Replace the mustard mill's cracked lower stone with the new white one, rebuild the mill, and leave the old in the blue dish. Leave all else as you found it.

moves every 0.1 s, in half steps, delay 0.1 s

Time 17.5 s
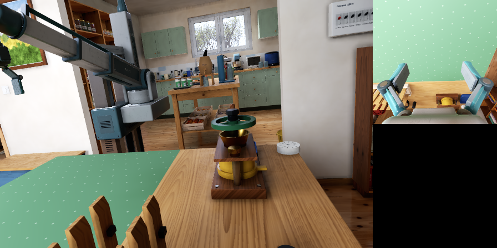C513 R374504412500600500520500598096e381454434

hold
R513502498500504500500
R530504498500510500500
R561506496500522500500
R591510494500534500491
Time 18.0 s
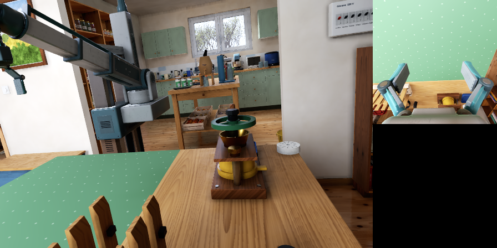C513 R378504411500600500525500597096e384455434

R614512494500542500500
R628514492500546500487
R632512492500548500500
R635512493500550500487
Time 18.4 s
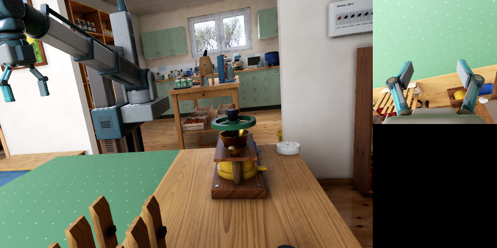C513 R397506410500600500548500588079e402457434

R635514493500550500500
R635514493499550498500
R634514491499550498500
R634512491499550498491
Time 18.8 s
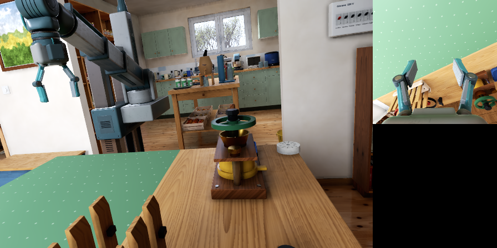C513 R419508409500600500571500571069e421459433

R635512493500550500500
R635514493500550500488
R633514494499550498500
R632514492499550498488
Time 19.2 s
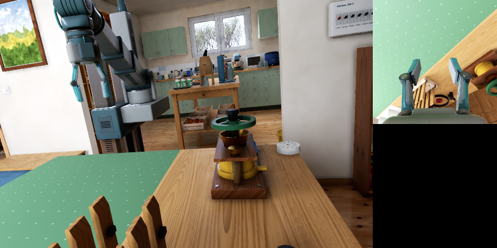C513 R441511408499600500588501548052e440460432

R632514492499548498500
R634514491502548499500
R635514493502550499500
R635514493499550498500
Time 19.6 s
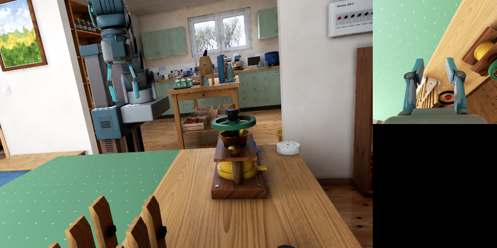C513 R463513406499600500597501522043e459462430

R635512493499550498500
R635512493499550498500
R634514491500550500500
R634514491500550500500
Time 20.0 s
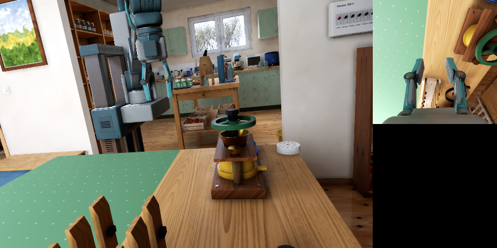C513 R485515405500600500600500494043e479464428

R635514493500550500500
R635514493499550498500
R633514494499548498500
R631514493499548498500
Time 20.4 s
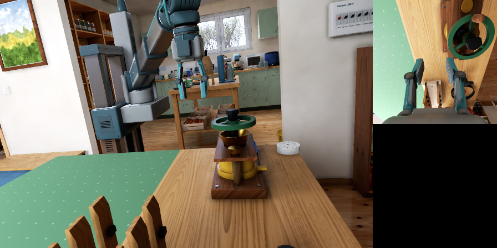C513 R507517404499600500594500466043e499466427

R614512492500542500500
R593510494500534500500
R561506496500522500500
hold
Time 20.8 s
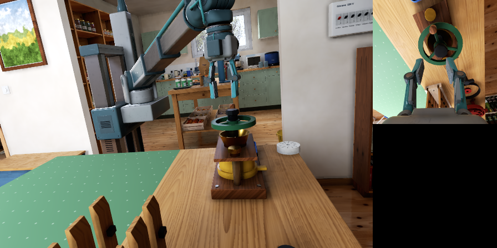C513 R524519403499600500585501448043e514467425

R512500501
R502500499501502497500
hold
hold
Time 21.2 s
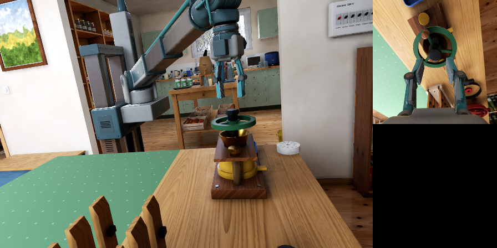C513 R525519403500600500584500446043e515467425

R500500500500500500500
R501504502
R501520502
R500540500
R500556500
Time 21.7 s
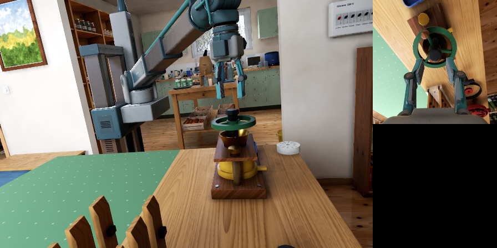C513 R526521403500600500584500446043e515470425

R500562500
R500554500
R500540500
R500524500
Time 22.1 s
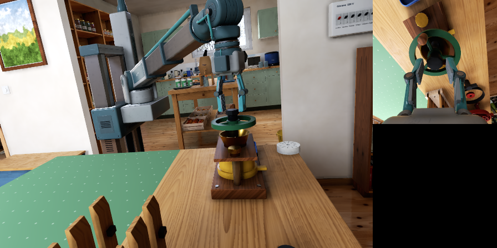C513 R526530403500600500584500446043e515478425

R500516500
hold
hold
R500500500500500500480
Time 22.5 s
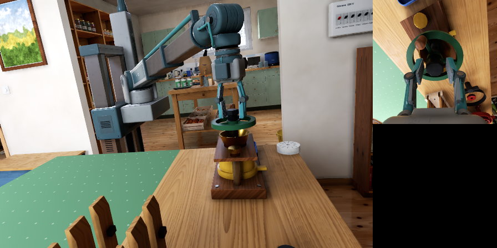C513 R526533403500600500584500446043e515479425

hold
hold
hold
hold
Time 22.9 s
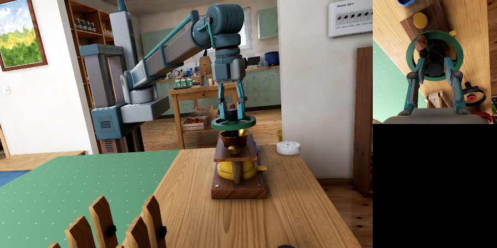C513 R525533403500600500584500446032e515479425

hold
hold
hold
R500500500500456500500
R500500500500412500500
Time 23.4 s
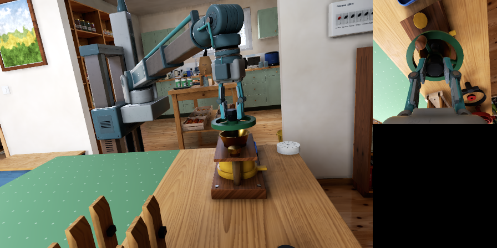C513 R525533403500600500584500446032e515479425

R500500500500374500500
R500500500500362500500
R500500500500358500500
R500500500500358500500
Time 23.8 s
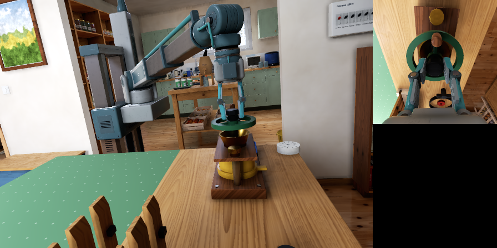C513 R525533403500600500600500499032e515479425

R500500500500358500500
R500500500500360500500
R500500500500360500500
R500500500500360500500
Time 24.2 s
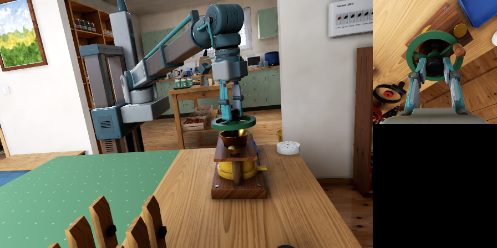C513 R525533403500600500571500571032e515479425

R500500500500358500500
R500500500500358500500
R500500500500358500500
R500500500500360500500
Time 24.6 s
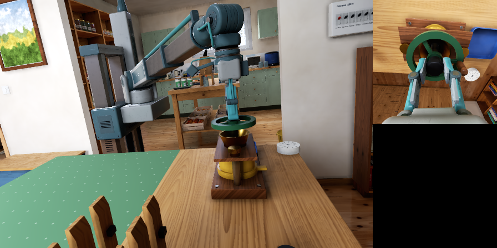C513 R525533403500600500489500599032e515479425

R500500500500360500500
R500500500500360500500
R500500500500358500500
R500500500500358500500
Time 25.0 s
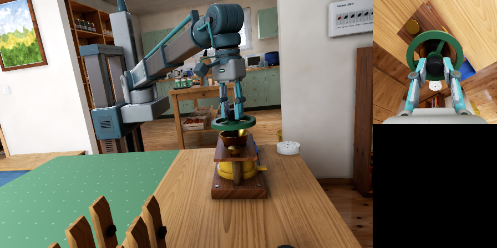C513 R525533403500600500422500562032e515479425

R500500500500358500500
R500500500500366500500
R500500500500404500500
R500500500500446500500
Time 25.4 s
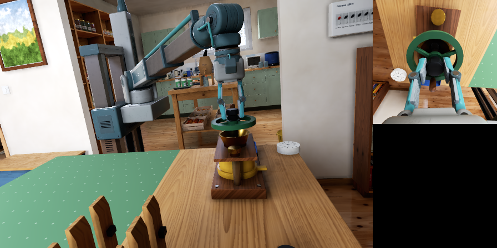C513 R525532403500600500401500490032e515479425

hold
hold
hold
hold
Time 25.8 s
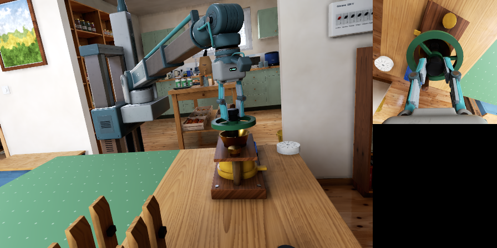C513 R525532403500600500403500475032e515479425

R500500500500500500511
hold
hold
hold
R500500500500526500500
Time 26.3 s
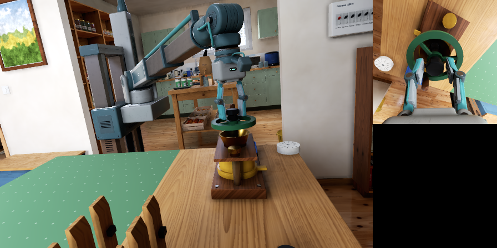C513 R525532403500600500403500475043e515479425

R500500500500570500500
R500500500500612500500
R500500500500636500500
R500500500500644500500
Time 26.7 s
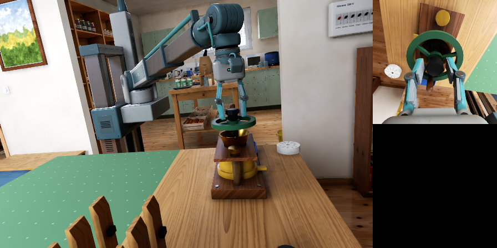C513 R525532403500600500401500514043e515479425

R500500500500646500500
R500500500500648500500
R500500500500648500500
R500500500500648500500
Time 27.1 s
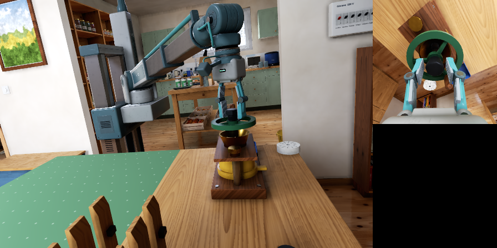C513 R525532403500600500443500582043e515479425

R500500500500648500500
R500500500500648500500
R500500500500648500500
R500500500500648500500
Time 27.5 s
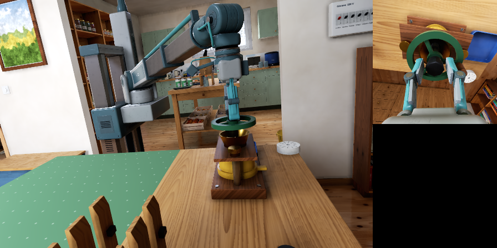C513 R525532403500600500522500597043e515479425

R500500500500648500500
R500500500500648500500
R500500500500648500500
R500500500500648500500
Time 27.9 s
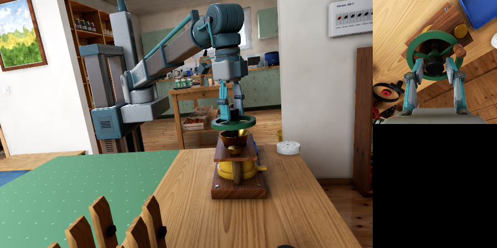C513 R525532403500600500587500549043e515479425

R500500500500648500500
R500502500500648500500
R500502500500648500500
R500500500500648500500
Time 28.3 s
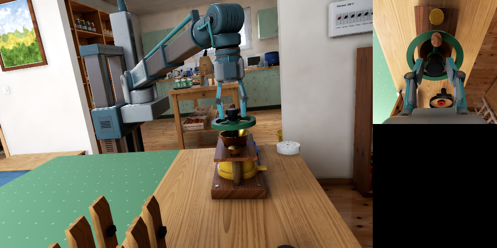C513 R525532403500600500598500478043e515479425

R500500500500648500500
R500500500500648500500
R500500500500648500500
R500500500500648500500
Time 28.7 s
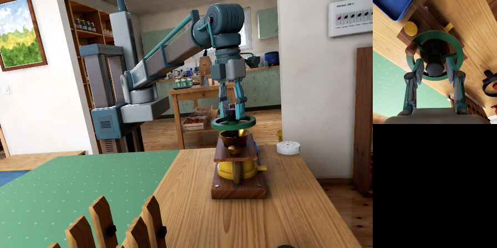C513 R525533403500600500540501408043e515479425

R500500500500648500500
R500500500500648500500
R500500500500648500500
R500500500498624501500
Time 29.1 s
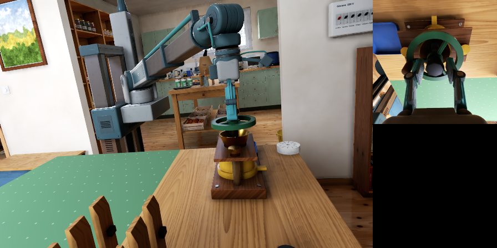C513 R525533403500600501459501409043e515479425

R500500500498580501500
hold
hold
R500500500500502500480
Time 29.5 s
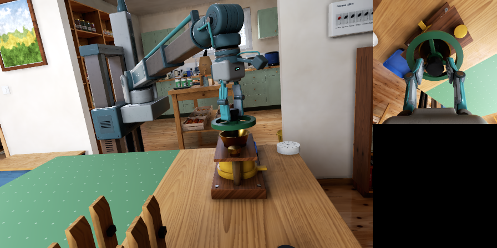C513 R525533403500600500423500436043e515479425

hold
hold
hold
hold
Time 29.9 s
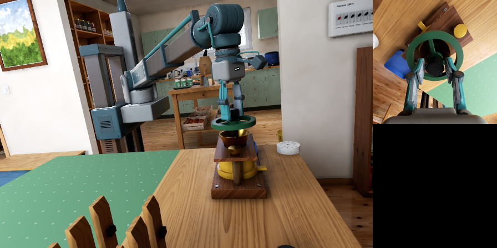C513 R525533403500600500423500436033e515479425

hold
hold
hold
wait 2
R500500500500452500500
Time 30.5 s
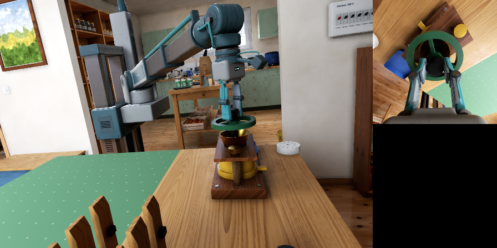C513 R525533403500600500423500436031e515479425

R500500500500406500500
R500500500500368500500
R500500500500358500500
R500500500500354500500
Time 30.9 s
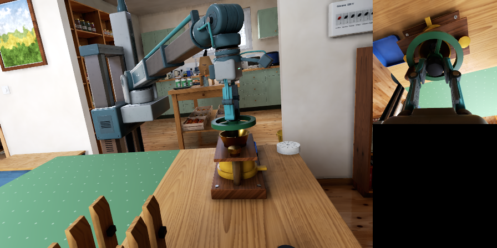C513 R526533403500600500472500404031e515479425

R500500500500352500500
R500500500500352500500
R500500500500352500500
R500500500500352500500
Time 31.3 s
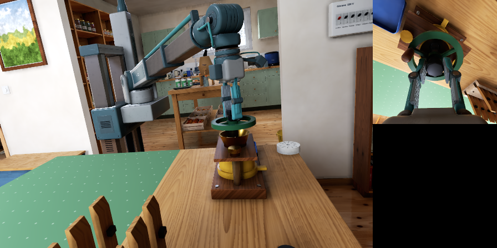C513 R525532403500600500552500415031e514479425

R500500500500352500500
R500500500500352500500
R500500500500352500500
R500500500500352500500
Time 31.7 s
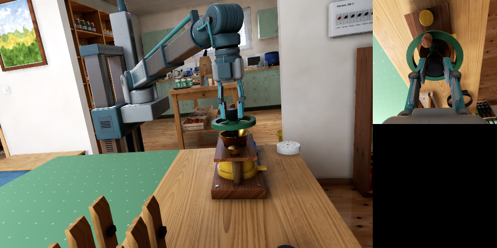C513 R525532403500600500598500481031e514479425

R500500500500352500500
R500500500500352500500
R500500500500350500500
R500500500500350500500
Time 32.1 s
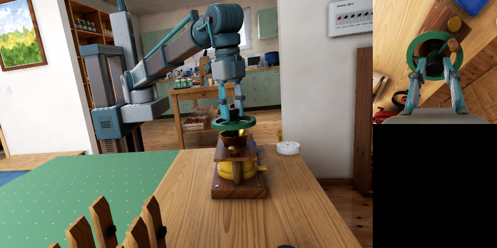C513 R525532403500600500580500560031e514479425

R500500500500352500500
R500500500500352500500
R500500500500352500500
R500500500500352500500
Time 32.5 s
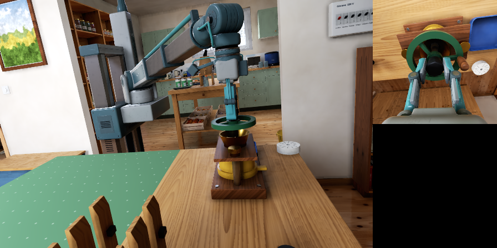C513 R525532403500600500509500600031e515479425

R500500500500352500500
R500500500500352500500
R500500500500352500500
R500500500500352500500
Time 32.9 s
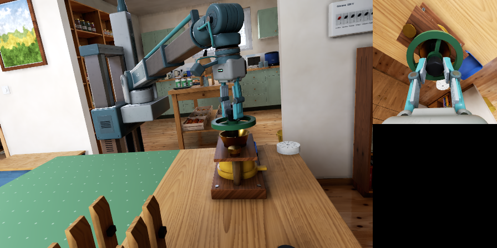C513 R525532403500600500432500573031e515479425

R500500500500352500500
R500500500500352500500
R500500500500358500500
R500500500500398500500
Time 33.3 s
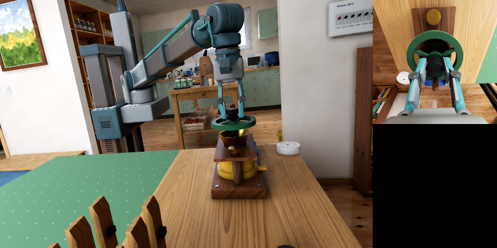C513 R525532403500600500400500500031e515479425

R500500500500442500500
hold
hold
hold
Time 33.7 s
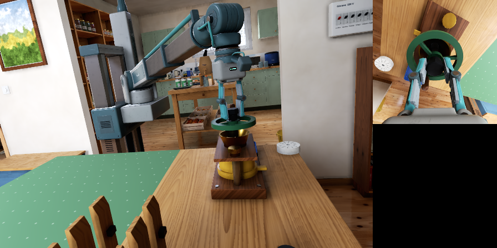C513 R525532403500600500403500475032e515479425

hold
R500500500500500500511
hold
hold
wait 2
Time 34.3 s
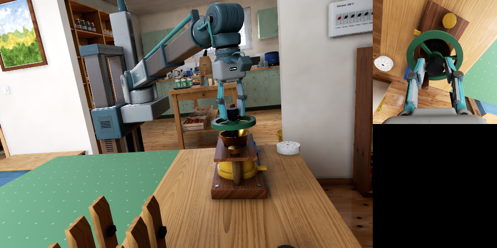C513 R525532403500600500403500475043e515479425

hold
R500500500500526500500
R500500500500570500500
R500500500500612500500
R500500500500636500500
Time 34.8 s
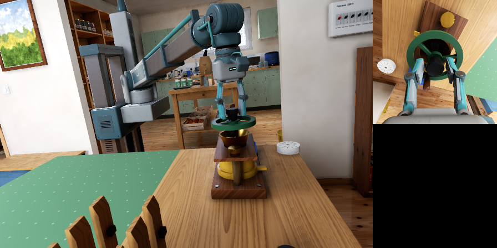C513 R525532403500600500400500495043e515479425

R500500500500644500500
R500500500500648500500
R500500500500648500500
R500500500500648500500
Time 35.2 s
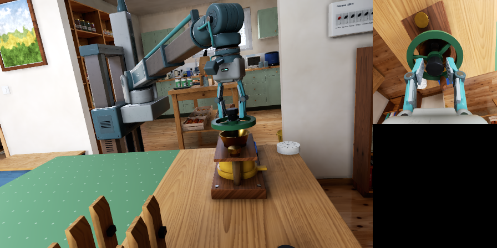C513 R525532403500600500427500569043e515479425

R500500500500648500500
R500500500500648500500
R500500500500648500500
R500500500500648500500
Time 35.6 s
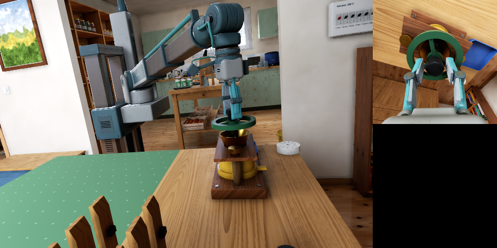C513 R525532403500600500502500600043e515479425

R500500500500648500500
R500500500500648500500
R500500500500648500500
R500500500500648500500
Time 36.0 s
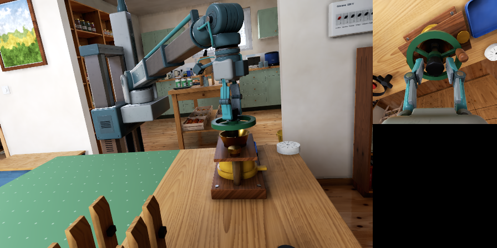C513 R525532403500600500575500566043e515479425

R500500500500648500500
R500500500500648500500
R500500500500648500500
R500500500500648500500
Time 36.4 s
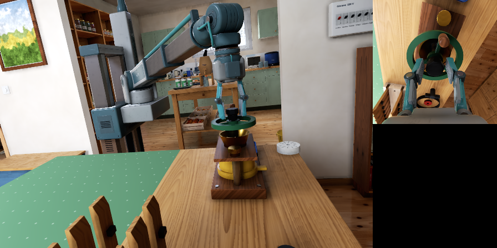C513 R525532403500600500599500488043e515479425

R500500500500648500500
R500500500500648500500
R500500500500648500500
R500500500500648500500
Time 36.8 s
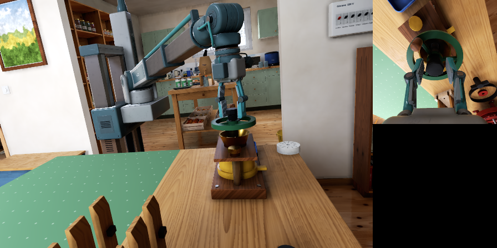C513 R525532403500600500558500419043e515479425

R500500500500648500500
R500500500500648500500
R500500500500648500500
R500500500500648500500
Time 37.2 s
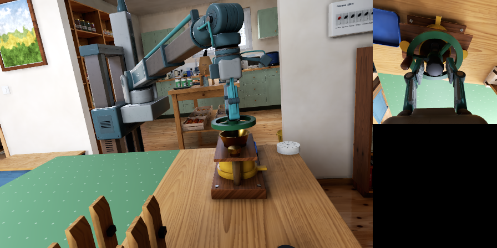C513 R525532403500600500479500402043e515479425

R500500500500622500500
R500500500500578500500
R500500500500536500500
hold
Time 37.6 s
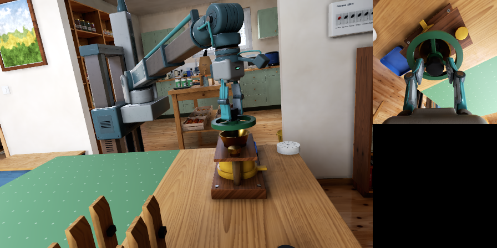C513 R525532403500600500425500434043e515479425

R500500500500502500480
hold
hold
hold
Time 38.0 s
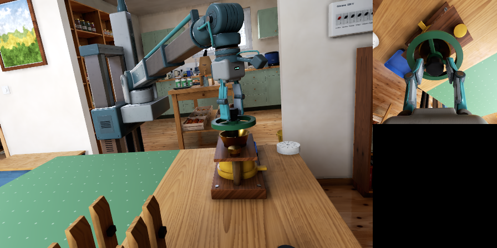C513 R525532403500600500423500436042e515479425

hold
hold
hold
hold
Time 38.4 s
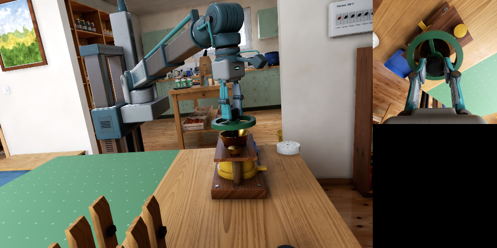C513 R525532403500600500424500436032e515479425

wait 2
R500500500500454500500
R500500500500408500500
R500500500500370500500
R500500500500358500500
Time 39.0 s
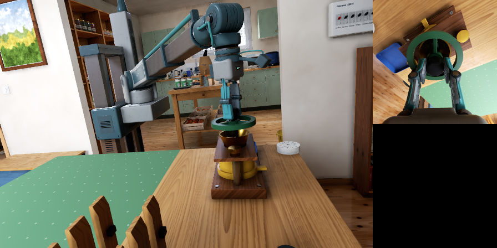C513 R525532403500600500453500411032e515479425

R500500500500354500500
R500500500500352500500
R500500500500352500500
R500500500500352500500
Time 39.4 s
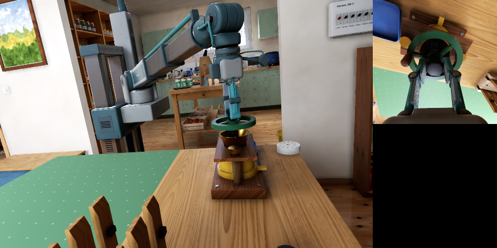C513 R525532403500600500533500406032e515479425

R500500500500352500500
R500500500500350500500
R500500500500350500500
R500500500500352500500
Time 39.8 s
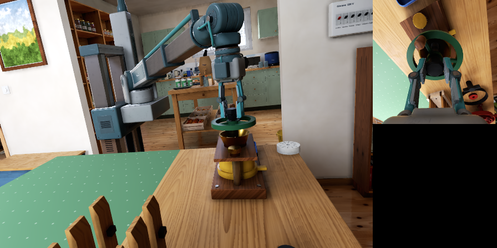C513 R525532403500600500592500462032e515479425

R500500500500352500500
R500500500500352500500
R500500500500352500500
R500500500500352500500
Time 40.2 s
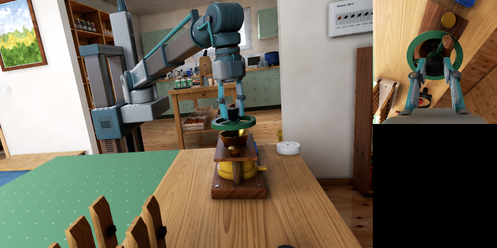C513 R525532403500600500590500543032e515479425

R500500500500352500500
R500500500500352500500
R500500500500352500500
R500500500500352500500
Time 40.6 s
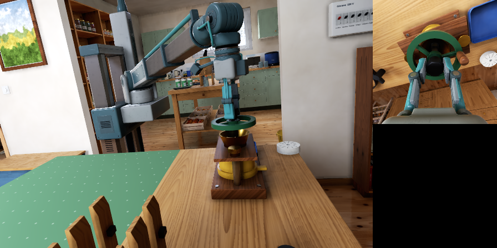C513 R525532403500600500529500596032e514479425

R500500500500352500500
R500500500500352500500
R500500500500352500500
R500500500500352500500
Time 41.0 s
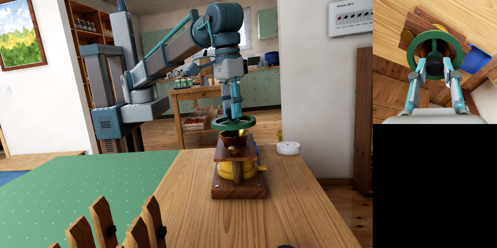C513 R525532403500600500449500586032e514479425

R500500500500350500500
R500500500500350500500
R500500500500352500500
R500500500500360500500
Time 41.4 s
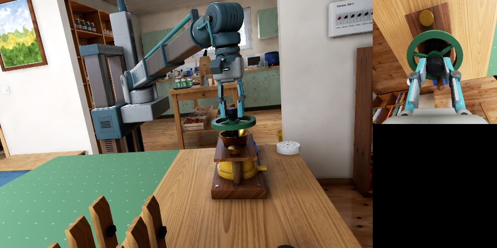C513 R525532403500600500402500519032e515479425

R500500500500398500500
hold
R500500500500478500500
hold
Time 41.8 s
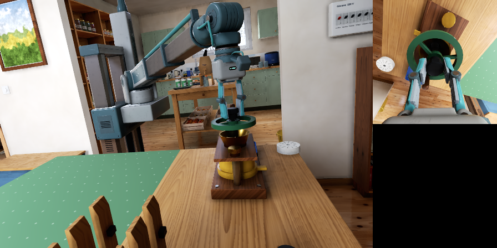C513 R525532403500600500403500476032e515479425

hold
hold
R500500500500500500511
hold
hold
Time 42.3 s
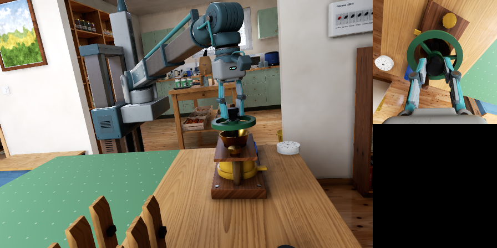C513 R525532403500600500403500474035e515479425

hold
hold
hold
R500500500500526500500
R500500500500570500500
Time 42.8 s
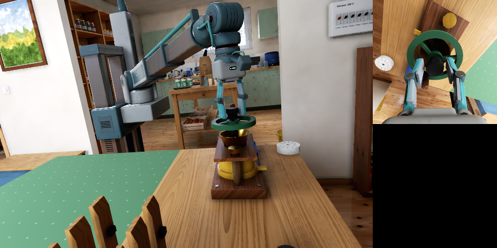C513 R525532403500600500403500477043e515479425

R500500500500612500500
R500500500500636500500
R500500500500644500500
R500500500500648500500
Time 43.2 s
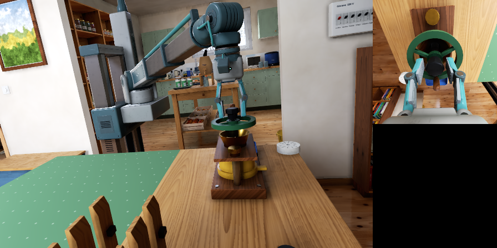C513 R525532403500600500410500543043e514479425

R500500500500648500500
R500500500500648500500
R500500500500648500500
R500500500500648500500
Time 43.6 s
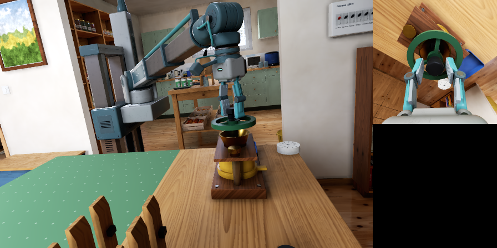C513 R525532403500600500471500596043e514479425

R500500500500648500500
R500500500500648500500
R500500500500648500500
R500500500500648500500
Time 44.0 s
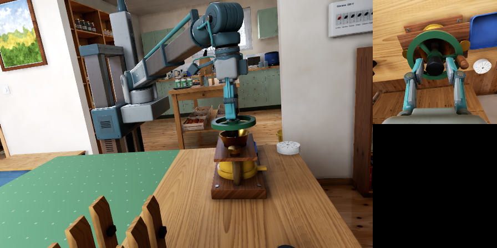C513 R525532403500600500551500586043e515479425

R500500500502648499500
R500500500502648499500
R500500500502648499500
R500500500500648500500
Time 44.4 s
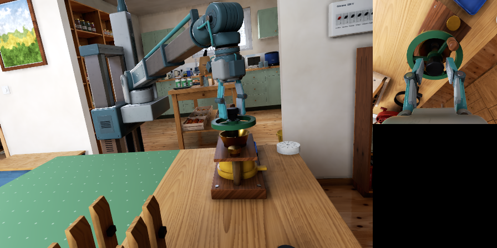C513 R525532403500600500598500520043e514479425

R500500500500648500500
R500500500500648500500
R500500500500648500500
R500500500500648500500
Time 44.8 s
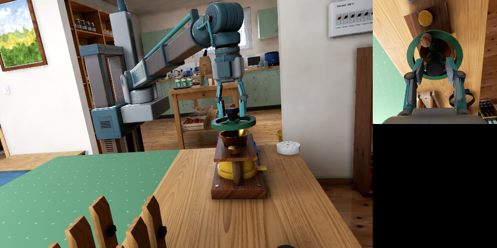C513 R525532403500600500580500441043e514479425

R500500500500648500500
R500500500500648500500
R500500500500648500500
R500500500500648500500
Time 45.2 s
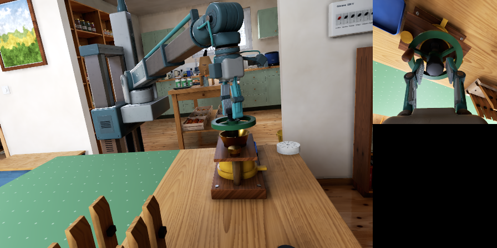C513 R525532403500600500510500401043e515479425

R500500500500648500500
R500500500500648500500
R500500500500624500500
R500500500500578500500
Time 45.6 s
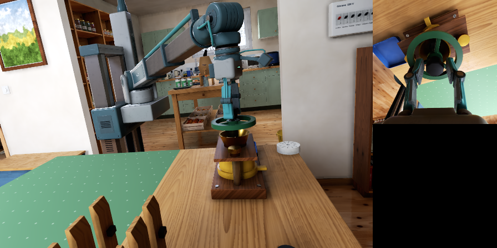C513 R525532403500600500441500419043e515479425

R500500500500536500500
hold
R500500500500502500480
hold
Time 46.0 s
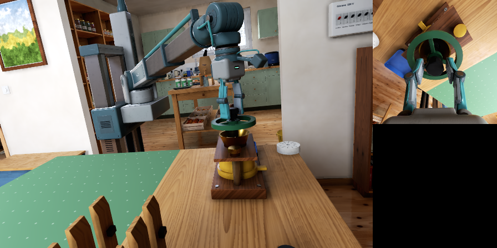C513 R525532403500600500423500436043e515479425

hold
hold
hold
hold
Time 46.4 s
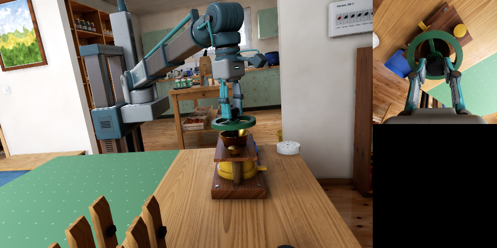C513 R525532403500600500423500436032e515478425

hold
hold
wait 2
R500500500500454500500
R500500500500408500500
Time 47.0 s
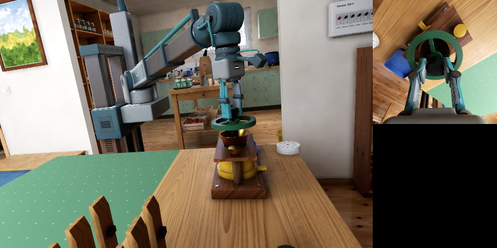C513 R525532403500600500426500433032e515478425

R500500500500370500500
R500500500500356500500
R500500500500352500500
R500500500500352500500
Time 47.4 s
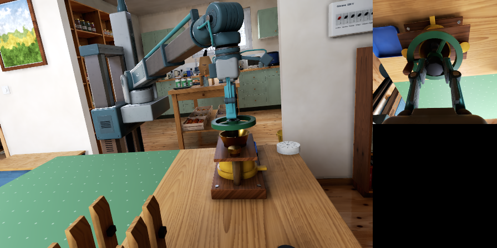C513 R525532403500600500493500400032e515478425

R500500500500352500500
R500500500500352500500
R500500500500352500500
R500500500500352500500
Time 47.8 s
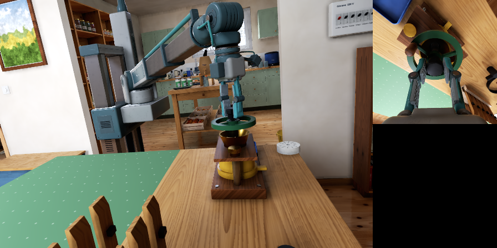C513 R525532403500600500569500428032e515478425

R500500500500352500500
R500500500500352500500
R500500500500352500500
R500500500500352500500
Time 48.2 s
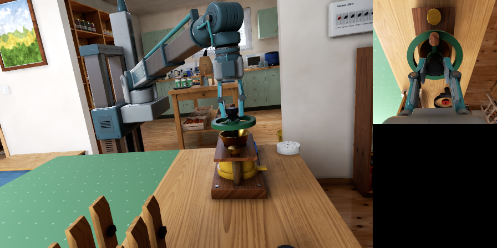C513 R525532403500600500600500502032e514478425

R500500500500352500500
R500500500500352500500
R500500500500352500500
R500500500500352500500
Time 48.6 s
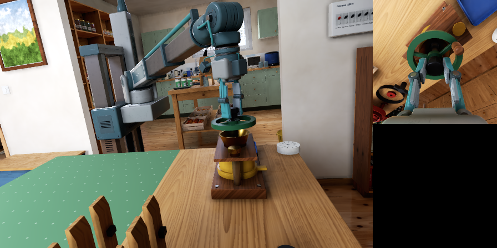C513 R525532403500600500566500576032e515478425

R500500500500352500500
R500500500500352500500
R500500500500352500500
R500500500500350500500
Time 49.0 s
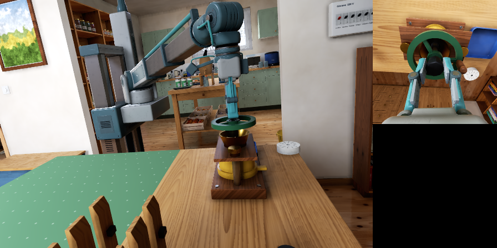C513 R525531403500600500488500599032e515478425

R500500500500350500500
R500500500500352500500
R500500500500352500500
R500500500500352500500
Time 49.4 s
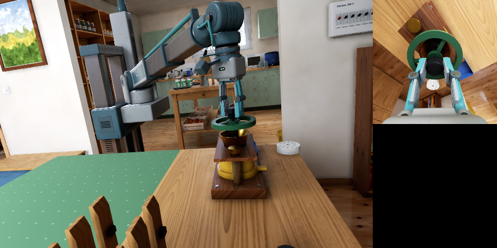C513 R525531403500600500418500558032e515478425

R500500500500352500500
R500500500500360500500
R500500500500398500500
R500500500500442500500
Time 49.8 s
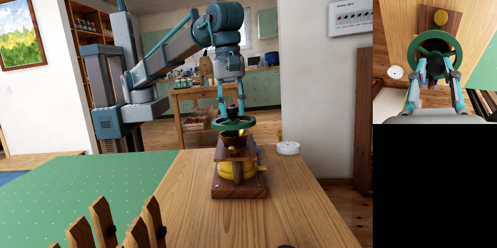C513 R525531403500600500401500484032e515478425

hold
hold
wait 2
R500502500500500500511
hold
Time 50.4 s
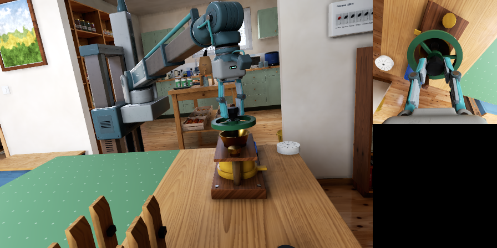C513 R525531403500600500403500475032e515478425

hold
hold
hold
hold
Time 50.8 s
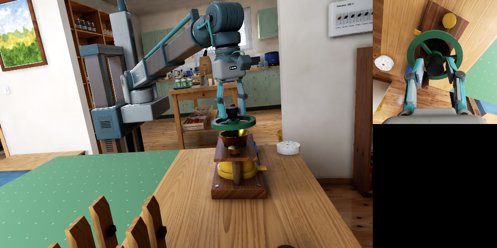C513 R525532403500600500403500474043e515478425

R500500500500526500500
R500500500500570500500
R500498500500612500500
R500500500500636500500
R500500500500644500500
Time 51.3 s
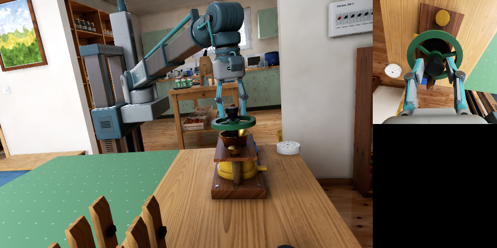C513 R525532403500600500401500514043e515478425

R500500500500648500500
R500500500500648500500
R500500500500648500500
R500500500500648500500
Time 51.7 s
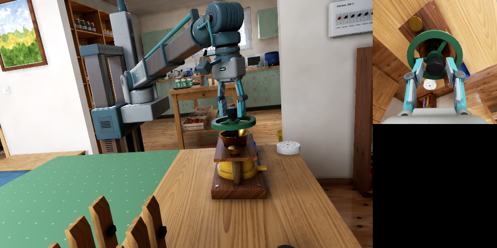C513 R525532403500600500443500582043e515478425

R500500500500648500500
R500500500500648500500
R500500500500648500500
R500500500500648500500
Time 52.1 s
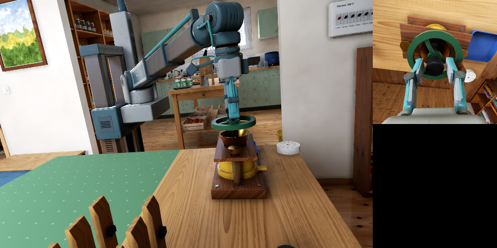C513 R525532403500600500522500597043e515478425

R500500500500648500500
R500500500500648500500
R500500500500648500500
R500500500500648500500
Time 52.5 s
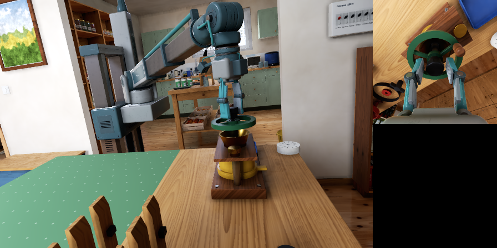C513 R525532403500600500587500549043e515478425

R500500500500648500500
R500500500500648500500
R500500500500648500500
R500500500500648500500
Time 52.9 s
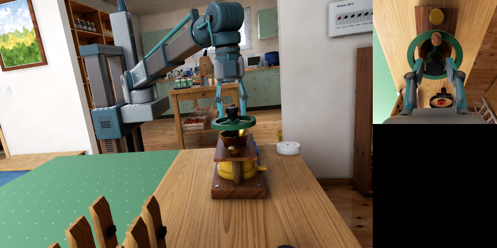C513 R525532403500600500595500468043e515478425

R500500500500648500500
R500500500500648500500
R500500500500648500500
R500500500500648500500
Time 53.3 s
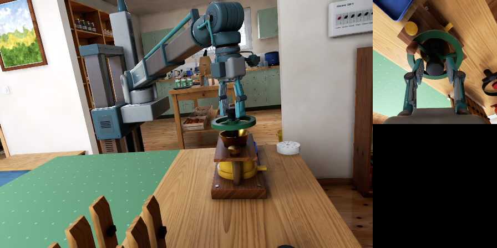C513 R525532403500600500540500408043e515478425

R500500500500648500500
R500500500500648500500
R500500500500648500500
R500500500500624500500
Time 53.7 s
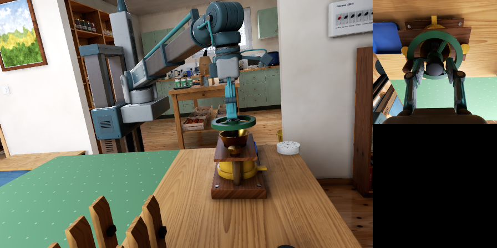C513 R525532403500600500459500409043e515478425

R500500500500578500500
R500500500500536500500
hold
R500500500500502500480
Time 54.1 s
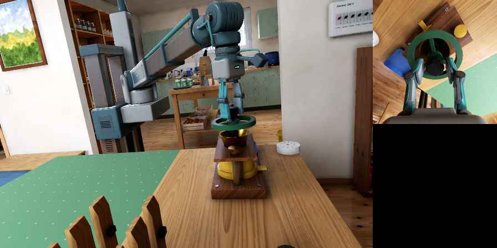C513 R525532403500600501424500435043e515478425

hold
hold
hold
hold
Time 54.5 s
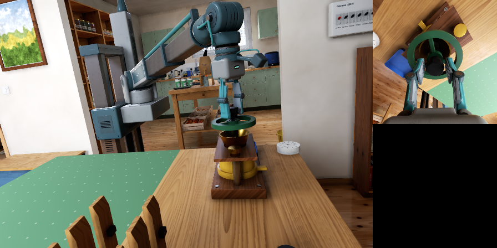C513 R525531403500600501423500436033e515478425

hold
hold
hold
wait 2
R500500500500458500500
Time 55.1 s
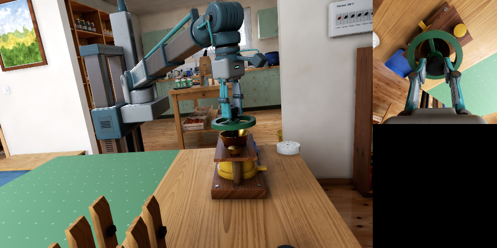C513 R525531403500600501423500436032e515478425

R500500500500416500500
R500500500500380500500
R500500500500368500500
R500500500500364500500
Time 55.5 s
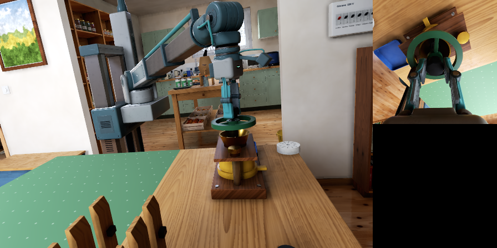C513 R525531403500600500459500409032e515478425

R500500500499364498500
R500500500499364498500
R500500500500364500500
R500500500500364500500
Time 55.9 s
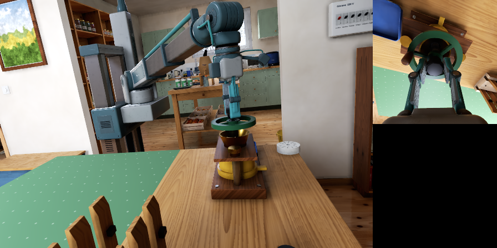C513 R525531403500600500533500406032e515478425

R500500500500364500500
R500500500500364500500
R500500500500364500500
R500500500500364500500
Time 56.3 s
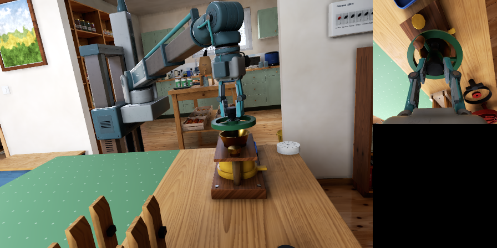C513 R525531403500600500589500455032e515478425

R500500500500364500500
R500500500500364500500
R500500500500364500500
R500500500500364500500
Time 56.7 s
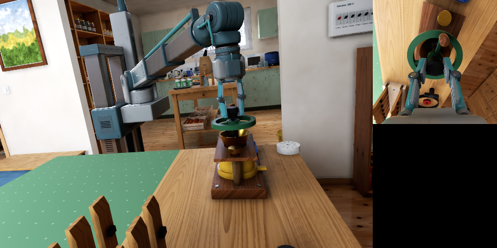C513 R525531403500600500595500530032e515478425

R500500500500364500500
R500500500500362500500
R500500500500362500500
R500498500500364500500
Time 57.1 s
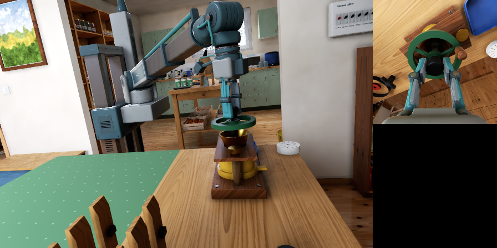C513 R526531403500600500548500588032e515478425

R500498500500364500500
R500496500500364500500
R500496500500370500500
R500496500500406500500
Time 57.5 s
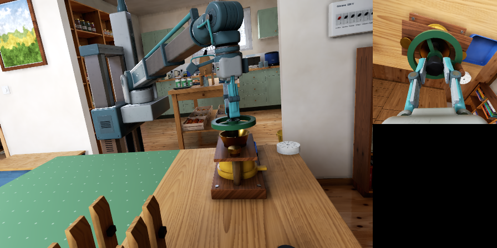C513 R525531403500600500473500596032e514478425

hold
hold
hold
hold
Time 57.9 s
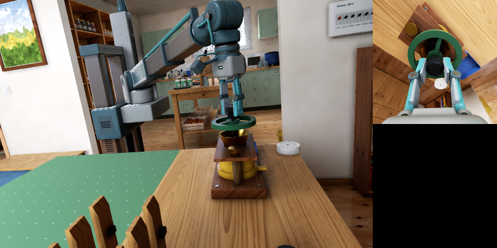C513 R525531403500600500445500583032e514477425

hold
R500490500
R500476500
R504458503500506500500
R511448504500514500500
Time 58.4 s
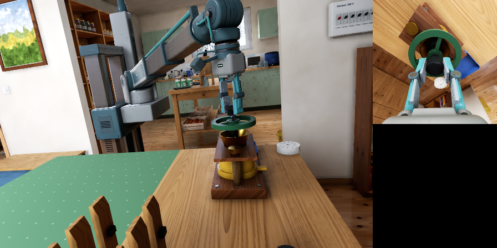C513 R525529403500600500445500583032e514476425

R530454510500522500500
R553472516500530500500
R576500522500536500500
R592526528500542500500
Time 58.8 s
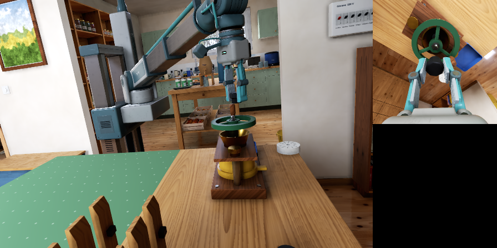C513 R532522405500600500458500591032e521470427

R597548528500546500500
R594566527502548499500
R584580525502550499500
R577588524500550500500
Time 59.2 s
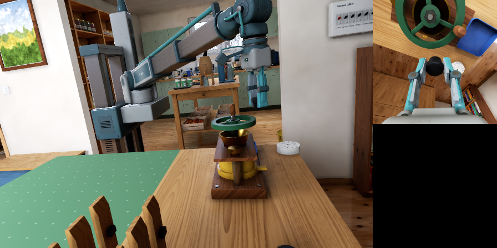C513 R548531410500600500484500599031e535478430

R566598520500550500500
R555604517500548500500
R542610512500548500500
R532614511499548498500
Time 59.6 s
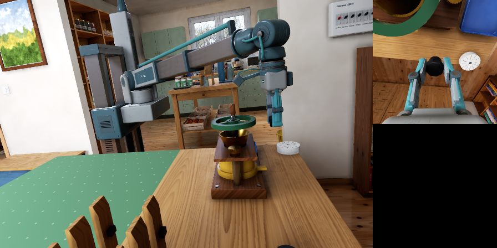C513 R557546412500600500508500600031e542489433

R522616509499548498500
R514616506500548500500
R507602501500544500500
R504586500500536500500
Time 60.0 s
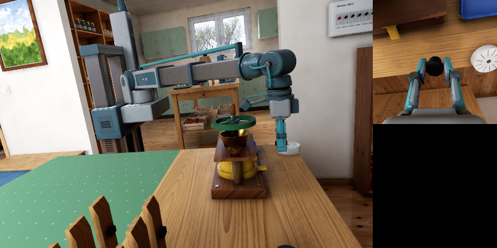C513 R561567414500600500538500593031e546509434

R502564499500522500500
R500544500
R500528500500504500500
R498516501
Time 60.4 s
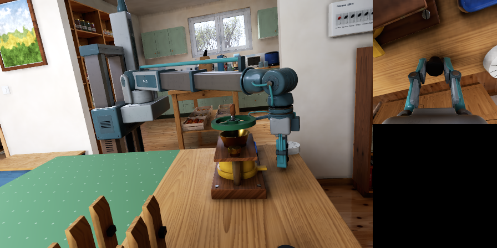C513 R561576414500600500547500588031e546518434

hold
R500502500
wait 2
R500502500500500500511
hold
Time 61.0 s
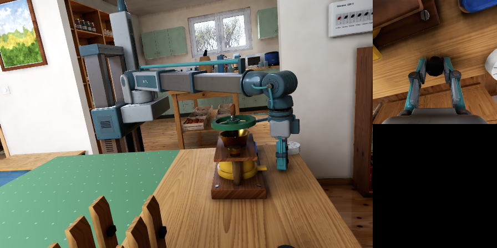C513 R561577414500600500547500588031e546518434

hold
hold
hold
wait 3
R500478500
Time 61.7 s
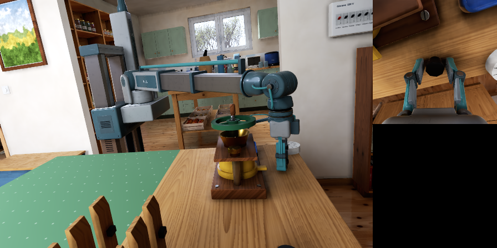C513 R561577414500600500547500588043e546518434

R500454500500502500500
R500418500500514500500
R497394499500528500487
R495378498500540500500
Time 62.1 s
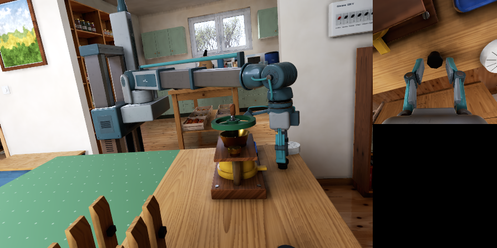C513 R561566414500600500552500585043e546509434

R490370498500548500500
R482368496500550500500
R473370491500552500500
R457376486500552500500
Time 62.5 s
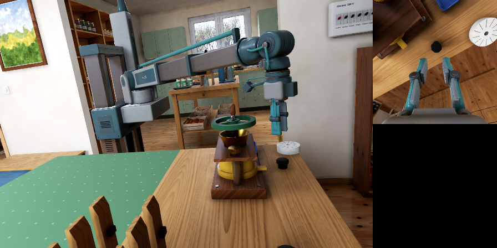C513 R558545413500600500574500568030e544490434

R442386482500552500500
R422402479500550500500
R410422476500548500500
R414446476500540500500
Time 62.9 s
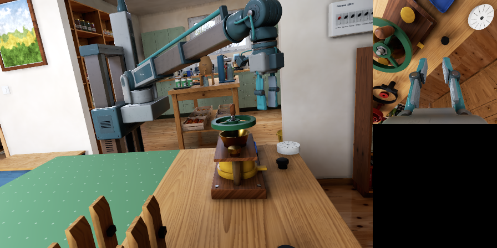C513 R549529410500600500588500547030e538478432

R429470480500532500500
R455486487
R477496494501510502500
hold
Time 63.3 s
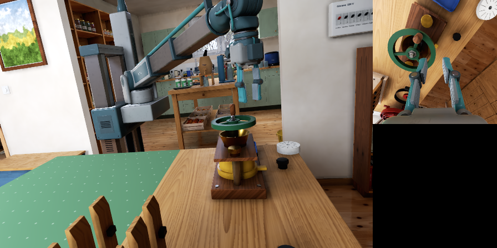C513 R538524407500600500595500531030e526471429

hold
R502500499500500500500
hold
R502510499
R500528500500498500500
R501546502
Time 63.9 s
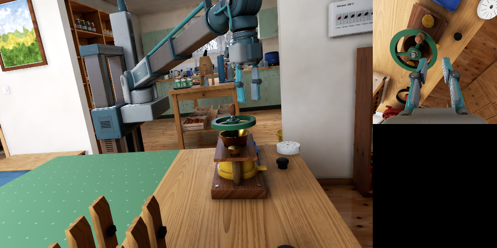C513 R538524407500600500595500530030e526472428

R499560503500496500500
R501556502
R500546500
R500532500
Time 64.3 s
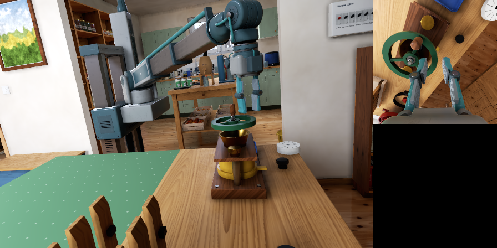C513 R538533407500600500595500532030e526480429

R500520500
hold
hold
R500502500
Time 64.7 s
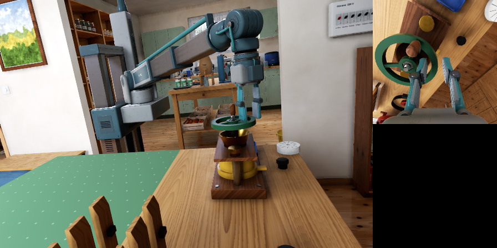C513 R538536407500600500595500532030e526483429

R500500500500500500470
hold
R500500500
hold
hold
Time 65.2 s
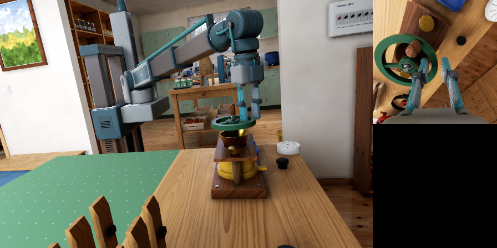C513 R538536407500600500595500532013e526483429

hold
hold
hold
hold
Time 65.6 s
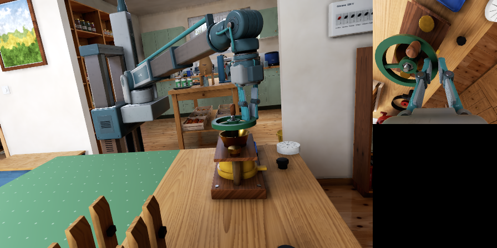C513 R538536407500600500595500532012e526483429

hold
R500488500
R500474500
R500448500500504500500
R496430502500510500500
R489428510500516500500
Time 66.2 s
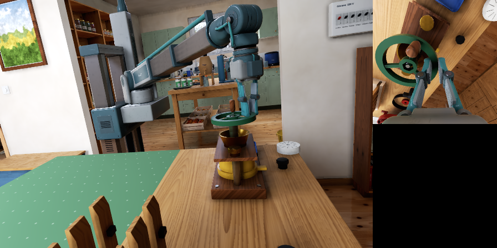C513 R538530407500600500595500530012e525477429

R479442520500520500500
R459472539501528502500
R443506556501534502500
R429540569501542502500
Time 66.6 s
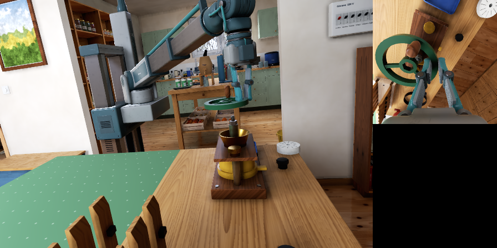C513 R532524412500600500599500516012e520472433

R423562574498546501500
R421576575499548503500
R422584573499550503500
R429590567501550502500
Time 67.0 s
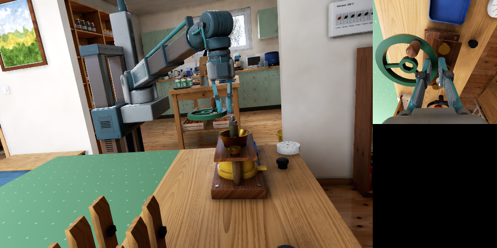C513 R520535424500600500599500489012e508482446

R432596565500550500500
R438602560500548500500
R443608556501548502500
R452614547501548502500
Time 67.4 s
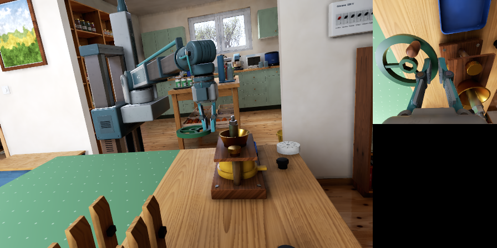C513 R509552434500600500593500462012e498497457

R462616537501548502500
R474606524500544500500
R485590514500536500500
R494566505
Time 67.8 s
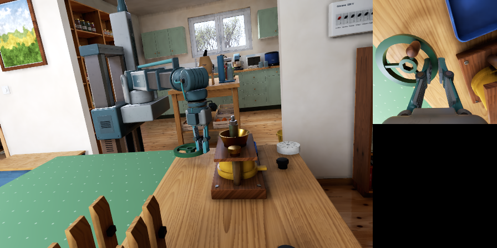C513 R504569439500600500581500442012e494509461

R499544503501510502500
R500526500
R500514500
hold
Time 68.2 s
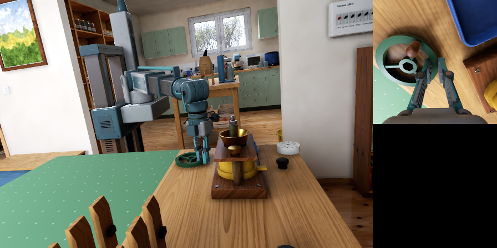C513 R504577439500600500577500436012e493517462

hold
hold
R500502500500500500518
hold
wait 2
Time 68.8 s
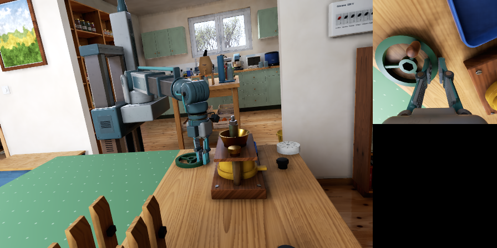C513 R504577439500600500577500436018e493518462

hold
hold
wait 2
R500480500500504500500
R500454500500508500500
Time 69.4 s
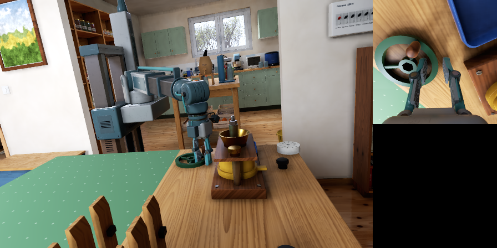C513 R504577439500600500577500436030e493518462

R502418499500520500500
R507392496500534500505
R520376486500544500500
R537374475500550500500
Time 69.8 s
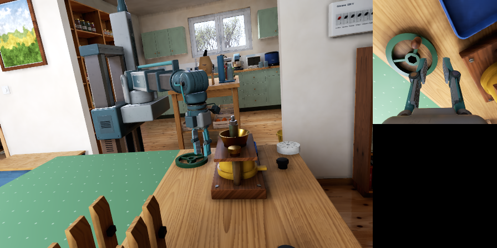C513 R504564439500600500569500427030e494505461

R560386459500552500500
R578402445500552500500
R595426435500552500500
R599448430500550500500
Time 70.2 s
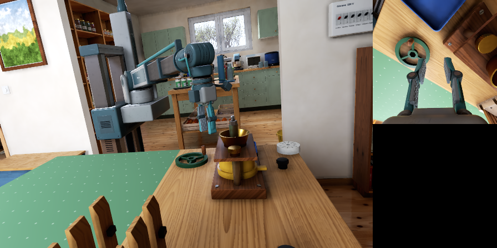C513 R514546432500600500545500411035e505490453

R589468437500542500500
R570484452500532500500
R541494470
hold
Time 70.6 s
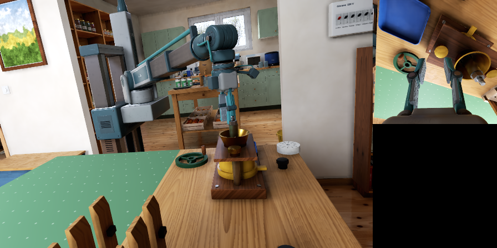C513 R528540423499600500523500403035e517486444

R507500496499502498500
R502500499
hold
hold
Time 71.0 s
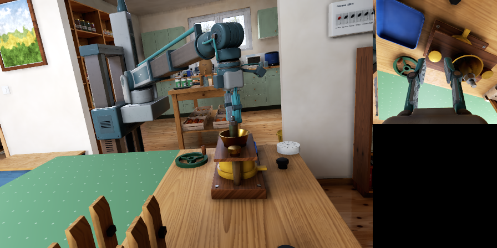C513 R529540422500600500521500402035e517486443

R500514500
R500528500
R502542499
R502544499
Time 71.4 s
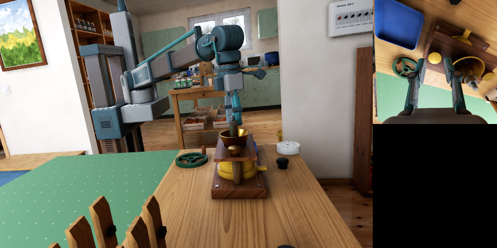C513 R529544422500600500521500402035e517489443

R500536500
R500526500
R500518500
R500512500
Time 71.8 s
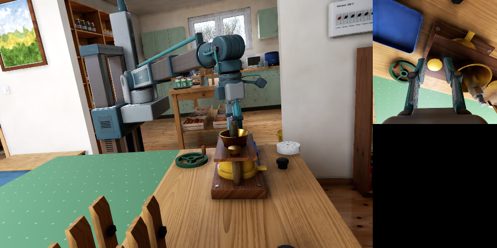C513 R530549422500600500521500402035e517494443

hold
hold
R500500500500500500485
hold
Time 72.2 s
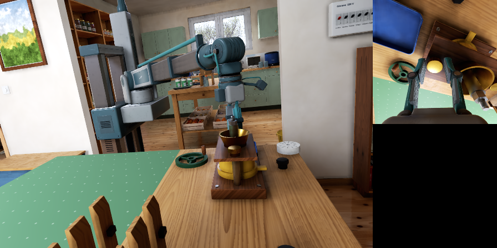C513 R530550422500600500521500402035e517494443

hold
hold
hold
hold
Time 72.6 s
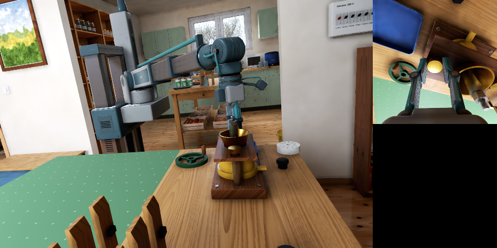C513 R530550422500600500521500402028e517494443

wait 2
R500500500500456500500
R500500500500412500500
R500500500500374500500
R500500500500362500500
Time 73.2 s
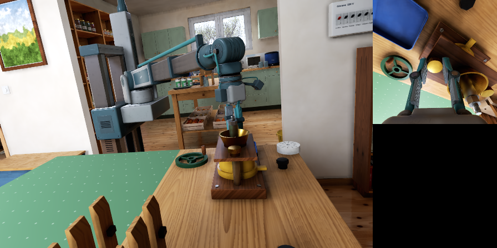C513 R529550422500600500555500417028e517494443

R500500500500358500500
R502500499500358500500
R502500499500358500500
R502500499500358500500
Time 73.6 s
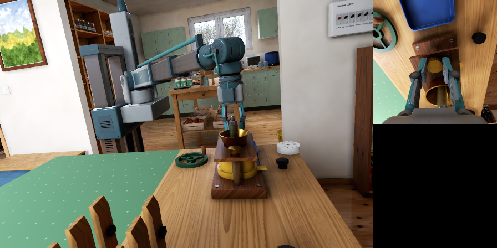C513 R529550422500600500596500471028e517494443

R502500499500356500500
R502500499500356500500
R502500499500356500500
R504500498500358500500
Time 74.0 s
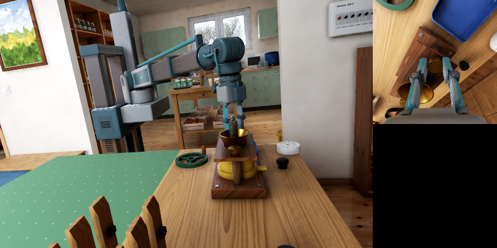C513 R529549422500600500582500558028e517494443

R504500498500358500500
R504500498500358500500
R504500498500358500500
R504500500500358500500
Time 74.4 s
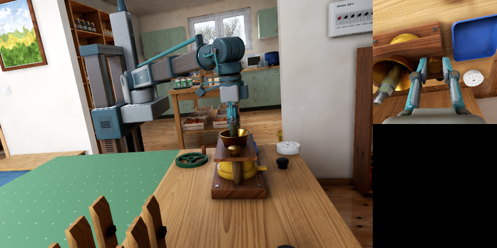C513 R529549422500600500516500599028e517494443

R504500500499358498500
R504500500499356498500
R504500500500356500500
R503500501500356500500
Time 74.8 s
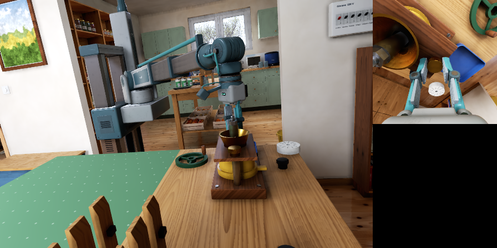C513 R529549421500600500440500580028e517494443

R503500501502358499500
R503500501502358499500
R503500501502358499500
R504500503500364500500
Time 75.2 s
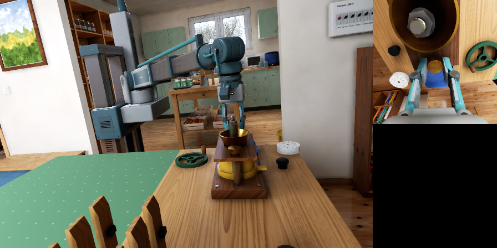C513 R529549421500600500401500512028e517494443

R504500503500402500500
R501500502500444500500
R501500502
hold
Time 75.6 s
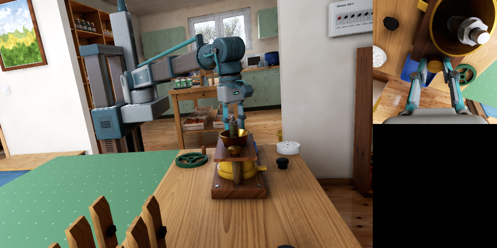C513 R529549421500600500405500469028e517494443

hold
hold
R501500502500500500510
R501500502500502500507
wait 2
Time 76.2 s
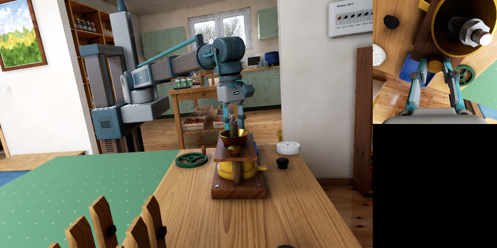C513 R529549422500600500405500469031e517494443

R500500500500500500500
hold
R500500500500524500500
R500500500500570500500
R500500500500612500500
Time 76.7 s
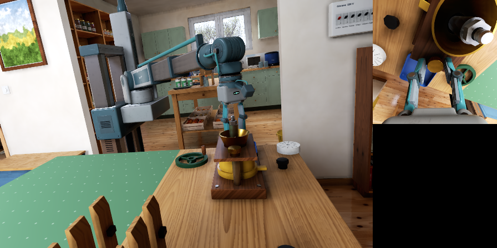C513 R530549422500600500403500475036e517494443

R500500500500636500500
R500500500500644500500
R500500500500648500500
R500500500500648500500
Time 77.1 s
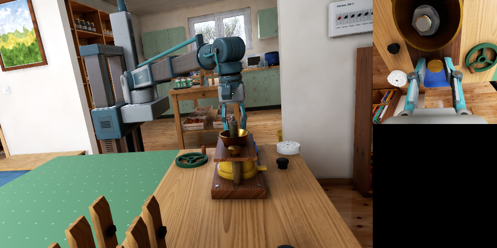C513 R530549422500600500412500547036e517494443

R500500500500648500500
R500500500500648500500
R500500500500648500500
R500500500500648500500
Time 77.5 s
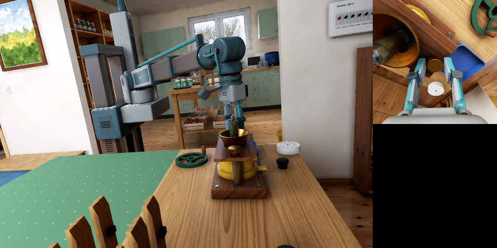C513 R530549422500600500475500597036e517494443

R500500500500648500500
R500500500500648500500
R500500500500648500500
R500500500500648500500
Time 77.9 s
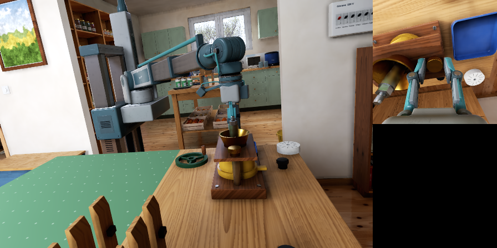C513 R530549422500600500555500583036e517494443

R500500500500648500500
R500500500500648500500
R500500500500648500500
R500500500500648500500
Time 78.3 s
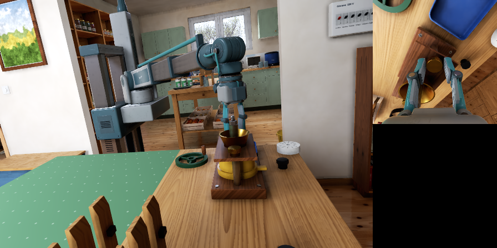C513 R530549422500600500599500515036e517494443

R500500500500648500500
R500500500500648500500
R500500500500648500500
R500500500500648500500
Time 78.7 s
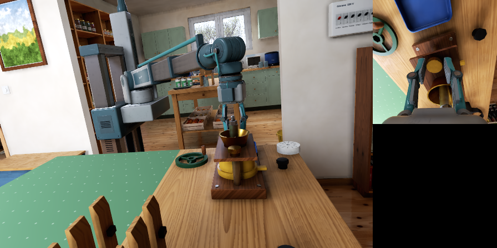C513 R530549422500600500578500437036e517494443

R500500500500648500500
R500500500500648500500
R500500500500648500500
R500500500500648500500
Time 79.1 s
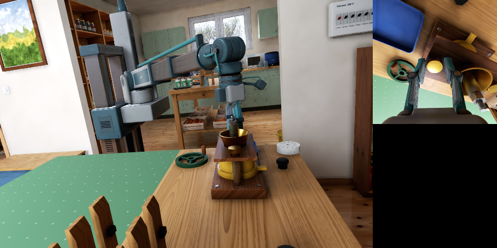C513 R530549422500600500506500400036e517494443

R500500500500648500500
R500500500500624500500
R500498500500578500500
R500498500500536500500
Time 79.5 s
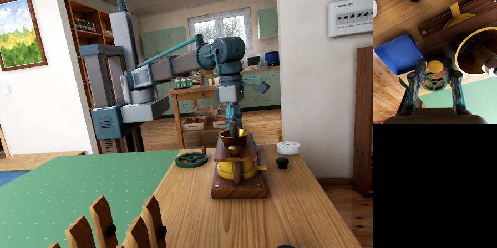C513 R530549422500600500434500425036e517494443

hold
R500500500500502500484
hold
hold
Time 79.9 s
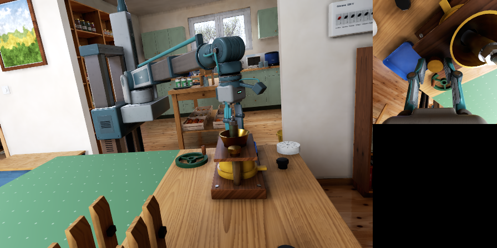C513 R530549422500600500427500431035e517494443

hold
hold
hold
hold
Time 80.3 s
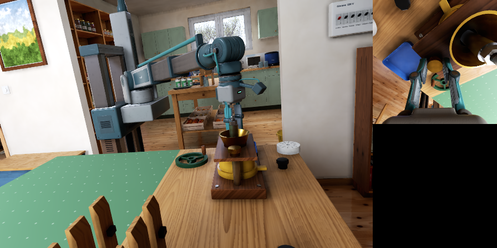C513 R529549422500600500427500431029e517494443

hold
R501500502500454500500
R501500502500408500500
R501500502500370500500
R501500502500356500500
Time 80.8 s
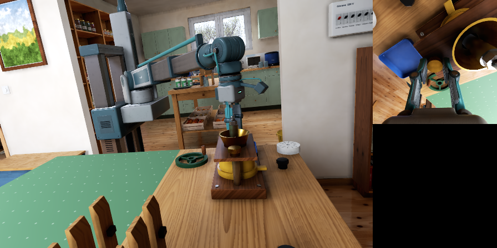C513 R529549422500600500442500419029e517494443

R501500502500352500500
R500500500500352500500
R500500500500352500500
R500500500500352500500
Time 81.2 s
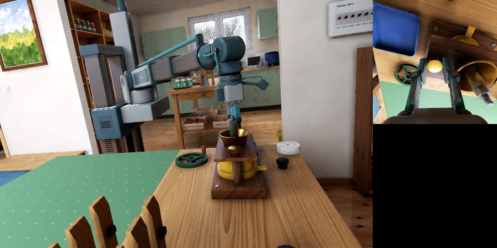C513 R529549422500600500529500404029e517494443

R500500500500352500500
R502500499500352500500
R502500499500352500500
R502500499500352500500
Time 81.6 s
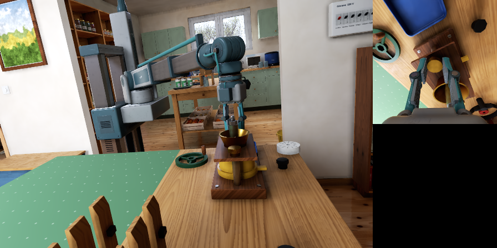C513 R529549422500600500590500457029e517494443

R502500499500352500500
R502500499500352500500
R502500499500350500500
R502500499500350500500
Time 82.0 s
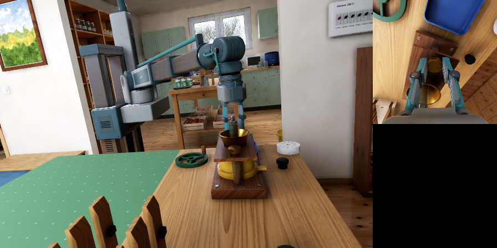C513 R529549422499600500596501528029e517494443

R502500499502352499500
R502500499502352499500
R502500499502352499500
R502500499500352500500
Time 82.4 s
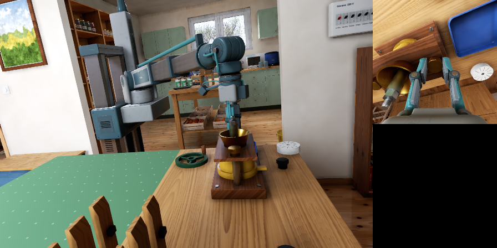C513 R529549422499600500533500594029e517494443

R503500501499352498500
R503500501499352498500
R503500501500352500500
R503500501500352500500
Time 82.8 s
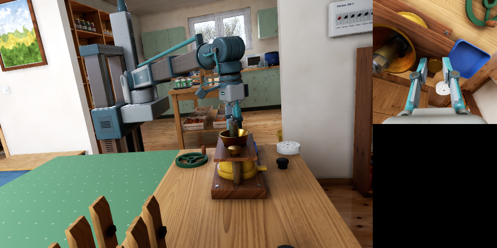C513 R529549422500600500453500588029e517494443

R503500501500352500500
R503500501502350499500
R503500501502350499500
R503500501502358499500
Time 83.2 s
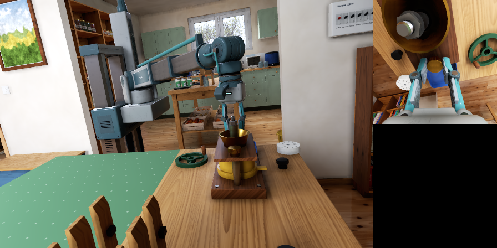C513 R529549421500600500403500524029e517494443

R503500501500398500500
hold
hold
hold
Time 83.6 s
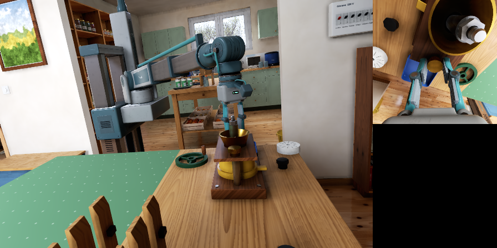C513 R529549421500600500405500470029e517494443

hold
hold
R501500502500500500510
R501500502500500500506
hold
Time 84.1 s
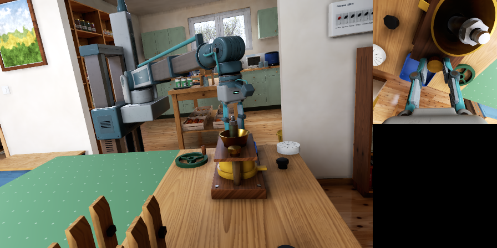C513 R529549421500600500405500469029e517494443

hold
hold
hold
R500500500500526500500
R500500500500570500500
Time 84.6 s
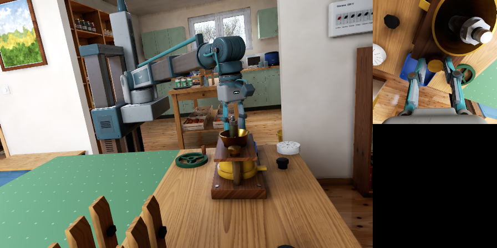C513 R530549422500600500405500469035e517494443

R500500500500612500500
R500500500500636500500
R500500500500644500500
R500500500500646500500
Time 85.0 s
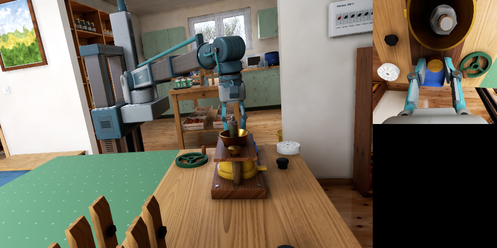C513 R530549422500600500404500528035e517494443

R500500500500648500500
R500500500500648500500
R500500500500648500500
R500500500500648500500
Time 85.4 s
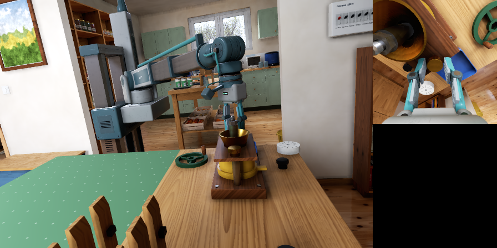C513 R529549422500600500456500590035e517494443

R500500500500648500500
R500500500500648500500
R500500500500648500500
R500500500500648500500
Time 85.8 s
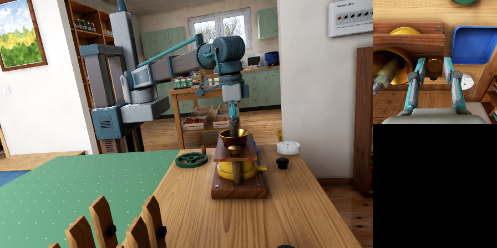C513 R529549422500600500536500593035e517494443

R500500500500648500500
R500500500500648500500
R500500500500648500500
R500500500500648500500
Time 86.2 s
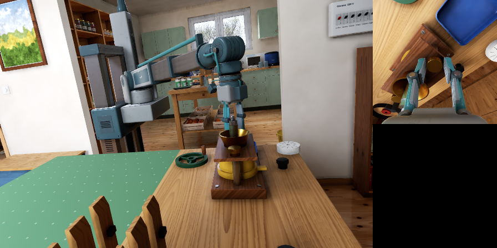C513 R529549422500600500593500536035e517494443

R500500500500648500500
R500500500500648500500
R500500500500648500500
R500500500500648500500
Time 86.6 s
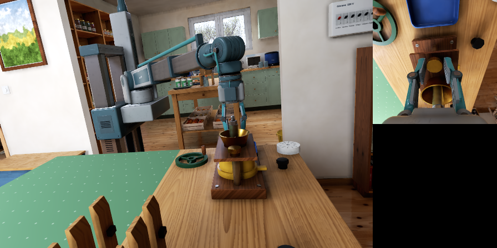C513 R529549422500600500593500464035e517494443

R500500500500648500500
R500500500500648500500
R500500500500648500500
R500500500500648500500
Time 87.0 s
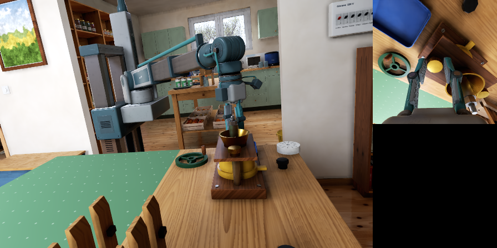C513 R529549422500600500526500404035e517494443

R500500500500648500500
R500500500500648500500
R500500500500624500500
R500500500500580500500
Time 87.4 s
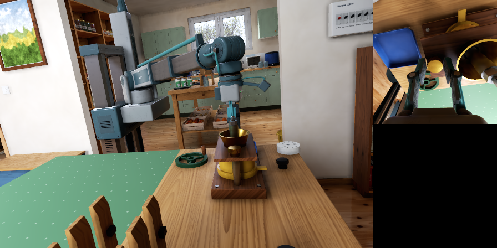C513 R529549422500600500446500416035e517494443

hold
hold
R500500500500502500485
hold
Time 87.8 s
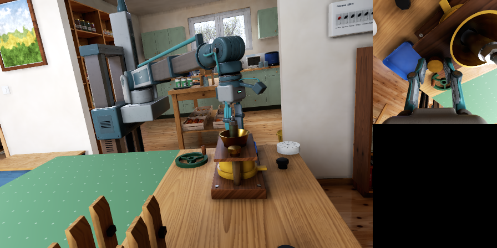C513 R529549422500600500427500431035e517494443

hold
hold
hold
hold
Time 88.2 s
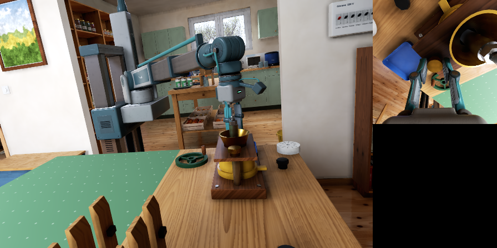C513 R529549422500600500427500432029e517494443

hold
hold
R503500501500454500500
R503500501500406500500
R503500501500368500500
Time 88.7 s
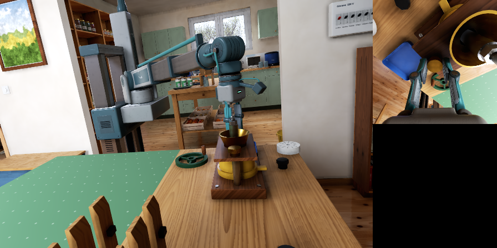C513 R529549422500600500435500424029e517494443

R502500499500356500500
R500500500500352500500
R502500499500350500500
R502500499500350500500
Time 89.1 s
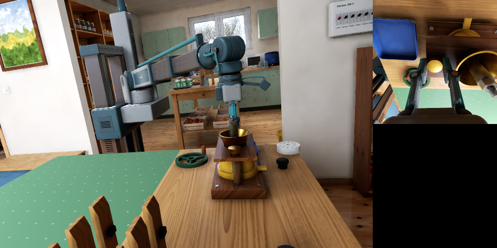C513 R529549422500600500509500400029e517494443

R502500499500352500500
R502500499502352499500
R502500499502352499500
R502500499500352500500
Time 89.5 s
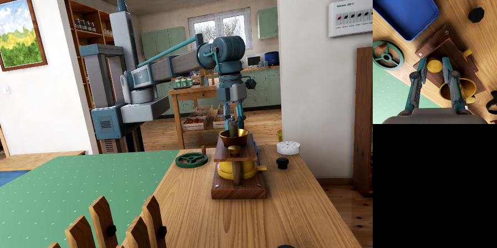C513 R529549422500600500580500440029e517494443

R502500499500352500500
R502500499500352500500
R502500499500352500500
R502500499500352500500
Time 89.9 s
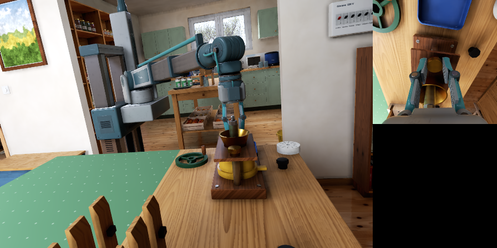C513 R529549422500600500598500519029e517494443

R502500499500352500500
R502500499500352500500
R502500499500352500500
R502500499500350500500
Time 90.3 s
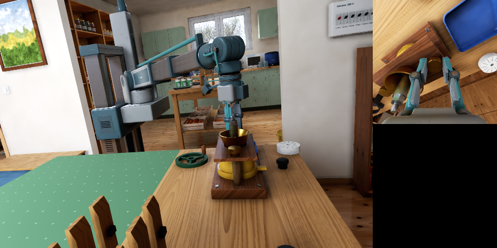C513 R529549422500600500552500585029e517494443

R502500499500350500500
R503500501500352500500
R503500501500352500500
R503500501500352500500
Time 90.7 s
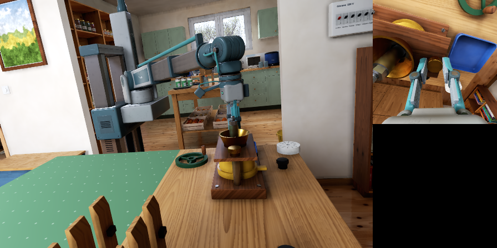C513 R529549422500600500472500596029e517494443

R503500501502352499500
R503500501502352499500
R503500501502352499500
R503500501500352500500
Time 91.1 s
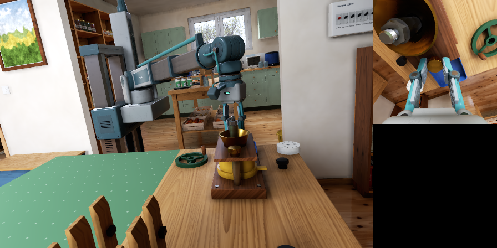C513 R529549422500600500410500544029e517494443

R503500501500358500500
R503500501500398500500
R503500501500442500500
hold
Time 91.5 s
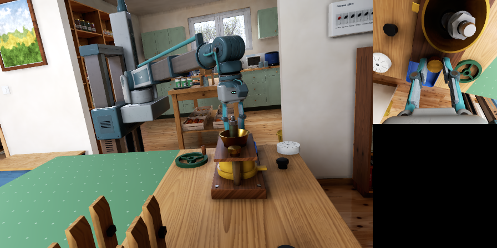C513 R529549422500600500403500474029e517494443

hold
hold
hold
R503500501500500500510
R503500501500500500506
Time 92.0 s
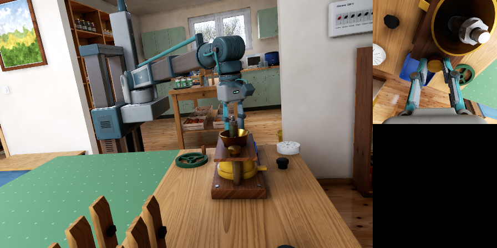C513 R529549422500600500405500469029e517494443

hold
R500500500500502500500
R497500499500526500500
R497500499500570500500
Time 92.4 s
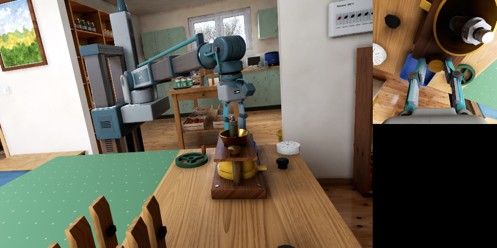C513 R530549422500600500405500469035e517494443

R500500500500612500500
R500500500500638500500
R500500500500646500500
R500500500500648500500
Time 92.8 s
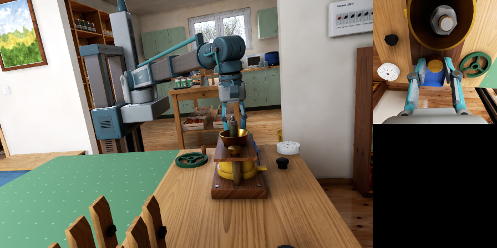C513 R530549422500600500404500528035e517494443

R500500500500648500500
R500500500500648500500
R500500500500648500500
R500500500500648500500
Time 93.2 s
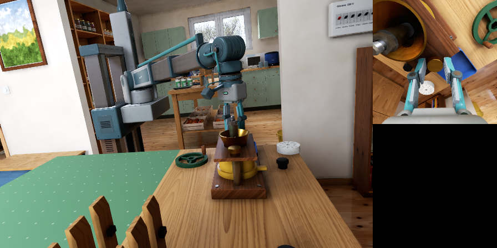C513 R530549422500600500456500590035e517494443

R500500500500648500500
R500500500500648500500
R500500500500648500500
R500500500500648500500
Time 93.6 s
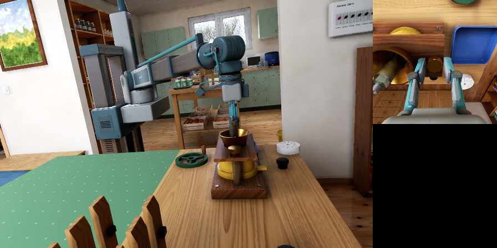C513 R529549422500600500537500593035e517494443

R500500500500648500500
R500500500500648500500
R500500500500648500500
R500500500500648500500
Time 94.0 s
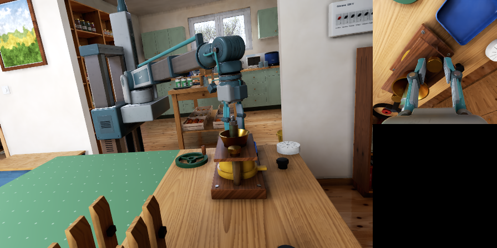C513 R529549422500600500594500535035e517494443

R500500500500648500500
R500500500500648500500
R500500500500648500500
R500500500500648500500
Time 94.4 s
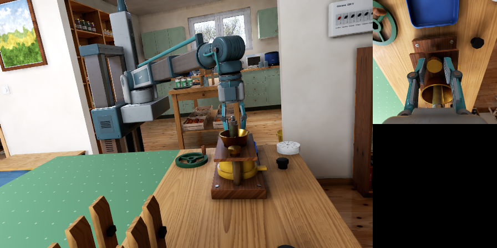C513 R530549422500600500589500454035e517494443

R500500500500648500500
R500500500500648500500
R500500500500648500500
R500500500500648500500
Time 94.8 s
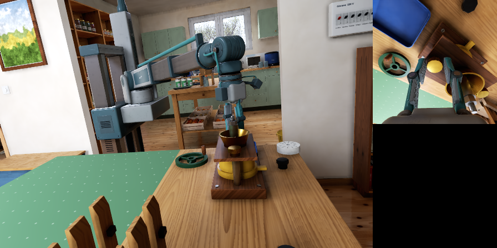C513 R530549422500600500526500403035e517494443

R500500500500648500500
R500500500500648500500
R500500500500622500500
R500500500500578500500
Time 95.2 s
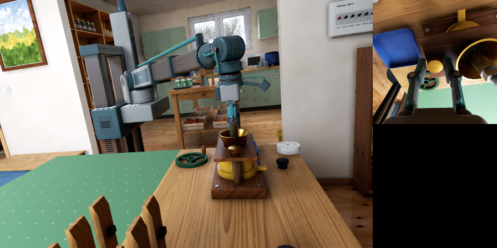C513 R529549422500600500446500416035e517494443

R500500500500536500500
hold
R500500500500502500485
hold
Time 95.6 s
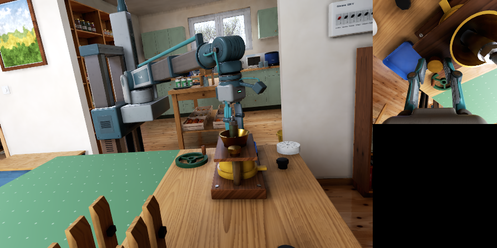C513 R529549422500600500427500431035e517494443

hold
hold
hold
hold
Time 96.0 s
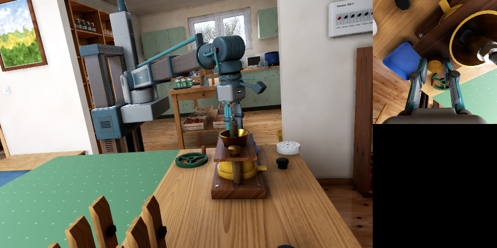C513 R529549422500600500427500431029e517494443

hold
hold
R501500502500454500500
R501500502500408500500
R501500502500370500500
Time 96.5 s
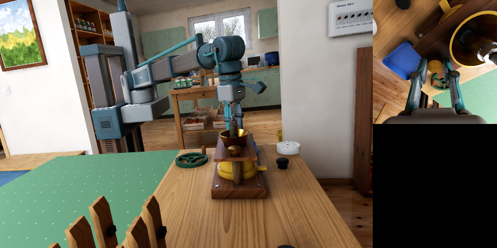C513 R529549422500600500435500424028e517494443

R501500502500356500500
R500500500500352500500
R500500500500352500500
R500500500500352500500
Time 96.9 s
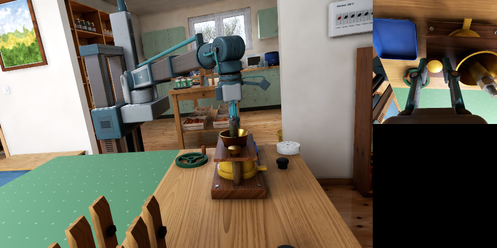C513 R529549422500600500509500400028e517494443

R502500499500352500500
R502500499500352500500
R502500499500352500500
R502500499500352500500
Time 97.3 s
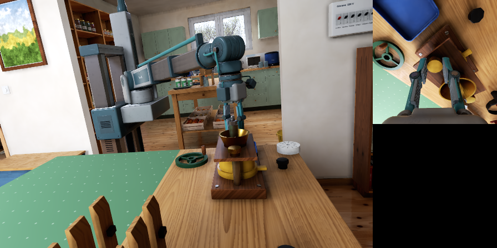C513 R529549422500600500580500440028e517494443

R502500499500352500500
R502500499500352500500
R502500499500352500500
R502500499500352500500
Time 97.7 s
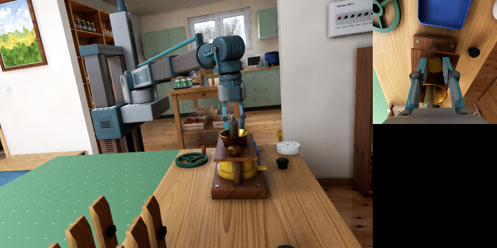C513 R529549422500600500598500518028e517494443

R502500499500352500500
R502500499500352500500
R502500499500350500500
R502500499500350500500
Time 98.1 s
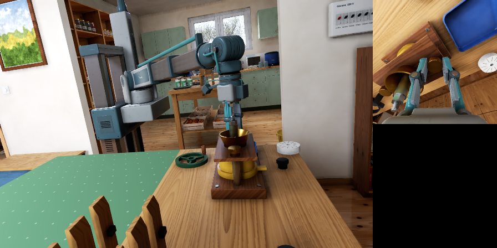C513 R529549422500600500552500585028e517494443

R502500499500352500500
R503500501500352500500
R503500501500352500500
R503500501500352500500
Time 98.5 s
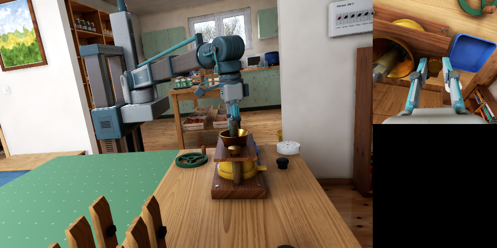C513 R529548422500600500472500596028e517493443

R503500501500352500500
R503500501500352500500
R503500501500352500500
R503500501500352500500
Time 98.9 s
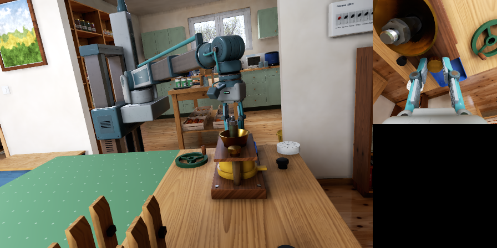C513 R529548422500600500410500544028e517493443

R503500501500358500500
R503500501500398500500
R503500501500442500500
hold
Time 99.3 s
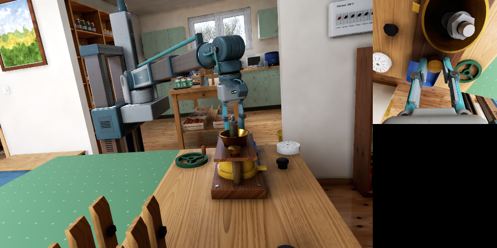C513 R529548422500600500403500474028e517493443

hold
hold
hold
R503500501500500500510
R503500501500500500507
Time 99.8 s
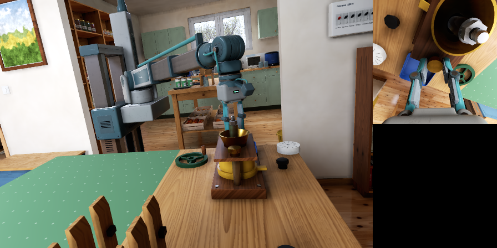C513 R529548422500600500405500469028e517493443

hold
R500500500500502500500
R497500499500526500500
R498500501500570500500
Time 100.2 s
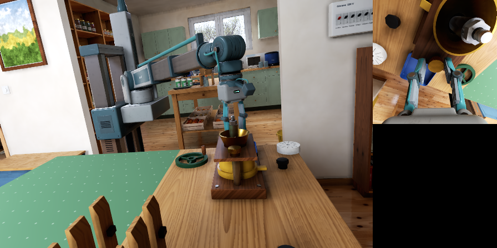C513 R530548422500600500405500468036e517493443

R500500500500612500500
R500500500500636500500
R500500500500646500500
R500500500500648500500
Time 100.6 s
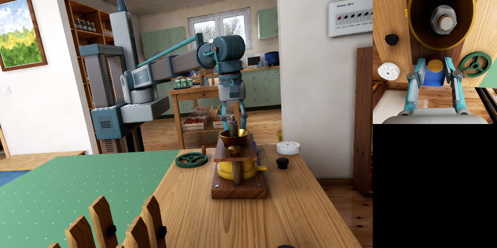C513 R530548422500600500402500517036e517493443

R500500500500648500500
R500500500500648500500
R500500500500648500500
R500500500500648500500
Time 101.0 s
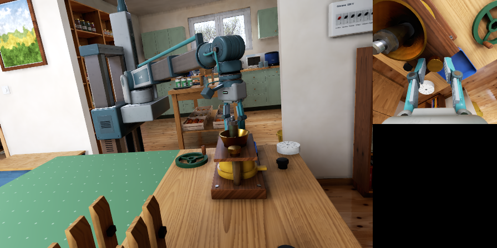C513 R530548422500600500456500590036e517493443

R500500500500648500500
R500500500500648500500
R500500500500648500500
R500500500500648500500
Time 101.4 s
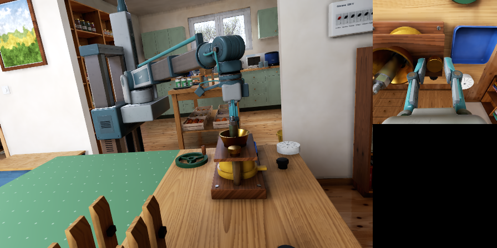C513 R530548422500600500537500593036e517493443

R500500500500648500500
R500500500500648500500
R500500500500648500500
R500500500500648500500
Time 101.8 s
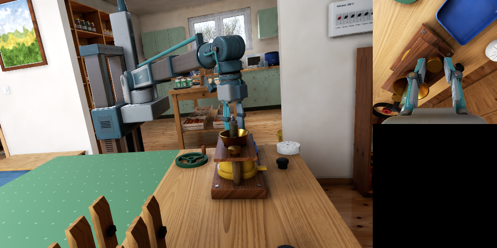C513 R530548422500600500594500535036e517493443

R500500500500648500500
R500500500500648500500
R500500500500648500500
R500500500500648500500
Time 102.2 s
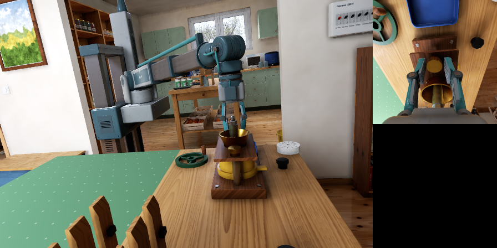C513 R530548422500600500589500455036e517493443

R500500500500648500500
R500500500499648498500
R500500500499648498500
R500500500500648500500
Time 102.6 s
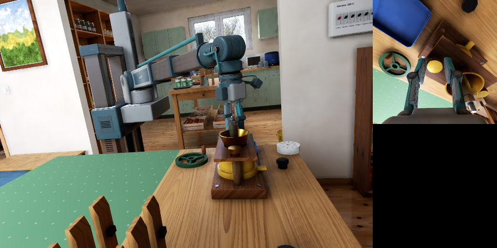C513 R530548422500600500526500403036e517493443

R500500500500648500500
R500500500500648500500
R500500500500624500500
R500500500500580500500
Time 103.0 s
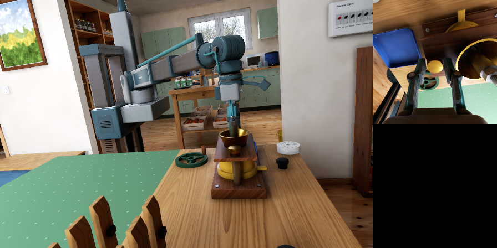C513 R530548422500600500446500416036e517493443

hold
hold
R500500500500502500484
hold
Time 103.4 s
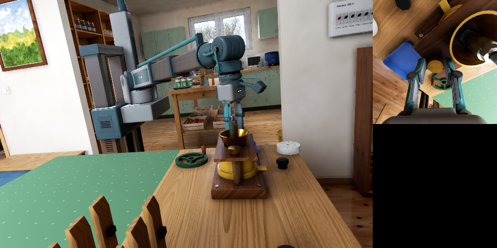C513 R530548422500600500427500432036e517493443

hold
hold
hold
hold
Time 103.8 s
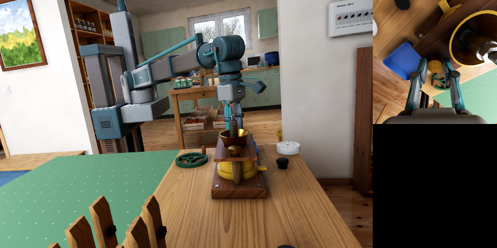C513 R529548422500600500427500432029e517493443

hold
hold
R501500502500458500500
R501500502500416500500
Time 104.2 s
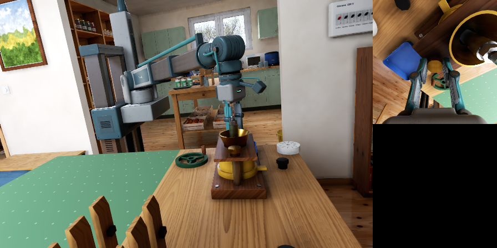C513 R529548422500600500430500429028e517493443

R501500502500380500500
R501500502500370500500
R500500500500368500500
R500500500500368500500
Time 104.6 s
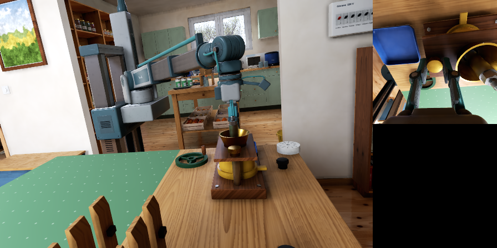C513 R529548422500600500491500400028e517493443

R500500500500366500500
R500500500500366500500
R500500500500366500500
R502500499500366500500
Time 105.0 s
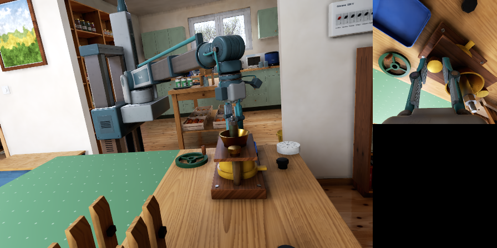C513 R529548422500600500561500421028e517493443

R502500499500366500500
R502500499500366500500
R502500499500368500500
R502500499500368500500
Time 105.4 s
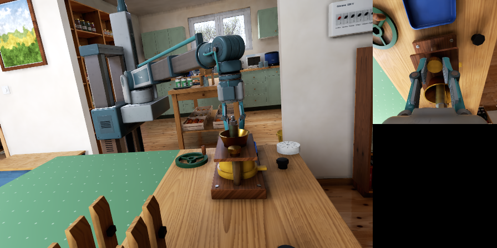C513 R529548422500600500599500484028e517493443

R502500499500366500500
R502500499500366500500
R502498499500366500500
R502496499500366500500
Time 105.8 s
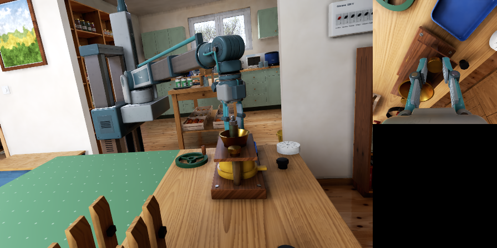C513 R529548422500600500583500556028e517493443

R502496499500366500500
R502496499500374500500
R502496499500408500500
hold
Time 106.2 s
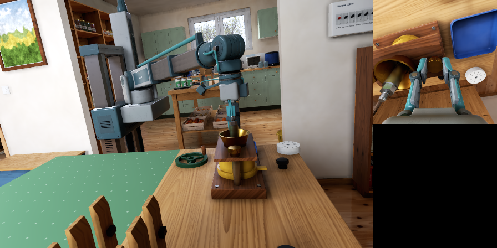C513 R529548422499600500528500596028e517493443

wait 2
R500500500
hold
R500494500
R500482500
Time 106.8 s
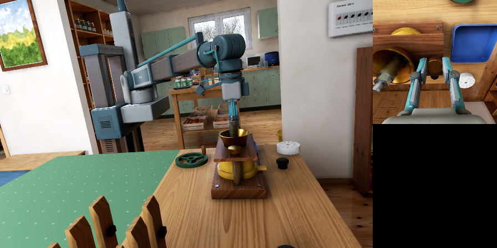C513 R530548422500600500520500598028e517493443

R502466499500504500500
R506450495500510500500
R521448480500518500500
R543456461500526500500
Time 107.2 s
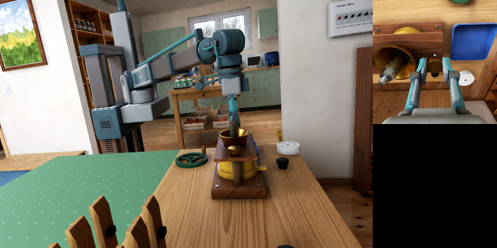C513 R530542421500600500523500597028e518487442

R565478438500534500500
R583502420500540500500
R592528411499544498500
R595550412499546498500
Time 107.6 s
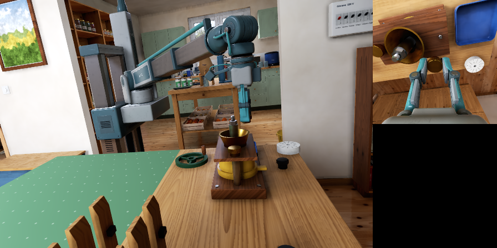C513 R540539411499600500541500591028e530485431

R587572418499546498500
R576588428500546500500
R561606443500546500500
R544620458500546500500
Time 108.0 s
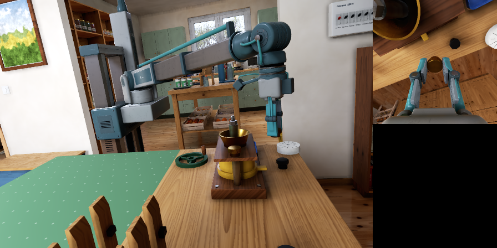C513 R555550398500600500563500578028e543497418

R528620475499544498500
R513604487499538498500
R506580495499526498500
R502556499500514500500
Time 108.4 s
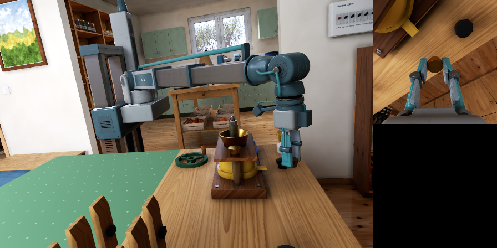C513 R559569394500600500580500560028e546513415

R500534500
R500520500
R500510500
hold
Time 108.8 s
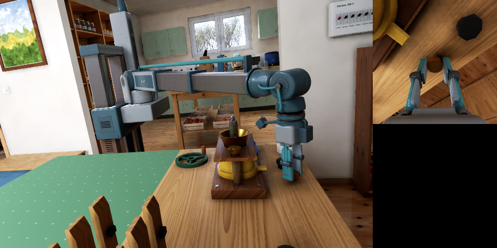C513 R559575394500600500582500557028e546517415

R500502500
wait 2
R500500500500500500510
R500500500500500500506
hold
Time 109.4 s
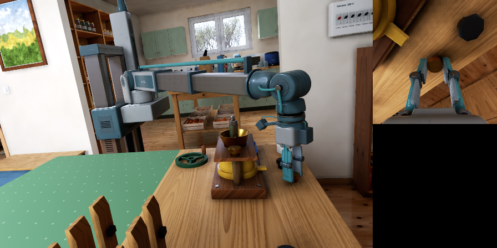C513 R559576394500600500582500557030e546518415

hold
hold
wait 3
R500482500
R498458501500502500500
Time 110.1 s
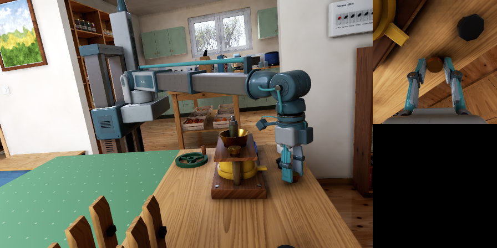C513 R559576394500600500582500557035e546517415

R498422501500516500500
R493396499500530500500
R479378495500542500500
R460374491500546500500
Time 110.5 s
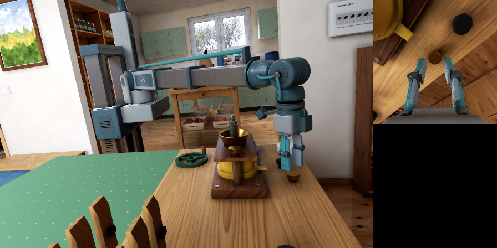C513 R559563394500600500587500549035e545504415

R434384484500548500500
R413402479500548500500
R394424475500548500500
R383442472500548500500
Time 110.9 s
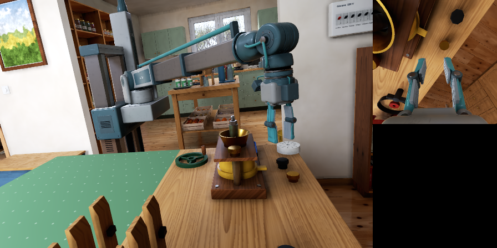C513 R548545391500600500597500524035e534488412

R376462471500548500500
R379478469500546500500
R402496475501538502500
R428510482501528502500
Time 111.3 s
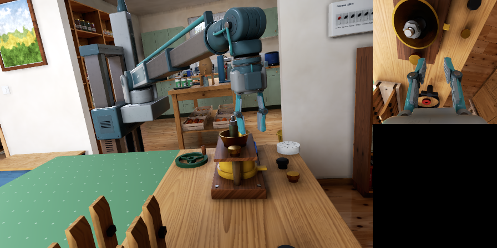C513 R529538386500600500600500497035e516484408

R462512490
hold
R496502500
hold
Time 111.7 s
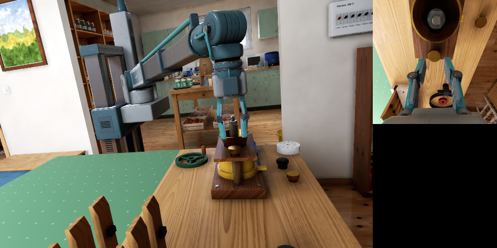C513 R522540384500600500599500488035e512485407

hold
R500514500
R500530500
R500542500
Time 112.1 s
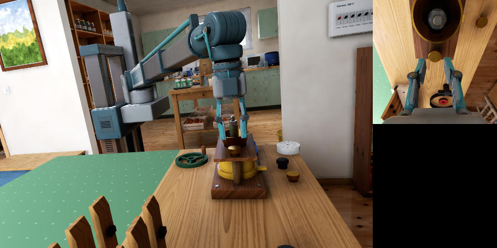C513 R522542385500600500599500488035e512487407

R500544500
R500536500
R500528500
R500518500
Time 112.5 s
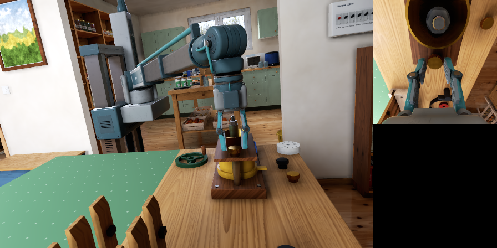C513 R522548384500600500599500488035e512493407

R500512500
hold
hold
R500500500500500500485
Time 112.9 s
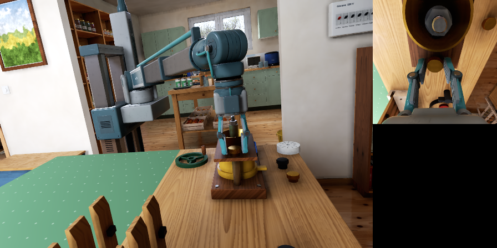C513 R522550385500600500599500488035e512494407

hold
hold
hold
hold
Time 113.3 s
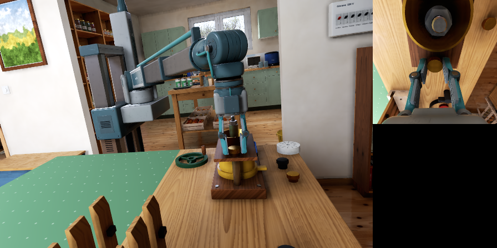C513 R522549385500600500599500488029e512494407

hold
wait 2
R500500500500458500500
R500500500500414500500
R500500500500378500500
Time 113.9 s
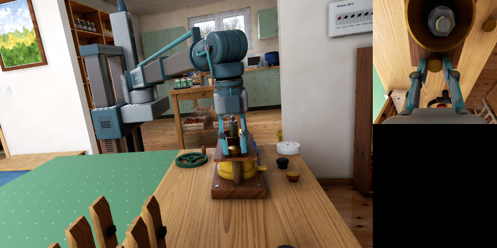C513 R522549385500600500600500506029e512494407

R500500500500368500500
R500500500500366500500
R500500500500364500500
R500500500500364500500
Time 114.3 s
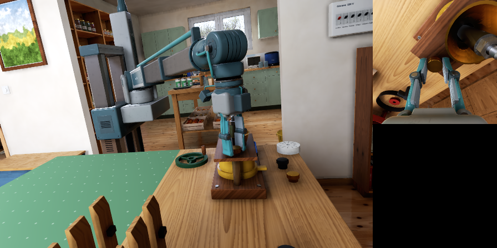C513 R522549384500600500569500572029e512494407

R500500500500362500500
R500500500500362500500
R500500500500362500500
R500500500500364500500
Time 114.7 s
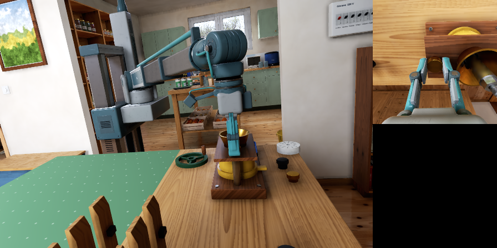C513 R522549384500600500499500600029e512494407

R500500500500364500500
R500500500500364500500
R500500500500362500500
R501500502500362500500
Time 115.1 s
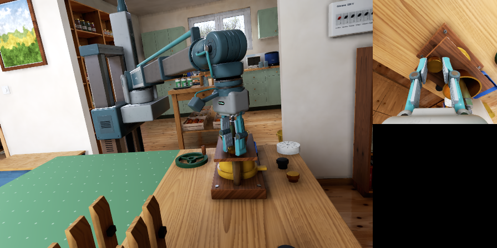C513 R522549384500600500430500571029e512494407

R501500502500364500500
R501500502500364500500
R501500502500370500500
R498500501500406500500
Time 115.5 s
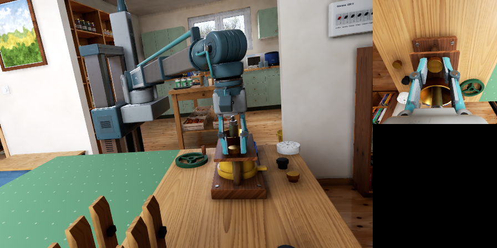C513 R522549384500600500400500503029e512494407

R498500501500448500500
R498500501500480500500
hold
hold
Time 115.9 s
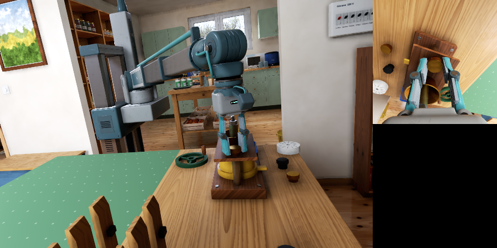C513 R522549384500600500402500480029e512494407

hold
R499500503500502500510
R499500503500502500506
hold
R500500500
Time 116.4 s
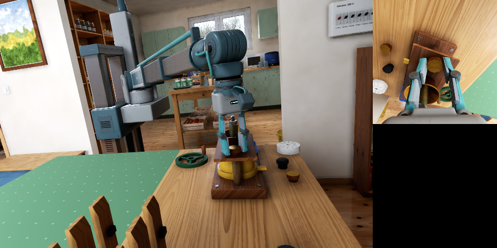C513 R521549385500600500402500480035e512494408

R501500497500524500500
R501500497500570500500
R500500500500612500500
R500500500500636500500
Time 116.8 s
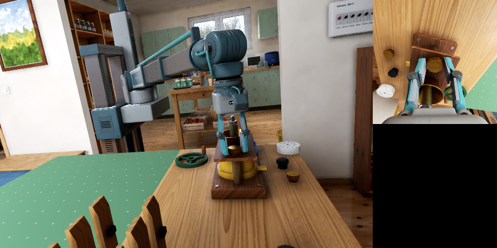C513 R522549384500600500400500509035e512494407

R500500500500644500500
R500500500500646500500
R500500500500648500500
R500500500500648500500
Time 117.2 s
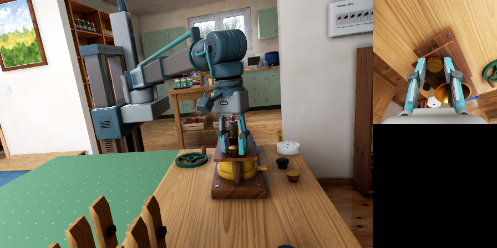C513 R522549384500600500438500579035e512494408

R500500500500648500500
R500500500500648500500
R500500500500648500500
R500500500502648499500
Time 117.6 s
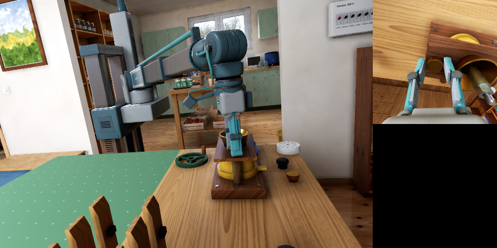C513 R522549385500600500517500599035e512494408

R500500500502648499500
R500500500500648500500
R500500500500648500500
R500500500500648500500
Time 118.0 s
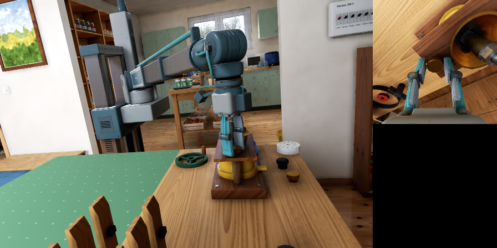C513 R522549385500600500584500554035e512494407

R500500500500648500500
R500500500500648500500
R500500500500648500500
R500500500500648500500
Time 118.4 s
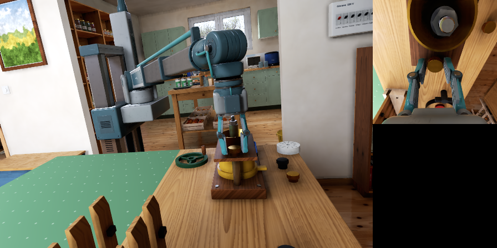C513 R522549385500600500596500473035e512494407

R500500500500648500500
R500500500500648500500
R500500500500648500500
R500500500500648500500
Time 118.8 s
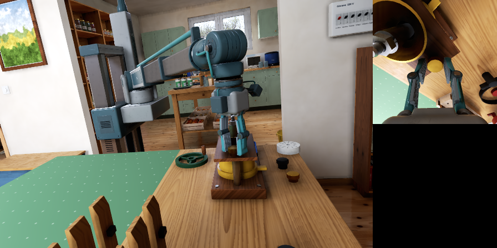C513 R522549385500600500545500411035e512494407

R500500500500648500500
R500500500500648500500
R500500500500648500500
R500500500500648500500
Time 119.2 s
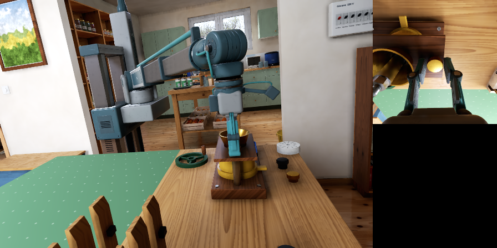C513 R522549385500600500474500403035e512494407

R500500500500624500500
R500500500500580500500
hold
hold
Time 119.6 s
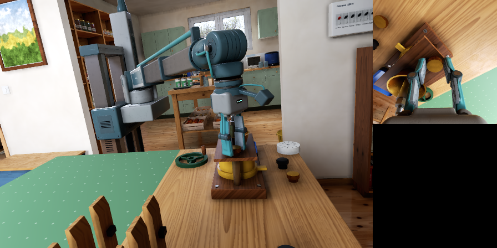C513 R522549385500600500421500439035e512494407

R500500500500502500485
hold
hold
hold
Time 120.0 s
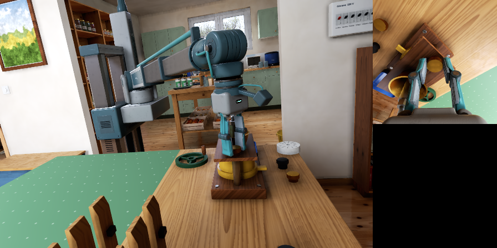C513 R522549385500600500420500440029e512494407

hold
hold
hold
hold
R500500500500454500500
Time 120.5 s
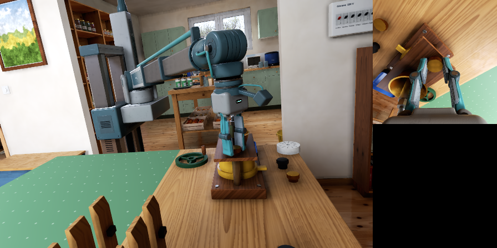C513 R522549385500600500420500440028e512494407

R500500500500408500500
R500500500500368500500
R500500500500356500500
R500500500500352500500
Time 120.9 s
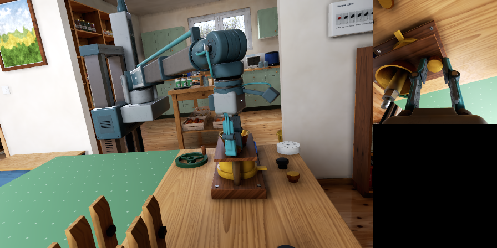C513 R522549384500600500467500405028e512494407

R500500500500352500500
R500500500500352500500
R500500500500352500500
R500500500500352500500
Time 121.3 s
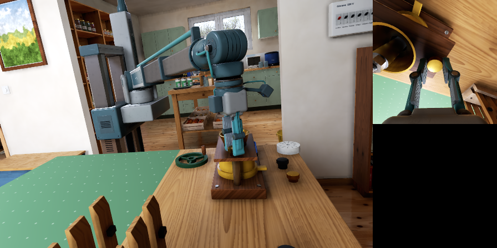C513 R522549384500600500539500408028e512494407

R501500502500352500500
R501500502500352500500
R501500502500352500500
R501500502500352500500
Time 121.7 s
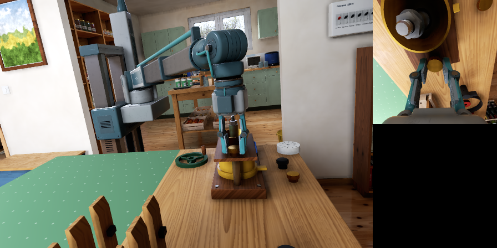C513 R522549384500600500597500476028e512494407

R499500503500352500500
R498500501500352500500
R498500501500352500500
R498500501500352500500
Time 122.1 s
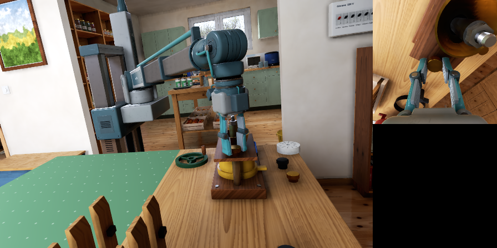C513 R522549384500600500583500556028e512494407

R498500501500352500500
R498500501500352500500
R498500501500352500500
R498500501500352500500
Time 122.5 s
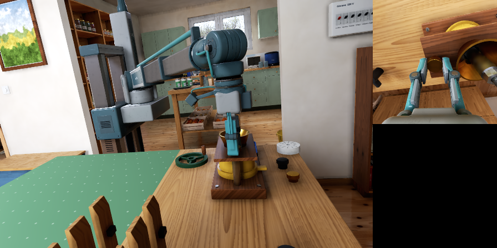C513 R522549384500600500524500597028e512494407

R498500501500352500500
R498500501500352500500
R498500501500352500500
R498500501500350500500
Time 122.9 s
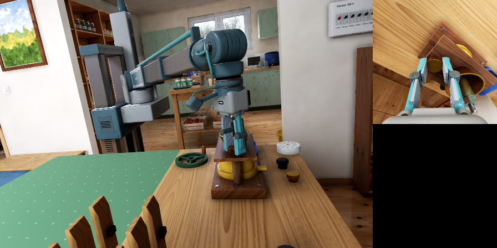C513 R522549384500600500436500577028e512494407

R498500501500350500500
R500500500500352500500
R500500500500360500500
R500500500500398500500
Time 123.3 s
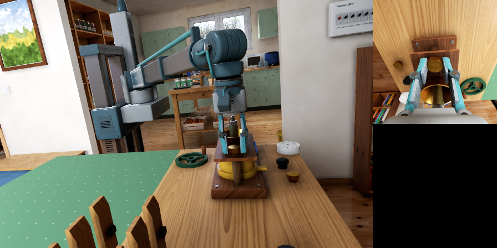C513 R522549385500600500400500505028e512494407

hold
hold
R500500500500494500500
hold
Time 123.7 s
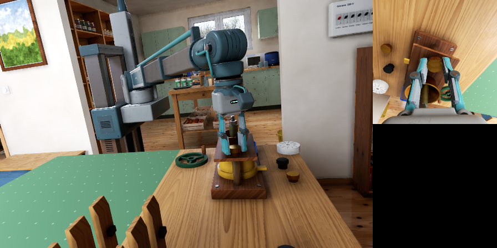C513 R522549385500600500402500480028e512494407

hold
hold
R500500500500500500510
R500500500500500500506
hold
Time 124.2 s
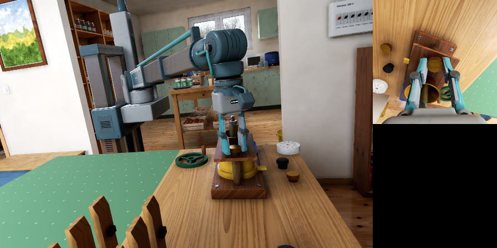C513 R522549385500600500402500480036e512494407

hold
R500500500500526500500
R500500500500570500500
R500500500500612500500
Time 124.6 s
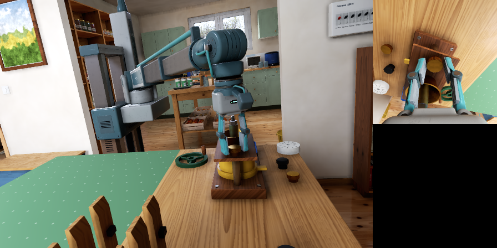C513 R522549385500600500400500492035e512494407

R500500500500636500500
R500500500500644500500
R500500500500648500500
R500500500500648500500
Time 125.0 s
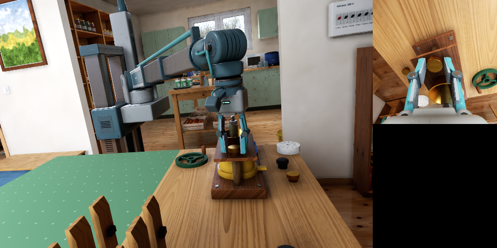C513 R522549385500600500424500565035e512494407

R500500500500648500500
R500500500500648500500
R500500500500648500500
R500500500500648500500
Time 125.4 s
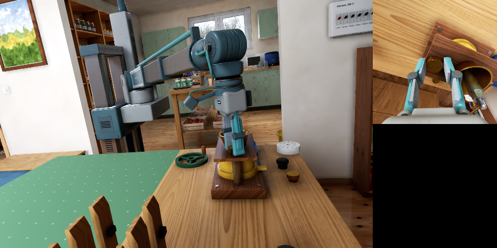C513 R522549385500600500497500600035e512494408

R500500500500648500500
R500500500500648500500
R500500500500648500500
R500500500502648499500
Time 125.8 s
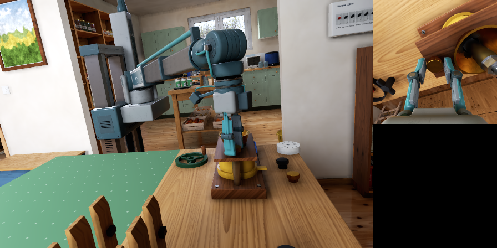C513 R522549385500600500572500570035e512494408

R500500500502648499500
R500500500502648499500
R500500500500648500500
R500500500500648500500
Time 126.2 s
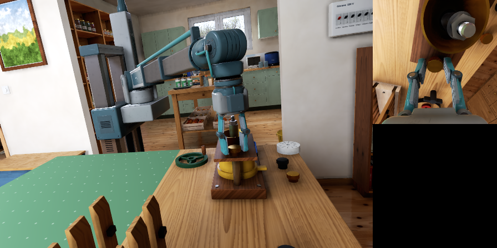C513 R522549385500600500600500494035e512494407

R500500500500648500500
R500500500500648500500
R500500500500648500500
R500500500500648500500
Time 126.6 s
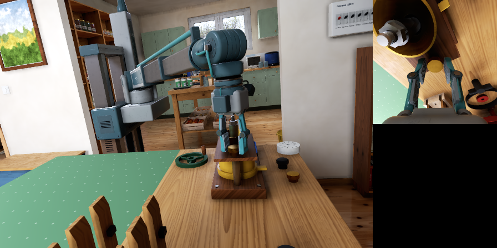C513 R522549385500600500562500422035e512494407

R500500500500648500500
R500500500500648500500
R500500500500648500500
R500500500500648500500
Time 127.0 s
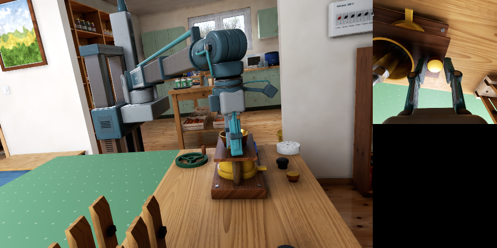C513 R522549385500600500484500401035e512494407

R500500500500648500500
R500500500500624500500
R500500500500578500500
R500500500500536500500
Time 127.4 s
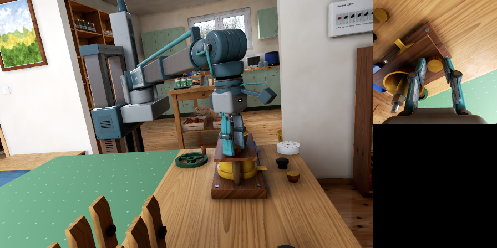C513 R522549385500600500426500433035e512494407

hold
R500500500500502500485
hold
hold
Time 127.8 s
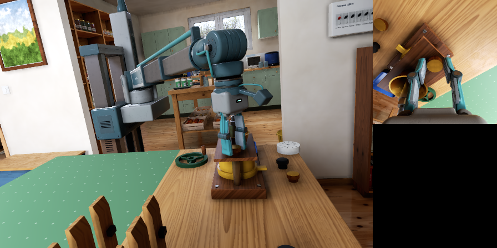C513 R522549385500600500420500440030e512494407

hold
hold
hold
hold
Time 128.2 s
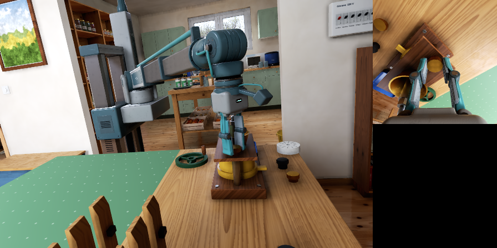C513 R522549385500600500420500440029e512494407

hold
R500500500500454500500
R500500500500408500500
R500500500500370500500
R500500500500356500500
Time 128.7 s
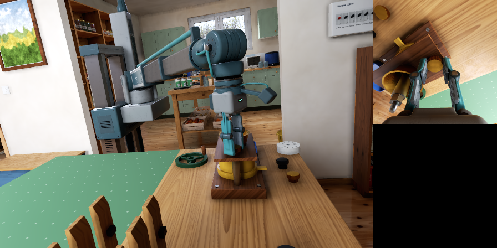C513 R522549385500600500441500420029e512494407

R500500500500352500500
R500500500500352500500
R500500500500352500500
R500500500500352500500
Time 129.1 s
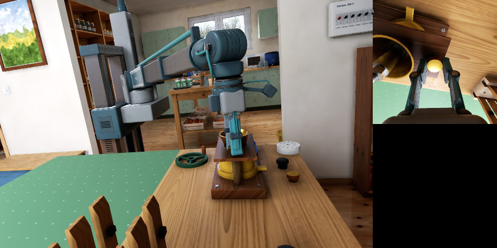C513 R522549384500600500519500402029e512494407

R501500502500352500500
R501500502500352500500
R501500502500352500500
R501500502500352500500
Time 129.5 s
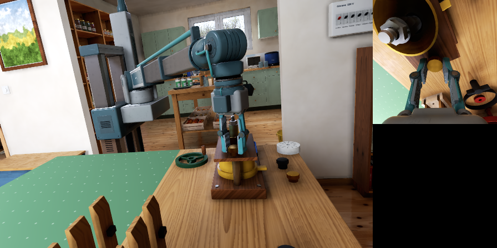C513 R522549384500600500590500457029e512494407

R501500502500352500500
R499500503500352500500
R499500503500352500500
R499500503500352500500
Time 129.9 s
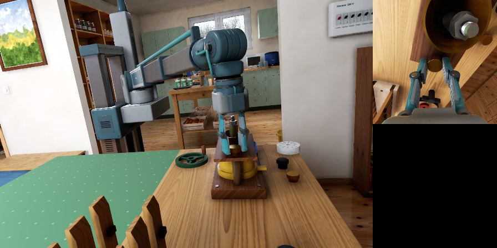C513 R522549384500600500593500538029e512493407

R499500503500352500500
R499500503500352500500
R498500501501352502500
R498500501501350502500
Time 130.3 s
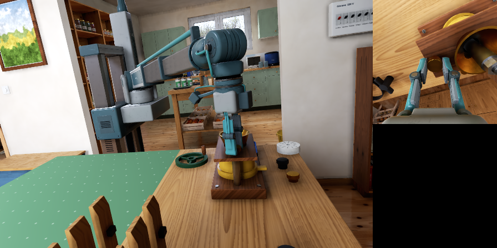C513 R522549384500600500534500594029e512493407

R498500501500350500500
R498500501500352500500
R498500501500352500500
R498500501500352500500
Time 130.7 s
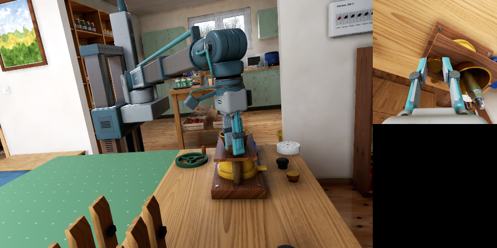C513 R522549384500600500453500588029e512493407

R498500501500352500500
R498500501500352500500
R500500500500352500500
R500500500500360500500
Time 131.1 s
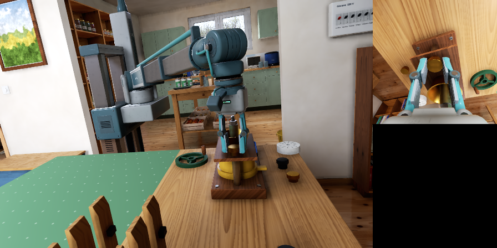C513 R522549385500600500403500525029e512493407

R500500500500398500500
R500500500500442500500
hold
hold
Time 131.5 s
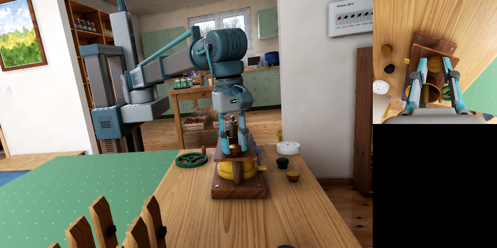C513 R522549385500600500402500480029e512493407

hold
hold
R500500500500500500510
R500500500500500500506
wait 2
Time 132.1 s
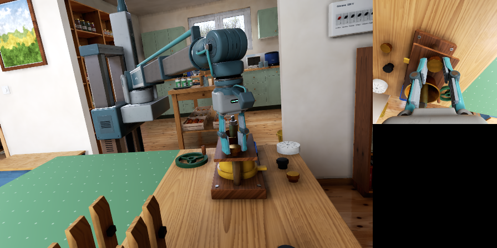C513 R522549385500600500402500480035e512493407

hold
hold
R500500500500526500500
R500500500500570500500
R500500500500612500500
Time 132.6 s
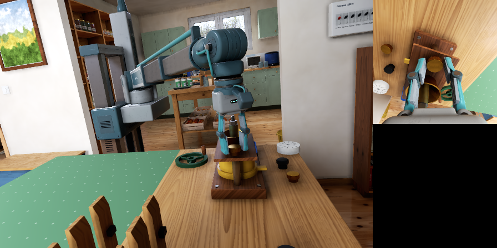C513 R522549385500600500401500486035e512493407

R500500500500636500500
R500500500500644500500
R500500500500648500500
R500500500500648500500
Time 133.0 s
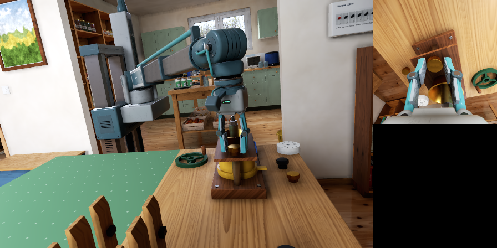C513 R522549385500600500424500565035e512493407

R500500500500648500500
R500500500500648500500
R500500500500648500500
R500500500500648500500
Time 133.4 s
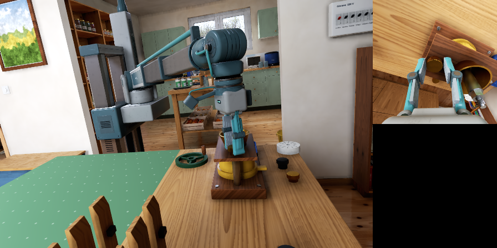C513 R522549385500600500486500599035e512493407

R500500500500648500500
R500500500500648500500
R500500500500648500500
R500500500500648500500
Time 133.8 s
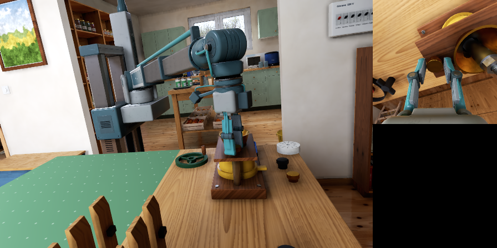C513 R522549385500600500572500570035e512493408

R500500500500648500500
R500500500500648500500
R500500500500648500500
R500500500502648499500
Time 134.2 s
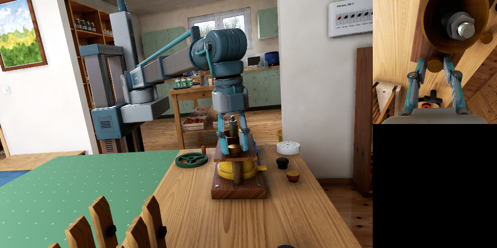C513 R522549385500600500600500494035e512493408

R500500500502648499500
R499500498500648500500
R500500500500648500500
R500500500500648500500
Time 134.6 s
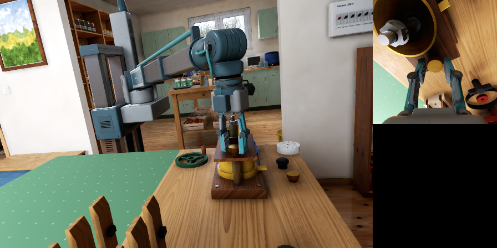C513 R522549384500600500562500422035e512493407

R500500500500648500500
R500500500500648500500
R500500500500648500500
R500500500500648500500
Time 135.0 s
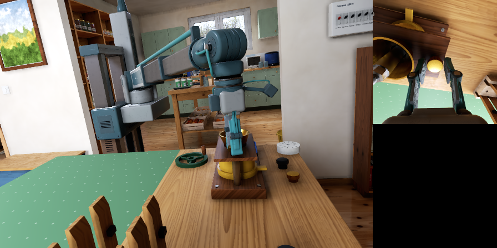C513 R522549385500600500484500401035e512493407

R500500500500648500500
R500500500500624500500
R500500500500580500500
hold
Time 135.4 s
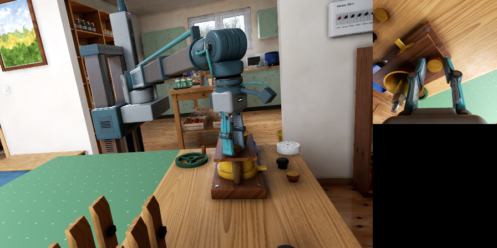C513 R522549385500600500423500436035e512493407

hold
R500500500500502500485
hold
hold
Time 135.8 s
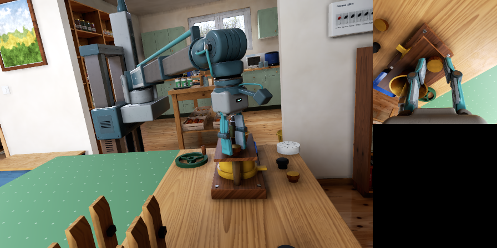C513 R522549385500600500420500440031e512493407

hold
hold
hold
hold
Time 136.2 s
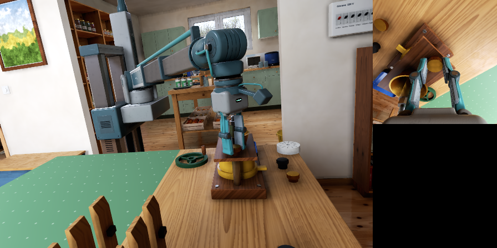C513 R522549385500600500420500440028e512493407

hold
R500500500500452500500
R500500500500406500500
R500500500500368500500
R500500500500358500500
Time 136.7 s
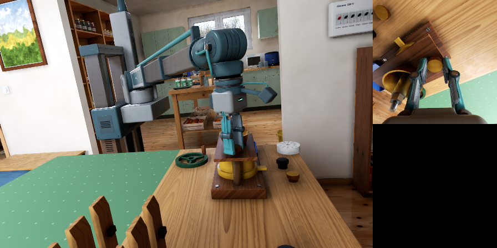C513 R522549384500600500449500414028e512493407

R500500500500354500500
R500500500500352500500
R500500500500352500500
R500500500500352500500
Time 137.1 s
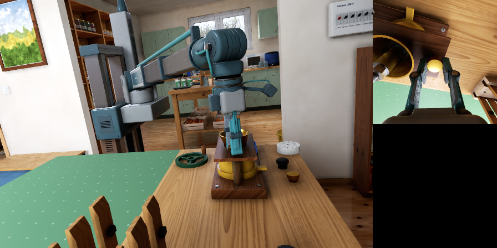C513 R522549384500600500529500404028e512493407

R500500500500352500500
R501500502500352500500
R501500502500352500500
R501500502500352500500
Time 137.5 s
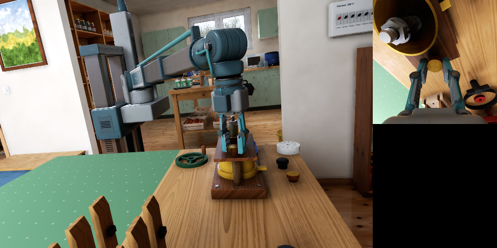C513 R522549384500600500590500457028e512493407

R501500502500352500500
R499500503500350500500
R499500503500350500500
R499500503500352500500
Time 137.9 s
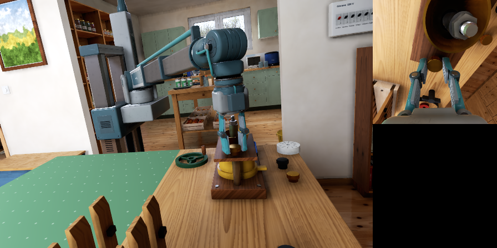C513 R522549384500600500592500538028e512493407

R498500501500352500500
R498500501500352500500
R498500501500352500500
R498500501500352500500
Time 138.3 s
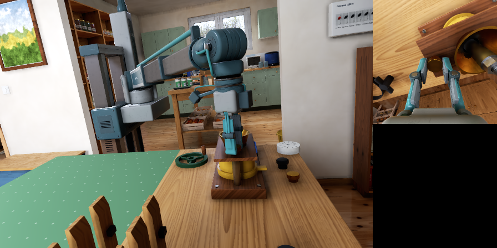C513 R522549384500600500544500590028e512493407

R498500501500352500500
R498500501500352500500
R498500501500352500500
R498500501500352500500
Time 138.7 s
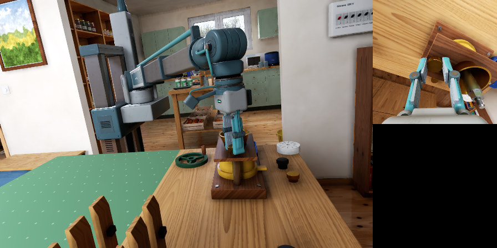C513 R522549384500600500453500588028e512493407

R498500501500352500500
R498500501500352500500
R500500500500352500500
R500500500500358500500
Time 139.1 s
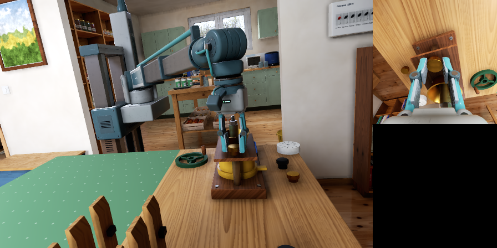C513 R522548385500600500403500525028e512493407

R500500500500398500500
R500500500500442500500
hold
hold
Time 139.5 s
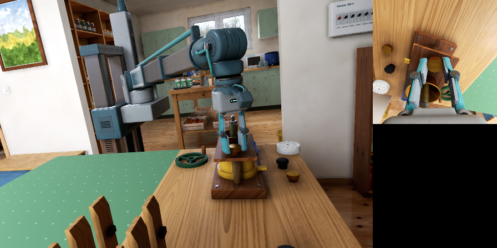C513 R522548385500600500402500481028e512493407

hold
hold
R500500500500500500510
R500500500500500500506
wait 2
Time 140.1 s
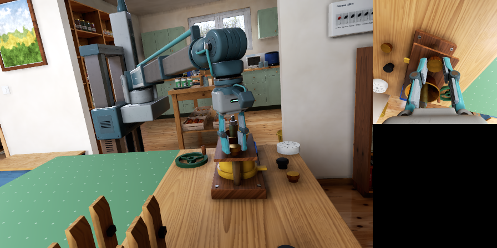C513 R522548385500600500402500480036e512493407

R500500500500526500500
R500500500500570500500
R500500500500612500500
R500500500500636500500
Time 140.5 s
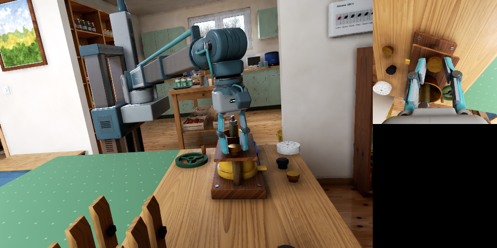C513 R522548385500600500400500500035e512493407

R500500500500644500500
R500500500500648500500
R500500500500648500500
R500500500500648500500
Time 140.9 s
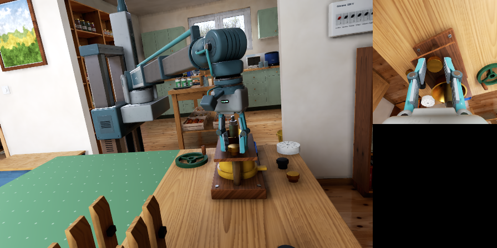C513 R522548385500600500424500565035e512493407

R500500500500648500500
R500500500500648500500
R500500500500648500500
R500500500500648500500
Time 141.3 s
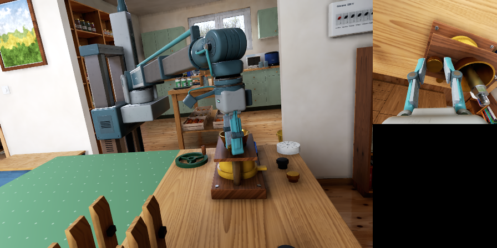C513 R522548385500600500497500600035e512493408

R500500500500648500500
R500500500500648500500
R500500500500648500500
R500500500502648499500
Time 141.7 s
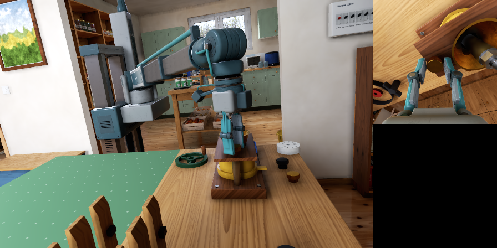C513 R522548385500600500579500562035e512493408

R500500500502648499500
R500500500500648500500
R500500500500648500500
R500500500500648500500
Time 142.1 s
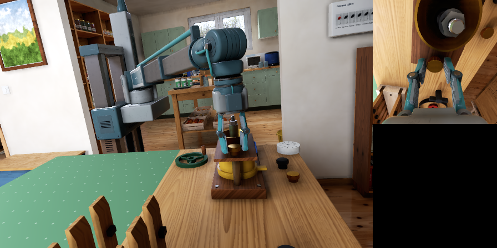C513 R522548385500600500599500483035e512493407

R500500500500648500500
R499500498500648500500
R500500500500648500500
R500500500500648500500
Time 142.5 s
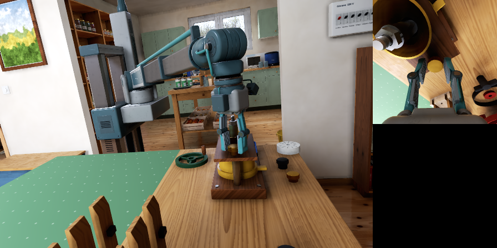C513 R522548385500600500554500416035e512493407

R500500500500648500500
R500500500500648500500
R500500500500624500500
R500500500500580500500
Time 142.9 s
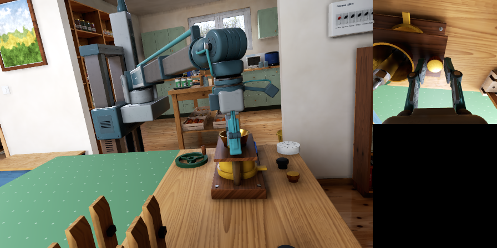C513 R522548384500600500474500403035e512493407

hold
hold
R500500500500502500485
hold
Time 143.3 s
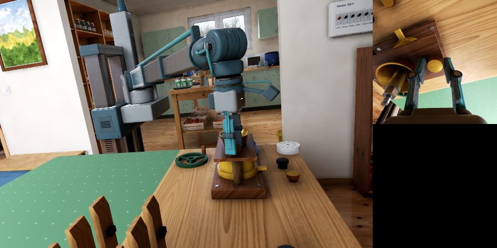C513 R522548384500600500451500413035e512493407

hold
hold
hold
hold
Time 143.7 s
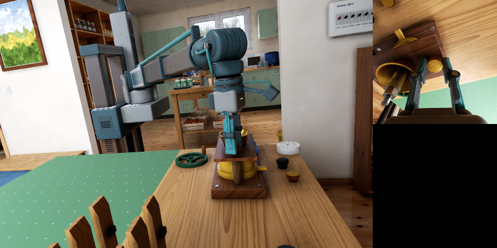C513 R522548384500600500451500413029e512493407

hold
hold
R500500500500456500500
R500500500500412500500
R500500500500376500500
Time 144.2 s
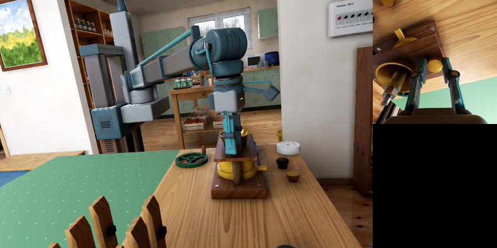C513 R522548384500600500460500408029e512493407

R500500500500364500500
R500500500500362500500
R500500500500360500500
R500500500500360500500
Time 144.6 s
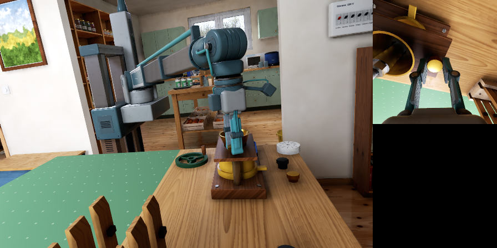C513 R522548384500600500534500406029e512493407

R500500500500360500500
R500500500500362500500
R501500502500362500500
R501500502500360500500
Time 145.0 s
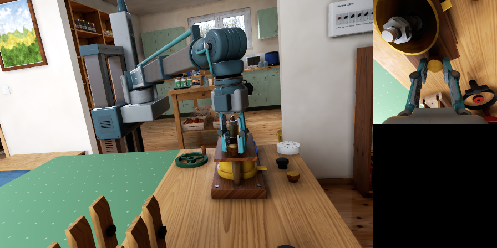C513 R522548384500600500586500449029e512493407

R501500502500360500500
R498500501500360500500
R498500501500360500500
R498500501500360500500
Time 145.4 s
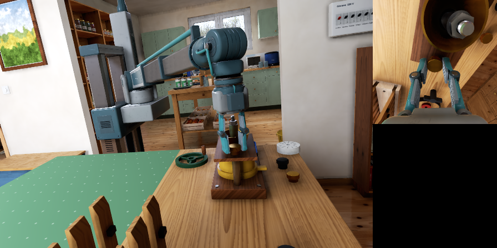C513 R522548384500600500594500534029e512493407

R498500501500360500500
R498500501500362500500
R498500501500362500500
R498500501500362500500
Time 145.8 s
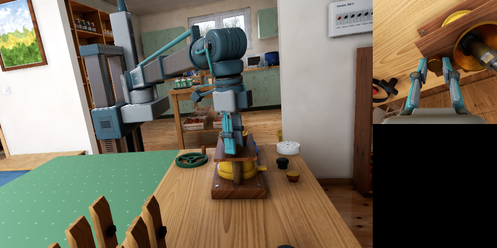C513 R522548384500600500543500590029e512493407

R498500501500360500500
R498500501500360500500
R498500501500360500500
R498498501500360500500
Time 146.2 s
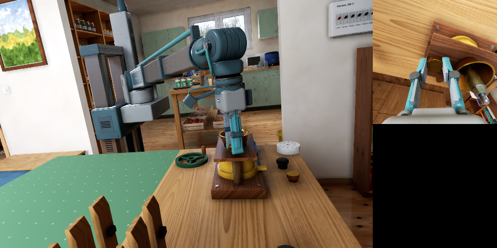C513 R522548384501600500466500594029e512493407

R498498501498360501500
R500496500498360501500
R500496500498368501500
R500496500500404500500
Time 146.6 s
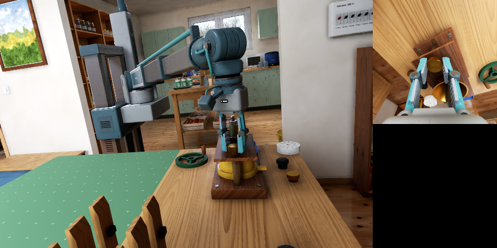C513 R522548385500600500410500543029e512493408

hold
R500498500
hold
hold
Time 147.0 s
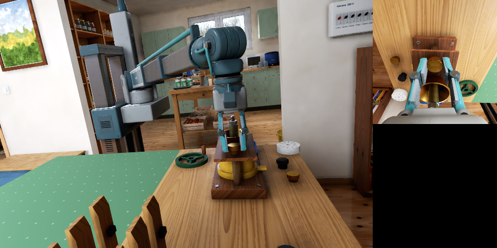C513 R522548385500600500401500512029e512492407

hold
R500488500
R499478498
R497464495500504500500
R495462489500510500500
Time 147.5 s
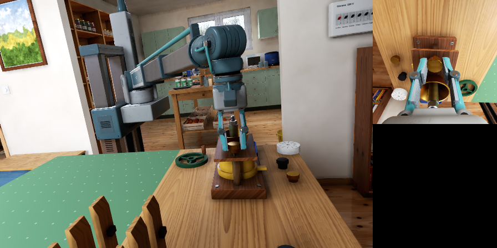C513 R522546384500600500401500512029e511490407

R486476471500520500500
R478500451500526500500
R469532433500536500500
R466560423500542500500
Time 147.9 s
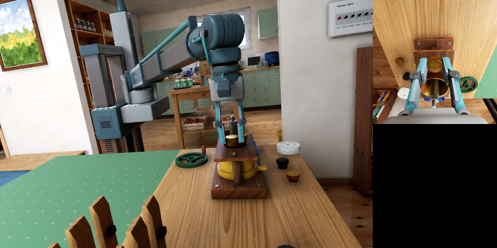C513 R519542379500600500403500522028e509488401

R469582428500546500500
R471596438500546500500
R479604454500546500500
R485608470500546500500
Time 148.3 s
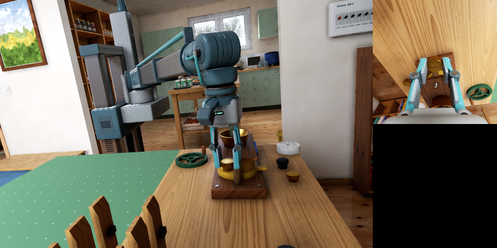C513 R514556368500600500411500546028e505501390

R491598482498540501500
R494582492498532501500
R498558496
R500538500500510500500
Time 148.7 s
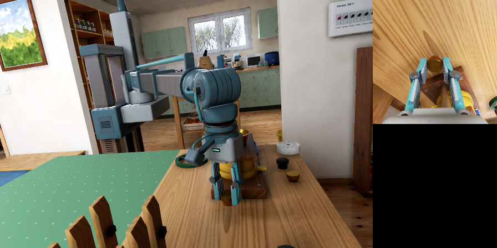C513 R513571365500600500424500565028e504515389

R500524500
R501516502
R500508500
hold
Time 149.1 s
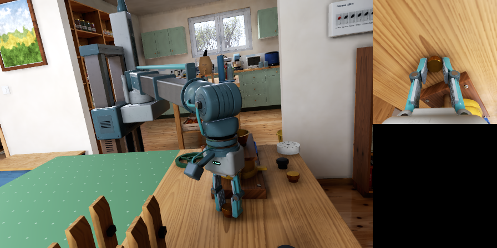C513 R513576365500600500426500567029e504518388

hold
R500502500500500500510
R500502500500500500506
hold
hold
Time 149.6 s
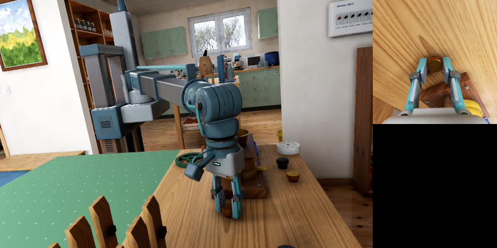C513 R513576365500600500426500567038e504518388

hold
hold
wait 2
R500480500
R500458500
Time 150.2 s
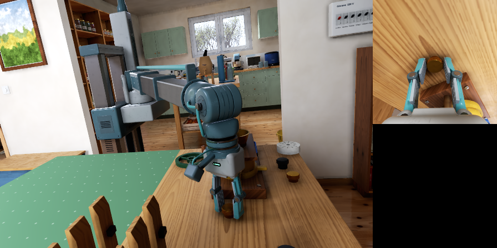C513 R513576365500600500425500567035e504518388

R501424502500504500500
R501400506500508500500
R506382517500512500500
R511374530500514500500
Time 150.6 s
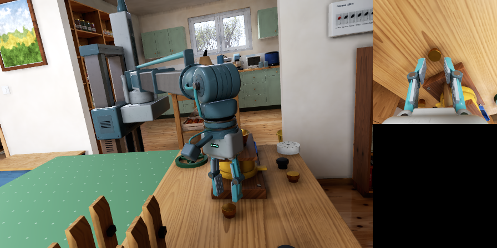C513 R513561366500600500428500569035e504505389

R518378549500514500500
R522386567500516500500
R529398584500516500500
R532408596500516500500
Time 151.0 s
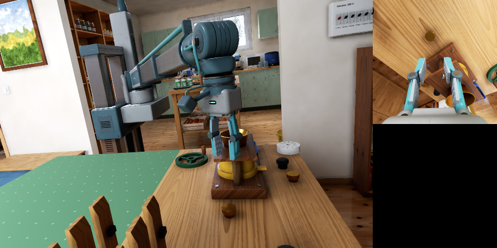C513 R516542375500600500434500575035e507487399

R535422605502514499500
R537434609502514499500
R537454609502514499500
R534470599501512502500
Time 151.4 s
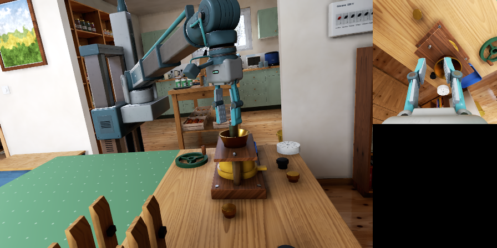C513 R522530393500600500441500580035e511477415

R527496576501510502500
R517512547
R509516522500504500500
hold
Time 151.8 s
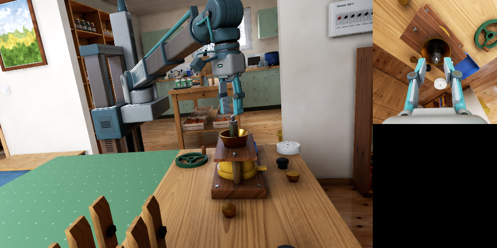C513 R525530403500600500444500583035e515477425

R501504502
hold
hold
R500518500
R500538500
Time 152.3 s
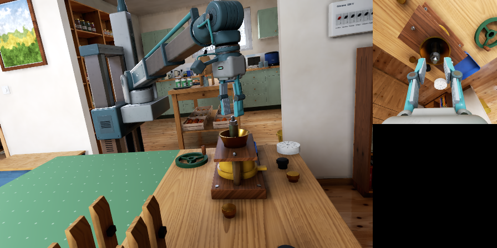C513 R525531403500600500445500583035e515478425

R500556500
R500562500
R500552500
R500540500
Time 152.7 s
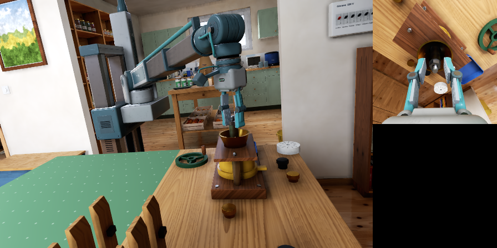C513 R526540403500600500445500583035e515486425

R500524500
R500514500
hold
hold
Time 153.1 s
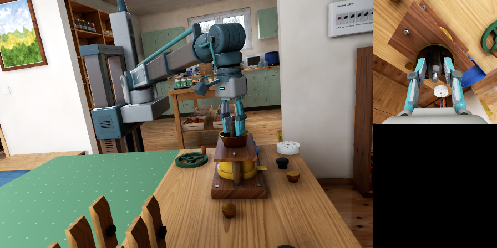C513 R525544403500600500445500583035e515489425

hold
R500500500500500500465
hold
hold
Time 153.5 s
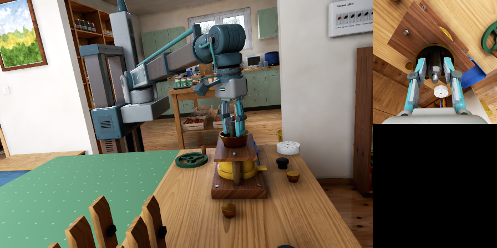C513 R526544403500600500445500583031e515489425

hold
hold
hold
hold
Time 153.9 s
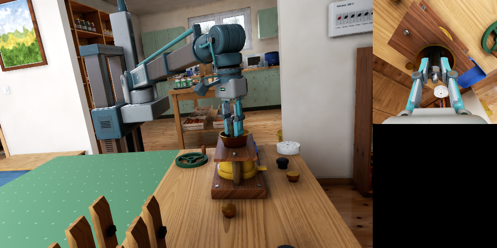C513 R526544403500600500445500583023e515489425

hold
R500492500
R500484500
R500474500
R498462501
R500446500
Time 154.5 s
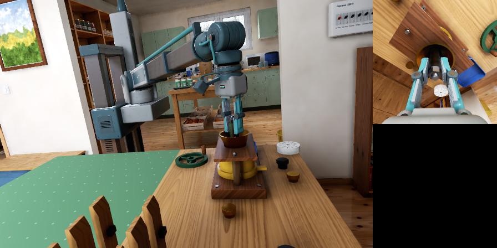C513 R526541403500600500445500583023e515487425

R500424500
R500402500
R500386500
R498378501
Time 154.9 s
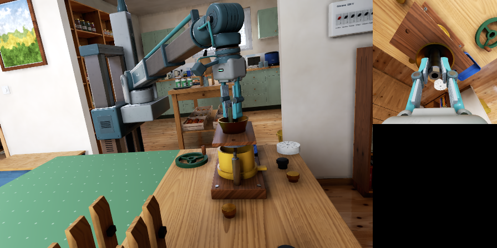C513 R526527403500600500445500583023e515475425

R498380501
R496398500
R491418500
R475448499
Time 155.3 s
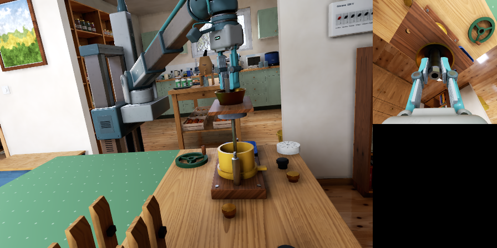C513 R525510403500600500445500583023e514459425

R457472499
R432502498
R414524498
R403546497
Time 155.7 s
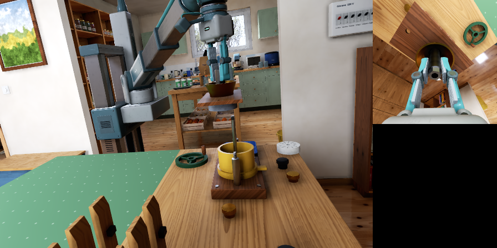C513 R516509402500600500445500583023e506458425

R402558496
R404570497
R409578497
R413584497
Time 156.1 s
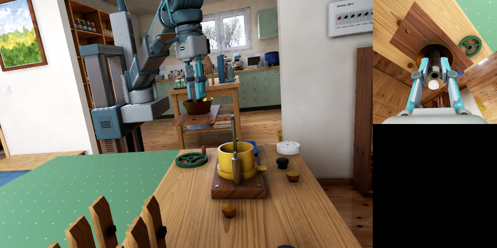C513 R500520402500600500445500583023e492468425

R422590497
R432596498
R444602499
R457608499
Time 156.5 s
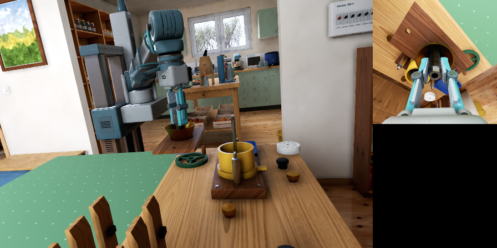C513 R488536401500600500445500583023e481482425

R469608500
R482600500
R491582500
R496560502
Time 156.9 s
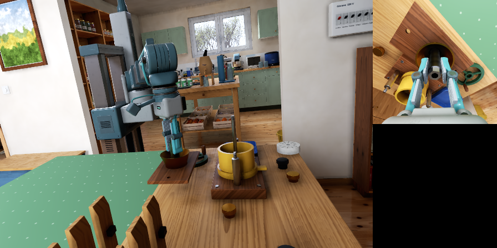C513 R484553401500600500445500583023e478498425

R498540501
R498522501
R500512500
hold
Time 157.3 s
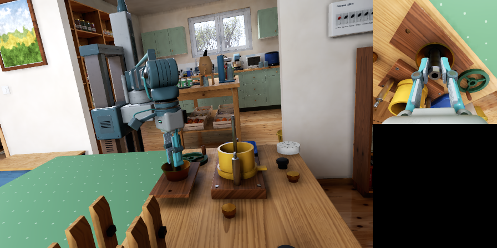C513 R484559401500600500445500583023e477503425

hold
hold
R500502500500500500512
hold
hold
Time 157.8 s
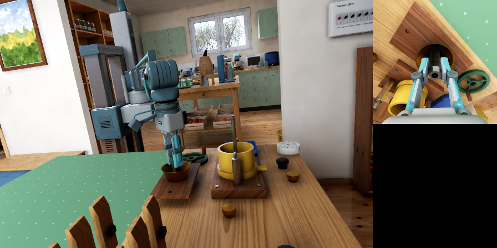C513 R484560401500600500445500583025e477503425

hold
hold
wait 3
R500482500
R501460502
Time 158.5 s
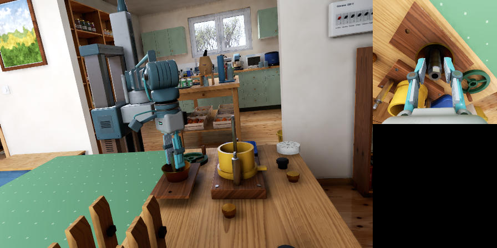C513 R484560401500600500445500583035e477503425

R503428501
R511408504
R529400508
R551406517500500500488
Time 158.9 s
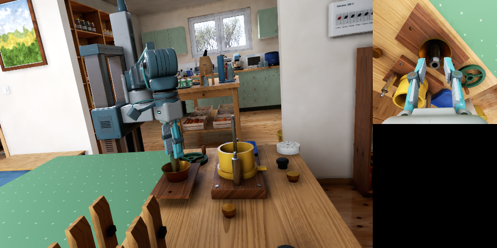C513 R485549401500600500445500583035e479492426

R580422525
R601438532
R616460536
R622478537
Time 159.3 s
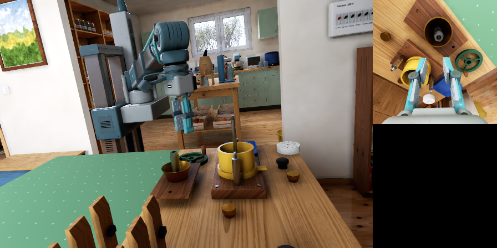C513 R495537405500600500445500583027e487483428

R614500535502500499500
R598520531
R569546521
R540564513
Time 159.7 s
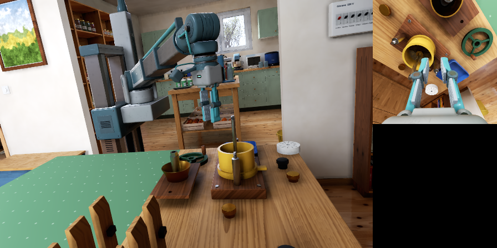C513 R516536411500600500445500583023e507483434

R519570506
R508564503
R503542501
hold
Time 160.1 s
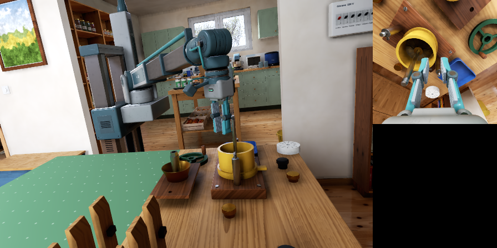C513 R519547412500600500445500583023e509492434

hold
hold
hold
R500512500
R500524500
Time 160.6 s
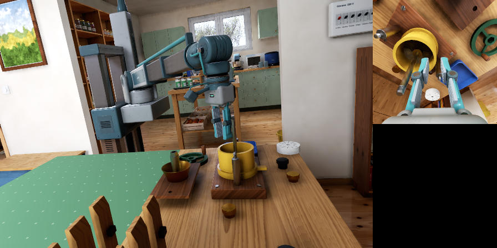C513 R519548412500600500445500583023e508493434

R500536500
R500536500
R500530500
R500522500
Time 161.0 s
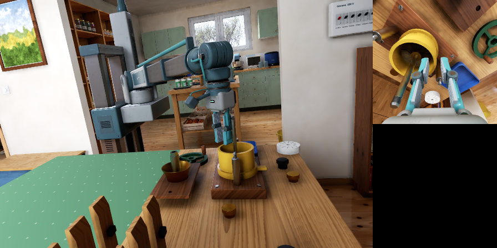C513 R519553412500600500445500583023e508497434

R500514500
R500510500
hold
hold
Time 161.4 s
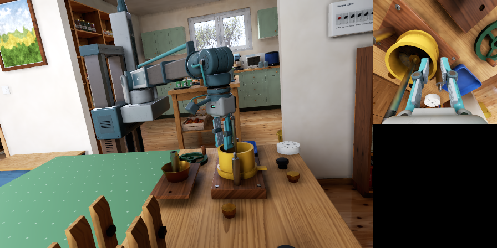C513 R519556412500600500445500583023e508500434

hold
R500500500500500500477
hold
hold
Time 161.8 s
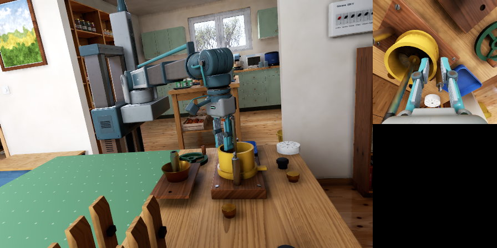C513 R519556412500600500445500583019e508500434

hold
hold
hold
hold
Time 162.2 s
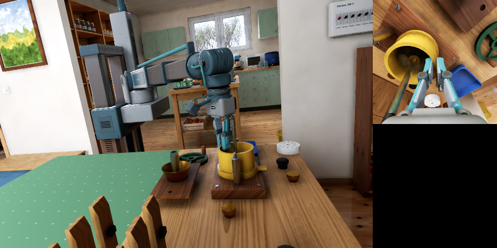C513 R519556412500600500444500583007e508500434

hold
R500488500
R500474500
R500446500
R500422500
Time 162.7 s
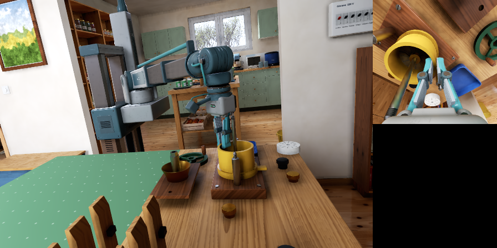C513 R519553412500600501445499583007e508497434

R500394500
R500374500
R500360500
R498360501
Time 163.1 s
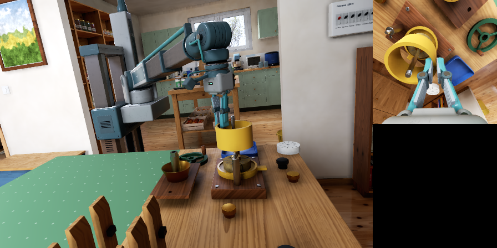C513 R519534412500600500445500583007e509481434

R498374501
R492396502
R474428506
R449460510
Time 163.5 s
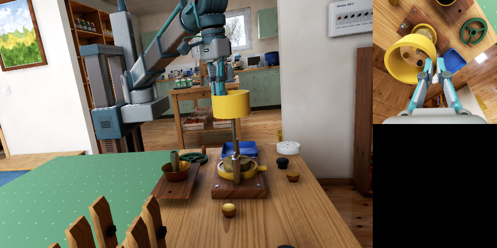C513 R519517412500600500445500583007e508467434

R417492517
R393518523
R377536526
R373548528
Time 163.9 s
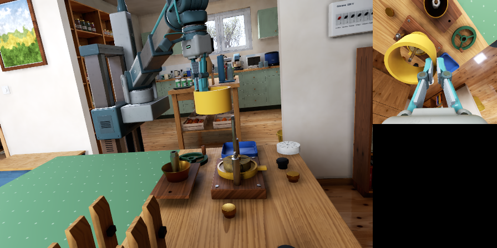C513 R505516415500600501445500583007e498464436

R372554526
R374558525
R377562526
R379568527
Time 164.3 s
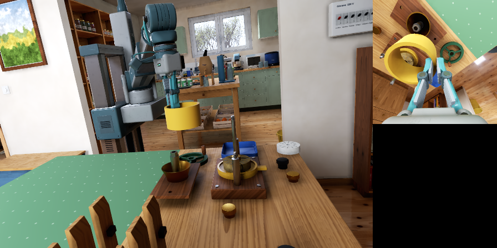C513 R482526420500600501445500583007e475474443

R381574526
R385576524
R388584523
R396590521
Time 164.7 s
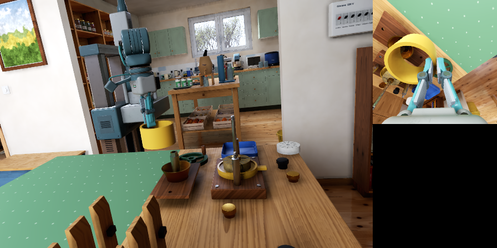C513 R463539424500600501445500583007e458486448

R409602519
R426606517
R450600512
R472586507
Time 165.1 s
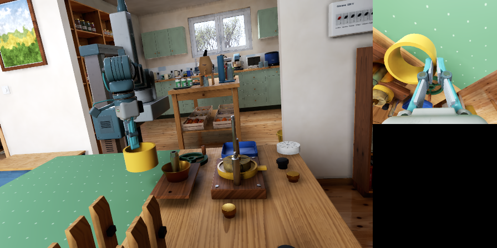C513 R449556426500600501445499583007e447500451

R490564503
R498544501
R500526500
R500514500
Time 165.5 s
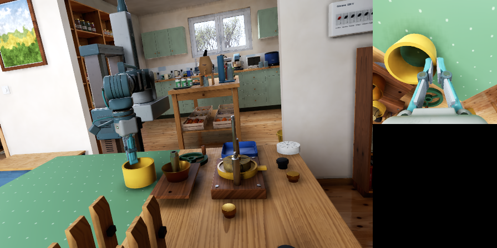C513 R448565427500600501445499583007e446508451

hold
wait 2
R500502500500500500516
hold
hold
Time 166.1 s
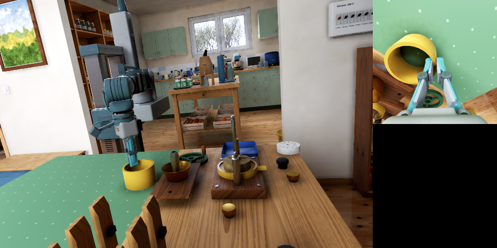C513 R448566427500600500445500583007e445509451

hold
hold
hold
hold
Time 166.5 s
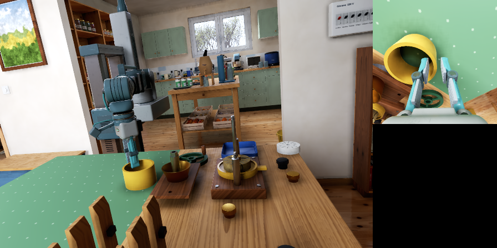C513 R448566427500600500445500583023e445509451

hold
R502480499498500501500
R504458496497500504508
R520432481495500507500
R536418464494500510524
R563418444493500513500
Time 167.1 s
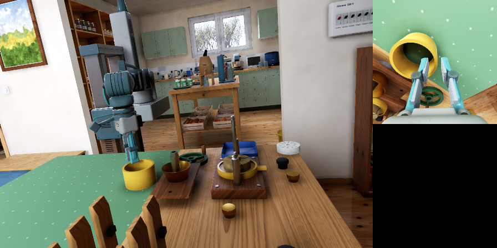C513 R450559425498600498445500583033e449502450

R585428433493500513517
R605444429491500513500
R617456430491500513519
R625468437491500513500
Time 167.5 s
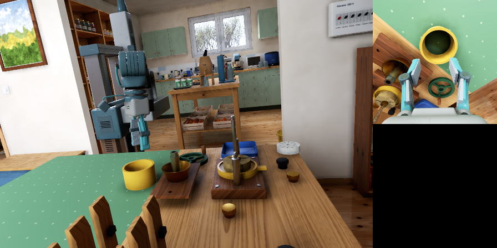C513 R463548415490599494445500583057e466493441

R631478443491500513528
R635486452490500512500
R639490460490500512500
R640496468490500512500
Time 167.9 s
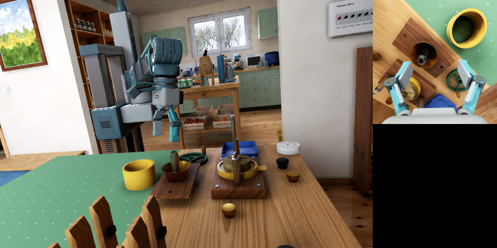C513 R485544406483598489445500583089e489491435

R642504476491500513500
R640514485491500513500
R639524495493500513500
R625538504492500511500
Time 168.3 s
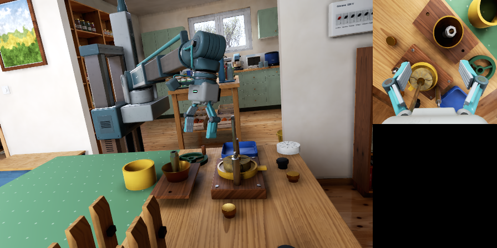C513 R505544402476596485445500583088e508492433

R608548511492500511500
R575556512493500508500
R544556507495498507500
R517540503
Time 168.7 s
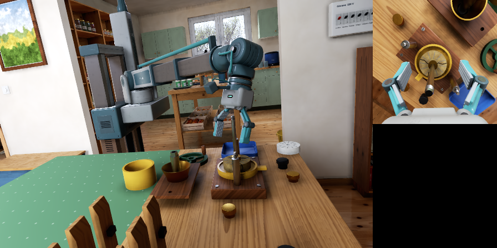C513 R525553403470593480445500583088e530502436

R505522502
hold
hold
hold
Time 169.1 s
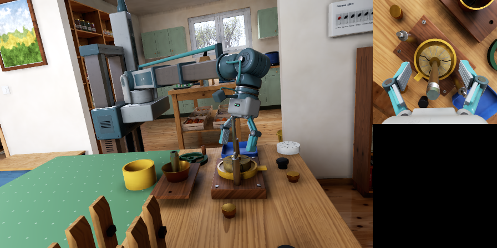C513 R526557404469593479444500583089e531504437

R500514500
R500530500
R500544500
R500546500
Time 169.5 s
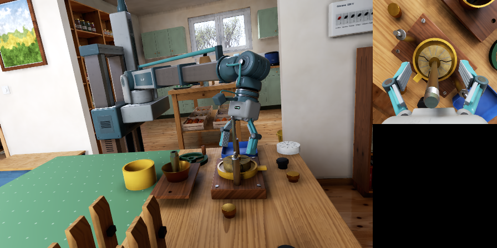C513 R526560404469593479444500583088e531507437

R500538500
R500528500
R500518500
R500512500
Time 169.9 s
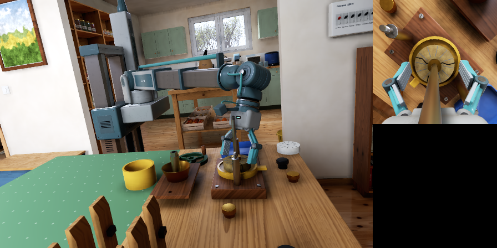C513 R526566404469593479444500583089e531512437

hold
hold
hold
R500500500500502500474
hold
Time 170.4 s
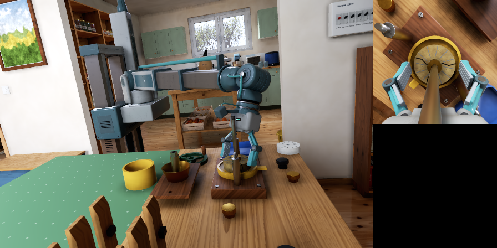C513 R526567404469593479444500583089e531513437

hold
hold
hold
hold
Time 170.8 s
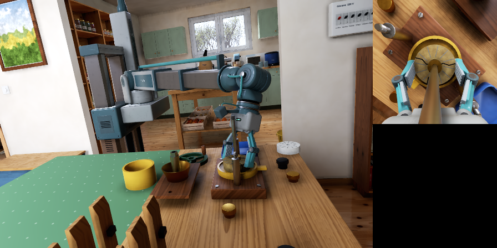C513 R526566404469593479445500583071e531513436

hold
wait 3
R500490500
R500476500
R500450500
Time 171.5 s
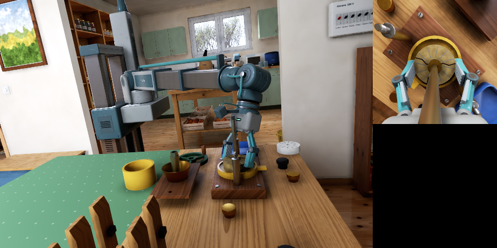C513 R526566404469593479445500583071e531512436

R500426500
R500398500
R500380500
R500366500
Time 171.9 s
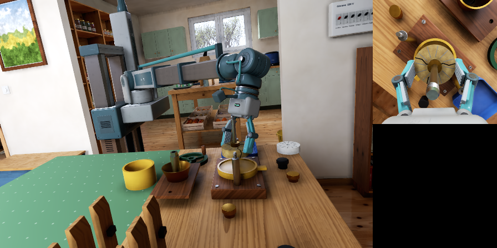C513 R526551403469593479445500583071e531499436

R500364500
R500370500
R501384502
R503408510
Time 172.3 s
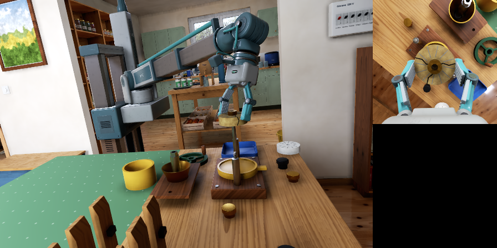C513 R526530403469593479445500583071e531481436

R504438521
R508472538
R513500556
R519530578
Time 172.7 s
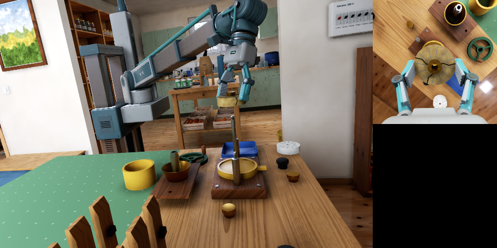C513 R527523408469593479445500583071e532474441

R523554594
R524574602
R525584604
R524590602
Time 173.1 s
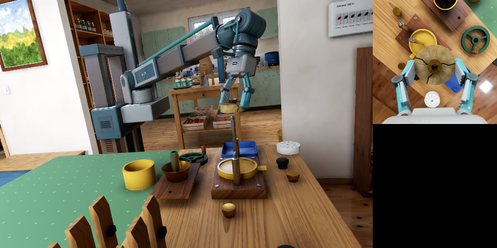C513 R531534424468593479445500583071e534484456

R523592600
R522594597
R523596594
R519596587
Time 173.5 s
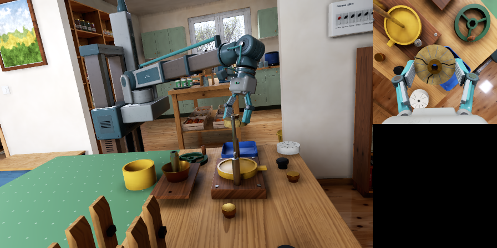C513 R535549440468593479445500583071e536498471

R518590576
R512574555
R508558534
R504534516
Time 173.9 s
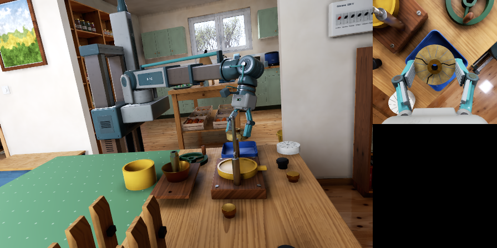C513 R537563450468593479445500583071e538510481

hold
hold
hold
hold
R502514499
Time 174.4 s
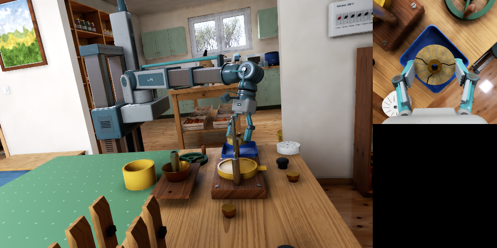C513 R537565451469593479445500583071e538511481

R504530498
R504544498
R504548498
R502540499
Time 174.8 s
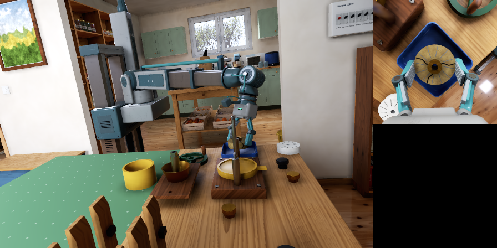C513 R538571451469593479445500583071e538517481

R500528500
R500518500
R500512500
hold
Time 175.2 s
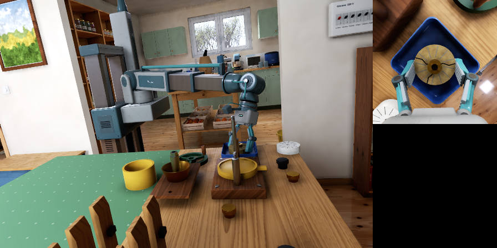C513 R538575451469593479445500583071e538520481

hold
hold
R500500500500500500510
R500500500500500500509
hold
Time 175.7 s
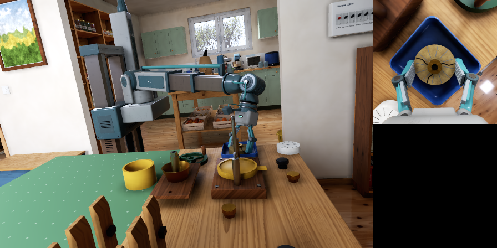C513 R538575451469593479445500583072e538521481

hold
hold
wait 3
R500482500
R503462501
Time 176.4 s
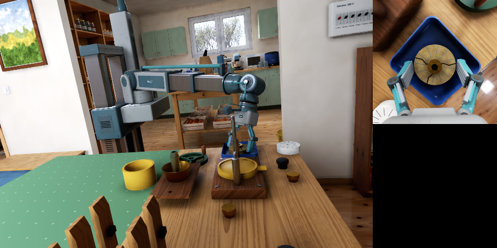C513 R538575451469593479445500583080e538520481

R511444499
R528440497500500500508
R561450492
R594466486
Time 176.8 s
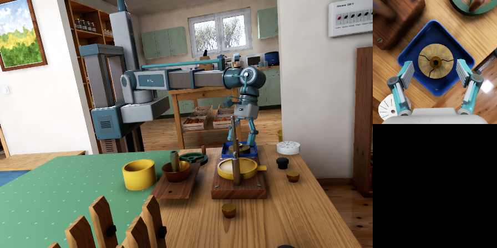C513 R540567451469593479445500583082e542512480

R619484483
R631498481
R636506481
R631512481
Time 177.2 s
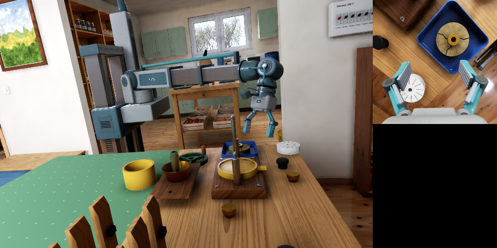C513 R559564448468593479445500583088e561511476

R611514485
R583512487
R550508493
hold
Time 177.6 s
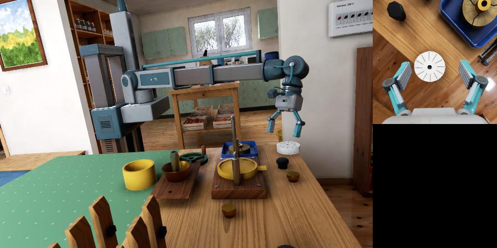C513 R577566446468593479445500583088e576513473

R506502499
hold
hold
R499516498
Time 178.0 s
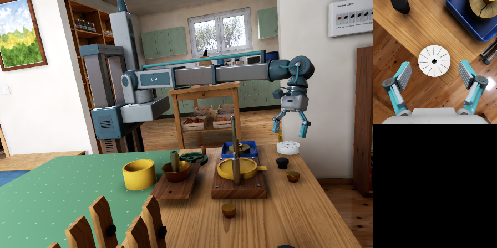C513 R578567445469593479445500583088e577513473

R501530497
R501544497
R501546497
R501538497
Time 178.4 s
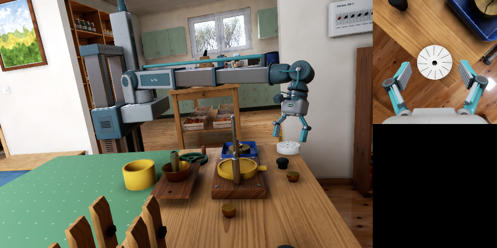C513 R578572445468593479445500583088e577518473

R500528500
R500520500
R500514500
hold
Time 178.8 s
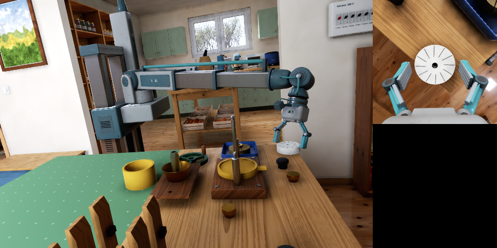C513 R578576445469593479445500583088e577522473

hold
R500500500500500500475
hold
hold
hold
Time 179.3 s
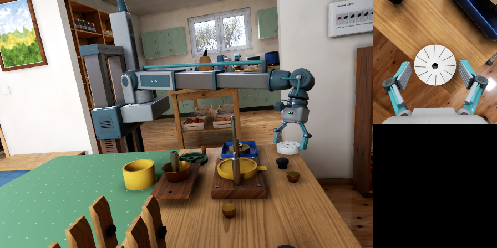C513 R578577445469593479445500583084e577522473

hold
hold
hold
hold
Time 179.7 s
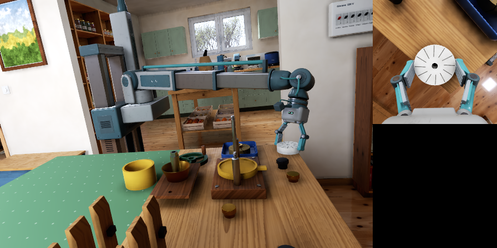C513 R578577445469593479445500583073e577522473

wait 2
R500488500
R500474500
R497446499
R494424496
R483398488
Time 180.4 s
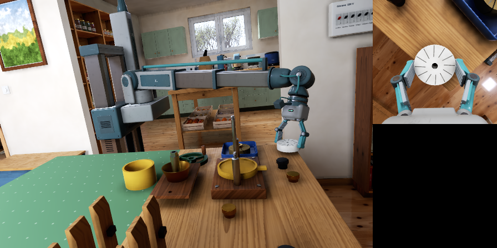C513 R578572445469593479445500583073e577516472

R470382477
R452380462
R437386451
R423398440
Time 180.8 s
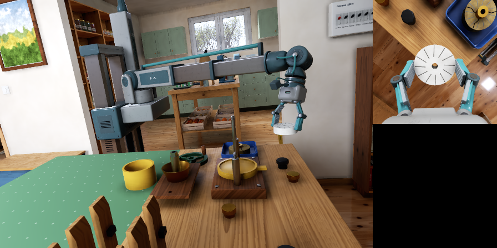C513 R573554441469593479445500583073e571500468

R415410433500498500500
R408420428
R404428425
R401436422
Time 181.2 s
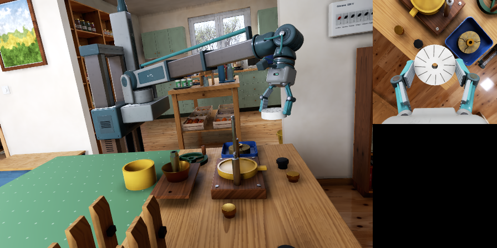C513 R561540431469593479444500583073e561490461

R398440421
R396448418
R393454417
R397464420
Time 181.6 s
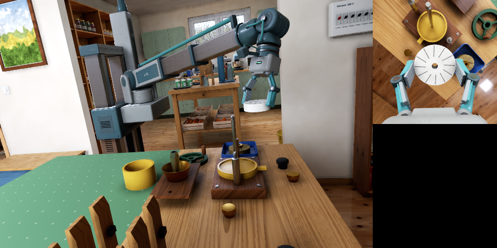C513 R543530416469593479444500583073e543479446

R405474427
R429494444
R453508463
R477512480
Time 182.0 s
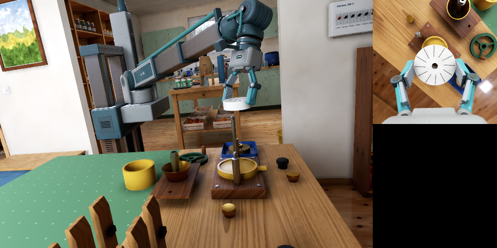C513 R528526405469593479444500583073e532477437

hold
hold
hold
hold
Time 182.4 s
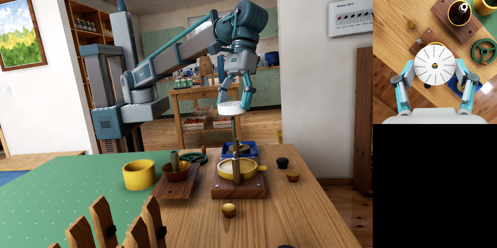C513 R526528403469593479444500583073e531478436

R499508503
R499518503
R499524503
R500526500
R500530500
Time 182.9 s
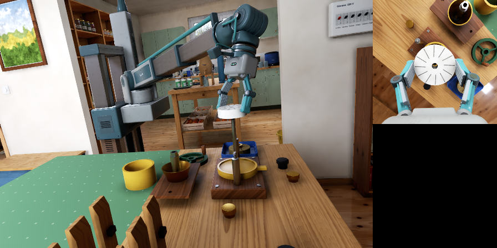C513 R526531404469593479444500583073e531482436

R500538500
R501556502
R501572502
R501586502
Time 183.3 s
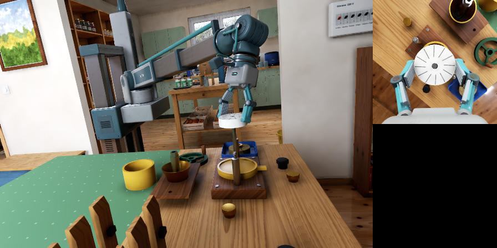C513 R526539404469593479444500583073e531489436

R500590500
R500592500
R500590500
R500582500
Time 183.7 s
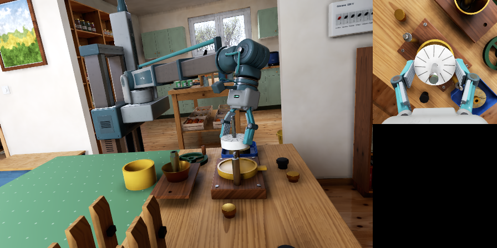C513 R526555404469593479444500583073e531502436

R500572500
R500552500
R501538502
R501522502
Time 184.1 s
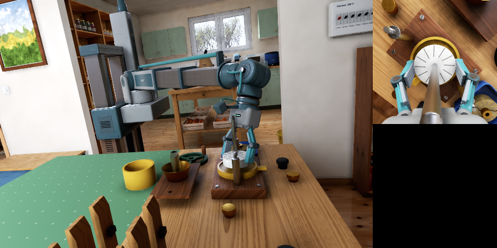C513 R526565404469593479444500583073e530512436

R500512500
R500506500
hold
hold
R500502500500500500515
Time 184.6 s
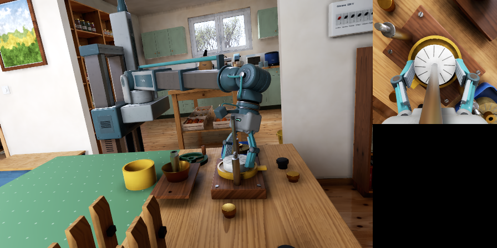C513 R526567404469593479444500583073e531513436

hold
hold
hold
hold
hold
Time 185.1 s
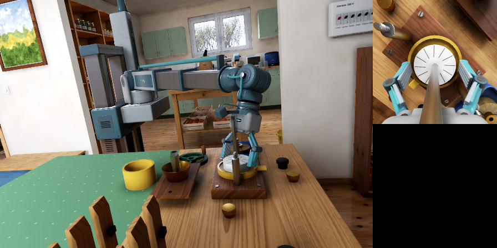C513 R526567404469593479444500583089e531513436

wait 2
R500482500
R501460502500500500490
R502428508
R504406518500500500481
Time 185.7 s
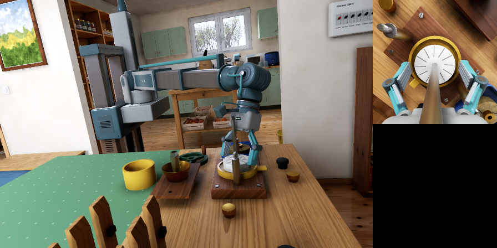C513 R526563404469593479444500583088e531509437

R508404538
R514414560500500500471
R522438588
R527460607500500500476
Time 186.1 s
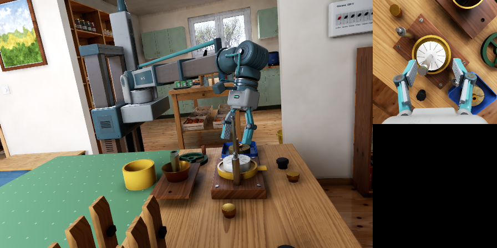C513 R528548410469593479444500583059e532496445

R530488622
R532506627
R532526627
R532540622
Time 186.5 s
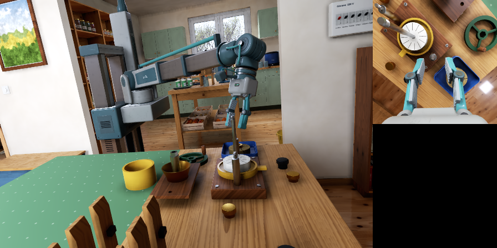C513 R532546427469593479444500583040e534495459

R530556613
R524566597
R516566568
R511558539500502500500
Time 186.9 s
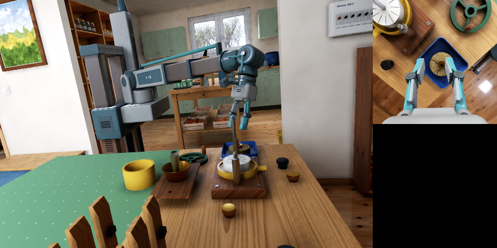C513 R537554446469593479444500583040e538502476

R504540518
hold
hold
hold
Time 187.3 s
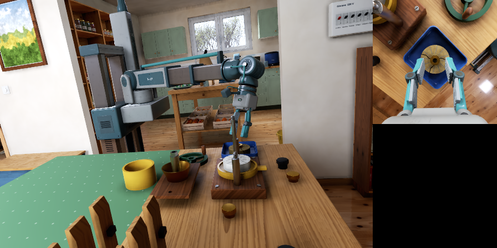C513 R538561451469593479445500583040e539508481

hold
R500514500
R500526500
R502538499
R502538499
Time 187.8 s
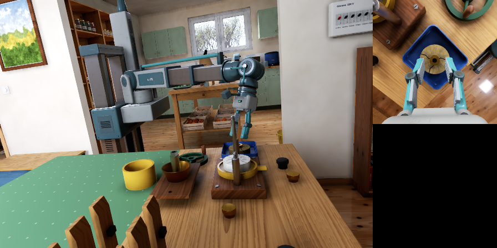C513 R538563451469593479445500583040e539510481

R500530500
R500524500
R500516500
R500510500
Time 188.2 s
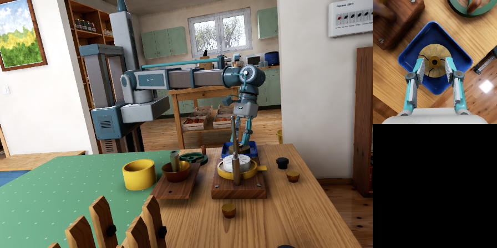C513 R538569451469593479445500583040e539515481

R500506500
hold
R500500500500500500474
hold
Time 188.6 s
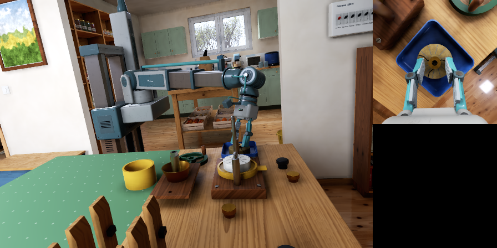C513 R538570451469593479445500583040e539516481

hold
R500500500
hold
hold
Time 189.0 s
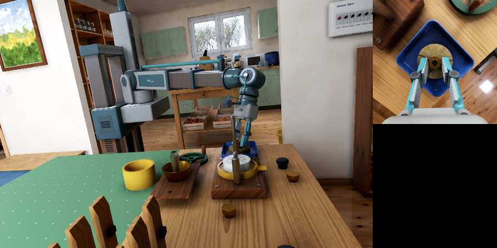C513 R538570451469593479445500583023e539516481

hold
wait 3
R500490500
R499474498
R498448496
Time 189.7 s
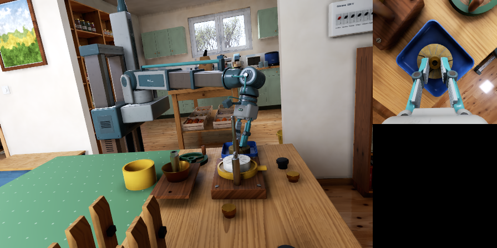C513 R538569451469593479445500583022e539515481

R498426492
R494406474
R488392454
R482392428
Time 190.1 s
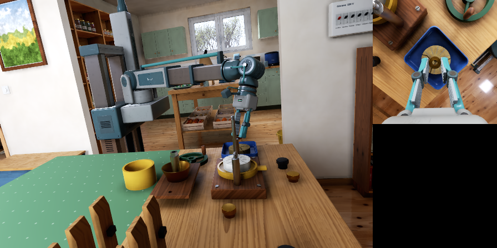C513 R538557449469593479445500583023e538503478

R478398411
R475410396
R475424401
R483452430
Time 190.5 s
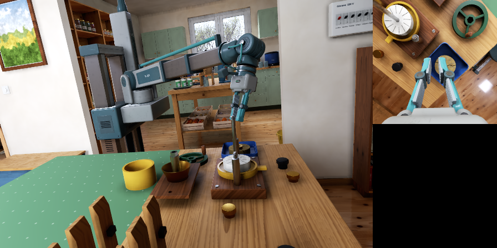C513 R535542437469593479445500583014e536492468

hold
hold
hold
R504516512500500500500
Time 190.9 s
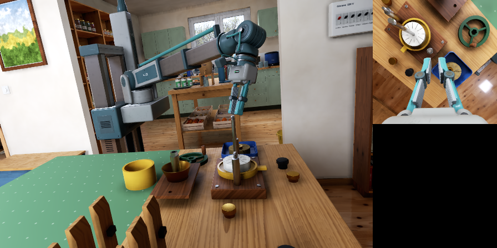C513 R533536428469593479445500583014e535486460

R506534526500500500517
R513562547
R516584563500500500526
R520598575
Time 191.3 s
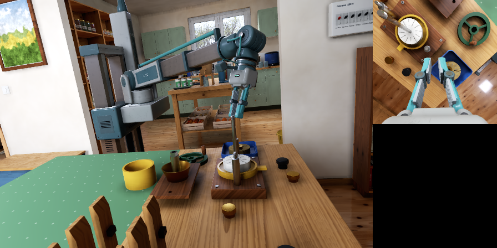C513 R534542433469593479445500583018e536493465

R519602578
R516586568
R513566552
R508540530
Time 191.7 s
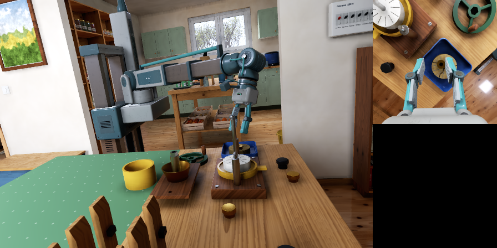C513 R537558445468593479445500583040e538506476

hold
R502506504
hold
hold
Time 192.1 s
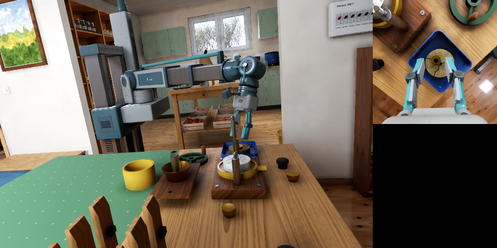C513 R538561447469593479445500583040e538508477

R499512503
R499526503
R500538504
R501538502
R501530502
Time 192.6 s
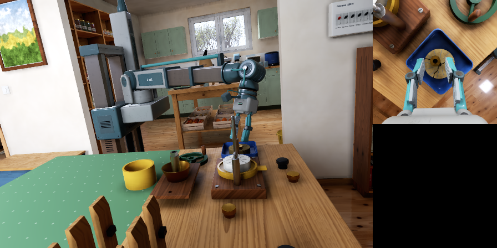C513 R537565448469593479445500583040e538513478

R500524500
R500516500
R500510500
R500506500
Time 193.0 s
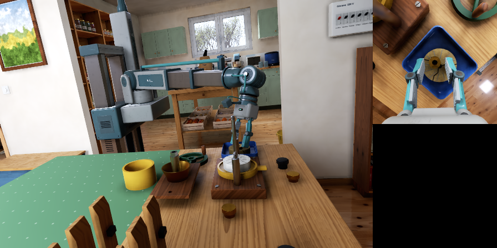C513 R537569448469593479445500583040e538515478

hold
R500502500500500500474
hold
hold
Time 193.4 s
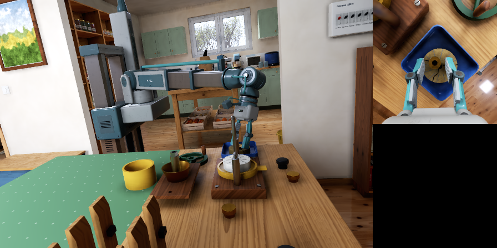C513 R537570448469593479445500583040e538516478

hold
hold
hold
hold
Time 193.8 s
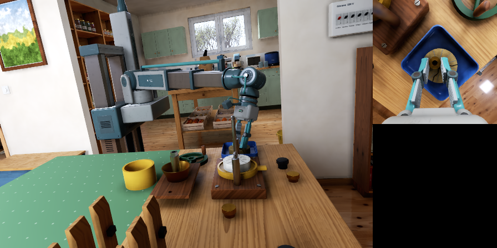C513 R537570448469593479445500583023e538516478

hold
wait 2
R500488500
R500474500
R499450498
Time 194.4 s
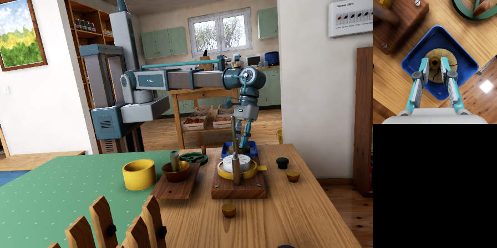C513 R538568448469593479445500583022e538515478

R499430494
R494410479
R489394461
R484392437
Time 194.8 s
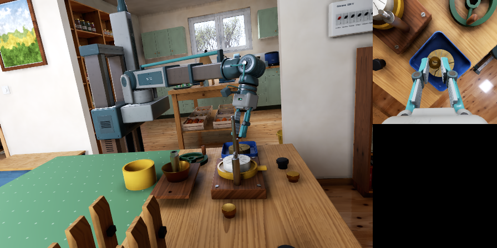C513 R537558446469593479445500583022e538507477

R480396420
R477406404
R475416396
R471426389
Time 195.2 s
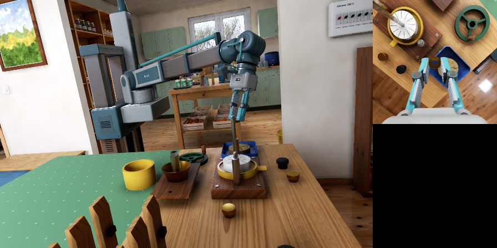C513 R533539431469593480445500583022e536489462

R471432385
R469442386
R473452393
R478470412
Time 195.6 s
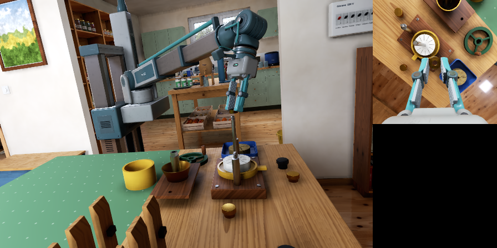C513 R529529412469593480445500583022e533480444

R484488437
R490498462
hold
hold
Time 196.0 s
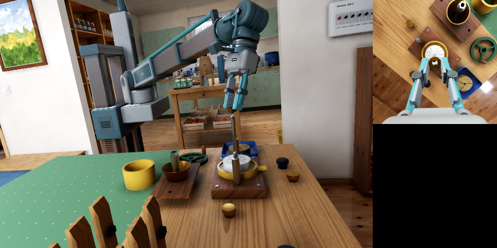C513 R527527404469593480445500583022e531478436

hold
hold
R500510500
R501520502
R500528500
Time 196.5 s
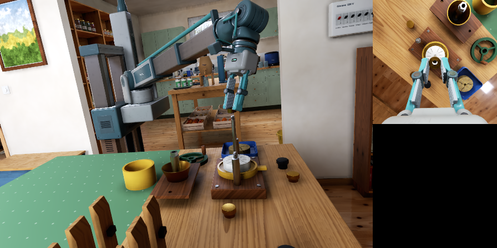C513 R527529404469593479445500583022e531479436

R500528500
R500534500
R500542500
R500562500
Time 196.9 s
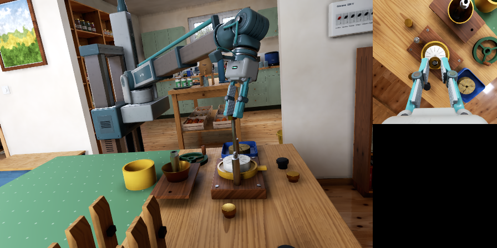C513 R527533404469593479445500583022e531483437

R500580500
R500592500
R500594500
R500590500
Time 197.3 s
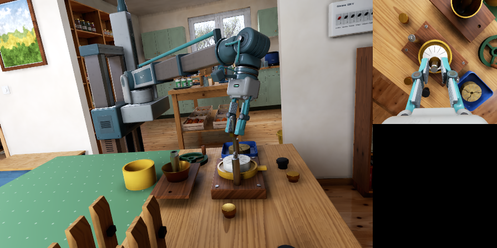C513 R527548404469593479445500583022e531496437

R500580500
R500560500
R501544502
R501526502
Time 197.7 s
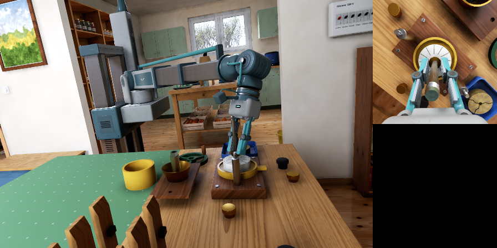C513 R527559404469593479445500583022e531506437

R500516500
R500508500
hold
hold
R500502500500500500517
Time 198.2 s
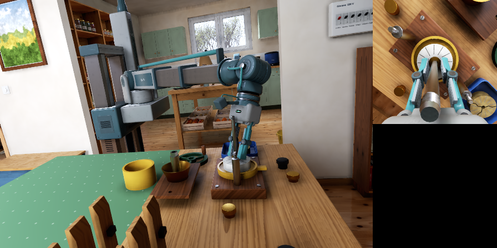C513 R527561404469593479445500583022e531508437

hold
hold
hold
hold
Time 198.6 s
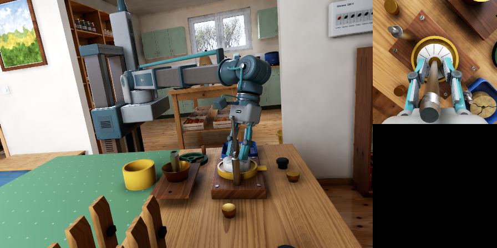C513 R527561404469593479445500583040e531508437

hold
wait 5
R500482500
R497460499501500497500
R489432492504500496500
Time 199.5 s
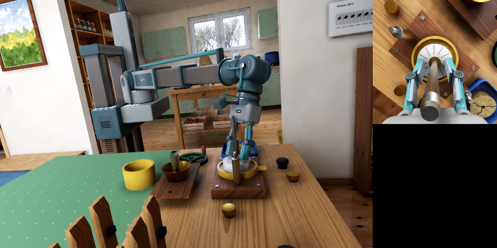C513 R527559404469593479445500583040e531506437

R477416485505500493500
R450418471506500490500
R423430463506500490500
R396450458507500487500
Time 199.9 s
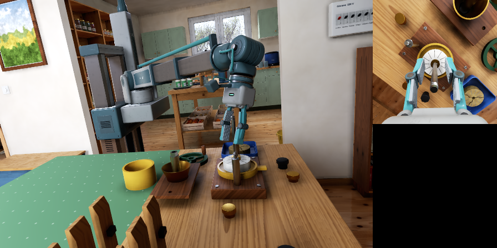C513 R522547401473594482445500583040e527497434

R379470460508500489490
R369488472507500487500
R366502482508500489500
R365512498507500487500
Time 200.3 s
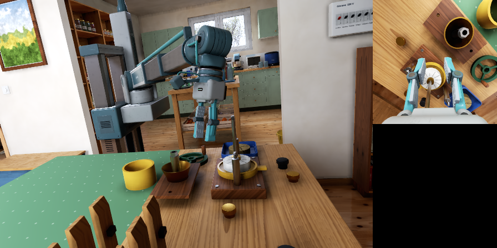C513 R500543395480597487445500583029e502490425

R365520512508500489500
R369526528508500489500
R372530540508500489500
R379534554507500487500
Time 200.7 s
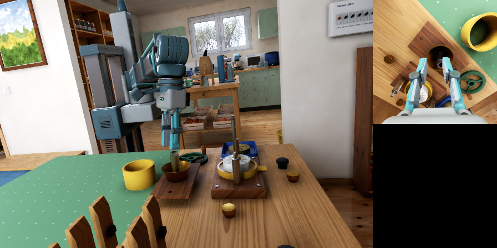C513 R478546398486599491445500583030e479492427

R386536566507500487500
R395538580508500489500
R403536587508500489500
R413536595508500489500
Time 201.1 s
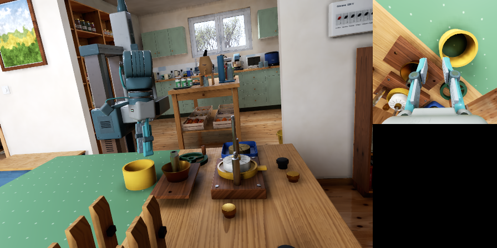C513 R460552410493600495445500583030e459497437

R424534599508500489500
R444528589506500490500
R459522570505500493500
R479512542
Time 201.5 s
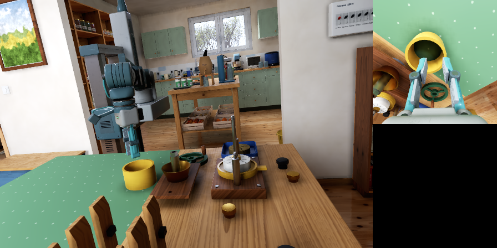C513 R449557424499600499445500583030e447501450

hold
hold
hold
R500500500
hold
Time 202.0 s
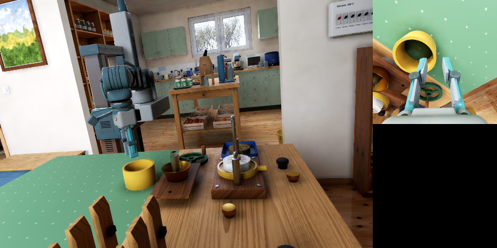C513 R448558427500600500445500583030e446502452

R500506500
R500518500
R499530498
R499536498
R500534500
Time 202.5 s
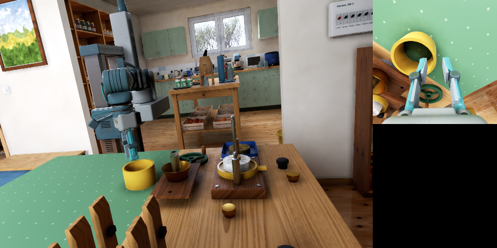C513 R448562427500600500445500583030e446505452

R500526500
R500518500
R500512500
R500508500
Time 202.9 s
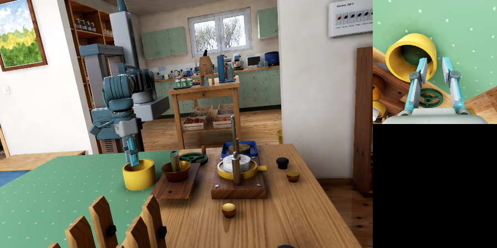C513 R448566427500600500445500583030e445508452

hold
hold
R500500500500500500470
hold
hold
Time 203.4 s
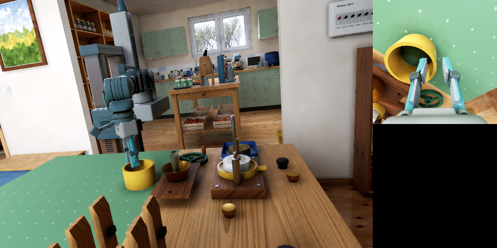C513 R448566427500600500445500583029e446509452

hold
hold
hold
hold
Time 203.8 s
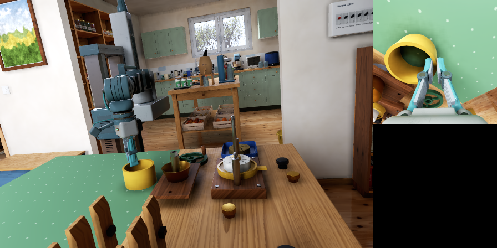C513 R448566427500600500445500583007e446509452

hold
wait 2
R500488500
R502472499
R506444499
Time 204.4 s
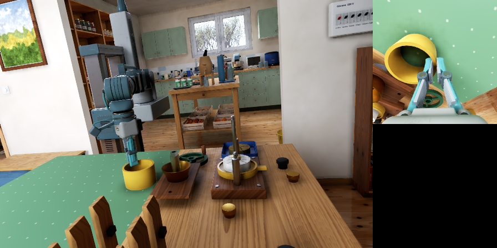C513 R448565427500600500445500583007e446508452

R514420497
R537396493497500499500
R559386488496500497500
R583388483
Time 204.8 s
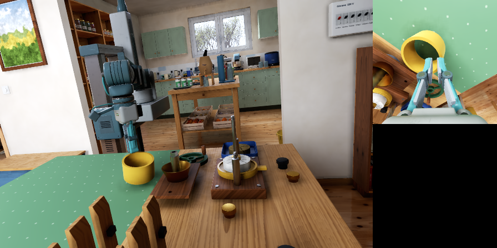C513 R451552426500600499445501583009e447499451

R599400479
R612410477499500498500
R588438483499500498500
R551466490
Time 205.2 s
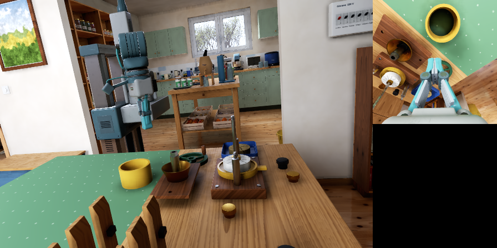C513 R469534423501600498445502583000e463482448

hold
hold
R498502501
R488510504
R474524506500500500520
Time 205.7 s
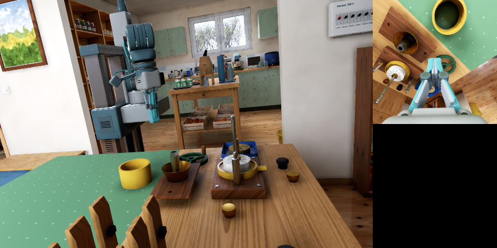C513 R471533422501600498445502583000e465481447

R454544512501500502500
R437560516501500502530
R421574522503500501500
R416580524
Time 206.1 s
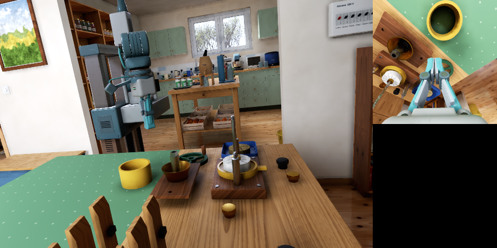C513 R464540424501600498445502583010e457488450

R414580525503500501500
R420576522
R433564518
R449548514
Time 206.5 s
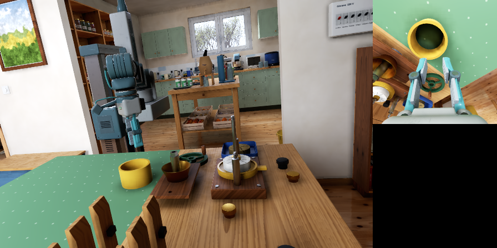C513 R450553428501600500445501583030e446499453

R470528508
hold
hold
hold
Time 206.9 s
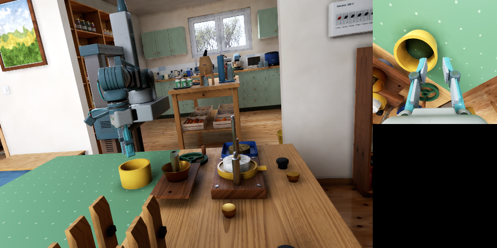C513 R445558429501600500445501583030e443502454

R500500500
hold
R498506501
R498518501
R496530500
R497536499
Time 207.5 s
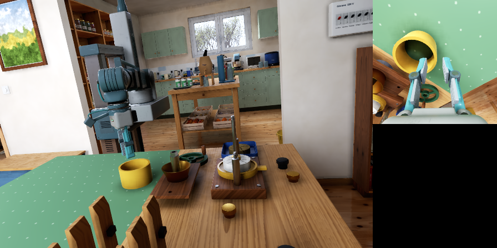C513 R445560429500600500445501583030e442504454

R498534501
R500526500
R500518500
R500512500
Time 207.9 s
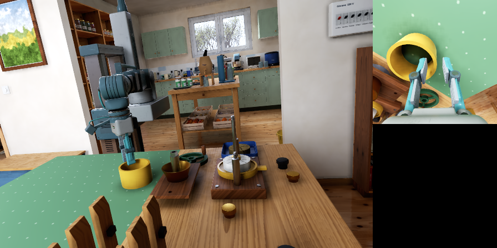C513 R444565429500600500445500583030e442508454

R500508500
hold
hold
R500500500500500500470
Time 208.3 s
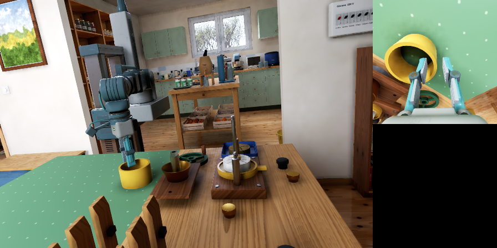C513 R444566429500600500445500583030e442509454

hold
hold
hold
hold
hold
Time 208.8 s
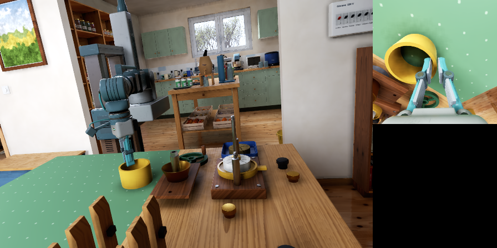C513 R444566429500600500445500583007e442509454

hold
hold
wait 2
R500490500
R500474500
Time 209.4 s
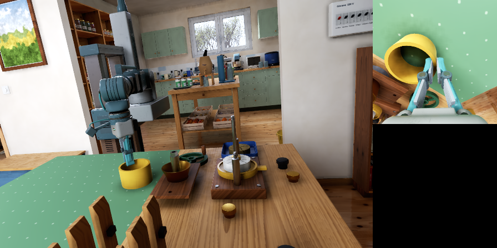C513 R444566429500600500445500583007e442509454

R504450500
R513426498
R532404493497500499500
R552392487
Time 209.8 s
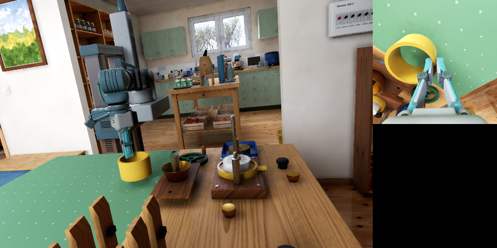C513 R446556429500600500445500583007e444500454

R576392482
R592400478496500497500
R605410477
R611418476
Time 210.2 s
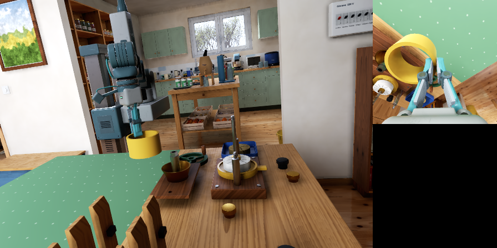C513 R460539426501600498445502583007e455486451

R617424475498500496500
R619428474
R621434473496500497500
R622436472
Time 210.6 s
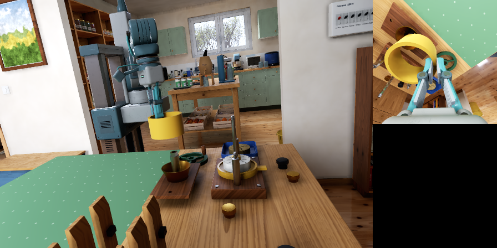C513 R477529422502600498445503583007e467478448

R625442473496500497500
R627446472
R629452471496500497500
R626458470496500497500
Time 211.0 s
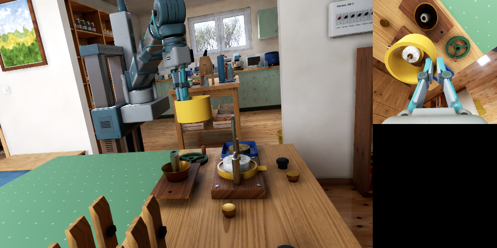C513 R500518417502600496445505583007e490467442

R616472473
R598492477
R566520485498500496500
R538550492
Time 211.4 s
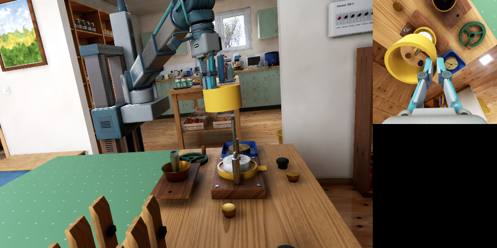C513 R517516413503600495445506583007e505465438

R514584497
R504610500
R503626501
R500626500
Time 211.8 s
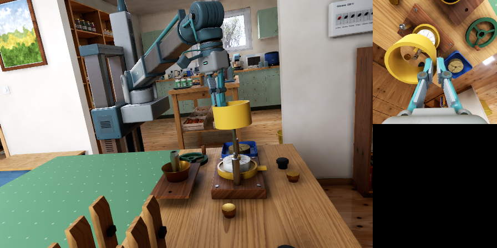C513 R519532413504600495445506583007e506479438

R500608500
R498582501
R500548500
hold
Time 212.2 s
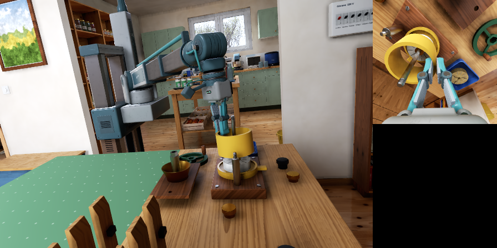C513 R519548413504600495445507583007e506493438

hold
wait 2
R498508501
R498518501
R498528501
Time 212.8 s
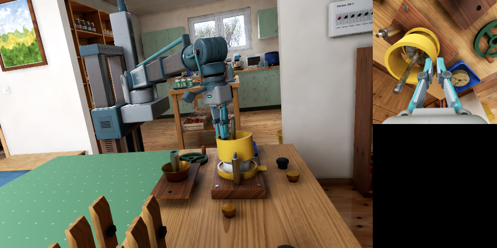C513 R519549413504600495445507583007e506495438

R500530500
R500526500
R501522502
R499514503
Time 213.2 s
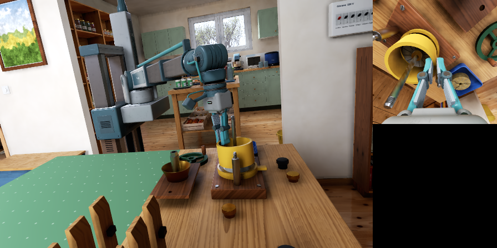C513 R519554413504600495445507583007e506499438

R497508504
R499502503501500502500
R500500500504500503500
R501500497504500504500
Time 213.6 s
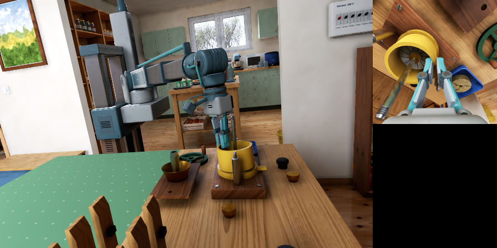C513 R519556413504600495445506583007e506500438

R503500496507500505500
R503502496
R503502496506500504500
hold
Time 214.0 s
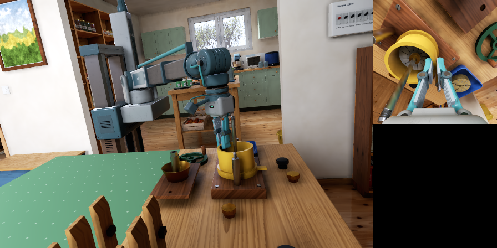C513 R519556412501600499445502583007e508500435

hold
hold
R500500500500500500516
hold
hold
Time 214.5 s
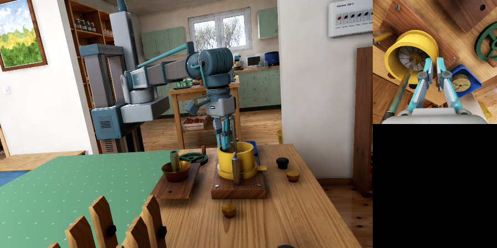C513 R519556412500600500445500583007e508500435

hold
hold
hold
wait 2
R500480500
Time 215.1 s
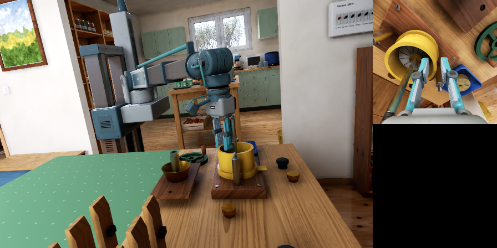C513 R519556412500600500445500583023e508500435

R500458500
R500424500
R498404501
R492404497
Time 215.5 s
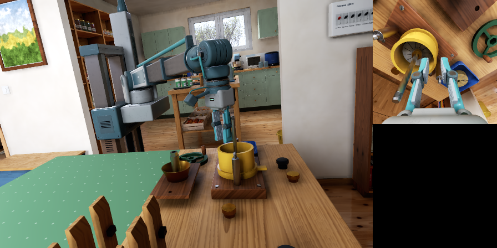C513 R519546412500600500445500583023e508492435

R479420495
R452454484
R423484476500500500512
R396512467
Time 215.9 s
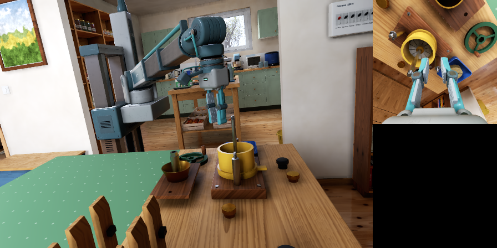C513 R513536410500600500445500583023e503483433

R384528464
R378542463
R383548463
R400544470
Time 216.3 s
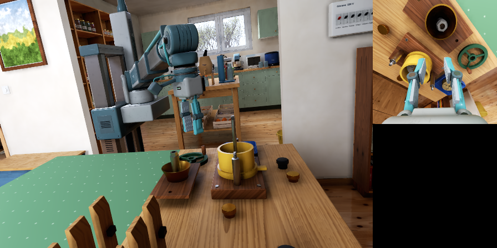C513 R494542404501600500445501583035e486488428

R426534477
R455520487
hold
hold
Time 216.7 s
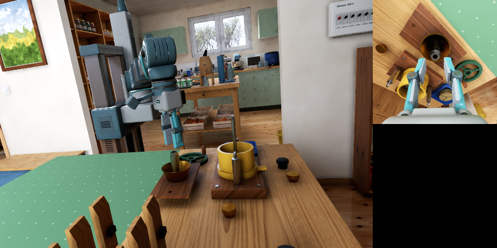C513 R484546401501600500445501583035e477492425

hold
R500500500
hold
R500510500
R500528500
R500546500
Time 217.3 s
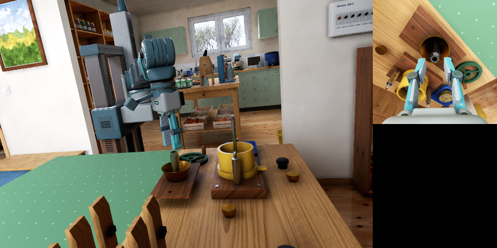C513 R484547401500600500445500583035e477492425

R499558498
R501556497
R500546500
R500532500
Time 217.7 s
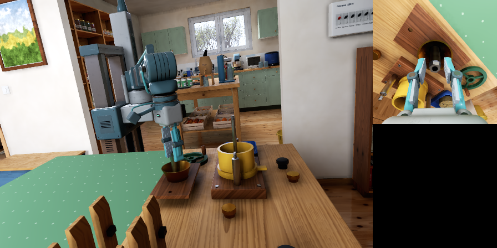C513 R484557401500600500445500583035e477501425

R500520500
hold
R500506500
hold
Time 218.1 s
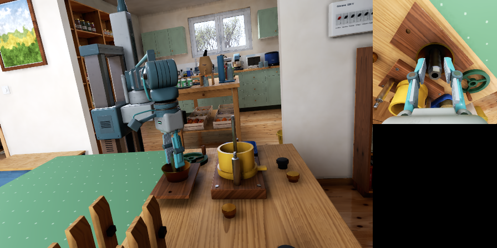C513 R484560401500600500445500583035e477503425

R500500500500500500465
hold
R500500500
hold
hold
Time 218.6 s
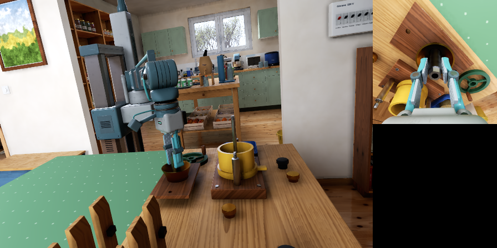C513 R484560401500600500445500583023e477503425

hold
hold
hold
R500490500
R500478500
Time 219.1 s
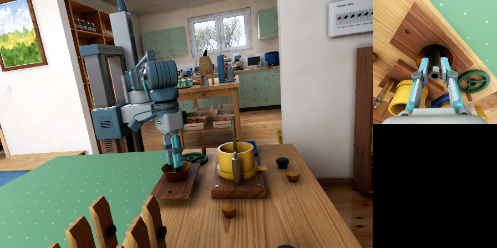C513 R484560401500600500445500583023e477503425

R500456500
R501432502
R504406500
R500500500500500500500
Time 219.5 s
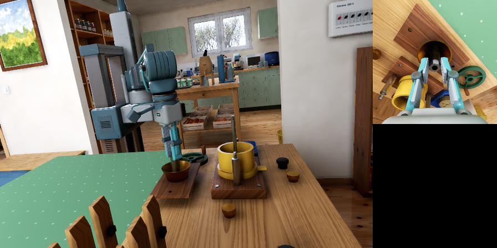C513 R484554401499600501444499583025e478498424

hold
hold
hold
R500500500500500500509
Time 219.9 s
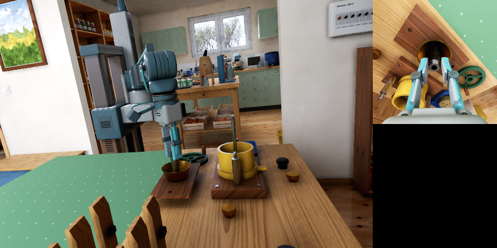C513 R484554401500600500445500583025e477498425

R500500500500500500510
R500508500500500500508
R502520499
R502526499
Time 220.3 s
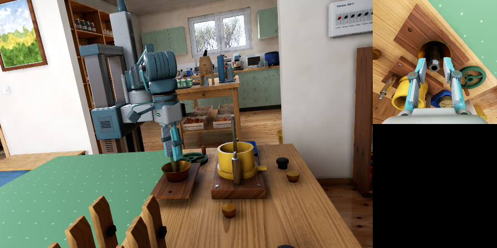C513 R484555401500600500445500583035e477499425

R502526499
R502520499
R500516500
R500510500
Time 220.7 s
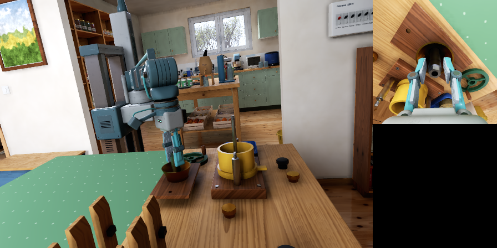C513 R484559401500600500445500583033e477503425

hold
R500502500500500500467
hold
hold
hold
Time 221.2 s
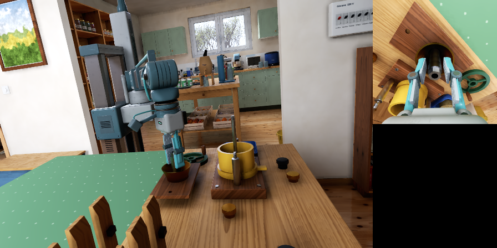C513 R484560401500600500445500583032e477503425

hold
hold
hold
hold
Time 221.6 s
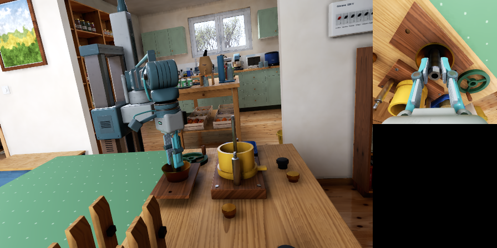C513 R484560401500600500445500583023e477503425

R500490500
R500478500
R500454500
R500432500
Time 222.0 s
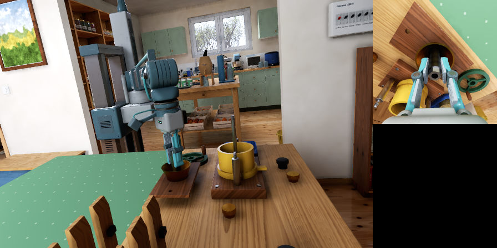C513 R484557401500600500445500583023e477501425

R503406501
R507390501
R516380501
R526378503
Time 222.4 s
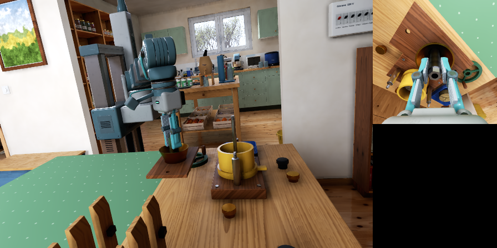C513 R485541401500600500445500583023e478487425

R539382503
R553388503
R566398503
R578406503
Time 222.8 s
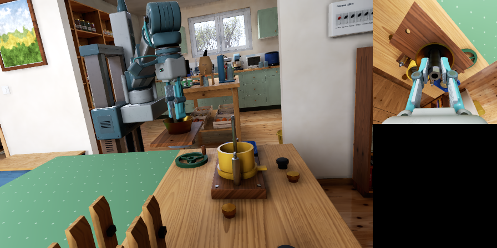C513 R493523401500600500445500583023e485471425

R589418504
R599428506
R606440507500502500500
R608454506
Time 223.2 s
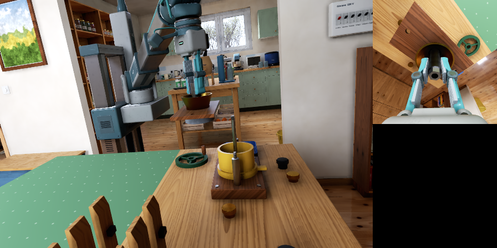C513 R508511402500600500445500583023e499460425

R601472505
R589488504
R563504504
R539514503
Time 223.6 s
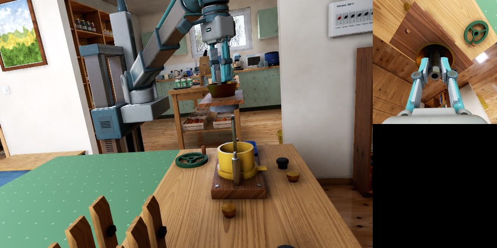C513 R523508403500600500445500584023e513458425

R517514503
R507508501
hold
hold
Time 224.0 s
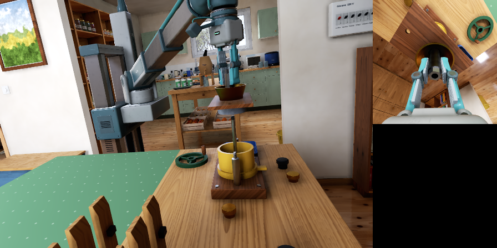C513 R526511403500600500445500584023e515460425

hold
R498506501
R498514501500498500500
R497522499
R500522500
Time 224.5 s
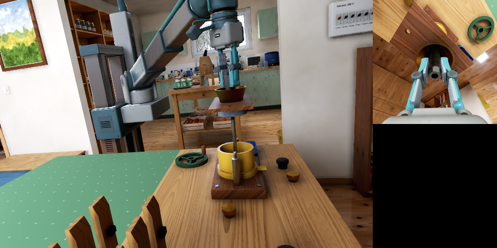C513 R525513403500600500445500583023e515462425

R500526500
R500536500
R500554500
R498572501
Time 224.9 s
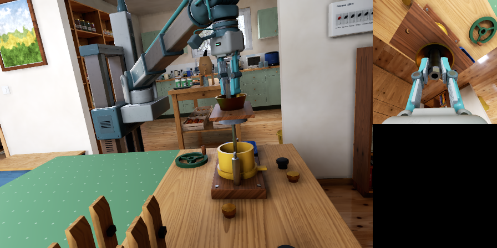C513 R526519403500600500445500583023e515467425

R498582501
R498582501
R500570500
R500552500
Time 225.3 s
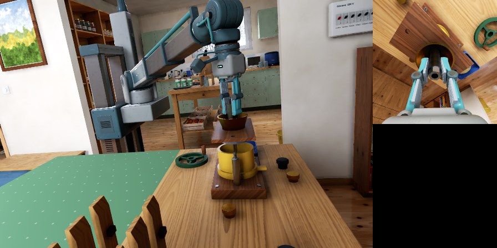C513 R525533403500600500445500583023e514480425

R500536500
R501526502
R501522502
R500522500
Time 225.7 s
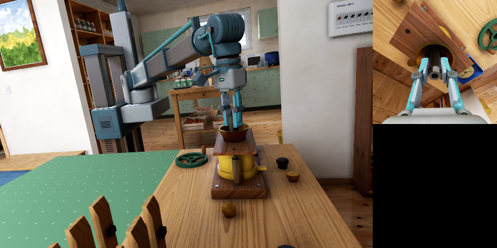C513 R525539403500600500445500583023e515485425

R498522501
R498520501
R498516501
R500510500
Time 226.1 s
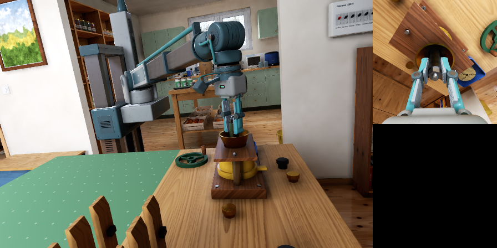C513 R525543403500600500445500583023e514488425

R500506500
hold
hold
hold
R500500500500500500512
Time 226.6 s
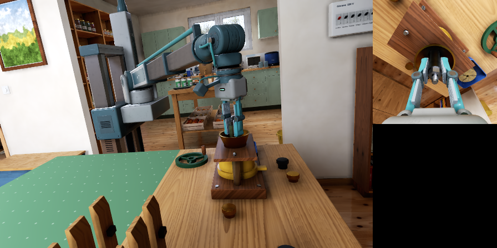C513 R525544403500600500445500583023e514489425

hold
hold
R500502500
hold
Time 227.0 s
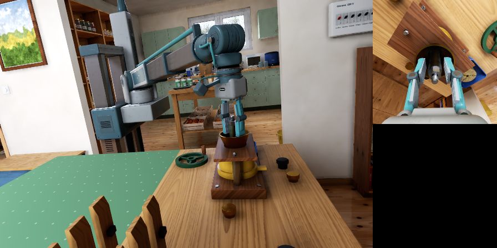C513 R525544403500600500445500583035e514489425

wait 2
R500480500
R500456500
R498428496500492500500
R497416490500484500500
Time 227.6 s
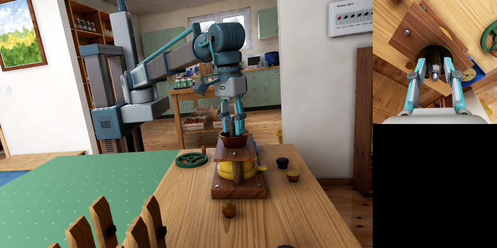C513 R525540403500600500445500583035e514485425

R490430471500478500500
R484458450500474500509
R473500424500466500500
R467536403500458500500
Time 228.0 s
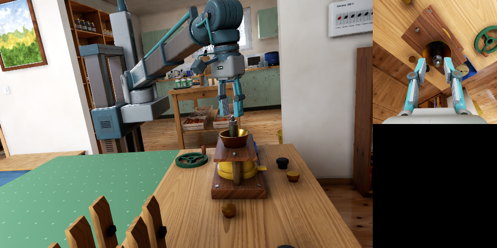C513 R524530398500600500435500576035e513477419

R463564391500452500500
R462580389500450500500
R465592395500450500500
R466602401500450500500
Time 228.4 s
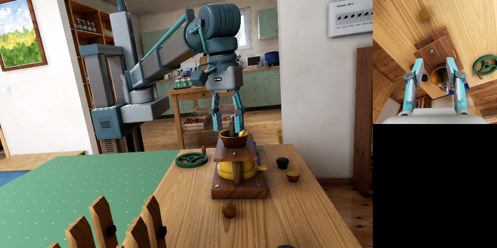C513 R518540381500600500417500556044e508487401

R470610414500450500500
R474614430500452500500
R484602454498458501500
R493582477497468499500
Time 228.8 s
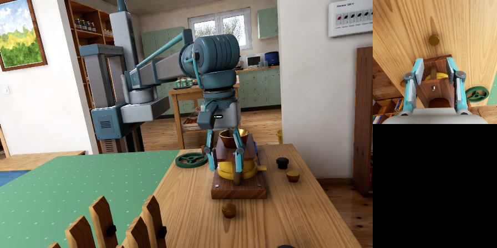C513 R513558367500600501405500531044e505503389

R497552490
R499524498500492500500
R499508498500498500500
R500502500
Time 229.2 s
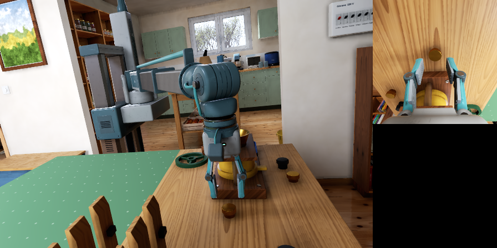C513 R513566365500600500402500520044e504509388

hold
hold
R500514500
R500528500
R500542500
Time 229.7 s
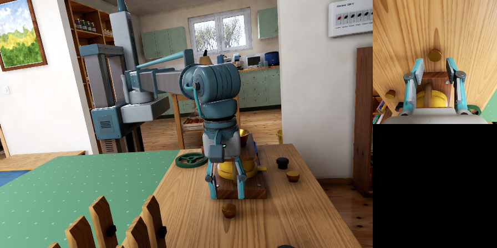C513 R513567365500600500402500520044e504511388

R499542498
R499534498
R499526498
R500518500
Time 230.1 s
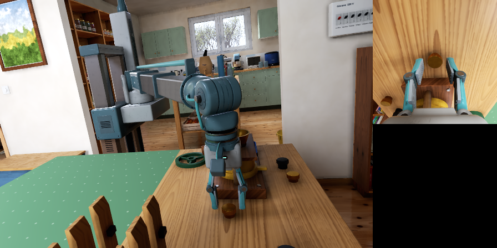C513 R512574365500600500402500520044e504516388

R500512500
hold
R500504500
R500502500500500500476
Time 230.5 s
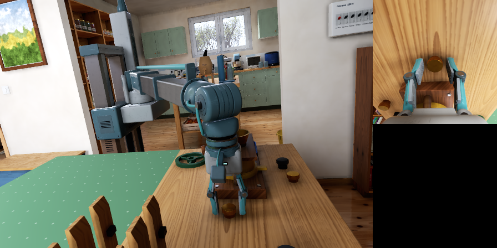C513 R512576365500600500402500520044e504517388

hold
hold
hold
hold
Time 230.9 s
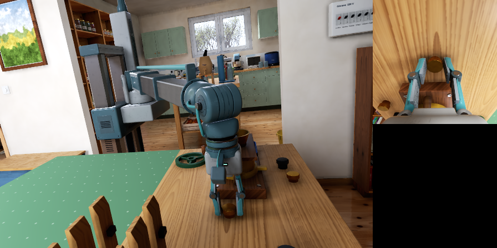C513 R512576365500600500402500520029e504518388

hold
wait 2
R500488500
R500476500500498500500
R501452502500492500500
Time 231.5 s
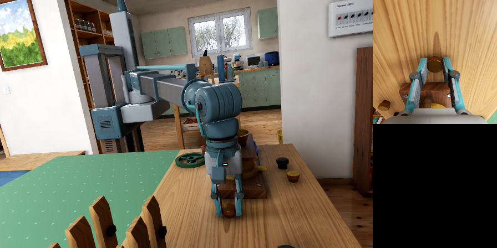C513 R512575365500600500402500520028e504516388

R500432504500484500500
R506406513500476500500
R511390526500470500500
R521386546500466500500
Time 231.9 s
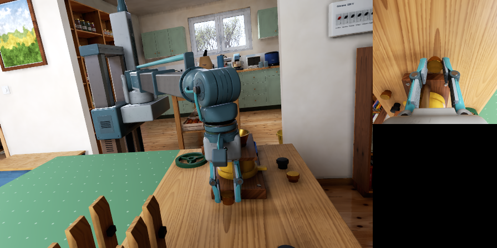C513 R513564366500600500401500511028e505504390

R530394563500466500500
R538414580500466500500
R540436585500470500500
R531466572500476500500
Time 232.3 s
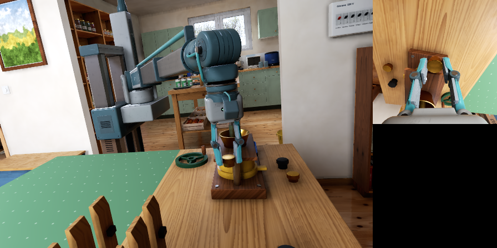C513 R518547376500600500400500492028e509491401

R523490551500482500500
R514502529
hold
hold
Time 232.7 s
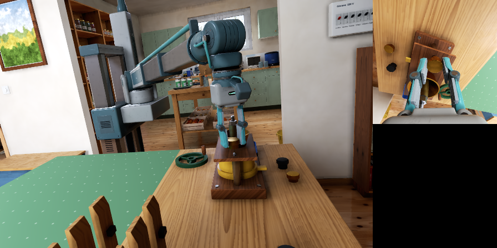C513 R521544384500600500402500482028e511490407

hold
hold
R500508500
R500516500
R499520498
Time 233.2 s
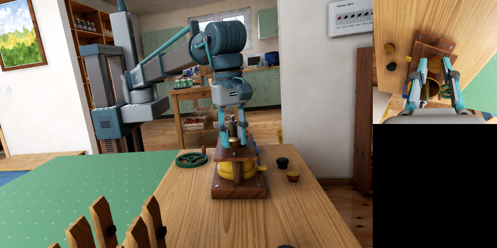C513 R522546385500600500402500482028e512491407

R499518498
R500512500
R500508500
hold
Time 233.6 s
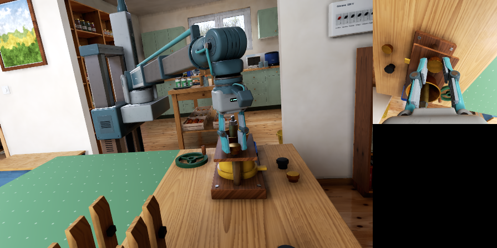C513 R522548384500600500402500482028e512493407

hold
hold
R498502501500546500500
R498502501502592499500
R498502501502630499500
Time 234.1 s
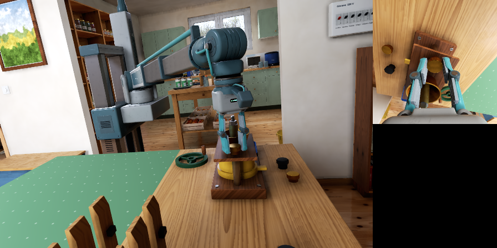C513 R522548384500600500400500493028e512493407

R498502501502644499500
R498502501500648500500
R498502501500648500500
R498502501500648500500
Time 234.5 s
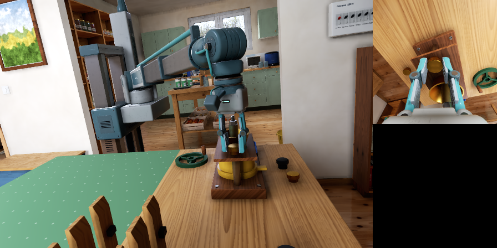C513 R522548384500600500425500566028e512493407

R500502500500648500500
R500502500500648500500
R500502500500648500500
R500502500500648500500
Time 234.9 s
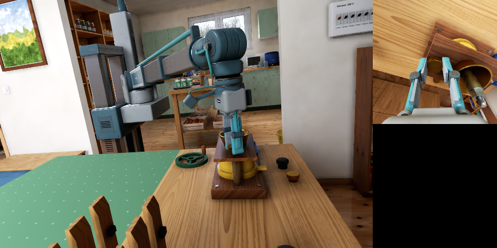C513 R521548384500600500498500600028e512493407

R500502500500648500500
R500502500500648500500
R500502500500648500500
R500502500500648500500
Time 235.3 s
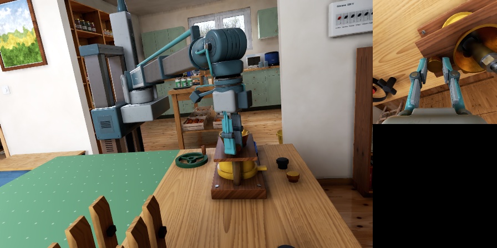C513 R522548385500600500573500569028e512493407

R500502500500648500500
R500502500500648500500
R500502500500648500500
R500502500500650500500
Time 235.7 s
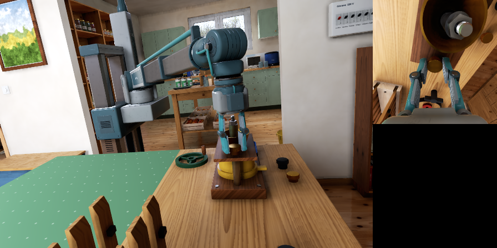C513 R522548385500600500600500503028e512493407

R500502500500650500500
R500502500500648500500
R500502500500648500500
R500502500500648500500
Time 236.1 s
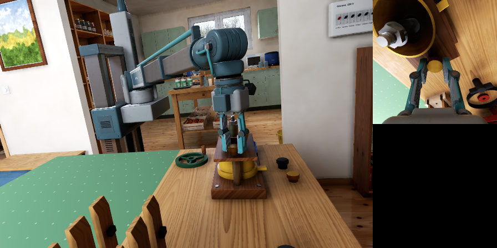C513 R522549385500600500561500421028e512493407

R500502500500648500500
R498502501500648500500
R498502501500648500500
R498502501500648500500
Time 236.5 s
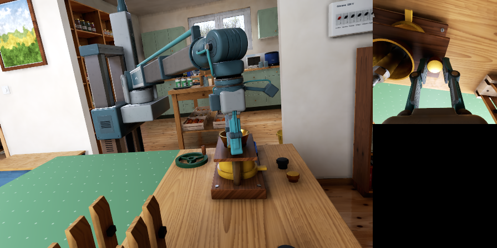C513 R522549384500600500493500400028e512493407

R498502501500642500500
R498502501500602500500
R498502501500558500500
hold
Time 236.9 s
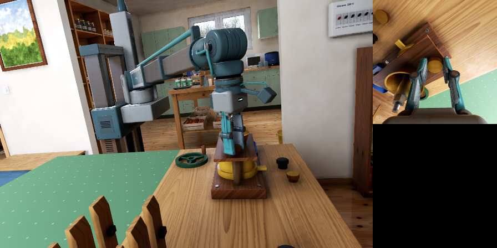C513 R522549384500600500422500437028e512493407

hold
hold
hold
R498502501500498500510
R498502501500498500506
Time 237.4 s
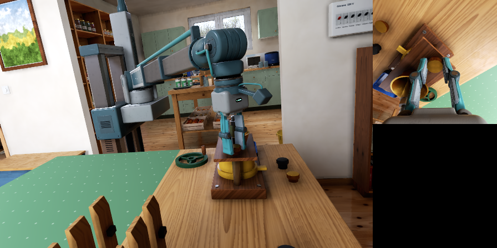C513 R522549384500600500419500442028e512493407

hold
hold
R502500499500474500500
R502500499500430500500
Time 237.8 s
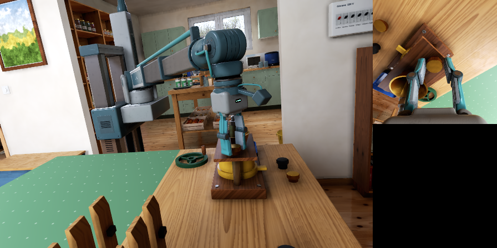C513 R521549384500600500419500441034e511494407

R500500500500388500500
R500500500500364500500
R500500500500356500500
R500500500500354500500
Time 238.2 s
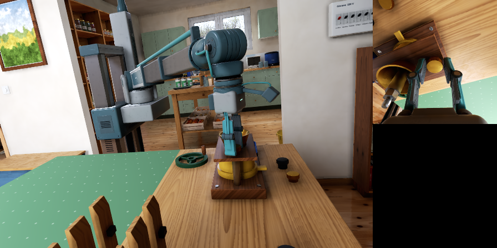C513 R522549384500600500466500406035e512494407

R500500500500352500500
R500500500500352500500
R500500500500352500500
R500500500500352500500
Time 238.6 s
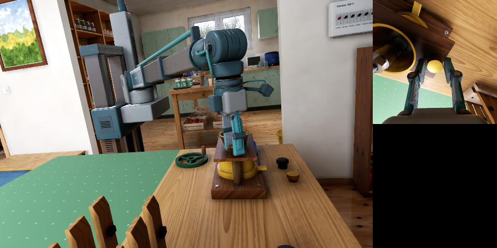C513 R522549384500600500546500411035e512494407

R500500500500352500500
R500500500500352500500
R500500500500352500500
R500500500500352500500
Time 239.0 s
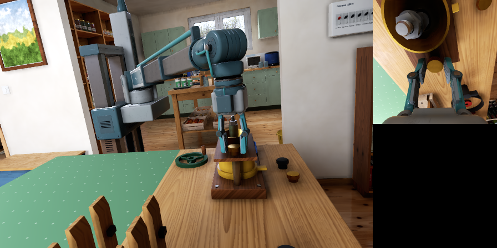C513 R522549384500600500597500475035e512494407

R500500500500352500500
R500500500500352500500
R500500500500352500500
R500500500500352500500
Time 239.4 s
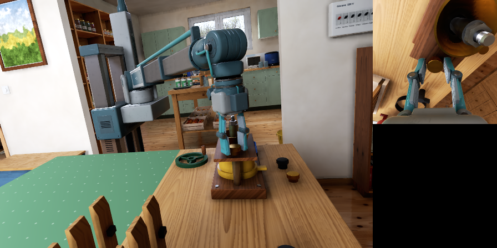C513 R522549384500600500584500555035e512494407

R500500500500352500500
R500500500500352500500
R500500500500352500500
R500500500500352500500
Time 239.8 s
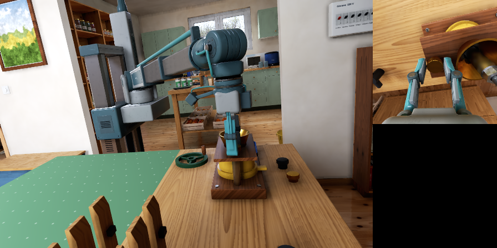C513 R522549384500600500516500599035e512494407

R500500500500352500500
R500500500500352500500
R500500500500352500500
R500500500500352500500
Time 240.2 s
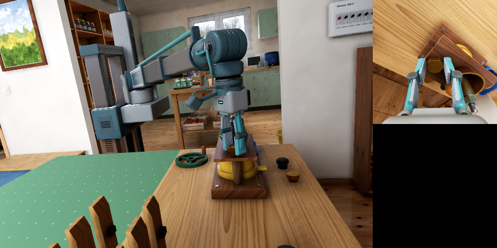C513 R522549384500600500437500578035e512494407

R500500500500376500500
R500500500500420500500
hold
hold
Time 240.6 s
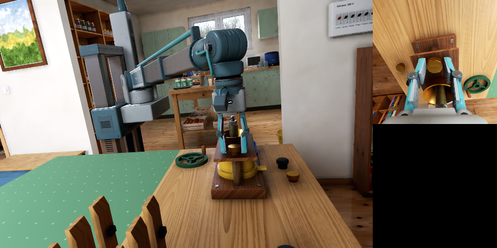C513 R522549384500600500403500525035e512494407

R500500500500498500485
hold
hold
hold
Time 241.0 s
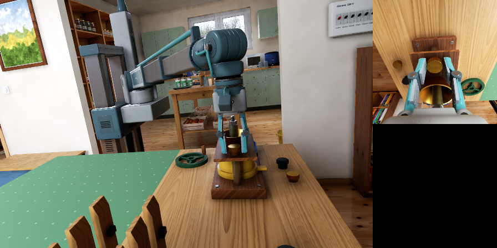C513 R522549384500600500403500523029e512494407

hold
hold
hold
hold
R500500500500546500500
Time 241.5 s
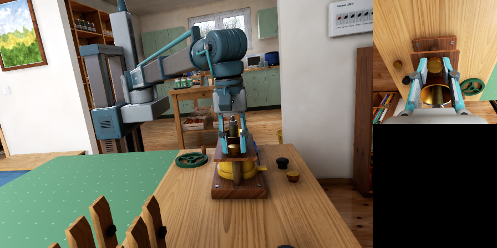C513 R522549384500600500403500523028e512494407

R500500500500594500500
R500500500500632500500
R500500500500644500500
R500500500500646500500
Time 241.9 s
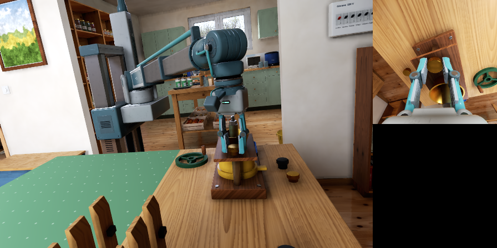C513 R522549384500600500425500566028e512494407

R500500500500648500500
R500500500500648500500
R500500500500648500500
R500500500500648500500
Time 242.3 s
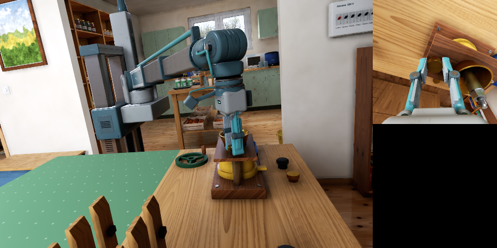C513 R522549384500600500498500600028e512494407

R500500500500648500500
R500500500500648500500
R500500500500648500500
R500500500500648500500
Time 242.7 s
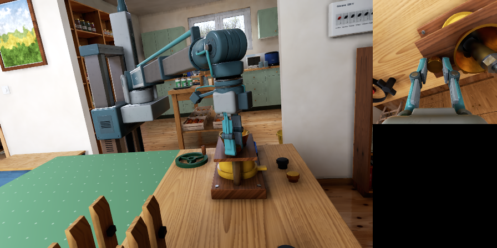C513 R522549384500600500565500576028e512494407

R500500500500648500500
R500500500500648500500
R500500500500648500500
R500500500500650500500
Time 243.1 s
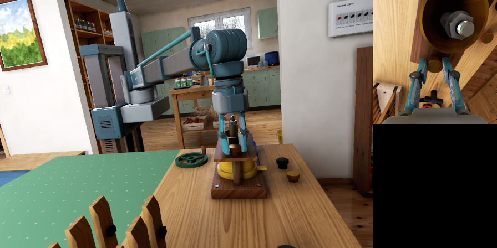C513 R522549384500600500600500492028e512494407

R500500500500650500500
R500500500500648500500
R500500500500648500500
R500500500500648500500
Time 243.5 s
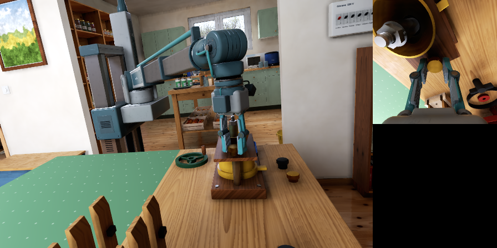C513 R522549384500600500561500421028e512494407

R500500500500648500500
R498500501500648500500
R498500501500648500500
R498500501500648500500
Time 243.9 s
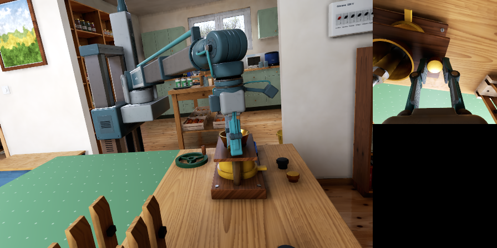C513 R522549384500600500483500402028e512494407

R498500501500642500500
R500500500500602500500
R500500500500558500500
hold
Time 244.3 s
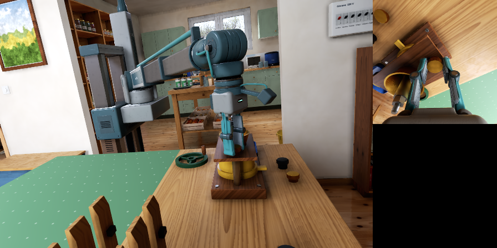C513 R522549384500600500422500437028e512494407

hold
hold
hold
R498500501500500500510
R498500501500500500507
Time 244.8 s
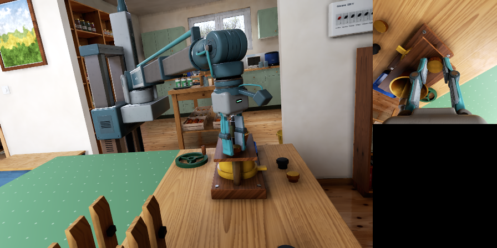C513 R522549384500600500419500441028e512494407

hold
R500500500
R502500499500474500500
R502500499500430500500
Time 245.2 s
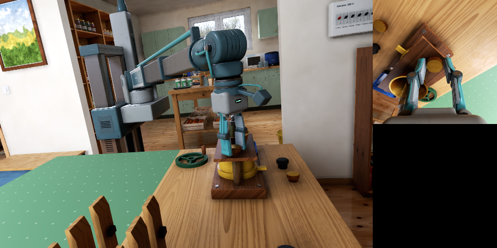C513 R521549384500600500419500441035e512494407

R500500500500388500500
R500500500500364500500
R500500500500356500500
R500500500500352500500
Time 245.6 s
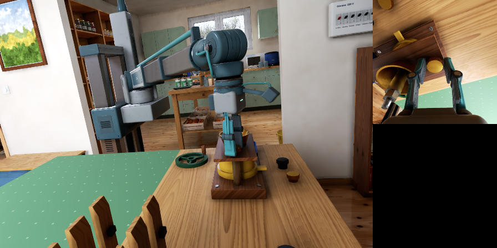C513 R522549384500600500466500406035e512494407

R500500500500352500500
R500500500500352500500
R500500500500352500500
R500500500500352500500
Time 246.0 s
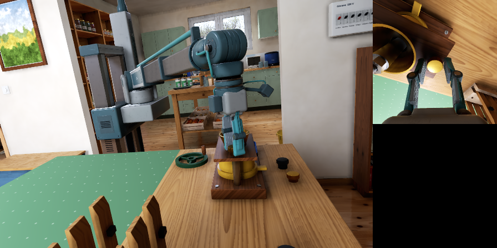C513 R522549384500600500546500411035e512494407

R500500500500352500500
R500500500500352500500
R500500500500352500500
R500500500500352500500
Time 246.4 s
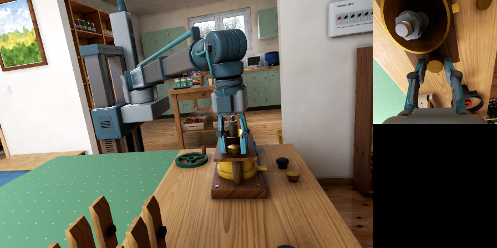C513 R522549384500600500597500475035e512494407

R500500500500352500500
R500500500500352500500
R500500500500352500500
R500500500500352500500
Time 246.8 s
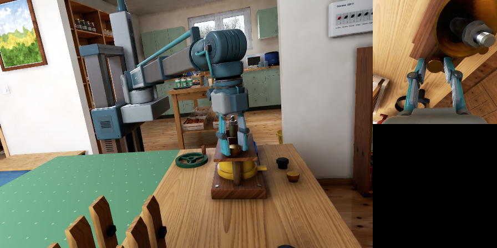C513 R522549384500600500584500555035e512494407

R500500500500352500500
R500500500500352500500
R500500500500352500500
R500500500500352500500
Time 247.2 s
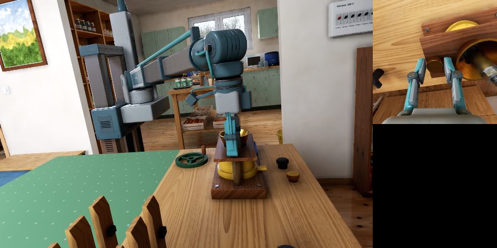C513 R522549384500600500516500599035e512494407

R500500500500352500500
R500500500500352500500
R500500500500352500500
R500500500500352500500
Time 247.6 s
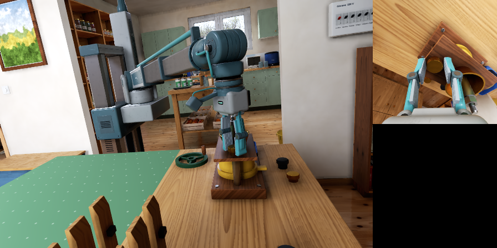C513 R522549384500600501437500578035e512494407

R500500500499376498500
R500500500499420498500
hold
hold
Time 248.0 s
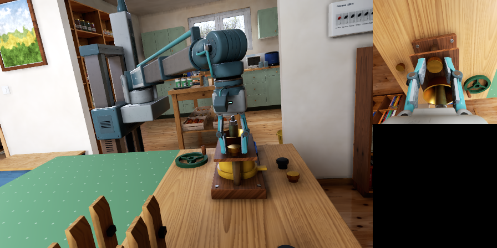C513 R522549384500600500403500525035e512494407

R500500500500498500485
hold
hold
hold
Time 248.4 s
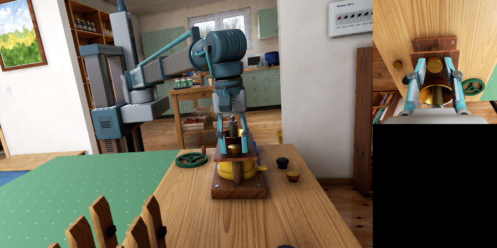C513 R522549384500600500403500523030e512494407

hold
hold
hold
hold
R500500500500546500500
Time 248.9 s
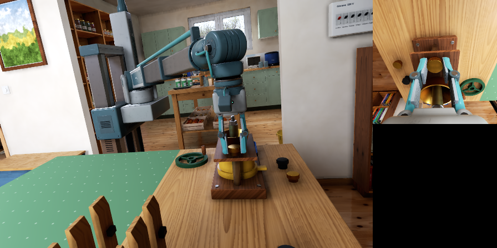C513 R522549384500600500403500523028e512494407

R500500500500594500500
R500500500500632500500
R500500500501644502500
R500500500501646502500
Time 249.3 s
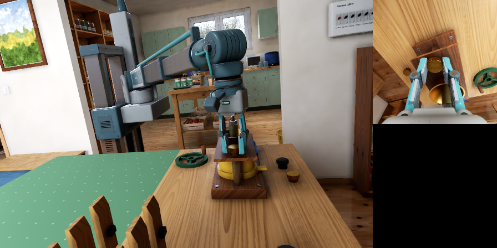C513 R522549384500600500425500566028e512494407

R500500500501648502500
R500500500500648500500
R500500500500648500500
R498500501500648500500
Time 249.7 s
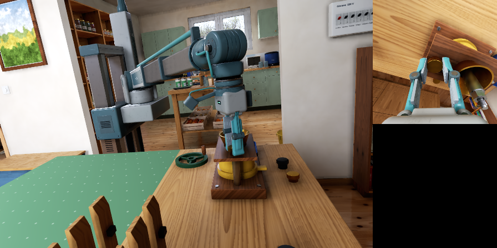C513 R522549384500600500498500600028e512494408

R498500501502648499500
R498500501502648499500
R500500500502648499500
R500500500502648499500
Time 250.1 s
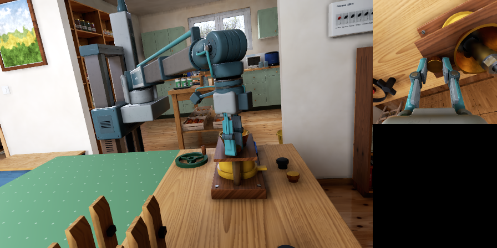C513 R522549384500600500573500569028e512494407

R500500500502648499500
R500500500502648499500
R498500501500650500500
R498500501500650500500
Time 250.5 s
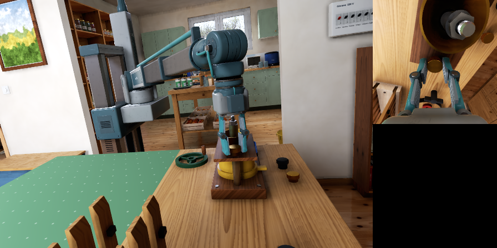C513 R522549384500600500600500492028e512494407

R498500501500648500500
R500500500500648500500
R500500500500648500500
R500500500500648500500
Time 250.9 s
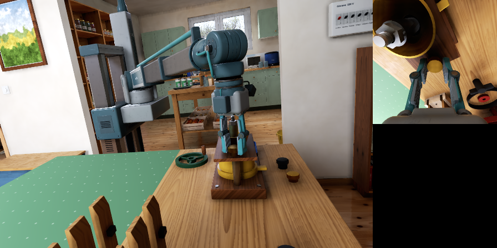C513 R522549384500600500569500428028e512494407

R500500500500648500500
R500500500500648500500
R500500500500648500500
R500500500500648500500
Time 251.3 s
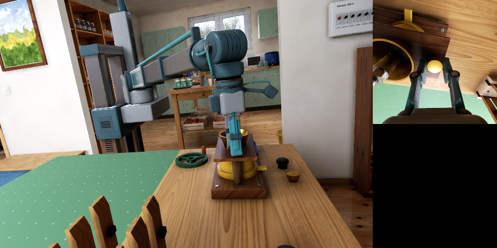C513 R522549384500600500483500402028e512494407

R500500500500642500500
R500500500500602500500
R500500500500558500500
hold
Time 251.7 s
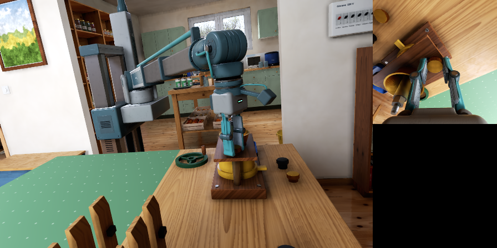C513 R522549384500600500422500437028e512494407

hold
hold
hold
R500500500500500500510
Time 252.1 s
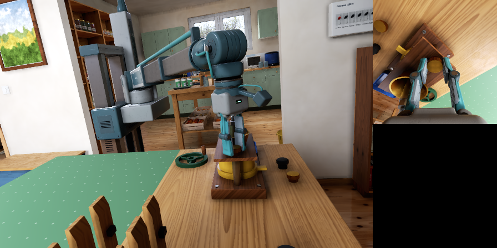C513 R522549384500600500419500441028e512494407

R500500500500500500507
hold
hold
R500500500500474500500
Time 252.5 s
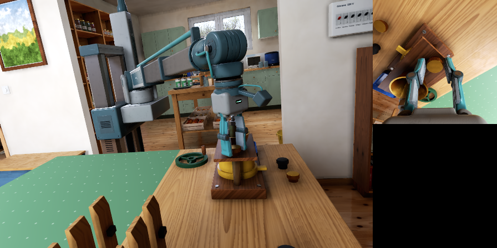C513 R522549384500600500419500442035e512494407

R500500500500430500500
R500500500500388500500
R500500500500364500500
R500500500500356500500
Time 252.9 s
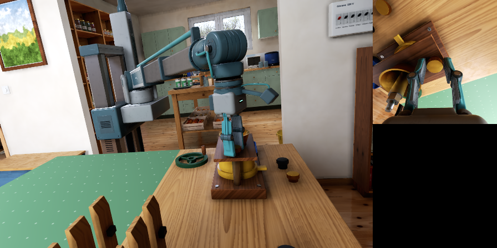C513 R522549384500600500456500410035e512494407

R500500500500352500500
R500500500500352500500
R500500500500352500500
R500500500500352500500
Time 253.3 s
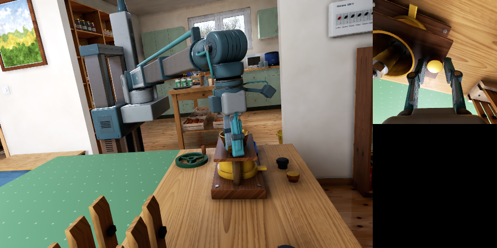C513 R522549384500600500537500407035e512494407

R500500500500352500500
R500500500500352500500
R500500500500352500500
R500500500500352500500
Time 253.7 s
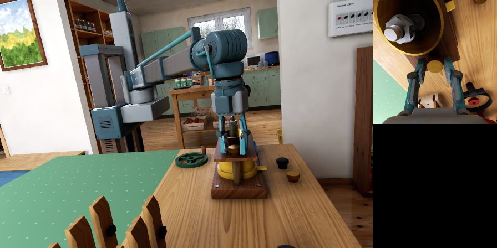C513 R522549384500600500594500465035e512494407

R500500500500352500500
R500500500500352500500
R500500500500352500500
R500500500500352500500
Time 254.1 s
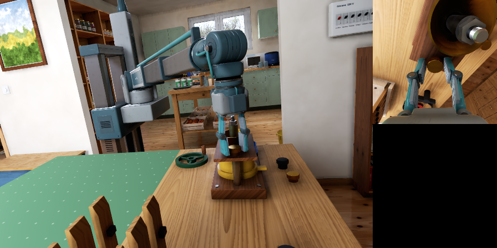C513 R522549384500600500589500546035e512494407

R500500500500352500500
R500500500500352500500
R500500500500352500500
R500500500500352500500
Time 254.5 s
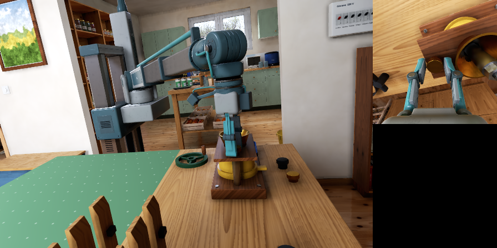C513 R522549384500600500526500597035e512494407

R500500500500352500500
R500500500500352500500
R500500500500352500500
R500500500500352500500
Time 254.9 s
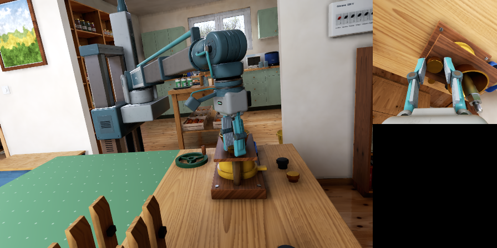C513 R522549384500600500446500584035e512494407

R500500500500352500500
R500500500500376500500
R500500500500420500500
hold
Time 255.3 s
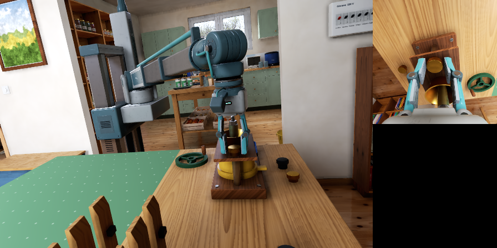C513 R522549384500600500404500528035e512494407

hold
R500500500500498500485
hold
hold
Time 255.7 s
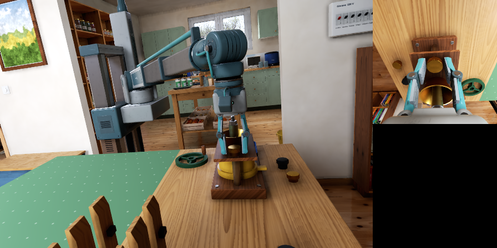C513 R522549384500600500403500523035e512494407

hold
hold
hold
hold
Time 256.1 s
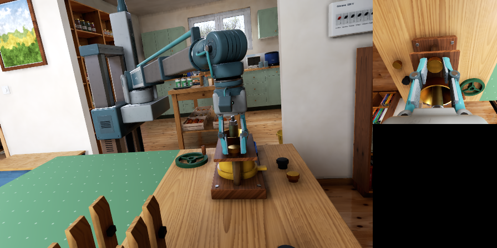C513 R522549384500600500403500523028e512494407

R500500500500500500490
hold
hold
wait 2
R500500500500548500500
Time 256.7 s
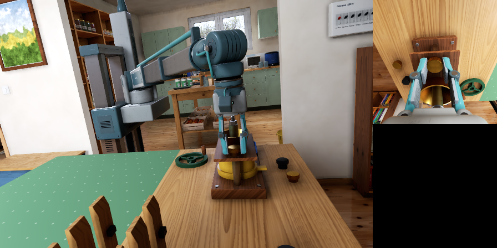C513 R522549384500600500403500523028e512494407

R500500500500594500500
R500500500500632500500
R500500500500642500500
R500500500500646500500
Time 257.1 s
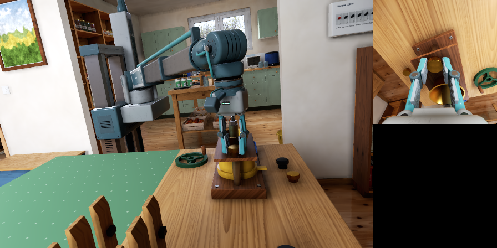C513 R522549384500600500425500566028e512494407

R500500500500648500500
R500500500500648500500
R500500500500648500500
R498500501500648500500
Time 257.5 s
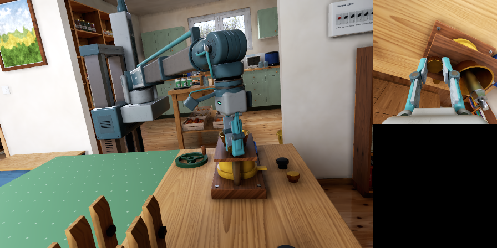C513 R522549384500600500498500600028e512494407

R498500501500648500500
R498500501500648500500
R500500500500648500500
R500500500500648500500
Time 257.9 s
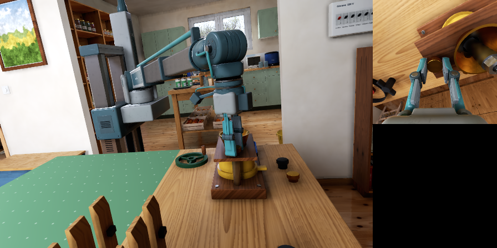C513 R522550384500600500573500569028e512494407

R500500500500650500500
R500500500500650500500
R498500501500648500500
R498500501500648500500
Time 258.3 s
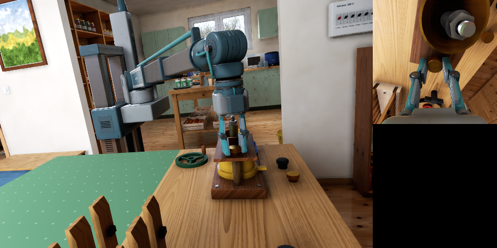C513 R522550384500600500600500492028e512494407

R500500500500648500500
R500500500500648500500
R500500500500648500500
R500500500500648500500
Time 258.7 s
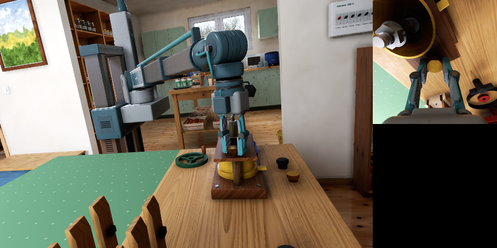C513 R522550384500600500569500428028e512494407

R500500500500648500500
R500500500500648500500
R500500500500648500500
R500500500500648500500
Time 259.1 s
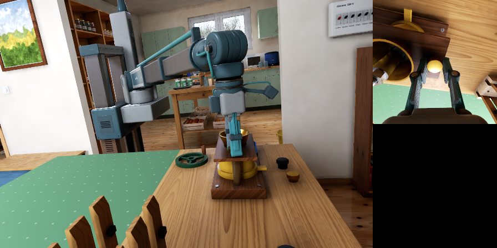C513 R522550384500600500483500402028e512494407

R500500500500642500500
R500500500500602500500
R500500500500558500500
hold
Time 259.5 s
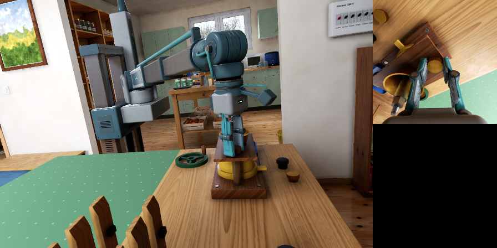C513 R522550384500600500422500437028e512494407

hold
hold
hold
R500500500500500500510
R500500500500500500507
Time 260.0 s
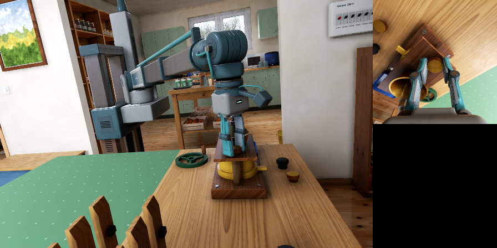C513 R522550384500600500419500441028e512494407

hold
hold
R500500500500474500500
R500500500500430500500
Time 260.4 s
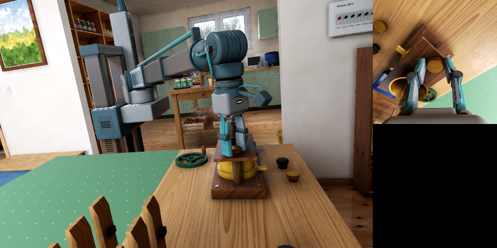C513 R522550384500600500419500441035e512494407

R500500500500388500500
R500500500500364500500
R500500500500356500500
R500500500500352500500
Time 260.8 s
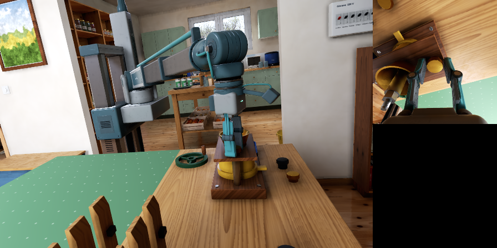C513 R522550384500600500466500406035e512494407

R500500500500352500500
R500500500500352500500
R500500500500352500500
R500500500500352500500
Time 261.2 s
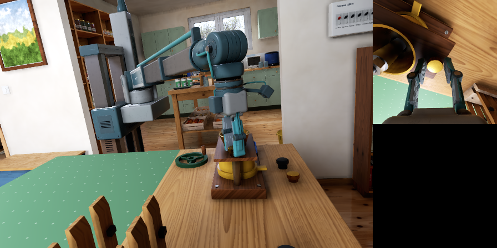C513 R522550384500600500537500407035e512494407

R500500500500352500500
R500500500500352500500
R500500500500352500500
R500500500500352500500
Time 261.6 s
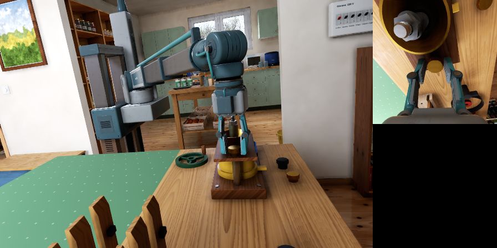C513 R522550384500600500597500475035e512494408

R500500500500352500500
R500500500500352500500
R500500500500352500500
R500500500500352500500
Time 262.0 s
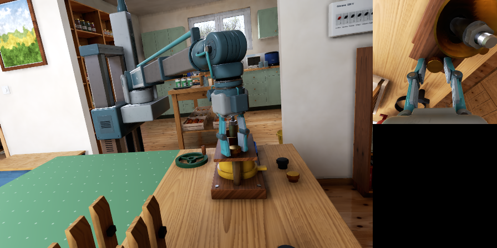C513 R522550384500600500584500555035e512494407

R500500500500352500500
R500500500500352500500
R500500500500352500500
R500500500500352500500
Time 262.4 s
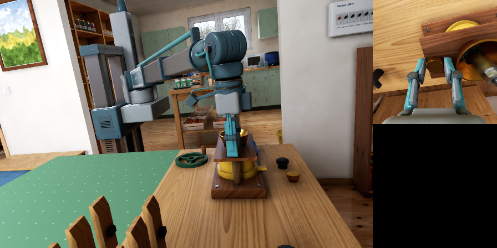C513 R522550384500600500526500597035e512494407

R500500500498352501500
R500500500498352501500
R500500500498352501500
R500500500500352500500
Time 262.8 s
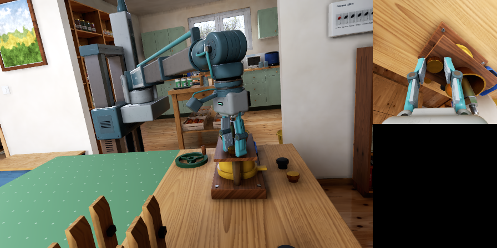C513 R522550384500600500437500578035e512494407

R500500500500376500500
R500500500500422500500
R500500500500464500500
hold
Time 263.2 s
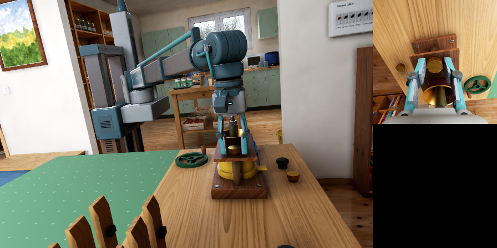C513 R522550384500600500403500525035e512494407

R500500500500498500485
hold
hold
hold
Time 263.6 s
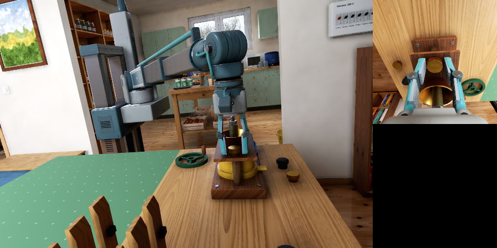C513 R522550384500600500403500523035e512494407

hold
hold
hold
hold
R500500500500542500500
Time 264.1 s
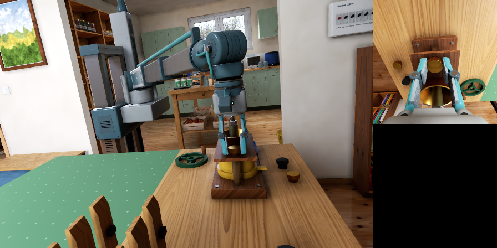C513 R522550384500600500403500523028e512494407

R500502500500586500500
R500502500500620500500
R500502500500632500500
R500502500500634500500
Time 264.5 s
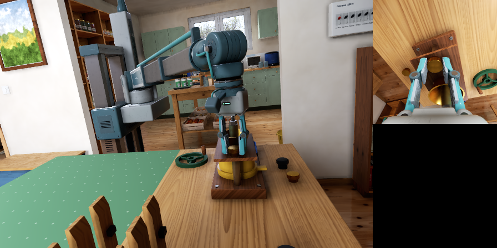C513 R522550384500600500423500563028e512494407

R500502500500636500500
R500502500500636500500
R500502500500638500500
R498502501500638500500
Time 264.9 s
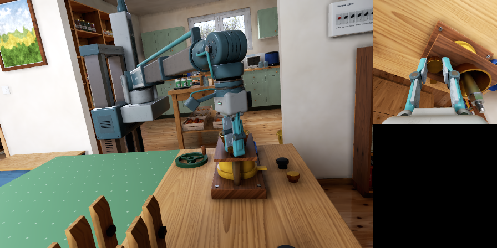C513 R522550384500600500488500599028e512494407

R498502501500636500500
R498502501500636500500
R498502501500636500500
R498502501500638500500
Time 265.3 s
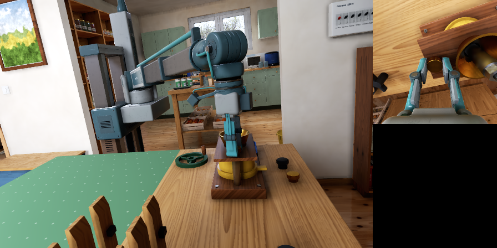C513 R522550384500600500560500580028e512494407

R498502501500636500500
R498502501500636500500
R500502500500632500500
R500500500500612500500
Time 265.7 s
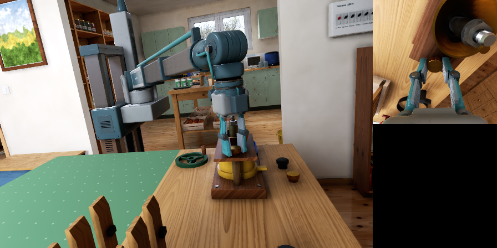C513 R522550384500600500599500516028e512494407

R500500500500584500500
R500500500500550500500
hold
hold
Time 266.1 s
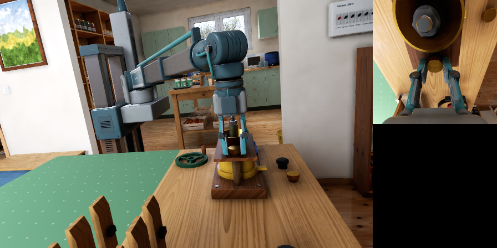C513 R522550384500600500596500471028e512494407

hold
hold
R500500500500502500510
R500500500500502500507
hold
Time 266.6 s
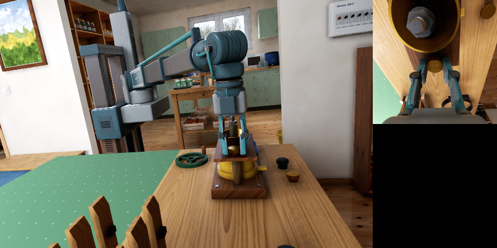C513 R522550384500600500595500469029e512494407

hold
hold
hold
R500482500
R500460500
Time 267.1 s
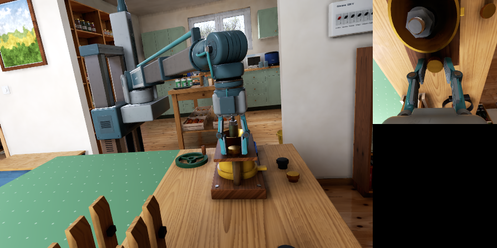C513 R522549384500600500595500468035e512494407

R503432501500490500500
R511414504500478500500
R526424507500472500500
R546446511500470500509
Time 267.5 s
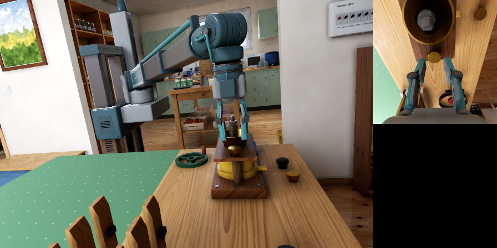C513 R523537385500600500597500477035e513483408

R569486517500468500500
R591520521500464500500
R602550525500460500500
R606570525500456500500
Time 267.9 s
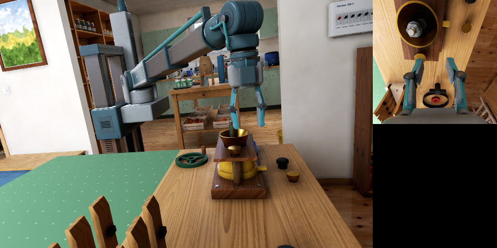C513 R536538388500600500600500496044e525484410

R604584524500454500500
R598592522500454500500
R587600521500456500500
R574602519502458499500
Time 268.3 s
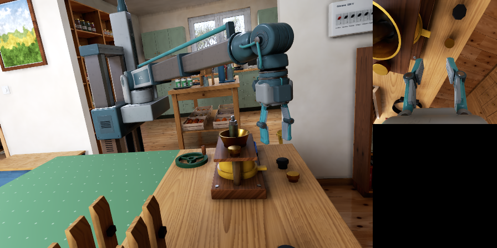C513 R552552392499600500598501522044e540496413

R552592514502464499500
R533572508499472498500
R513546503499484498500
hold
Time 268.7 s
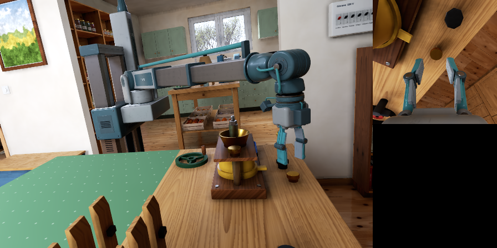C513 R559565394500600500592500539044e546508415

hold
hold
hold
R501514502
R503528501
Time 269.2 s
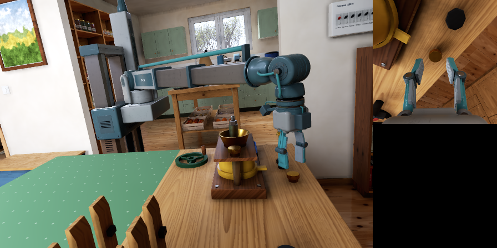C513 R559566394500600500592500540044e546509415

R503542501
R502542499
R500534500
R500526500
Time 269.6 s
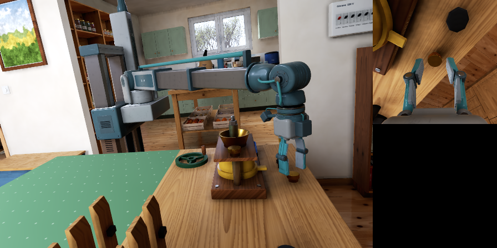C513 R559572394500600500592500540044e546514415

R500518500
R500512500
R500506500
hold
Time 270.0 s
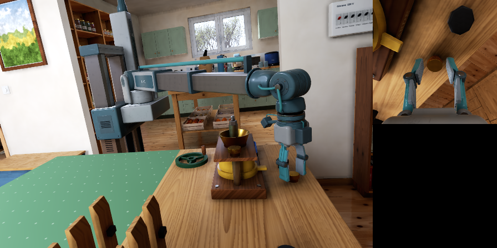C513 R559575394500600500592500540045e546517415

R500502500500498500476
R500500500
hold
hold
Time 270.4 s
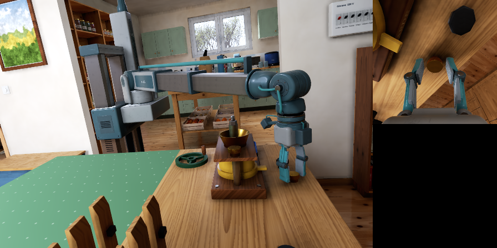C513 R559576394500600500592500540034e546518415

hold
hold
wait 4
R500488500
R500472500500498500500
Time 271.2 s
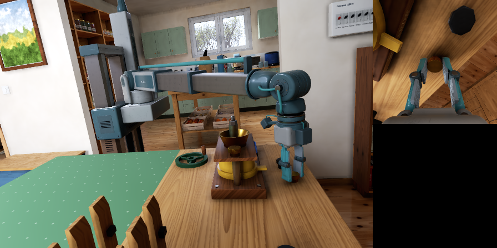C513 R559576394500600500592500540029e546517415

R498442501500488500500
R496416504500478500500
R487390513500466500500
R474374524500458500500
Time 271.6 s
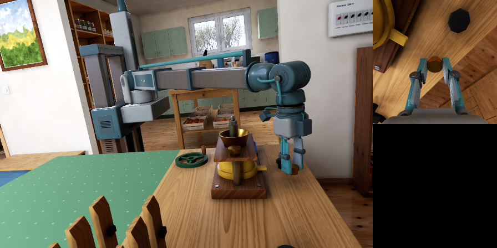C513 R559566394500600500588500547029e545507415

R454374543500454500500
R437382558500452500500
R422402573500452500500
R412420582500452500500
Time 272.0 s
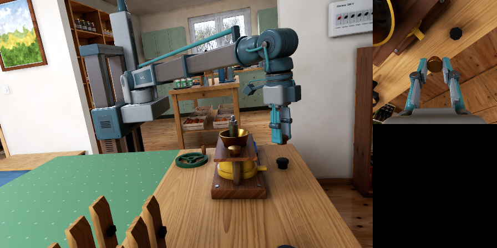C513 R552546401500600500573500568029e537489424

R404442589501454502500
R403464591501456502500
R415494581501460502500
R433520563500466500500
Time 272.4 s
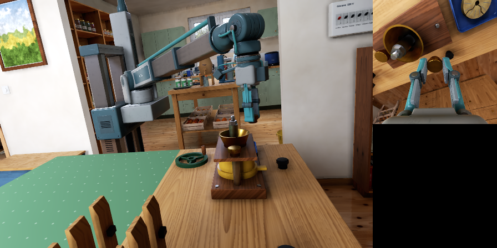C513 R536537415500600500553500585029e522483438

R459540539500476500500
R480550519500484500500
R494540505
hold
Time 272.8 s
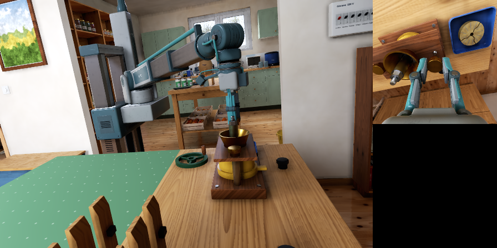C513 R529543422500600500541500591029e517489443

R500506500
hold
hold
R500508500
R500516500
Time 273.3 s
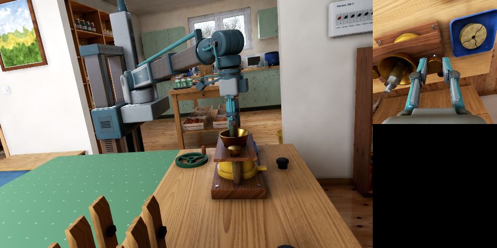C513 R529545422500600500540500592029e517490443

R500520500
R500518500
R500512500
R500508500
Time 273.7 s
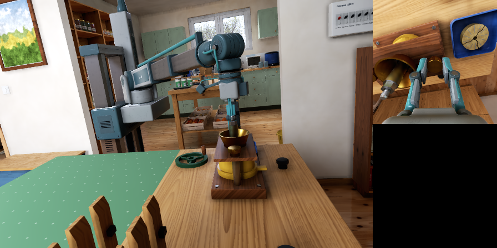C513 R529547422500600500540500592029e517493443

hold
R500502500
hold
hold
R500502500500544500500
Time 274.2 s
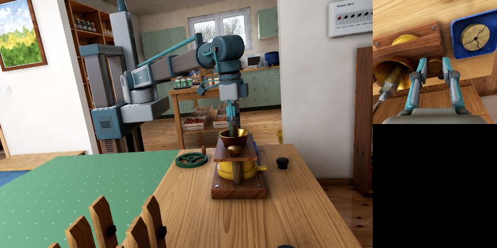C513 R529548422500600500540500592029e517493443

R500502500500588500500
R500502500500624500500
R500502500500636500500
R500502500500638500500
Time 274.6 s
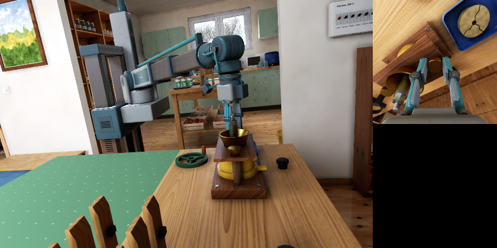C513 R529548422500600500583500556029e517493443

R500502500500640500500
R500502500500640500500
R502502499500642500500
R500502500500642500500
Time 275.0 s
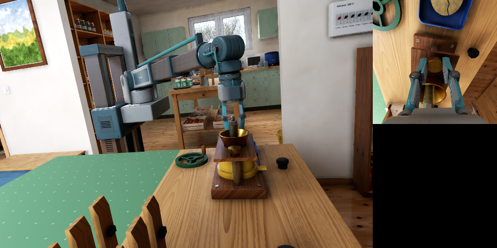C513 R529548422500600500600500491029e517493443

R500502500500642500500
R500502500500640500500
R500502500500640500500
R500502500500640500500
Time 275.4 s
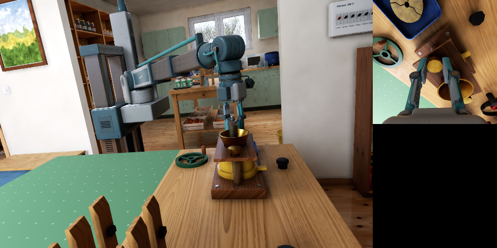C513 R529548422500600500555500417029e517493443

R500502500500640500500
R500502500500642500500
R500502500500642500500
R500502500500642500500
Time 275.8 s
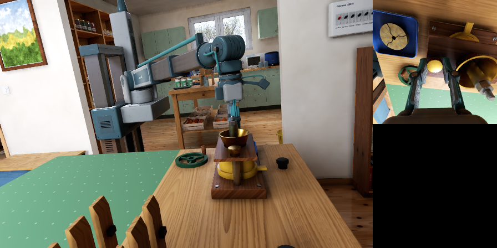C513 R529548422500600500479500402029e517493443

R500502500500634500500
R500502500500596500500
R500502500500554500500
hold
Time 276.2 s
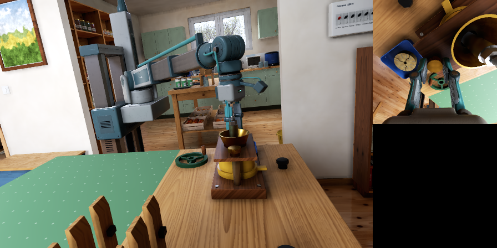C513 R529548422500600500427500431029e517493443

hold
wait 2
R500502500500498500510
R500502500500498500506
hold
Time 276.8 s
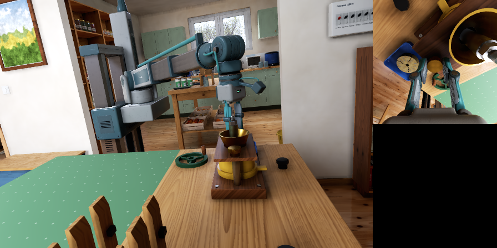C513 R529548422500600500425500433029e517493443

hold
hold
hold
R500500500500476500500
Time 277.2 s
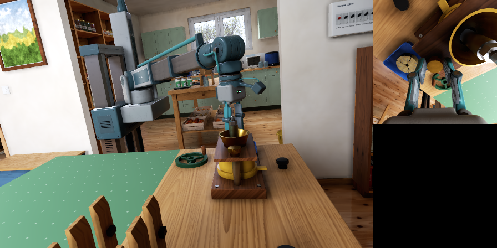C513 R529549422500600500426500433035e517494443

R500500500500432500500
R500500500500388500500
R500500500500364500500
R500500500500354500500
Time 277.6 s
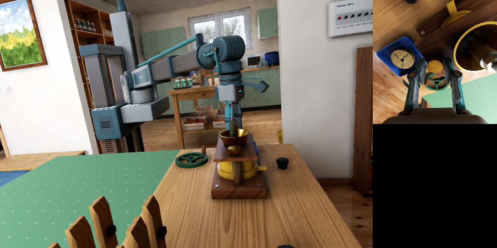C513 R529549422500600500448500415035e517494443

R500500500500352500500
R500500500500352500500
R500500500500352500500
R500500500500352500500
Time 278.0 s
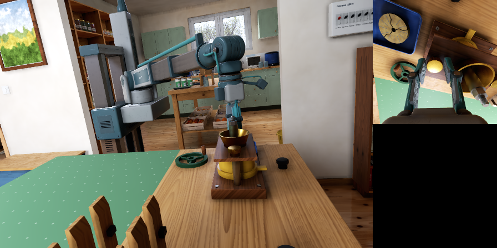C513 R529549422500600500537500407035e517494443

R500500500500352500500
R500500500500352500500
R500500500500352500500
R500500500500352500500
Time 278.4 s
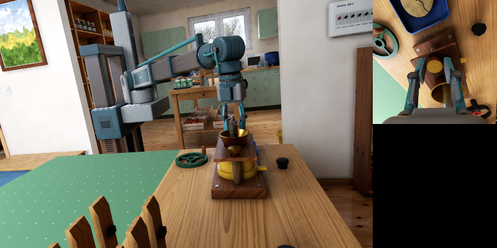C513 R529549422500600500594500465035e517494443

R500500500500352500500
R500500500500352500500
R500500500500352500500
R500500500500352500500
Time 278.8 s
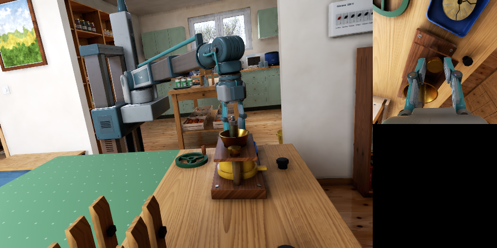C513 R529549422500600500589500546035e517494443

R500500500500352500500
R500500500500352500500
R500500500500352500500
R500500500500352500500
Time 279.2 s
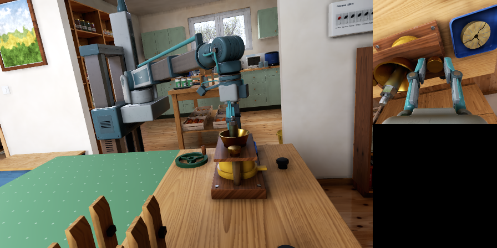C513 R529549422500600500525500597035e517494443

R500500500500352500500
R500500500498352501500
R500500500498352501500
R501500502500352500500
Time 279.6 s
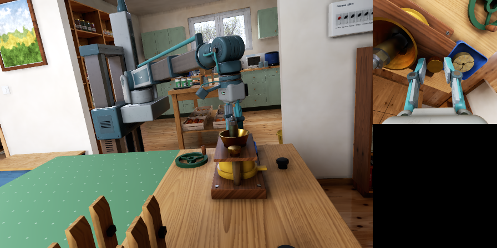C513 R529549422500600500455500589035e517494443

R500500500500352500500
R500500500500352500500
R500500500500352500500
R500500500500376500500
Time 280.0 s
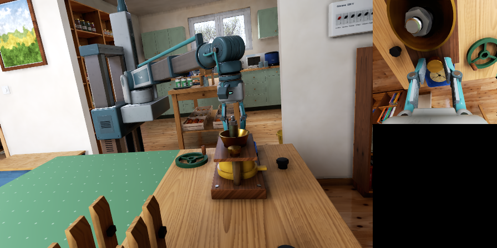C513 R529549422500600500401500516035e517494443

R500500500500422500500
R500500500500464500500
hold
R500500500500498500485
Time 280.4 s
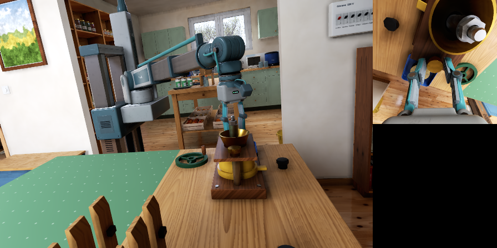C513 R529549422500600500404500472035e517494443

hold
hold
hold
hold
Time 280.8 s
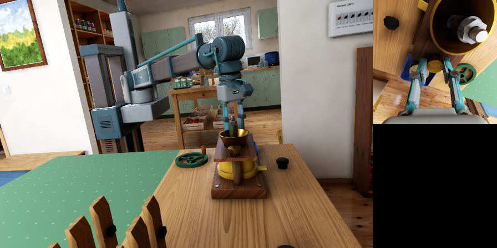C513 R529549422500600500404500471029e517494443

hold
hold
hold
R500500500500546500500
R500500500500592500500
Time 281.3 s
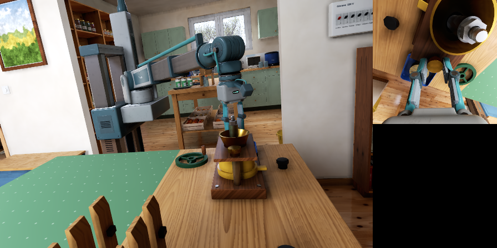C513 R529549422500600500403500475028e517494443

R500500500500630500500
R500500500500644500500
R500500500500648500500
R500500500500648500500
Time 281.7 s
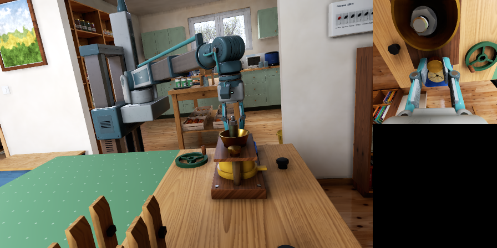C513 R529549422500600500413500549028e517494443

R500500500500648500500
R500500500500648500500
R500500500500648500500
R500500500500648500500
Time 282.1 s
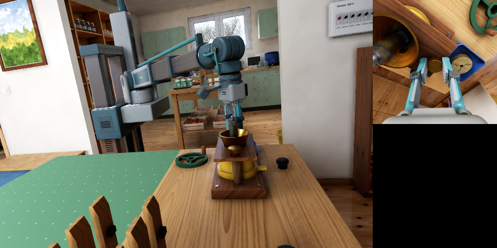C513 R529549422500600500477500597028e517494443

R500500500500648500500
R500500500500648500500
R500500500500648500500
R500500500500648500500
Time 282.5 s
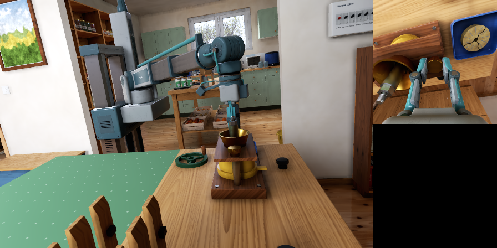C513 R529549422500600500557500582028e517494443

R500500500500648500500
R500500500500648500500
R500500500500648500500
R500500500500648500500
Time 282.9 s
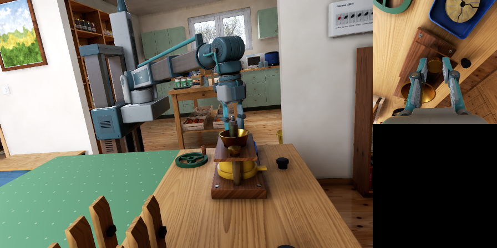C513 R529549422500600500599500513028e517494443

R500500500500648500500
R500500500500650500500
R500500500500650500500
R500500500500648500500
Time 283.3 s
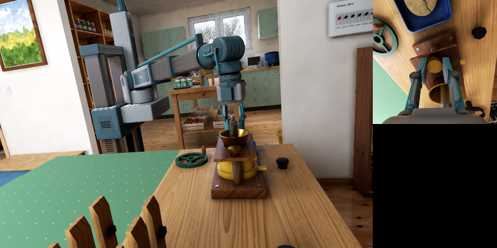C513 R529549422500600500576500435028e517494443

R500500500500648500500
R500500500500648500500
R500500500500648500500
R500500500500648500500
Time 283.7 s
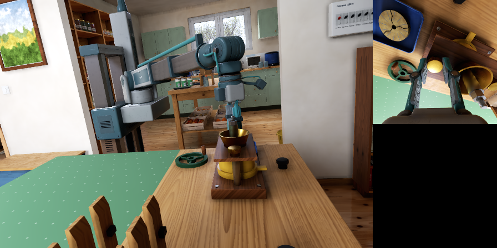C513 R529549422500600500503500400028e517494443

R500500500500648500500
R500500500500640500500
R500500500500602500500
R500500500500558500500
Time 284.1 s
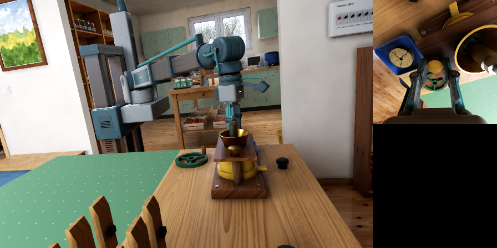C513 R529549422500600500433500426028e517494443

hold
hold
hold
hold
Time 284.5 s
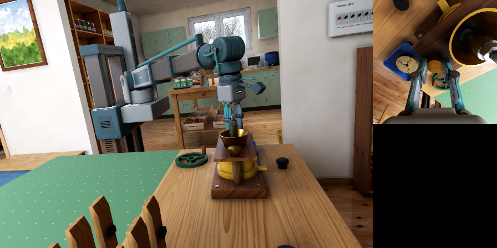C513 R529549422500600500426500433028e517494443

R500500500500500500510
R500500500500500500507
hold
hold
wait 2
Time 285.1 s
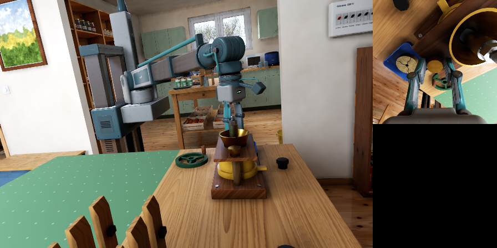C513 R529549422500600500426500433035e517494443

R500500500500474500500
R500500500500430500500
R500500500500388500500
R500500500500364500500
R500500500500356500500
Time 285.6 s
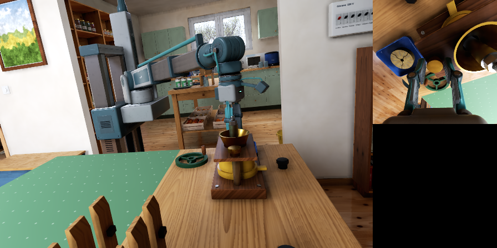C513 R529549422500600500457500410035e517494443

R500500500500352500500
R500500500500352500500
R500500500500352500500
R500500500500352500500
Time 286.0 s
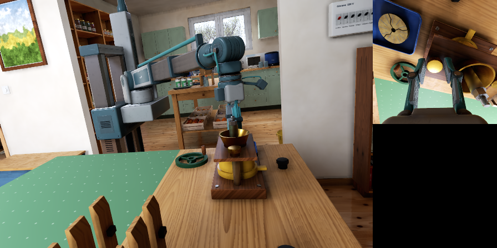C513 R529549422500600500537500407035e517494443

R500500500500352500500
R500500500500352500500
R500500500500352500500
R500500500500352500500
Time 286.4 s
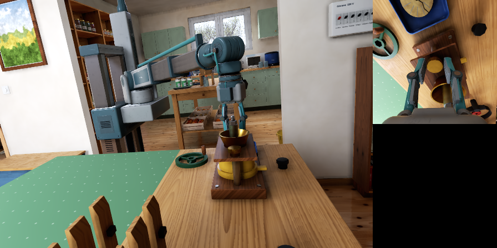C513 R529549422500600500594500465035e517494443

R500500500500352500500
R500500500500352500500
R500500500500352500500
R500500500500352500500
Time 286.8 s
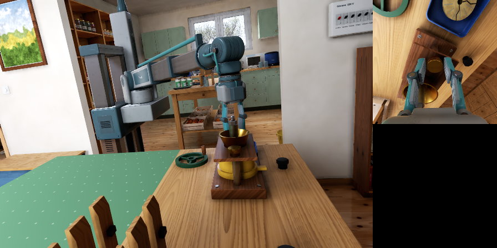C513 R529549422500600500589500546035e517494443

R500500500500352500500
R500500500500352500500
R500500500498352501500
R500500500498352501500
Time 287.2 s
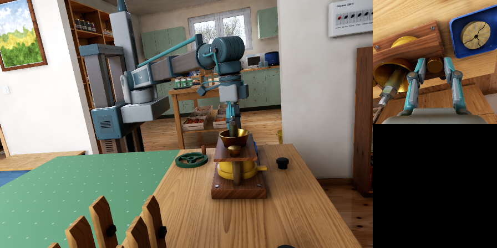C513 R529549422500600500526500597035e517494443

R500500500498352501500
R500500500500352500500
R500500500500352500500
R500500500500352500500
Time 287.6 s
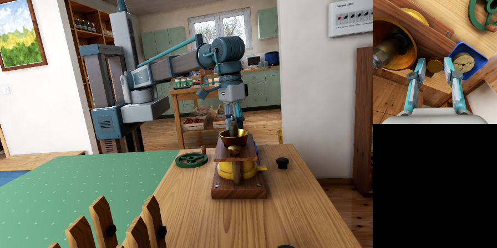C513 R529549422500600500446500584035e517494443

R500500500500352500500
R500500500500352500500
R500500500500352500500
R500500500500376500500
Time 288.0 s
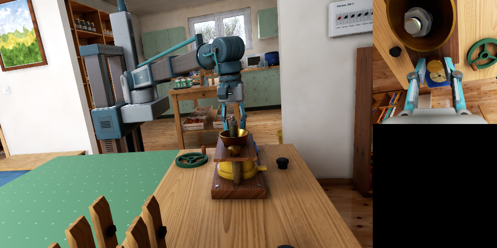C513 R529549422500600500401500516035e517494443

R500500500500420500500
hold
hold
R500500500500498500485
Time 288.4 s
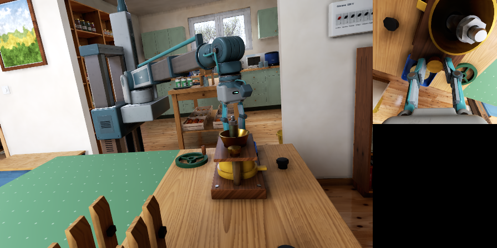C513 R529549422500600500404500471035e517494443

hold
hold
hold
hold
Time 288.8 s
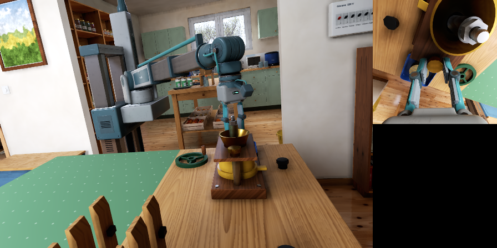C513 R529549422500600500404500471029e517494443

hold
hold
hold
R500500500500548500490
R500500500500594500500
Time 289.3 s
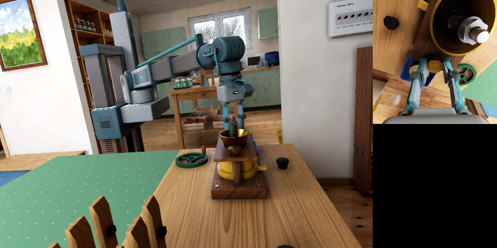C513 R529549422500600500403500475028e517494443

R500500500500632500500
R500500500500642500500
R500500500500646500500
R500500500500648500500
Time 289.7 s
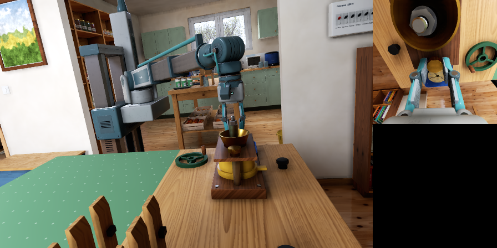C513 R529549422500600500413500549028e517494443

R500500500500648500500
R500500500500648500500
R500500500500648500500
R500500500500648500500
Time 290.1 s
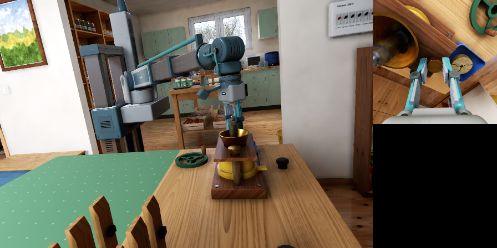C513 R529549422500600500477500597028e517494443

R500500500500648500500
R500500500500648500500
R500500500500648500500
R500500500500650500500
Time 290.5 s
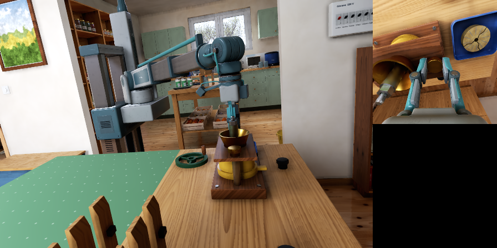C513 R529549422500600500557500582028e517494443

R500500500500650500500
R500500500500648500500
R500500500500648500500
R500500500500648500500
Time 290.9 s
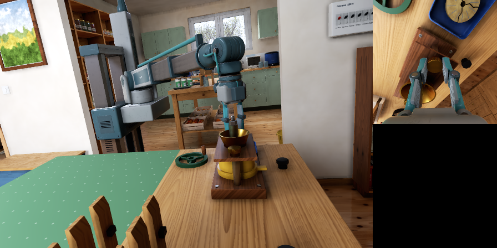C513 R529549422500600500599500513028e517494443

R500500500500648500500
R500500500500648500500
R500500500500648500500
R500500500500648500500
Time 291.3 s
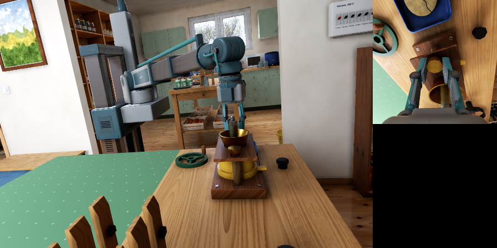C513 R529549422500600500576500435028e517494443

R500500500500648500500
R500500500500648500500
R500500500500648500500
R500500500500648500500
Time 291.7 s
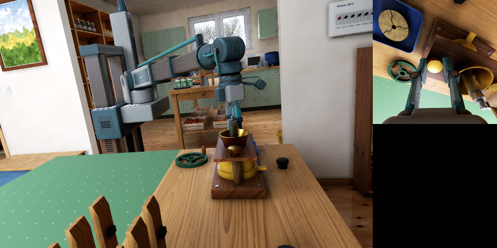C513 R529549422500600500503500400028e517494443

R500500500500648500500
R500500500500642500500
R500500500500602500500
R500500500500558500500
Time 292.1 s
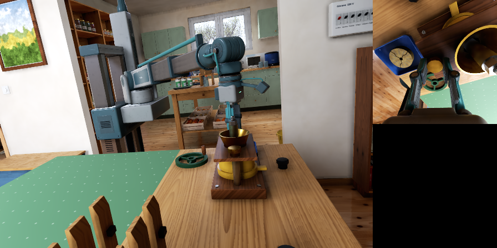C513 R529549422500600500432500426028e517494443

hold
hold
hold
hold
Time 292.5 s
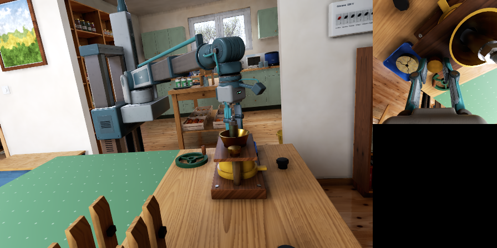C513 R529549422500600500426500433028e517494443

R500500500500500500510
R500500500500500500507
hold
hold
R500500500500474500500
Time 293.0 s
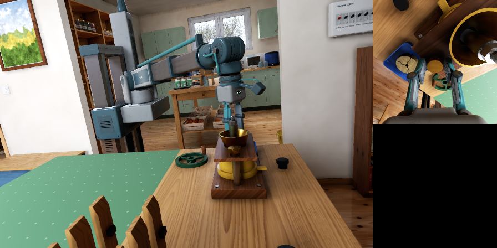C513 R529549422500600500426500433035e517494443

R500500500500430500500
R500500500500388500500
R500500500500364500500
R500500500500356500500
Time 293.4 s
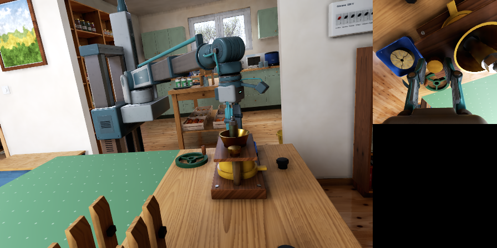C513 R529549422500600500448500414035e517494443

R500500500500352500500
R500500500500352500500
R500500500500352500500
R500500500500352500500
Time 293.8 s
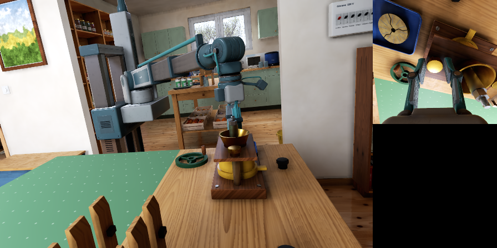C513 R529549422500600500537500407035e517494443

R500500500500352500500
R500500500500352500500
R500500500500352500500
R500500500500352500500
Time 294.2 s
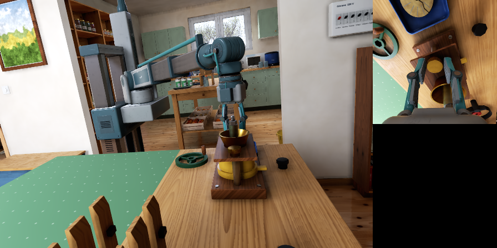C513 R529549422500600500594500465035e517494443

R500500500500352500500
R500500500500352500500
R500500500500352500500
R500500500500352500500
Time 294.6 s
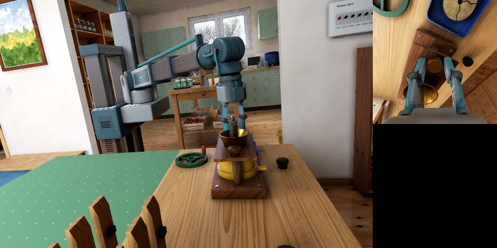C513 R529549422500600500593500537035e517494443

R500500500500352500500
R500500500500352500500
R500500500500352500500
R500500500500352500500
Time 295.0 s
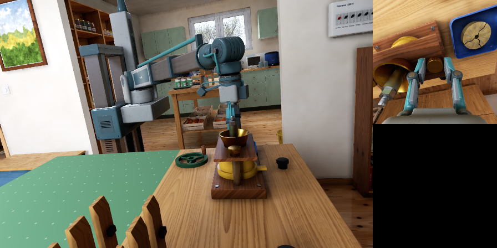C513 R529549422500600500526500597035e517494443

R500500500500352500500
R500500500500352500500
R500500500500352500500
R500500500500352500500
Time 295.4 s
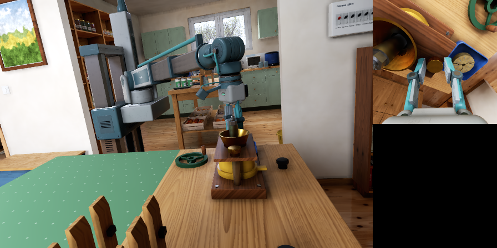C513 R529549422500600500446500584035e517494443

R500500500500352500500
R500500500500376500500
R500500500500422500500
R500500500500464500500
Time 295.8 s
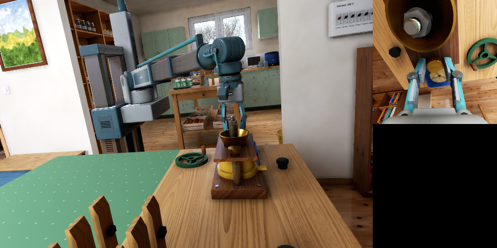C513 R529549422500600500402500522035e517494443

hold
R500500500500498500485
hold
hold
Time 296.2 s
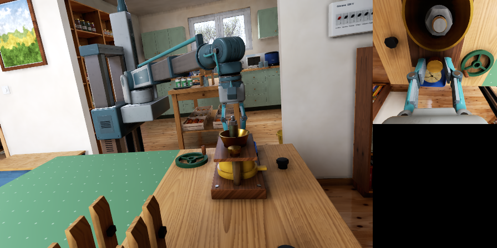C513 R529549422500600500401500513035e517494443

hold
hold
hold
hold
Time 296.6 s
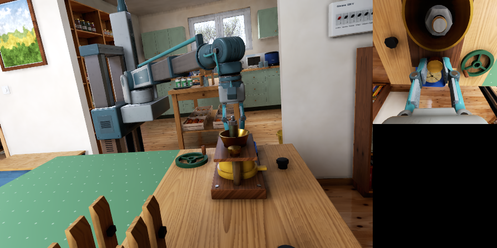C513 R529549422500600500401500513028e517494443

hold
R500500500500546500500
R500500500500592500500
R500500500500630500500
R500500500500644500500
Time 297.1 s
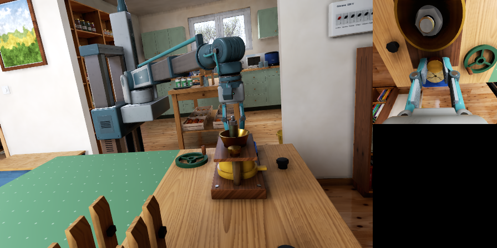C513 R529549422500600500409500540028e517494443

R500500500500648500500
R500500500500648500500
R500500500500648500500
R500500500500648500500
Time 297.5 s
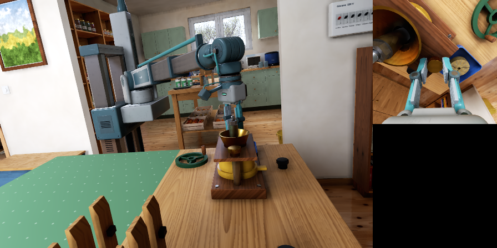C513 R529549422500600500468500595028e517494443

R500500500500648500500
R500500500500648500500
R500500500500648500500
R500500500500648500500
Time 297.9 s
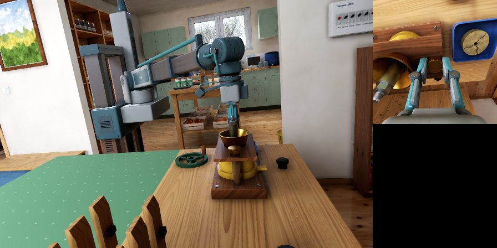C513 R529549422500600500539500592028e517494443

R500500500500648500500
R500500500500648500500
R500500500500648500500
R500500500500648500500
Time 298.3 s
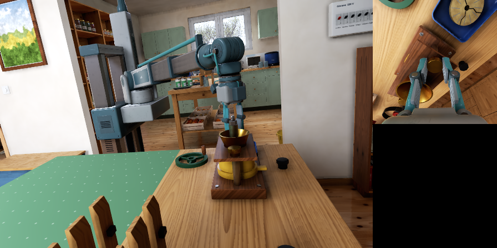C513 R529549422500600500597500523028e517494443

R500500500500648500500
R500500500500648500500
R500500500502648499500
R500500500502648499500
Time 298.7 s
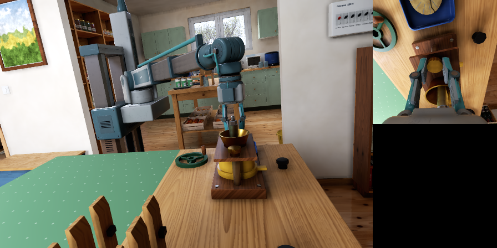C513 R529549422500600500583500444028e517494443

R500500500502648499500
R500500500500648500500
R500500500500650500500
R500500500500650500500
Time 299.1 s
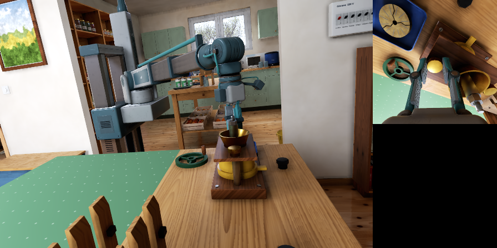C513 R529550422500600500514500401028e517494443

R500500500500648500500
R500500500500640500500
R500500500500602500500
hold
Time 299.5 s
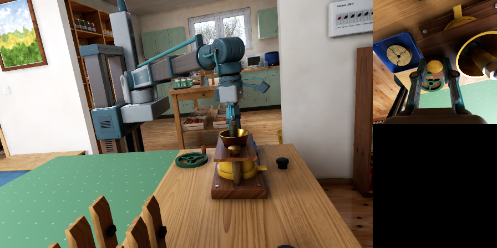C513 R529550422500600500437500422028e517494443

hold
hold
hold
hold
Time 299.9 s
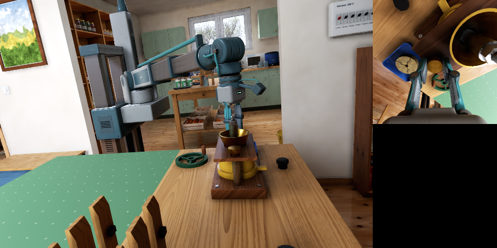C513 R529550422500600500426500433028e517494443

R500500500500500500510
R500500500500500500507
hold
hold
R500500500500476500500
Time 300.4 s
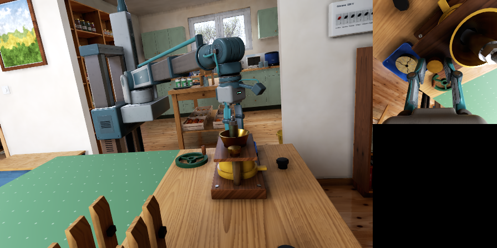C513 R529550422500600500426500433035e517494443

R500500500500432500500
R500500500500390500500
R500500500500364500500
R500500500500354500500
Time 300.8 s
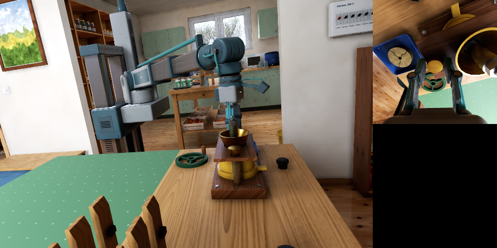C513 R529550422500600500466500406035e517494443

R500500500500352500500
R500500500500352500500
R500500500500352500500
R500500500500352500500
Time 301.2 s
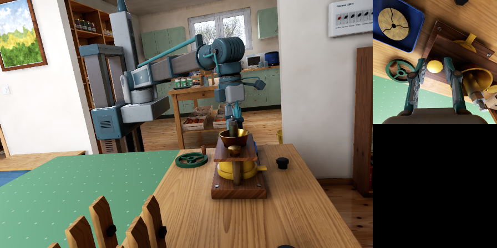C513 R529550422500600500547500412035e517494443

R500500500500352500500
R500500500500352500500
R500500500500352500500
R500500500500352500500
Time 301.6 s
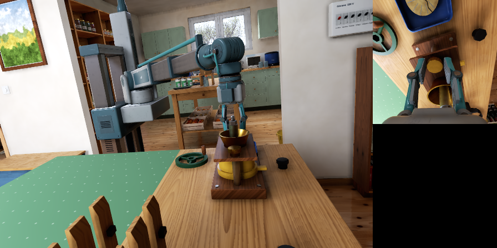C513 R529550422500600500597500475035e517494443

R500500500500352500500
R500500500500352500500
R500500500498352501500
R500500500498352501500
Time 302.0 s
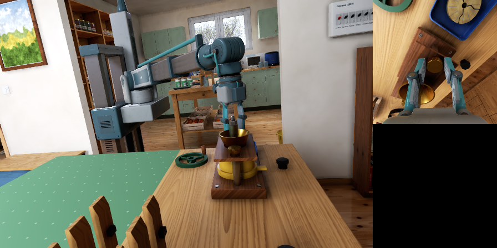C513 R529550422500600500589500546035e517494443

R500500500500352500500
R500500500500352500500
R500500500500352500500
R500500500500352500500
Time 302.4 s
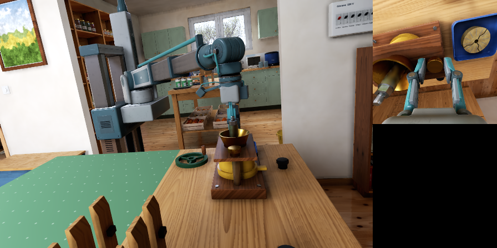C513 R529550422500600500515500599035e517494443

R500500500500352500500
R500500500500352500500
R500500500500352500500
R500500500500352500500
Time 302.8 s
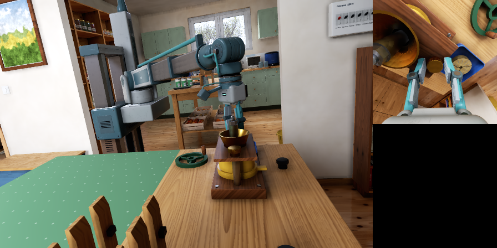C513 R529550422500600500437500578035e517494443

R500500500500352500500
R500500500500376500500
R500500500500422500500
R500500500500464500500
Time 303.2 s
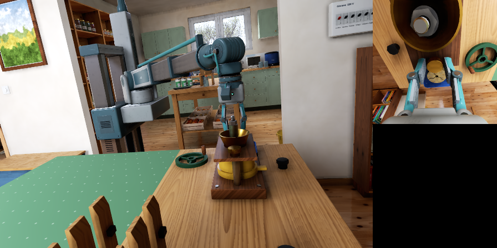C513 R529550422500600500402500517035e517494443

hold
R500500500500498500485
hold
hold
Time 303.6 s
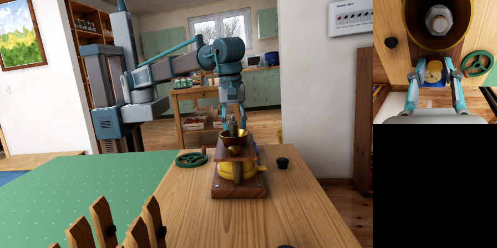C513 R529550422500600500401500513031e517494443

hold
hold
hold
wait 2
R500500500500546500500
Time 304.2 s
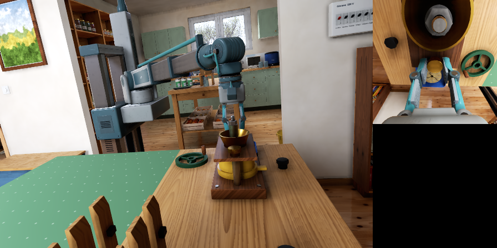C513 R529550422500600500401500513028e517494443

R500500500500590500500
R500500500500628500500
R500500500500640500500
R500500500500644500500
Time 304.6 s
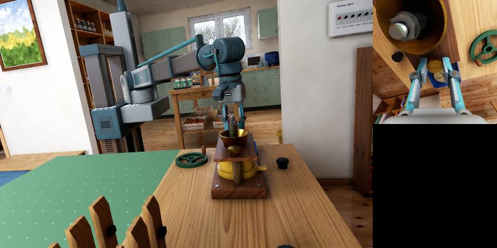C513 R529550422500600500424500565028e517494443

R500500500500646500500
R500500500500646500500
R500500500500646500500
R500500500500646500500
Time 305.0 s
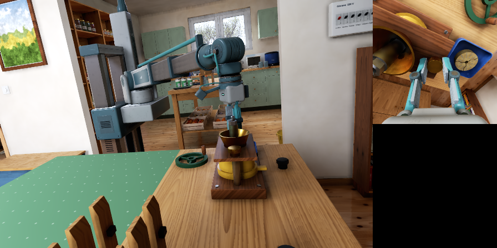C513 R529550422500600500486500599028e517495443

R500500500500646500500
R500500500500646500500
R500500500500646500500
R500500500500646500500
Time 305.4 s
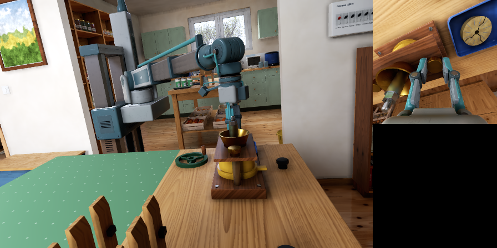C513 R529550422500600500570500571028e517495443

R500500500500646500500
R500500500500646500500
R500500500500646500500
R500500500500646500500
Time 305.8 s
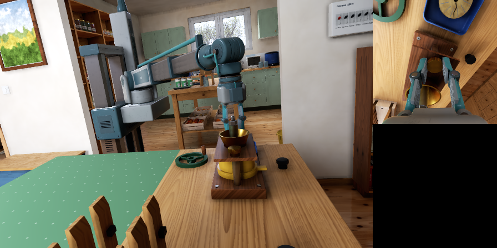C513 R529550422500600500600500497028e517495443

R500500500500646500500
R500500500500646500500
R500500500500646500500
R500500500500646500500
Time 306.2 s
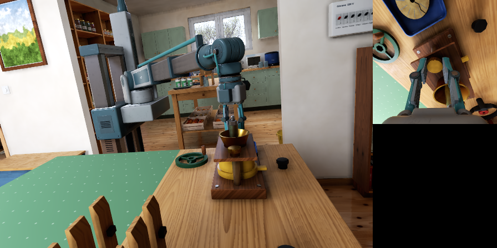C513 R529550422500600500566500425028e517495443

R500500500500640500500
R500500500500618500500
R500500500500588500500
R500500500500552500500
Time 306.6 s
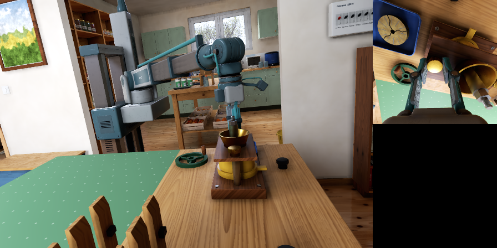C513 R529550422500600500503500400029e517495443

hold
hold
hold
R500500500500504500500
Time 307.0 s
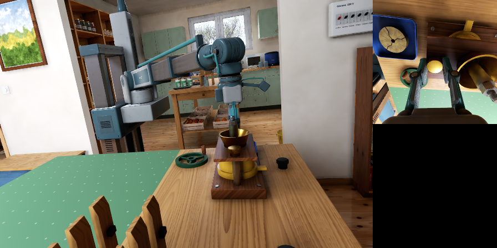C513 R529550422500600500493500400028e517495443

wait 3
R500500500500502500510
R500500500500502500507
hold
hold
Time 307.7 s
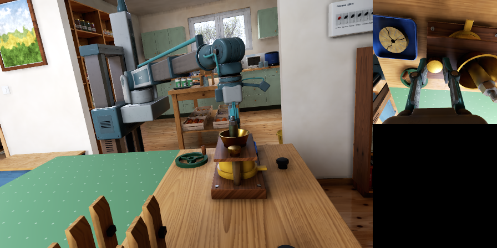C513 R529550422500600500492500400031e517495443

hold
hold
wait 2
R500482500
R500464500
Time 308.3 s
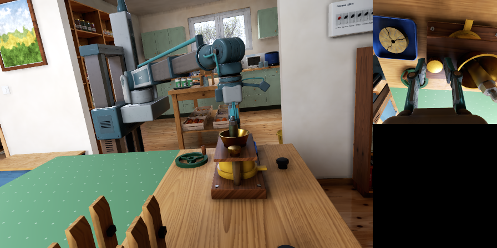C513 R529550422500600500492500400035e517495443

R500444500500496500500
R498436501500490500500
R494436505500480500500
R485442510500472500500
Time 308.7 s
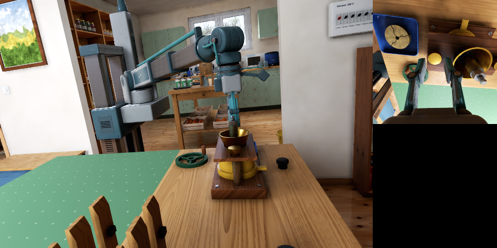C513 R529540422500600500496500400035e517486443

R471462522500466500500
R459486530500464500495
R447512538500460500500
R442532540500456500500
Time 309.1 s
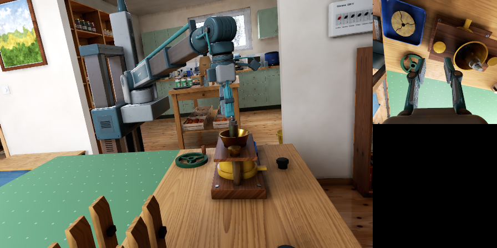C513 R523536426500600500516500401032e511482448

R440546541500454500500
R442554540500454500500
R447558538500454500500
R451562536500454500500
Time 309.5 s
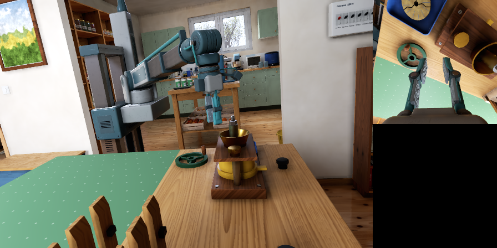C513 R514544432500600500541499409030e502490455

R452564533501454502500
R455566531501454502500
R460570527501454502500
R471570522500456500500
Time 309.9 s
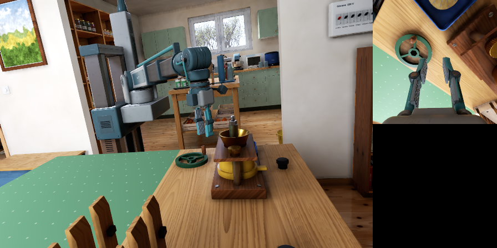C513 R506555438500600500564500423030e496499460

R480562514500464500500
R490548507500472500500
R495530503
R498514501
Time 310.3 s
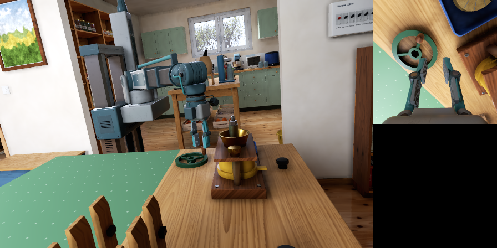C513 R504564439500600500577500436030e493507462

hold
hold
R500518500500498500500
R502538499
R502556499500496500500
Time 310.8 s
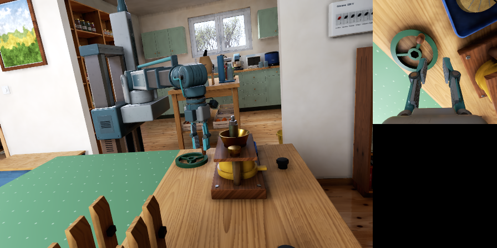C513 R504565440500600500577500436030e493509462

R502562499
R500552500
R500540500
R500524500
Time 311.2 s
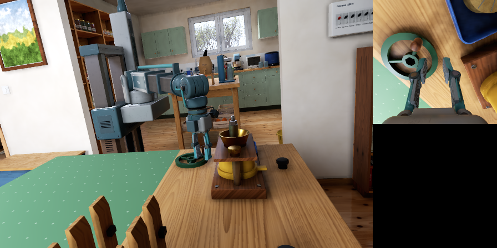C513 R504575439500600500578500438030e493517462

R500514500
R500508500
hold
hold
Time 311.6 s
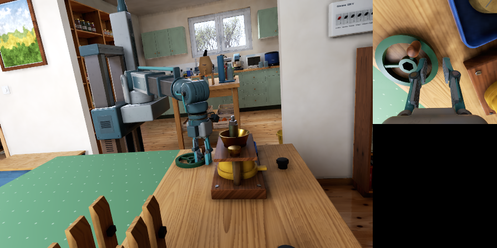C513 R504577439500600500578500438030e493518462

R500500500500500500470
hold
hold
hold
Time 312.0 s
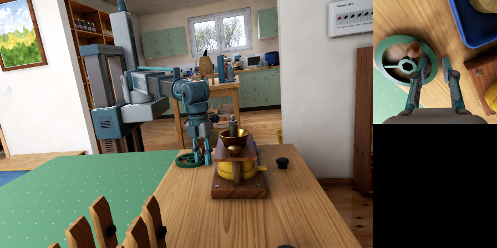C513 R504577439500600500578500438020e493518462

hold
hold
hold
hold
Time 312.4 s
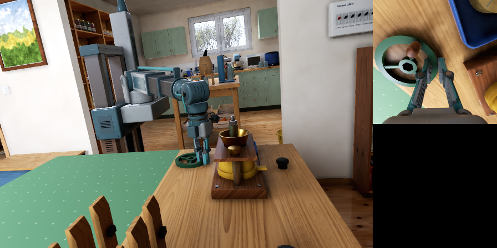C513 R504577439500600500578500438012e493518462

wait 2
R500488500
R500474500500498500500
R500446500500488500500
R500420500500476500500
R506392495500464500500
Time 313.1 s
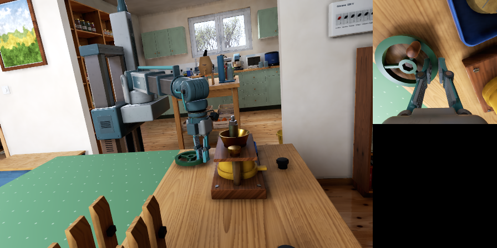C513 R504572439500600500580500440012e493513462

R511374490501456502500
R522366478501452502500
R533370468501450502500
R546378454502450499500
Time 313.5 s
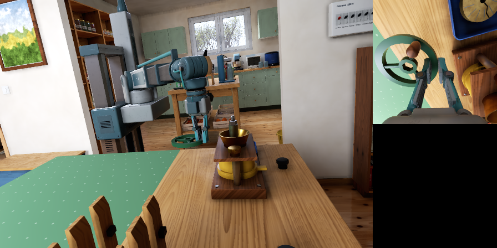C513 R506552437500600500592500461012e496495459

R559388444502448499500
R571402433500448500500
R579416425500450500500
R586430417500450500500
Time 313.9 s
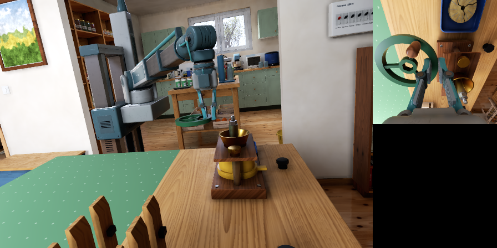C513 R516534428500600500599500490012e506480448

R590444412500452500500
R591462414500452500500
R585480419498456501500
R565500438498464501500
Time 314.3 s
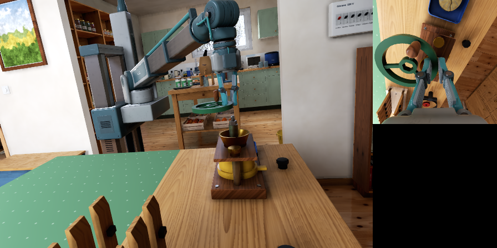C513 R530526414500600501598500518012e520473434

R542516459498474501500
R521518480
R508510494500494500500
hold
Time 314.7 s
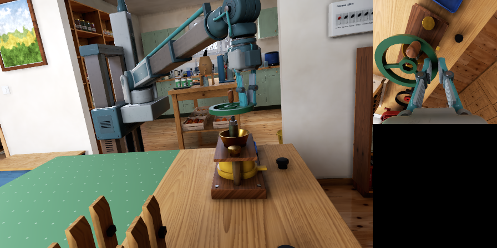C513 R538528407500600500595500532012e525475429

hold
hold
R498514501
R498528501
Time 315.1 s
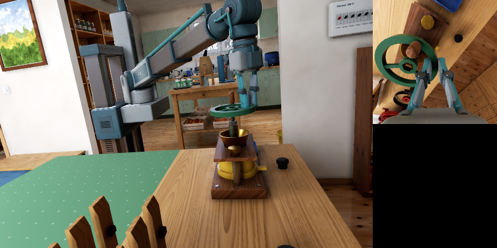C513 R538528407501600500595499532012e525475429

R498536501
R500532500
R500526500
R500522500499500503500
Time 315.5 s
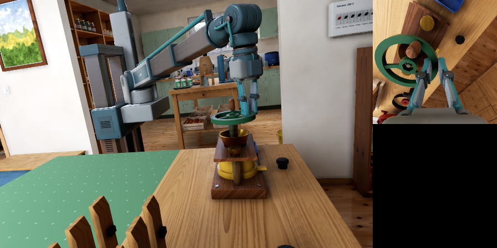C513 R538534407501600500595499532012e525481429

R500516500
R500512500
hold
hold
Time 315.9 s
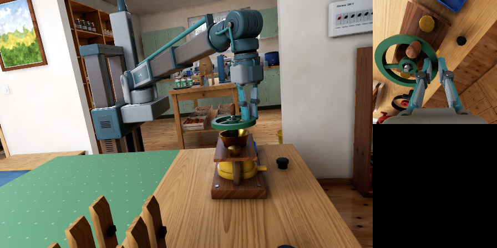C513 R538537407500600500595500532012e525483429

hold
R500502500500500500518
hold
hold
hold
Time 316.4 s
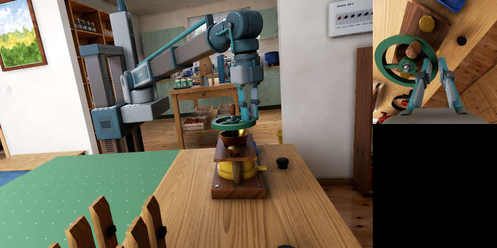C513 R538537407500600500595500532024e525483429

hold
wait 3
R500482500
R500462500500498500500
R505438502500490500500
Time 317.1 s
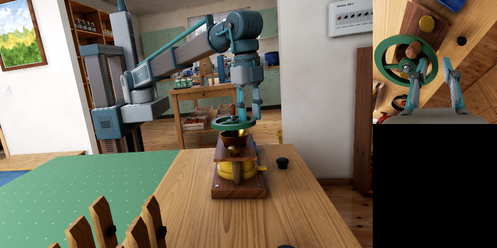C513 R538537407500600500595500532030e525483429

R513428504500480500509
R529442508500474500500
R545468513500474500500
R564510517500470500500
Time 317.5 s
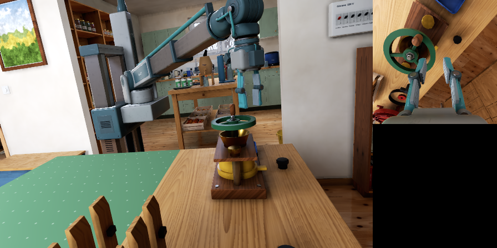C513 R540526408500600500591500542039e529473430

R578546521500464500509
R581580522500458500500
R573600521500456500500
R561616519502454499500
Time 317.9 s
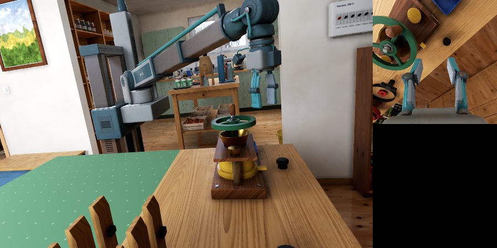C513 R552533411500600500581500559048e540481432

R547624514502454499500
R533626508500454500500
R521622505499458498500
R511602504499464498500
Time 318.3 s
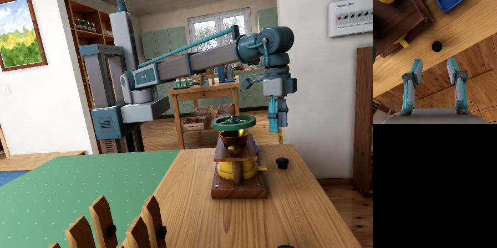C513 R560553414500600500563500578048e546499434

R504578503500474500500
R501546502500484500500
R500522500
hold
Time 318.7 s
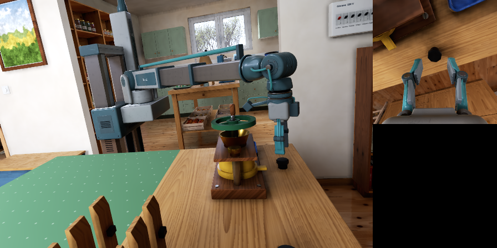C513 R561565414500600500551500586048e546508434

hold
hold
R499516498
R497530499
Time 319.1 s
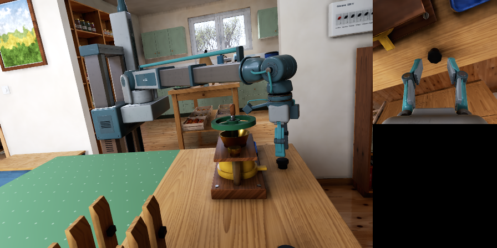C513 R561566414500600500550500586048e546509434

R497544499
R500546500
R500540500
R500532500
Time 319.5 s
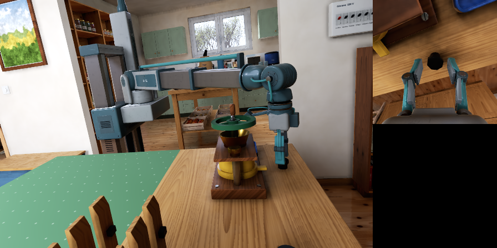C513 R561573414500600500550500586048e546515434

R500520500
R500512500
hold
hold
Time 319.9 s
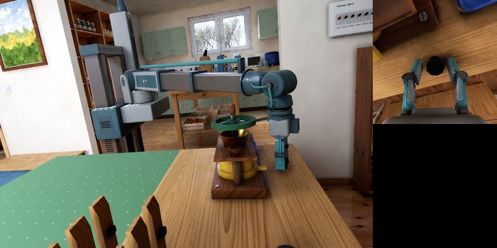C513 R561576414500600500550500586048e546518434

R500500500500500500475
hold
hold
hold
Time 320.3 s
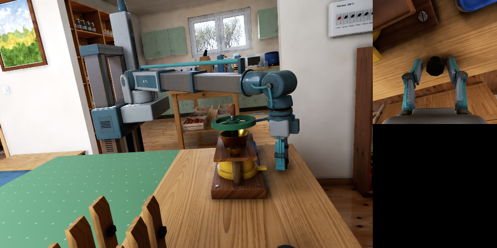C513 R561576414500600500550500586041e546518434

hold
hold
hold
hold
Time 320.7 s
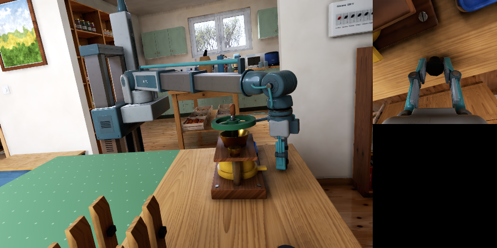C513 R561576414500600500550500586032e546518434

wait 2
R500490500
R500476500500498500500
R500450500500490500500
R498426501500480500500
R495400498500468500500
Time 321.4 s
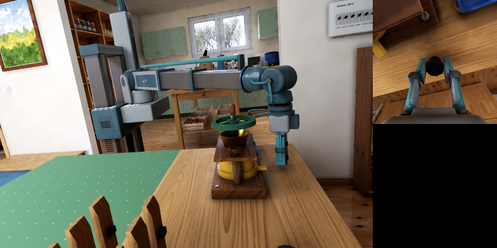C513 R561572414500600500548500588032e546515434

R489380496500462500500
R479370493500456500500
R469368491500456500500
R453372486500456500500
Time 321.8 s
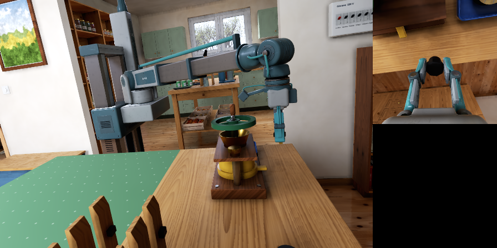C513 R558550413500600500525500597032e543494433

R440378483500456500500
R424388478500456500500
R411400473500454500500
R399418468500456500500
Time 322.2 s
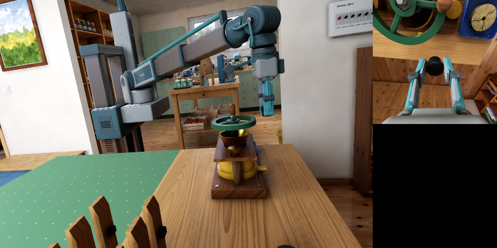C513 R547531410501600500500500600032e533477430

R391436465501456502500
R397464469501462502500
R413490474501468502500
R440518483500474500500
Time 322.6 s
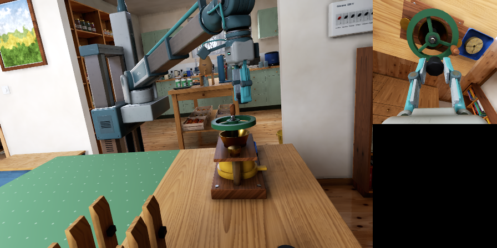C513 R530523404500600501477500597032e518470426

R466532490498480501500
R484530495
R495518498498494501500
R499506498500498500500
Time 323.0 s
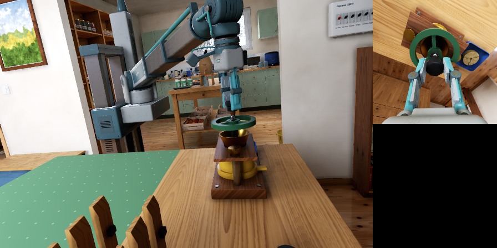C513 R525527403500600500469500595032e515474425

hold
hold
R500508500
R500516500
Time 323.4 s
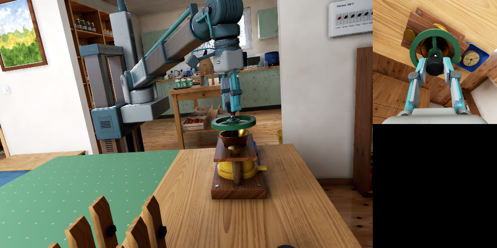C513 R525527403500600500468500595032e515475425

R500520500
R500518500
R500514500
R500510500
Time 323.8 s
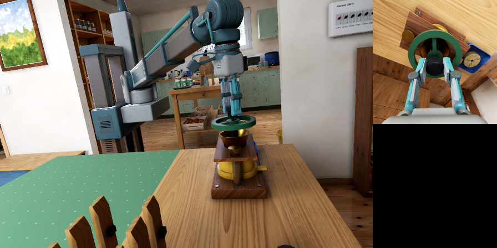C513 R525530403500600500468500595032e514477425

hold
hold
hold
R500502500500546500500
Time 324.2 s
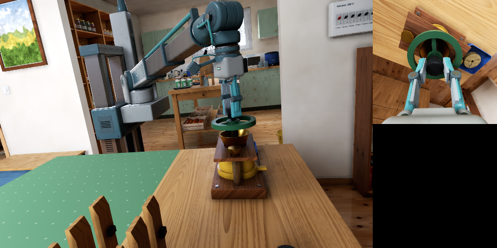C513 R525531403500600500468500595032e514478425

R500502500500592500500
R500502500500630500500
R500502500500644500500
R500502500500648500500
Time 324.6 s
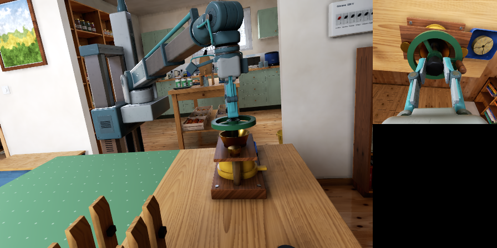C513 R525531403500600500527500596032e514478425

R500502500500648500500
R502502499500648500500
R502502499500648500500
R502502499500648500500
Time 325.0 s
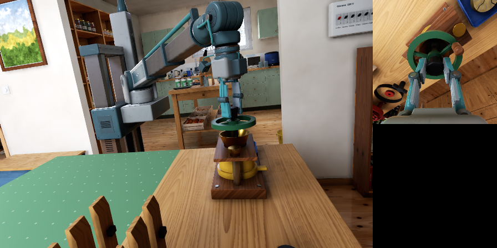C513 R525531403500600500589500545032e515478425

R502502499500648500500
R502502499500648500500
R502502499500648500500
R502502499500648500500
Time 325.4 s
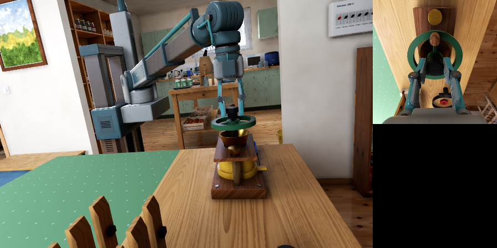C513 R526531403500600500593500464032e515478425

R501502497500648500500
R499502498500648500500
R499502498500648500500
R499502498500648500500
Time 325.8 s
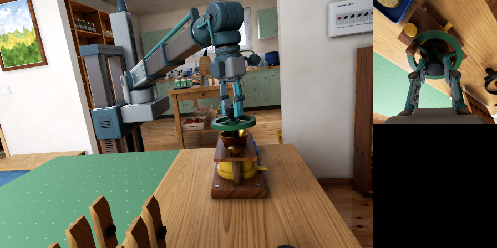C513 R526531403500600500536500407032e515478425

R499502498500648500500
R499502498500648500500
R499502498500642500500
R500502500500602500500
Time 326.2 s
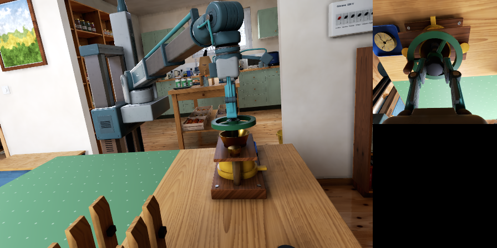C513 R526531403500600500456500410032e515478425

R500502500500558500500
hold
hold
hold
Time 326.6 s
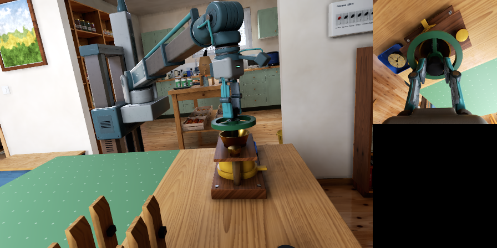C513 R526531403500600500435500424032e515478425

hold
R500502500500500500511
hold
hold
hold
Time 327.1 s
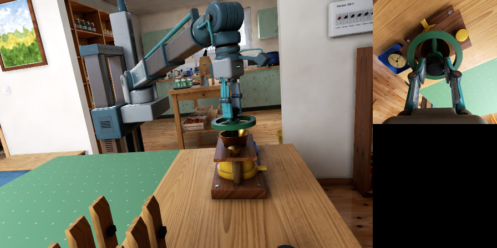C513 R526532403500600500435500424042e515478425

hold
hold
R500500500500474500500
R500500500500430500500
R500500500500388500500
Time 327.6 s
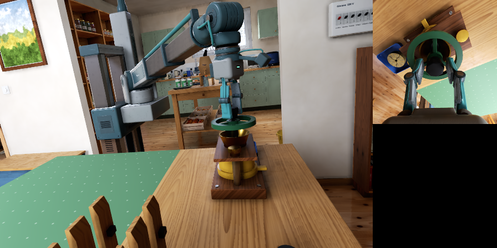C513 R526532403500600500445500417043e515478425

R500500500500364500500
R500500500500356500500
R500500500500354500500
R500500500500352500500
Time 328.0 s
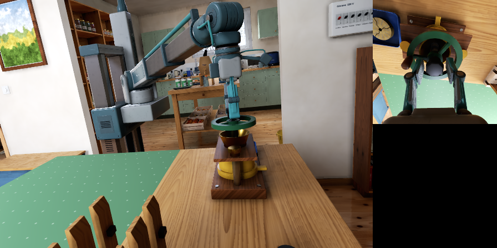C513 R526532403500600500519500402043e515478425

R500500500500352500500
R500500500500352500500
R500500500500352500500
R500500500500352500500
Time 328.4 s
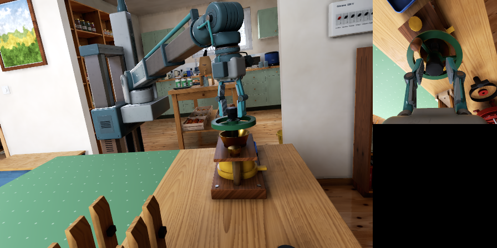C513 R526532403500600500586500448043e515478425

R500500500500352500500
R500500500500352500500
R500500500500352500500
R500500500500352500500
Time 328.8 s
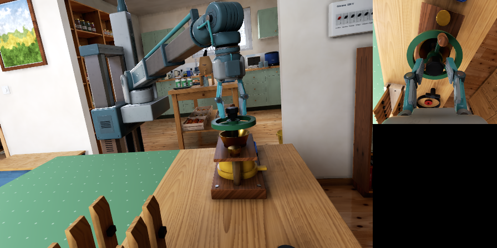C513 R526532403500600500596500529043e515478425

R500500500500352500500
R500500500500352500500
R500500500500352500500
R500500500500352500500
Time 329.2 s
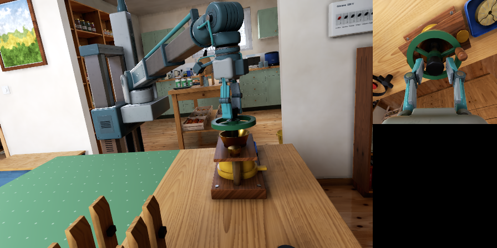C513 R526532403500600500543500590043e515478425

R500500500500352500500
R500500500500352500500
R500500500500352500500
R500500500500352500500
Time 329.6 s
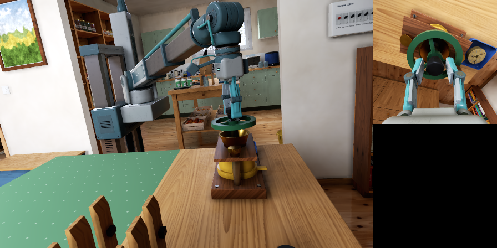C513 R526532403500600500462499592043e515478425

R500500500499352498500
R500500500499352498500
R500500500499352498500
R500500500500376500500
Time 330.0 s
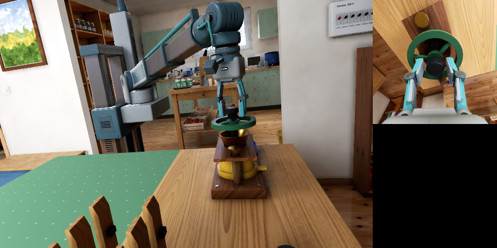C513 R526532403500600500406500534043e514478425

R500500500500420500500
hold
hold
R500500500500498500480
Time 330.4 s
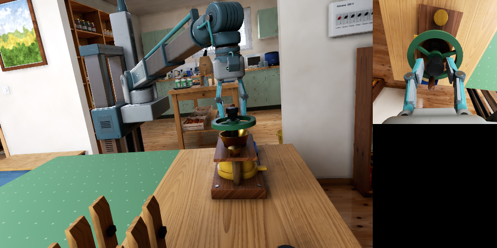C513 R526532403500600500400500500043e515478425

hold
hold
hold
hold
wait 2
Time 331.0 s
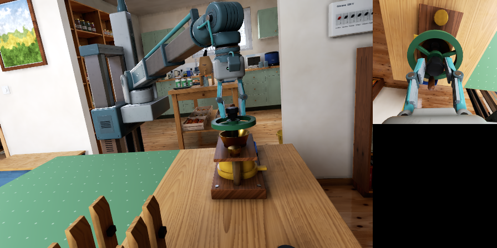C513 R525531403500600500400500500032e515478425

hold
hold
hold
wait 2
R500500500500546500500
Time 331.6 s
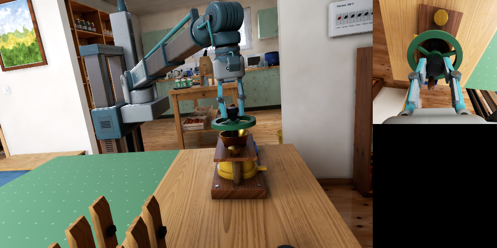C513 R525531403500600500400500500032e515478425

R500500500500594500500
R500500500500632500500
R500500500500644500500
R500500500500646500500
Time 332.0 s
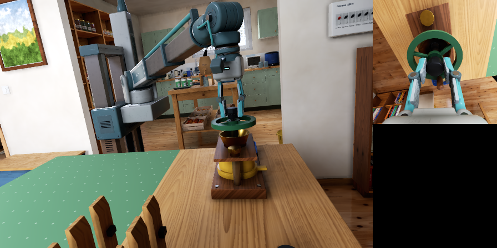C513 R525532403500600500417500556032e514478425

R500500500500648500500
R500500500500648500500
R500500500500648500500
R502500499500648500500
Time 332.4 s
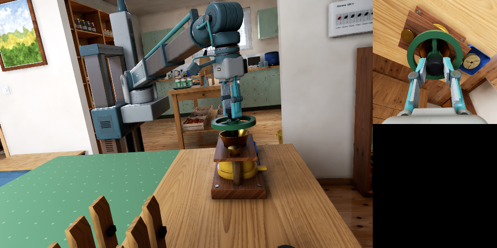C513 R525532403500600500485500599032e514478425

R502500499500648500500
R502500499500648500500
R502500499500648500500
R502500499500648500500
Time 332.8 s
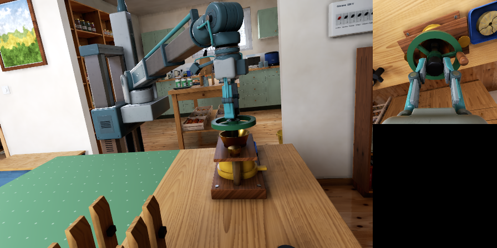C513 R525532403500600500555500584032e515478425

R502500499500648500500
R501500497500648500500
R499500498500648500500
R499500498500648500500
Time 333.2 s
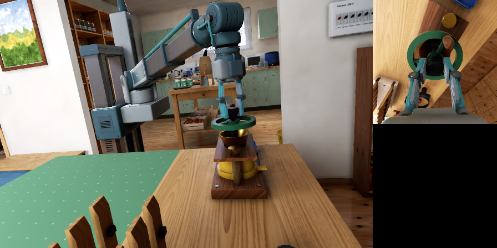C513 R525532403500600500600500505032e515478425

R499500498500648500500
R499500498500648500500
R500500500500650500500
R500500500500650500500
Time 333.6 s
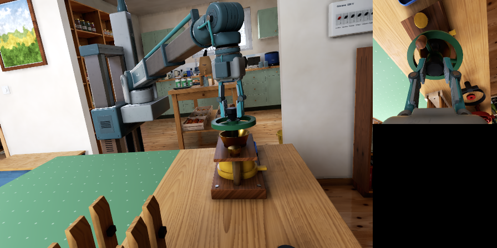C513 R526532403500600500571500430032e515478425

R500500500500648500500
R499500498500648500500
R499500498500648500500
R499500498500648500500
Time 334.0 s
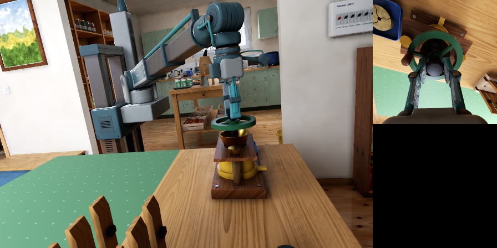C513 R526532403500600500495500400032e515479425

R500500500500640500500
R500500500500602500500
R500500500500558500500
hold
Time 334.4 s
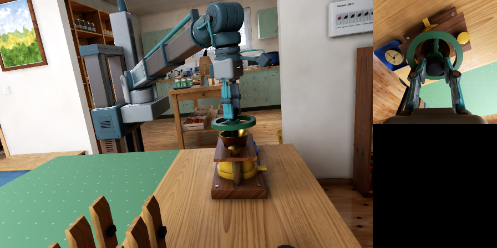C513 R526532403500600500437500422032e515479425

hold
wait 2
R500500500500500500511
hold
hold
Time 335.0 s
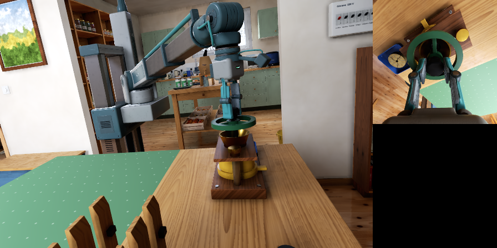C513 R526532403500600500435500424033e515479425

hold
hold
hold
R500500500500474500500
R500500500500430500500
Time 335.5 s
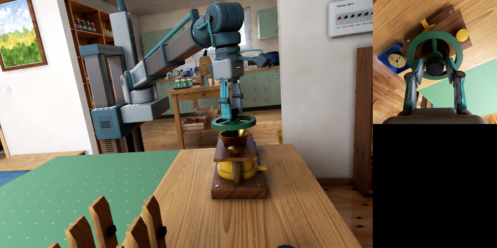C513 R526532403500600500435500424043e515479425

R500500500500388500500
R500500500500364500500
R500500500500356500500
R500500500500352500500
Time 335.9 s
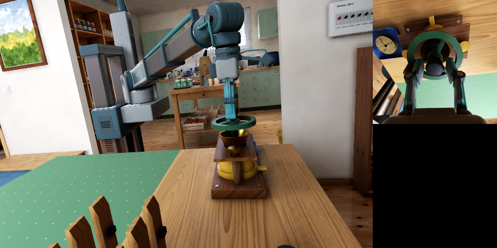C513 R526532403500600500488500401043e515479425

R500500500500352500500
R500500500500352500500
R500500500500352500500
R500500500500352500500
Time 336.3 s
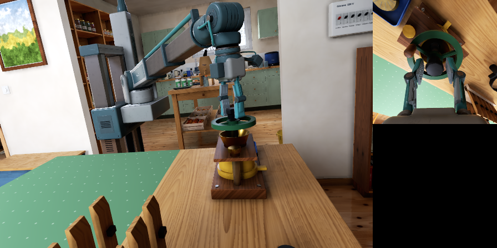C513 R526532403500600500566500425043e515479425

R500500500500352500500
R500500500500352500500
R500500500500352500500
R500500500500352500500
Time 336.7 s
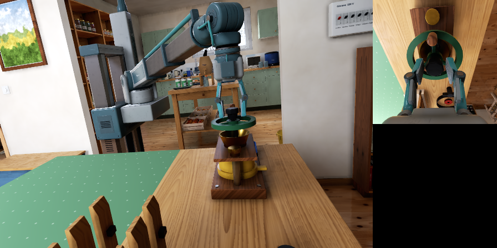C513 R526532403500600500600500498043e515479425

R500500500500352500500
R500500500500352500500
R500500500500352500500
R500500500500352500500
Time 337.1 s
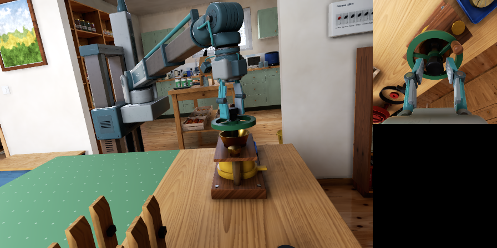C513 R526532403500600500569500573043e515479425

R500500500500352500500
R500500500500352500500
R500500500500352500500
R500500500500352500500
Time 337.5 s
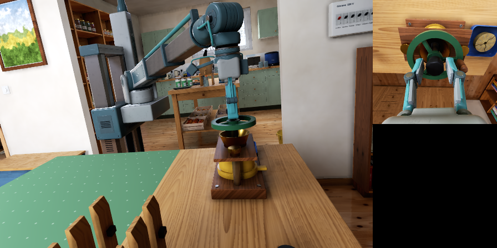C513 R526532403500600500492500600043e514479425

R500500500500352500500
R500500500500352500500
R500500500500352500500
R500500500500352500500
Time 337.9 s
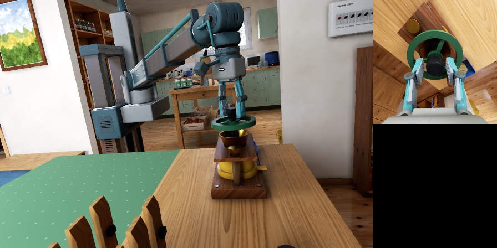C513 R526532403500600500421500561043e515479425

R500500500500376500500
R500500500500422500500
R500500500500464500500
hold
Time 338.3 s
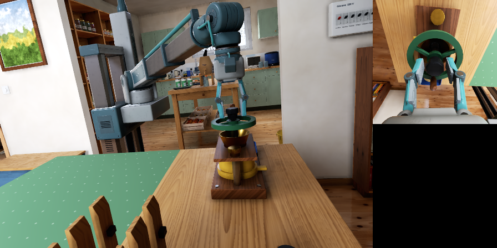C513 R526532403500600501400500502043e515478425

R500500500500498500480
hold
hold
hold
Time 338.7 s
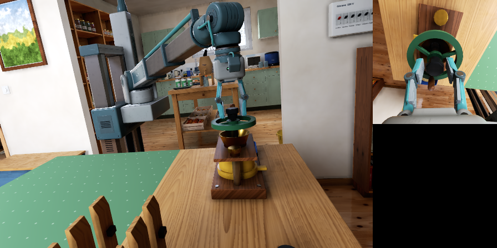C513 R526532403500600501400500500037e515478425

hold
hold
hold
hold
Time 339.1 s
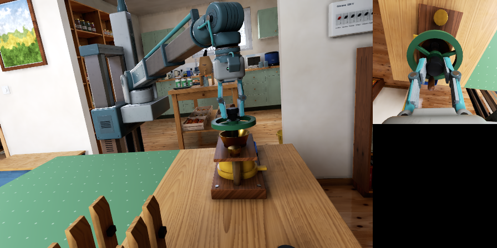C513 R525532403500600501400500500032e515478425

R500500500500546500500
R500502500500592500500
R500502500500630500500
R500502500498644501500
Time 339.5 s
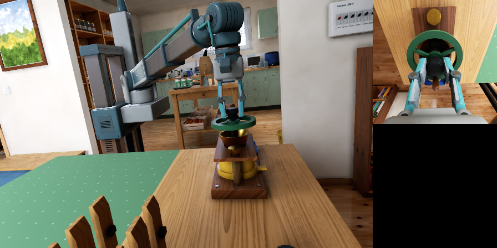C513 R525532403500600501407500538032e515479425

R500502500500648500500
R500502500500648500500
R500502500500648500500
R500502500500648500500
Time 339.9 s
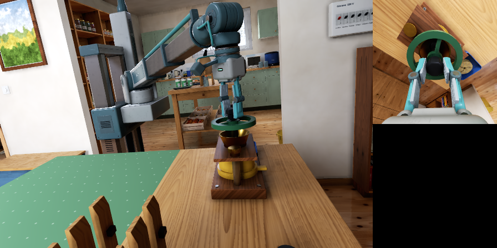C513 R525532403500600500465500594032e514479425

R500502500500648500500
R502502499500648500500
R502502499500648500500
R502502499500648500500
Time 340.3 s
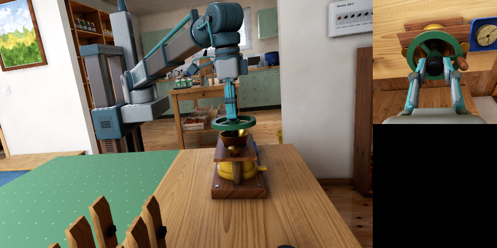C513 R525532403500600500546500589032e514479425

R502502499500648500500
R500502500500648500500
R500502500500648500500
R499502498500648500500
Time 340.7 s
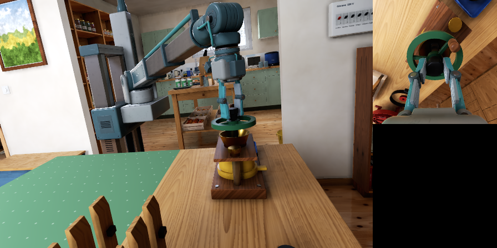C513 R525532403500600500597500526032e515479425

R499502498500648500500
R499502498500648500500
R500502500500648500500
R500502500500648500500
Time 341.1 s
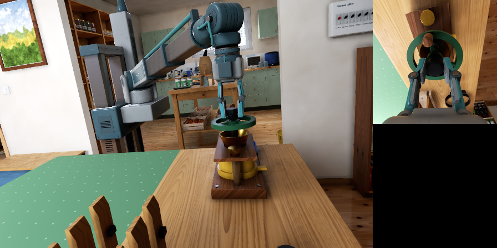C513 R526532403500600500584500446032e515479425

R500502500500648500500
R500502500500648500500
R499502498500650500500
R499502498500650500500
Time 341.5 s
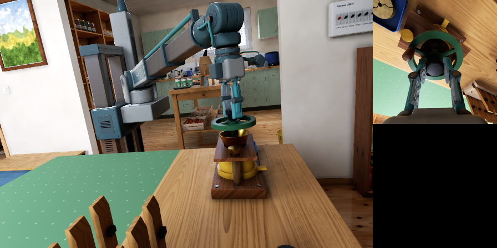C513 R526532403500600500516500401032e515479425

R500502500500648500500
R500502500500640500500
R500502500500602500500
hold
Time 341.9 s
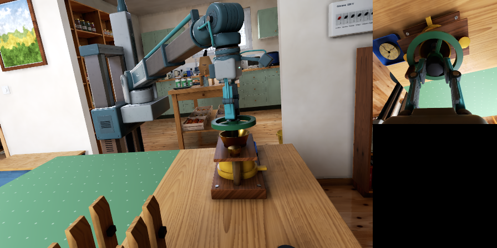C513 R526532403500600500442500418032e515479425

R500500500500522500500
hold
hold
hold
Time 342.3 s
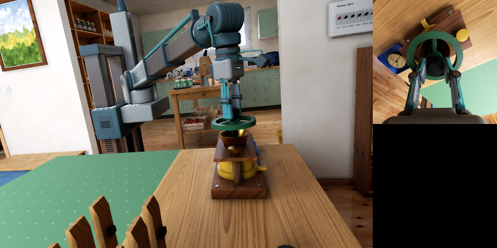C513 R526532403500600500435500424032e515479425

R500500500500500500511
hold
hold
hold
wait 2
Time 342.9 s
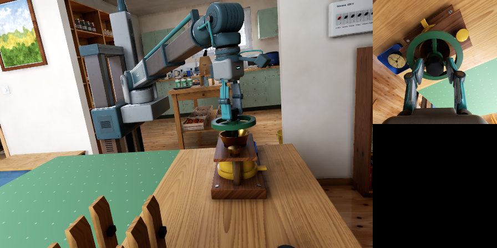C513 R526532403500600500435500424043e515479425

R500500500500474500500
R500500500500430500500
R500500500500388500500
R500500500500364500500
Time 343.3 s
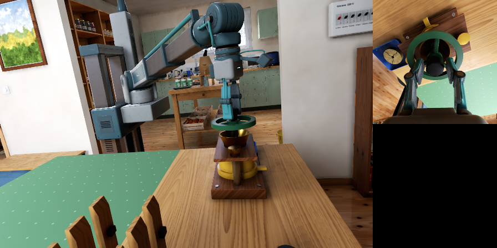C513 R526532403500600500460500408043e515479425

R500500500500356500500
R500500500500352500500
R500500500500352500500
R500500500500352500500
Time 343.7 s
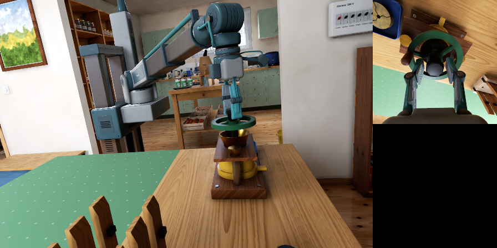C513 R526532403500600500539500408043e515479425

R500500500500352500500
R500500500500352500500
R500500500500352500500
R500500500500352500500
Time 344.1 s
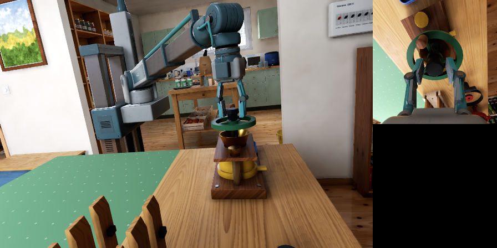C513 R526532403500600500595500467043e515479425

R500500500500352500500
R500502500500352500500
R500502500500352500500
R500500500500352500500
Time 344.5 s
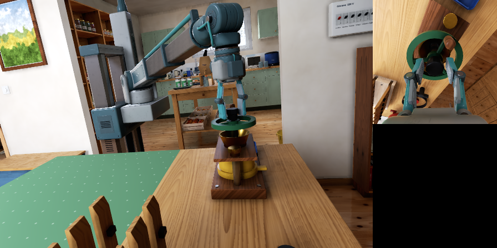C513 R526532403500600500588500548043e514479425

R500500500500352500500
R500500500500352500500
R500500500500352500500
R500500500498352501500
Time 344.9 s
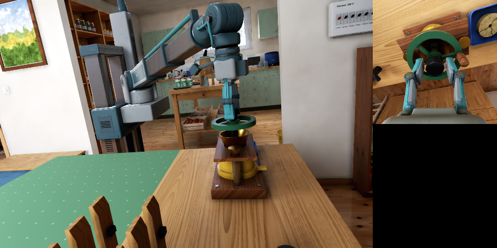C513 R526532403500600500523500597043e514479425

R500500500498352501500
R500500500498352501500
R500500500500352500500
R500500500500352500500
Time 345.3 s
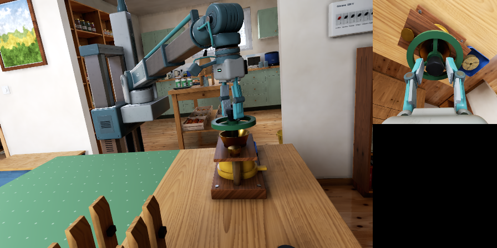C513 R526532403500600500444500583043e515479425

R500500500500352500500
R500500500500352500500
R500500500500376500500
R500500500500422500500
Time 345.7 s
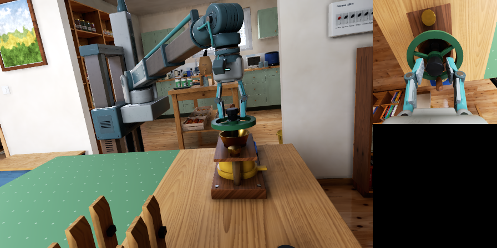C513 R526532403500600500401500516043e515479425

R500500500500464500500
hold
R500500500500498500480
hold
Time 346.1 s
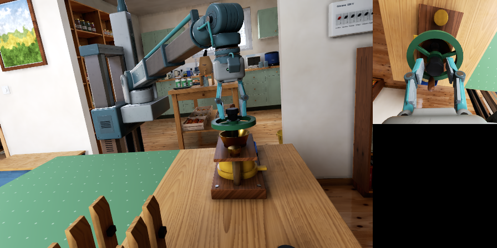C513 R526532403500600500400500500043e515479425

hold
hold
hold
hold
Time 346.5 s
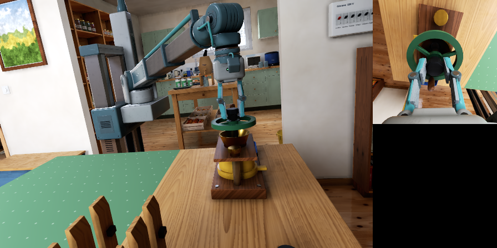C513 R525532403500600500400500500032e515479425

hold
hold
R500500500500546500500
R500500500500592500500
R500500500500630500500
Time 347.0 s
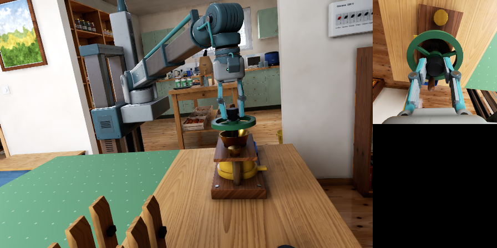C513 R525532403500600500401500511032e514479425

R500500500500644500500
R500500500500648500500
R500500500500648500500
R500500500500648500500
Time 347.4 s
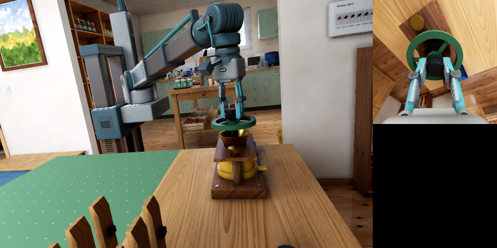C513 R525532403500600500438500579032e514479425

R500500500500648500500
R500500500500648500500
R500500500500648500500
R500500500500648500500
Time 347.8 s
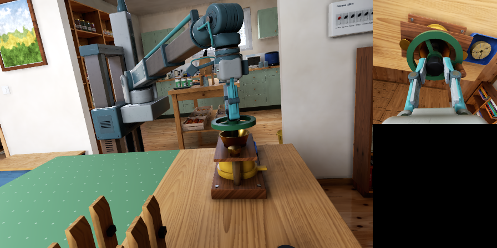C513 R525532403500600500506500600032e514479425

R500500500500648500500
R500500500500648500500
R500500500500648500500
R500500500500648500500
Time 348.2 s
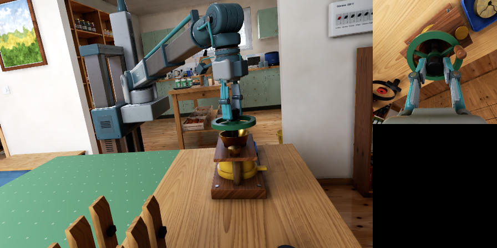C513 R525532403500600500578500563032e515479425

R500500500500648500500
R500500500500648500500
R500500500500648500500
R500500500500648500500
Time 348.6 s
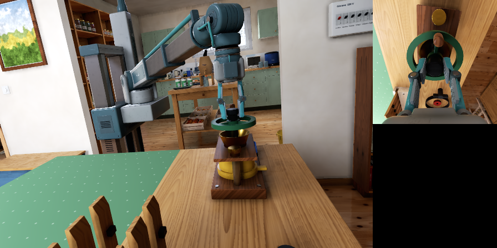C513 R525532403500600500597500474032e515479425

R500500500500648500500
R500500500500648500500
R500500500500650500500
R500500500500650500500
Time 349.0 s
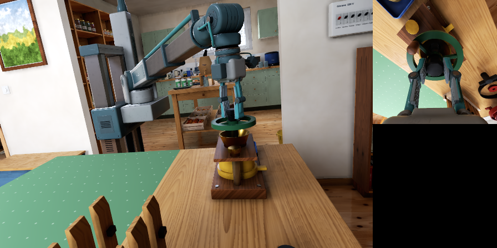C513 R526532403500600500546500411032e515479425

R500500500500648500500
R500500500500648500500
R500500500500640500500
R500500500500602500500
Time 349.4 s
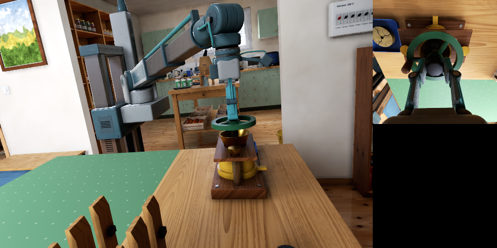C513 R526532403500600500465500406032e515479425

R500500500500558500500
hold
hold
hold
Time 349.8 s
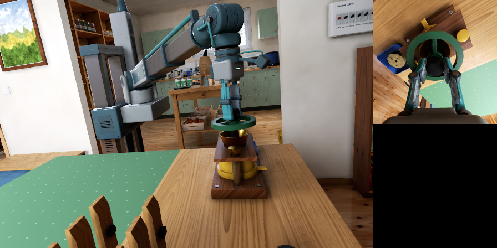C513 R526532403500600500435500424032e515479425

hold
R500500500500500500511
hold
hold
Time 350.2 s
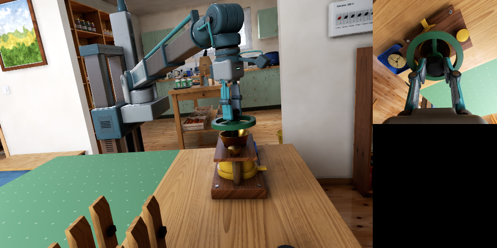C513 R526532403500600500435500424039e515479425

hold
R500500500500474500500
R500500500500430500500
R500500500500388500500
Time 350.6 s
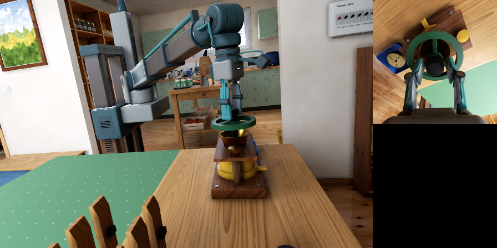C513 R526532403500600500445500417043e515479425

R500500500500364500500
R500500500500356500500
R500500500500352500500
R500500500500352500500
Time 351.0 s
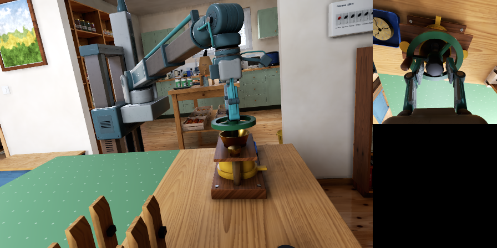C513 R526532403500600500519500402043e515479425

R500500500500352500500
R500500500500352500500
R500500500500352500500
R500500500500352500500
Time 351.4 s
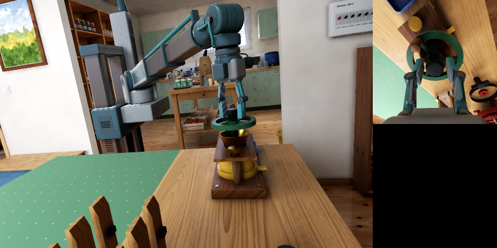C513 R526532403500600500586500448043e515479425

R500500500500352500500
R500500500500352500500
R500500500500352500500
R500500500500352500500
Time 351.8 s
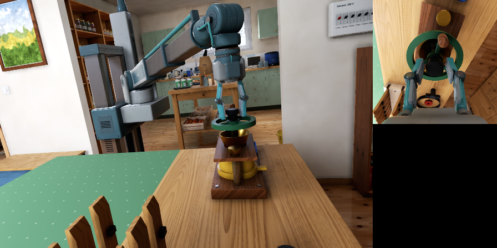C513 R526532403500600500596500529043e515479425

R500500500500352500500
R500500500500352500500
R500500500500352500500
R500500500500352500500
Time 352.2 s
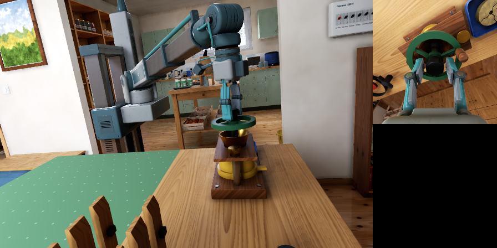C513 R526532403500600500543500590043e514479425

R500500500500352500500
R500500500500352500500
R500500500500352500500
R500500500500352500500
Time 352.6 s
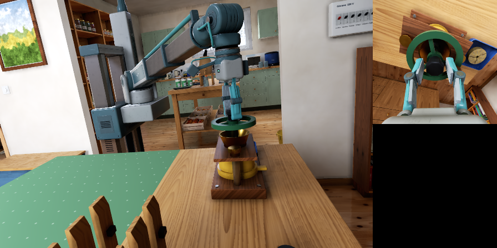C513 R526532403500600500462500592043e514479425

R500500500500352500500
R500500500500376500500
R500500500500420500500
hold
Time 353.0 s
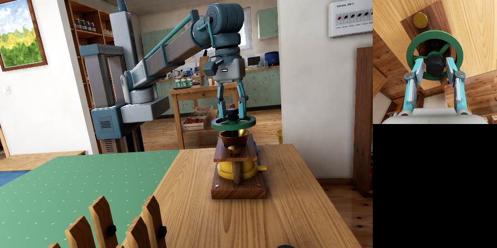C513 R526532403500600500411500545043e515479425

hold
R500500500500498500480
hold
hold
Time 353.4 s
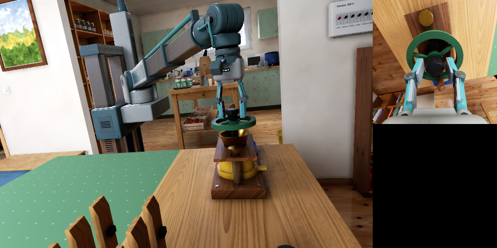C513 R526532403500600500408500540042e515479425

hold
hold
hold
hold
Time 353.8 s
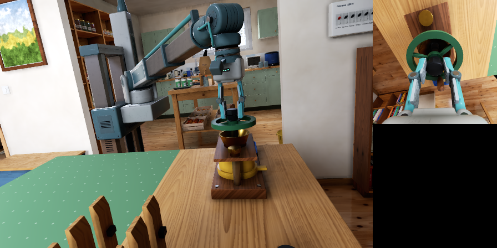C513 R525532403500600500408500540032e515479425

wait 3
R500500500500544500500
R500500500500588500500
R500502500500622500500
R500502500500634500500
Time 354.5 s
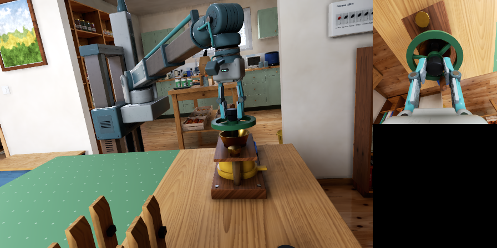C513 R525532403500600500423500564032e515479425

R500502500500636500500
R500502500500638500500
R500502500500638500500
R500502500500638500500
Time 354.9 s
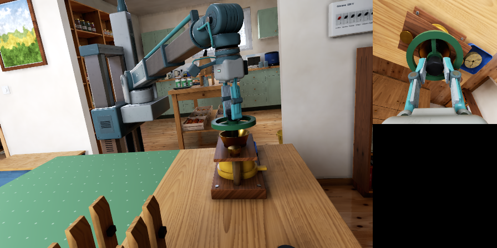C513 R525532403500600500479500598032e514479425

R500502500500638500500
R500502500500638500500
R500502500500640500500
R500502500500640500500
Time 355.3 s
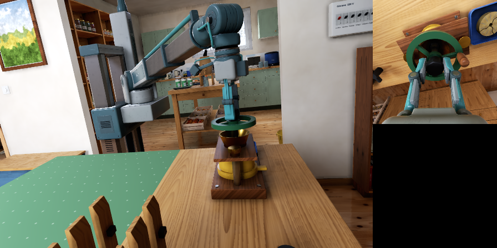C513 R525532403500600500561500579032e514479425

R500502500500638500500
R500502500500638500500
R500502500500638500500
R500500500500638500500
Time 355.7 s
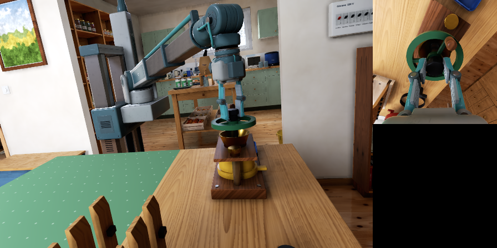C513 R525533403500600500599500513032e514479425

R500500500502638499500
R500500500502638499500
R500500500502638499500
R500502500500640500500
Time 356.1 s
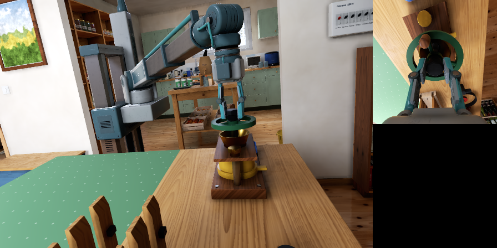C513 R525533403500600500580500440032e514479425

R500502500500640500500
R500502500500638500500
R500502500500638500500
R500502500500634500500
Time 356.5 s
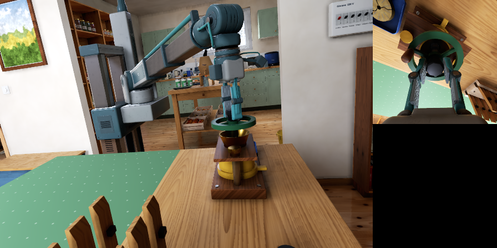C513 R525533403500600500514500401032e515479425

R500500500500612500500
R500500500500586500500
R500500500500552500500
hold
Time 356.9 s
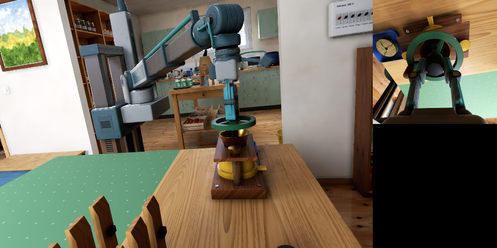C513 R526533403500600500456500410032e515479425

hold
hold
hold
R500500500500504500511
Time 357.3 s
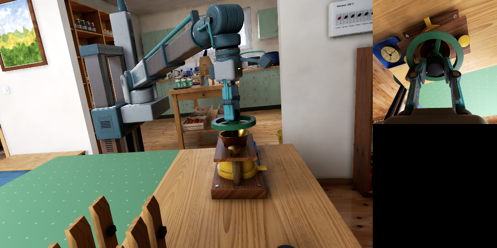C513 R526533403500600500450500413031e515479425

hold
hold
hold
hold
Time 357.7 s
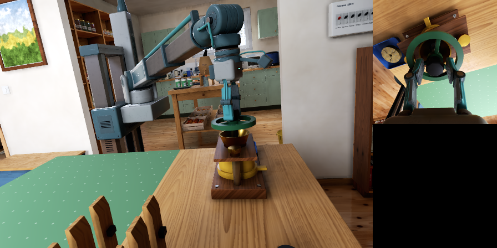C513 R525533403500600500449500414043e515479425

hold
R500484500
R500464500500500500509
R497434504
R494414510500500500527
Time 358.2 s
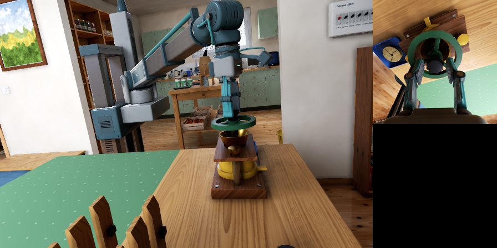C513 R525528403500600500449500414043e515475425

R486408530
R475416553500500500540
R462432580500500500536
R453450598
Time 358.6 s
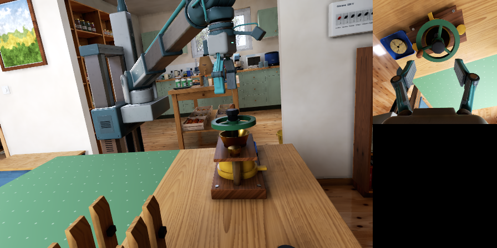C513 R522514410500600500449500414087e511463432

R446466607
R446478606
R455488590
R465494569
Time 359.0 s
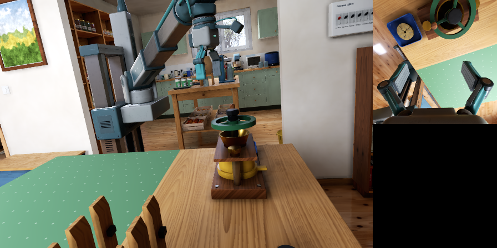C513 R513509427500600499449500414096e503459449

R480498541
hold
hold
hold
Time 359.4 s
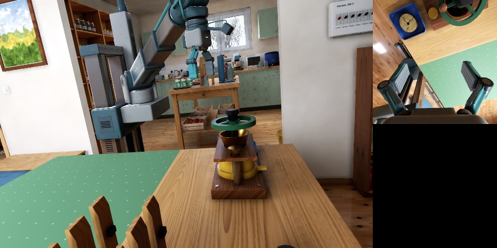C513 R511509432500600500449500414096e500459454

hold
hold
hold
hold
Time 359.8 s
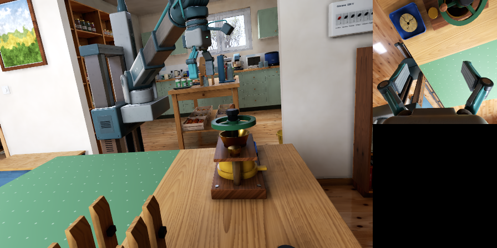C513 R511509432500600500449500414096e500459454

hold
hold
hold
hold
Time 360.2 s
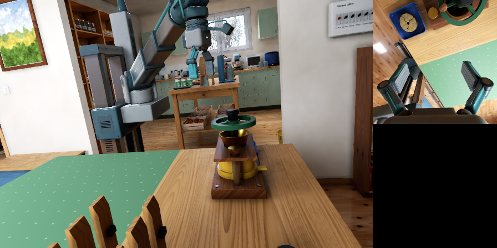C513 R511509432500600500449500414096e500459454

done
